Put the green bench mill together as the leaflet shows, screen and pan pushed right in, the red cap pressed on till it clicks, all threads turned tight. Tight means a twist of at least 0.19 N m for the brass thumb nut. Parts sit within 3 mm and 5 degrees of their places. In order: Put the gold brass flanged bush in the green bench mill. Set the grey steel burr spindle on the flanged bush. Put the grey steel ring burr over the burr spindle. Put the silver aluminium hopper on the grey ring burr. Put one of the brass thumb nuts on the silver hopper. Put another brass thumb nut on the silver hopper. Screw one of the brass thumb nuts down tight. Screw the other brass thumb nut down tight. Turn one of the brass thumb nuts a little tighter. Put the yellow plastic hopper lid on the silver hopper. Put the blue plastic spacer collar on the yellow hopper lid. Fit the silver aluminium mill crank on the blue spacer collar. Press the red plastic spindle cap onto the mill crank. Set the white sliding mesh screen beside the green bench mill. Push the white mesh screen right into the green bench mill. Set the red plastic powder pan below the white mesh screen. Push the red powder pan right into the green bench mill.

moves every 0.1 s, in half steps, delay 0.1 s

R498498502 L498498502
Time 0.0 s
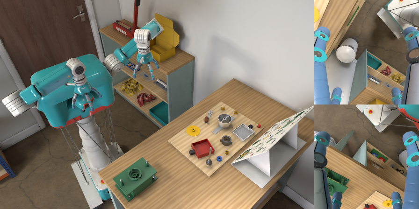C544 R395727498500600500585500552126t500427623i572500623m500572623r428500623e337688457 L472717540500600500415500448126t500573623i573500623m500427623r427500623e482689607

R498492502e507510495 L498492502e511506495
R498476502e521516487 L498476502e524510483
R500460500e527510487 L500460502e530502478
R500452502e525498491 L500452502e527492477
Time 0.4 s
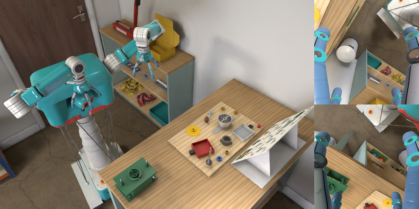C544 R395724498500600500585500553126t500427623i572500623m500572623r428500623e339690456 L471714540500600500415500448126t500573623i573500623m500427623r427500623e484690605

R498450502e522490495 L500450502e522486479
R498456502e518490498 L500456502e513476486
R500468500e516496496 L500468500e504472498
Re514508496 Le502484500
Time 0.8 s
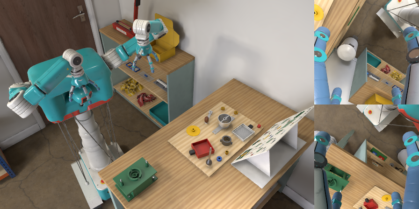C544 R395714498500600500585500552126t500427623i572500623m500572623r428500623e344688454 L472704540500600500415500448126t500573623i573500623m500427623r427500623e488685601

L498496500
hold
hold
hold
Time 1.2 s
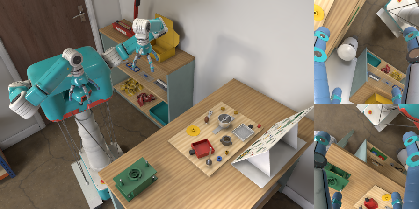C544 R395714498500600500585500552126t500427623i572500623m500572623r428500623e345690454 L472704540500600500415500448126t500573623i573500623m500427623r427500623e489685601

hold
B500500505
B500500513
B500500523
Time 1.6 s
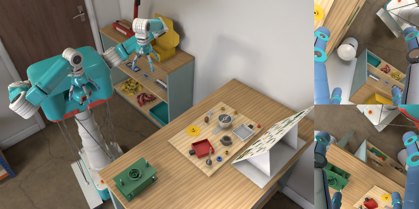C544 R396714498500600500584500554126t500427623i572500623m500572623r428500623e346689454 L472704541500600500415500447126t500573623i573500623m500427623r427500623e488685603

R498498504 B500501532
B500502539
L500498502 B500503547
R502498500 B500504554
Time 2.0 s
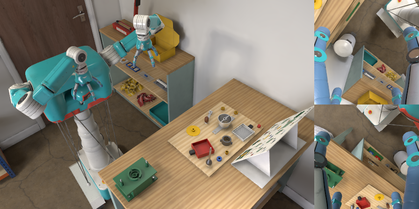C544 R401714502500600500578500562126t500427623i572500623m500572623r428500623e357689453 L472704554500600500422500438126t500573623i573500623m500427623r427500623e481685616

B500505560
L498496502 B501507565
B500509570
R502498502 L500498502 B500511573
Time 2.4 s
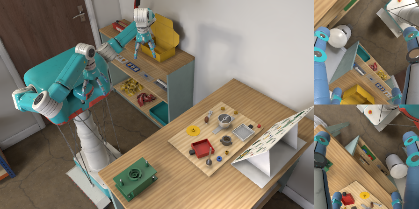C544 R410714511500600500565500576126t500427623i572500623m500572623r428500623e376689453 L469704574500600500435500424126t500573623i573500623m500427623r427500623e467685638

L498498502 B500513576
B501516578
B501519579
B502521580
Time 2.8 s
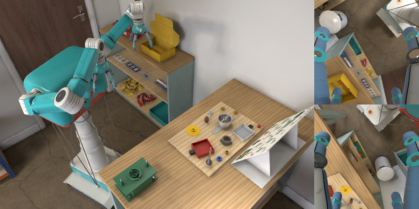C544 R418714523500600500545500589126t500427623i572500623m500572623r428500623e398689459 L461704599500600500454500411126t500573623i573500623m500427623r427500623e443685659

B503523580
B503526577
B504528573
L500498500 B505530570
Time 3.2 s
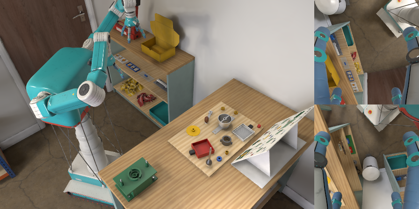C544 R424714537500600500521500598126t500427623i572500623m500572623r428500623e421689471 L446704622500600500478500402126t500573623i573500623m500427623r427500623e414685676

B505533559
B504535549
B504537545
B503539540
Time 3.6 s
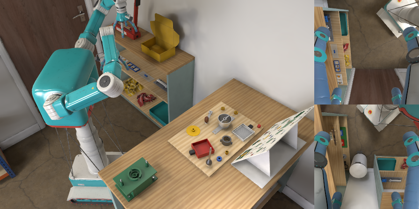C544 R427714548500600500503500600126t500427623i572500623m500572623r428500623e434689481 L434704635500600500496500400126t500573623i573500623m500427623r427500623e395685682

L500498500 B503540531
L502498498 B502542525
B501543519
B500544512
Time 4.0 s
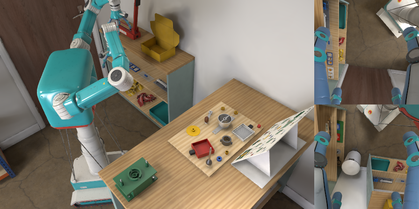C544 R429714556500600500491500600126t500427623i572500623m500572623r428500623e445689491 L425704643500600500508500400126t500573623i573500623m500427623r427500623e378685685

B500545511
hold
B502546492
R500498498 L502498498 B506546478
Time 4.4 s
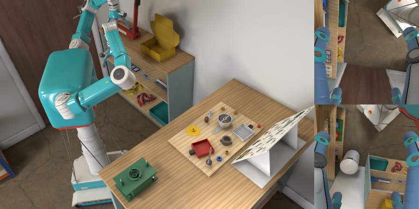C544 R429714558500600500487500599126t500427623i572500623m500572623r428500623e449689494 L422704645500600500512500401126t500573623i573500623m500427623r427500623e374685685

B510546457
L504498500 B514545435
L502498498 B518543419
R502498498 B520541409
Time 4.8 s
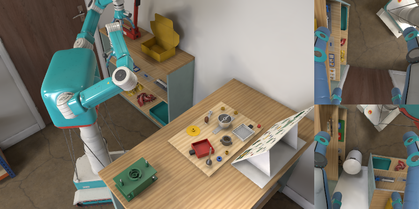C544 R436714553500600500496500600126t500427623i572500623m500572623r428500623e450689488 L437704640500600500504500400126t500573623i573500623m500427623r427500623e392685685

L504498498500502500500 B522539400
R498498498 B524536396
B526533395
R500498498500502500500 B526530395
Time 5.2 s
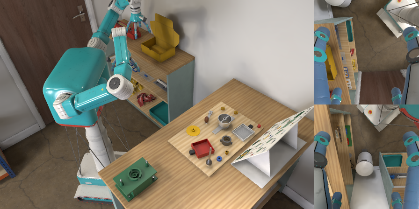C544 R444714539500600500517500599126t500427623i572500623m500572623r428500623e445689472 L464704624500600500482500402126t500573623i573500623m500427623r427500623e429685677

B525528396
L498498500 B524525403
B523522413
B520520422
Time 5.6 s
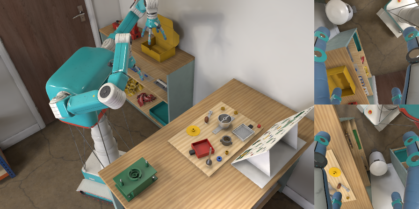C544 R450714525500600500537500593126t500427623i572500623m500572623r428500623e437689460 L486704604500600500462500407126t500573623i573500623m500427623r427500623e463685663

L498498500 B516518432
B512516446
R498496500500498500500 L496496502 B507515466
L496496502500498500500 B504513481
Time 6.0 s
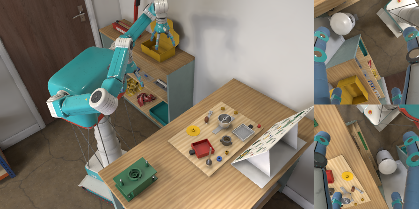C544 R451714516500600500548500587126t500427623i572500623m500572623r428500623e429689453 L497704590500600500451500413126t500573623i573500623m500427623r427500623e481685652

L495496505 B504512488
R496498504 B504512482
R498498502 B503511471
B503510465
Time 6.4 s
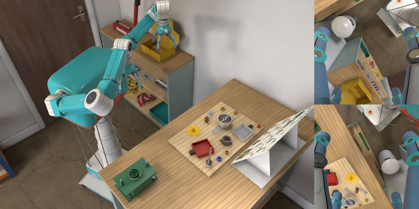C544 R449714514500600500553500585126t500427623i572500623m500572623r428500623e423689452 L498703585500600500446500416126t500573623i573500623m500427623r427500623e487685647

B503509458
R500498500 B503509449
L500498498 B504507442
B504506436
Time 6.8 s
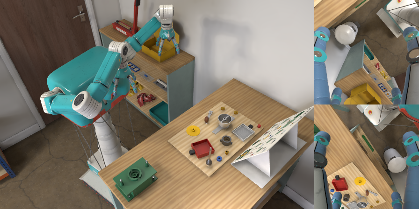C544 R444714507500600500563500578126t500427623i572500623m500572623r428500623e414689450 L502704573500600500437500422126t500573623i573500623m500427623r427500623e496685638

L500498498 B503504429
B502503424
B502500422
R498498500 L500498500 B502498420
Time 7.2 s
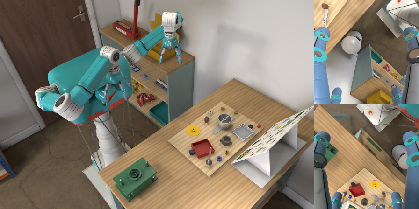C544 R434714497500600500579500561126t500427623i572500623m500572623r428500623e389689448 L506703546500600500420500439126t500573623i573500623m500427623r427500623e517685609

L500498498 B502496417
B502494415
B501491416
B501489420
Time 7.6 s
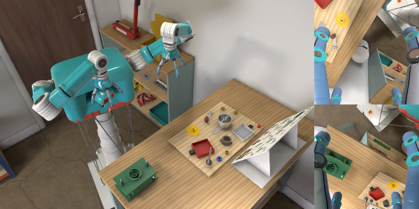C544 R423714489500600500591500543126t500427623i572500623m500572623r428500623e372690450 L504704522500600500409500458126t500573623i573500623m500427623r427500623e527685585

B501486424
B501484428
B501481432
B502479436
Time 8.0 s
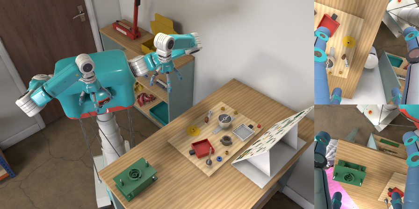C544 R409714483500600500598500519126t500427623i572500623m500572623r428500623e347690460 L496704496500600500402500481126t500573623i573500623m500427623r427500623e533685547

B503477441
B503476451
R500498500 B503474461
B503473470
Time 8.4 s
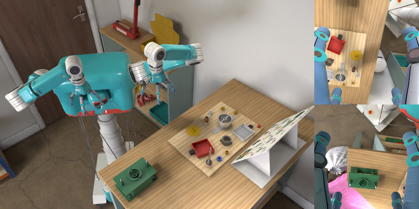C544 R399714481500600500600500503126t500427623i572500623m500572623r428500623e334690468 L486704479500600500400500498126t500573623i573500623m500427623r427500623e532685523

L500498502 B502471479
B502470485
B502470489
hold
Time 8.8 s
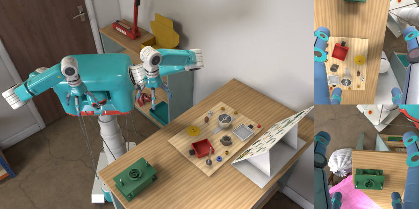C544 R396714480500600500600500498126t500427623i572500623m500572623r428500623e331689470 L483704474500600500400500503126t500573623i573500623m500427623r427500623e531685515

L500498504
hold
hold
hold
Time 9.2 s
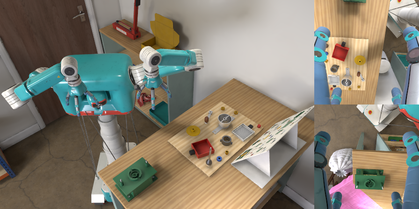C544 R397714480500600500600500498126t500427623i572500623m500572623r428500623e331689470 L483704474500600500400500502126t500573623i573500623m500427623r427500623e531685516

R497510488502496496500e484504498 L518510498500496500500t500494500i494500500m500506500r506500500 B500500500
R495526472503490490500e463508496 L540524495500490500500t500488500i488500500m500512500r512500500
R490546451506484481500e443526491 L567540490500486500500t500488500i488500500m500512500r512500500
R486564431507476475500e436556483 L588554482500480500500t500490500i489500500m500511500r511500500
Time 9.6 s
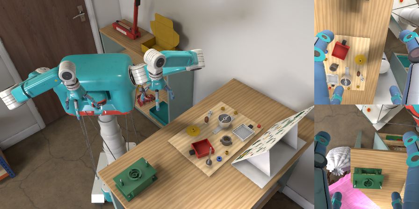C544 R396720474508600503600492505126t500427623i572500623m500572623r428500623e324692469 L492709473500600500400500496112t500563623i563500624m500438624r437500624e534688521

R484578417508472469500e433586480 L602564476500478500500t500494500i489500500m500511500r511500500
R484582411508470467500 L608568477500478500500t500495500i489500500m500511500r511500500
R482584412504470465500 L610568479498476498500t500495500i489500500m500511500r511500500
R482584412502470466500 L610568479498474498500t500494500i489500500m500511500r511500500
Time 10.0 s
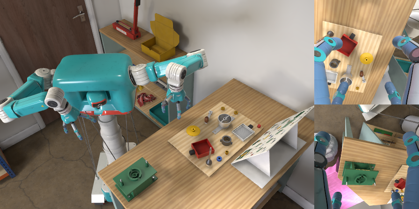C544 R393737455530595512592468525126t500427623i572500623m500572623r428500623e311712465 L515724468500600500402500479092t500555624i551500623m500449623r449500623e539695531

R484584411500472468500 L610568479500472500500t500493500i489500500m500511500r511500500
R484584411500476468500 L610570479500472500500t500492500i488500500m500512500r512500500
R486582417498478468500 L610570477498474498500t500491500i488500500m500512500r512500500
R485576423496478468500 L610568479498474498500t500491500i488500500m500512500r512500500
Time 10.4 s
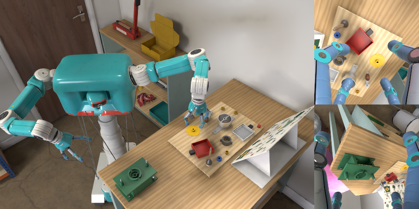C544 R390753438546586519577450539126t500427623i572500623m500572623r428500623e307727466 L536738463500600501408500462074t500548624i540500624m500460624r460500624e540697534

R486562435495482472500 L610568479500474500500t500490500i487500500m500513500r513500500
R492546451495486478500 L610570477500474500500t500488500i492500500m500508500r508500500
R496530466496490486500 L604572478498474500500t500487500i494500500m500506500r506500500
R496518480497494492500 L594574481498474498500t500487499i496500499m500504499r504500499
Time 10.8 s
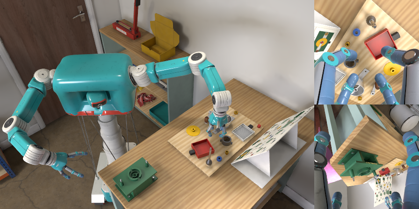C544 R388766425559577524561438549126t500427623i572500623m500572623r428500623e310738467 L560753459500600501417500445049t500535624i527500624m500473624r473500624e540699529

R497506492 L575576485498480498500t500495498i490500497m500510497r510500497e498522446
R500500498500500498500 L553578490498490500500t500486494i475500489m500525489r525500489e495522456
L529576493498496500500t500497499i495500498m500505498r505500498
L512574499t500486496i485500493m500515493r515500493
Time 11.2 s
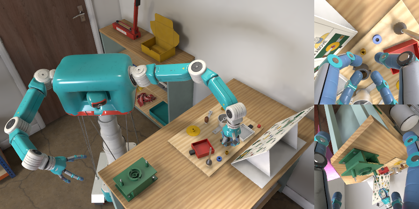C544 R388768423561575525559436550126t500427623i572500623m500572623r428500623e311740467 L575772455500600500424500435017t500520620i511500618m500489618r489500618e539706517

L502558502t500504503i513500505m500487505r487500505
L498538502
L498518502
L500504502
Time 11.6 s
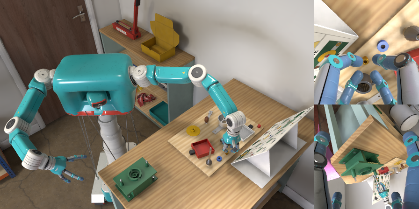C544 R388768423561575525559436550126t500427623i572500623m500572623r428500623e311740467 L575782455500600500424500435030t500523623i521500622m500479622r479500622e539709515

Li503500501m500497501r497500501
hold
hold
hold
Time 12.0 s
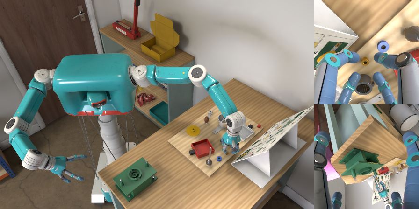C544 R388768423561575524559436550126t500427623i572500623m500572623r428500623e311740467 L575782455500600500424500435034t500524623i523500623m500477623r477500623e539709515

R500496504 L498494502
R500494504
R500494502
hold
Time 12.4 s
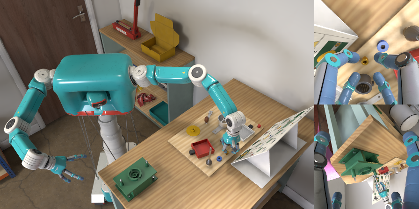C544 R388767423561575524559436550126t500427623i572500623m500572623r428500623e311740467 L575781456500600500424500435034t500524623i524500623m500476623r477500623e539708515

hold
L500496502
L501502508
L502512520
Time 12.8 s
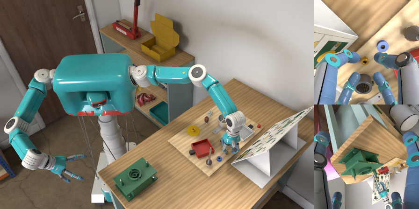C544 R388767423561575524559436550126t500427623i572500623m500572623r428500623e311740467 L575782456500600500424500435034t500524623i524500623m500476623r477500623e539708516

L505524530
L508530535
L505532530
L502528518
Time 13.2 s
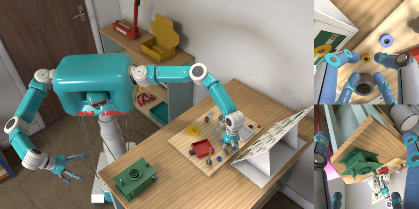C544 R388767423561575524559436550126t500427623i572500623m500572623r428500623e311740467 L576788462500600500424500435034t500524623i524500623m500476623r477500623e540709520

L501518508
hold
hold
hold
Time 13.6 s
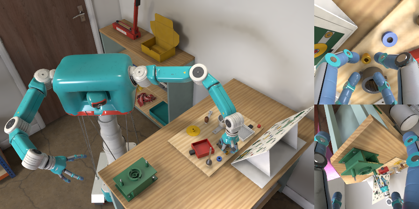C544 R388767423561575525559436550126t500427623i572500623m500572623r428500623e311740467 L576791463500600500424500435034t500524623i524500623m500476623r476500623e541710519

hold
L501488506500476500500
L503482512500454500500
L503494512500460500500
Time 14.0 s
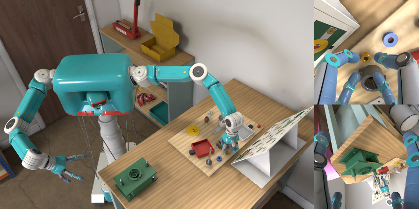C544 R388767423561575525559436550126t500427623i572500623m500572623r428500623e311740467 L577789464500600500436500423034t500524623i524500623m500476623r476500623e541709521

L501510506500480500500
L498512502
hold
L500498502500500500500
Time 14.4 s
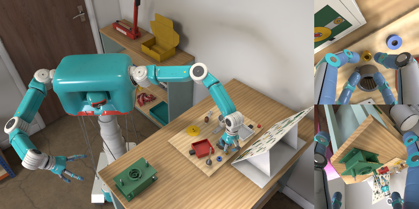C544 R388767423561575525559436550126t500427623i572500623m500572623r428500623e311740467 L577791465500600500443500418034t500524623i524500623m500476623r476500623e541709521

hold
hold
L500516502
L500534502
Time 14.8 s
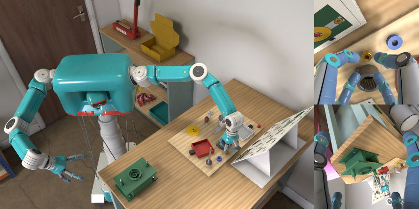C544 R388767423561575524559436550126t500427623i572500623m500572623r428500623e311740467 L577792465500600500443500418034t500524623i524500623m500476623r476500623e541710520

L500540502
L500534502
L500518502
hold
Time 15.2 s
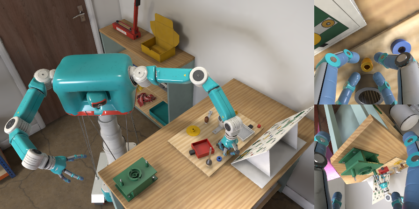C544 R388767423561575524559436550126t500427623i572500623m500572623r428500623e311740467 L577800465500600500443500418034t500524623i524500623m500476623r476500623e541713518

hold
Lt500496500i496500500m500504500r504500500
hold
Lt500496500i495500500m500505500r505500500
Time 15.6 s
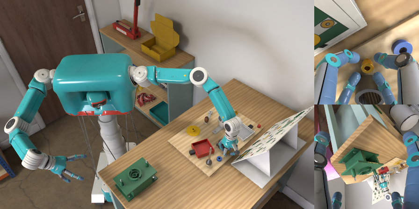C544 R388767423561575524559436550126t500427623i572500623m500572623r428500623e311740467 L577800465500600500443500418031t500522623i522500623m500478623r478500623e541713518

Lt500496500i495500500m500505500r505500500
Lt500496500i495500500m500505500r505500500
Lt500496500i495500500m500505500r505500500
Lt500496500i495500500m500505500r505500500
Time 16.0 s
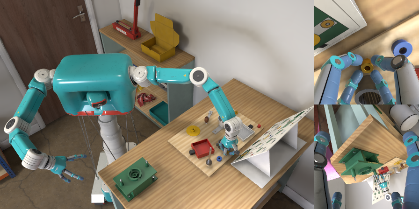C544 R388767423561575524559436550126t500427623i572500623m500572623r428500623e311740467 L577800465500600500443500418021t500518623i517500623m500483623r483500623e541713518

Lt500496500i495500500m500505500r505500500
Lt500496500i495500500m500505500r501500500
Lt500499499i497500498m500503498r503500498
Lt500495497i491500495m500509495r509500495
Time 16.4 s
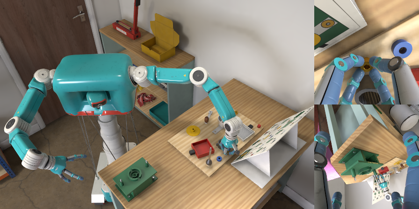C544 R388767423561575524559436550126t500427623i572500623m500572623r428500623e311740467 L577800465500600500443500418015t500515623i514500624m500486624r485500624e541713518

Lt500492495i486500492m500514492r515500492
Lt500490495i485500492m500515492r516500492
Li486500493m500514493
Lt500498499i493500497m500506497r507500497
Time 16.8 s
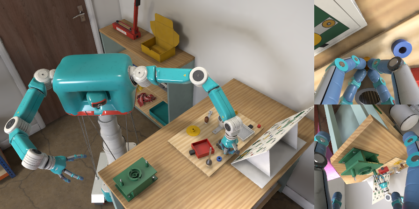C544 R387767423561575524559436550126t500427623i572500623m500572623r428500623e311740467 L577799465500600500443500418006t500510621i510500622m500491621r489500622e541713518

Lt500498499i492500496m500507497r508500496
Lt500497498i491500495m500508495r510500495
L498500502t500496498i490500494m500509495r511500494
L498482502t500495497i489500493m500510494r512500493
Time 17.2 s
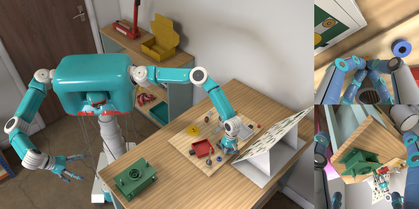C544 R388767423561575524559436550126t500427623i572500623m500572623r428500623e311740467 L577799465500600500443500418006t500510621i510500622m500491621r489500622e541713518

L490458501
L462436500500502500500
L428430500500504500500
L402438502500506500500
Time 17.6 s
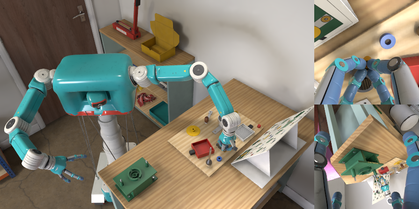C544 R388767423561575525559436550126t500427623i572500623m500572623r428500623e311740467 L571790465500600500442500419006t500510621i510500621m500491621r489500622e541708522

L387452499500506500500
L381462498502506500500
L379466496502508500500
L377468496500508500500
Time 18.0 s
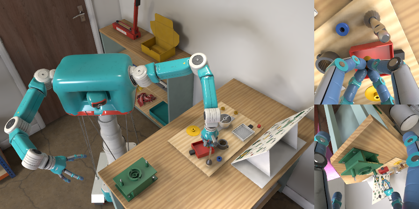C544 R388767423561575525559436550126t500427623i572500623m500572623r428500623e311740467 L544780464501600500438501422006t500510621i510500621m500491621r489500622e541702532

L376468494500508502500
L378468492500508502500
L378470486500508500500
L379472484500510500500e490494447
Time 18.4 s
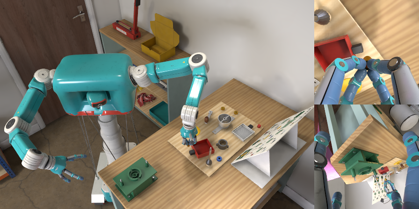C544 R388767423561575524559436550126t500427623i572500623m500572623r428500623e311740467 L520774462500600500434500425006t500510621i510500621m500491621r489500622e541701530

L379472480500510502500
L380472474500508502500
L382478470
L382480459500504500500
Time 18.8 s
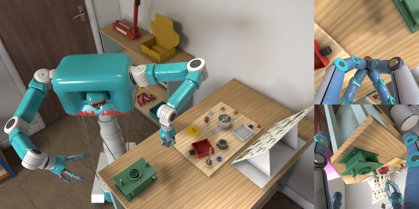C544 R388767423561576524559436550126t500427623i572500623m500572623r428500623e311740467 L491769456500600500429500430006t500510621i510500621m500491621r489500622e536700511

L387482451500506500500
L396488434500506502500e435498397
L406496422500506502500
L414502420500506500500
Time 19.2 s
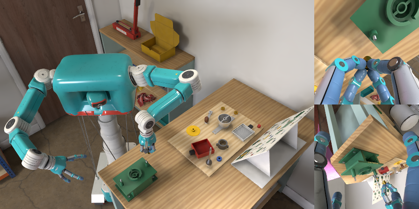C544 R388767423561576524559436550126t500427623i572500623m500572623r428500623e311740467 L471767444500600500426500432006t500510621i510500621m500491621r489500622e526700494

L425508426498506500500
L441516441498504502500
L456528455
L475542473498502500500
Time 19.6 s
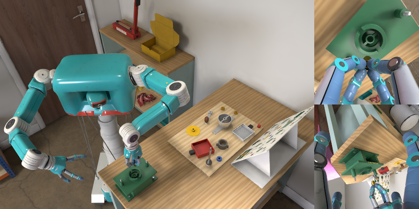C544 R388767423561576524559436550126t500427623i572500623m500572623r428500623e311740467 L455771428500600501424500435006t500510621i510500621m500491621r489500622e508705475

L489552489
L496546498
L500532502
L500514502
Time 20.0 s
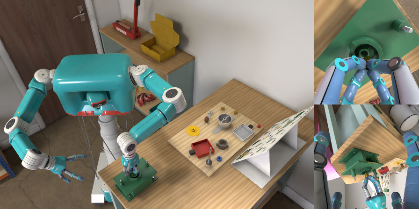C544 R388767423561576524559436550126t500427623i572500623m500572623r428500623e311740467 L454780426500600500424500436006t500510621i510500621m500491621r489500622e506709473

L500504502
hold
hold
hold
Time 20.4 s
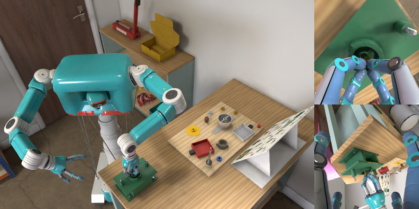C544 R388767423561575524559436550126t500427623i572500623m500572623r428500623e311740467 L454782426500600500424500436006t500510621i510500621m500491621r489500622e506710473

hold
hold
L500496504
hold
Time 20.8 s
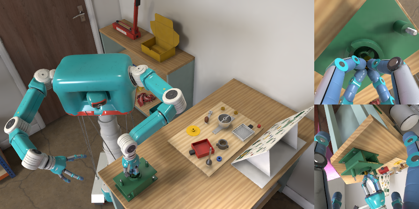C544 R388767423561575524559436550126t500427623i572500623m500572623r428500623e311740467 L454782426500600500424500436006t500510621i510500621m500491621r489500622e506710473

hold
hold
L504498502502500498500
L506500501
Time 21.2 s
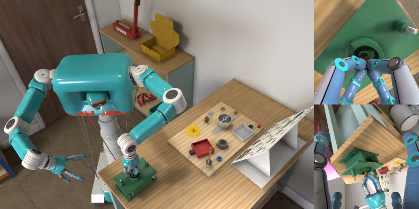C544 R388767423561575524559436550126t500427623i572500623m500572623r428500623e311740467 L454782426501600500424501436006t500510621i510500621m500491621r489500622e506710473

L506502501502500498500
L506504501502500498500
L502506502502500498500
L500506502
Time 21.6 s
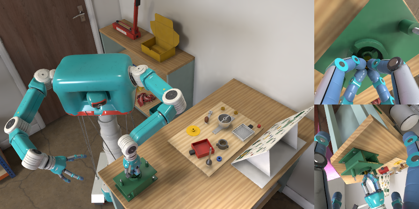C544 R388767423561575524559436550126t500427623i572500623m500572623r428500623e311740467 L455783426502600502424503436006t500510621i510500621m500491621r489500622e506711472

L500506502
L500504500
L500502500
L502500500
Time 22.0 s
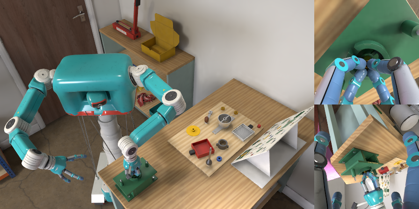C544 R388767423561575524559436550126t500427623i572500623m500572623r428500623e311740467 L455785426502600502424503436006t500510621i510500621m500491621r489500622e506712472

L502498502
L502496504
hold
L500496504
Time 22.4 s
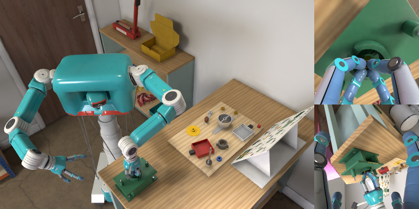C544 R388767423561575524559436550126t500427623i572500623m500572623r428500623e311740467 L455785426502600502424503436006t500510621i510500621m500491621r489500622e506712472

L498498504
L496498504
L496498502
L498496500
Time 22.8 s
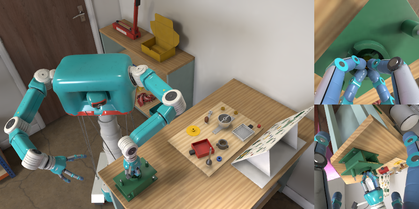C544 R388767423561575524559436550126t500427623i572500623m500572623r428500623e311740467 L455785426503600502424503435006t500510621i510500621m500491621r489500622e506712472

L498496498
L500496498
L502498500
hold
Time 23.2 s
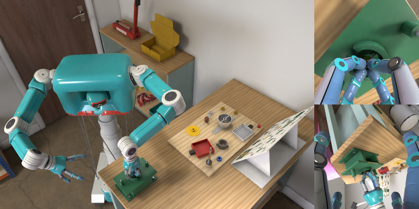C544 R388767423561575524559436550126t500427623i572500623m500572623r428500623e311740467 L455785426503600502424503436006t500510621i510500621m500491621r489500622e506712472

L502498502
L500500504
L500502504
L500502502
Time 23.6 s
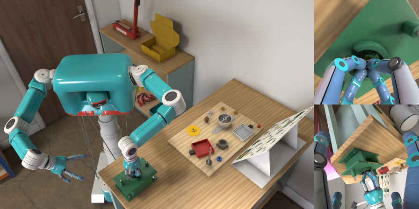C544 R388767423561575524559436550126t500427623i572500623m500572623r428500623e311740467 L455785426502600502424503436006t500510621i510500621m500491621r489500622e506712472

hold
hold
hold
Lt500496498i491500495m500508495r510500494
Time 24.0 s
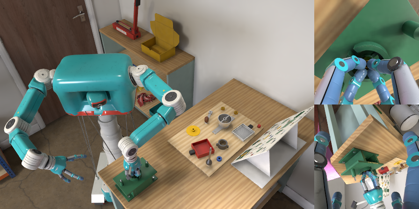C544 R388767423561575524559436550126t500427623i572500623m500572623r428500623e311740467 L455786426502600502424503436006t500510621i510500621m500491621r489500622e506712472

Lt500502500i498500498m500500499r502500498
Lt500508502i507500501m500491502r493500501
Lt500510503i510500502m500488503r490500502
Li511500502r489500502
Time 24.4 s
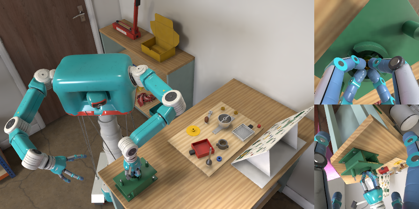C544 R388767423561575524559436550126t500427623i572500623m500572623r428500623e311740467 L455786426502600502424503436017t500516622i514500622m500486622r486500622e506712472

Li507500501m500493501r493500501
Lr497500500
hold
L502488502
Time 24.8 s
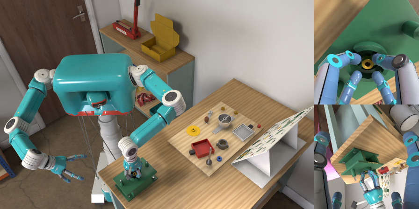C544 R388767423561575524559436550126t500427623i572500623m500572623r428500623e311740467 L455786426502600502424503436027t500520624i521500623m500480623r479500623e506712472

L506472503
L525456509
L554444516
L581440521500502500500e556462552
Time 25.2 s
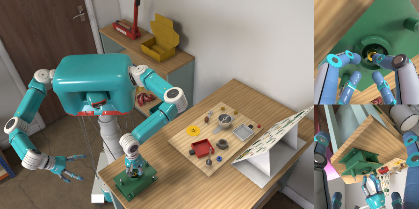C544 R387767423561575525559436550126t500427623i572500623m500572623r428500623e311740467 L461778428502600502424503436028t500521624i521500623m500479623r479500623e511708476

L600442525
L610448527500502500500
L614456529
L616464529498502502500
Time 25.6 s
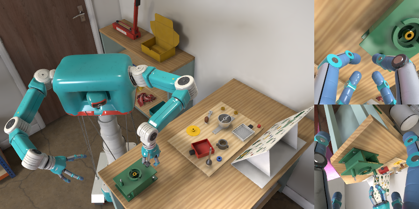C544 R388767423561575525559436550126t500427623i572500623m500572623r428500623e311740467 L484767433502600501423502436028t500521624i521500623m500479623r479500623e524702491

L616468529
L618474528500502500500
L618478528500502500500
L618482528
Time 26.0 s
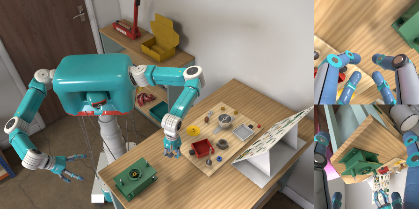C544 R388767423561575525559436550126t500427623i572500623m500572623r428500623e311740467 L506762438501600501422501438028t500521624i521500623m500479623r479500623e532701503

L618484528500502500500e521492556
L618488530500502500500
L616488529
L606490526500502500500
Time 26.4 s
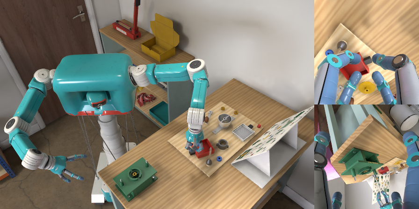C544 R388767423561575524559436550126t500427623i572500623m500572623r428500623e311740467 L532760444500600501421501438028t500521624i521500623m500479623r479500623e537700515

L589494522498502500500
L564500517
L537510510
L519512506
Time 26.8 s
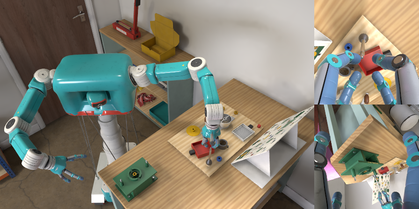C544 R388767423561575524559436550126t500427623i572500623m500572623r428500623e311740467 L549760448500600500421500439028t500521624i521500623m500479623r479500623e539701520

L506506503
L500500502500500500500
hold
hold
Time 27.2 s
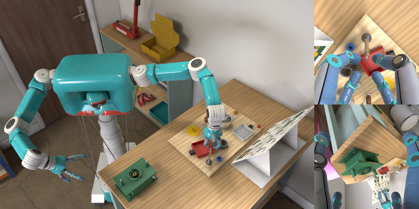C544 R388767423561575524559436550126t500427623i572500623m500572623r428500623e311740467 L550761448500600500421500439028t500521624i521500623m500479623r479500623e539702520

hold
hold
L498496500
hold
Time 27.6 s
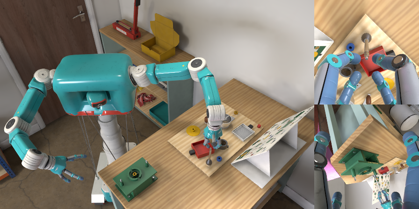C544 R388767423561575524559436550126t500427623i572500623m500572623r428500623e311740467 L550761448500600500421500439028t500521624i521500623m500479623r479500623e539702520

hold
hold
L502518500500498500500
L502538498500496500500
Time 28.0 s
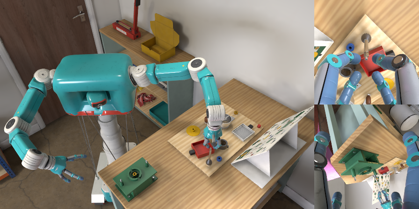C544 R388767423561575524559436550126t500427623i572500623m500572623r428500623e311740467 L550762448500600500421500439028t500521624i521500623m500479623r479500623e539702519

L502552500
L500556500
L498558502
L500556502
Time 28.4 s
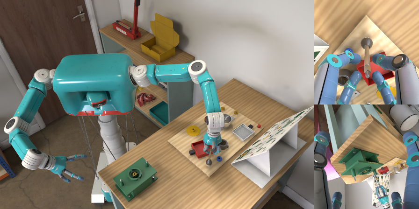C544 R388767423561575524559436550126t500427623i572500623m500572623r428500623e311740467 L550775448500600500422500438028t500521624i521500623m500479623r479500623e539705517

L500546502
L500534502
L500518502
L500504502
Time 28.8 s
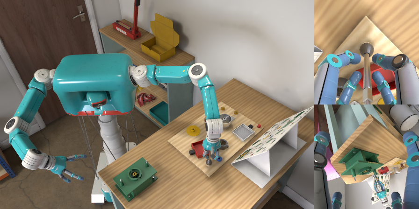C544 R388767423561575524559436550126t500427623i572500623m500572623r428500623e311740467 L550783448500600500422500438028t500521624i521500623m500479623r479500623e539707516

hold
hold
Lt500494499i496500500m500505500r504500500
hold
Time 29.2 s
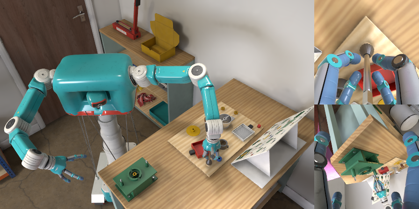C544 R388767423561575524559436550126t500427623i572500623m500572623r428500623e311740467 L550783448500600500422500438028t500520624i521500623m500479623r479500623e539707516

Lr505500500
Lt500495500i496500500m500505500r505500500
Li496500500m500505500r505500500
Lt500496500i496500500m500505500r505500500
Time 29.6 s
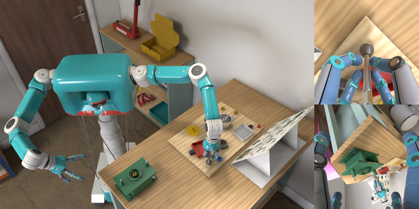C544 R388767423561575524559436550126t500427623i572500623m500572623r428500623e311740467 L550783448500600500422500438015t500513623i517500623m500485623r484500623e539707516

Lt500496500i495500500m500505500r505500500
Lt500496500i495500500m500505500r505500500
Lt500496500i495500500m500505500r503500500
Lt500501500i495500500m500501499r500500499
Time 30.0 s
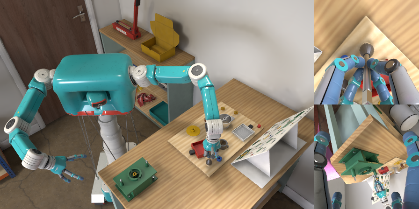C544 R388767423561575524559436550126t500427623i572500623m500572623r428500623e311740467 L550783448500600500422500438007t500509624i511500623m500489624r488500624e539707516

Li495500500r500500499
Li495500500
Lt500495498i494500497m500508497r507500497
Lt500486492i482500487m500520488r520500488
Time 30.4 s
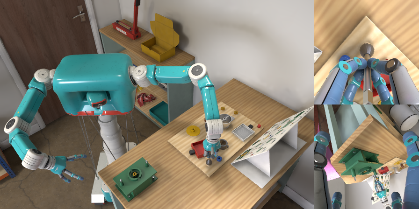C544 R388767423561575524559436550126t500427623i572500623m500572623r428500623e311740467 L550783448500600500422500438008t500511623i508500624m500489623r487500624e539707516

Lt500482489i476500482m500526483r526500483
Li477500483
Li479500484r525500483
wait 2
L500482502
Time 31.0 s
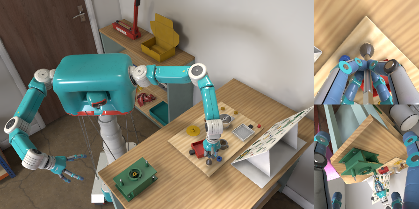C544 R388767423561575524559436550126t500427623i572500623m500572623r428500623e311740467 L550783448500600500422500438003t500508622i506500622m500491623r489500623e539707516

L500468502
L500456502
L494450501i478500483m500526481r526500481
L469444494t500482488i475500481m500529478r529500479
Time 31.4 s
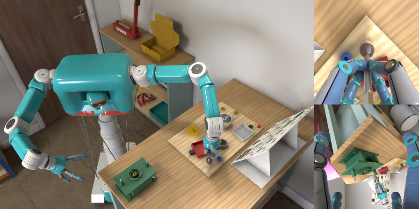C544 R388767423561575525559436550126t500427623i572500623m500572623r428500623e311740467 L550777448500600500422500438003t500508622i506500622m500491623r489500623e539705517

L438442487t500480485i473500477m500531474r532500475e494478497
L409448480t500479485i472500476m500532473r533500474
L391460477500498500500
L382468476
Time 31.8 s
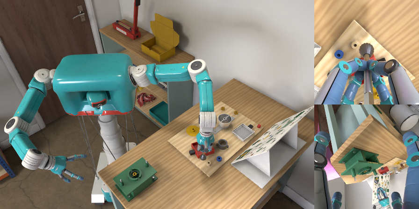C544 R388767423561575524559436550126t500427623i572500623m500572623r428500623e311740467 L535767444500600500422500438002t500507622i506500622m500491623r489500623e538702515

L380470474
L378472476
L378474476500498500500e471490443
L380476476e464490438
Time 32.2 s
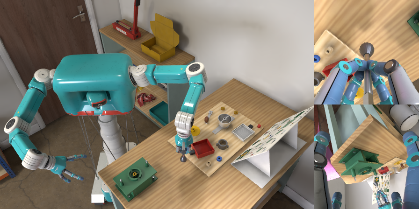C544 R388767423561575525559436550126t500427623i572500623m500572623r428500623e311740467 L509761438500600500422500437002t500507622i506500622m500491623r489500623e533700505

L378478474e458490434
L378486474500500502500e452492431
L378490476
L382500476500498502500i473499477m500533472r533499473
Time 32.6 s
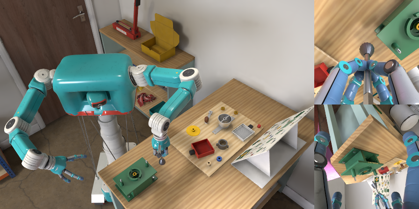C544 R388767423561575524559436550126t500427623i572500623m500572623r428500623e311740467 L483758432500600500423500436002t500507622i506500622m500491623r489500623e522699490

L387508477
L401512479
L419512483
L449516492
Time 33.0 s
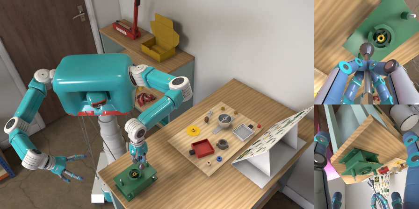C544 R388767423561575524559436550126t500427623i572500623m500572623r428500623e311740467 L460761427500600500424500436002t500507622i506500622m500491623r489500623e510701478

L475518497
L492512501i473499478r533499473
hold
hold
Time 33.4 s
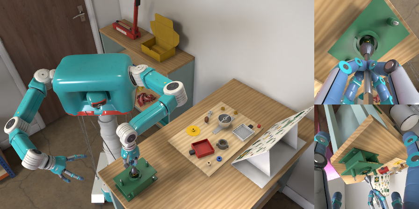C544 R388767423561575525559436550126t500427623i572500623m500572623r428500623e311740467 L455764426500600500423500436002t500507622i506500622m500491623r489500623e508702475

hold
hold
Li473499478r533499473
Li473499478m500533471r533499473
Li473499479r533499473
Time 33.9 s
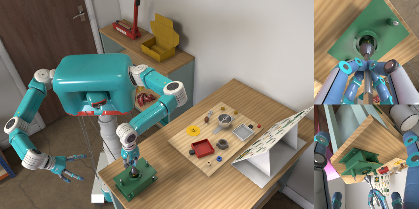C544 R388767423561575525559436550126t500427623i572500623m500572623r428500623e311740467 L455764426499600500423500436002t500507622i506500622m500491623r489500623e508702475

Li473499479r533499473
Li474499479r533499473
Li473499479r533499473
Li473498479r533499473
L502496502502500500500i474498479r533499473
L502500498506500501500i474498479r533499473
L502502496506500501500i474498479r533498473
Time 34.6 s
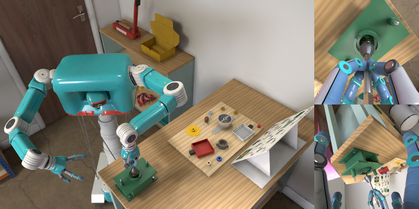C544 R388767423561575524559436550126t500427623i572500623m500572623r428500623e311740467 L456764426499600502424501436002t500507622i506500622m500491623r489500623e507703475

Li474498479r533498473
Li474498479r533498473
Li474498479r533498473
Li474498480r533498473
L498498502i474498480r533498473
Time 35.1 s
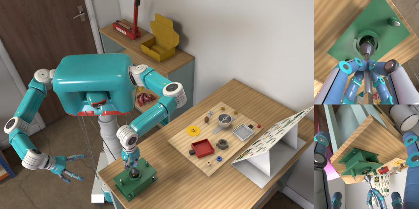C544 R388767423561575525559436550126t500427623i572500623m500572623r428500623e311740467 L456765425499600503423501436002t500507622i506500622m500491623r489500623e507703475

L498500504i474498480r533498473
L500500504i474498479r533498472
L500502504i474498479m500533470r533498472
L500504502i474498480r533498473
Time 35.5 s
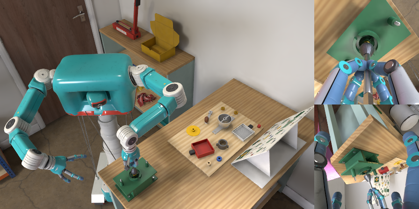C544 R388767423561575525559436550126t500427623i572500623m500572623r428500623e311740467 L456766426499600503423501436002t500507622i506500622m500491623r489500623e507703475

L500506502i474498480r533498473
L500506502i474498480m500533471r533498473
Li474498480r533498472
Li474498480r533498472
Li475498480r533498473
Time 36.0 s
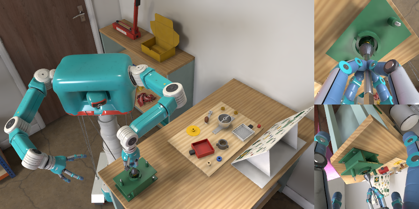C544 R388767423561575524559436550126t500427623i572500623m500572623r428500623e311740467 L455766426499600503423501436002t500507622i506500622m500491622r489500622e507704475

Li475498480r533498473
L500500502i475498481r533498473
L500490502i475498481r533498473
L500484502i475498481r533498473
Li475498481r533498473
Li475498481r533498473
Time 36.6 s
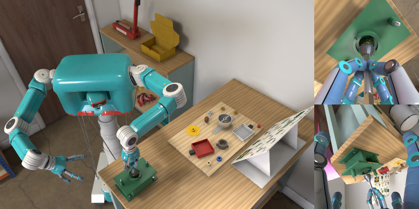C544 R388767423561575525559436550126t500427623i572500623m500572623r428500623e311740467 L455765426499600503423501436002t500507622i506500622m500491622r489500623e507703475

Li475498481r533498473
Li475497481r533498472
Li475497481r533498472
L500498502i475497481m500533470r533498472
L500502500i475497481r533498472
L500504500i475497481r533498472
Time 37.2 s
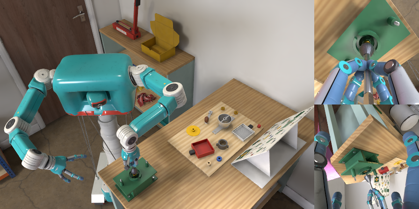C544 R388767423561575524559436550126t500427623i572500623m500572623r428500623e311740467 L455765426499600503423501436002t500507622i506500622m500491622r489500623e507703475

L500504502i475497481r533498472
L500506502i475497481r533498472
L500506502i475497481r533498472
Li475497481r533498472
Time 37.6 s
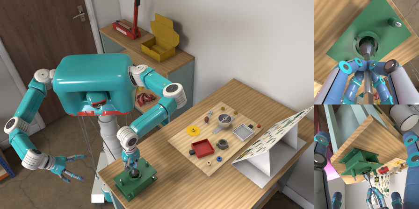C544 R388767423561575524559436550126t500427623i572500623m500572623r428500623e311740467 L456767425499600503423501436002t500507622i506500622m500491622r489500623e507704474

Li475497481r533498472
Li475497482r533498472
Li475497482r533498472
L498498502i475497482r533497472
L498504502i475497481r533497472
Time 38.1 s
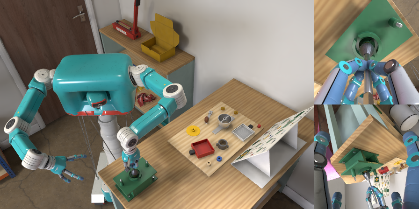C544 R388767423561575525559436550126t500427623i572500623m500572623r428500623e311740467 L456768425499600503423501436002t500507622i506500622m500491622r489500623e507704474

L500508502i475497481r533497472
L500508502i475497481r533497472
L500504502i475497482r533497472e496494498
Li475497482r533497472e498494500
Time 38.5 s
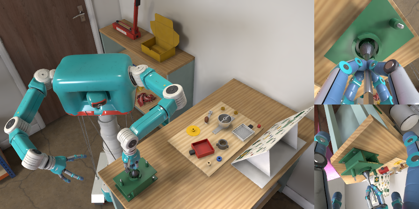C544 R388767423561575525559436550126t500427623i572500623m500572623r428500623e311740467 L455770425499600503423501436002t500507622i506500622m500491622r489500623e507705474

Li475497482r533497472
Li475497482r533497472
Li475497482r533497472
L500496502t500489493i487498492m500520487r519498488
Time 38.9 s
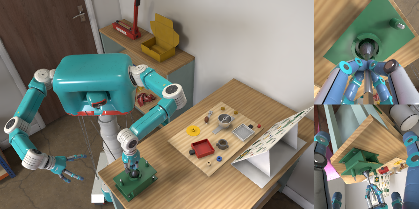C544 R388767423561575525559436550126t500427623i572500623m500572623r428500623e311740467 L455770425499600503423501436004t500508622i507500623m500491623r488500623e506705474

Lt500499500i499500500m500501500r501500500
Lt500501500i501500500m500499500r499500500
Lt500503500i503500500m500498500r498500500
Lt500504499i504500499m500497499r497500499
Lt500509499i511500499m500492499r493500499
Lt500517500i519500500m500483499r483500499
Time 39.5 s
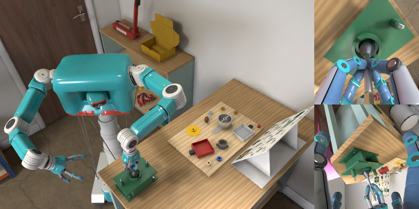C544 R388767423561575525559436550126t500427623i572500623m500572623r428500623e311740467 L455770425499600503423501436012t500513622i511500622m500487622r485500623e506705474

Lt500523501i525500501m500477500r477500500
Lt500522501i524500501m500477501r479500501
hold
hold
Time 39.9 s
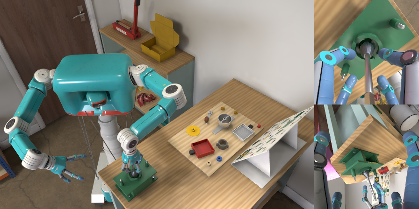C544 R388767423561575525559436550126t500427623i572500623m500572623r428500623e311740467 L456770425499600503423501436056t500535623i534500623m500466623r464500623e506705474

hold
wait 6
L500494502
L500488502
L502468504
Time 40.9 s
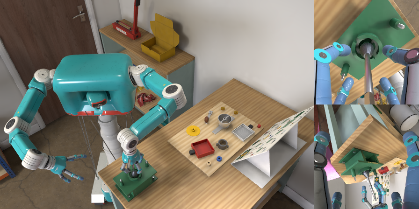C544 R388767423561575525559436550126t500427623i572500623m500572623r428500623e311740467 L455770425499600503423501436065t500539623i540500623m500460623r460500623e506705474

L509440505
L537432508500492500500
L582448514502478504500
L615476519503468506500
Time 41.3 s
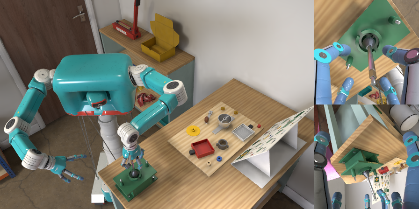C544 R387767423561575525559436550126t500427623i572500623m500572623r428500623e311740467 L461759426499600503426501432065t500539623i540500623m500460623r460500623e512700480

L627504521505464505500
L624520526505464505500
L624528530505466505500e556508566
L625530534505468505500
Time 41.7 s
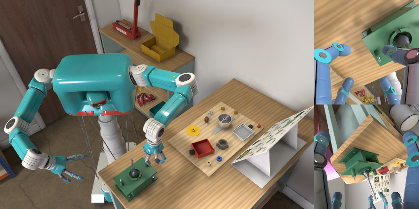C544 R388767423561575525559436550126t500427623i572500623m500572623r428500623e311740467 L487760431492600505447500415065t500539623i540500623m500460623r460500623e527701494

L621528538504468504500
L618528545506466503500
L618528548507464505500
L617528553507462505500
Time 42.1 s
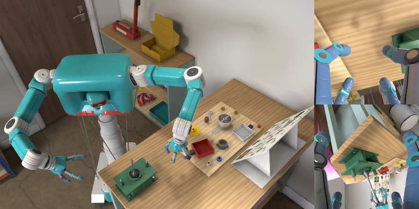C544 R388767423561575525559436550126t500427623i572500623m500572623r428500623e311740467 L510766438488599507466502406065t500539623i540500623m500460623r460500623e533703504

L615528557507462505500
L614528559509464505500
L612530561508466503500
L610530564508466503500
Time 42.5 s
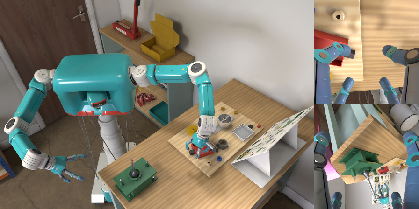C544 R388767423561575524559436550126t500427623i572500623m500572623r428500623e311740467 L535773450482598508493507400065t500539623i540500623m500460623r460500623e539705516

L608528566508464503500
L608528566509466505500
L608530566511466505500
L600530559510468503500e501526476
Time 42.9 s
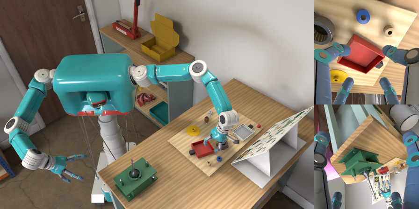C544 R388767423561575524559436550126t500427623i572500623m500572623r428500623e311740467 L559780464477597509519513403065t500539623i540500623m500460623r460500623e541707521

L584526550508472503500
L561522537506480501500
L537526524504490500500
L518520512
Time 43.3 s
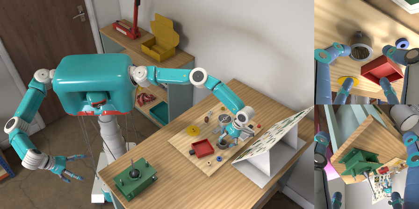C544 R388767423561575524559436550126t500427623i572500623m500572623r428500623e311740467 L577786475472596510538520410065t500539623i540500623m500460623r460500623e540714516

hold
hold
hold
L500498500
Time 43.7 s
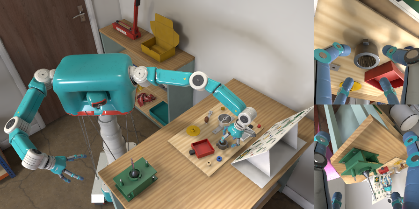C544 R388767423561575524559436550126t500427623i572500623m500572623r428500623e311740467 L579789476473596510539521410065t500539623i540500623m500460623r460500623e540717515

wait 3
Lt500491500i490500500m500490500r488500500
Lt500492504i494500502m500486500r486500500
Lt500492504i494500502m500486500r486500500
Lt500490502i494500502m500489500r489500499
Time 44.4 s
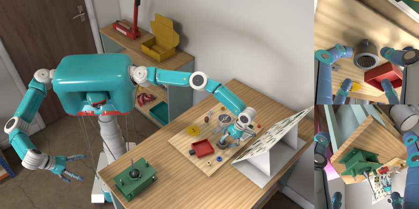C544 R388767423561575524559436550126t500427623i572500623m500572623r428500623e311740467 L579789476473596510539521410068t500533625i534500624m500452623r451500624e540717515

Lt500485499i494500502m500493500
Lt500483497i493500501
Lt500487497i492500500
Lt500492498i490500499
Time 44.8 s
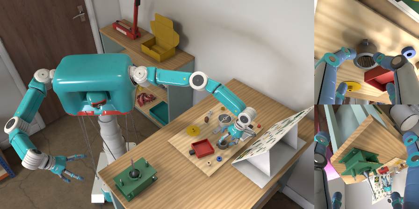C544 R388767423561575524559436550126t500427623i572500623m500572623r428500623e311740467 L579789476473596510539521410063t500519625i529500626m500443624r443500623e540717515

Li490500498
Li490500498
Li490500498
hold
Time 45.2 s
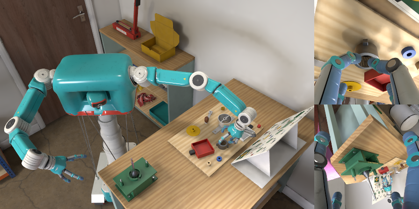C544 R388767423561575524559436550126t500427623i572500623m500572623r428500623e311740467 L579789476473596510539521410055t500512623i519500625m500443623r442500623e540717515

L500500502500498500500
L503516506500492500500
L505532507500486500500
L503544506500488500500
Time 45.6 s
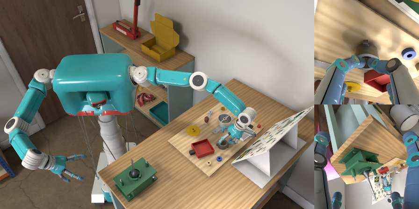C544 R388767423561575524559436550126t500427623i572500623m500572623r428500623e311740467 L580791477472596509542521412055t500511623i512500623m500443623r442500623e540719514

L500546502
L496534502
L494516503
hold
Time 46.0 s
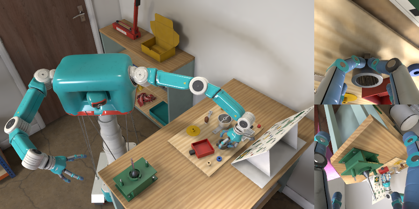C544 R388767423561575525559436550126t500427623i572500623m500572623r428500623e311740467 L580799477472596508545521413055t500511623i512500623m500443623r442500623e540723513

L496500504t500501501
hold
Lt500502500
Lt500501500i492500497m500508500r510500500
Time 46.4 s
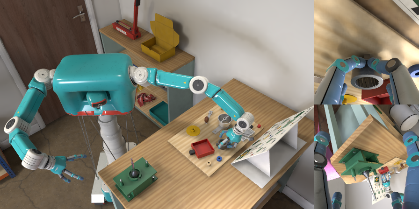C544 R388767423561575524559436550126t500427623i572500623m500572623r428500623e311740467 L579800477472596508545520413055t500511623i512500623m500443623r442500623e540722514

Lm500515501r514500501
Lt500490498i491500497r514500501
Lt500488498i491500497m500513500r511500501
Lm500512500r511500501
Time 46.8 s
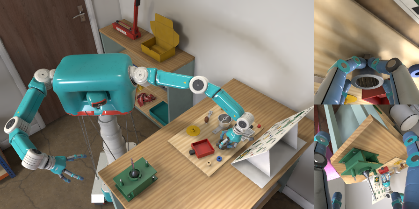C544 R387767423561575524559436550126t500427623i572500623m500572623r428500623e311740467 L579799477472596508546520413041t500511624i511500624m500457624r456500624e540722514

Li489500495m500511499r511500500
Lt500491496i488500494m500512499r512500499
Lm500512499
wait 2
L496480502
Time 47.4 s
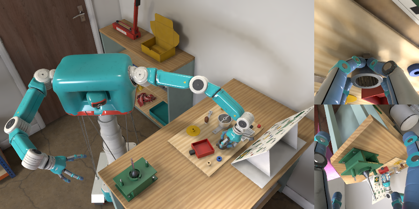C544 R387767423561575524559436550126t500427623i572500623m500572623r428500623e311740467 L579799477472596508546520413038t500510625i511500625m500459625r458500625e540722514

L490456499
L464428484500504500500
L432416470500510500500
L409422458498514498500
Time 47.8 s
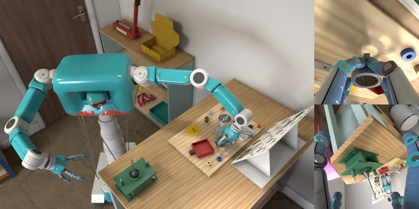C544 R388767423561575525559436550126t500427623i572500623m500572623r428500623e311740467 L571787473473596509542520412037t500510625i511500625m500459625r458500625e541711520

L396436452498516498500
L389444451498516498500
L387446449500516500500
L389448451500518500500
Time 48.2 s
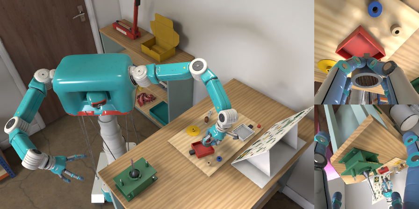C544 R388767423561575525559436550126t500427623i572500623m500572623r428500623e311740467 L548776463476596511532518407037t500510625i511500625m500459625r458500625e540704523

L389448449498518500500
L387448449498518500500e487488461
L387448449500518498500e482488450
L387448451500518498500e479492442
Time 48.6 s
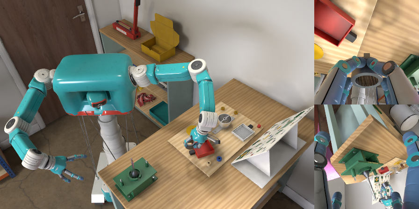C544 R388767423561576524559436550126t500427623i572500623m500572623r428500623e311740467 L524766451479597513519517403037t500510625i511500625m500459625r458500625e538702516

L389450451500516500500e475492439
L389450451500514500500e468490433
L387448451500512500500e459486428
L387448449500512500500
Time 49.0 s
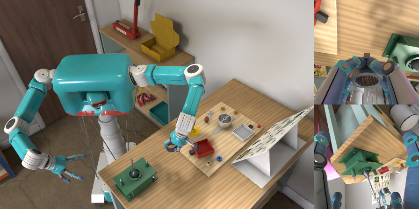C544 R388767423561576524559436550126t500427623i572500623m500572623r428500623e311740467 L500756440481597515509517402037t500510625i511500625m500459625r458500625e531700501

L389448449500514500500
L389450451500514502500
L389450451500516502500
L392454452500516500500
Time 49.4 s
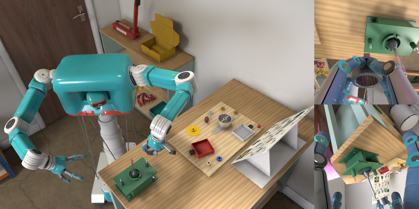C544 R388767423561576524559436550126t500427623i572500623m500572623r428500623e311740467 L476745428483597517498517402037t500510625i511500625m500459625r458500625e517697484

L400466457498516500500
L428502468498510500500
L458540483500504500500
L483570494
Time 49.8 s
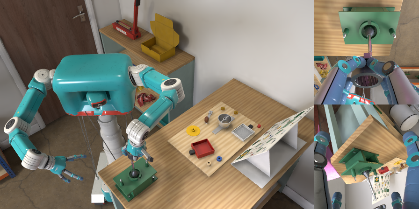C544 R387767423561575524559436550126t500427623i572500623m500572623r428500623e311740467 L460746421485597518491517402037t500510625i511500625m500459625r458500625e504698474

L496582498e505532493
L500588502e507532495
L500586504
L500580502
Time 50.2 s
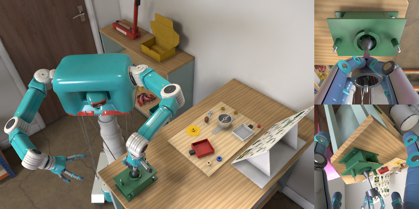C544 R388767423561575524559436550126t500427623i572500623m500572623r428500623e311740467 L460765421485597518491517402037t500510625i511500625m500459625r458500625e505706473

L500570502
L500550502
L498530502
L498512502
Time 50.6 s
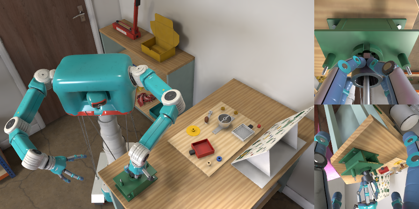C544 R388767423561575525559436550126t500427623i572500623m500572623r428500623e311740467 L460778421485597518490517402037t500510625i511500625m500459625r458500625e505712472

L500500502
hold
hold
hold
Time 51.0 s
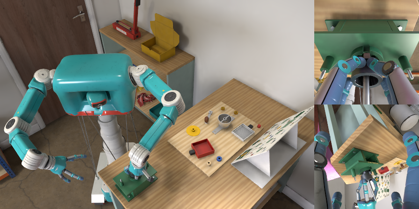C544 R388767423561575525559436550126t500427623i572500623m500572623r428500623e311740467 L460778421485597518490517402037t500510625i511500625m500459625r458500625e505712472

L498498504504498504500
L499502506507498505500
L499506506505500505500
L500506504502500502500
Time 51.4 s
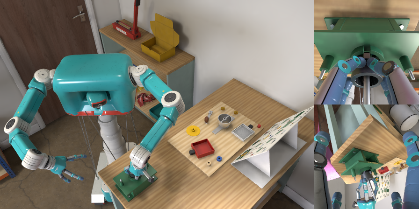C544 R388767423561575525559436550126t500427623i572500623m500572623r428500623e311740467 L460779421482596521491520402037t500510625i511500625m500459625r458500625e505713471

L500506502
L500504502
L500500500
hold
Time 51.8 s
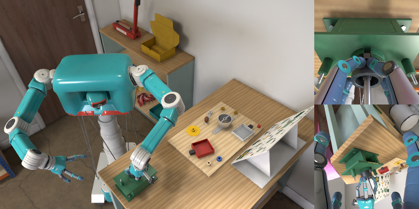C544 R388767423561575524559436550126t500427623i572500623m500572623r428500623e311740467 L460781421482596522491520402037t500510625i511500625m500459625r458500625e505715471

L502498502
L502498504
hold
L501498506
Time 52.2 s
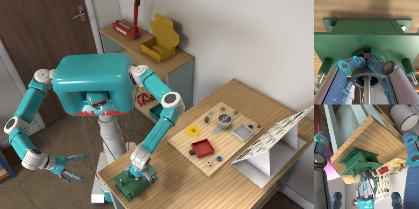C544 R388767423561575524559436550126t500427623i572500623m500572623r428500623e311740467 L460781421482596521491520402037t500510625i511500625m500459625r458500625e505714471

L498498504
L496498502
hold
L496498500
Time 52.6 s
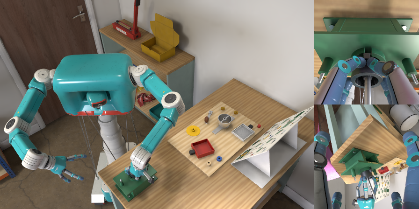C544 R388767423561575524559436550126t500427623i572500623m500572623r428500623e311740467 L459781422482596522491520402037t500510625i511500625m500459625r458500625e505714471

L498498498
hold
L502498500
hold
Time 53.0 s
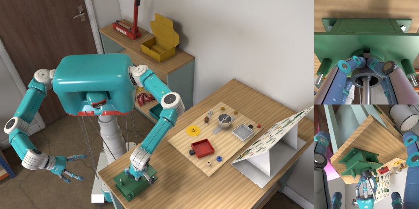C544 R388767423561575525559436550126t500427623i572500623m500572623r428500623e311740467 L459782421482596522491520403037t500510625i511500625m500459625r458500625e504715471

L502496502
L502498504
hold
L500498502
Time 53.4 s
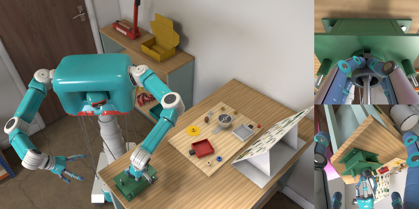C544 R388767423561575525559436550126t500427623i572500623m500572623r428500623e311740467 L459782421482596521491520402037t500510625i511500625m500459625r458500625e505715471

hold
hold
hold
L500504502
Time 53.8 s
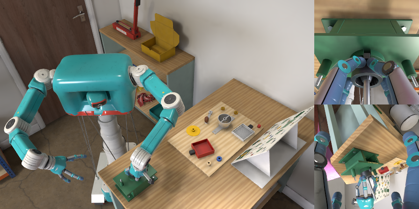C544 R388767423561575525559436550126t500427623i572500623m500572623r428500623e311740467 L459782421482596522491520402037t500510625i511500625m500459625r458500625e505715471

L500510502
L500508502
hold
hold
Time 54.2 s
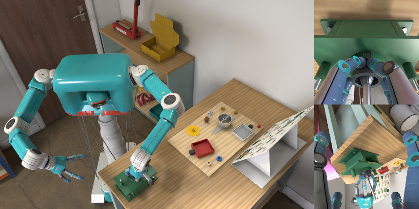C544 R388767423561575524559436550126t500427623i572500623m500572623r428500623e311740467 L459784421482596521491520402037t500510625i511500625m500459625r458500625e504716471

hold
Lt500496498i494500497m500506499r505500499
Lt500501500i499500500m500501500r500500501
L500500502t500502500i502500500m500498500r498500500
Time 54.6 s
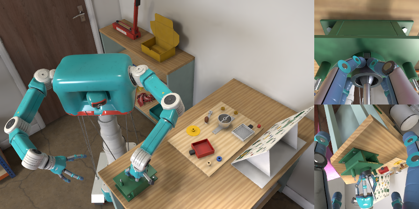C544 R388767423561575524559436550126t500427623i572500623m500572623r428500623e311740467 L459784421482596521491520402038t500510625i511500625m500458625r458500625e504716471

L500498502t500503500i503500500m500497500r497500500
Lt500505500i505500500m500496500r497500499
L500496502t500513499i513500499m500493499r493500499
L500492502t500528498i529500498m500487499r486500499
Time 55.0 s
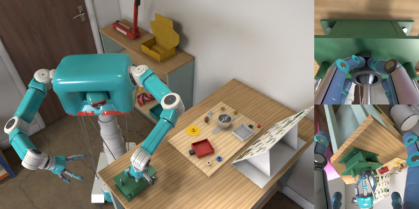C544 R388767423561575525559436550126t500427623i572500623m500572623r428500623e311740467 L459784421482596522491520402046t500514624i515500624m500454625r454500624e504716471

L502486500t500535497i535500497m500481498r480500499
L502476500t500532499i532500499m500476499r477500499
L502464500t500521500i523500500m500482499
L502440500i512500500
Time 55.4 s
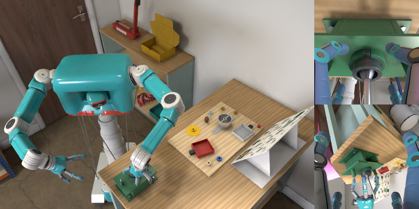C544 R388767423561575525559436550126t500427623i572500623m500572623r428500623e311740467 L460781421482596522491520403102t500548623i547500623m500433624r433500624e505715471

L502412502m500500499
L509390507t500501500m500504500r502500500
L516378516m500506500r505500500
L536382532498504500500m500506500r507500500
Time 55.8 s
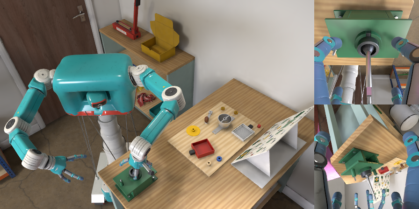C544 R388767423561575525559436550126t500427623i572500623m500572623r428500623e311740467 L462758422482596521491520402110t500555623i555500623m500432624r430500624e506704474

L556398548498508500500m500506500r507500500
L580426563494514499500m500507500r506500500e565460569
L593456576492520499500m500507500r506500500
L598482581490522499500m500507500r506500500
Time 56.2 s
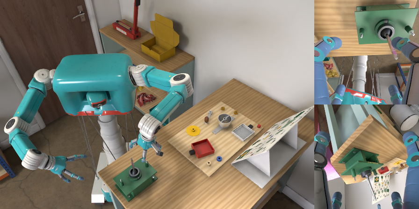C544 R388767423561575525559436550126t500427623i572500623m500572623r428500623e311740467 L477742434484597519482516403102t500555623i555500623m500440624r438500624e520696488

L600502581492520499500m500506500r507500500
L602514581492520499500
L600518581494520497500
L600522581494518497500
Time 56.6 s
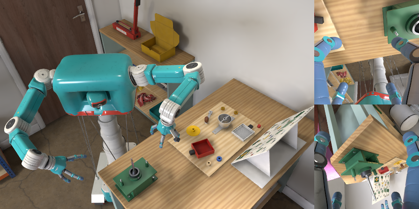C544 R388767423561575525559436550126t500427623i572500623m500572623r428500623e311740467 L499744452488598515467510406096t500555623i555500623m500445624r444500624e534697510

L600524581494518499500
L600526581492520499500
L598526581494520497500
L598528579494518497500
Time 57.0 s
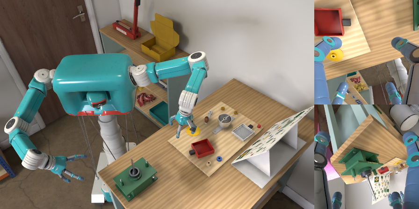C544 R388767423561575525559436550126t500427623i572500623m500572623r428500623e311740467 L521751469491599511454505411096t500555623i555500623m500445624r444500624e540698534

L596532577494518497500
L598534577494518497500e494506589
L598536579494518497500
L596538577494518497500
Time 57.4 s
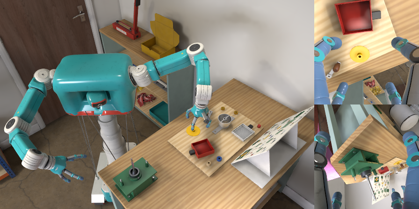C544 R388767423561575525559436550126t500427623i572500623m500572623r428500623e311740467 L542758485493600507443502418096t500555623i555500623m500445624r445500624e539699553

L596542577496518496500
L595542575494518497500
L595542575493518495500e487508544
L593542576493518495500e492512533
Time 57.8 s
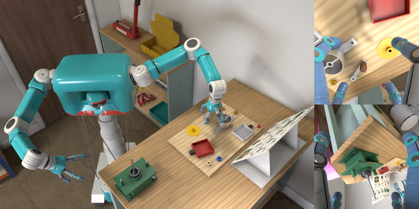C544 R388767423561575525559436550126t500427623i572500623m500572623r428500623e311740467 L560767500496600504434500425096t500555623i555500623m500445624r445500624e536699562

L591540572496518496500e494510521
L580536565496516496500e497510512
L565534553496514496500
L542530533498508496500
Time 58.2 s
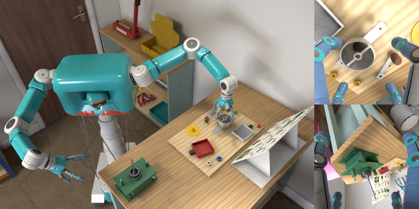C544 R388767423561575524559436550126t500427623i572500623m500572623r428500623e311740467 L580777515499600500424499434096t500555623i555500623m500445624r445500624e535702568

L522526518
L509514505
hold
L498498502
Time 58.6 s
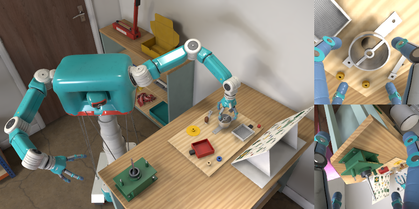C544 R388767423561575524559436550126t500427623i572500623m500572623r428500623e311740467 L583781518500600500424500435096t500555623i555500623m500445624r445500624e536702567

hold
L498500500
L496510498
L492524499500502500500
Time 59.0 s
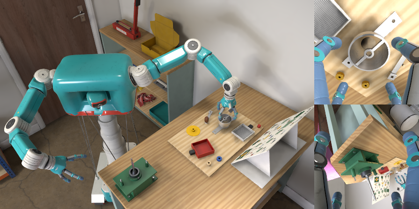C544 R388767423561575524559436550126t500427623i572500623m500572623r428500623e311740467 L582782518500600500424500435096t500555623i555500623m500445624r445500624e536702567

L494536501
L498542502
L500536500e507510489
L500526500
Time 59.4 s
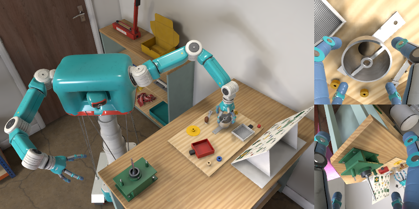C544 R388767423561575524559436550126t500427623i572500623m500572623r428500623e311740467 L581790517500600500423500436096t500555623i555500623m500445624r445500624e537703564

L500514502
hold
hold
hold
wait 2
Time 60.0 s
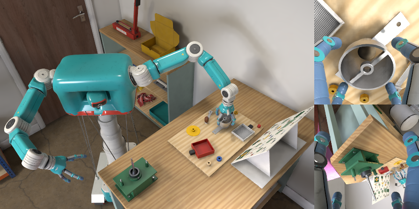C544 R388767423561575524559436550126t500427623i572500623m500572623r428500623e311740467 L581792517500600500423500436096t500555623i555500623m500445624r445500624e538704563

L498498500
hold
L500498500
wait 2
Lt500499500i495500501m500503500r503500500
Lt500491500i487500501m500511500r511500500
Lt500490500i488500500
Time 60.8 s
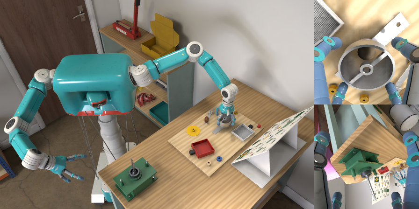C544 R388767423561575524559436550126t500427623i572500623m500572623r428500623e311740467 L581792517500600500423500436094t500554623i553500623m500447624r446500624e538704563

Lt500491500i489500500m500511500r511500500
Lt500494500m500511500r511500500
Lt500506500i499500500m500501500r501500500
Lt500497500i485500498m500514498r513500498
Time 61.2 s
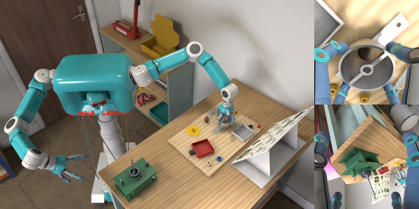C544 R388767423561575524559436550126t500427623i572500623m500572623r428500623e311740467 L581792517500600500423500436079t500548624i544500624m500455624r455500624e538704563

Lt500486498i472500493m500527493r525500494
Lt500477496i464500488m500535488r535500489
Lt500480496
Lr535500489
Lm500533489
hold
L500494500
L498474498
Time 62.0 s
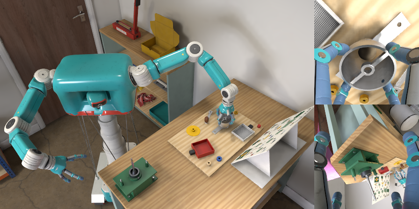C544 R388767423561575524559436550126t500427623i572500623m500572623r428500623e311740467 L581792517500600500423500436074t500545623i542500623m500458623r456500623e538704563

L491448495
L469428475
L446418450
L427424430e496492502
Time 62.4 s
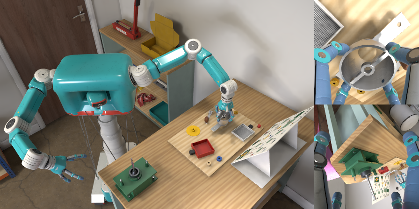C544 R388767423561576524559436550126t500427623i572500623m500572623r428500623e311740467 L575779511500600500423500436074t500545623i542500623m500458623r456500623e535701567

L418434421
L412442416
L410446418
L408446418
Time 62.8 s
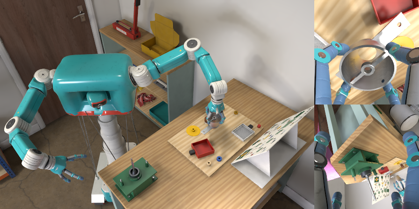C544 R388767423561576524559436550126t500427623i572500623m500572623r428500623e311740467 L559768496500600500423500436074t500545623i542500623m500458623r456500623e536700564

L408446418
L406448418
L404450421
L402450423
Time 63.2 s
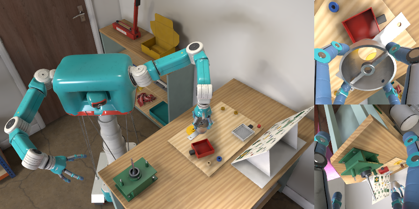C544 R388767423561576524559436550126t500427623i572500623m500572623r428500623e311740467 L539757478500600500423500436074t500545623i542500623m500458623r456500623e539698552

L402452423
L401454425
L399454425
L395456428e478484396
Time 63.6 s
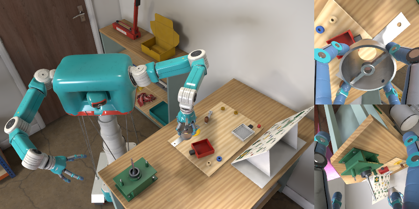C544 R388767423561576524559436550126t500427623i572500623m500572623r428500623e311740467 L515746459500600500423500436074t500545623i542500623m500458623r456500623e539698527

L393458432m499533489r535499488
L390460436m499533489r535499488
L386466439i467499488m499533489r535499488
L384466441i467499489m499533489r534499489
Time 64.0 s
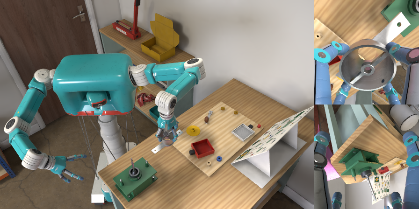C544 R388767423561576524559436550126t500427623i572500623m500572623r428500623e311740467 L494739446500600500423500436074t500545623i542500623m500458623r457500623e533694510

L383468445500500502500i467499489m498533489r534499489
L383470445i467499489m498533489r534499489e421480413
L387474447i467499489m498533489r534499489e414478421
L400488453i467499489m498533489r534499489
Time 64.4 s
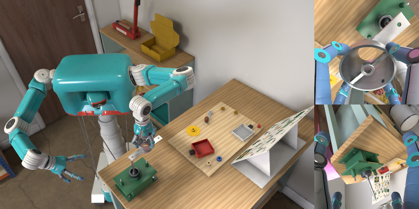C544 R388767423561576524559436550126t500427623i572500623m500572623r428500623e311740467 L466733431500600500423500436074t500545623i542500623m500458623r457500623e513690485

L417510463i467499489m498533489r534499489
L453542479i467499489m498533489r534499489
L485564494i467499489m498533489r534499489
L502560502i467499489m498533489r534499489
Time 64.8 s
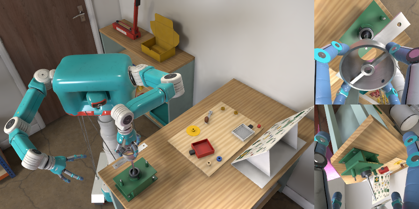C544 R388767423561575524559436550126t500427623i572500623m500572623r428500623e311740467 L455741426500600500423500436074t500545623i542500623m500458623r457500623e505693478

L502540504i467499489m498533489r534499489
L500518502500498500500i467499489m498533489r534499489
Li467499489m498533489r534499489
Li467499489m498533489r534499489
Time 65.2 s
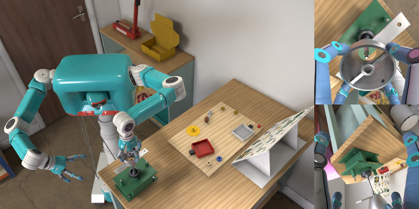C544 R388767423561575525559436550126t500427623i572500623m500572623r428500623e311740467 L455747426500600500424500435074t500545623i542500623m500458623r457500623e506695477

Li467499489m498533489r534499489
Li467499489m498533489r534499489
Li467498489m498533489r534498489
L500494504i467498489m498533489r534498489
Li467498489m498533489r534498489
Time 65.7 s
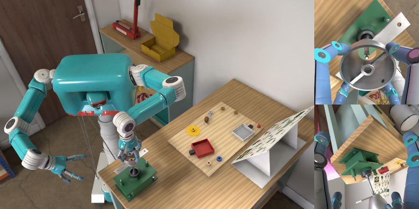C544 R388767423561575525559436550126t500427623i572500623m500572623r428500623e311740467 L455747426500600500424500435074t500545623i542500623m500458623r457500623e506695477

L498494504i467498489m498533489r534498489
Li467498489m498533489r534498489
Li467498489m498533489r534498489
Li467498489m497533489r534498489
L500498502i467498489m497533489r534498489
L502502500500502500500i467498489m497533489r534498489
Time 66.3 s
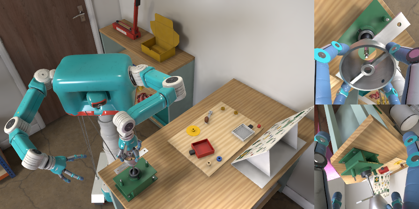C544 R388767423561575525559436550126t500427623i572500623m500572623r428500623e311740467 L455747426500600500424500435074t500545623i542500623m500458623r457500623e506695477

L502506498i467498489m497533489r534498489
L502510500i467498489m497533489r534498489
L500516502i467498489m497533489r534498489
L500524502i467498489m497533489r534498489
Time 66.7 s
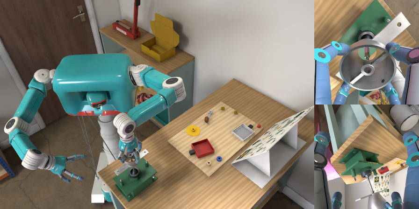C544 R388767423561575525559436550126t500427623i572500623m500572623r428500623e311740467 L455750426500600500423500436074t500545623i542500623m500458623r457500623e507697477

L500530502i467498489m497533489r534498489
L500532502i467498489m497533490r534498489
L500534502i467498489m497533490r534498489
L498536504i467498489m497533489r534498489
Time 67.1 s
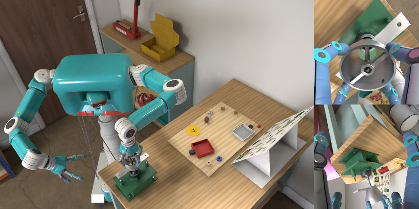C544 R388767423561575525559436550126t500427623i572500623m500572623r428500623e311740467 L455758426500600500423500436074t500545623i542500623m500458623r457500623e507700476

L498534504i467498489m497533489r534498489
L500526502i467498489m497533489r534498489
L500520502i467498489m497533489r534498489
L498518504i467498489m497533489r534498489
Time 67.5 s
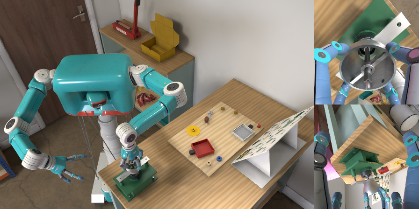C544 R388767423561575525559436550126t500427623i572500623m500572623r428500623e311740467 L455764426500600500423500436074t500545623i542500623m500458623r457500623e508703475

L500518502i467498489m497533489r535498489
L500516502i467498489m497533489r535498489
L500512502i467498489m497533489r535498489
Li467498489m497533489r535498489
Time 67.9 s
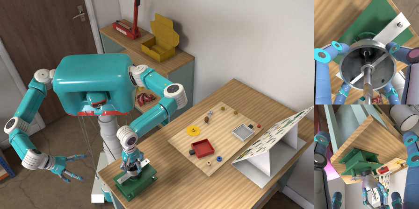C544 R388767423561575525559436550126t500427623i572500623m500572623r428500623e311740467 L455769426500600500423500436074t500545623i542500623m500458623r457500623e508705475

Li467498489m497533489r535498489
Li467498489m497533489r535498488
Li467498489m497533489r535498488
Lt500490499i482499497m498518497r519499497
Lt500499500i499500500m500501500r500500501
Lt500502500i501500500m500499500r499500500
L500498502t500503500i502500500m500498500r498500500
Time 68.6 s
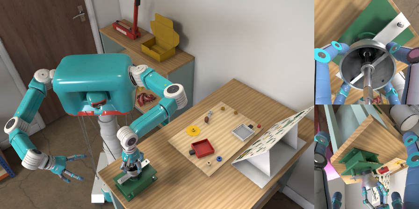C544 R388767423561575524559436550126t500427623i572500623m500572623r428500623e311740467 L455769426500600500423500436075t500546623i542500623m500457623r456500624e508705475

Lt500504500i503500500m500497500r497500500
Lt500507500i510500500m500491500r493500500
Lt500505500i509500500r493500500
Lm500494500
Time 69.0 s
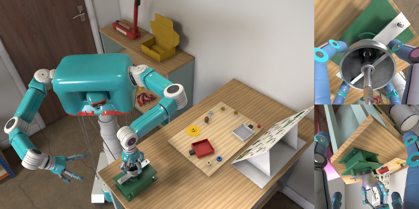C544 R388767423561575524559436550126t500427623i572500623m500572623r428500623e311740467 L455769426500600500423500436087t500552623i548500623m500451623r451500624e508705475

Lr498500500
Li501500500
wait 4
L498492502
L500486502
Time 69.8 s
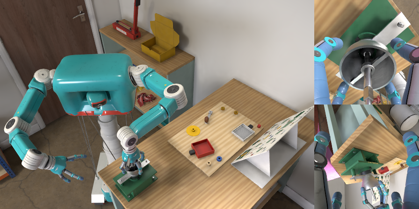C544 R388767423561575525559436550126t500427623i572500623m500572623r428500623e311740467 L455769426500600500423500436092t500553623i553500623m500448623r447500624e508705475

L500466502
L502436504e499464510
L520414512e513456523
L549406526500496500500
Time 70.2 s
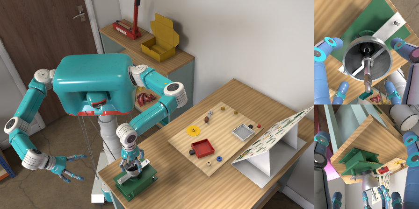C544 R388767423561575525559436550126t500427623i572500623m500572623r428500623e311740467 L456762426500600500423500436092t500553623i553500623m500448623r447500624e508702476

L582426543500490500500t500499500
L603460554500484500500
L612490561500482500500
L614508563500484500500
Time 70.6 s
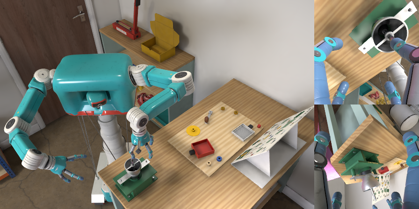C544 R388767423561575525559436550126t500427623i572500623m500572623r428500623e311740467 L474748436500600500429500429092t500553623i553500623m500448623r447500624e524696493

L614516563500484500500
L612520565500484498500
L611520570502484498500
L607522572502482500500
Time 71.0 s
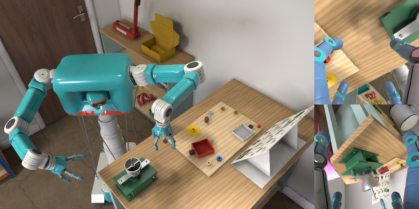C544 R388767423561575525559436550126t500427623i572500623m500572623r428500623e311740467 L498752449500600499438500421091t500552623i553500623m500448623r447500624e536698515

L605522574500482500500
L604524576500484500500
L600526581500484500500
L596528583500484498500e500504601
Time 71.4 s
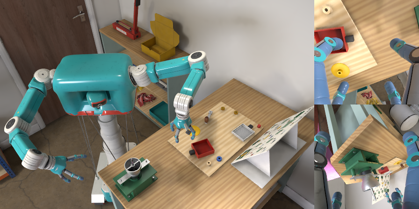C544 R388767423561575525559436550126t500427623i572500623m500572623r428500623e311740467 L518757463500600500447499415091t500552623i553500623m500448623r447500624e540698532

L595528586500484498500e493504595
L591530588500484500500e488504588
L587532592500484500500e484502582
L584534595500486500500e479502579
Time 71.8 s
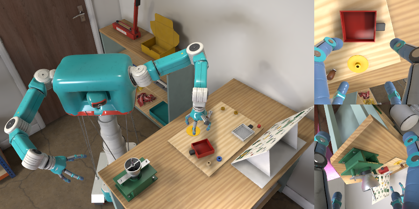C544 R388767423561575525559436550126t500427623i572500623m500572623r428500623e311740467 L539763481500600500458500409091t500552623i553500623m500448623r447500624e539699553

L578534600502486500500e476500569
L574536600502484500500e475500563
L570538602500484500500e475502557
L569538605500486498500
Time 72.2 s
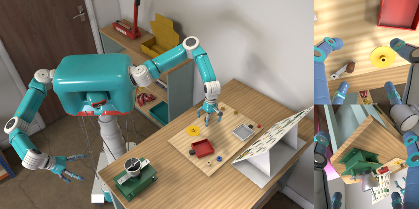C544 R388767423561575525559436550126t500427623i572500623m500572623r428500623e311740467 L558773505499600500470500405091t500552623i553500623m500448623r447500624e533699572

L565540605500486498500e478486533
L565540603500484500500e483466508
L565540605500484500500e491460489
L565540603500486500500e499470476
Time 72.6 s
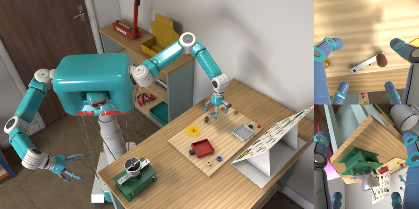C544 R388767423561575524559436550126t500427623i572500623m500572623r428500623e311740467 L572782528499600500481500402091t500552623i553500623m500448623r447500624e529694575

L560538596500486500500e508484469
L552534582500486500500e514498468
L539530560500490498500e516510478
L522528536
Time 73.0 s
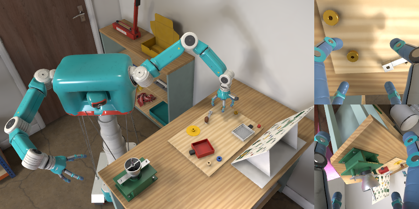C544 R388767423561575524559436550126t500427623i572500623m500572623r428500623e311740467 L584790547499600500491500400091t500552623i553500623m500448623r447500624e531693569

L510520515
L503508506
hold
hold
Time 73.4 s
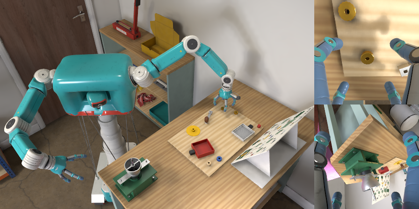C544 R388767423561575524559436550126t500427623i572500623m500572623r428500623e311740467 L586794551500600500492500400091t500552623i553500623m500448623r447500624e532695568

hold
hold
hold
L500500498
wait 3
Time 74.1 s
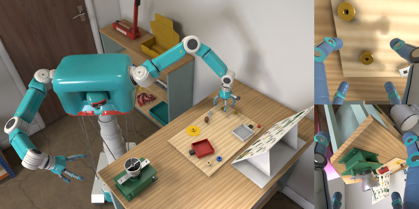C544 R388767423561575524559436550126t500427623i572500623m500572623r428500623e311740467 L586794550500600500492500400091t500552623i553500623m500448623r447500624e533695568

Lt500492500i492500500m500508500r507500500
L498500502t500488500i489500500m500511500r510500500
L498502502i489500500m500511500r510500500
Li488500500m500512500r511500500
L500502500t500494500i488500500m500512500r512500500
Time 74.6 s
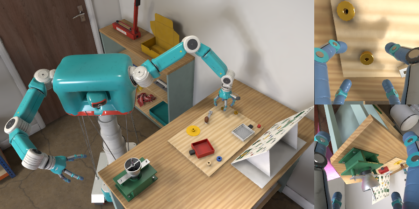C544 R388767423561575524559436550126t500427623i572500623m500572623r428500623e311740467 L586794550500600500492500400071t500542623i543500623m500457623r456500624e533695568

Lt500489500i488500500m500512500r512500500
L500502502t500488500i487500500m500512500r513500500
Lt500489500i494500500m500506500r507500500
L498500502i494500500m500505500r507500500
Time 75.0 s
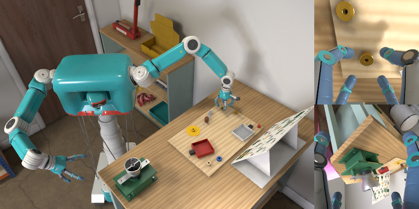C544 R388767423561575524559436550126t500427623i572500623m500572623r428500623e311740467 L586795550500600500491500400047t500531623i530500624m500470624r469500624e533695568

L498502502t500496499i495500498m500505498r506500498
Lt500492497i486500495m500514495r514500495
L500502502t500499500i499500500m500501500r501500500
Lr498500501
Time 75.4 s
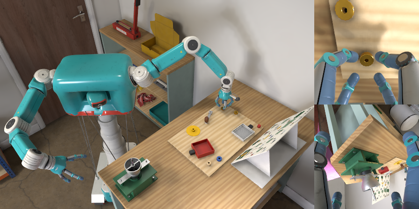C544 R388767423561575524559436550126t500427623i572500623m500572623r428500623e311740467 L586796551500600500491500400031t500523622i521500621m500479621r479500621e533696568

L500500500
L500500500
L500502502t500501500
L498508502
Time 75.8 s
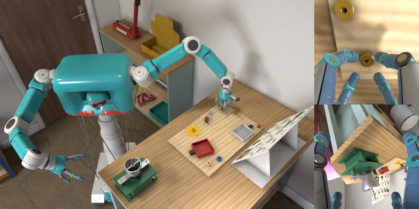C544 R388767423561575524559436550126t500427623i572500623m500572623r428500623e311740467 L586796551500600500491500400037t500525623i525500623m500475623r475500623e533696568

L498514502
L498524502
L500528500
L502518500
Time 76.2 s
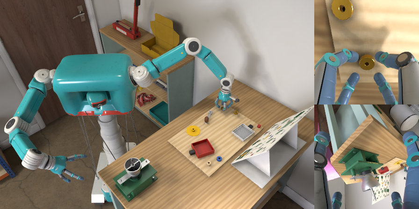C544 R388767423561575524559436550126t500427623i572500623m500572623r428500623e311740467 L585801551500600500491500400038t500526623i525500623m500475623r475500623e535698566

hold
hold
L498498500
Lt500496500i496500500m500504500r504500500
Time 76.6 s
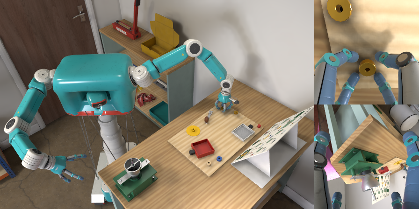C544 R388767423561575524559436550126t500427623i572500623m500572623r428500623e311740467 L586802551500600500491500400038t500526623i525500623m500475623r475500623e535699565

Lt500495500i495500500m500505500r505500500
Lt500495500i495500500m500505500r505500500
Lt500495500i495500500m500505500r505500500
Lt500495500i495500500m500505500r505500500
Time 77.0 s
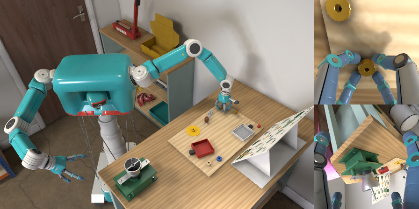C544 R388767423561575524559436550126t500427623i572500623m500572623r428500623e311740467 L586802551500600500491500400029t500521623i521500623m500479623r479500623e535699565

Lt500495500i495500500m500505500r505500500
Lt500495500i494500500m500506500r506500500
Lt500499499i498500499m500501499r502500499
Lt500493497i490500495m500510495r510500495
Lt500487493i481500489m500519489r519500489
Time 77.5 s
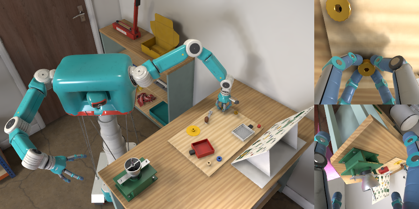C544 R388767423561575524559436550126t500427623i572500623m500572623r428500623e311740467 L586802551500600500491500400022t500517624i517500624m500482624r482500624e535699565

Lt500483490i476500485m500525485r525500485
hold
Lm500523486r523500486
hold
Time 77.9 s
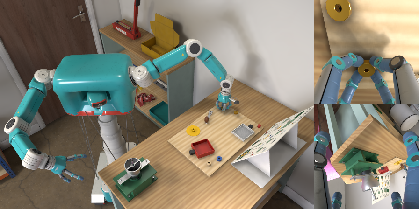C544 R388767423561575524559436550126t500427623i572500623m500572623r428500623e311740467 L586802551500600500491500400018t500516622i516500622m500484623r484500623e535699565

Li478500487
L500494500
L498476500
L491454495
L467438474
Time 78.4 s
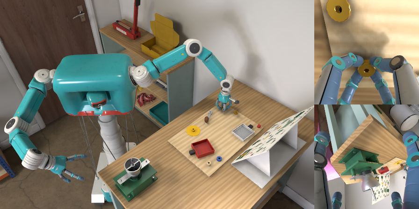C544 R388767423561576524559436550126t500427623i572500623m500572623r428500623e311740467 L585801550500600500491500400018t500516622i516500622m500484623r484500623e535698566

L441434446
L423444427
L414458418e476458499
L409468414500500502500e481466494
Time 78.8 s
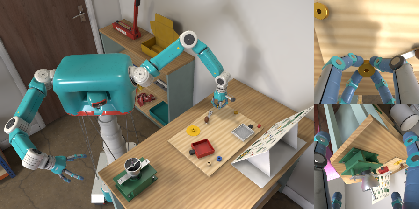C544 R388767423561575524559436550126t500427623i572500623m500572623r428500623e311740467 L572787538501600500492500400018t500516622i516500622m500484622r484500623e527684568

L407470412e488472487
L407472412e494478481
L407472412e497486478
L407474414e505494475
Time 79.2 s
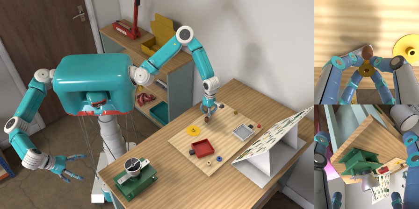C544 R388767423561575524559436550126t500427623i572500623m500572623r428500623e311740467 L552781519500600500491500400018t500516622i516500622m500484622r484500623e525679565

L409474414e513502470
L409474412e522510461
L407476412e529522454
L407476412e536534445
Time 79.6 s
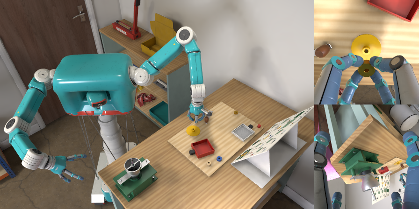C544 R388767423561576524559436550126t500427623i572500623m500572623r428500623e311740467 L533776499500600500491500400018t500516622i516500622m500484622r484500623e529681557

L407478412e543548435
L409480412
L407482412
L407484410
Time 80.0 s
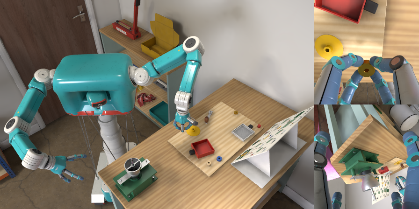C544 R388767423561576524559436550126t500427623i572500623m500572623r428500623e311740467 L513772480500600500491500400018t500516622i516500622m500484622r484500623e539694540

L409486410
L407490410
L405496411e475588360
L407498412e456570366
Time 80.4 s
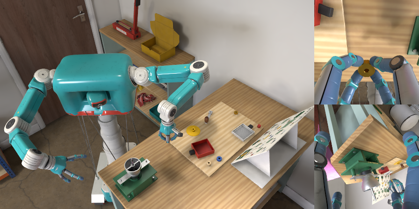C544 R388767423561576524559436550126t500427623i572500623m500572623r428500623e311740467 L493770460500600500492500400018t500516622i516500622m500484622r484500623e539715511

L410498416500500500500e446550382
L419500427
L434502439
L457510461
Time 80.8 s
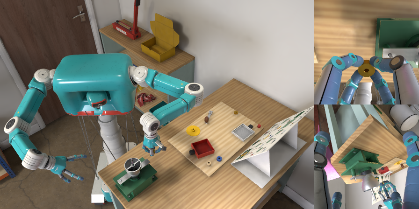C544 R388767423561575524559436550126t500427623i572500623m500572623r428500623e311740467 L474771443500600500492500400018t500516622i516500622m500484622r484500623e527724489

L478514482
L491510495
hold
hold
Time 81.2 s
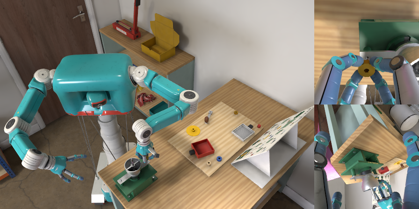C544 R388767423561575524559436550126t500427623i572500623m500572623r428500623e311740467 L470773439500600500492500400018t500516622i516500622m500484622r484500623e524726486

hold
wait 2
L500496504
hold
hold
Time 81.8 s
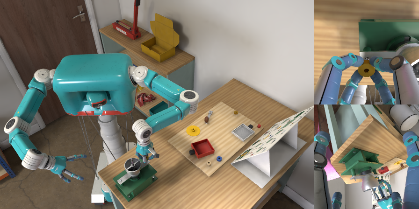C544 R388767423561575525559436550126t500427623i572500623m500572623r428500623e311740467 L470773439500600500492500400018t500516622i516500622m500484622r484500623e524726486

L500496502
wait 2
L498500502
L496506502
L496510502
L498510502
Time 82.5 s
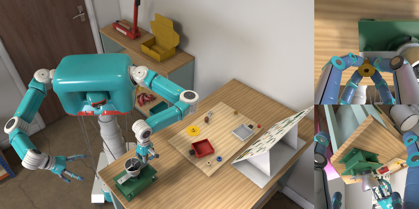C544 R388767423561575525559436550126t500427623i572500623m500572623r428500623e311740467 L470774439500600500492500400018t500516622i516500622m500484622r484500623e524726486

L500510502
L500512502500502500500
L500510502500510500500
L500504502500518500500
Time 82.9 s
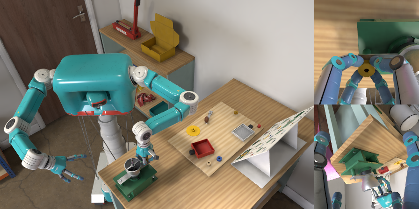C544 R388767423561575525559436550126t500427623i572500623m500572623r428500623e311740467 L469778439500600500489500401018t500516622i516500622m500484622r484500623e524728486

L500500502500526500500
L502498502500528500500
L502498502500520500500
hold
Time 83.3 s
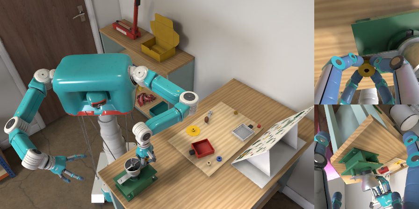C544 R388767423561575524559436550126t500427623i572500623m500572623r428500623e311740467 L469778439500600500471500404018t500516622i516500622m500484622r484500623e524728486

hold
Lt500488494i483500491m500518491r518500490
Lt500496498i494500497m500506497r507500497
Lt500501500i501500500m500499500r499500500
Lt500502500i502500500m500498500r498500500
Lt500503500i503500500m500497500r497500500
Lt500504500i504500500m500496500r497500500
Lt500508500i508500500m500492500r492500500
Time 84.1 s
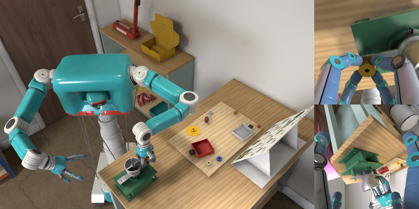C544 R388767423561575524559436550126t500427623i572500623m500572623r428500623e311740467 L470778439500600500471500404024t500519623i518500623m500481623r480500623e524728486

hold
Li506500500
hold
Lt500501500r499500500
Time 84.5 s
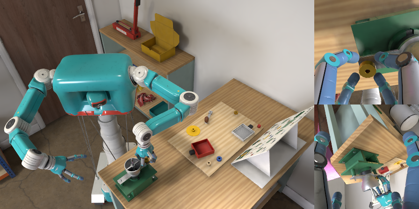C544 R388767423561575525559436550126t500427623i572500623m500572623r428500623e311740467 L470778439500600500471500404039t500526623i526500623m500474623r473500623e524728486

hold
Lt500501500
Lt500501501
L498496502t500501501
L498492502
L500482504
L514462513
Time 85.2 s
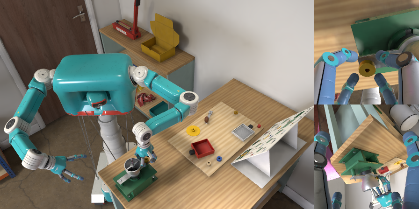C544 R388767423561575525559436550126t500427623i572500623m500572623r428500623e311740467 L470777439500600500471500404040t500527624i526500623m500473623r473500623e524727486

L531446525
L562458547500498500500
L589484568500496500500t500499499
L602504581500494500500
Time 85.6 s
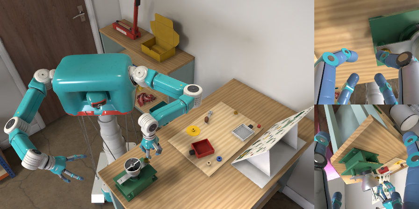C544 R388767423561575525559436550126t500427623i572500623m500572623r428500623e311740467 L482769448500600500473500404040t500527624i526500623m500473623r473500623e533720499

L602512581500494500500
L602516579500496500500
L602516579500496500500
L602516581500496500500
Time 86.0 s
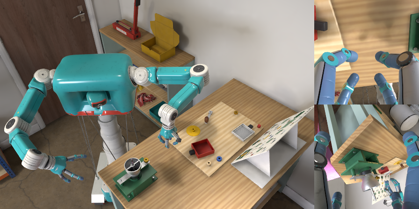C544 R388767423561575525559436550126t500427623i572500623m500572623r428500623e311740467 L501772463500600500476500403039t500526623i526500623m500473623r473500623e541711519

L602516579500496500500
L604516578502496500500
L604516578500496500500e468436570
L604516578500494500500
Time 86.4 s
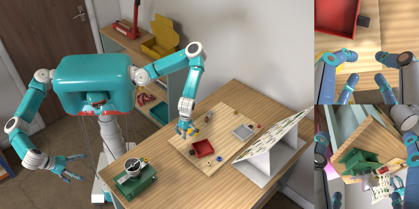C544 R388767423561575525559436550126t500427623i572500623m500572623r428500623e311740467 L526777482499600500479500402039t500526623i526500623m500473623r473500623e536689545

L604516578500494500500
L604516578500496498500
L602516577500496498500
L604516578500496500500
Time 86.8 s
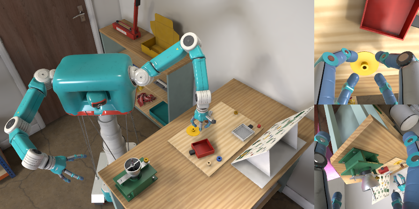C544 R388767423561575525559436550126t500427623i572500623m500572623r428500623e311740467 L549781499500600500483500401039t500526623i526500623m500473623r473500623e531683553

L604518578500496500500
L604516578500496500500
L602516579500496500500
L602518579500496500500
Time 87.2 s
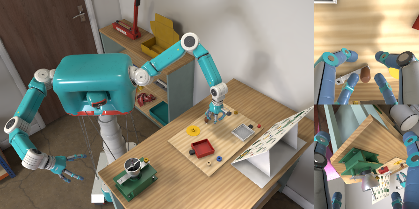C544 R388767423561575524559436550126t500427623i572500623m500572623r428500623e311740467 L568784514499600500486499401039t500526623i526500623m500473623r473500623e531684555

L604518576500496498500
L604518576500496498500
L599518575500496500500
L587518568500496500500
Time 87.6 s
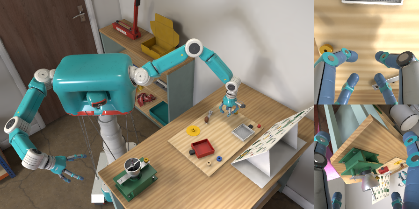C544 R388767423561575524559436550126t500427623i572500623m500572623r428500623e311740467 L590789530499600500490500401039t500526623i526500623m500473623r473500623e536691553

L571516556500496498500
L548516535
L526518517
L511514509
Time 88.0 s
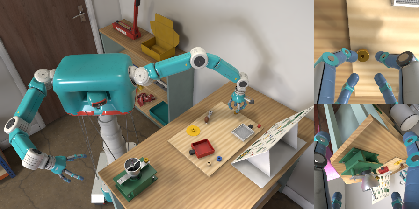C544 R388767423561575524559436550126t500427623i572500623m500572623r428500623e311740467 L604793540500600500492500400039t500526623i526500623m500473623r473500623e542703543

hold
hold
hold
hold
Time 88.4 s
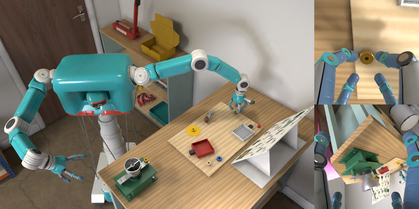C544 R388767423561575524559436550126t500427623i572500623m500572623r428500623e311740467 L604794541500600500492500400039t500526623i526500623m500473623r473500623e542704543

hold
L498500500
hold
hold
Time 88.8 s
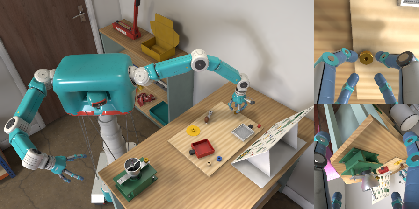C544 R388767423561575524559436550126t500427623i572500623m500572623r428500623e311740467 L604794541500600500492500400039t500526623i526500623m500473623r473500623e542704543

L500498500
hold
L500500500t500501500i501500500
L498514504t500496499i494500498m500507498r507500498
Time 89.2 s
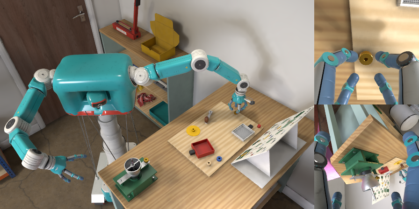C544 R388767423561575524559436550126t500427623i572500623m500572623r428500623e311740467 L604794540500600500492500400039t500526623i526500623m500473623r473500623e542704542

L499530506t500499500i499500500m500501500r501500500
L498536504t500494498i492500498m500508497r509500497
L500532502t500501501i502500501m500498501r498500501
L500518504i502500501
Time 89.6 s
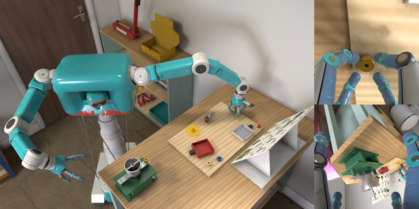C544 R388767423561575524559436550126t500427623i572500623m500572623r428500623e311740467 L604801541500600500492500400031t500523622i522500622m500479621r479500622e543709539

hold
L500498502
hold
Lt500496500i497500500m500504500r504500500
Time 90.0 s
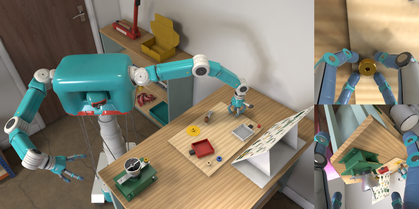C544 R388767423561575524559436550126t500427623i572500623m500572623r428500623e311740467 L604802541500600500492500400037t500525623i525500623m500475623r475500623e543710538

Lt500495500i496500500r505500500
Lt500495500m500505500r505500500
Lt500495500i496500500m500505500r505500500
Lt500495500i496500500m500505500r505500500
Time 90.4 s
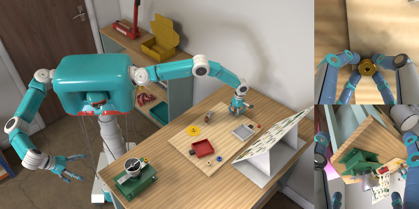C544 R388767423561575524559436550126t500427623i572500623m500572623r428500623e311740467 L604802541500600500492500400027t500520623i522500623m500480623r480500623e543710538

Lt500495500i496500500m500505500r505500500
Lt500495500i496500500m500505500r505500500
Lt500500499i496500501m500500499r506500500
Lt500497499i499500500m500503499r503500499
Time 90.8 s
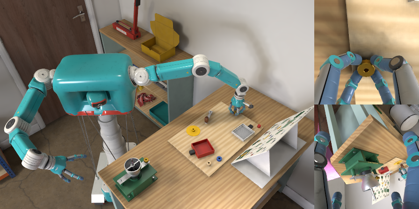C544 R388767423561575524559436550126t500427623i572500623m500572623r428500623e311740467 L604802541500600500492500400022t500517624i519500624m500482624r483500624e543710538

Lt500491495i490500495m500512494r511500494
Lt500485492i481500489m500521489r520500488
Lt500482490i476500485m500525485r524500484
Li477500486r523500485
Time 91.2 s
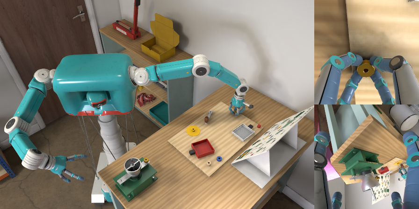C544 R388767423561575524559436550126t500427623i572500623m500572623r428500623e311740467 L604802541500600500492500400019t500516623i517500623m500483623r485500623e543710538

Lr523500486
Li478500487m500524486
hold
hold
L493478495
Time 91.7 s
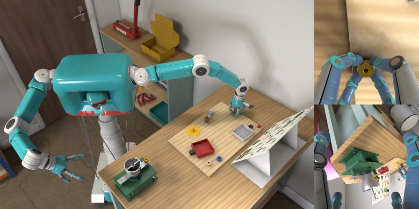C544 R388767423561575524559436550126t500427623i572500623m500572623r428500623e311740467 L604802541500600500492500400018t500515623i517500622m500484623r485500623e543710538

L484456484
L465446460500500500500
L446448438e477438545
L434450419e475440531
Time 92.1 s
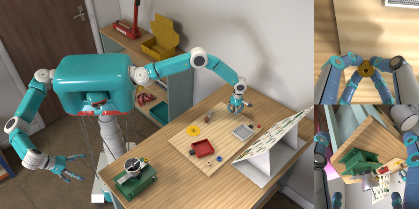C544 R388767423561575524559436550126t500427623i572500623m500572623r428500623e311740467 L599794535500600499492499400018t500515623i517500622m500484623r485500623e541701545

L425454412
L422456404
L421456407
L419456409
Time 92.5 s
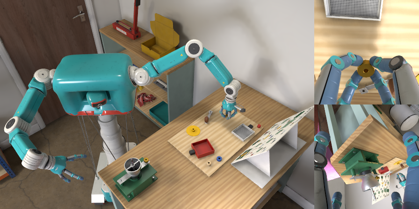C544 R388767423561575524559436550126t500427623i572500623m500572623r428500623e311740467 L581784513500600500492500400018t500515623i517500622m500484623r485500623e535688550

L417458411500500502500
L417460411
L417460411
L415460411500500500500
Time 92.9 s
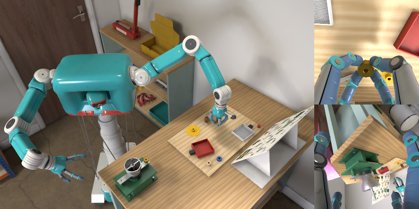C544 R388767423561576524559436550126t500427623i572500623m500572623r428500623e311740467 L563776493500600500492500400018t500515623i517500622m500484623r485500623e534686549

L413460414
L414460416
L412462418
L408462418
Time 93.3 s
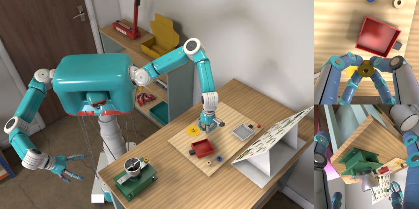C544 R388767423561576524559436550126t500427623i572500623m500572623r428500623e311740467 L544768474500600500491500400018t500515623i517500622m500484623r485500623e537690542

L408462418
L406464420
L404464423
L403466427e498562400
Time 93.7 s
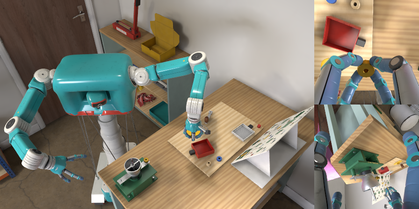C544 R388767423561576524559436550126t500427623i572500623m500572623r428500623e311740467 L526761459500600500491500400018t500515623i517500622m500484623r485500623e541701532

L401466429e483548393
L395466432500500500500e471542389
L394470436e459534388
L390472440
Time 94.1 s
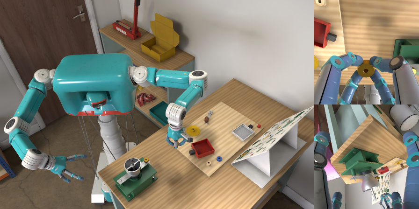C544 R388767423561576524559436550126t500427623i572500623m500572623r428500623e311740467 L504755443500600500492500400018t500515623i517500622m500484623r485500623e538713510

L387474445e440506402
L385476447e433488411
L383476449500500502500t500484491i477500486m501524486e426476418
L384476451e421470427
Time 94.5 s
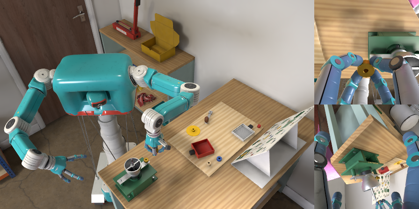C544 R388767423561575524559436550126t500427623i572500623m500572623r428500623e311740467 L477749429500600500492500400018t500515623i517500622m500484623r485500623e521713484

L384478453e411478428
L386484455e405490433
L392494456e407494445
L411508464e418504455
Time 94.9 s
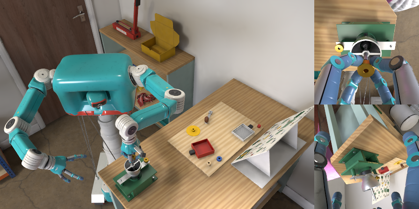C544 R388767423561575524559436550126t500427623i572500623m500572623r428500623e311740467 L452746419500600500492500400018t500515623i517500622m500484623r485500623e501709470

L430522472e436510469
L452534482e459516481
L469550490500500500500
L483558494
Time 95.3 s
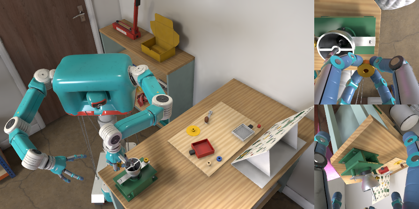C544 R388767423561575524559436550126t500427623i572500623m500572623r428500623e311739467 L441754414500600500492500400018t500515623i517500622m500484623r485500623e491713465

L494564499
L498562502
L500560504
L500548502
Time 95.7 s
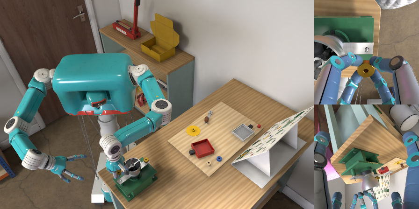C544 R388767423561575525559436550126t500427623i572500623m500572623r428500623e311739467 L440768414500600500492500400018t500515623i517500622m500484623r485500623e491720464

L500532502
L500516502
hold
hold
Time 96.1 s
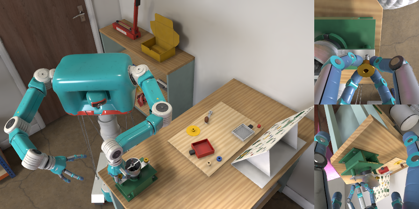C544 R388767423561575525559436550126t500427623i572500623m500572623r428500623e311739467 L440773414500600500492500400018t500515623i517500622m500484623r485500623e491723465

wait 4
L500494504
hold
Lm501524487
Lt500484492m501524487
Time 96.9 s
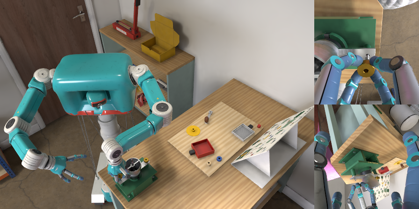C544 R388767423561575524559436550126t500427623i572500623m500572623r428500623e311739467 L440773414500600500492500400018t500515623i517500622m500484623r485500623e491723465

L500500500m501524487
L500504498496500498500m501524486
L500508498496500496500m501524486
L500508500m501524486
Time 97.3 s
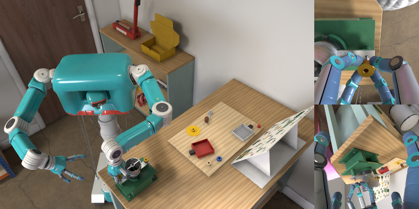C544 R388767423561575524559436550126t500427623i572500623m500572623r428500623e311739467 L440774413501600499491499400018t500515623i517500622m500484623r485500623e491723465

L500510502t500484491m501524486
L500514502m501524486r522499487
L500514502500504500500m501524486
L500508502500510500500m501524486
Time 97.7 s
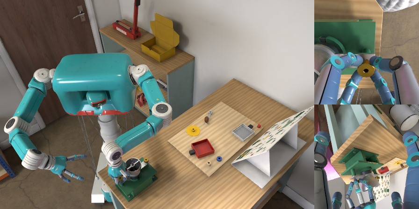C544 R388767423561575524559436550126t500427623i572500623m500572623r428500623e311739467 L440778413501600498490499400018t500515623i517500622m500484623r485500623e491725465

L500502502498520500500m501524485
L502500502498528500500m501524485
L502500502500528500500m501524486
L500500502500516500500m501523486
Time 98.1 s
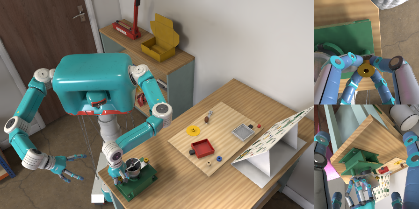C544 R388767423561575524559436550126t500427623i572500623m500572623r428500623e311739467 L440778413501600498475498403018t500516623i517500622m500484623r485500623e491725465

Lm501523486
Lm501523486
Lm501523486
Lt500490495i485500492m501515493r514500493
Lt500498499i497500499m500503499r503500499
Lt500501500i501500500m500499500r499500500
Lt500502500i502500500m500498500r498500500
Lt500503500i503500500m500497500r497500500
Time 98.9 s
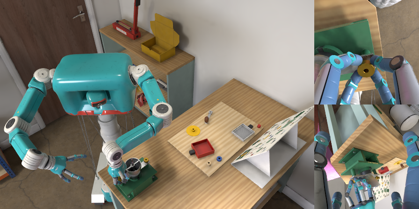C544 R388767423561575524559436550126t500427623i572500623m500572623r428500623e311739467 L440778413501600498471498404022t500517623i518500623m500482623r483500623e492725465

Lt500507500i506500500m500494500r493500500
L500496502t500510500i509500501m500491500r490500500
Lt500507500i506500501m500493500r492500500
Lm500495500
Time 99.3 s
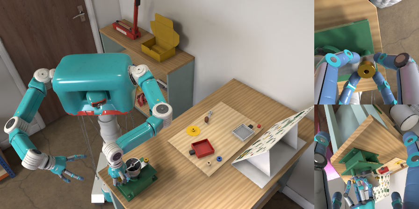C544 R388767423561575525559436550126t500427623i572500623m500572623r428500623e311739467 L440778413501600498471498404038t500526623i526500623m500475623r475500623e492725465

Li501500500m500497500
hold
Lm500498500
hold
Lm500499500
L500496502
L500492502
L500484502m500501500
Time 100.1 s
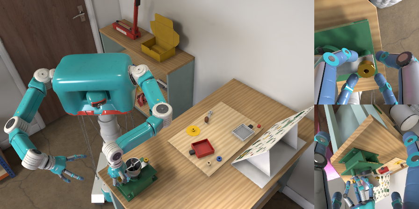C544 R388767423561575524559436550126t500427623i572500623m500572623r428500623e311739467 L440778413501600498471498404041t500527623i526500623m500472623r473500623e492725465

L500470502
L498464500500488496500
L496466498499462490500
L492472499496442484500
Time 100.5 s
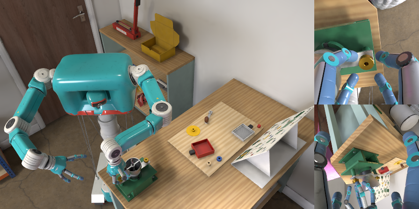C544 R388767423561575524559436550126t500427623i572500623m500572623r428500623e311739467 L440772413504600497483498401040t500527623i526500623m500473623r473500623e490721464

L492474499494434483500
L494474499492432483500
L494478499490432483500
L492486497488432483500
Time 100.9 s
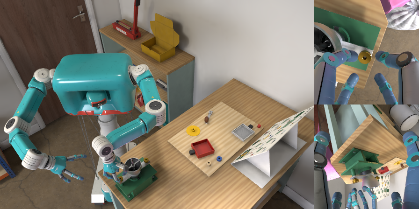C544 R388767423561575524559436550126t500427623i572500623m500572623r428500623e311739467 L438767412518598497532491406040t500527623i526500623m500473623r473500623e482717462

L492492497484432484500
L492496499482432484500e465486494
Re500500498 L494502499480434484500e463484496
L494510497478434484500
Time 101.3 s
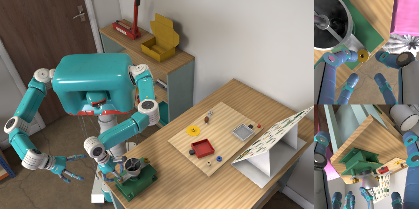C544 R388767423561575525559436550126t500427623i572500623m500572623r428500623e311739467 L437766411530595497567477430040t500527623i526500623m500473623r473500623e477715461

L492516497476436485500
L492518497474438483500
L492518499472440483500e459500497
L494514501476450487500e466496500
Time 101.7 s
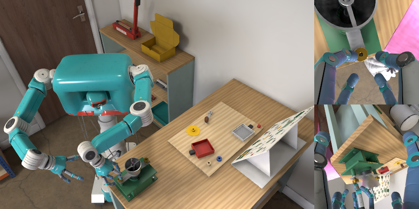C544 R388767423561575524559436550126t500427623i572500623m500572623r428500623e311740467 L436771410544590496587456479040t500527623i526500623m500473623r473500623e466716460

L498506500487472493500
hold
hold
hold
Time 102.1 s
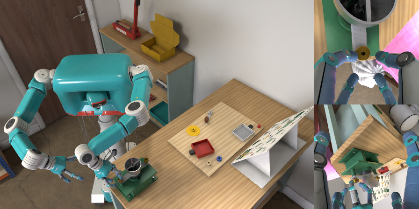C544 R388767423561575524559436550126t500427623i572500623m500572623r428500623e311740467 L436772410547588496588453493040t500527623i526500623m500473623r473500623e464716460

Lt500498500m500501500
Lt500490501i496500501m500504501r504500501
Lt500472499i495500505m500503506r503500506
Lt500458491i493500507m500507507r508500507
Lt500458485i493500506r506500505
Lt500474487m500507502r507500502
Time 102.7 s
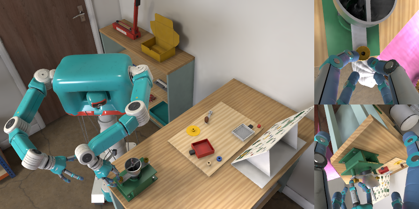C544 R388767423561575524559436550126t500427623i572500623m500572623r428500623e311740467 L436772410547588496588453492007t500496622i524500629m500475630r475500630e464716460

Li495500500
Lt500496497i498500499m500503499r503500500
Lt500500499i495500495m500513493r507500494
Lt500509505i496500484m500509482r505500482
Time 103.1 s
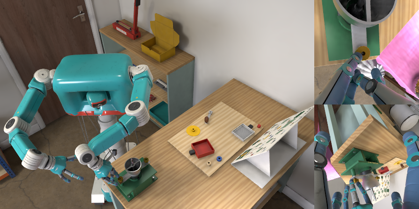C544 R388767423561575524559436550126t500427623i572500623m500572623r428500623e311740467 L436772410547588496588453492000t500482615i518500630m500477631r481500630e464716460

Lt500515508i500500468m500507467r501500468
Lt500518509i503500467m500502464r494500466
Lt500515507i509500475m500503473r492500479
Lt500509503i505500490m500499487
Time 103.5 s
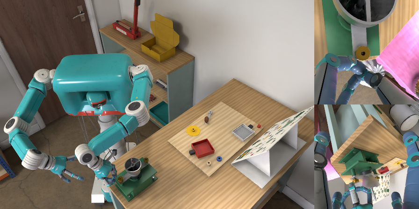C544 R388767423561575525559436550126t500427623i572500623m500572623r428500623e311740467 L436772410547588496588453492000t500495622i513500599m500484600r486500598e464716460

Lt500502501i504500498m500496498r496500498
Li502500498m500498497r498500497
L498502502i502500498
L498512500m500500497
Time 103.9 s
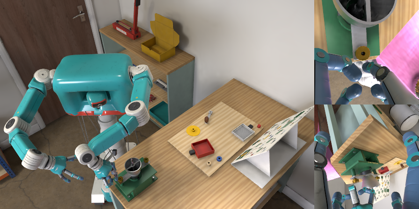C544 R388767423561575524559436550126t500427623i572500623m500572623r428500623e311740467 L436772410547588496588453492006t500500623i518500593m500481594r481500593e464716460

L498520500
L498522500
L504516502
L517506508
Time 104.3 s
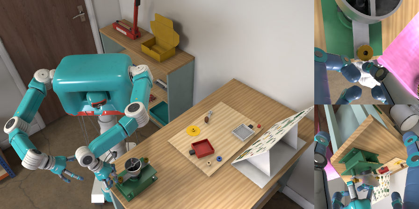C544 R388767423561575524559436550126t500427623i572500623m500572623r428500623e311740467 L435776410547588496588453492005t500500624i519500591m500481591r481500591e463718460

L524500515
L521498524t500502500
L518498530t500507503
L520500532t500511506
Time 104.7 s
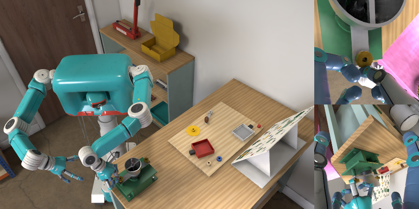C544 R387767423561575525559436550126t500427623i572500623m500572623r428500623e311740467 L438777411546589496588453492000t500491618i519500591m500481591r481500591e467718460

L519500526t500512507
L522502520t500513508
L524502513t500514509
L527502505
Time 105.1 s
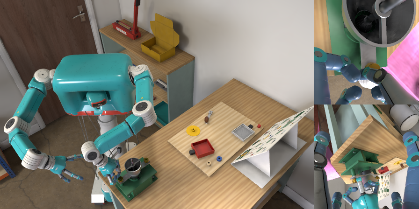C544 R387767423561575524559436550126t500427623i572500623m500572623r428500623e311740467 L440777417546588496588453492000t500491617i519500591m500481591r481500591e474717461

L519500494t500513508
L497498490t500505503
L481496490t500499500
L482496488498500500500t500496498
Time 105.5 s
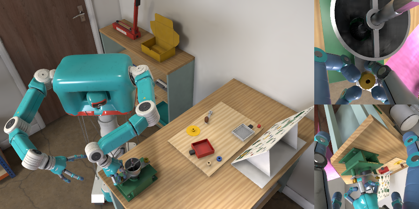C544 R388767423561575525559436550126t500427623i572500623m500572623r428500623e311740467 L442777416547588497588453492011t500505626i519500591m500481591r481500591e473717461

L488498483
L487496477t500494497
L483496478t500490495
L482496482t500487494
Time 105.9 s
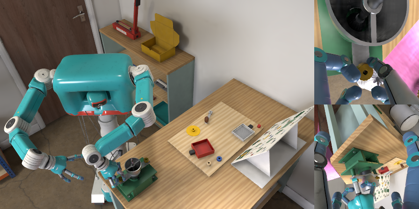C544 R388767423561576524559436550126t500427623i572500623m500572623r428500623e311740467 L441777412547588496588453493016t500510628i519500591m500481591r481500591e469718460

L478496488t500486493
L476496499t500486493
L481496510t500488493
L504496514500500500500t500494497
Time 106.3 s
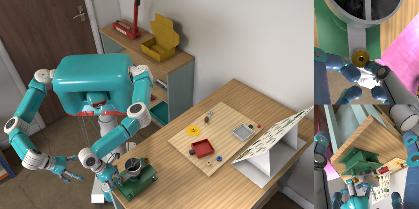C544 R388767423561575525559436550126t500427623i572500623m500572623r428500623e311740467 L437777409547588496588453493006t500500623i519500591m500481591r481500591e464719460

L520496514t500502501
L518498518
L515498524t500506504
L517498528t500509506
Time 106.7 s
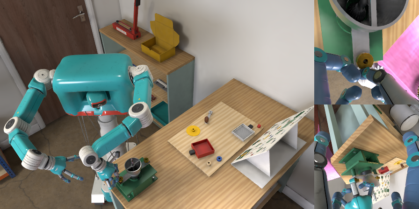C544 R387767423561575525559436550126t500427623i572500623m500572623r428500623e311740467 L438777412546589496588454492000t500489615i519500591m500481591r481500591e469717460

L519500526t500511508
L521502522t500514509
L522502514t500515510
L525502503t500516510
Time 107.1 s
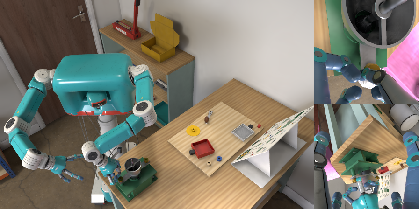C544 R387767423561575524559436550126t500427623i572500623m500572623r428500623e311740467 L440777417546589496588453492000t500491617i519500591m500481591r481500591e474717461

L517500494t500515508
L497498492t500508503
L481496492t500498499
L482498486t500494497
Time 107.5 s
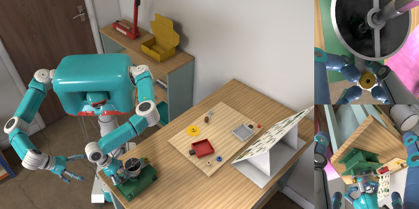C544 R388767423561575525559436550126t500427623i572500623m500572623r428500623e311740467 L443777416547588496588453493012t500507626i519500591m500481591r481500591e475717461

L488498481t500495498
L489498479
L486498480t500492496
L482496482t500489495
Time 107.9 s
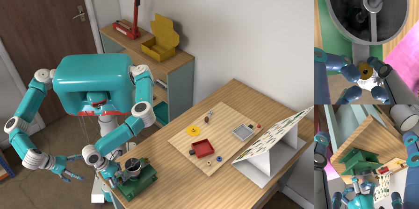C544 R388767423561576524559436550126t500427623i572500623m500572623r428500623e311740467 L441778412547588497588453493016t500511628i519500591m500481591r481500591e469718460

L478496488t500487494
L478496499t500487494
L483496508t500487493
L502496514t500488493
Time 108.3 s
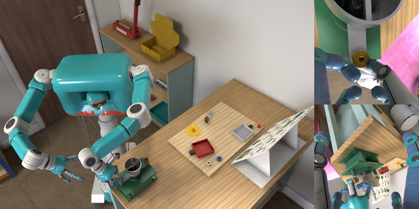C544 R388767423561575525559436550126t500427623i572500623m500572623r428500623e311740467 L437778409547588496588453493007t500501624i519500591m500481591r481500591e464719460

L516496516
L518498520
L515498524t500503501
L513498527t500508506
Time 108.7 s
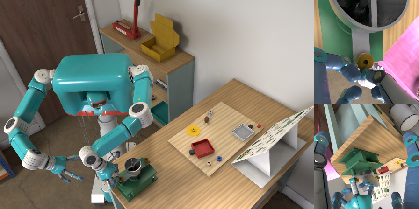C544 R387767423561575525559436550126t500427623i572500623m500572623r428500623e311740467 L438777412546588496588453492000t500486614i519500591m500481591r481500591e469718460

L515500524t500508506
L517500522t500512509
L520500516t500514509
L523500505t500514509
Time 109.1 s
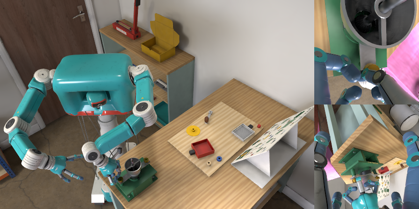C544 R387767423561575524559436550126t500427623i572500623m500572623r428500623e311740467 L440777416546588496588453492000t500488615i519500591m500481591r481500591e473717461

L517500494t500513508
L499500490t500509505
L483498490t500501501
L482496488t500497499
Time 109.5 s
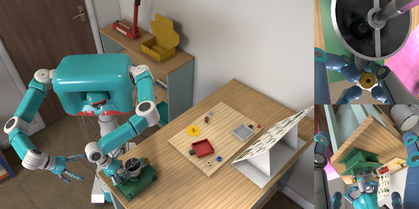C544 R388767423561575525559436550126t500427623i572500623m500572623r428500623e311740467 L442778416547588496588453493010t500504625i519500591m500481591r481500591e473717461

L488496483t500495498
L487496477t500494497
L483498478t500492496
L482496482
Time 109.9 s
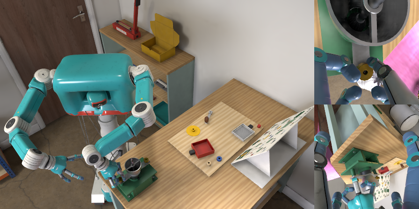C544 R388767423561576524559436550126t500427623i572500623m500572623r428500623e311740467 L441778412547588497588453493016t500511628i519500591m500481591r481500591e468718460

L480496488t500487494
L478496499t500486493
L479496507t500488493
L487496508t500488493
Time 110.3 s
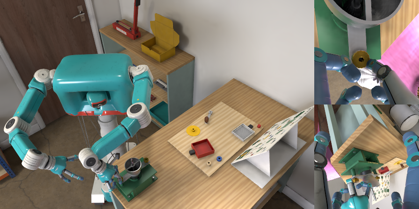C544 R388767423561575525559436550126t500427623i572500623m500572623r428500623e311740467 L437778409547588496588453493006t500501624i519500591m500481591r481500591e464719460

Lt500497498
Lt500503502
Lt500506504
L502496504
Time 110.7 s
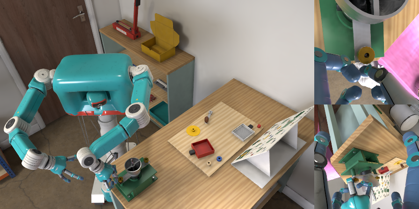C544 R388767423561575524559436550126t500427623i572500623m500572623r428500623e311740467 L436778410547588496588453493001t500495620i519500591m500481591r481500591e464719460

L513496511
L520496514
L521498522
L519498528t500505503
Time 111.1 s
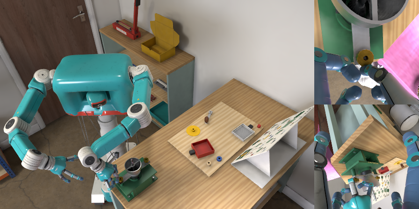C544 R387767423561575525559436550126t500427623i572500623m500572623r428500623e311740467 L437777411546589495588454492000t500492619i519500591m500481591r481500591e468718460

L520498530t500511506
L519500526t500514508
L520502520t500515509
L524502515t500515509
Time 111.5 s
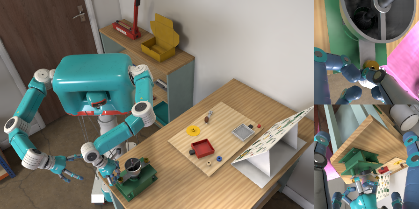C544 R387767423561575524559436550126t500427623i572500623m500572623r428500623e311740467 L439777416546589496588454492000t500490616i519500591m500481591r481500591e473717461

L529502505t500513508
L519502494t500514507
L495498491t500502502
L481496490t500497499
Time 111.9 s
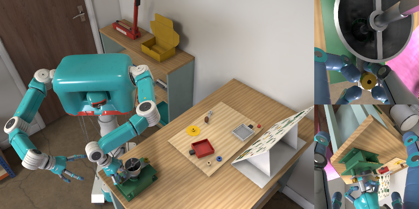C544 R388767423561576525559436550126t500427623i572500623m500572623r428500623e311740467 L443778417547588496588453493009t500504624i519500591m500481591r481500591e476717461

L484496488t500494498
L488498483t500495498
L487498477t500494497
L483498478
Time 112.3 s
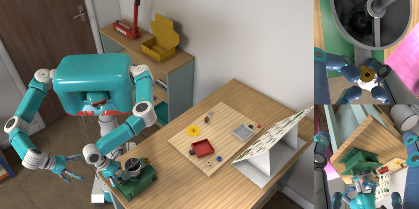C544 R388767423561576524559437550126t500427623i572500623m500572623r428500623e311740467 L441778413547588497588453493015t500510628i519500591m500481591r481500591e470718460

L482498482t500489495
L478498488t500487494
L478496499t500486493
L483496508t500488493
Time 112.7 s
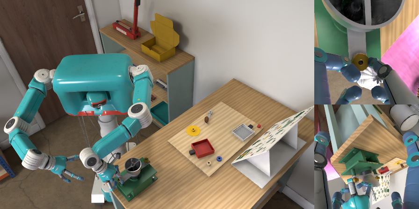C544 R388767423561575525559436550126t500427623i572500623m500572623r428500623e311740467 L438778409547588496588453493011t500505626i519500591m500481591r481500591e464719460

L502496514t500490494
L518496516t500499500
L518498520t500503502
L515498524t500508505
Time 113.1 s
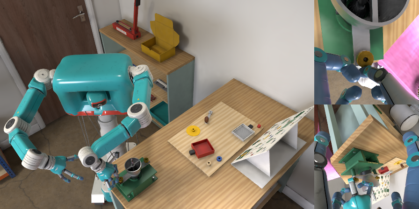C544 R388767423561575525559436550126t500427623i572500623m500572623r428500623e311740467 L438778411546588496588453493000t500491617i519500591m500481591r481500591e467718460

L517500526t500511507
L519502524t500512508
L521502522t500517510
L524502515t500518511
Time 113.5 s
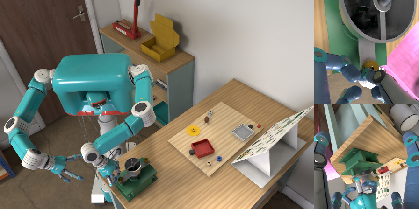C544 R387767423561575524559436550126t500427623i572500623m500572623r428500623e311740467 L439777416546589496588454492000t500488615i519500591m500481591r481500591e473717461

L527502505t500518511
L519502494t500514508
L495498493t500501500
L481496490t500494497
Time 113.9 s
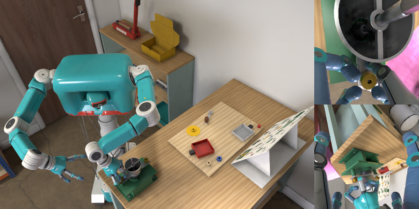C544 R388767423561575525559436550126t500427623i572500623m500572623r428500623e311740467 L443778416547588496588453493013t500507627i519500591m500481591r481500591e475717461

L482496486
L488498481t500495498
L487498477t500494497
L486498480t500489495
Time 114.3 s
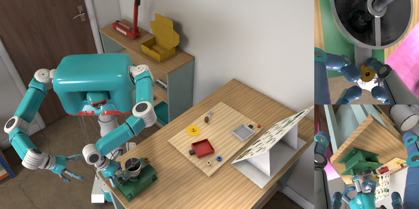C544 R388767423561576524559437550126t500427623i572500623m500572623r428500623e311740467 L441778413547588497588453493016t500510628i519500591m500481591r481500591e470718460

L482496482t500486493
L478496488t500485492
L476496499t500487493
L479498509t500489493
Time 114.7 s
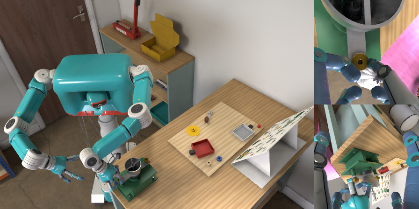C544 R388767423561576525559436550126t500427623i572500623m500572623r428500623e311740467 L439778409547588496588453493010t500505625i519500591m500481591r481500591e465719460

L491496507t500497498
Lt500502502
Lt500505503
Lt500504503
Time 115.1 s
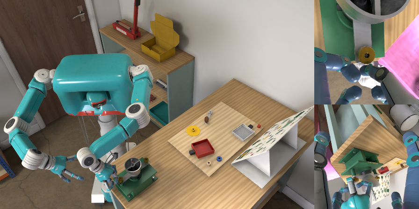C544 R388767423561575524559436550126t500427623i572500623m500572623r428500623e311740467 L436778410547588496588453493002t500497621i519500591m500481591r481500591e464719460

L500488504
L501466506
L504448514500504502500
L507446527503516506500
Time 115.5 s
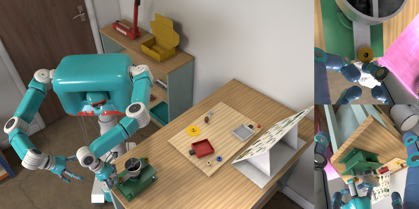C544 R388767423561575525559436550126t500427623i572500623m500572623r428500623e311740467 L436774410547588496588453492005t500499623i519500591m500481591r481500591e466716460

L511452543505532507500e561452509
L514460555505550511500e581446517
L516468565508562513500e591456523
L522474570506568513500
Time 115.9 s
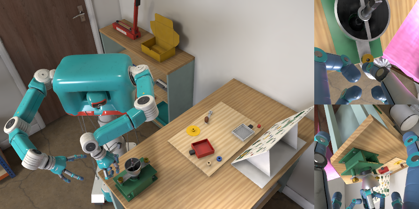C544 R387767423561575525559436550126t500427623i572500623m500572623r428500623e311739467 L438765420538592487585460466005t500500623i519500591m500481591r481500591e482706464

L528480569503568510500
L536488564499568506500
L543496557496568504500
L554506548494568503500e604512558
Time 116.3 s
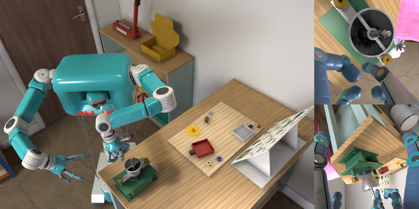C544 R388767423561575525559436550126t500427623i572500623m500572623r428500623e311739467 L443762432524594474564465431005t500500623i519500591m500481591r481500591e498703470

L561514539492568501500
L566522532490568497500
L564524527485564496500
L555526524485556494500
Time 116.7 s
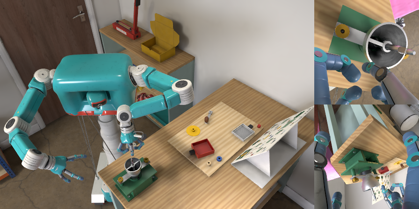C544 R388767423561575525559436550126t500427623i572500623m500572623r428500623e311739467 L457766441505591460517460410005t500500623i519500591m500481591r481500591e524706489

L542526517487544493500
L527532511494524497500
L517534508
L509534505
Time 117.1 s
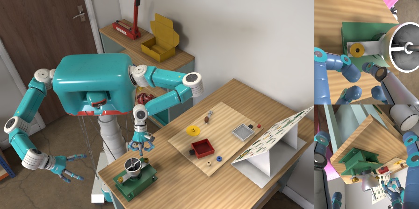C544 R388767423561575524559436550126t500427623i572500623m500572623r428500623e311739467 L465773444496588453492453412005t500500623i519500591m500481591r481500591e531709498

L504526502
L500514500
hold
hold
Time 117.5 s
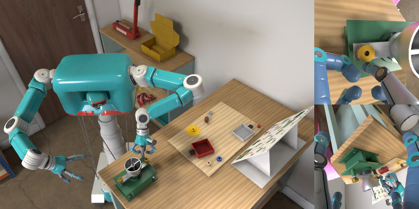C544 R388767423561575524559436550126t500427623i572500623m500572623r428500623e311739467 L466778444496588453492453412005t500500623i519500591m500481591r481500591e531711497

hold
L507494491e500492502
L514494478e500492502
L518494480e505494507
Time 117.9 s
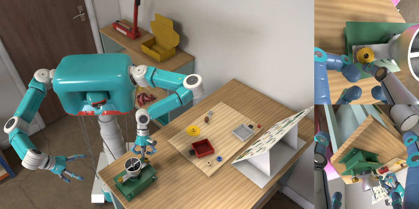C544 R387767423561575524559436550126t500427623i572500623m500572623r428500623e311739467 L466778442495589454492453412001t500496621i519500591m500481591r481500591e531710497

L526496485
L535496486t500506503
L536498484
L530500480t500512508
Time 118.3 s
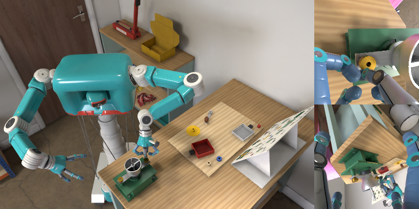C544 R388767424561576524559436550126t500427623i572500623m500572623r428500623e311739467 L471777441496588454492453412000t500487614i519500591m500481591r481500591e533709500

L520500480t500514510
L506500479t500515510
L494500481t500515509
L488498499t500514506
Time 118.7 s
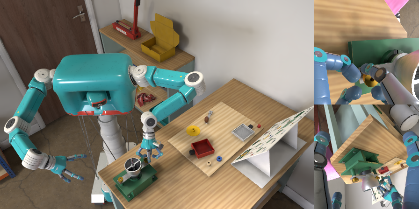C544 R388767423561575525559436550126t500427623i572500623m500572623r428500623e311739467 L473778436496588454492453412007t500501624i519500591m500481591r481500591e533710500

L490496517t500503501
L486496520t500496498
L482498514
L477498513t500491496
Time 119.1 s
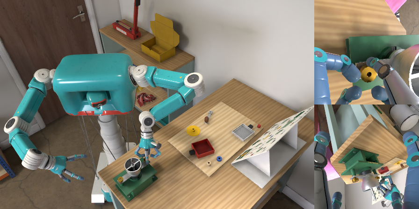C544 R388767423561576524559436550126t500427623i572500623m500572623r428500623e311739467 L471777438496588453493453412015t500509627i519500591m500481591r481500591e532710500

L474498515t500489495
L476498519
L480498522t500486494
L493498525t500486493
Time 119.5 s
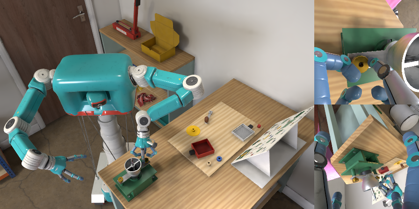C544 R387767423561575525559436550126t500427623i572500623m500572623r428500623e311739467 L466778440496588453492453412014t500508627i519500591m500481591r481500591e531711497

L505498522t500488493
L510498503
L512498484t500502501
L516498482t500505503
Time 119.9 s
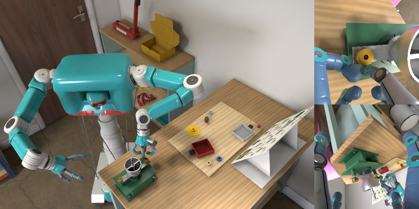C544 R387767423561575524559436550126t500427623i572500623m500572623r428500623e311739467 L466778442495588454492453412000t500492618i519500591m500481591r481500591e531711497

L523498487t500505503
L529498487t500507505e506490513
L530498484t500510507
L526498481t500513509
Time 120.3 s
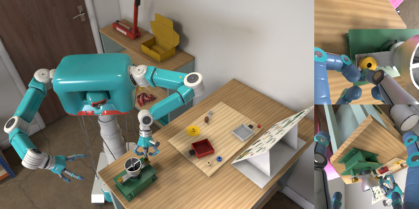C544 R388767424561576524559436550126t500427623i572500623m500572623r428500623e311740467 L470777441496588454492453412000t500487614i519500591m500481591r481500591e532710499

L520500480t500516511
L508500479t500517511
L494500481t500517510
L488500499t500512506
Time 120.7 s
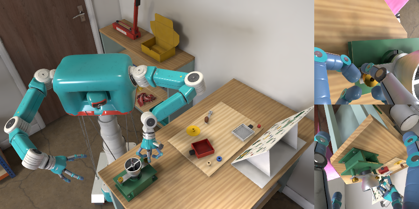C544 R388767423561575524559436550126t500427623i572500623m500572623r428500623e311740467 L473778437496588453492453412006t500501624i519500591m500481591r481500591e533709501

L490498517t500501500
L488496520t500495497
L482496514t500495497
L475498513
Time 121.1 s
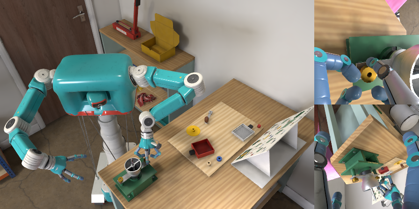C544 R388767423561576524559436550126t500427623i572500623m500572623r428500623e311740467 L471778438496588453493453412015t500509627i519500591m500481591r481500591e532710500

L474496515t500492496
L476496519500500500500t500490495
L480498520t500488494
L493498523t500486494
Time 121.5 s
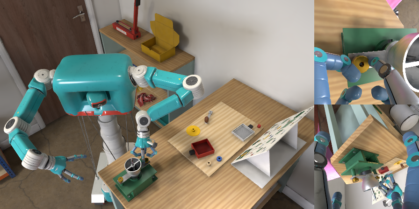C544 R388767423561575525559436550126t500427623i572500623m500572623r428500623e311740467 L465778441496588453493453412013t500508626i519500591m500481591r481500591e530711496

L505498522t500488494
L511498505t500490495
L511498487t500497498
L516498482t500502502
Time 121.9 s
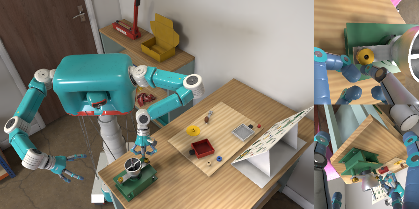C544 R387767423561575524559436550126t500427623i572500623m500572623r428500623e311740467 L466778442496588453493453412000t500492619i519500591m500481591r481500591e531711497

L523498487t500506504
L529498489t500510506
L528498485t500513508
L526498481t500515509
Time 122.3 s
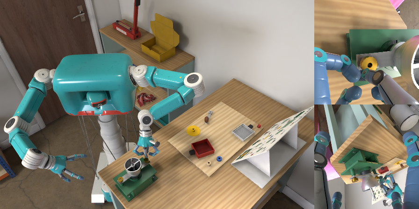C544 R388767424561576524559436550126t500427623i572500623m500572623r428500623e311740467 L471778441496588454493453412000t500487614i519500591m500481591r481500591e533710500

L520500478t500519512
L505500477t500519511
L492500481t500515508
L490498499t500503501e495496491
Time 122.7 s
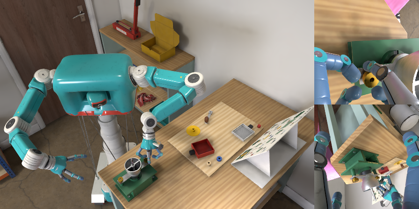C544 R388767423561575525559436550126t500427623i572500623m500572623r428500623e311740467 L473778436496588453493453412011t500506626i519500591m500481591r481500591e533710500

L490496517t500496498
L486496522t500494497
L482498514t500496498
L473498513
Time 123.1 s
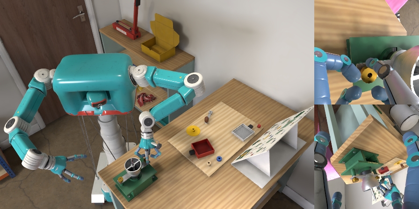C544 R388767423561576525559436550126t500427623i572500623m500572623r428500623e311739467 L471778438497588453493453412014t500508627i519500591m500481591r481500591e532710499

L472496515t500492496
L476496519t500489495
L480498522t500487494
L491498523t500486494
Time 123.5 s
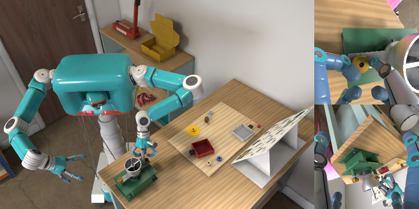C544 R388767423561575525559436550126t500427623i572500623m500572623r428500623e311739467 L465778441496588453493453412013t500507626i519500591m500481591r481500591e530711496

L505498522t500488494
L510496503t500492495
L513498486t500499500
L516498482t500503502
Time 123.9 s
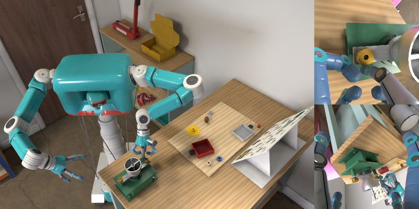C544 R388767423561575524559436550126t500427623i572500623m500572623r428500623e311739467 L466778442496588453493453412000t500494620i519500591m500481591r481500591e531710497

L523498487t500504503
L529498487t500511506
L530498484t500513508
L526500481t500518511
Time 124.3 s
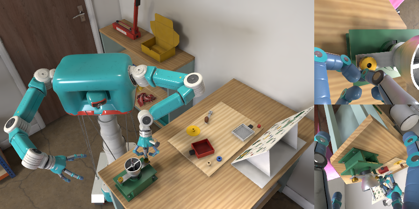C544 R388767424561576524559436550126t500427623i572500623m500572623r428500623e311739467 L471778441496588454493453412000t500487614i519500591m500481591r481500591e533710500

L520500480t500519512
L507500477t500520512
L493500479
L493500491t500502501
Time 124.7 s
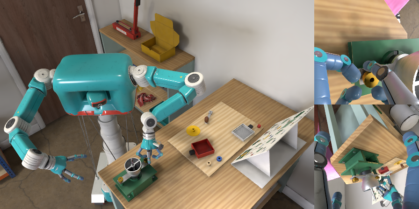C544 R388767423561575525559436550126t500427623i572500623m500572623r428500623e311739467 L473778436496588453493453412010t500505625i519500591m500481591r481500591e533710501

Lt500495498
L500496502t500494497
Lt500495498
L498496502
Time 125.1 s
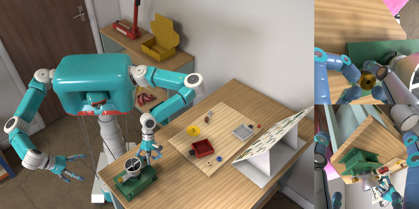C544 R388767423561575524559436550126t500427623i572500623m500572623r428500623e311739467 L473778436496588453493453412008t500502624i519500591m500481591r481500591e532710499

L495498513t500499499
L490496521
L486496520e498492498
L480498516t500496498
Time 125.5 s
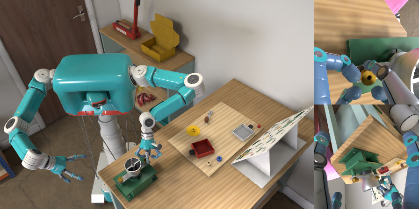C544 R388767423561576525559436550126t500427623i572500623m500572623r428500623e311740467 L472778438497588453493453412011t500506626i519500591m500481591r481500591e532710499

L472496515t500495498
L470496516t500490495
L474496519
L482496522t500486494
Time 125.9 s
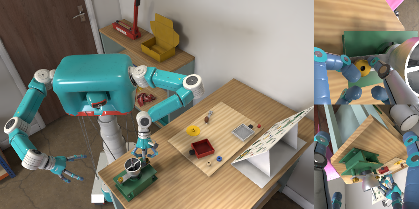C544 R388767423561575525559436550126t500427623i572500623m500572623r428500623e311740467 L466778440496588453493453412015t500509627i519500591m500481591r481500591e530710496

L493498525t500485493
L505498522t500488494
L510498503t500495497
L512496484t500502501
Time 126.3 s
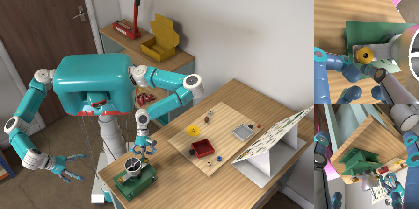C544 R388767423561576524559436550126t500427623i572500623m500572623r428500623e311740467 L466778443496588453493453412001t500495621i519500591m500481591r481500591e531710497

L516496482t500505502
L522496485t500505503
L529498487
L530498484t500510507
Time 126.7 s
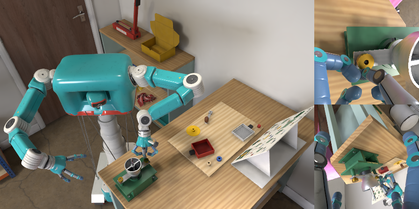C544 R387767424561575524559436550126t500427623i572500623m500572623r428500623e311740467 L468778441496588454492453412000t500488615i519500591m500481591r481500591e532710498

L526500481t500513509
L520500480t500516510
L508500479t500517510
L494500481t500517510
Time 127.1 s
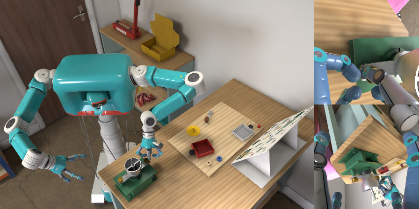C544 R388767423561576524559436550126t500427623i572500623m500572623r428500623e311740467 L474778438496588453493453412000t500494620i519500591m500481591r481500591e533709501

L488498497
L490496515t500499500
L486496520t500495497
L482498516t500494497
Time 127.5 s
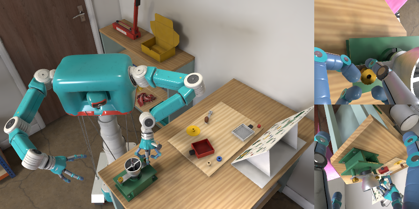C544 R388767423561576524559436550126t500427623i572500623m500572623r428500623e311740467 L471778438497588453493453412014t500508627i519500591m500481591r481500591e532710499

L475498513
L474498515t500489495
L474498519t500487493
L480498522t500485492
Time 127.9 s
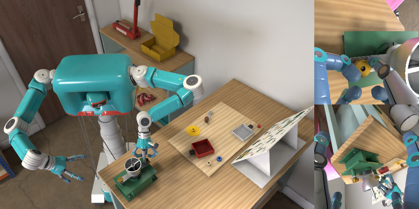C544 R388767423561575525559436550126t500427623i572500623m500572623r428500623e311740467 L467778439496588453493453412016t500510628i519500591m500481591r481500591e531711497

L493498525t500485492
L505498522
L510496503t500497499e501492506
L513498486t500503502
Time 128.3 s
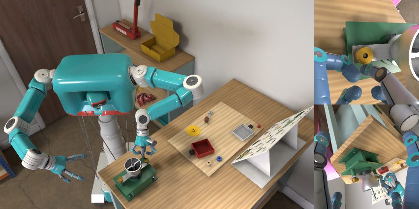C544 R388767423561576524559436550126t500427623i572500623m500572623r428500623e311740467 L466778443496588453493453412001t500495620i519500591m500481591r481500591e531711497

L516498482t500505503
L523498487t500505503
L531498486
L532500484t500510507
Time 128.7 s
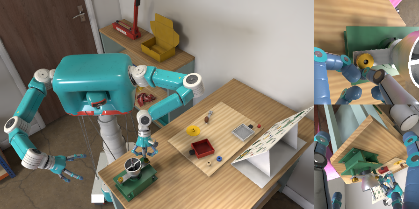C544 R387767424561575524559436550126t500427623i572500623m500572623r428500623e311740467 L469778441496588453492453412000t500488615i519500591m500481591r481500591e532710499

L526502481t500513509
L520502480t500515510
L507500477t500517511
L495500478t500517510
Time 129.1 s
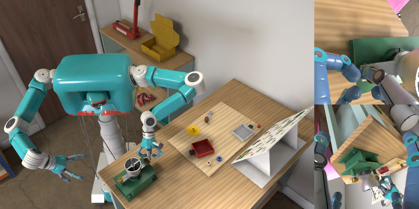C544 R388767423561576524559436550126t500427623i572500623m500572623r428500623e311740467 L474778437496588453493453412004t500498622i519500591m500481591r481500591e533710501

L493498489t500509504
Lt500499499
Lt500495497
hold
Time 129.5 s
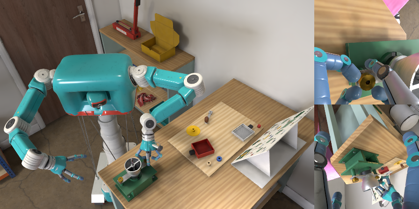C544 R388767423561575524559436550126t500427623i572500623m500572623r428500623e311740467 L473778436496588453493453412010t500504625i519500591m500481591r481500591e532710499

L498498504
L495498513
L490496521t500499500
L486496520
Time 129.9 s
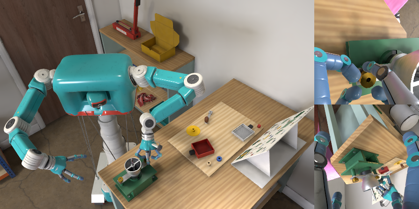C544 R388767423561575525559436550126t500427623i572500623m500572623r428500623e311740467 L472778437496588453493453412009t500503625i519500591m500481591r481500591e532710500

L480498516
L472498515t500494497
L470498518
L474498519
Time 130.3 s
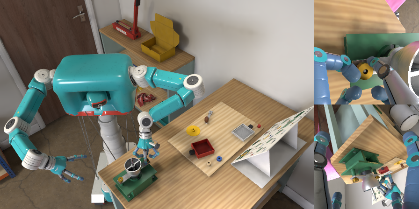C544 R388767423561575525559436550126t500427623i572500623m500572623r428500623e311740467 L468778439496588453493452412016t500510628i519500591m500481591r481500591e532711498

L482498522t500488494
L495498523t500487494
L505498522t500488493
L506496513t500493496
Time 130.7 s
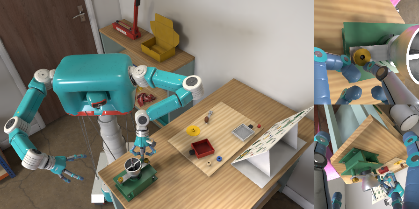C544 R388767423561575524559436550126t500427623i572500623m500572623r428500623e311740467 L465778442496588453493453412005t500499623i519500591m500481591r481500591e531711496

Lt500499500
L498498502t500504502
Lt500505503
hold
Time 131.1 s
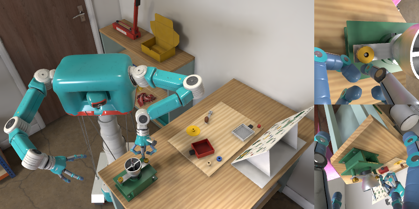C544 R388767423561575524559436550126t500427623i572500623m500572623r428500623e311740467 L466778443496588453493453412003t500497622i519500591m500481591r481500591e531711497

hold
L507498505
L513498505
L513496494e503490508
L512496482
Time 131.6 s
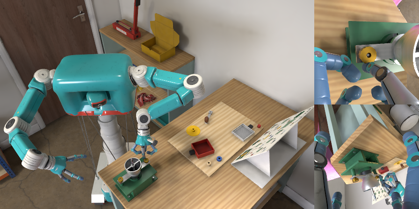C544 R388767423561575524559436550126t500427623i572500623m500572623r428500623e311740467 L467778444496588453493453412005t500499623i519500591m500481591r481500591e532710499

L514498478
L520498480t500505503
L526498483t500510506
L526498483
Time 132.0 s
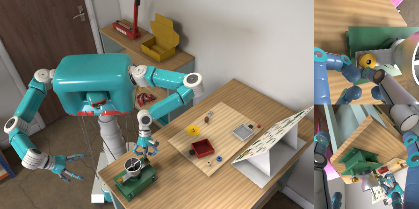C544 R387767424561575524559436550126t500427623i572500623m500572623r428500623e311740467 L470778441496588454492453412000t500489616i519500591m500481591r481500591e533709500

L524500483t500515509
L520500484t500516509
L506500481t500516509
L491498477t500508504
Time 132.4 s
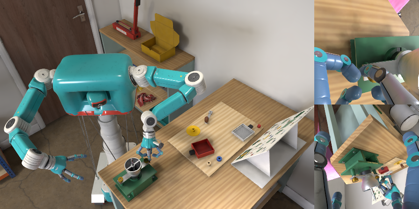C544 R388767423561576524559436550126t500427623i572500623m500572623r428500623e311740467 L474778439496588453493453412004t500498622i519500591m500481591r481500591e534709502

L484496484t500498500
L483496492t500495498
L487496508
L490496521t500497498
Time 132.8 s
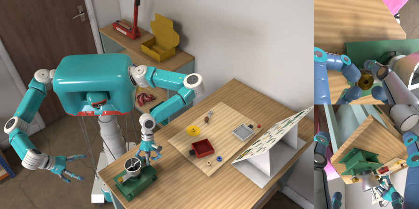C544 R388767423561575524559436550126t500427623i572500623m500572623r428500623e311740467 L471778435496588453493453412008t500502624i519500591m500481591r481500591e531710498

L491498523
L484498520
L478498517t500494497
L476498517t500490495
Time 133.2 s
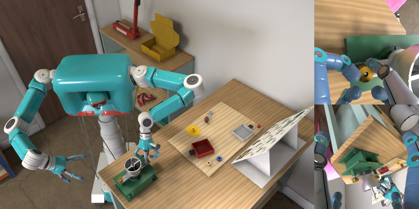C544 R388767423561575525559436550126t500427623i572500623m500572623r428500623e311740467 L469778438496588453493453412015t500509627i519500591m500481591r481500591e531711497

L478496517t500488494
L480496516t500487493
L492498521t500487493
L507498523
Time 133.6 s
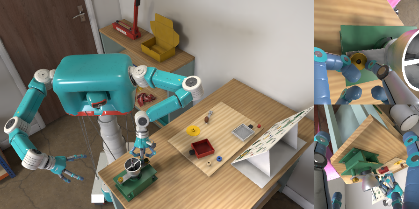C544 R388767423561575524559436550126t500427623i572500623m500572623r428500623e311740467 L465778441496588453493453412004t500499622i519500591m500481591r481500591e530711495

L516498520t500501501
L517496510t500504503
L514498496t500505503
L510498483e500494500
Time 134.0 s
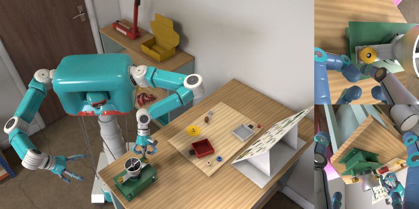C544 R388767423561575524559436550126t500427623i572500623m500572623r428500623e311740467 L468778444496588453493453412003t500498622i519500591m500481591r481500591e532711499

L512498480e498494498
L520498480
L526500481
L526500483
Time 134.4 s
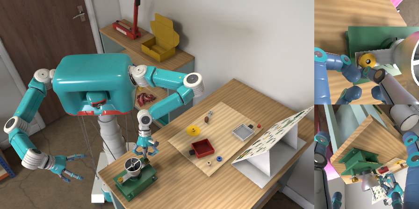C544 R387767424561575524559436550126t500427623i572500623m500572623r428500623e311740467 L469778441496588453492453412000t500489616i519500591m500481591r481500591e532709500

L526502485t500512508
L522502485t500513509
L508500481t500515509
L491498477
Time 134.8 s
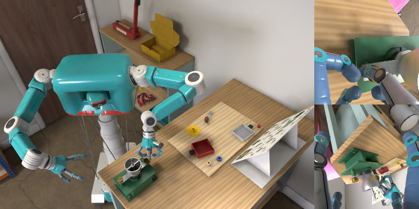C544 R388767423561575525559436550126t500427623i572500623m500572623r428500623e311740467 L474779438496588453493453412005t500499623i519500591m500481591r481500591e533709501

L484496482t500501500
L483496492t500497498
L487496508t500496498
L490496521
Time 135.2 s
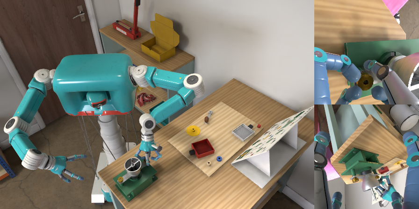C544 R388767423561575525559436550126t500427623i572500623m500572623r428500623e311740467 L471779435496588453493453412008t500502624i519500591m500481591r481500591e531710498

L491498523
L484498520t500496498
L478498519t500494497
L478498517t500490495
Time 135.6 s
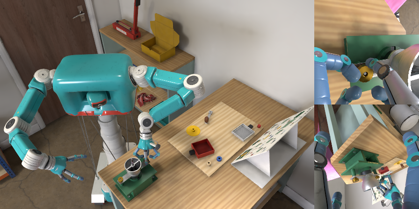C544 R388767423561575525559436550126t500427623i572500623m500572623r428500623e311740467 L469778438497588453493453412015t500509627i519500591m500481591r481500591e531711497

L476498517t500488494
L478496517t500486494
L492498521t500487493
L507498523t500494497
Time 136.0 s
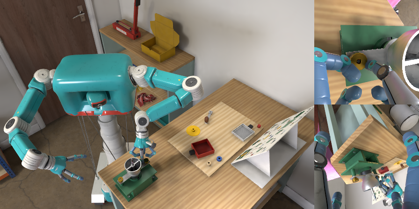C544 R388767423561575524559436550126t500427623i572500623m500572623r428500623e311740467 L464778441496588453493453412004t500499623i519500591m500481591r481500591e530711495

L516498520t500502501
L517496510e510488519
L514498496t500504502
L508498483
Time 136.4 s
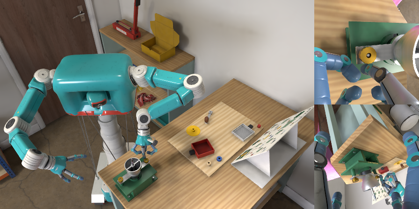C544 R388767423561575524559436550126t500427623i572500623m500572623r428500623e311740467 L467778444496588453493453412003t500497622i519500591m500481591r481500591e532710499

L512498480t500503502
L520498480
L526498483t500509505
L530500484t500513507
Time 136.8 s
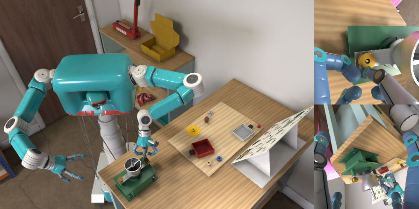C544 R387767424561575524559436550126t500427623i572500623m500572623r428500623e311740467 L468778442495588454492453412000t500490617i519500591m500481591r481500591e532710499

L532502484t500515509
L524502483t500515509
L506500479
L493498479t500508504
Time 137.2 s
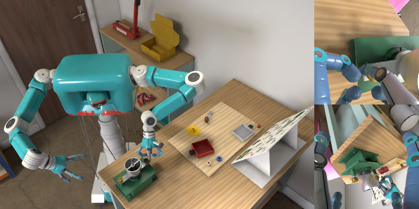C544 R388767423561576524559436550126t500427623i572500623m500572623r428500623e311740467 L474778439496588453493453412005t500499622i519500591m500481591r481500591e534709502

L492496487t500499500
Lt500497499
Lt500495498
hold
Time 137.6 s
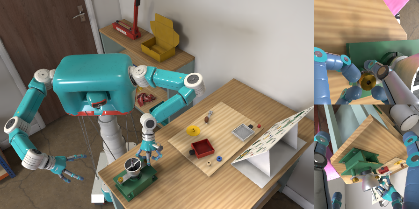C544 R388767423561575524559436550126t500427623i572500623m500572623r428500623e311740467 L473779436496588453493453412008t500502624i519500591m500481591r481500591e532710499

L498498502
L492498499
L486498498
L487496508
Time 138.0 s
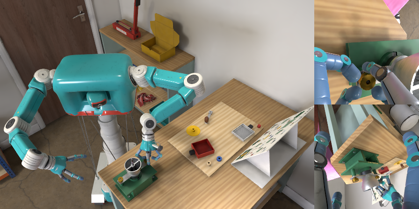C544 R388767423561575524559436550126t500427623i572500623m500572623r428500623e311740467 L472779436496588453493453412006t500500623i519500591m500481591r481500591e532710499

L492496519
L491496523
L484498520t500496498
L478498517t500494497
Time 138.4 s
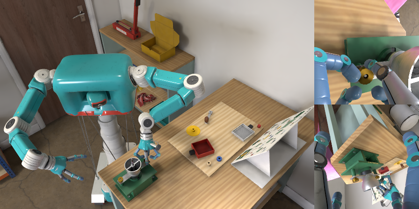C544 R388767423561576525559436550126t500427623i572500623m500572623r428500623e311740467 L470778438497588453493453412013t500507627i519500591m500481591r481500591e532711498

L476498517t500491496
L476496517t500490495
L478498517t500489494
L492498521t500489493e498494498
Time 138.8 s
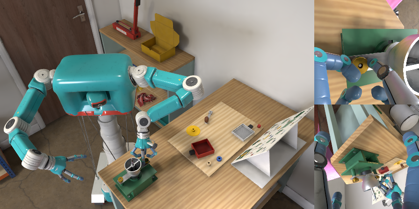C544 R388767423561575525559436550126t500427623i572500623m500572623r428500623e311740467 L466778439496588453493453412013t500507627i519500591m500481591r481500591e530711496

L507498523t500492495
L516496520t500499500
L520498512t500503502
L514498496t500504503
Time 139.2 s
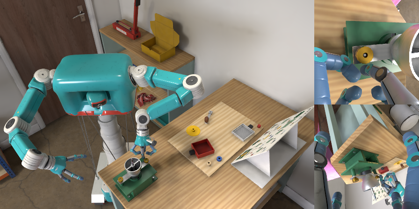C544 R388767423561575524559436550126t500427623i572500623m500572623r428500623e311740467 L466778444496588453493453412001t500495620i519500591m500481591r481500591e531710498

L508498483t500503502
L512498478
L518498480
L526498483t500507504
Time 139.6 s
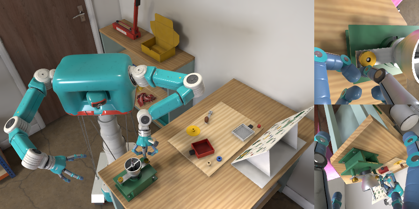C544 R387767424561575524559436550126t500427623i572500623m500572623r428500623e311740467 L468778442495588454492453412000t500492618i519500591m500481591r481500591e532710499

L528500483t500510507
L528502483t500512508
L522502483t500514509
L506500481t500515508
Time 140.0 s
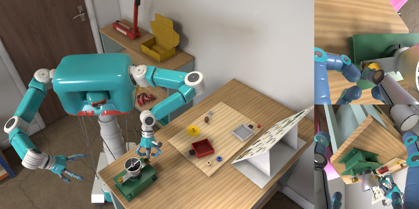C544 R388767424561576524559436550126t500427623i572500623m500572623r428500623e311740467 L473778440496588453493453412000t500490617i519500591m500481591r481500591e533709501

L493498479t500513506
L492496487t500502501
Lt500496498
hold
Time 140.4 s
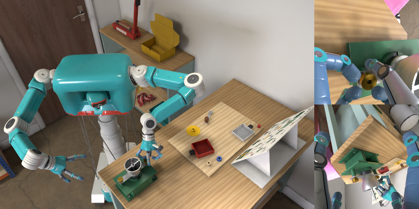C544 R388767423561575525559436550126t500427623i572500623m500572623r428500623e311740467 L473779436496588453493453412012t500506626i519500591m500481591r481500591e532710500

hold
L500480502
L498464504
L490454517
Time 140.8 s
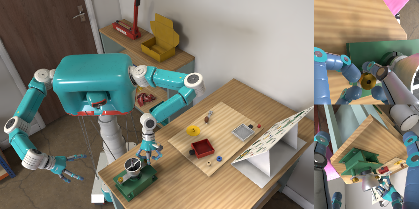C544 R388767423561575525559436550126t500427623i572500623m500572623r428500623e311740467 L473776436496588453493453412006t500501623i519500591m500481591r481500591e533709500

L482460532
L475478541
L473498543e498494496
L478506537e493494493
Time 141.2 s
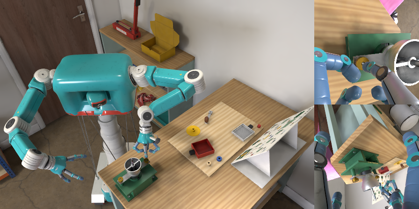C544 R388767423561575524559436550126t500427623i572500623m500572623r428500623e311739467 L469770442496588453493453412006t500501623i519500591m500481591r481500591e533706501

L485504526e495498495
L492502515e498502496
Le500504498
hold
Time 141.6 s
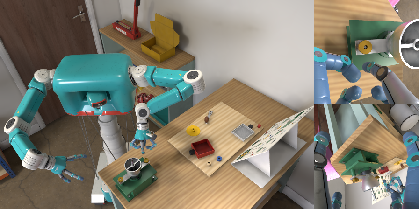C544 R388767423561575525559436550126t500427623i572500623m500572623r428500623e311740467 L466771447496588453493453412006t500501623i519500591m500481591r481500591e532706500

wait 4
L500498502
hold
hold
Lt500503501i501500503m500499503r499500503
Lt500521507i508500518m500492518r492500518
Lt500542508i528500532m500471532r471500532
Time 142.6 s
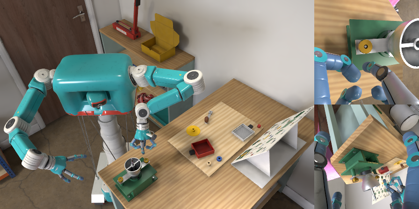C544 R388767423561575524559436550126t500427623i572500623m500572623r428500623e311740467 L466772447496588453493453412008t500502624i520500592m500480592r481500592e532706500

Lt500562500i543500529m500457529r457500529
Lt500549496i546500516m500454516r454500516
Lt500535492
Li515500498r484500498
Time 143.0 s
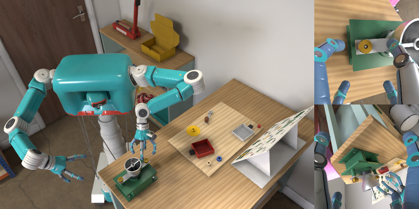C544 R388767423561575524559436550126t500427623i572500623m500572623r428500623e311740467 L466772447496588453493453412112t500562627i564500625m500436625r437500625e532706500

Lm500495499r495500499
hold
Lt500493500i495500500m500503500r507500501
Lt500477504i478500505m500520505r522500505
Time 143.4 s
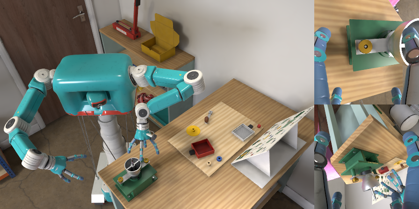C544 R388767423561575524559436550126t500427623i572500623m500572623r428500623e311740467 L466772447496588453493453412126t500572624i572500623m500427623r428500623e532706500

Lt500469506i478500505m500522506r522500505
Lt500470503i478500503m500522504r522500503
Lt500479500i478500501m500522502r522500501
Li480500499m500517500r520500499
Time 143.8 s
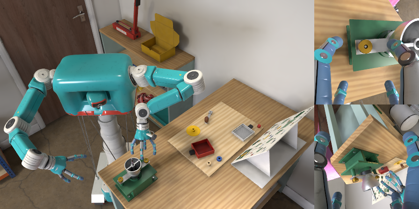C544 R388767423561575524559436550126t500427623i572500623m500572623r428500623e311740467 L466772447496588453493453412078t500540629i549500628m500449629r451500628e532706500

Lt500491497i483500498m500515499r516500498
Lt500491495i488500497m500510498r511500497
Li491500497m500508498r508500497
Li494500497m500507497r507500497
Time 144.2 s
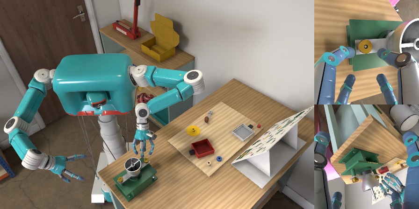C544 R388767423561575524559436550126t500427623i572500623m500572623r428500623e311740467 L466772447496588453493453412048t500527625i530500625m500466628r470500626e532706500

Lm500506497
Lm500506497
hold
L504500496509492505500t500499500i497500499m500507498r504500499
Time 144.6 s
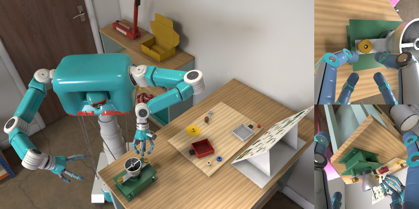C544 R388767423561575524559436550126t500427623i572500623m500572623r428500623e311740467 L466772447496588453493453412038t500525623i525500623m500473624r475500623e532706500

L508502483524476515500t500493498i489500496m500513495r511500496
L513502474535464522500t500498500i496500499m500506498r505500499
L517502472539460522500t500500501i501500501m500498501r498500501
L513506476532466518500m500494502
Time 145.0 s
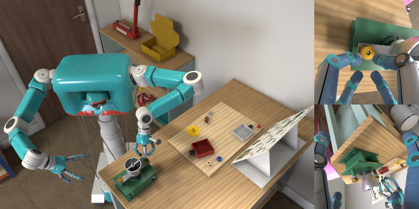C544 R388767423561575524559436550126t500427623i572500623m500572623r428500623e311740467 L469773442493596473519475405027t500522622i520500622m500482622r481500622e531707498

L506514483521478510500
L503520490510488503500
L499520494r499500500
L500514498
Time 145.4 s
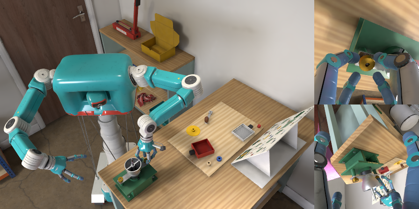C544 R388767423561575524559436550126t500427623i572500623m500572623r428500623e311740467 L469777440491598482531486406033t500524623i523500623m500477623r477500623e529709494

hold
hold
hold
Lt500494500i495500500m500505500r505500500
hold
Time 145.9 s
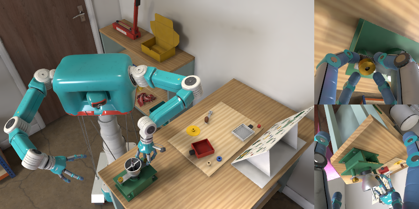C544 R388767423561575524559436550126t500427623i572500623m500572623r428500623e311740467 L470778439491598482530485406033t500524623i523500623m500477623r477500623e529710494

Lt500494500i495500500m500505500r505500500
Lt500494500i495500500m500505500r506500500
Lt500499499i495500500m500505500r505500500
Li497500500m500505500r506500500
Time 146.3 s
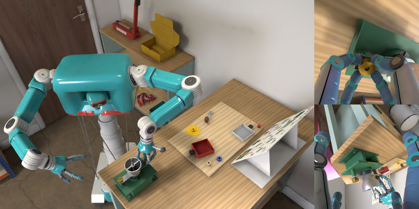C544 R388767423561575524559436550126t500427623i572500623m500572623r428500623e311740467 L470778439491598482530485406022t500518624i518500624m500482624r482500624e529710494

Lt500491496i489500495m500510495r511500495
Lt500477487i472500481m500527482r528500481
Lt500467477i460500464m500539465r540500463
Lt500466473i458500459m500541460r542500458
Li459500461m500540461r541500459
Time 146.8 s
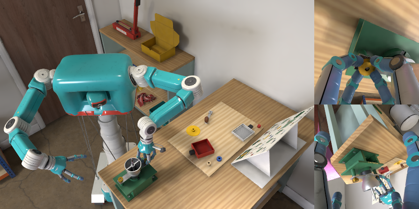C544 R388767423561575525559436550126t500427623i572500623m500572623r428500623e311740467 L470778439491598482530485406018t500516623i516500622m500485622r484500623e529710494

Li460500462m500540462
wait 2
L500494502498516502500
L500494502498530502500
L500494502500536500500
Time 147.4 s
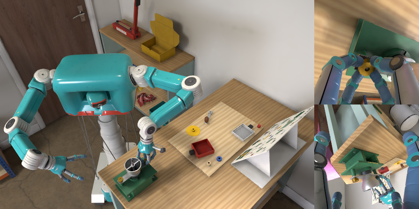C544 R388767423561575525559436550126t500427623i572500623m500572623r428500623e311740467 L470778439489598483523485404017t500516623i515500622m500485622r485500623e529710495

L500494502500538500500
L500494502498538500500
L500494502498538500500e502496504
L498494502498538500500
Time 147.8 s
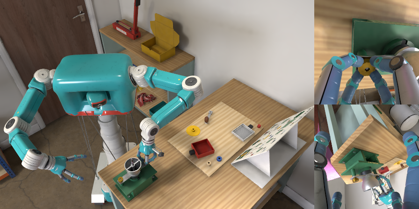C544 R388767423561575525559436550126t500427623i572500623m500572623r428500623e311740467 L470778439485598486499486401017t500516623i515500622m500485622r485500623e529710495

L498494502498538500500
L498494502500538502500
L498494502500534502500
L498494502498522500500
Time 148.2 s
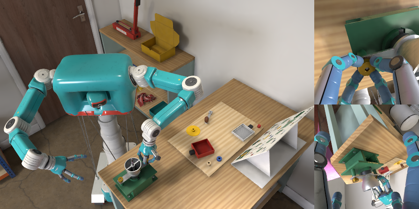C544 R388767423561575525559436550126t500427623i572500623m500572623r428500623e311740467 L470778439481598491470486406017t500516623i515500622m500485622r485500623e529711494

L498494502498510500500
hold
hold
Lt500474482i467501474m500533474r535501471
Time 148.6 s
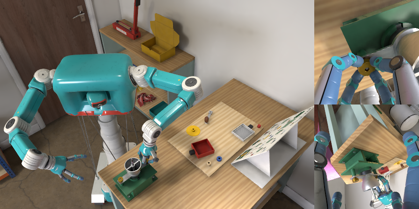C544 R388767423561576524559436550126t500427623i572500623m500572623r428500623e311740467 L470778439481598492463485408018t500516623i516500622m500485622r484500623e529711494

Lt500490496i487500494m500513494r514500493
Lt500501500i501500500m500499500r499500500
L498494502500500500500t500502500i502500500m500498500r498500500
L498496502500498500500t500503500i502500500m500498500r497500500
L500496502500494500500t500504499i502500499m500497499r496500499
L500498504500476500500t500505500i504500500m500496500r494500500
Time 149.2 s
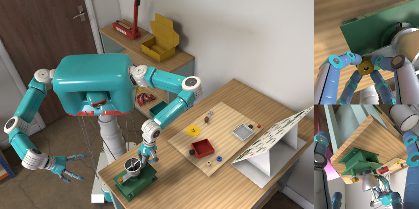C544 R388767423561575524559436550126t500427623i572500623m500572623r428500623e311740467 L469778439481598492465485407025t500519623i520500623m500481623r482500623e529711494

L500498504500454500500i505500500m500496500
L500498504500440500500i504500501
L498498502500434500500i501500500
L498498502500436500500e496490496
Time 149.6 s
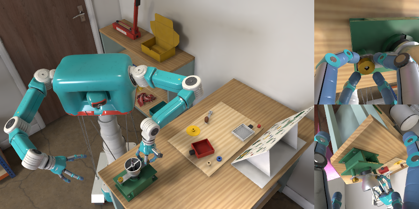C544 R388767423561575525559436550126t500427623i572500623m500572623r428500623e311740467 L469778439485598486498485401032t500523623i524500623m500478623r477500623e530710495

L498498502500444500500
L500496502500466500500
hold
hold
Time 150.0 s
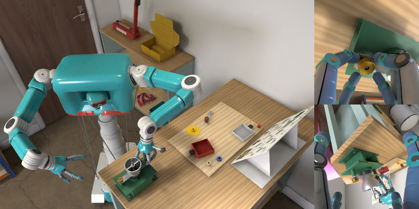C544 R388767423561575524559436550126t500427623i572500623m500572623r428500623e311740467 L469778439490598482530485406033t500523623i523500623m500477623r477500623e529709494

hold
Lt500495500i496500500m500504500r505500500
hold
Lt500495500m500504500r505500500
Lt500495500i496500500m500504500r505500500
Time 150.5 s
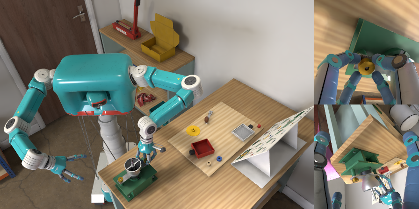C544 R388767423561575525559436550126t500427623i572500623m500572623r428500623e311740467 L469778439490598482530485406025t500519623i520500623m500480623r481500623e529709494

Lt500495500i496500501m500504501r505500500
Lt500500499m500504501r506500500
Lt500493497i492500497m500508497r509500496
Lt500479488i474500483m500527482r527500482
Lt500468477i461500465m500539465r539500464
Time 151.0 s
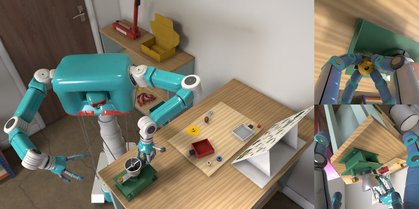C544 R388767423561575524559436550126t500427623i572500623m500572623r428500623e311740467 L469778439490598482530485406021t500518623i518500624m500483624r483500624e529709494

Lt500466473i459500460m500541459r542500458
Li460500463m500540462r541500460
Lt500468474i461500464m500539463
hold
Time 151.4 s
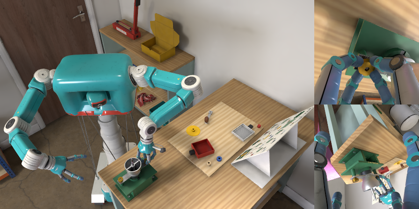C544 R388767423561575525559436550126t500427623i572500623m500572623r428500623e311740467 L469778439490598482530486406017t500516623i516500622m500485622r485500623e529709494

hold
hold
hold
L498492504
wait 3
L500492504498514500500
L500492504498530500500
L500492502500536500500
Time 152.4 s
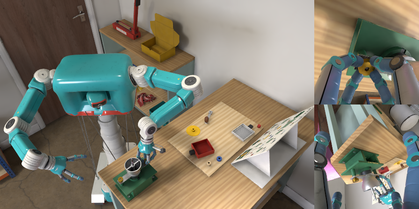C544 R388767423561575525559436550126t500427623i572500623m500572623r428500623e311740467 L470778439489598482523485404017t500516623i516500621m500485622r485500623e529709494

L500492502500538500500
L500492502498538500500
L500492502498538502500
L500492502498540502500
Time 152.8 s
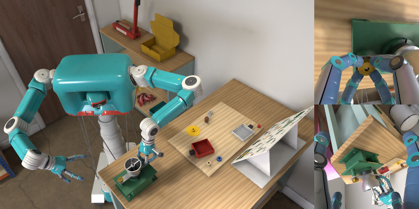C544 R388767423561575525559436550126t500427623i572500623m500572623r428500623e311740467 L470778439484598487493486401017t500516622i516500621m500485622r485500623e529710495

L500492502498540500500
L500492502498538500500
L500492502500534500500
L498492502500522500500
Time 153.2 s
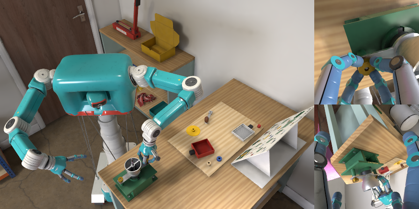C544 R388767423561575525559436550126t500427623i572500623m500572623r428500623e311740467 L470778439481598492467486407017t500515622i516500621m500485622r485500623e529711494

L498492504498512500500
hold
hold
Lt500474483i468501476m500533475r534501472
L498492504500500500500t500490496i487500494m500513494r514500493
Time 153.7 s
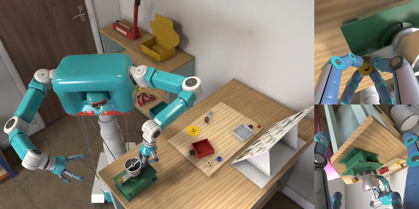C544 R388767423561575525559436550126t500427623i572500623m500572623r428500623e311740467 L470778439481598492463485408017t500516623i516500622m500485622r485500623e529711494

Lt500501500i501500500m500499500r499500500
Lt500502500i502500500m500498500r498500500
L500494502500500500500t500503499i502500499m500498499r497500499
L500496502500494500500t500503499i502500499m500497499r496500499
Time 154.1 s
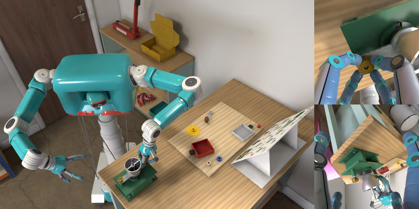C544 R388767423561575524559436550126t500427623i572500623m500572623r428500623e311739467 L469778439481598492464485408023t500518623i519500623m500482623r483500623e529711494

L500498502500476500500t500504500i504500500m500495500r494500500
L500498504500454500500i505500501e500490504
L500498504500440500500i503500501
L498498504500434500500i501500501
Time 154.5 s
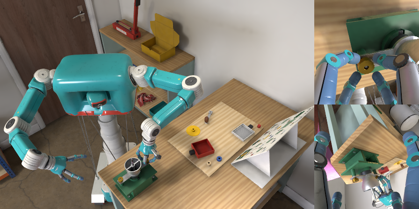C544 R388767423561575525559436550126t500427623i572500623m500572623r428500623e311740467 L469778439484598487492485401031t500522623i523500623m500478622r478500623e529709495

L500498502500436500500t500501500
L498498502500444500500
L498498502500466500500
hold
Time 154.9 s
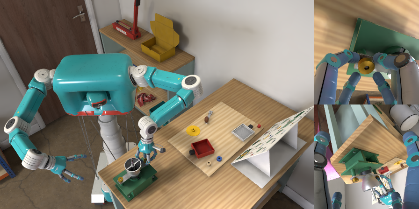C544 R388767423561575525559436550126t500427623i572500623m500572623r428500623e311740467 L469778439490598482528485405032t500523623i523500623m500477623r477500623e529709495

L500496502500498500500
hold
Lt500496500i496500500m500503500r504500500
Lt500495500i495500500
Li495500500m500504500r504500500
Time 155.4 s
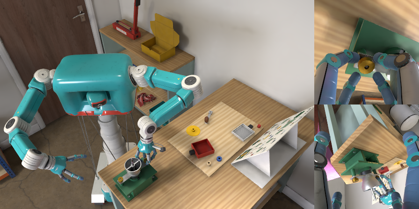C544 R388767423561575524559436550126t500427623i572500623m500572623r428500623e311740467 L469778439490598482531485406030t500522623i522500623m500478623r478500623e529709494

Lt500495500i495500500m500504501r505500500
Lt500501500i495500500m500504501
L500498502t500501500i499500500m500504500r505500500
Li500500499m500506500r503500500
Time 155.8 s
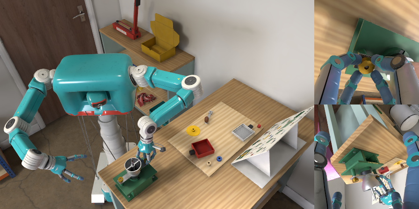C544 R388767423561575524559436550126t500427623i572500623m500572623r428500623e311740467 L469778439490598482530485406024t500519623i519500624m500482624r483500623e529709494

Lt500493497i489500495m500509496r509500496
Lt500480490i471500483m500526484r526500484
Lt500474484i463500474m500534473r534500474
hold
Lt500480486i463500470m500535471r531500474
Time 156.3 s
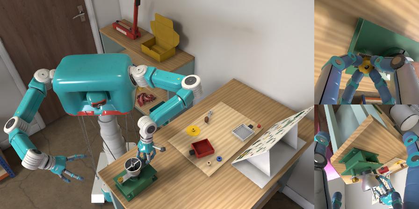C544 R388767423561575524559436550126t500427623i572500623m500572623r428500623e311740467 L469777440490598481530485406013t500512620i517500623m500485623r487500621e529709495

Lt500479485i462500469m500535470r532500473
Lt500479484i462500468m500536469r533500472
Lt500478484i461500467m500536468r534500471
L500500500502502500500t500477483i460500466m500537467r535500469
L500500500502514500500t500477482i460500465m500538466r535500468
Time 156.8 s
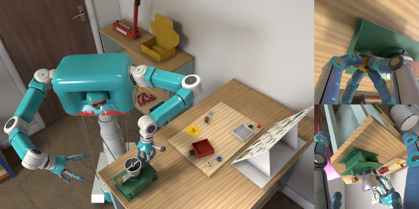C544 R388767423561575524559436550126t500427623i572500623m500572623r428500623e311740467 L469777440490598481530485406013t500512620i516500623m500486622r487500621e529709495

L500500500500528498500t500476481i459500463m500538464r536500466
L500500502500536498500t500476481m500539463
L500500502502538498500i459500462m500540461r538500464
L498500502502540500500t500475480i459500461m500541460r538500463e498500496
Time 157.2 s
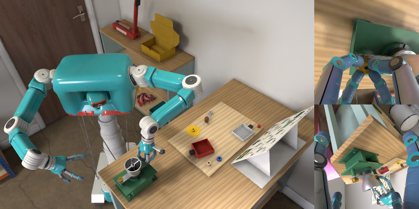C544 R388767423561575524559436550126t500427623i572500623m500572623r428500623e311740467 L470777439486598484508485401013t500511620i515500622m500485623r487500621e530710495

L498500502500540500500
L498500502500540498500
L498500502500542498500
L498500502500542498500
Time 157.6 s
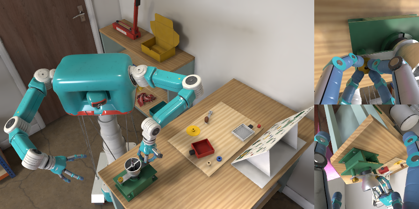C544 R388767423561575524559436550126t500427623i572500623m500572623r428500623e311739467 L470777439482598488484485402013t500511620i515500622m500485623r487500622e530710495

L498500502500538498500r539500462
L498500502500526498500
hold
hold
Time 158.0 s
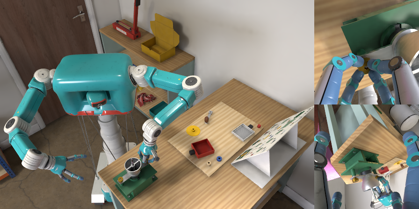C544 R388767423561575524559436550126t500427623i572500623m500572623r428500623e311739467 L470777439480598491465485408013t500511620i515500622m500485623r487500622e530710495

Lt500481486i466500473m499535472r533500473
L496500504500500498500t500493496i486500493m500514493r513500493
L496500504500498498500t500501500i501500500m500499500r499500500
L498500504502498498500t500502500i502500500m500498500r498500500
L498502502502498498500t500504500i502500499m500497499r496500500
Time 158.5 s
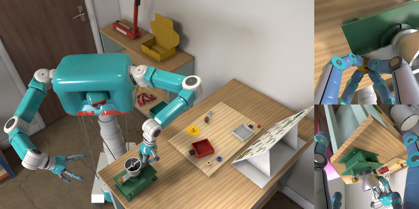C544 R388767423561575524559436550126t500427623i572500623m500572623r428500623e311739467 L470777439481598491467485407015t500512620i517500623m500483623r487500621e529710495

L498500502500498500500t500505501i503500500m500497500r494500501
L498494504500498500500t500510502i506500500m500493500r490500502
L500484504500496500500t500513503i506500500m500495500r489500502
L502460502t500511503i504500500m500496500r494500501
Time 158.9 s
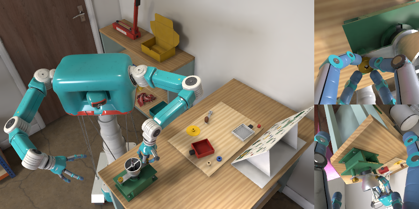C544 R388767423561575525559436550126t500427623i572500623m500572623r428500623e311739467 L470777440481598491469486406026t500518621i521500623m500479623r480500622e530710495

L500434500t500504502
L484408488506492497500t500499500e480464484
L466396472511482493500t500498500e454458455
L440408449520468486500
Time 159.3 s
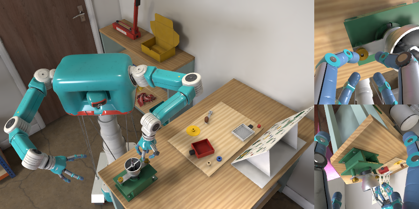C544 R388767423561576524559436550126t500427623i572500623m500572623r428500623e311740467 L468762437483598493474488404035t500525623i524500623m500476623r476500623e525703492

L419432431528456479500
L410466424527450475500
L413492426523452473500
L424518436519456476500
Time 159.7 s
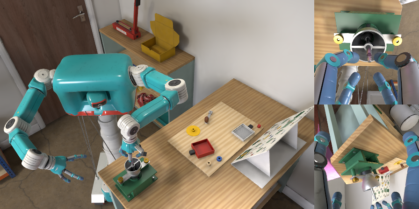C544 R388767423561575524559436550126t500427623i572500623m500572623r428500623e311740467 L454750425496600506501506400034t500524623i524500623m500476623r476500623e505699475

L439538447516460478500
L459554462508474483500
L478560480
L491562493500498498500
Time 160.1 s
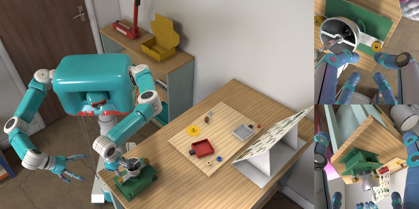C544 R387767423561575524559436550126t500427623i572500623m500572623r428500623e311740467 L440759413510598519530515406034t500524623i524500623m500476623r476500623e476706462

L498562500
L500554502
L502542504
L503530506
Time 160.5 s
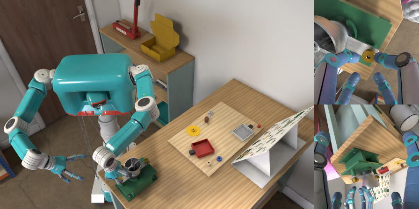C544 R388767423561575524559436550126t500427623i572500623m500572623r428500623e311740467 L440771412510598519530515406034t500524623i524500623m500476623r476500623e475712461

L503526506
L503516506
hold
L500498502
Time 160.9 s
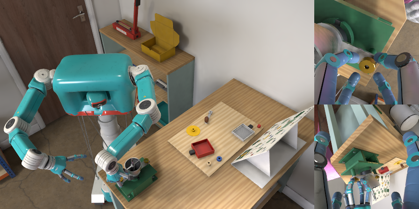C544 R388767423561575525559436550126t500427623i572500623m500572623r428500623e311740467 L440777413510598519530515406034t500524623i524500623m500476623r476500623e477715461

hold
hold
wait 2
L500498500
hold
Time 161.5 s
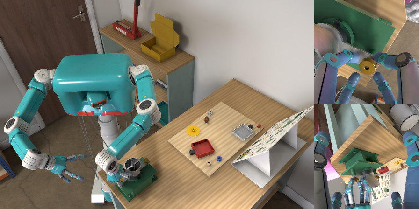C544 R388767423561575524559436550126t500427623i572500623m500572623r428500623e311740467 L440777413510598519530515406034t500524623i524500623m500476623r476500623e477715461

hold
hold
Lt500495500i496500500m500504500r504500500
hold
Li496500500m500504500r504500500
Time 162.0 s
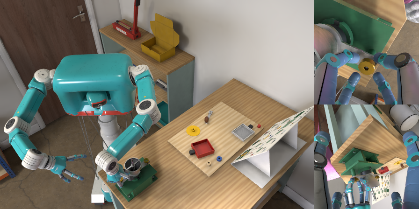C544 R388767423561575524559436550126t500427623i572500623m500572623r428500623e311740467 L440777413510598519530515406029t500521623i522500623m500478623r478500623e476715461

Lt500495500i496500500m500504500r504500500
Lt500496500i496500500m500504500r504500500
Lt500497500i496500500m500504500r504500500
Lt500501500i498500500m500505500r504500500
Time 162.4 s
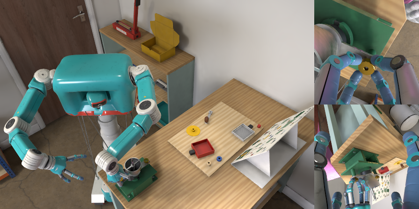C544 R388767423561575524559436550126t500427623i572500623m500572623r428500623e311740467 L440777413510598519530515406023t500518624i518500624m500482624r482500623e476715461

Lt500497499i497500499m500503499r503500499
Lt500483491i477500487m500522487r522500487
Lt500473482i465500474m500534474r534500474
Lt500474482i466500473m500534473
Lt500472480i464500470m500536470r535500471
Lt500471478i465500469m500535469r537500467
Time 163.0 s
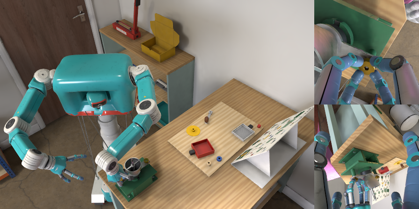C544 R388767423561575524559436550126t500427623i572500623m500572623r428500623e311740467 L440777413510598519531515406015t500515622i513500621m500487621r484500622e476715461

Li464500468m500536468r538500466
Lt500470477i464500467m500536467r538500465
L498500504498506502500t500470476i463500465m500537465r539500464
L498502504498520502500t500469475i463500464m500537464r539500462
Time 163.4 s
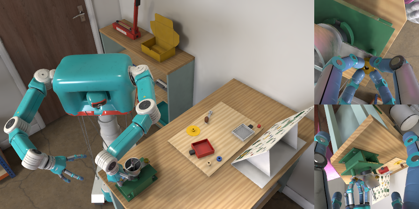C544 R388767423561575524559436550126t500427623i572500623m500572623r428500623e311740467 L440777413510598519531515406015t500515622i513500621m500487621r485500622e476715461

L498502504498532502500
L498502504498538500500
L498502504498540502500
L498502504498542502500
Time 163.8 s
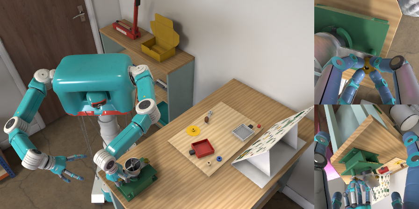C544 R388767423561575524559436550126t500427623i572500623m500572623r428500623e311740467 L440777413515598516506515401015t500515622i514500621m500487621r485500622e476714461

L498502504498542502500
L498502504498540502500
L498502504498540502500
L498502504498540502500
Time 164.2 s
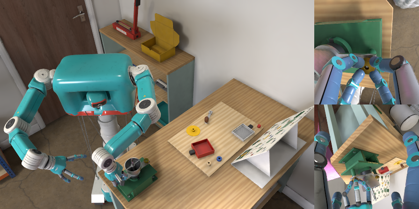C544 R388767423561575524559436550126t500427623i572500623m500572623r428500623e311740467 L440777413518598511479515403015t500515622i514500621m500486621r485500622e477713461

L500502504498536502500
L500502504500522502500
L500502504500510502500
hold
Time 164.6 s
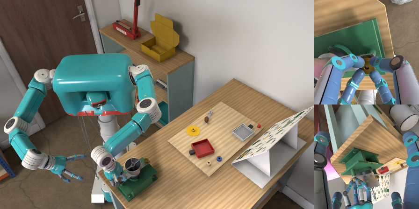C544 R388767423561575524559436550126t500427623i572500623m500572623r428500623e311740467 L440777413520598509464515408015t500515622i514500621m500486621r485500622e477713462

hold
Lt500470477i463500466m500537466r538500465
Lt500479486i473500480m500527480r529500479
Lt500497497i494500497m500505497r507500496
L500502504500502502500t500507501i509500502m500491502r493500501
L500502502500500502500t500508501i511500502m500489502r492500501
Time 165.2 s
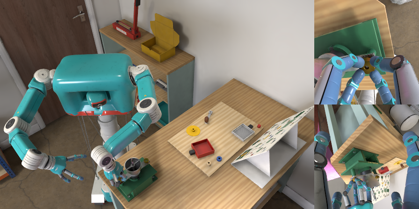C544 R388767423561575524559436550126t500427623i572500623m500572623r428500623e311740467 L440777413520598508464515408018t500518622i514500621m500486621r483500622e477713462

L500502502500496502500t500508501i512500503m500487503r491500501
L500500502498476502500t500504501i511500503r495500501
L500496502500454500500t500501500i503500501m500498501r499500501
L502496502500440500500t500499500i499500500m500501500r501500500
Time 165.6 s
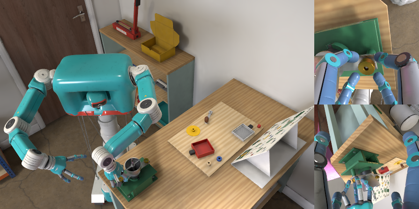C544 R388767423561575524559436550126t500427623i572500623m500572623r428500623e311740467 L440777413517598511481515403037t500524623i526500624m500474623r476500623e477714461

L500498500500434500500
L502498500500436500500
L500498502502446500500
L500496502500468500500m500501500
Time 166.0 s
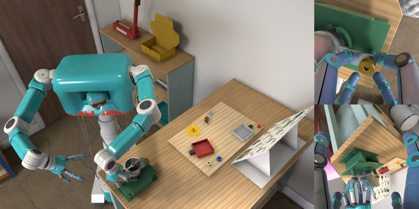C544 R388767423561575524559436550126t500427623i572500623m500572623r428500623e311740467 L440777413511598518526515404034t500524623i524500624m500476623r477500623e477715461

L500496502500488500500
hold
hold
Lt500496500i495500500m500505500r504500500
Lt500495500i494500500r505500500
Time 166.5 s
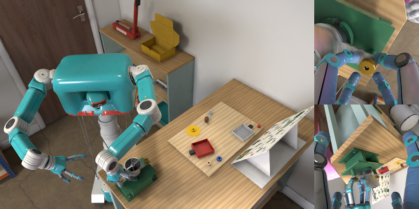C544 R388767423561575524559436550126t500427623i572500623m500572623r428500623e311740467 L440777413509598519531515406033t500524623i524500624m500477623r477500623e477715461

Lt500495500i494500500m500506500
Lt500495500i494500500m500506500r505500500
Lt500495500i494500500m500506500r505500500
Lt500500499i498500500m500506500r505500500
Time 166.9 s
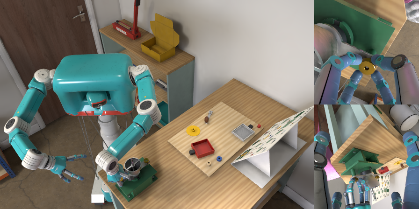C544 R388767423561575524559436550126t500427623i572500623m500572623r428500623e311740467 L440777413510598519531515406022t500518624i518500624m500483624r482500623e477715461

Lt500493496i489500494m500511494r510500495
Lt500479488i470500480m500529480r527500482
Lt500469478i459500463m500540463r539500465
Lt500471480i461500466m500538466r537500468
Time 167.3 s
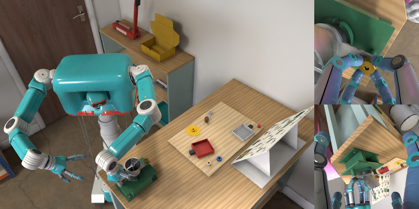C544 R388767423561575525559436550126t500427623i572500623m500572623r428500623e311740467 L440778413510598519531515406018t500516622i516500623m500485623r485500622e477715461

Li461500466r536500469
Lr536500470
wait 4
L500494502
hold
hold
L498494502500516500500t500470478i459500461m500541461r539500465
L498494502500532500500t500469476i458500458m500542458r540500463
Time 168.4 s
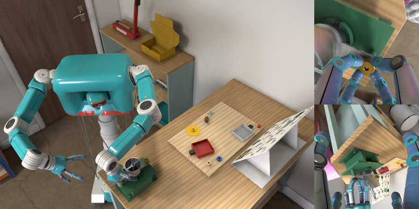C544 R388767423561575525559436550126t500427623i572500623m500572623r428500623e311740467 L440778413510598518530515406017t500516622i516500623m500485623r485500622e477715461

L498494502500538500500
L498494502500538500500
L498494504500540500500
L498494504500540500500
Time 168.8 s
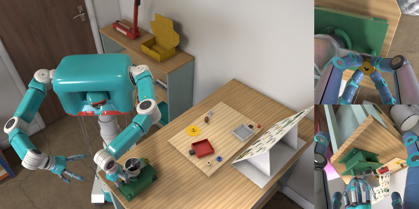C544 R388767423561575525559436550126t500427623i572500623m500572623r428500623e311740467 L440778413514598516507515401017t500516622i516500623m500485623r485500622e477715461

L498494504500540500500
L498494504500540500500
L498494502500538500500
L498494502500536500500
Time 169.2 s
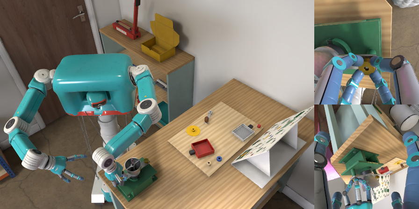C544 R388767423561575525559436550126t500427623i572500623m500572623r428500623e311740467 L440778413518598510476515404017t500516622i516500623m500485623r485500622e478714462

L498494502500524500500
L498494502500512500500
hold
hold
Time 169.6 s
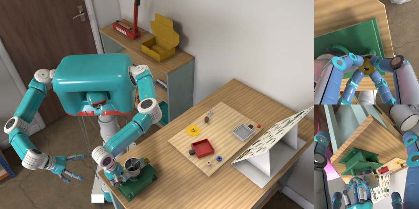C544 R388767423561575525559436550126t500427623i572500623m500572623r428500623e311740467 L440778413519598508464515408017t500516622i516500623m500485623r485500622e478714462

L500494502500500500500t500483490i473500483m500526483r524500485
L500494502500498500500t500501500i499500500m500501500r501500500
L498494502500496500500t500502500i501500500m500499500r499500500
L498494502500496500500t500502500i502500500m500498500r498500500
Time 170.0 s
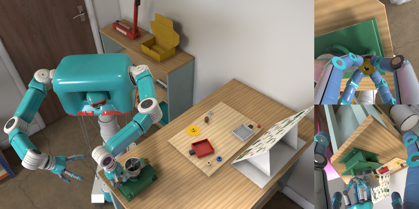C544 R388767423561575524559436550126t500427623i572500623m500572623r428500623e311740467 L440777413519598508465514407020t500517623i517500624m500484624r483500623e478714462

L500496502500496500500t500503499i503500499m500497499r497500499
L500496502500496500500t500506500i507500499m500492499r494500500
L500490502r494500500
L498480500500498500500i505500500m500494500r495500501
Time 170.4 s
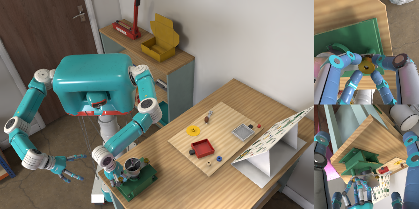C544 R388767423561575524559436550126t500427623i572500623m500572623r428500623e311740467 L440777413518598509468514406027t500521622i520500623m500481623r481500622e478713462

L498458500i502500500
L500432502
L507402507r499500500
L518384516e516434516
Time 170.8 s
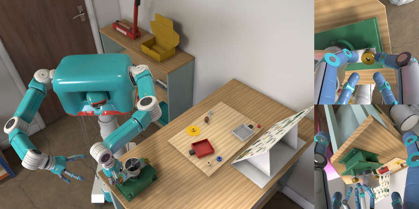C544 R388767423561575525559436550126t500427623i572500623m500572623r428500623e311740467 L440766413518598509469514406036t500525623i525500623m500475623r476500623e478706463

L545392537500502500500r499500500
L573414558500506502500
L595452573499508506500
L604486580499508506500
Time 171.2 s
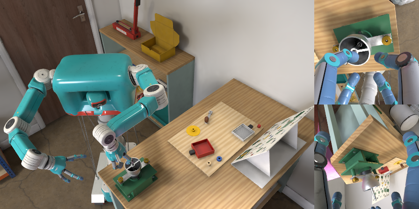C544 R387767423561575525559436550126t500427623i572500623m500572623r428500623e311740467 L449747420518598508467514407036t500525623i525500623m500475623r476500623e489696468

L607510584499508506500
L607520584499508506500
L604524582499508506500
L603524585499508506500
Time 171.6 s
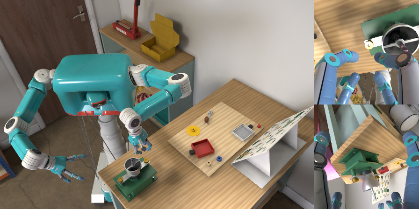C544 R388767423561575525559436550126t500427623i572500623m500572623r428500623e311740467 L474749439513599505460510409036t500525623i525500623m500475623r475500623e521696490

L601526587499510506500
L601528587499510506500
L601528587499510506500
L599528589499508506500
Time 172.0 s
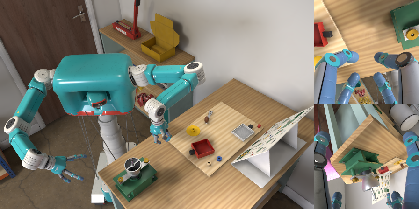C544 R388767423561575525559436550126t500427623i572500623m500572623r428500623e311740467 L495755458508600503453507412036t500525623i525500623m500475623r475500623e537698517

L593532592498506504500
L590536594498506504500
L586538597e497500629
L580542599500504502500
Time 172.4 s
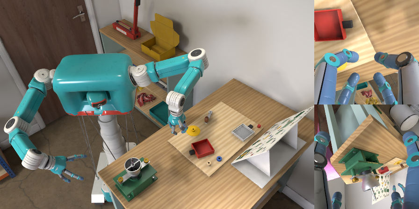C544 R388767423561575525559436550126t500427623i572500623m500572623r428500623e311739467 L515763477504600502448504414036t500525623i525500623m500475623r475500623e540698546

L568550603498506504500
L561554604498508504500
L551558593498508504500
L541562578498506504500e475500557
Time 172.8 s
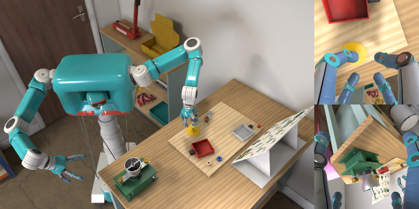C544 R388767423561575525559436550126t500427623i572500623m500572623r428500623e311739467 L530775499501600500445501417036t500525623i525500623m500475623r475500623e534697568

L528568551e491504523
L513570527e505504491
L505558509
L502540502
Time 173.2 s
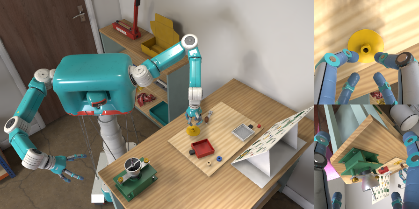C544 R388767423561575524559436550126t500427623i572500623m500572623r428500623e311740467 L534790509499600500443500418036t500525623i525500623m500475623r475500623e533698569

L500518502
hold
hold
L500498500
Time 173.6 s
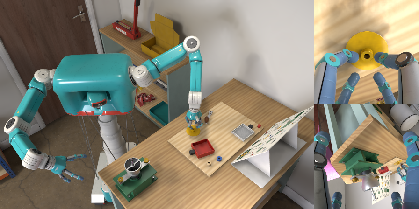C544 R388767423561575524559436550126t500427623i572500623m500572623r428500623e311740467 L535794509500600500443500418036t500525623i525500623m500475623r475500623e534698567

L500502500
L500516498
L500532496
L502538496
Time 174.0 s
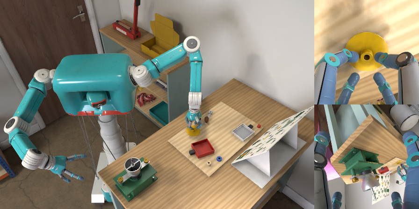C544 R388767423561575524559436550126t500427623i572500623m500572623r428500623e311740467 L535796508500600500443500418036t500525623i525500623m500475623r475500623e536698564

L500534498
L500520500
hold
hold
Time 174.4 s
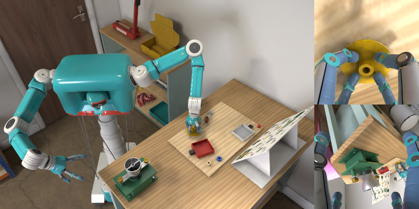C544 R388767423561575524559436550126t500427623i572500623m500572623r428500623e311740467 L535802508500600500443500418036t500525623i525500623m500475623r475500623e537699560

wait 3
L500500500
hold
hold
Lt500496500i496500500m500504500r504500500
hold
Li495500500m500504500r505500500
Lt500496500i495500500m500504500r505500500
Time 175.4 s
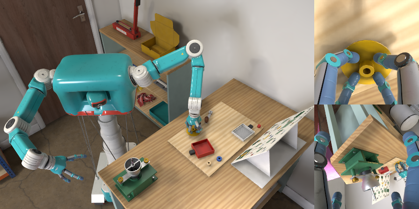C544 R388767423561575524559436550126t500427623i572500623m500572623r428500623e311740467 L535802508500600500443500418032t500522623i523500623m500477623r477500623e537699560

Lt500496500i496500500m500504500r504500500
Li496500500m500504500r505500500
Lt500496500i496500500m500504500r505500500
Lt500496500i496500500m500504500
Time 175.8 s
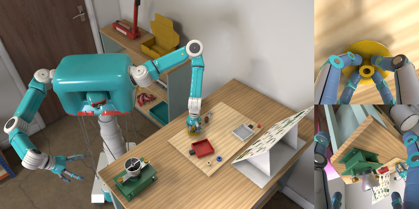C544 R388767423561575524559436550126t500427623i572500623m500572623r428500623e311740467 L535802508500600500443500418023t500517623i518500623m500481623r482500623e537699560

Li496500500m500504500r499500500
Lt500499500i499500500m500501500r501500500
Lt500495497i491500495m500509495r510500495
Lt500489493i482500490m500518490r520500489
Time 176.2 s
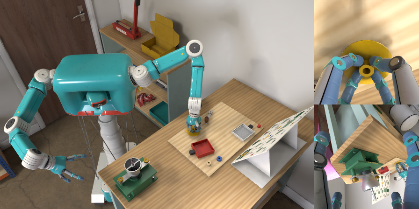C544 R388767423561575524559436550126t500427623i572500623m500572623r428500623e311740467 L535802508500600500443500418019t500515623i516500623m500483623r484500623e537699560

Lt500484490i477500485m500524485r525500484
Lt500485491i478500486m500522487r523500486
Li478500487
Lt500486493
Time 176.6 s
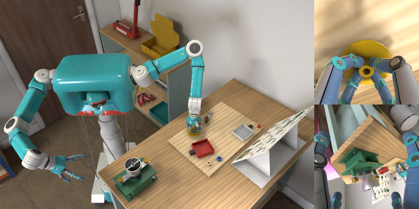C544 R388767423561575524559436550126t500427623i572500623m500572623r428500623e311740467 L535803508500600500443500418015t500513622i514500622m500485622r486500622e537699559

hold
Lt500486492
hold
L500486502
L500464502e490500533
L491434495
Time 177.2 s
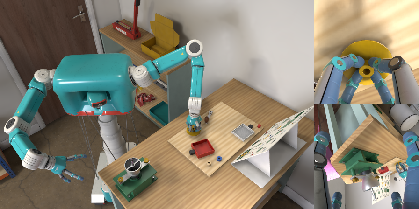C544 R388767423561575525559436550126t500427623i572500623m500572623r428500623e311740467 L535801508500600500443500418015t500513622i514500622m500485622r486500622e537698560

L480408480
L462398464500502500500
L443402446500506500500
L432414432500508500500e519506455
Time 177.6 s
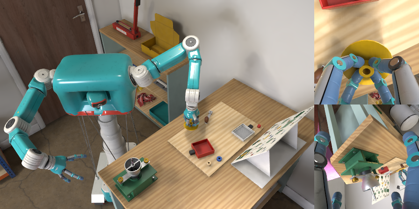C544 R388767423561575524559436550126t500427623i572500623m500572623r428500623e311740467 L527780500500600499441500419015t500513622i514500622m500485622r486500622e534698566

L422426423500508500500e528510426
L418436419500506500500e527504404
L416442417500506500500e521500387
L414448416500508502500
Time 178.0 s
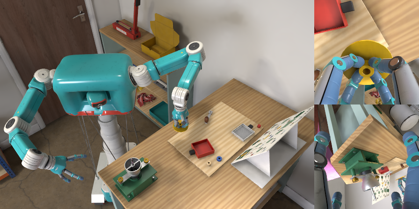C544 R388767423561575524559436550126t500427623i572500623m500572623r428500623e311739467 L510765483501600500437500422015t500513622i514500622m500485622r486500622e540699547

L413452414500510502500
L411456412500510500500
L411460412500508500500
L411462412500508502500
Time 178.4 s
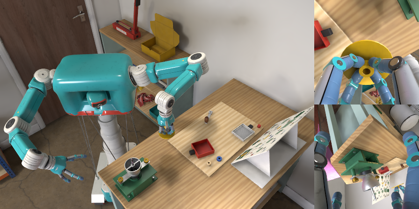C544 R388767423561576524559436550126t500427623i572500623m500572623r428500623e311740467 L491756463500600500432500427015t500513622i514500622m500485622r486500622e537697518

L411462414500510502500e448486381
L409462412498510500500
L409462412498508500500
L412466416498508500500
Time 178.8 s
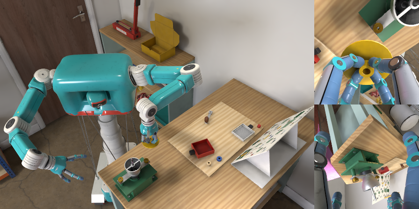C544 R388767423561576524559436550126t500427623i572500623m500572623r428500623e311739467 L472749444500600500427500431015t500513622i514500622m500485622r486500622e524695494

L418468421500508500500
L430480432500508500500
L443500446
L466516466498502500500
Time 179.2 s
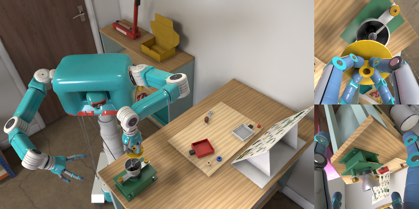C544 R387767423561575524559436550126t500427623i572500623m500572623r428500623e311739467 L458745430500600501424501435015t500513622i514500622m500485622r486500622e511694481

L486528486
L498524498
hold
L500500504
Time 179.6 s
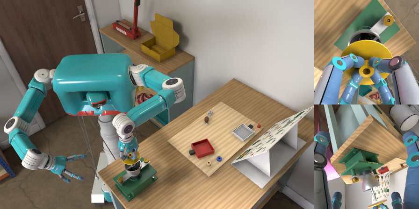C544 R388767423561575524559436550126t500427623i572500623m500572623r428500623e311739467 L454750426500600500424501435015t500513622i514500622m500485622r486500622e506697476

hold
hold
L502500500
L504504498
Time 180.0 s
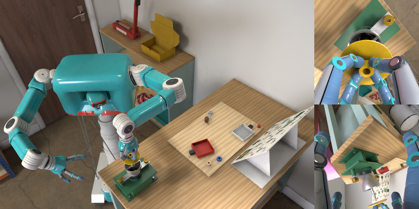C544 R388767423561575524559436550126t500427623i572500623m500572623r428500623e311739467 L455750426500600500424500435015t500513622i514500622m500485622r486500622e506697476

L504510500
L502518502
L500526502m499521488r522500487
L498530502
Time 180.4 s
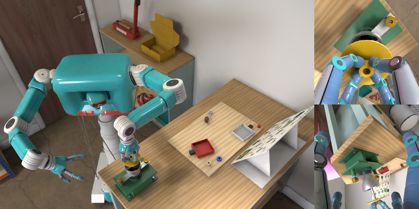C544 R388767423561575524559436550126t500427623i572500623m500572623r428500623e311739467 L455754426500600500424500435015t500513622i514500622m500485622r486500622e507698476

L498532502e500506498
L500534502e502512498
L500532502m499521488e502516496
L500528502m499521488e502516496
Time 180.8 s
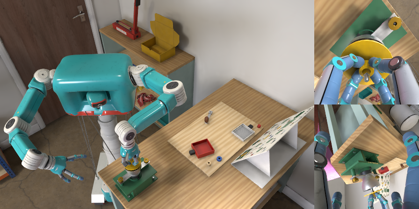C544 R388767423561575525559436550126t500427623i572500623m500572623r428500623e311740467 L455763426500600500424501435015t500513622i514500622m500485622r486500622e507702475

L498514500m499521488e500506498
Lm499521488
L500496502i479500487m499521487
Lm499521487
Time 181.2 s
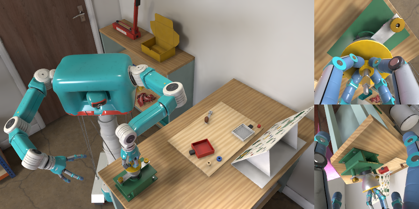C544 R388767423561575524559436550126t500427623i572500623m500572623r428500623e311739467 L455765426500600500424500435015t500513622i514500622m500485622r485500622e507703475

Lm499521488
Lm498521488
Lm498521488
L500496504m498521488
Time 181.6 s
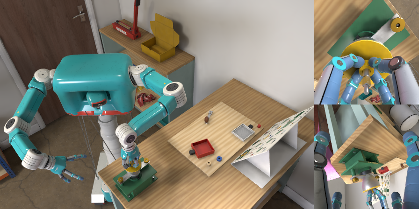C544 R388767423561575524559436550126t500427623i572500623m500572623r428500623e311739467 L455765426500600500424500435015t500513622i514500622m500485622r486500622e507703475

Lm498521488
Lm498521488
Lm498521488
Lm498521488
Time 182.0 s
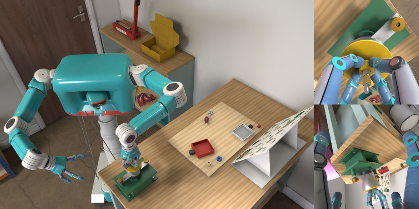C544 R388767423561575525559436550126t500427623i572500623m500572623r428500623e311739467 L455765426500600500424500435015t500513622i514500622m500485622r486500622e507703475

Lt500492496i489500495m499511495r512500495
Lt500501500i499500500m500501500r501500500
Lt500502500i501500500m500499500r499500500
Lt500503500i503500500m500498500r498500500
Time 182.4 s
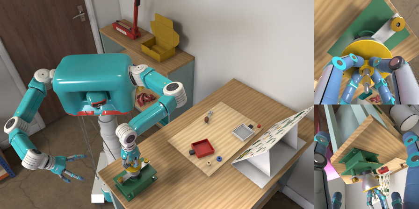C544 R388767423561575525559436550126t500427623i572500623m500572623r428500623e311739467 L455765426500600500424500435018t500515622i515500623m500483623r484500623e507703475

Lt500503499i503500499m500497499r497500499
Lt500508500i509500500m500492500r492500500
Lt500510501i510500500m500490500r490500500
Li509500501m500492501
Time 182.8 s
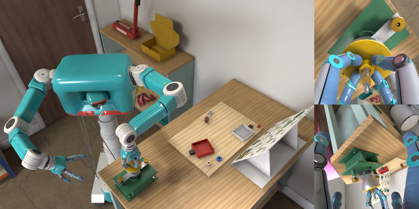C544 R388767423561575524559436550126t500427623i572500623m500572623r428500623e311739467 L455765426500600500424500435031t500522622i522500622m500477622r478500623e507703475

Lt500505501
hold
Lm500499500
Lt500501500
Li501500500m500499500
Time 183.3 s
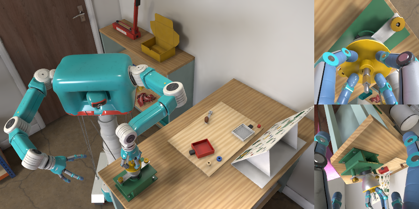C544 R388767423561575524559436550126t500427623i572500623m500572623r428500623e311739467 L455765426500600500424500435040t500527623i526500623m500473623r473500623e507703475

hold
L500496502
L500492502
L504476502
L514456502
L544456501500494500500
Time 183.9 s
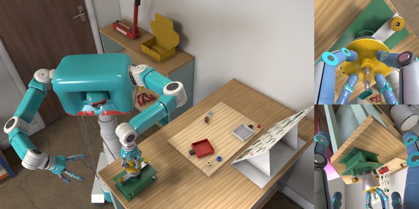C544 R388767423561575525559436550126t500427623i572500623m500572623r428500623e311739467 L456762426500600500424501435042t500527623i527500623m500472623r473500623e508701476

L586480498500484500500
L615508499500476500500
L623526504500476500500
L620534510498478500500
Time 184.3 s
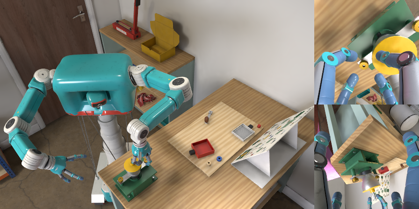C544 R388767423561575525559436550126t500427623i572500623m500572623r428500623e311739467 L475760426500600500433500426042t500527623i527500623m500472623r473500623e519702485

L619538516498480500500
L617538522500478500500e545506555
L616538529500476500500
L613536535500474500500
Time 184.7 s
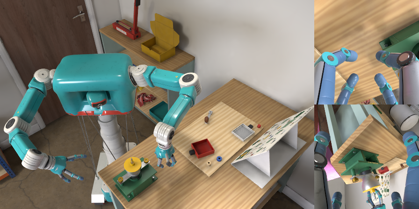C544 R388767423561575525559436550126t500427623i572500623m500572623r428500623e311740467 L500768429500600500445500416042t500527623i527500623m500472623r473500623e529704497

L614536541500474500500
L612536543500474500500
L610538547500476500500
L609538550500476500500
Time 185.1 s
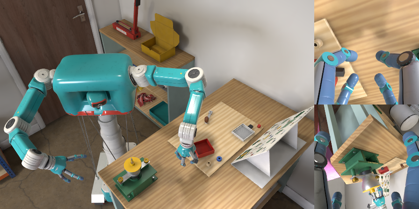C544 R388767423561575525559436550126t500427623i572500623m500572623r428500623e311740467 L525777438499600500463500407042t500527623i527500623m500472623r473500623e536706509

L609536552500476498500
L609536552500478498500
L607536552500478500500
L596534547500478500500
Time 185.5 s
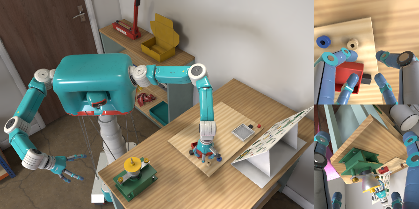C544 R388767423561575524559436550126t500427623i572500623m500572623r428500623e311740467 L545784447500600500477500403042t500527623i527500623m500472623r473500623e539707516

L581532541498480500500
L558528527498486500500
L534526516
L515520508
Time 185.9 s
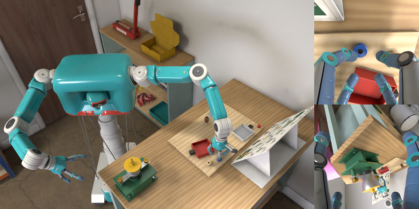C544 R388767423561575524559436550126t500427623i572500623m500572623r428500623e311740467 L564792456499600499491499400042t500527623i527500623m500472623r473500623e540711518

hold
hold
hold
hold
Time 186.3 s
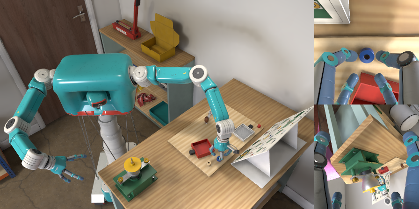C544 R388767423561575524559436550126t500427623i572500623m500572623r428500623e311740467 L565794457500600499491499400042t500527623i527500623m500472623r473500623e541711518

L500516500
L500534500500498500500e496508480
L500540502e497514478
L500532500
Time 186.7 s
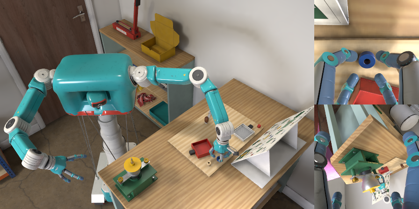C544 R388767423561575524559436550126t500427623i572500623m500572623r428500623e311740467 L565800456500600500492500400042t500527623i527500623m500472623r473500623e540713515

L500520504
L500504502
hold
hold
hold
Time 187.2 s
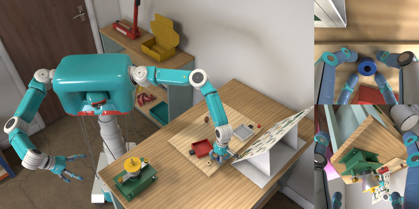C544 R388767423561575524559436550126t500427623i572500623m500572623r428500623e311740467 L565803457500600500492500400041t500527623i527500623m500473623r473500623e540714515

Lt500496500i497500500m500503500r503500500
Lt500495500i496500500m500504500r504500500
Lt500495500
Lt500495500i496500500m500504500r504500500
Lt500495500i496500500m500504500r504500500
Lt500495500i496500500m500504500r504500500
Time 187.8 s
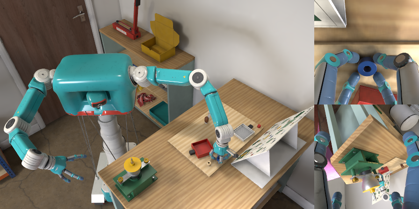C544 R388767423561575524559436550126t500427623i572500623m500572623r428500623e311740467 L565803457500600500492500400031t500521623i523500623m500477623r477500623e540714515

Lt500495500i496500500m500504500r504500500
Lt500495500i496500500m500504500r504500500
Lt500495500i496500500m500504500r504500500
Lt500501500i498500500m500499500r504500500
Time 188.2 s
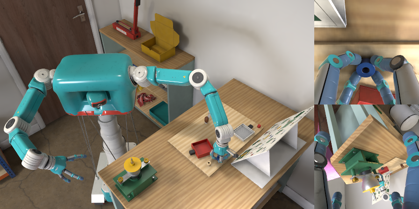C544 R388767423561575524559436550126t500427623i572500623m500572623r428500623e311740467 L565803457500600500492500400024t500517623i520500623m500479623r481500623e540714515

Lt500496498i496500498m500505498r504500498
Lt500490495i487500494m500514494r512500494
Lt500483491i479500488m500523488r520500488
Lt500482490i476500486m500525486r523500486
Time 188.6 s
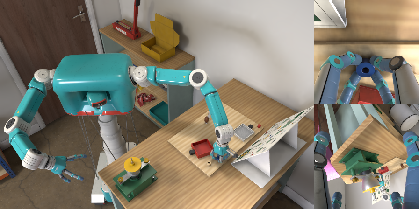C544 R388767423561575524559436550126t500427623i572500623m500572623r428500623e311740467 L565803457500600500492500400022t500516623i518500623m500480623r483500623e540714515

Li477500487m500524487r522500487
hold
hold
L494478499
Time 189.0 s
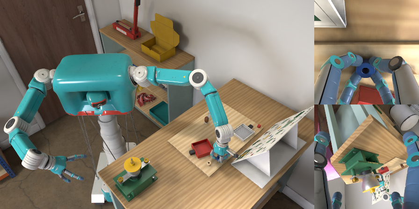C544 R388767423561575524559436550126t500427623i572500623m500572623r428500623e311740467 L565803457500600500492500400020t500515623i517500622m500481623r483500622e540714515

L481456496500502500500
L450440488500510500500
L421434481500518500500
L402436475500522500500
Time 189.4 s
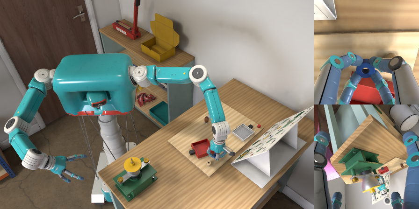C544 R388767423561575524559436550126t500427623i572500623m500572623r428500623e311740467 L558794454500600500487499401020t500515623i517500622m500481623r483500622e540710517

L394440472502524500500
L392442472502524500500
L390442473500524500500
L390444473500526500500
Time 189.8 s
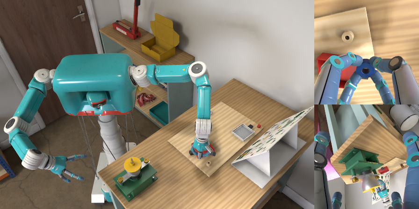C544 R388767423561575525559436550126t500427623i572500623m500572623r428500623e311740467 L535782448500600500470500405020t500515623i517500622m500481623r483500622e539706517

L390444473500528500500
L392444470500528500500e481486458
L390442471500528500500e474484447
L390442473500526502500e469484443
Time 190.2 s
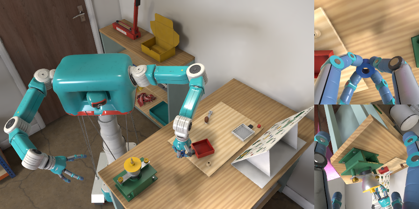C544 R388767423561576524559436550126t500427623i572500623m500572623r428500623e311739467 L511770442500600500451500413020t500515623i517500622m500481623r483500622e536704510

L390444473500520502500
L392444472500516500500
L390444473500516500500
L390444473500516502500
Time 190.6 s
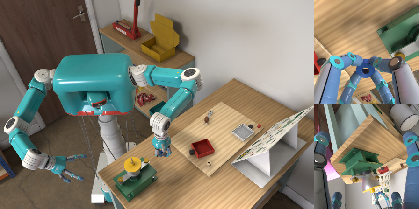C544 R388767423561576524559436550126t500427623i572500623m500572623r428500623e311740467 L485757434500600500437500422020t500515623i517500622m500481623r483500622e526700494

L392444472500518502500
L398448474500520500500
L407456477500520500500e436482449
L423478483500516500500e445486460
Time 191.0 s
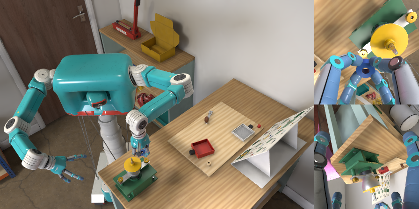C544 R388767423561575524559436550126t500427623i572500623m500572623r428500623e311740467 L465748429500600500428500430020t500515623i517500622m500481623r483500622e516697484

L444500488498512500500
L471518493
L492524499
L500516502
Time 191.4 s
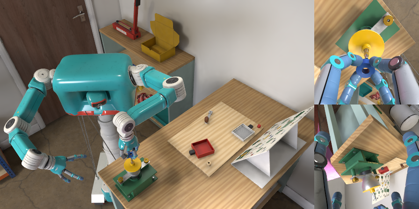C544 R388767423561575524559436550126t500427623i572500623m500572623r428500623e311739467 L455749426500600500424500435020t500515623i517500622m500481623r483500622e507696477

hold
L500498502
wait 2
L500500500
L498504498
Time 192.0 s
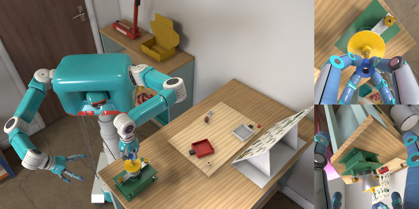C544 R388767423561575525559436550126t500427623i572500623m500572623r428500623e311739467 L455750426500600500424500435020t500515623i517500622m500481623r483500622e507697477

L498506498
L498508500
L500514502
L500522502
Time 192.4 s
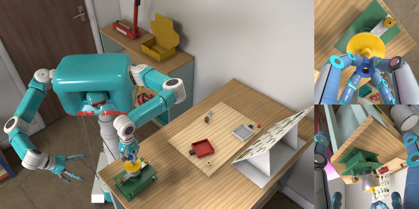C544 R388767423561575525559436550126t500427623i572500623m500572623r428500623e311739467 L455752425500600500424500435020t500515623i517500622m500481623r483500622e507698476

L500526502i478500488r521500489
L498526502
L500524502
L500520502
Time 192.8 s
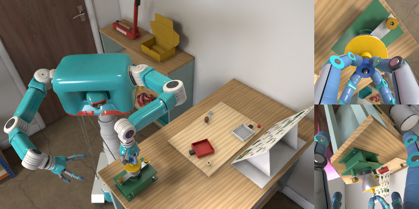C544 R388767423561575524559436550126t500427623i572500623m500572623r428500623e311739467 L455759426500600500424500436020t500515623i517500622m500481623r483500622e507701475

L500512502
hold
hold
hold
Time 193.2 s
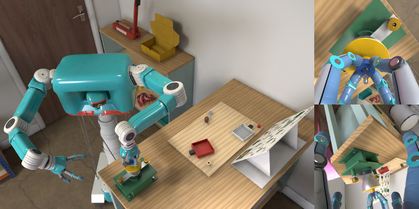C544 R388767423561575524559436550126t500427623i572500623m500572623r428500623e311739467 L455761426500600500424500436020t500515623i517500622m500481623r483500622e507702475

Lt500491496i488500495m500513495r511500495
Lt500499500i499500500m500501500r501500500
Lt500502500i501500500m500499500r499500500
Lt500503500i502500500m500498500r497500500
Lt500504499i503500499m500497499r497500499
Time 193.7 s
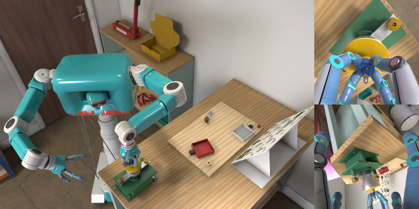C544 R388767423561575524559436550126t500427623i572500623m500572623r428500623e311739467 L455761426500600500424500436025t500517623i519500623m500479623r481500623e507702475

Lt500510500i508500500m500492500r492500500
Li509500500m500491500r491500500
Lt500507500i506500500m500495500r493500500
Lt500503500i503500500m500499500r497500500
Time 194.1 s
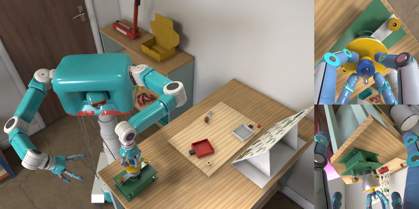C544 R388767423561575524559436550126t500427623i572500623m500572623r428500623e311739467 L455761425500600500424500435041t500526623i527500623m500472623r474500623e507702475

hold
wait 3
L500496502
L500492502
L500486502
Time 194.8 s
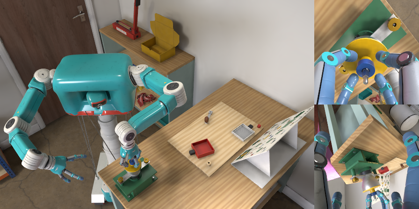C544 R388767423561575524559436550126t500427623i572500623m500572623r428500623e311739467 L455761426500600500424500436041t500527623i527500623m500472623r473500623e507702475

L502466504
L507440509
L516434518500492500500
L530450533500480500500
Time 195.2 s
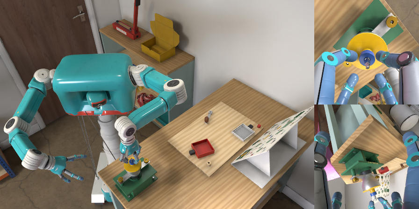C544 R388767423561575525559436550126t500427623i572500623m500572623r428500623e311739467 L456751427500600500425500434041t500527623i527500623m500473623r473500623e509698478

L543472543500462500500
L550490550500442500500
L557506558502430500500e553488558
L564518565502426500500
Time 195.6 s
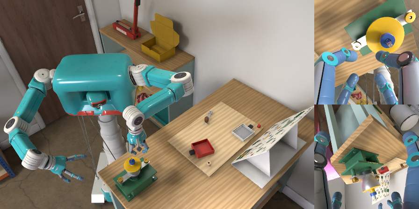C544 R388767423561575525559436550126t500427623i572500623m500572623r428500623e311739467 L467749437500600500456499410041t500527623i527500623m500473623r473500623e519695488

L570522568500426500500
L571524570500426500500
L568526568502426500500
L566524567502426500500
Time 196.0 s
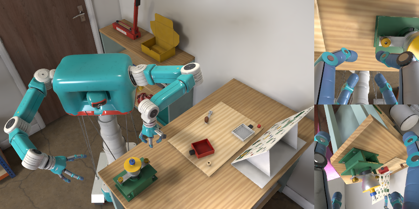C544 R388767423561575525559436550126t500427623i572500623m500572623r428500623e311739467 L482754452500600499510499400041t500527623i527500623m500473623r473500623e531696505

L566524565502426500500
L564522563500426500500
L562522561500426500500
L559522559500426500500
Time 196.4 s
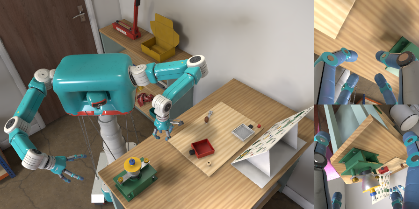C544 R388767423561575525559436550126t500427623i572500623m500572623r428500623e311739467 L495760465499600499560500420041t500527623i527500623m500473623r473500623e538698523

L557522558502426500500
L557520556502426500500
L557520556500430500500
L559522559500438498500e500512585
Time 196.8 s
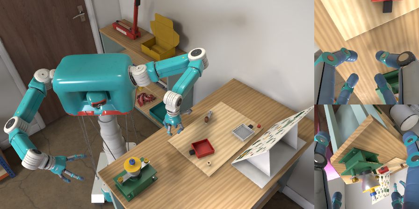C544 R388767423561575525559436550126t500427623i572500623m500572623r428500623e311740467 L508765477499600499593500463041t500527623i527500623m500473623r473500623e540699541

L568524568502442500500e493512593
L580528579500440500500
L589532588500436500500
L589532588500432500500
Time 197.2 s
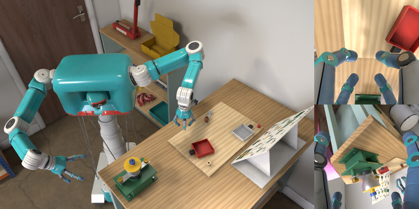C544 R388767423561575525559436550126t500427623i572500623m500572623r428500623e311740467 L524772494500600499600501508041t500527623i527500623m500473623r473500623e537700563

L586532582502428500500e467500578
L580530577502428500500e469500564
L575528574500428500500e471488546
L573528572500428498500e473466523
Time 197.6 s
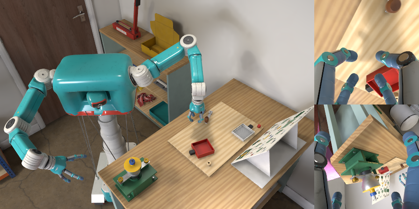C544 R388767423561575524559436550126t500427623i572500623m500572623r428500623e311739467 L542779511499600500581501558041t500527623i527500623m500473623r473500623e530699577

L566526567502428498500e478452501
L557524556500432500500e486450484
L545524541500450500500e495464478
L527526527500476500500e504486481
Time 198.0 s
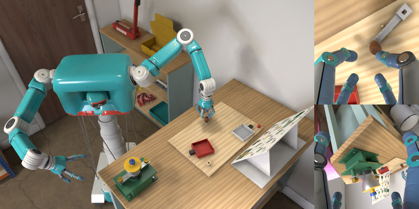C544 R388767423561575524559436550126t500427623i572500623m500572623r428500623e311740467 L554785523500600500545500589041t500527623i527500623m500473623r473500623e526690575

L514520513
hold
hold
hold
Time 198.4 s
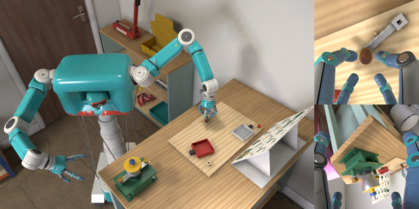C544 R388767423561575524559436550126t500427623i572500623m500572623r428500623e311740467 L556787525500600500543500590041t500527623i527500623m500473623r473500623e527690574

hold
hold
L500498500
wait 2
L500512496500502500500
L499526494
L500536496
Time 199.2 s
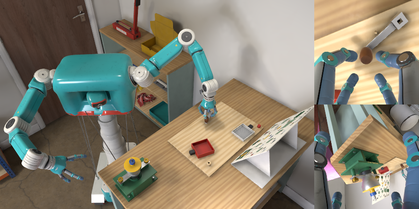C544 R388767423561575524559436550126t500427623i572500623m500572623r428500623e311740467 L556789524500600500544500590041t500527623i527500623m500473623r473500623e529690572

L500538498
L498534500
L500524502
L500512502
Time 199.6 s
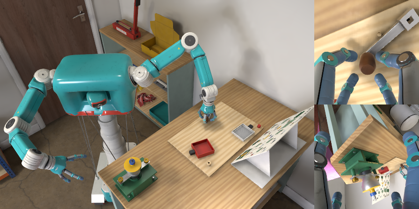C544 R388767423561575524559436550126t500427623i572500623m500572623r428500623e311740467 L556797523500600500544500590041t500527623i527500623m500473623r473500623e532692567

hold
hold
hold
Lt500495500i496500500m500505500r504500500
hold
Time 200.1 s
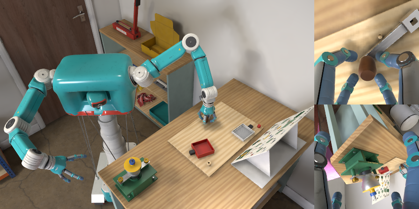C544 R388767423561575524559436550126t500427623i572500623m500572623r428500623e311740467 L556798523500600500544500590041t500527623i527500623m500473623r473500623e532692567

Lt500495500
Lt500495500i496500500m500505500r504500500
Lt500495500i496500500m500505500r504500500
Lt500495500
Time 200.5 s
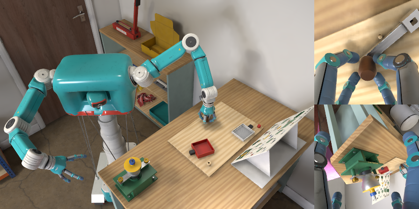C544 R388767423561575524559436550126t500427623i572500623m500572623r428500623e311740467 L556798523500600500544500590029t500521623i523500623m500478623r477500623e532692567

Lt500495500i496500501m500505500r504500501
Lt500495500i496500501m500505500r504500501
Lt500499500i496500500m500501500r504500500
Lr506500500
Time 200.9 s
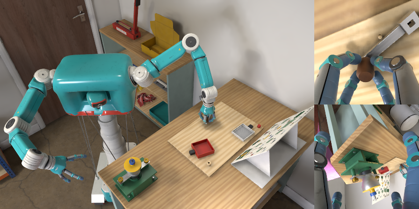C544 R388767423561575524559436550126t500427623i572500623m500572623r428500623e311740467 L556798523500600500544500590022t500517624i519500624m500481624r481500624e532692567

Li499500499m500500499r506500499
Lt500497499i497500499m500503499r502500499
Lt500488494i484500492m500516492r514500492
Lt500481490i473500485m500526486r523500486
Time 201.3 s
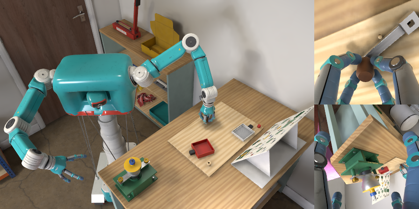C544 R388767423561575524559436550126t500427623i572500623m500572623r428500623e311740467 L556798523500600500544500590021t500516623i519500624m500482623r484500623e532692567

Lt500482490i473500484m500526485r524500485
hold
Lr522500486
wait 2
L496476496e494498515
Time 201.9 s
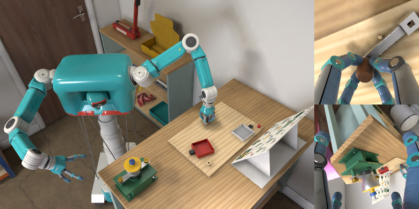C544 R388767423561575524559436550126t500427623i572500623m500572623r428500623e311740467 L556798523500600500544500590019t500515623i518500623m500483623r485500622e532692567

L489456489500504500500e487494524
L477452479500522500500e488492518
L466458470500542500500e493496509
L457460459500558500500e496498504
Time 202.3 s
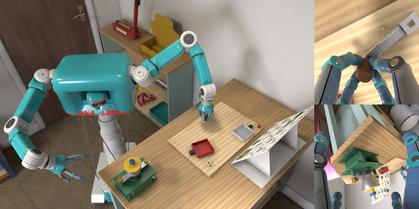C544 R388767423561575524559436550126t500427623i572500623m500572623r428500623e311739467 L551790519500600500558500582019t500515623i518500623m500483623r485500622e530691571

L450460452500568500500e502502498
L443460446500572500500e507504489
L441460445500574500500e510506483
L441460445500572500500e514508478
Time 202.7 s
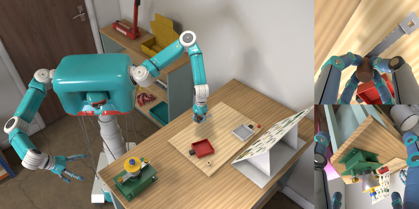C544 R388767423561575524559436550126t500427623i572500623m500572623r428500623e311740467 L540782507500600500591500542019t500515623i518500623m500483623r485500622e531691569

L441460445500572500500e517510472
L443460444500572500500e520510465
L443462444500572500500i474499484m501525485e521512459
L443462446500572502500i474499484m501525485
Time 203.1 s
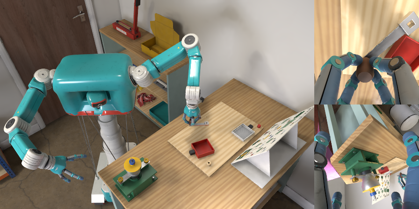C544 R388767423561576524559436550126t500427623i572500623m500572623r428500623e311739467 L528774495501600500599499489019t500515623i518500623m500483623r485500622e535694562

L443462446500572502500i474499484m502525485
L441460445500572500500i474499484m502525485
L439458441500572500500i474499484m502525485
L436456439500572500500i474499484m502525485
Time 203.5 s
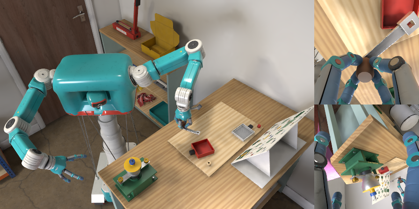C544 R388767423561576524559436550126t500427623i572500623m500572623r428500623e311740467 L515765483500600501579500439019t500515623i518500623m500483623r485500622e539696549

L434456437498572502500i474499484m502525485
L436458439498572502500i474499484m502525485r522499486
L437458441500572500500i474499484m502525485r522499486
L439458441500572500500i474499484m502525485r522499486
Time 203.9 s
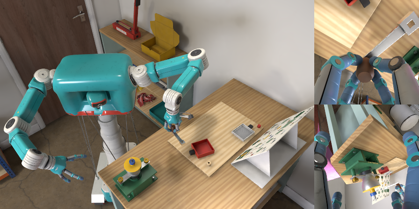C544 R388767423561576524559436550126t500427623i572500623m500572623r428500623e311740467 L501757469500600500536500407019t500515623i518500623m500483623r485500622e540698530

L439458441500572500500i474499484m502525485r522499486e484500411
L439458443498572500500i474499484m502525485r522499487
L441458443498574500500i474499484m502525485r522499487
L441458445500574500500i474499484m502525486r522499487
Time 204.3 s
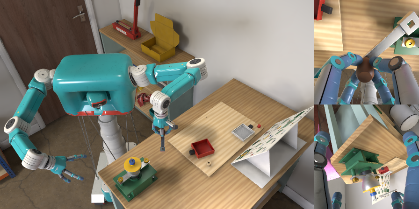C544 R388767423561575524559436550126t500427623i572500623m500572623r428500623e311740467 L488748456500600500483500402019t500515623i518500623m500483623r485500622e535698511

L441460445500572500500i474499484m502525486r522499487
L444464448500572502500i474499484m503525486r522499487
L450472454498570502500i474499484m503525486r522499487
L459486461498554500500i474499484m503525486r522499487
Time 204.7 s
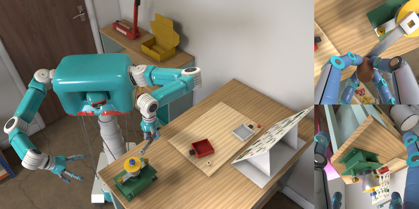C544 R388767423561575524559436550126t500427623i572500623m500572623r428500623e311740467 L476741444500600501435500424019t500515623i518500623m500483623r485500622e526699495

L466502470498534500500i474499484m503525486r522499487
L480518482498516500500t501483491i474499484m503525485r522499487
L493526495t501483491i474499484m503525485r522499487
L500518502500500500500t501483491i474499484m503525485r522499487
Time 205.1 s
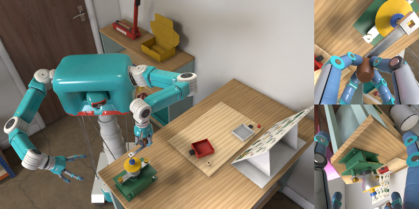C544 R388767423561575524559436550126t500427623i572500623m500572623r428500623e311740467 L471744439500600500423500436019t500515623i518500623m500483623r485500622e523701489

Lt501483490i474499484m503525485r522498487
Lt501483490i474498484m503525485r522498487
Lt501483490i474498484m503525485r522498487
Lt501484490i474498484m503525485r522498487
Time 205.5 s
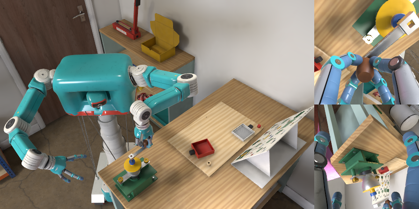C544 R388767423561575524559436550126t500427623i572500623m500572623r428500623e311740467 L471746439500600500424500435018t500515623i518500623m500483623r485500622e523701489

Lt501484491i474498484m503525486r522498487
L500496504t501484491i474498484m503525485r522498487
Lt501484491i473498484m503525485r521498487
L500496504t501484491i473498484m503525485r521498487
Lt501484491i473498484m503525485r521498487
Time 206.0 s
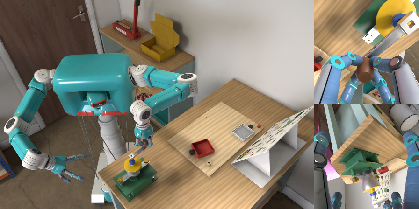C544 R388767423561575525559436550126t500427623i572500623m500572623r428500623e311740467 L471745440500600500424500435019t500515623i517500623m500483623r485500622e523701490

Lt501484491i473498484m503525485r521498487
Lt501484491i473498484m503525485r521498487
L498498502t501484491i473498483m504525485r521498487
L496502504498502496500t501484491i473498483m504525485r521498487
L495506505t501484491i473498483m504525485r521498487
L496506504498500498500t501484491i473498483m504525485r521498487
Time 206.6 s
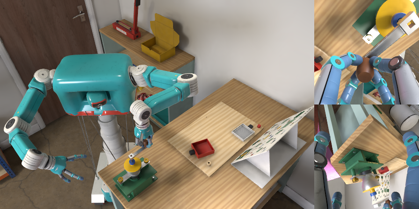C544 R388767423561575525559436550126t500427623i572500623m500572623r428500623e311740467 L471746440501600500423501436019t500515623i517500623m500483623r485500622e523701489

L500510502t501484491i473498483m504525485r521498487
L500516502t501484491i473498483m504526485r521498487
L500516502t501484491i473498483m504526485r521498487
L500510502t501484491i473498483m504526485r521498487
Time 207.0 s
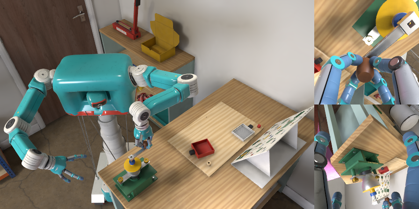C544 R388767423561575524559436550126t500427623i572500623m500572623r428500623e311740467 L471749440502600499423501436018t500515623i517500623m500483623r485500622e523703489

L500504502t501484491i473498483m504526485r521498488
L502500500t501484491i473498483m504526485r521498488
Lt501484491i473498483m504526485r521498488
L502496504t501484491i473498483m504526485r521498488
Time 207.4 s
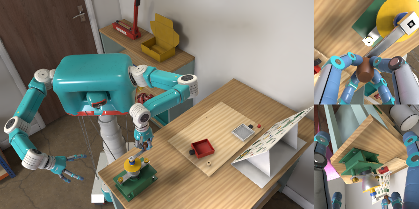C544 R388767423561575524559436550126t500427623i572500623m500572623r428500623e311740467 L471751440502600499423501436019t500515623i517500623m500483623r485500622e523703489

Lt501482489i470498480m504529482r524498485
L501496506t501480488i467498477m504531479r527498482
L498498504t501480488i467498477m504531479r527498482
L496498504t501480488i467498477m504531479r526498482
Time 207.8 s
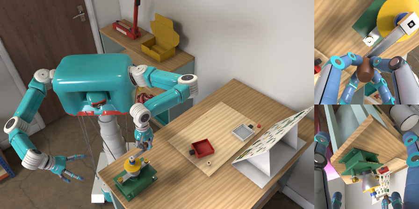C544 R388767423561575525559436550126t500427623i572500623m500572623r428500623e311740467 L471751440502600499423501436018t500514623i517500623m500483623r485500622e524703489

L496498502t501480488i468498477m504531479r526498482
L496496500t501480488i467498477m504531479r526498482
L498496498t501480488i467498477m504531479r526498483
L500496498t501480488i467498477m504531479r526498483e498494500
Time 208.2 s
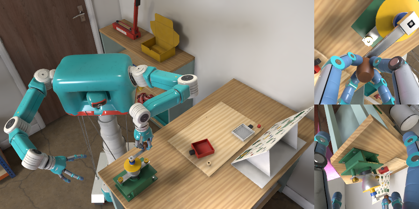C544 R388767423561575524559436550126t500427623i572500623m500572623r428500623e311740467 L470751440502600499423501436018t500514623i517500623m500483623r486500622e523703489

L502498500t501480488i467498477m504531479r526498483
L504496500t501480488i467498477m504531479r526498483
L502498502t501480488i467498477m504531479r526498483
L500500504t501480488i467498477m504531479r526498483
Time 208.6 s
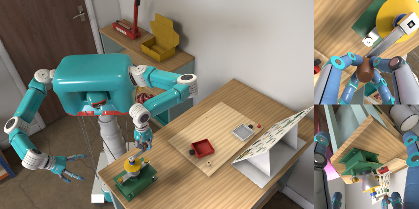C544 R388767423561575525559436550126t500427623i572500623m500572623r428500623e311740467 L471751440502600499423501436018t500514623i517500623m500483623r485500622e523702489

L498502504t501478486i465498473m504534476r529498480
L500502504t501478486i465498473m504534476r529498480
L500506504t501478486i465498473m504534476r529498480
L500508502t501478486i465498474m504534476r528498480
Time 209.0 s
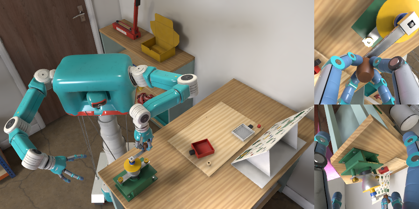C544 R388767423561575524559436550126t500427623i572500623m500572623r428500623e311740467 L471752440502600499423501436018t500514623i517500623m500483623r486500622e523703489

L498506502t501478486i466498474m504534476r528498480
Lt501478486i465498474m504534476r528498480
L500498502t501478486i465498474m504534476r528498480
Lt501478486i465498473m504534476r528498480
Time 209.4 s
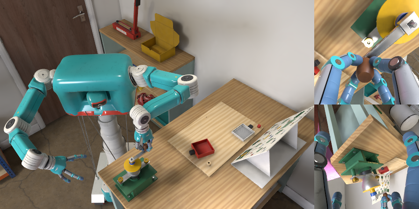C544 R388767423561575524559436550126t500427623i572500623m500572623r428500623e311740467 L471753440502600499423501436018t500514623i517500623m500483623r486500622e523703489

Lt501478486i465498474m504533476r528498480
Lt501488494i480499489m502519490r516499492
Lt500501500i499500500m500501500r501500500
Lt500502500i501500500m500499500r499500500
Lt500503500i502500500m500498500r498500500
Lt500503499i503500499m500497499r497500499
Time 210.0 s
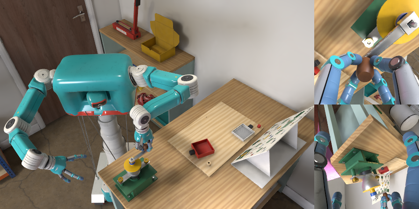C544 R388767423561575524559436550126t500427623i572500623m500572623r428500623e311740467 L471753440502600499423501436023t500517623i519500624m500481624r484500623e523703489

Lt500508499i507500499m500493499r492500499
Lt500509500i508500500m500491500r491500500
Li505500500m500493500
Lm500497500
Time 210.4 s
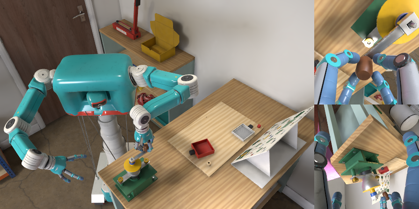C544 R388767423561575524559436550126t500427623i572500623m500572623r428500623e311740467 L471753440502600499423501436034t500523623i524500623m500476623r478500622e523703489

hold
Lm500501500
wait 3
L500492502
L500486502
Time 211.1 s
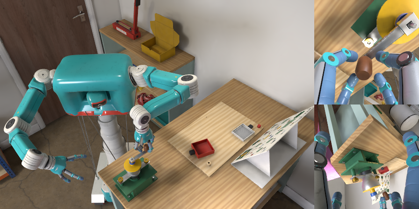C544 R388767423561575525559436550126t500427623i572500623m500572623r428500623e311740467 L471753440502600499423501436040t500527623i526500623m500473623r474500623e523703489

L503466506
L509438511
L536438530500490500500
L569466556500472500500
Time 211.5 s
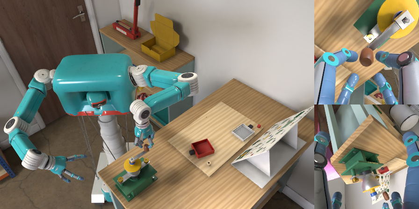C544 R388767423561575525559436550126t500427623i572500623m500572623r428500623e311740467 L472744442502600498424500435040t500527623i526500623m500473623r474500623e524701490

L593502574500460502500
L600528579500460502500
L598542577500460500500
L597546575500460500500
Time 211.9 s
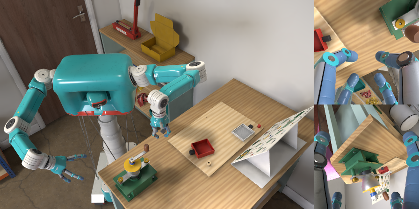C544 R388767423561575525559436550126t500427623i572500623m500572623r428500623e311740467 L494748459501600499448500415040t500527623i526500623m500473623r474500623e537699517

L597546575500460500500
L598546577500460500500
L595548575500462502500
L595548575502466502500
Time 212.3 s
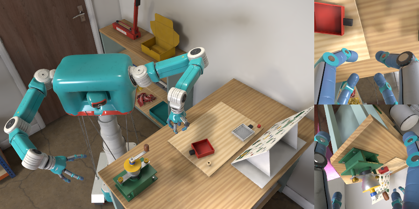C544 R388767423561575525559436550126t500427623i572500623m500572623r428500623e311740467 L515759475500600499475499403040t500527623i526500623m500473623r474500623e539696543

L597546575502466500500e484488588
L597546575500466500500e481492579
L595546573500466500500e480490567
L591544570500466500500e481490547
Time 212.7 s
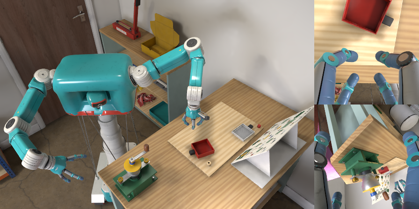C544 R388767423561575524559436550126t500427623i572500623m500572623r428500623e311740467 L536769491500600500500500400040t500527623i526500623m500473623r474500623e535694560

L580538561500470500500e486492532
L564530551500474500500e490496521
L547522537500482500500
L529512523500488500500
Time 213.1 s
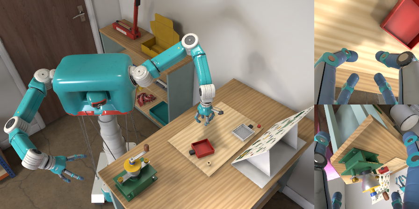C544 R388767423561575524559436550126t500427623i572500623m500572623r428500623e311739467 L551777502499600500519500402040t500527623i526500623m500473623r474500623e533693565

L516504512
L507500505
hold
hold
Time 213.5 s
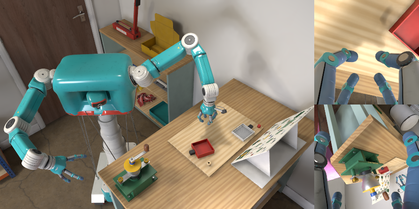C544 R388767423561575524559436550126t500427623i572500623m500572623r428500623e311740467 L553778503500600500521500402040t500527623i526500623m500473623r474500623e533693566

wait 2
L498498500
hold
L500498500
L500498500
hold
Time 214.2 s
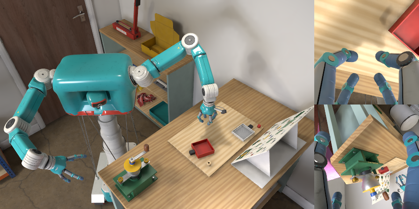C544 R388767423561575524559436550126t500427623i572500623m500572623r428500623e311739467 L553778503500600500521500402040t500527623i526500623m500473623r474500623e533693565

hold
L518488496
L537478490
L552470484
L556468483
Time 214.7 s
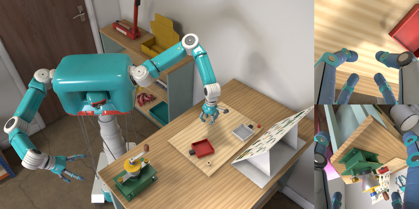C544 R388767423561575524559436550126t500427623i572500623m500572623r428500623e311739467 L558775502500600500521500402040t500527623i526500623m500473623r474500623e534693563

L547472484
L531480490
L516490496
hold
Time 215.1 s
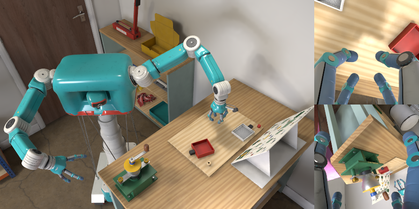C544 R388767423561575524559436550126t500427623i572500623m500572623r428500623e311739467 L567770499500600500521500402040t500527623i526500623m500473623r474500623e536694560

hold
hold
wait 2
B500500496
B500500489
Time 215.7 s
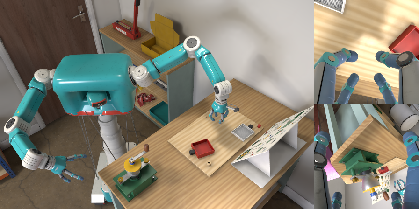C544 R388767423561575524559436550126t500427623i572500623m500572623r428500623e311739467 L567770499500600500521500402040t500527623i526500623m500473623r474500623e536694560

B500500479
L500496500 B500500470
R498498502 B500499463
R498498500 L500498498 B500498457
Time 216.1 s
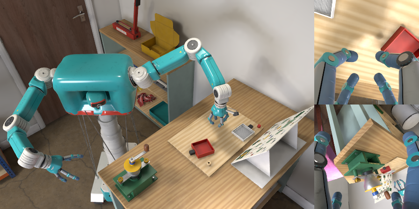C544 R380767424562576520562437546126t500427623i572500623m500572623r428500623e305740474 L564770488500600500515500401040t500527623i526500623m500473623r474500623e537694549

R498498500 B500497450
L498498500 B500496443
B500494438
R498498500 B500493432
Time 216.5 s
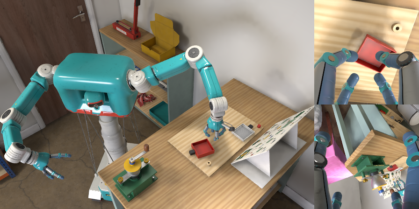C544 R365767427564576512567436538126t500427623i572500623m500572623r428500623e298740484 L555770467500600500502500400040t500527623i526500623m500473623r474500623e536694532

L500498498 B500491427
B500489424
B499487424
B498485422
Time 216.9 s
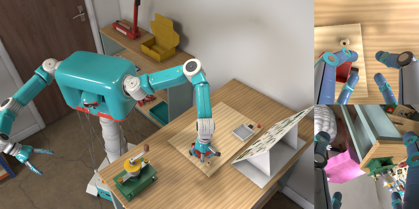C544 R337767437566575496574436521126t500427623i572500623m500572623r428500623e285740512 L531770429500600500478500402040t500527623i526500623m500473623r474500623e528694493

L500498502 B498482422
B498480420
B497478420
B497475423
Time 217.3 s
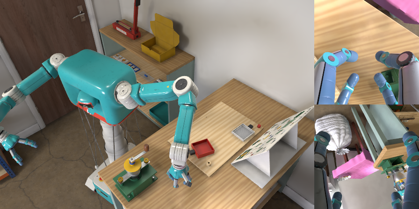C544 R313767453563575481577436502126t500427623i572500623m500572623r428500623e281740538 L499770398500600500455500411040t500527623i526500623m500473623r474500623e512694461

R502496502 B497472424
B497470430
B497467434
B497465433
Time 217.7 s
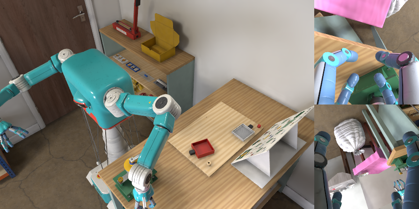C544 R294767473557575467576436484126t500427623i572500623m500572623r428500623e282740563 L463770377500600500436500423040t500527623i526500623m500473623r474500623e490694436

B498462436
B499461438
L500498502 B500459441
B502457448
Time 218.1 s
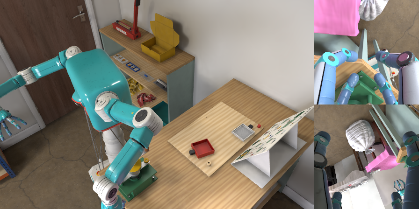C544 R285767489551575459572436473126t500427623i572500623m500572623r428500623e286740577 L437770368500600500425500434040t500527623i526500623m500473623r474500623e476694424

B504456453
B505454466
R500500498 L500498500 B506454484
B505453493
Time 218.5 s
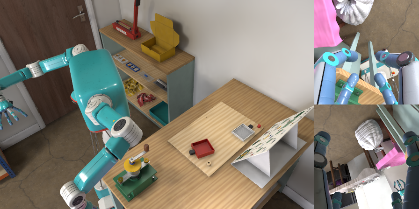C544 R277767506544575451567436462126t500427623i572500623m500572623r428500623e292740592 L410770363500600500416500446040t500527623i526500623m500473623r474500623e457694413

L508498501 B504452501
R502496502 B503452505
L502496502 B499452511
B493452518
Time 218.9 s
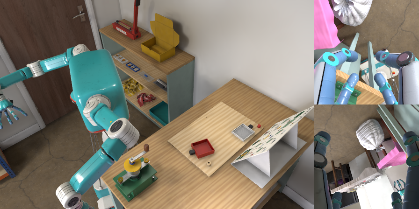C544 R278767504545575452568436463126t500427623i572500623m500572623r428500623e291740589 L412770363500600500416500445040t500527623i526500623m500473623r474500623e462694416

B487455510
R502496504 B483456516
L500498500 B479457528
R504498498 L504500500 B475459537
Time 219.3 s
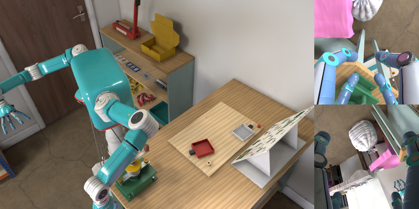C544 R291767494550575458572436472126t500427623i572500623m500572623r428500623e294740580 L441770371500600500424500435040t500527623i526500623m500473623r474500623e485694430

L506498501 B471461542
L502496502 B469463548
R500498500 B468465554
R502496498500498500500 L502498500 B467467558
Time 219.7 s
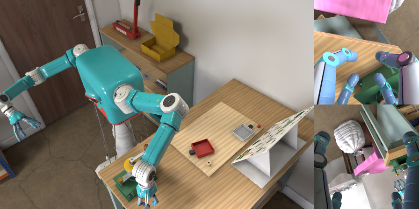C544 R315767482557575468576436486126t500427623i572500623m500572623r428500623e302740567 L487770390500600500438500422040t500527623i526500623m500473623r474500623e519694458

B466470560
B466473559
L500498500 B466476557
B467478555
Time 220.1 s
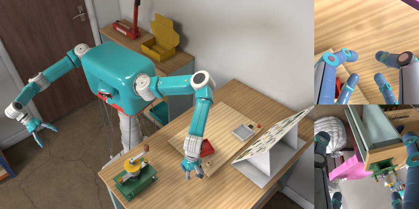C544 R342767474563576481577436502126t500427623i572500623m500572623r428500623e310739555 L528770419500600500455500411040t500527623i526500623m500473623r474500623e543694486

B469481549
B471483543
B474485537
B477487529
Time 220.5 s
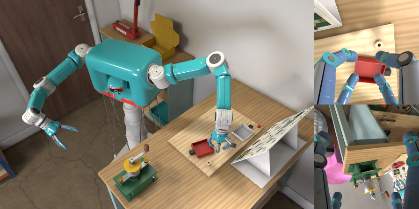C544 R372767470565576495575436519126t500427623i572500623m500572623r428500623e324739542 L566770458500600500476500403040t500527623i526500623m500473623r474500623e566694530

L498498498 B481489519
R498500498 L498498496 B485490510
R498500498500502500500 L497498494 B489491504
hold
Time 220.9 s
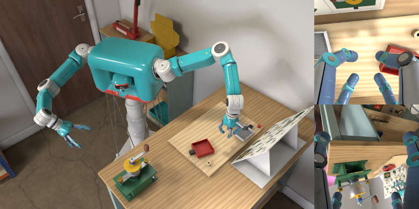C544 R383767472566576500573436525126t500427623i572500623m500572623r428500623e328739541 L577770474500600500483500401040t500527623i526500623m500473623r474500623e571694543

hold
hold
hold
hold
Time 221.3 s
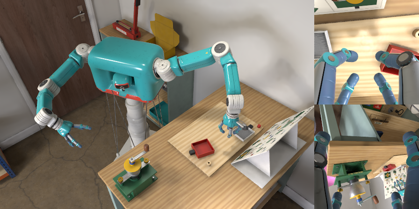C544 R383767472566576500573436524126t500427623i572500623m500572623r428500623e328740541 L577770474500600500483500401040t500527623i526500623m500473623r474500623e571694542

hold
hold
L518504512500504500500t500498500i499500500m500501500r501500500 B500500500
L539512526500508500500t500493498i491500497m500509497r509500497
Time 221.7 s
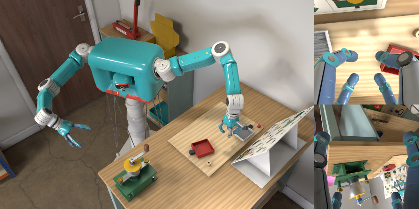C544 R383767472566576500573436524126t500427623i572500623m500572623r428500623e328740541 L577770474500600500482500402040t500527623i526500623m500473623r474500623e571694542

L563522541500512500500t500497500i497500500m500502500r502500500
L583530559498518500500t500493498i490500497m500510497r509500497
L599534569498520500500t500486494i480500491m500520491r519500491e505510528
L602536566500522500500t500498499i496500499m500503499r503500499e506516519
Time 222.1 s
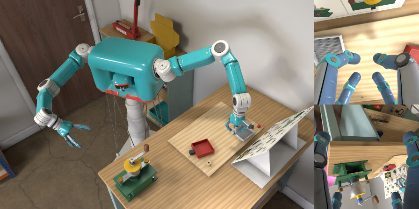C544 R382767472566576499573436524126t500427623i572500623m500572623r428500623e328740541 L592776484500600500472500404027t500521622i520500621m500480621r480500621e571694547

L602536564500524500500t500505502i507500503m500494503r493500503e507522511
R502498500 L605536568500524498500m500487506
L603536568498524498500
L596534563498522500500t500502501
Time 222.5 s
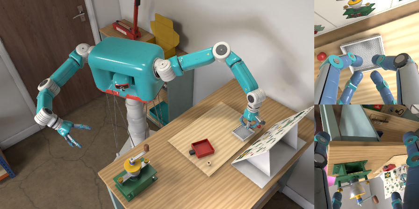C544 R383767472566576500573436524126t500427623i572500623m500572623r428500623e328740542 L611783496500600500458500409027t500521622i519500622m500481622r480500622e573698549

L568524544500518500500r499500501
L541514525500512498500
L526510519500508498500
L528504517500508498500e508538513
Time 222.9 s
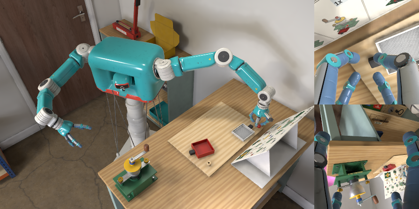C544 R383767472566576499573436524126t500427623i572500623m500572623r428500623e328740542 L627790507500600500446499416033t500523623i523500623m500477623r477500623e575705546

L528506517500506498500e510568535
L522518518500502500500e507568525
L516524514e503554508
L509516507e498530504
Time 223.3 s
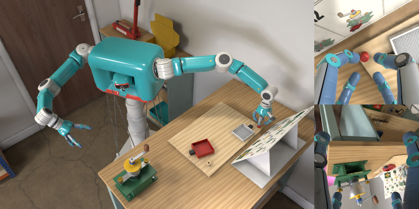C544 R383767473566576499573437524126t500427623i572500623m500572623r428500623e328739542 L632793510500600500443499418033t500523623i523500623m500477623r477500623e576718550

hold
hold
hold
L498516504e501514506
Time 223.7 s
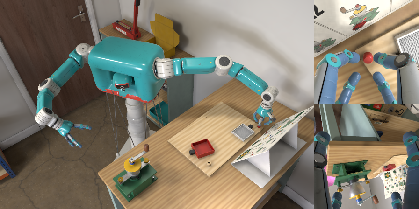C544 R383767472566576500573436524126t500427623i572500623m500572623r428500623e328740542 L633795511500600500443500418033t500523623i523500623m500477623r477500623e576720551

L495532509e497530510
L497538508e497540508
L500532502e496542500
R498498502 L500520498
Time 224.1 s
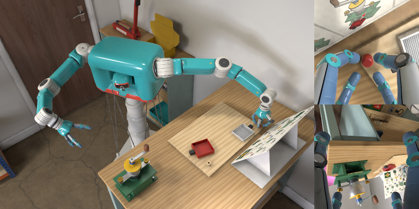C544 R383767472566576499573437524126t500427623i572500623m500572623r428500623e328740541 L632801512500600500443500418033t500523623i523500623m500477623r477500623e576727552

hold
hold
R500498502
hold
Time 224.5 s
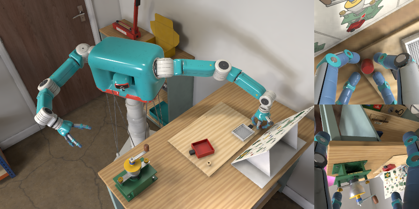C544 R383767473566576500573437524126t500427623i572500623m500572623r428500623e328740542 L632803512500600500443500418033t500523623i523500623m500477623r477500623e576728552

hold
Lt500495500i495500500m500505500r505500500
hold
Lt500495500m500505500r506500500
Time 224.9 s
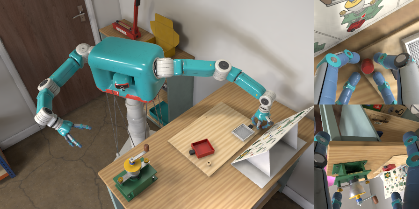C544 R383767472566576500573436524126t500427623i572500623m500572623r428500623e328740542 L632803512500600500443500418029t500521623i521500623m500478623r478500623e576728552

Lt500495500i495500500m500505500r506500500
Lt500495500i495500500m500505500r506500500
Lt500495500i495500500m500505500r506500500
Lt500495500i495500500m500505500r506500500
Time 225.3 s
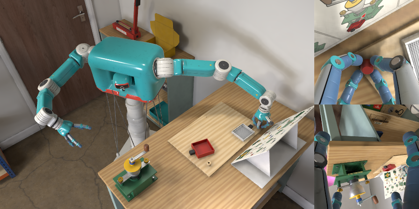C544 R383767472566576500573436524126t500427623i572500623m500572623r428500623e328740542 L632803512500600500443500418018t500515623i516500623m500484623r485500624e576728552

Lt500499500i499500500m500502500r502500499
Lt500491495i486500493m500514493r515500492
Lt500483488i474500482m500526482r526500481
Lt500477483i467500474m500533474r533500473
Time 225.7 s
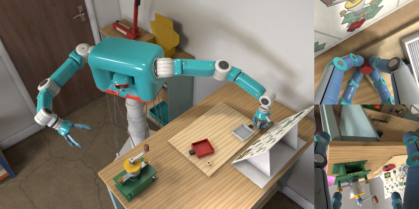C544 R383767472566576500573436524126t500427623i572500623m500572623r428500623e328740542 L632803512500600500443500418014t500513623i514500623m500486623r487500623e576728552

Li468500475r532500474
Lt500479486i469500476m500531476r531500476
hold
hold
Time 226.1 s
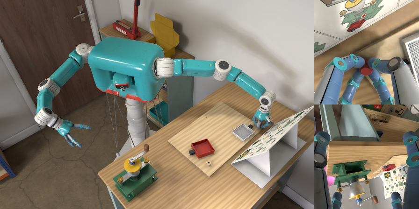C544 R383767472566576500573436524126t500427623i572500623m500572623r428500623e328740542 L632803512500600500443500418012t500512622i513500622m500487623r488500622e576728552

L492476497
L480454488
L452442469500504500500
L424440451500506500500e499428522
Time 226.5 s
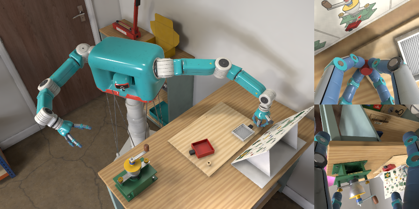C544 R383767472566576500573436524126t500427623i572500623m500572623r428500623e328740542 L630799510500600500443500418012t500512622i513500622m500487623r488500622e576725554

L404444439e496406500
L396450436502504500500e490404483
L394454436502506502500e487422475
L394454438500506502500
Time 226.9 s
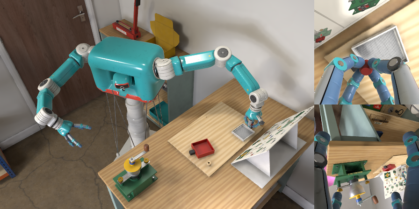C544 R383767472566576500573436524126t500427623i572500623m500572623r428500623e328740542 L609786497501600500440501420012t500512622i513500622m500487623r488500622e574703554

L394454438500504502500
L396452438500504502500
L396454440500506500500
L396454440500506500500e500500466
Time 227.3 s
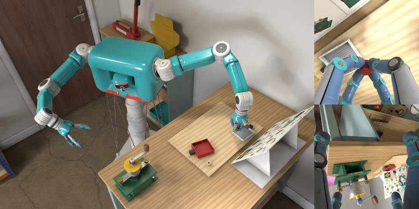C544 R383767472566576500573436524126t500427623i572500623m500572623r428500623e328740542 L586776483500600500437500422012t500512622i513500622m500487623r488500622e573698549

L394454440500506502500
L394454440500506502500
L392456442500506500500
L391456444500506500500
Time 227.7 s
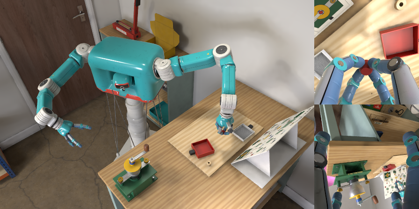C544 R383767472565576500573437524126t500427623i572500623m500572623r428500623e328740542 L563767470500600500434500425012t500512622i513500622m500487623r488500622e572698538

L391456444
L391456444500504502500
L389458447
L387460449500504500500
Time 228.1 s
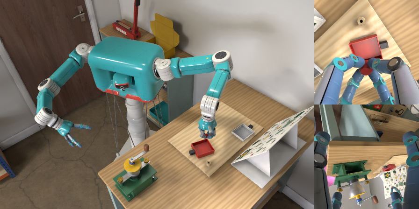C544 R383767472566576500573436524126t500427623i572500623m500572623r428500623e328740542 L539758457500600500431500427012t500512622i513500622m500487623r488500622e567698521

L385462451500504500500
L386462453500504500500
L384464455498504500500e436490417
L382466457498504500500e428490420
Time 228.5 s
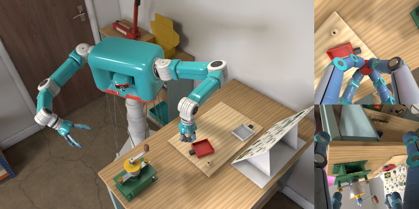C544 R383767472566576500573437524126t500427623i572500623m500572623r428500623e328740542 L517751447500600501430501429012t500512622i513500622m500487623r488500622e559699506

L380466460500506502500e418490423
L381472462500506502500e411486430
L379472462500506500500m500532475
L379470464
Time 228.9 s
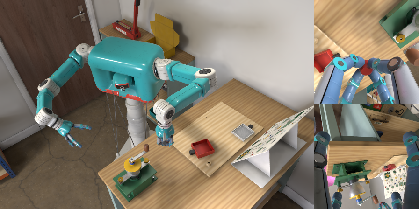C544 R383767472565576500573437524126t500427623i572500623m500572623r428500623e328740542 L492744438500600501427500432012t500512622i513500622m500487623r488500622e542696490

L383474463500504500500
L389478465498506502500
L406490473
L425506479498502500500
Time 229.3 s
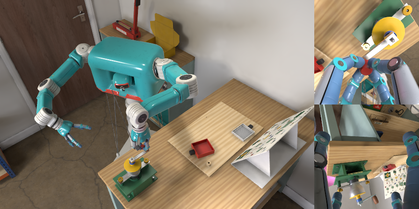C544 R382767472566576500573436524126t500427623i572500623m500572623r428500623e328740542 L464739429500600501424500435012t500512622i513500622m500487623r488500622e514695477

L454530485
L479550494
L496548498
L500534502
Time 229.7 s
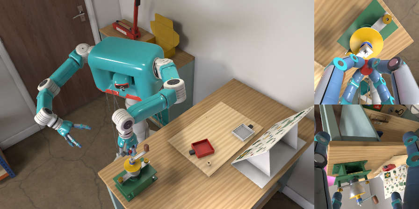C544 R383767472566576500573436524126t500427623i572500623m500572623r428500623e328740542 L455747426500600500424500435012t500512622i513500622m500487623r488500622e508699475

L500516502
hold
hold
hold
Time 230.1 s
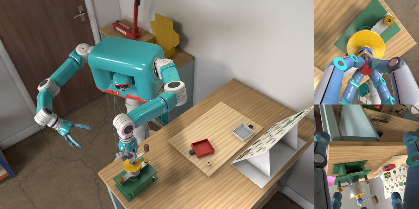C544 R383767472566576500573436524126t500427623i572500623m500572623r428500623e328740542 L455750426500600500424500435012t500512622i513500622m500487623r488500622e508700475

hold
hold
L502496504
hold
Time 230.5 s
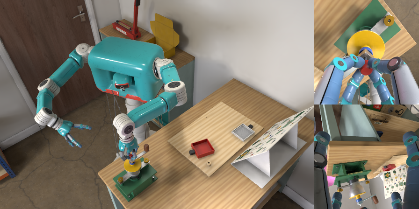C544 R383767472566576500573436524126t500427623i572500623m500572623r428500623e328740542 L455750426500600500424500435012t500512622i513500622m500487623r488500622e508700475

hold
hold
L502500502
L502502502
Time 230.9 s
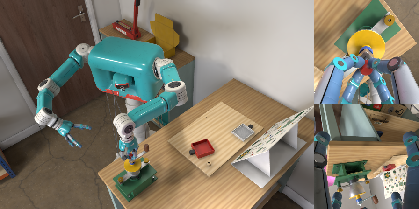C544 R383767472566576500573436524126t500427623i572500623m500572623r428500623e328740542 L455750426500600500424500435012t500512622i513500622m500487623r488500622e509700475

L502504502
L502504500
L500506500
L500508502
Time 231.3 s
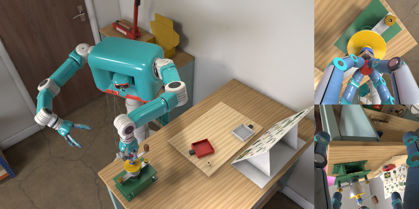C544 R383767472566576500573436524126t500427623i572500623m500572623r428500623e328740542 L455751426500600500424500435012t500512622i513500622m500487623r488500622e509701475

Lt500480487i469499476m501532474r531499477
L502500502
hold
hold
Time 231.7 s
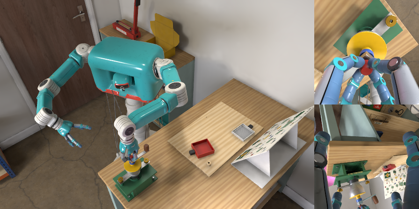C544 R383767472566576500573436524126t500427623i572500623m500572623r428500623e328740542 L455753426500600500424500435012t500512622i513500622m500487622r488500623e509701474

L500504502
L500510502
L500512502
L500510502
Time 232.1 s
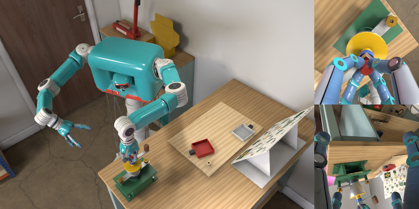C544 R383767472566576500573436524126t500427623i572500623m500572623r428500623e328740542 L455754426500600500424500435011t500512622i513500622m500487622r488500622e509702474

hold
L502508502i470499477m501531476r531499477
hold
L502508502
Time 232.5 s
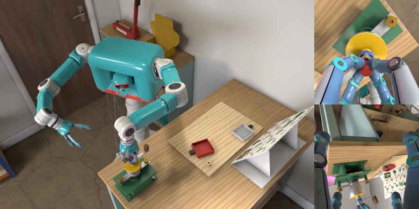C544 R383767472566576500573436524126t500427623i572500623m500572623r428500623e328740542 L455755426500600500424500435011t500512622i513500622m500487622r488500622e509702474

hold
hold
L502502502
L502498502
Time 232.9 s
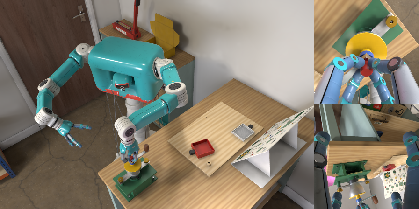C544 R383767472566576500573436524126t500427623i572500623m500572623r428500623e328740542 L455755426500600499424499435011t500512622i513500622m500487622r488500622e509702474

L502494502
L500490502
L500490502
hold
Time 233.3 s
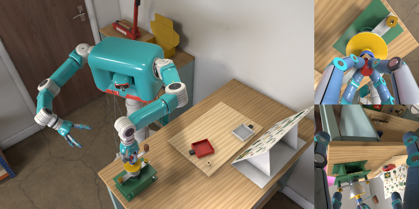C544 R383767472566576500573436524126t500427623i572500623m500572623r428500623e328740542 L455754426500600500424500435011t500512622i513500622m500487622r488500623e509702474

hold
hold
L500498502
L500502504
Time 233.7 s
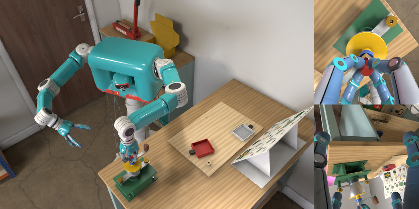C544 R383767472566576500573436524126t500427623i572500623m500572623r428500623e328740542 L455754426500600500424500435011t500512622i513500622m500487622r488500623e509702474

L500502504
L502498502
hold
hold
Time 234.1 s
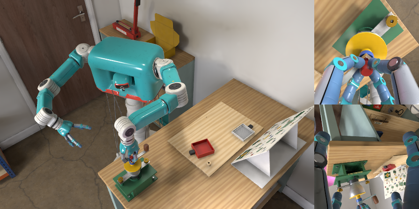C544 R383767472566576500573436524126t500427623i572500623m500572623r428500623e328740542 L455755426500600500424500435011t500512622i513500622m500487622r488500623e509702474

hold
hold
L502500502
hold
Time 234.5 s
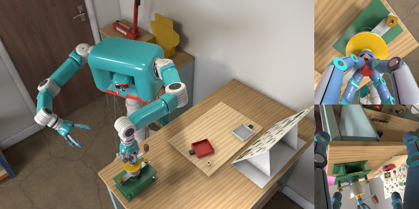C544 R383767472566576500573436524126t500427623i572500623m500572623r428500623e328740542 L455755426500600500424500435011t500512622i513500622m500487622r488500623e509702474

hold
Lt500489494i483500491m500518490r518500490
Lt500499500i499500500m500501500r501500500
Lt500502500i501500500m500499500r499500500
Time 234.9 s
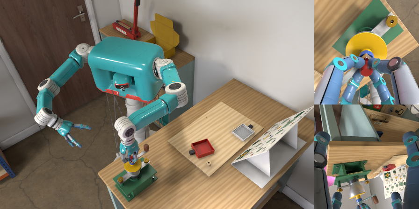C544 R383767472566576500573436524126t500427623i572500623m500572623r428500623e328740542 L455755426500600500424500435012t500512622i513500622m500487622r488500623e509702474

Lt500503500i502500500m500498500r498500500
Lt500503499i503500499m500497499r497500499
Lt500508500i508500500m500492500r491500500
Lt500513500i513500500m500487500r484500499
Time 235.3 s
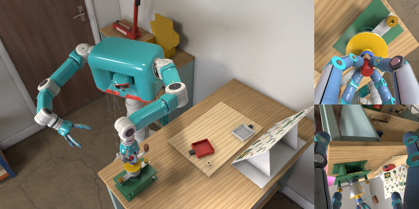C544 R383767472566576500573436524126t500427623i572500623m500572623r428500623e328740542 L455755426500600500424500435017t500515622i515500622m500485623r485500623e509702474

Lt500511501r487500500
Li508500501r492500500
hold
hold
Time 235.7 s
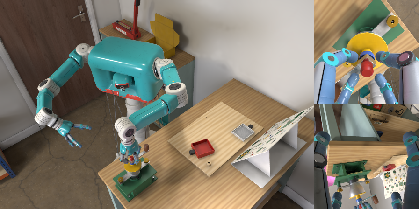C544 R383767472566576500573436524126t500427623i572500623m500572623r428500623e328740542 L455755426500600500424500435041t500528623i527500623m500473623r472500623e509702474

Lt500501500
hold
L500496502
L500494502
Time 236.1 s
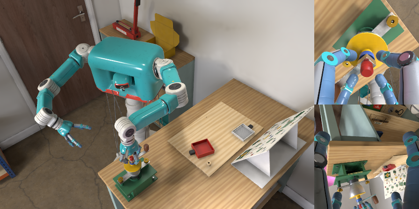C544 R383767472566576500573436524126t500427623i572500623m500572623r428500623e328740542 L455755426500600500424500435043t500528623i528500623m500472623r471500623e509702474

L500490502
L502472504
L507444505
L528430515
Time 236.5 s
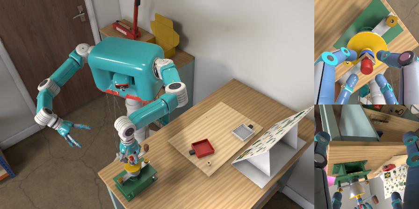C544 R383767472566576500573436524126t500427623i572500623m500572623r428500623e328740542 L456751426500600500424500435043t500529623i528500623m500472623r471500623e509700475

L565434535500502500500e563462525
L596456549
L611484557
L614506559
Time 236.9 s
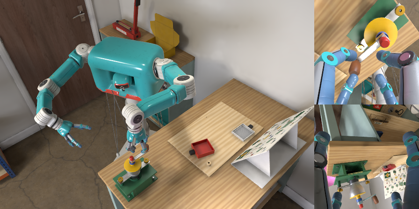C544 R383767472566576500573436524126t500427623i572500623m500572623r428500623e328740542 L470740434500600500423500436043t500529623i528500623m500472623r471500623e528694482

L614514559500502500500
L614516559
L614516559
L612518559
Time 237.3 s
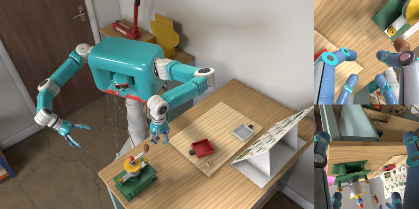C544 R383767472566575500573436524126t500427623i572500623m500572623r428500623e328740542 L495744446499600499423499436043t500529623i528500623m500472623r471500623e551696497

L612518559502502498500
L614518559
L613520557
L613522557
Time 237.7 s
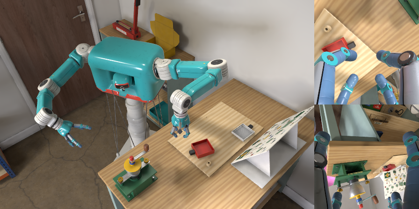C544 R383767472566575500573436524126t500427623i572500623m500572623r428500623e328740542 L519749459500600500422500437043t500529623i528500623m500472623r471500623e566698518

L612524559500502500500e540510604
L612524559e532514603
L611526557
L611528557
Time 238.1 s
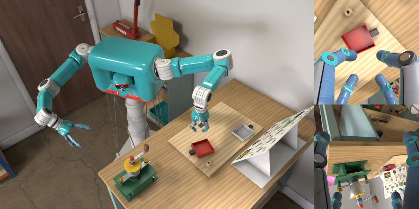C544 R383767472566576500573436524126t500427623i572500623m500572623r428500623e328740542 L543754471499600500422499438043t500529623i528500623m500472623r471500623e573700540

L609528558
L611528557500502498500e503512576
L611532555
L609534556
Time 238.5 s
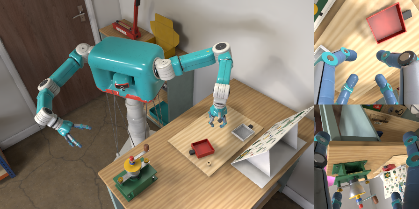C544 R383767472566576500573436524126t500427623i572500623m500572623r428500623e328739542 L567761483500600500421500439043t500529623i528500623m500472623r471500623e574702557

L609536556500500500500
L607538556e492490531
L607538556500502500500e489468509
L607538556e489458491
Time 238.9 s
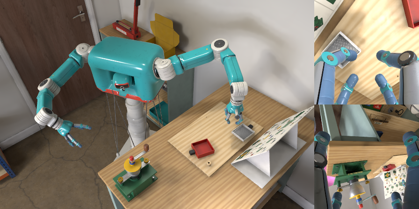C544 R383767472566576500573436524126t500427623i572500623m500572623r428500623e328740542 L590770495499600500421500439043t500529623i528500623m500472623r471500623e572699563

L607540554e493464473
L598544549e497480460
L586548542e505498453
L564556531e509516461
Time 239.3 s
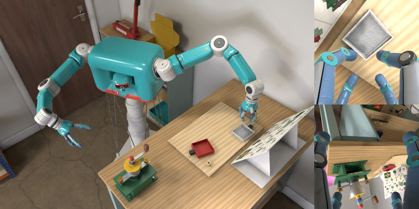C544 R383767472566576500573436524126t500427623i572500623m500572623r428500623e328740542 L612779507500600500421500439043t500529623i528500623m500472623r471500623e571695556

L536564518
L515560508498502500500
L504544504
L500526502
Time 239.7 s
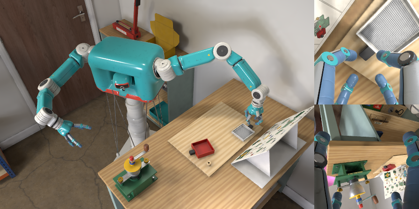C544 R383767472566576500573437524126t500427623i572500623m500572623r428500623e328739542 L619791510499600500420500440043t500529623i528500623m500472623r471500623e573699551

hold
L500500500
hold
hold
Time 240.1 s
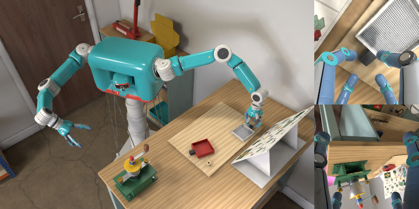C544 R383767472566576500573436524126t500427623i572500623m500572623r428500623e328739542 L620794510500600500420500440043t500529623i528500623m500472623r471500623e574701550

hold
hold
L498498500
hold
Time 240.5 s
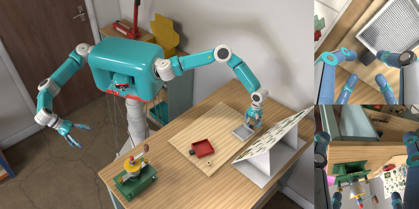C544 R383767472566576500573436524126t500427623i572500623m500572623r428500623e328739542 L619794510500600500420500440043t500529623i528500623m500472623r471500623e574701550

hold
L500498500
hold
L500502500
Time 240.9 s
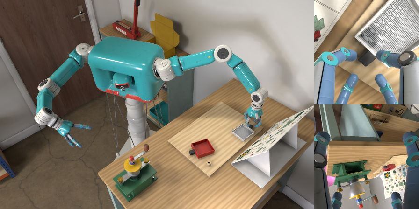C544 R383767472566576500573436524126t500427623i572500623m500572623r428500623e328739542 L619794510500600500420500440043t500529623i528500623m500472623r471500623e574701550

L498516502
L496530502
L498530502
L498522500500502500500e495490454
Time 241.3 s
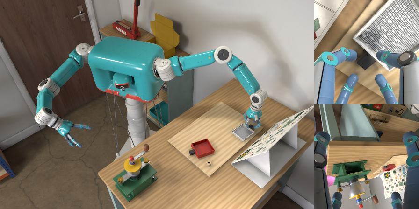C544 R383767472566576500573436524126t500427623i572500623m500572623r428500623e328739542 L619799510500600500420500440043t500529623i528500623m500472623r471500623e574703548

L498520500e489480425
L500516502e491490443
hold
hold
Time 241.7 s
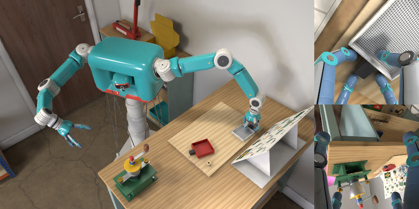C544 R382767472566576500573436524126t500427623i572500623m500572623r428500623e328740542 L619802510500600500419500441043t500528623i528500623m500472623r471500623e573700538

hold
Lt500496500i495500500m500504500r504500500
hold
Li495500500r504500500
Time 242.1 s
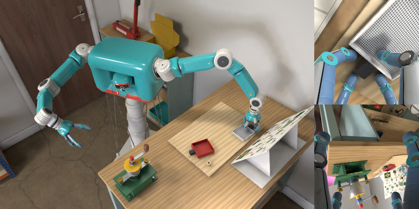C544 R382767472566576500573436524126t500427623i572500623m500572623r428500623e328740542 L619802510500600500419500441043t500528623i528500623m500472623r472500623e573700537

Lt500496500i495500500m500504500r504500500
Lt500496500i495500500m500504500r504500500
Li495500500m500499500r504500500
Lt500496500i495500500r504500500
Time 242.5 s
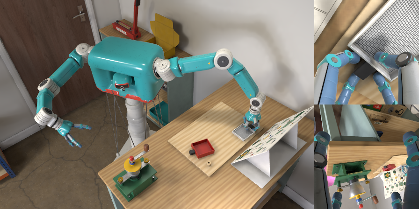C544 R382767472566576500573436524126t500427623i572500623m500572623r428500623e328740542 L619802510500600500419500441035t500524623i521500623m500475623r477500623e573700537

L500500502t500496500i495500500r504500500
Li495500500r504500500
Lt500496500i494500499r505500500
Lt500496500i496500499
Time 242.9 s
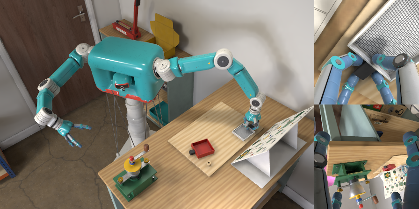C544 R382767472566576500573436524126t500427623i572500623m500572623r428500623e328740542 L619802510500600500419500441032t500520623i516500624m500474623r481500623e573700537

Li500500499r505500500
Lt500498501r500500499
Lt500493496i484500492m500514495r514500493
Lt500484491i472500483m500526487r526500483
Lt500478486i466500475m500534480r533500476
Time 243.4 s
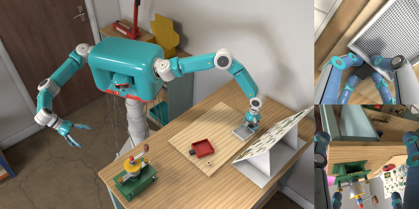C544 R382767472566576500573436524126t500427623i572500623m500572623r428500623e328740542 L619802510500600500419500441028t500516622i515500623m500475623r484500623e573700537

Lt500480487m500532481
Li468500476
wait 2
L492480499
L477460493500498500500
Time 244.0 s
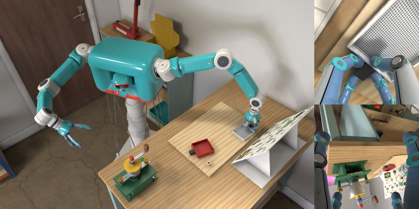C544 R383767472566576500573436524126t500427623i572500623m500572623r428500623e328740542 L619802510500600500419500441026t500515621i514500622m500476622r485500622e573700537

L446452482
L412456468502496500500
L392464458502496500500
L384470457500496500500
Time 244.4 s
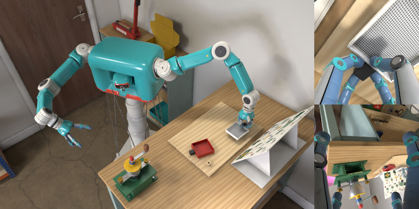C544 R383767472566576500573436524126t500427623i572500623m500572623r428500623e328740542 L602793504500600501421501439026t500515621i514500622m500476622r485500622e569689544

L382474459500496500500
L381476462500494502500
L379478464500494502500
L379478466500494500500e489484491
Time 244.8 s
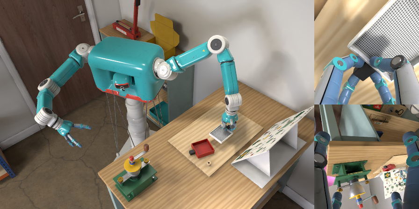C544 R383767472565576500573437524126t500427623i572500623m500572623r428500623e328740542 L576788495500600501423501436026t500515621i514500622m500476622r485500622e564681543

L378480470500490500500
L378482472498486502500
L376486476500478502500
L377486478500468500500
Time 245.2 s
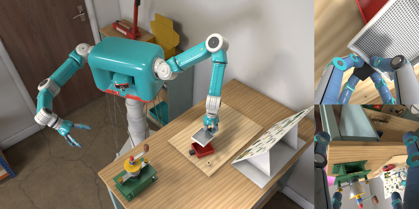C544 R383767472566576500573437524126t500427623i572500623m500572623r428500623e328739542 L549784489500600500430501429026t500515621i514500622m500476622r485500622e563680538

L377486480500464500500
L375488482500464502500
L375490484500464502500
L376492486500464500500
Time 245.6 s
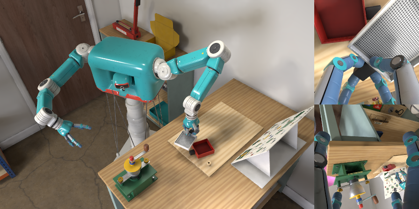C544 R383767472566576500573437524126t500427623i572500623m500572623r428500623e328739542 L522782485500600501450501413026t500515621i514500622m500476622r485500622e565689527

L374492489498464500500
L374494489498462500500
L374494489500460502500e456618384
L374494487500460502500e428608384
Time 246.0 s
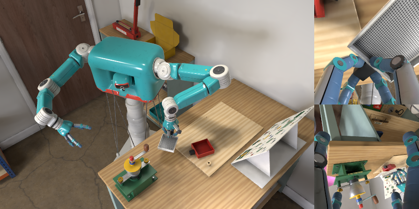C544 R383767472565576500573437524126t500427623i572500623m500572623r428500623e328740542 L495782482500600500476500403026t500515621i514500622m500476622r485500622e562714504

L373494485500458500500e407596390
L375496482500456500500i469500477e390580402
L377496478500456500500e383556417
L376496474500458502500
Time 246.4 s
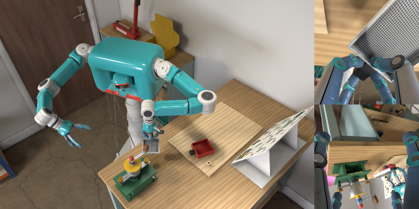C544 R383767472565576500573437524126t500427623i572500623m500572623r428500623e328740542 L468781477501600500507500400026t500515621i514500622m500476622r485500622e540731483

L377494468500456502500
L381496462500454500500
L388498453500448500500
L397502450500446500500
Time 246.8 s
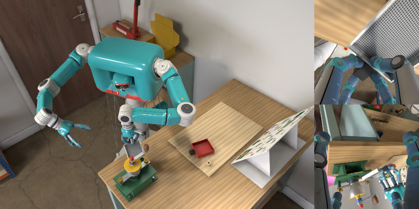C544 R382767472566576500573436524126t500427623i572500623m500572623r428500623e328740542 L442781469501600501541500409026t500515621i514500622m500476622r485500622e513736474

L416510455500452500500
L434518466498462502500
L459534479498478502500
L478548488
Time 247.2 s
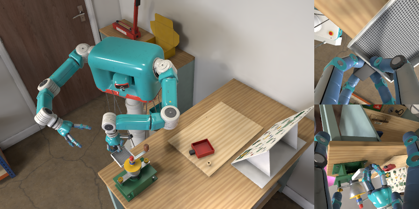C544 R382767472566576500573436524126t500427623i572500623m500572623r428500623e328740542 L427786461500600501564500423026t500515621i514500622m500476622r485500622e498738473

L493546495
L498532500
L500516502
hold
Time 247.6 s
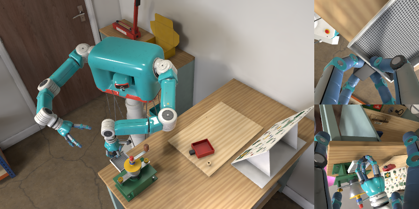C544 R383767472566576500573436524126t500427623i572500623m500572623r428500623e328740542 L426794460500600500564500423026t500515621i514500622m500476622r485500622e497742474

hold
hold
hold
hold
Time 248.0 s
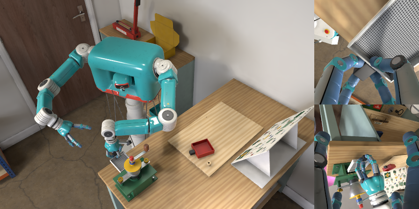C544 R383767472566576500573436524126t500427623i572500623m500572623r428500623e328740542 L426794460500600500564500423026t500515621i514500622m500476622r485500622e497742474

L502494502
hold
hold
hold
L504498498500500498500
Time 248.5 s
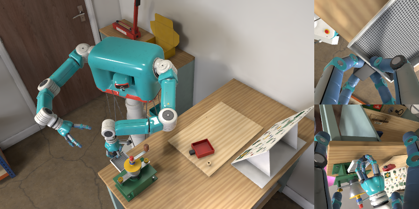C544 R383767472566576500573436524126t500427623i572500623m500572623r428500623e328740542 L426793460500600500564500423026t500515621i514500622m500476622r485500622e497742474

L507500491498502496500
L505500493
hold
hold
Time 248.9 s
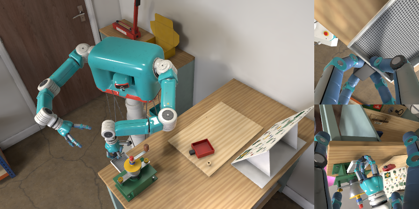C544 R383767472566576500573436524126t500427623i572500623m500572623r428500623e328740542 L427794458502600499564498423026t500515621i514500622m500476622r485500622e497742473

hold
L500498500
L502498496i469500478m501532481
L505496495
L507496495
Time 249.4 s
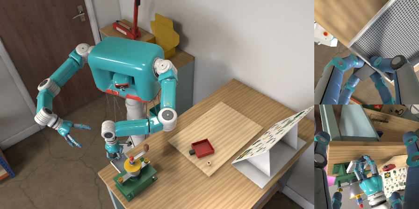C544 R383767472566576500573436524126t500427623i572500623m500572623r428500623e328740542 L427794457502600499564498423026t500515621i514500622m500476622r485500622e497742473

L507496495
L505498495
hold
hold
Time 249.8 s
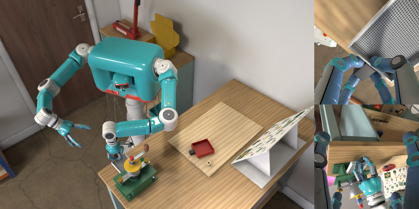C544 R383767472566576500573436524126t500427623i572500623m500572623r428500623e328740542 L428794456502600499564499423026t500515621i514500622m500476622r485500622e498742473

L500496502
hold
L507496493
L516496482
L521498477
L521498477
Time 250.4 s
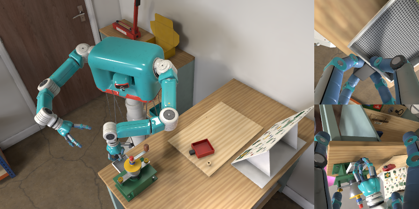C544 R383767472566576500573436524126t500427623i572500623m500572623r428500623e328740542 L431794454502600499564498423026t500515621i514500622m500476622r485500622e500741473

L521496477
L521496477
L520496480
L516496482
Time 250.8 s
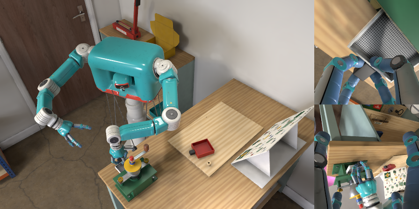C544 R383767472566576500573436524126t500427623i572500623m500572623r428500623e328740542 L435794449502600499564499423026t500515621i514500622m500476622r485500622e503740473

L511496489
hold
hold
hold
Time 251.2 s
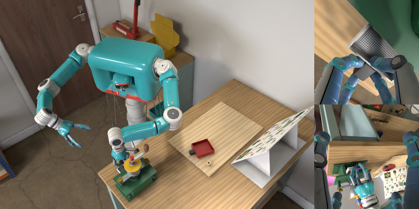C544 R383767472566576500573436524126t500427623i572500623m500572623r428500623e328740542 L437794446502600499564499423026t500515621i514500622m500476622r485500622e503740473

Lt500489494i483500491m501518492r518500490
Lt500501500i499500500m500501500r501500500
Lt500502500i501500500m500499500r499500500
Lt500502500i502500500m500498500r498500500
Lt500503499i503500499m500497499r497500499
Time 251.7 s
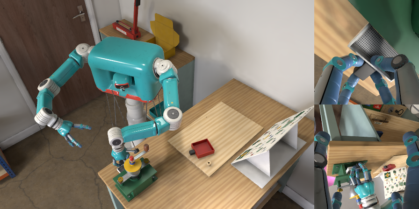C544 R383767472566576500573436524126t500427623i572500623m500572623r428500623e328740542 L437794446502600499564498423031t500518622i516500623m500474623r482500623e503740473

Lt500506500i510500500m500494500r491500500
Lt500507501i511500500m500493500r491500500
L500498502i509500501m500496501
Lt500503501i504500500m500500501
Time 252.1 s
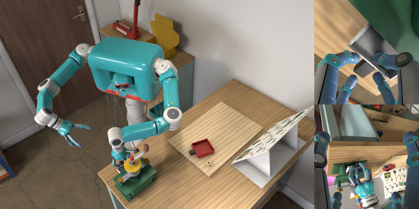C544 R383767472566576500573436524126t500427623i572500623m500572623r428500623e328740542 L437794446502600499564498423043t500525622i525500623m500468622r475500623e503740473

Lm500504500
Lt500501500m500505500
hold
L500496502t500501500
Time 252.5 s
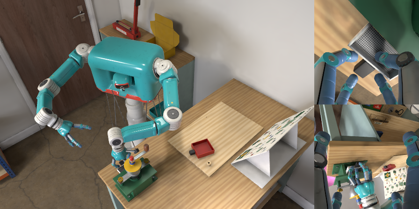C544 R383767472566576500573436524126t500427623i572500623m500572623r428500623e328740542 L437794447502600499564498423040t500526623i526500623m500472623r473500623e503740473

hold
L500488502
L500472502
L493466511
L477472529
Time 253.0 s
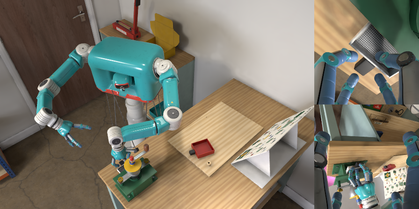C544 R383767472566576500573436524126t500427623i572500623m500572623r428500623e328740542 L436791447502600499564498423040t500526623i526500623m500473623r473500623e503738473

L470484538
L472492536
L483496524
L493496511
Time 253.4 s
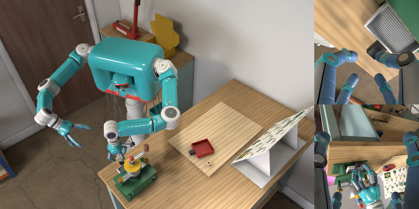C544 R382767472566576500573436524126t500427623i572500623m500572623r428500623e328740542 L431788454502600499564498423040t500526623i526500623m500473623r473500623e500738473

hold
hold
L498502504489518489500t500497500i496500500m500503500r503500500
L495508507477538477500t500489500i489500500m500511500r511500500
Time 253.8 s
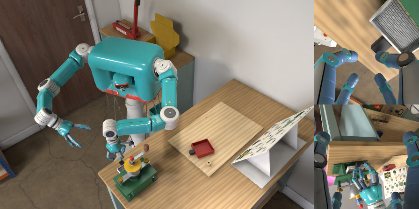C544 R383767472566576500573436524126t500427623i572500623m500572623r428500623e328740542 L430788454502600498563497422040t500526623i526500623m500473623r473500623e498738473

L493510509474546471500i489500500m500511500
L495510509476544469500t500489500i488500500m500512500r511500500
L495510509478544466500t500498500i496500499m500504499r504500499
L493510509479542462500t500491496i486500493m500514493r514500493e448480504
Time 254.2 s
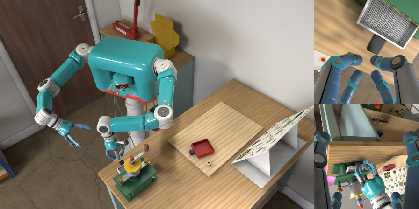C544 R383767472566576500573436524126t500427623i572500623m500572623r428500623e328740542 L430790455518596480535474410020t500516623i516500623m500483623r482500623e492736472

L493510509483542460500t500496500i496500500m500504500r505500500e440466505
L495510507485538459500i498500501r502500501e436458507
L498514504488532465500r498500503e449476510
L500514502491522475500t500495497i492500496m500508496r507500496e465496510
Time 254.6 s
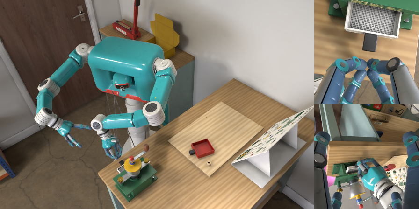C544 R383767472566576500573436524126t500427623i572500623m500572623r428500623e328740542 L429793456535584459497458409007t500510622i510500622m500490622r490500622e480729474

L506516497496512486500t500486492i479500487m500521487r520500488
L513514490t500501501i501500501m500499501r500500501
L518506482
L520498478
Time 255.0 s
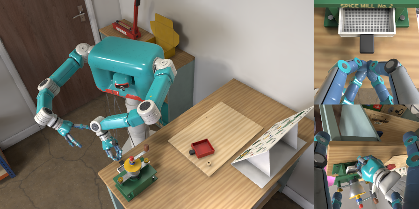C544 R382767472566576500573436524126t500427623i572500623m500572623r428500623e328739542 L430797454541578452481456412003t500508622i507500622m500492622r492500621e477729475

L523496475r498500501
L527496471
L529494468
L527494471
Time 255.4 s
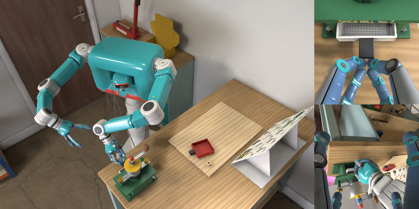C544 R383767472566576500573436524126t500427623i572500623m500572623r428500623e328739542 L435796447541578452482456412008t500510623i510500623m500489623r490500623e482728473

L521496477
L514496486
L507496493
hold
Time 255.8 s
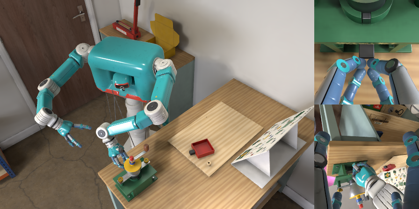C544 R383767472566576500573436524126t500427623i572500623m500572623r428500623e328739542 L439796443541578452482456412008t500510623i510500623m500489623r489500623e485727472

Li501500500
hold
L500496504t500505500i505500500m500496500r496500500
L490492515t500515500i516500500m500488500r488500500
L481482524t500520500i520500500m500483500r482500500
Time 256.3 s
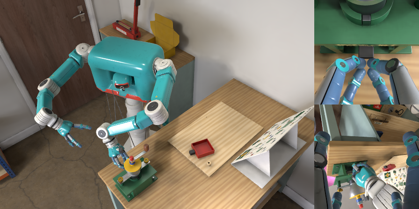C544 R383767472566576500573436524126t500427623i572500623m500572623r428500623e328739542 L439796444541578452482456412015t500515623i514500623m500486623r487500623e484727473

L487454524t500515500i515500500m500485500
L504430516t500507500
L541422521503496506500e545434493
Re500502500 L574428532509492509500e582426494
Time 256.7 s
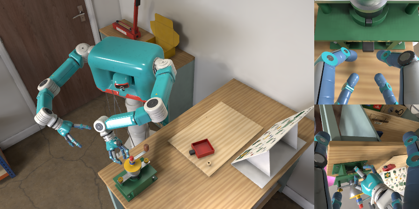C544 R382767472566575500573436524126t500427623i572500623m500572623r428500623e328740542 L440784448540579453483456412043t500529623i528500623m500472623r472500623e488719472

L599448541514486514500
L610472547516484516500
L616490547518484516500
L616496547518482516500
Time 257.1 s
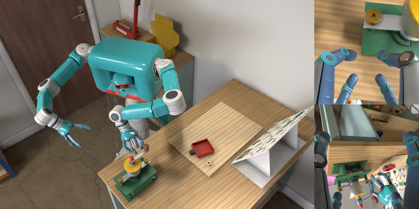C544 R383767472566576500573436524126t500427623i572500623m500572623r428500623e328740542 L462777458534588466497465406044t500529623i529500623m500471623r471500623e514711473

L618498545518480516500
L618500543520480516500
L619502536520480516500
L619506532520482514500
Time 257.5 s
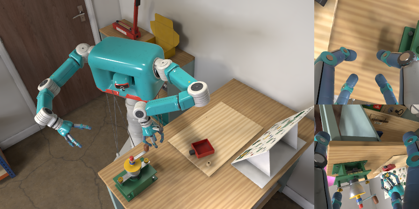C544 R383767472566575500573436524126t500427623i572500623m500572623r428500623e328740542 L487778467527595484515479403044t500529623i529500623m500471623r471500623e542708486

L620512526517486510500
L619516518513488507500
L615524503513488507500
L609532489513486509500
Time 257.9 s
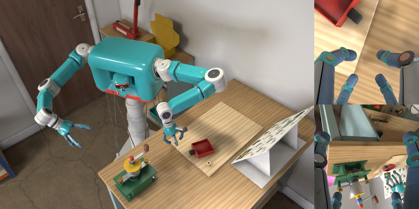C544 R383767472566575500573436524126t500427623i572500623m500572623r428500623e328740542 L512782471521598497525491404044t500529623i529500623m500471623r471500623e561704505

L593534485513488507500
L573530487511490505500
L545528493506494503500
L524524497
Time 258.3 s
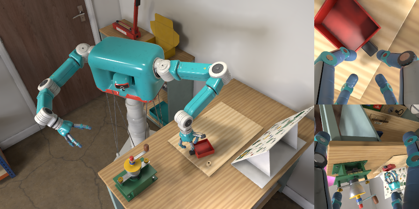C544 R383767472566576500573436524126t500427623i572500623m500572623r428500623e328740542 L528789468516598506533500405044t500529623i529500623m500471623r471500623e564704511

L508514499
hold
hold
L500496502
L500498500
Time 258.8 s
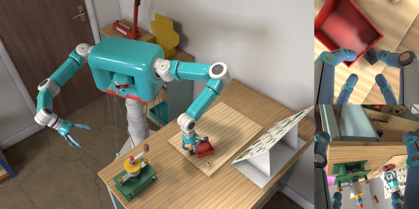C544 R383767472566576500573436524126t500427623i572500623m500572623r428500623e328740542 L529791468517598506533500405044t500529623i529500623m500471623r471500623e564704511

L502508498
L504522496
L504532498
L502536500
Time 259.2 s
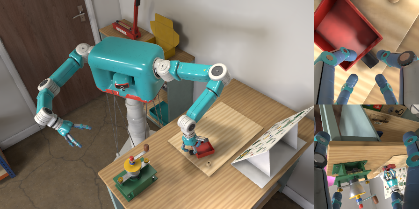C544 R383767472566576500573436524126t500427623i572500623m500572623r428500623e328740542 L530796467517598506533500405044t500529623i529500623m500471623r471500623e564706509

L502530500
L500522502
L500512502498498500500
hold
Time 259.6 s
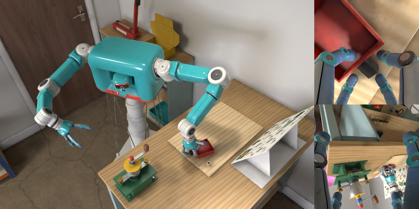C544 R383767472566576500573436524126t500427623i572500623m500572623r428500623e328740542 L530801467517598506533500406044t500529623i529500623m500471623r471500623e563708507

L500498502500500500500
hold
L500496500t500496500i497500500m500504500r504500500
Lt500495500i496500500m500505500r505500500
Lt500495500m500505500
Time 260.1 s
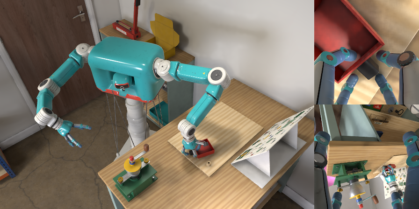C544 R383767472566576500573436524126t500427623i572500623m500572623r428500623e328740542 L530801467517598506533500406039t500526623i527500623m500474623r473500623e563708507

Lt500495500i496500500m500505500r505500500
Lt500495500i496500500m500505500r505500500
Lt500495500i496500500m500505500r505500500
Lt500495500i496500500m500505500r505500500
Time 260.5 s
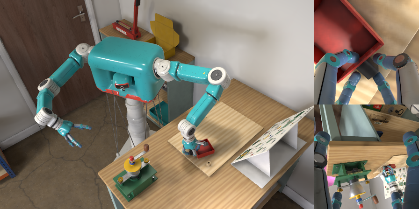C544 R383767472566576500573436524126t500427623i572500623m500572623r428500623e328740542 L530801467517598506533500406028t500520623i523500623m500479623r478500623e563708507

Lt500495500i498500500m500505500r501500500
Lt500495500i501500500m500505500r500500499
Lt500495500m500505500
Lt500500499m500506500
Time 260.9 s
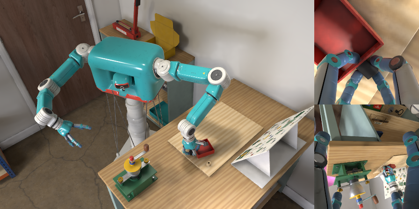C544 R383767472566576500573436524126t500427623i572500623m500572623r428500623e328740542 L530801467517598506533500406019t500516624i523500623m500483624r478500623e563708507

Lt500491495i486500494m500513493r514500494
Lt500482489i474500486m500525483r526500486
Lt500475483i466500478m500532474r533500478
Lt500476484i468500479m500531476r532500479
Li468500480r531500480
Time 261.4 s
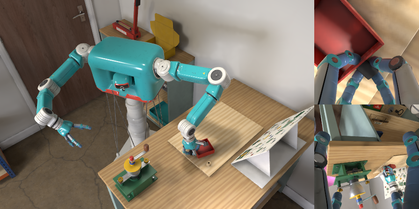C544 R383767472566576500573436524126t500427623i572500623m500572623r428500623e328740542 L530801467517598506533500406016t500515622i521500622m500486622r481500622e563708507

Lt500477485
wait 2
L495476505
L481456510500502500500
L450442522500516502500
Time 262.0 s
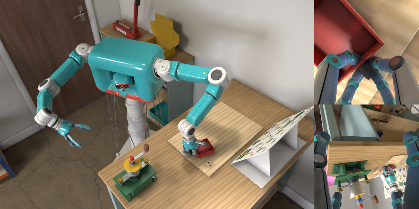C544 R383767472566576500573436524126t500427623i572500623m500572623r428500623e328740542 L529799467516598506533500406015t500515622i521500622m500486622r481500622e563707508

L419442534500530502500
L400446538500538502500
L390452539500538502500e471500457
L385460532500536502500e455504439
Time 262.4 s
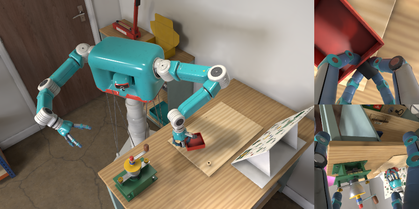C544 R383767472566576500573436524126t500427623i572500623m500572623r428500623e328740542 L514788473516599503515500401015t500515622i521500622m500486622r481500622e562706506

L380464524500536502500e437510425
L377470515500542502500e418516417
L376476507500546502500e406514418
L373482501500546502500
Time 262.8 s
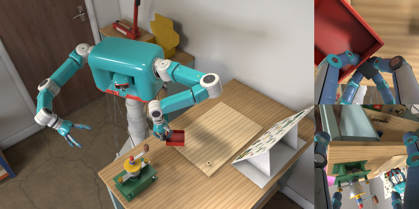C544 R383767472565576500573437524126t500427623i572500623m500572623r428500623e328740542 L485781478514599497482500402015t500515622i521500622m500486622r481500622e543708487

L375484495498544500500
L374486491498544500500
L374490489498544500500
L376494486498544498500
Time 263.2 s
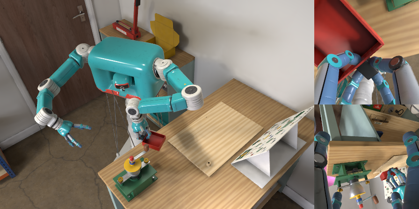C544 R383767472565576500573437524126t500427623i572500623m500572623r428500623e328740542 L461778477513599493454500411015t500515622i521500622m500486622r481500622e525711476

L380500486498544498500
L394516488498538498500i469501481r531501480
L414534492498530498500
L447556494498516500500i469501481r531501480
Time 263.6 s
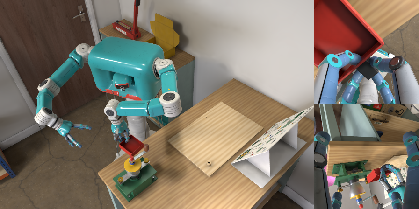C544 R382767472566576500573436524126t500427623i572500623m500572623r428500623e328740542 L435780473512599488429500430015t500515622i521500622m500486622r481500622e500715471

L475572497i469501481r531501480e470538500
L489572493i469501481r531501480
L490560487500500500500i469501481r531501480
L485540474i469501481r531501480
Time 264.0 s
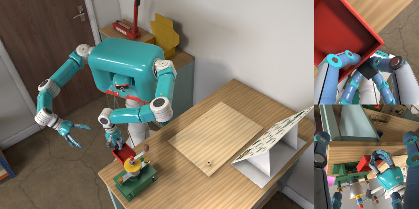C544 R383767472565576500573436524126t500427623i572500623m500572623r428500623e328740541 L427795471511598487424500435015t500515622i521500622m500486622r481500622e490724471

L482524466i469501481r531501480
L482512466i469502481r531502480
L485508474i469502481r531502480
L492502485i469502481r531502480
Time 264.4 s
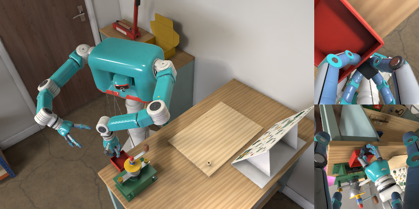C544 R382767472566576500573436524126t500427623i572500623m500572623r428500623e328740541 L423801464512598487424501435015t500515622i521500622m500486622r481500622e486728472

Li469502481r531502480
Li469502481r531502480
L500496502i469502481r531502480
Li469502481r531502480
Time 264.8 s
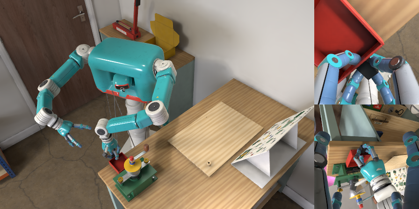C544 R383767472566576500573436524126t500427623i572500623m500572623r428500623e328740541 L422802463512598487424500435015t500515622i521500622m500486622r481500622e485728472

L504496498500500502500i469502481r531502480
L509496493i469502481r531502480
L513496490500498502500i469502481r531502480
L513496490i469502481r531502480
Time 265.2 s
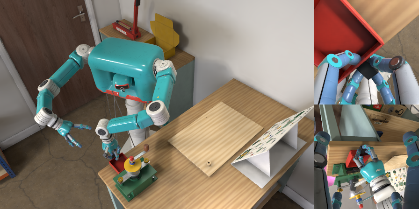C544 R383767472566576500573436524126t500427623i572500623m500572623r428500623e328740541 L424802462511599487424500435015t500515622i521500622m500486622r481500622e487728472

L513496488i469502481r531502480
L511498489i469502481r531502480
L507498493i469502481r531502480
Li469502481r531502480
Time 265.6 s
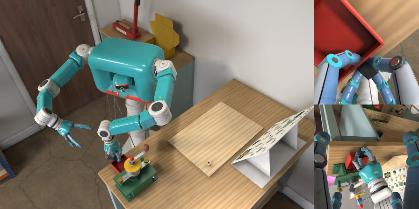C544 R383767472566576500573436524126t500427623i572500623m500572623r428500623e328740541 L426802459510599487424499435015t500515622i521500622m500486622r481500622e489728472

Li469502481r531502480
Li469502481r531502480
Li469502481r531502480
Li469502481r531502480
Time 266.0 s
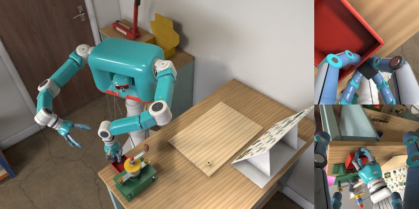C544 R383767472566576500573436524126t500427623i572500623m500572623r428500623e328740541 L426802459510599487424500435015t500515622i521500622m500486622r481500622e489728472

Li469502481r531502480
L504498500i469503481r531502480
L505498495i469503481r531503480
L507498493i469503481r531503480
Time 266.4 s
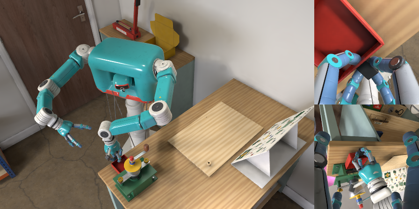C544 R382767472566576500573436524126t500427623i572500623m500572623r428500623e328740541 L426802459510599487424500435015t500515622i521500622m500486622r481500622e490728472

L507496493i469503481r531503480
Li469503481r531503480
Li469503481r531503480
Li469503481r531503480
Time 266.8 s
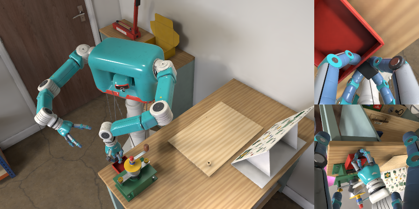C544 R383767472566576500573436524126t500427623i572500623m500572623r428500623e328740541 L427802457510599487424500435015t500515622i521500622m500486622r481500622e491728471

Li469503481r531503480
L502496500i469503481r531503480
L509496493i469503481r531503480
L516496484i469503481r531503480
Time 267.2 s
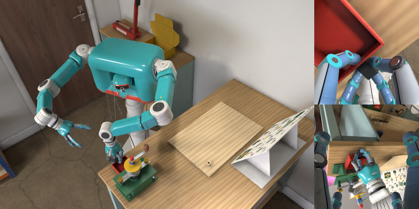C544 R383767472566576500573436524126t500427623i572500623m500572623r428500623e328740541 L428802457510599487424500435015t500515622i521500622m500486622r481500622e491728471

L522498479i469503481r531503480
L521498477i469503481r531503480
L520496480i469503481r531503480
L516496482i469503481r531503480
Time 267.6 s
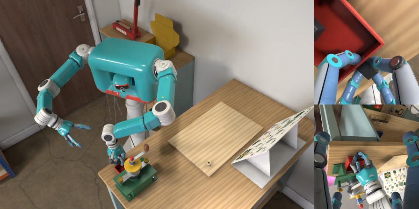C544 R383767472566576500573436524126t500427623i572500623m500572623r428500623e328740541 L432802452510599487424500435015t500515622i521500622m500486622r481500622e495728471

Li469503481r531503480
L504496498i469503481r531503480
Li469503481r531503480
Li469503481r531503480
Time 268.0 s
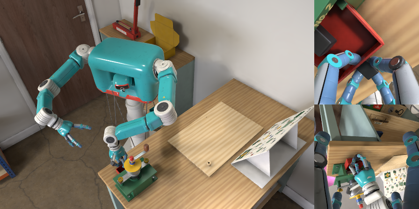C544 R383767472566576500573436524126t500427623i572500623m500572623r428500623e328740541 L434802450510599487424500435015t500515622i521500622m500486622r481500622e496727471

Lt500482490i475502487m500524484r525502486
Lt500494497i491501497m500509496r509501497
Lt500501500i501500500m500499500r499500500
Lt500502500i502500500m500498500r498500500
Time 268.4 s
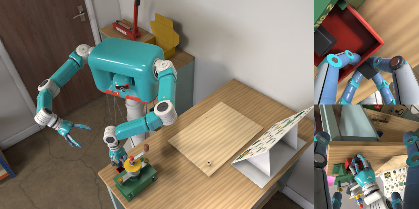C544 R383767472566576500573436524126t500427623i572500623m500572623r428500623e328740541 L434802450510599487424500435017t500516623i521500623m500485623r481500622e496727471

L500498502t500503500i503500500m500497500r497500500
Lt500504499i503500499m500497499r497500499
Lt500509500i507500500m500490500r493500500
Li505500500m500491500
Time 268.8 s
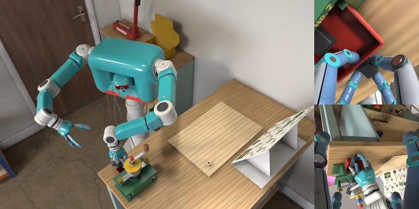C544 R383767472566576500573436524126t500427623i572500623m500572623r428500623e328740541 L433802450510599487424500435024t500520623i525500622m500482623r477500622e496728471

Li502500501r496500501
Li499500501r500500501
hold
hold
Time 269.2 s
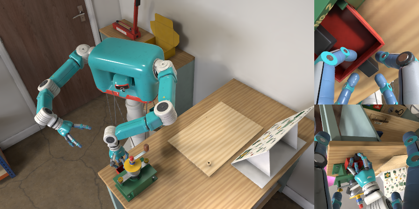C544 R383767472566576500573436524126t500427623i572500623m500572623r428500623e328740541 L433802450510599487424500435039t500527623i528500623m500474623r473500623e496728471

hold
hold
L502492502
L502476502
L498460504
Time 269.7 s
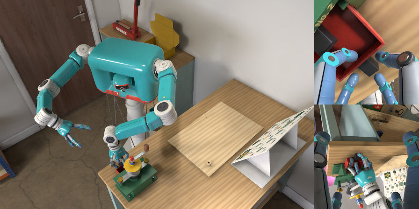C544 R383767472566576500573436524126t500427623i572500623m500572623r428500623e328740541 L434800450510599487424500435040t500527623i527500623m500474623r474500623e496727471

L484462520
L472476536
L470486538
L475492531
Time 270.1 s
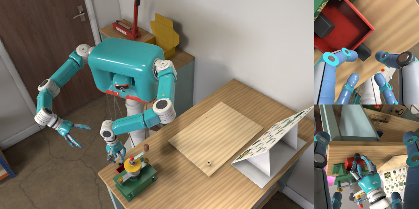C544 R382767472566576500573436524126t500427623i572500623m500572623r428500623e328740541 L429795456510599487424499435040t500527623i527500623m500474623r474500623e493724471

L486496518
hold
hold
hold
R486496500500498500500 L500502504493518489500t500492500i491500500m500508500r508500500
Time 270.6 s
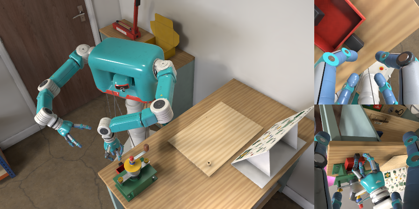C544 R383767472566576500573436524126t500427623i572500623m500572623r428500623e328740541 L427795458510599487424500435040t500527623i527500623m500474623r474500623e491724471

R468496498500496500500 L499508506487538477500t500488500i487500500m500511500r512500500
R453496497500496500500 L495512507485546472500t500488500i487500500m500512500r512500500
R449498496500494500500 L496512504486544469500t500491500i493500499m500509500r509500500
R449498496500494500500 L499512506488542467500t500494497i489500495m500510496r510500495
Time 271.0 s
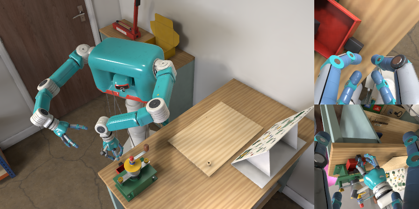C544 R376767472566575501573436525126t500427623i572500623m500572623r428500623e328739541 L427796458519595477412506453022t500517623i518500624m500482623r482500624e485723472

R453498495500494500500 L499510506490542467500t500497500i496500500m500503500r504500500
R461496496 L497512506492540465500t500495498i492500497m500507497r508500497
R476496499500496500500 L496512504492538465500t500488494i484500490m500517490r517500490
R488498501 L498512504494532468500t500499499i498500499m500502499r502500499
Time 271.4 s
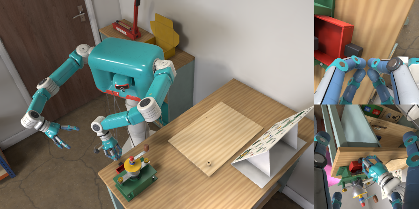C544 R366767470566575504571436528126t500427623i572500623m500572623r428500623e328736540 L426800458535585460406530483006t500510622i509500622m500490622r491500622e472724475

L502514502495524474500t500493496i489500494m500511494r511500494
R500496502 L507516495498514486500t500503502i504500503m500497503r495500503
L511516489t500501501i501500501m500500501r500500501
L516508484500500500500t500500501i501500500
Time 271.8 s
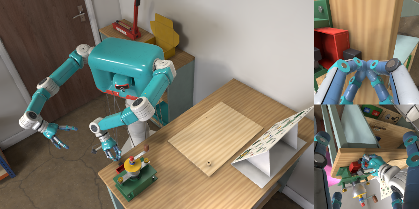C544 R365767470566575505571436529126t500427623i572500623m500572623r428500623e328736540 L427803457540578452411545497004t500509622i507500621m500491622r492500621e469726477

L518500482t500501501i503500501m500499501r498500501
L521496477
L525496473i502500502
L529496468
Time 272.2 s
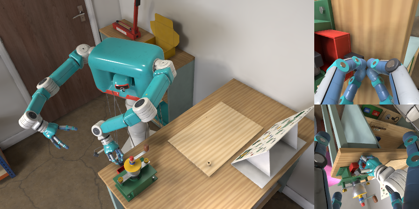C544 R365767470566575505571436529126t500427623i572500623m500572623r428500623e328736540 L431804453541578452411545497007t500510623i510500622m500490623r491500622e471726476

L530494466
L529494468
L525494473
L520496480
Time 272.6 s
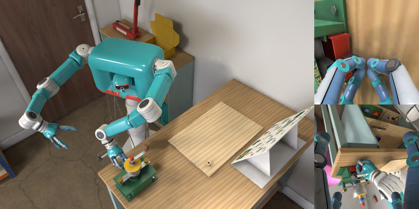C544 R365767470566575505571436529126t500427623i572500623m500572623r428500623e328736540 L437803446541578452411545497007t500510623i511500623m500490623r490500623e477724474

L514496486
L507496493
hold
Li501500500m500499500
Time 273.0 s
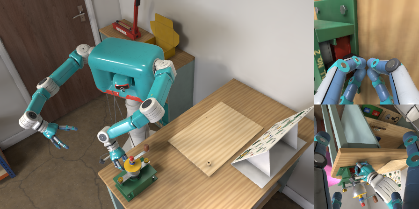C544 R365767470566575505571436529126t500427623i572500623m500572623r428500623e328736540 L440803443541578452411545497007t500510623i510500623m500490623r490500623e480724473

hold
L498496504t500504500i506500500m500494500r495500500
L490492517t500509500i512500500m500488500r491500500
L482482532t500508500i510500500m500490500
L484462548i506500500m500494500
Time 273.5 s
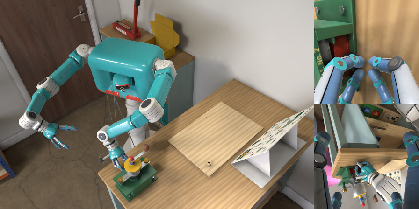C544 R365767470566575505571436529126t500427623i572500623m500572623r428500623e328736540 L438802446541578452411544496022t500517623i518500623m500482622r484500622e478723474

L493444557r497500501
L501436558
L505438556
L503450544
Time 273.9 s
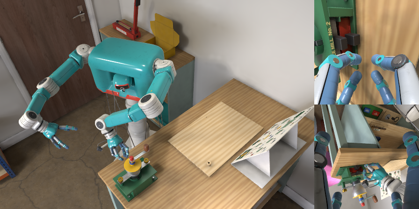C544 R365767470566575505571436529126t500427623i572500623m500572623r428500623e328736540 L437791457540578452410544496025t500519623i520500623m500480623r481500623e479717474

L501466528m500501501
L500484514
L501494506
hold
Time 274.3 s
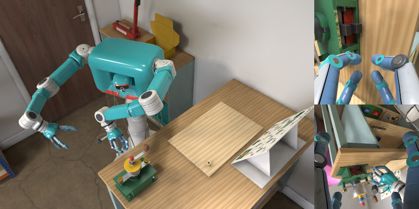C544 R365767470566575505571436529126t500427623i572500623m500572623r428500623e328736540 L437786462540578452410544496025t500519623i520500623m500481623r481500623e479713474

hold
hold
hold
hold
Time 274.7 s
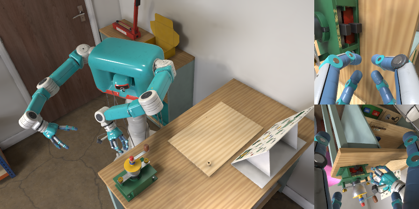C544 R365767470566575505571436529126t500427623i572500623m500572623r428500623e328736540 L437786462541578452410544496024t500519623i520500623m500481624r481500623e479713474

hold
hold
hold
hold
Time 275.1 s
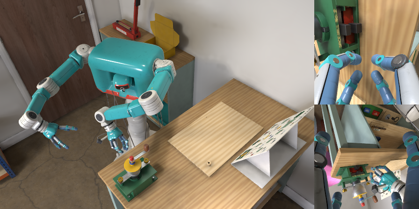C544 R365767470566575505571436529126t500427623i572500623m500572623r428500623e328736540 L437786462541578452410544496024t500519623i520500623m500481624r481500623e479713474

done
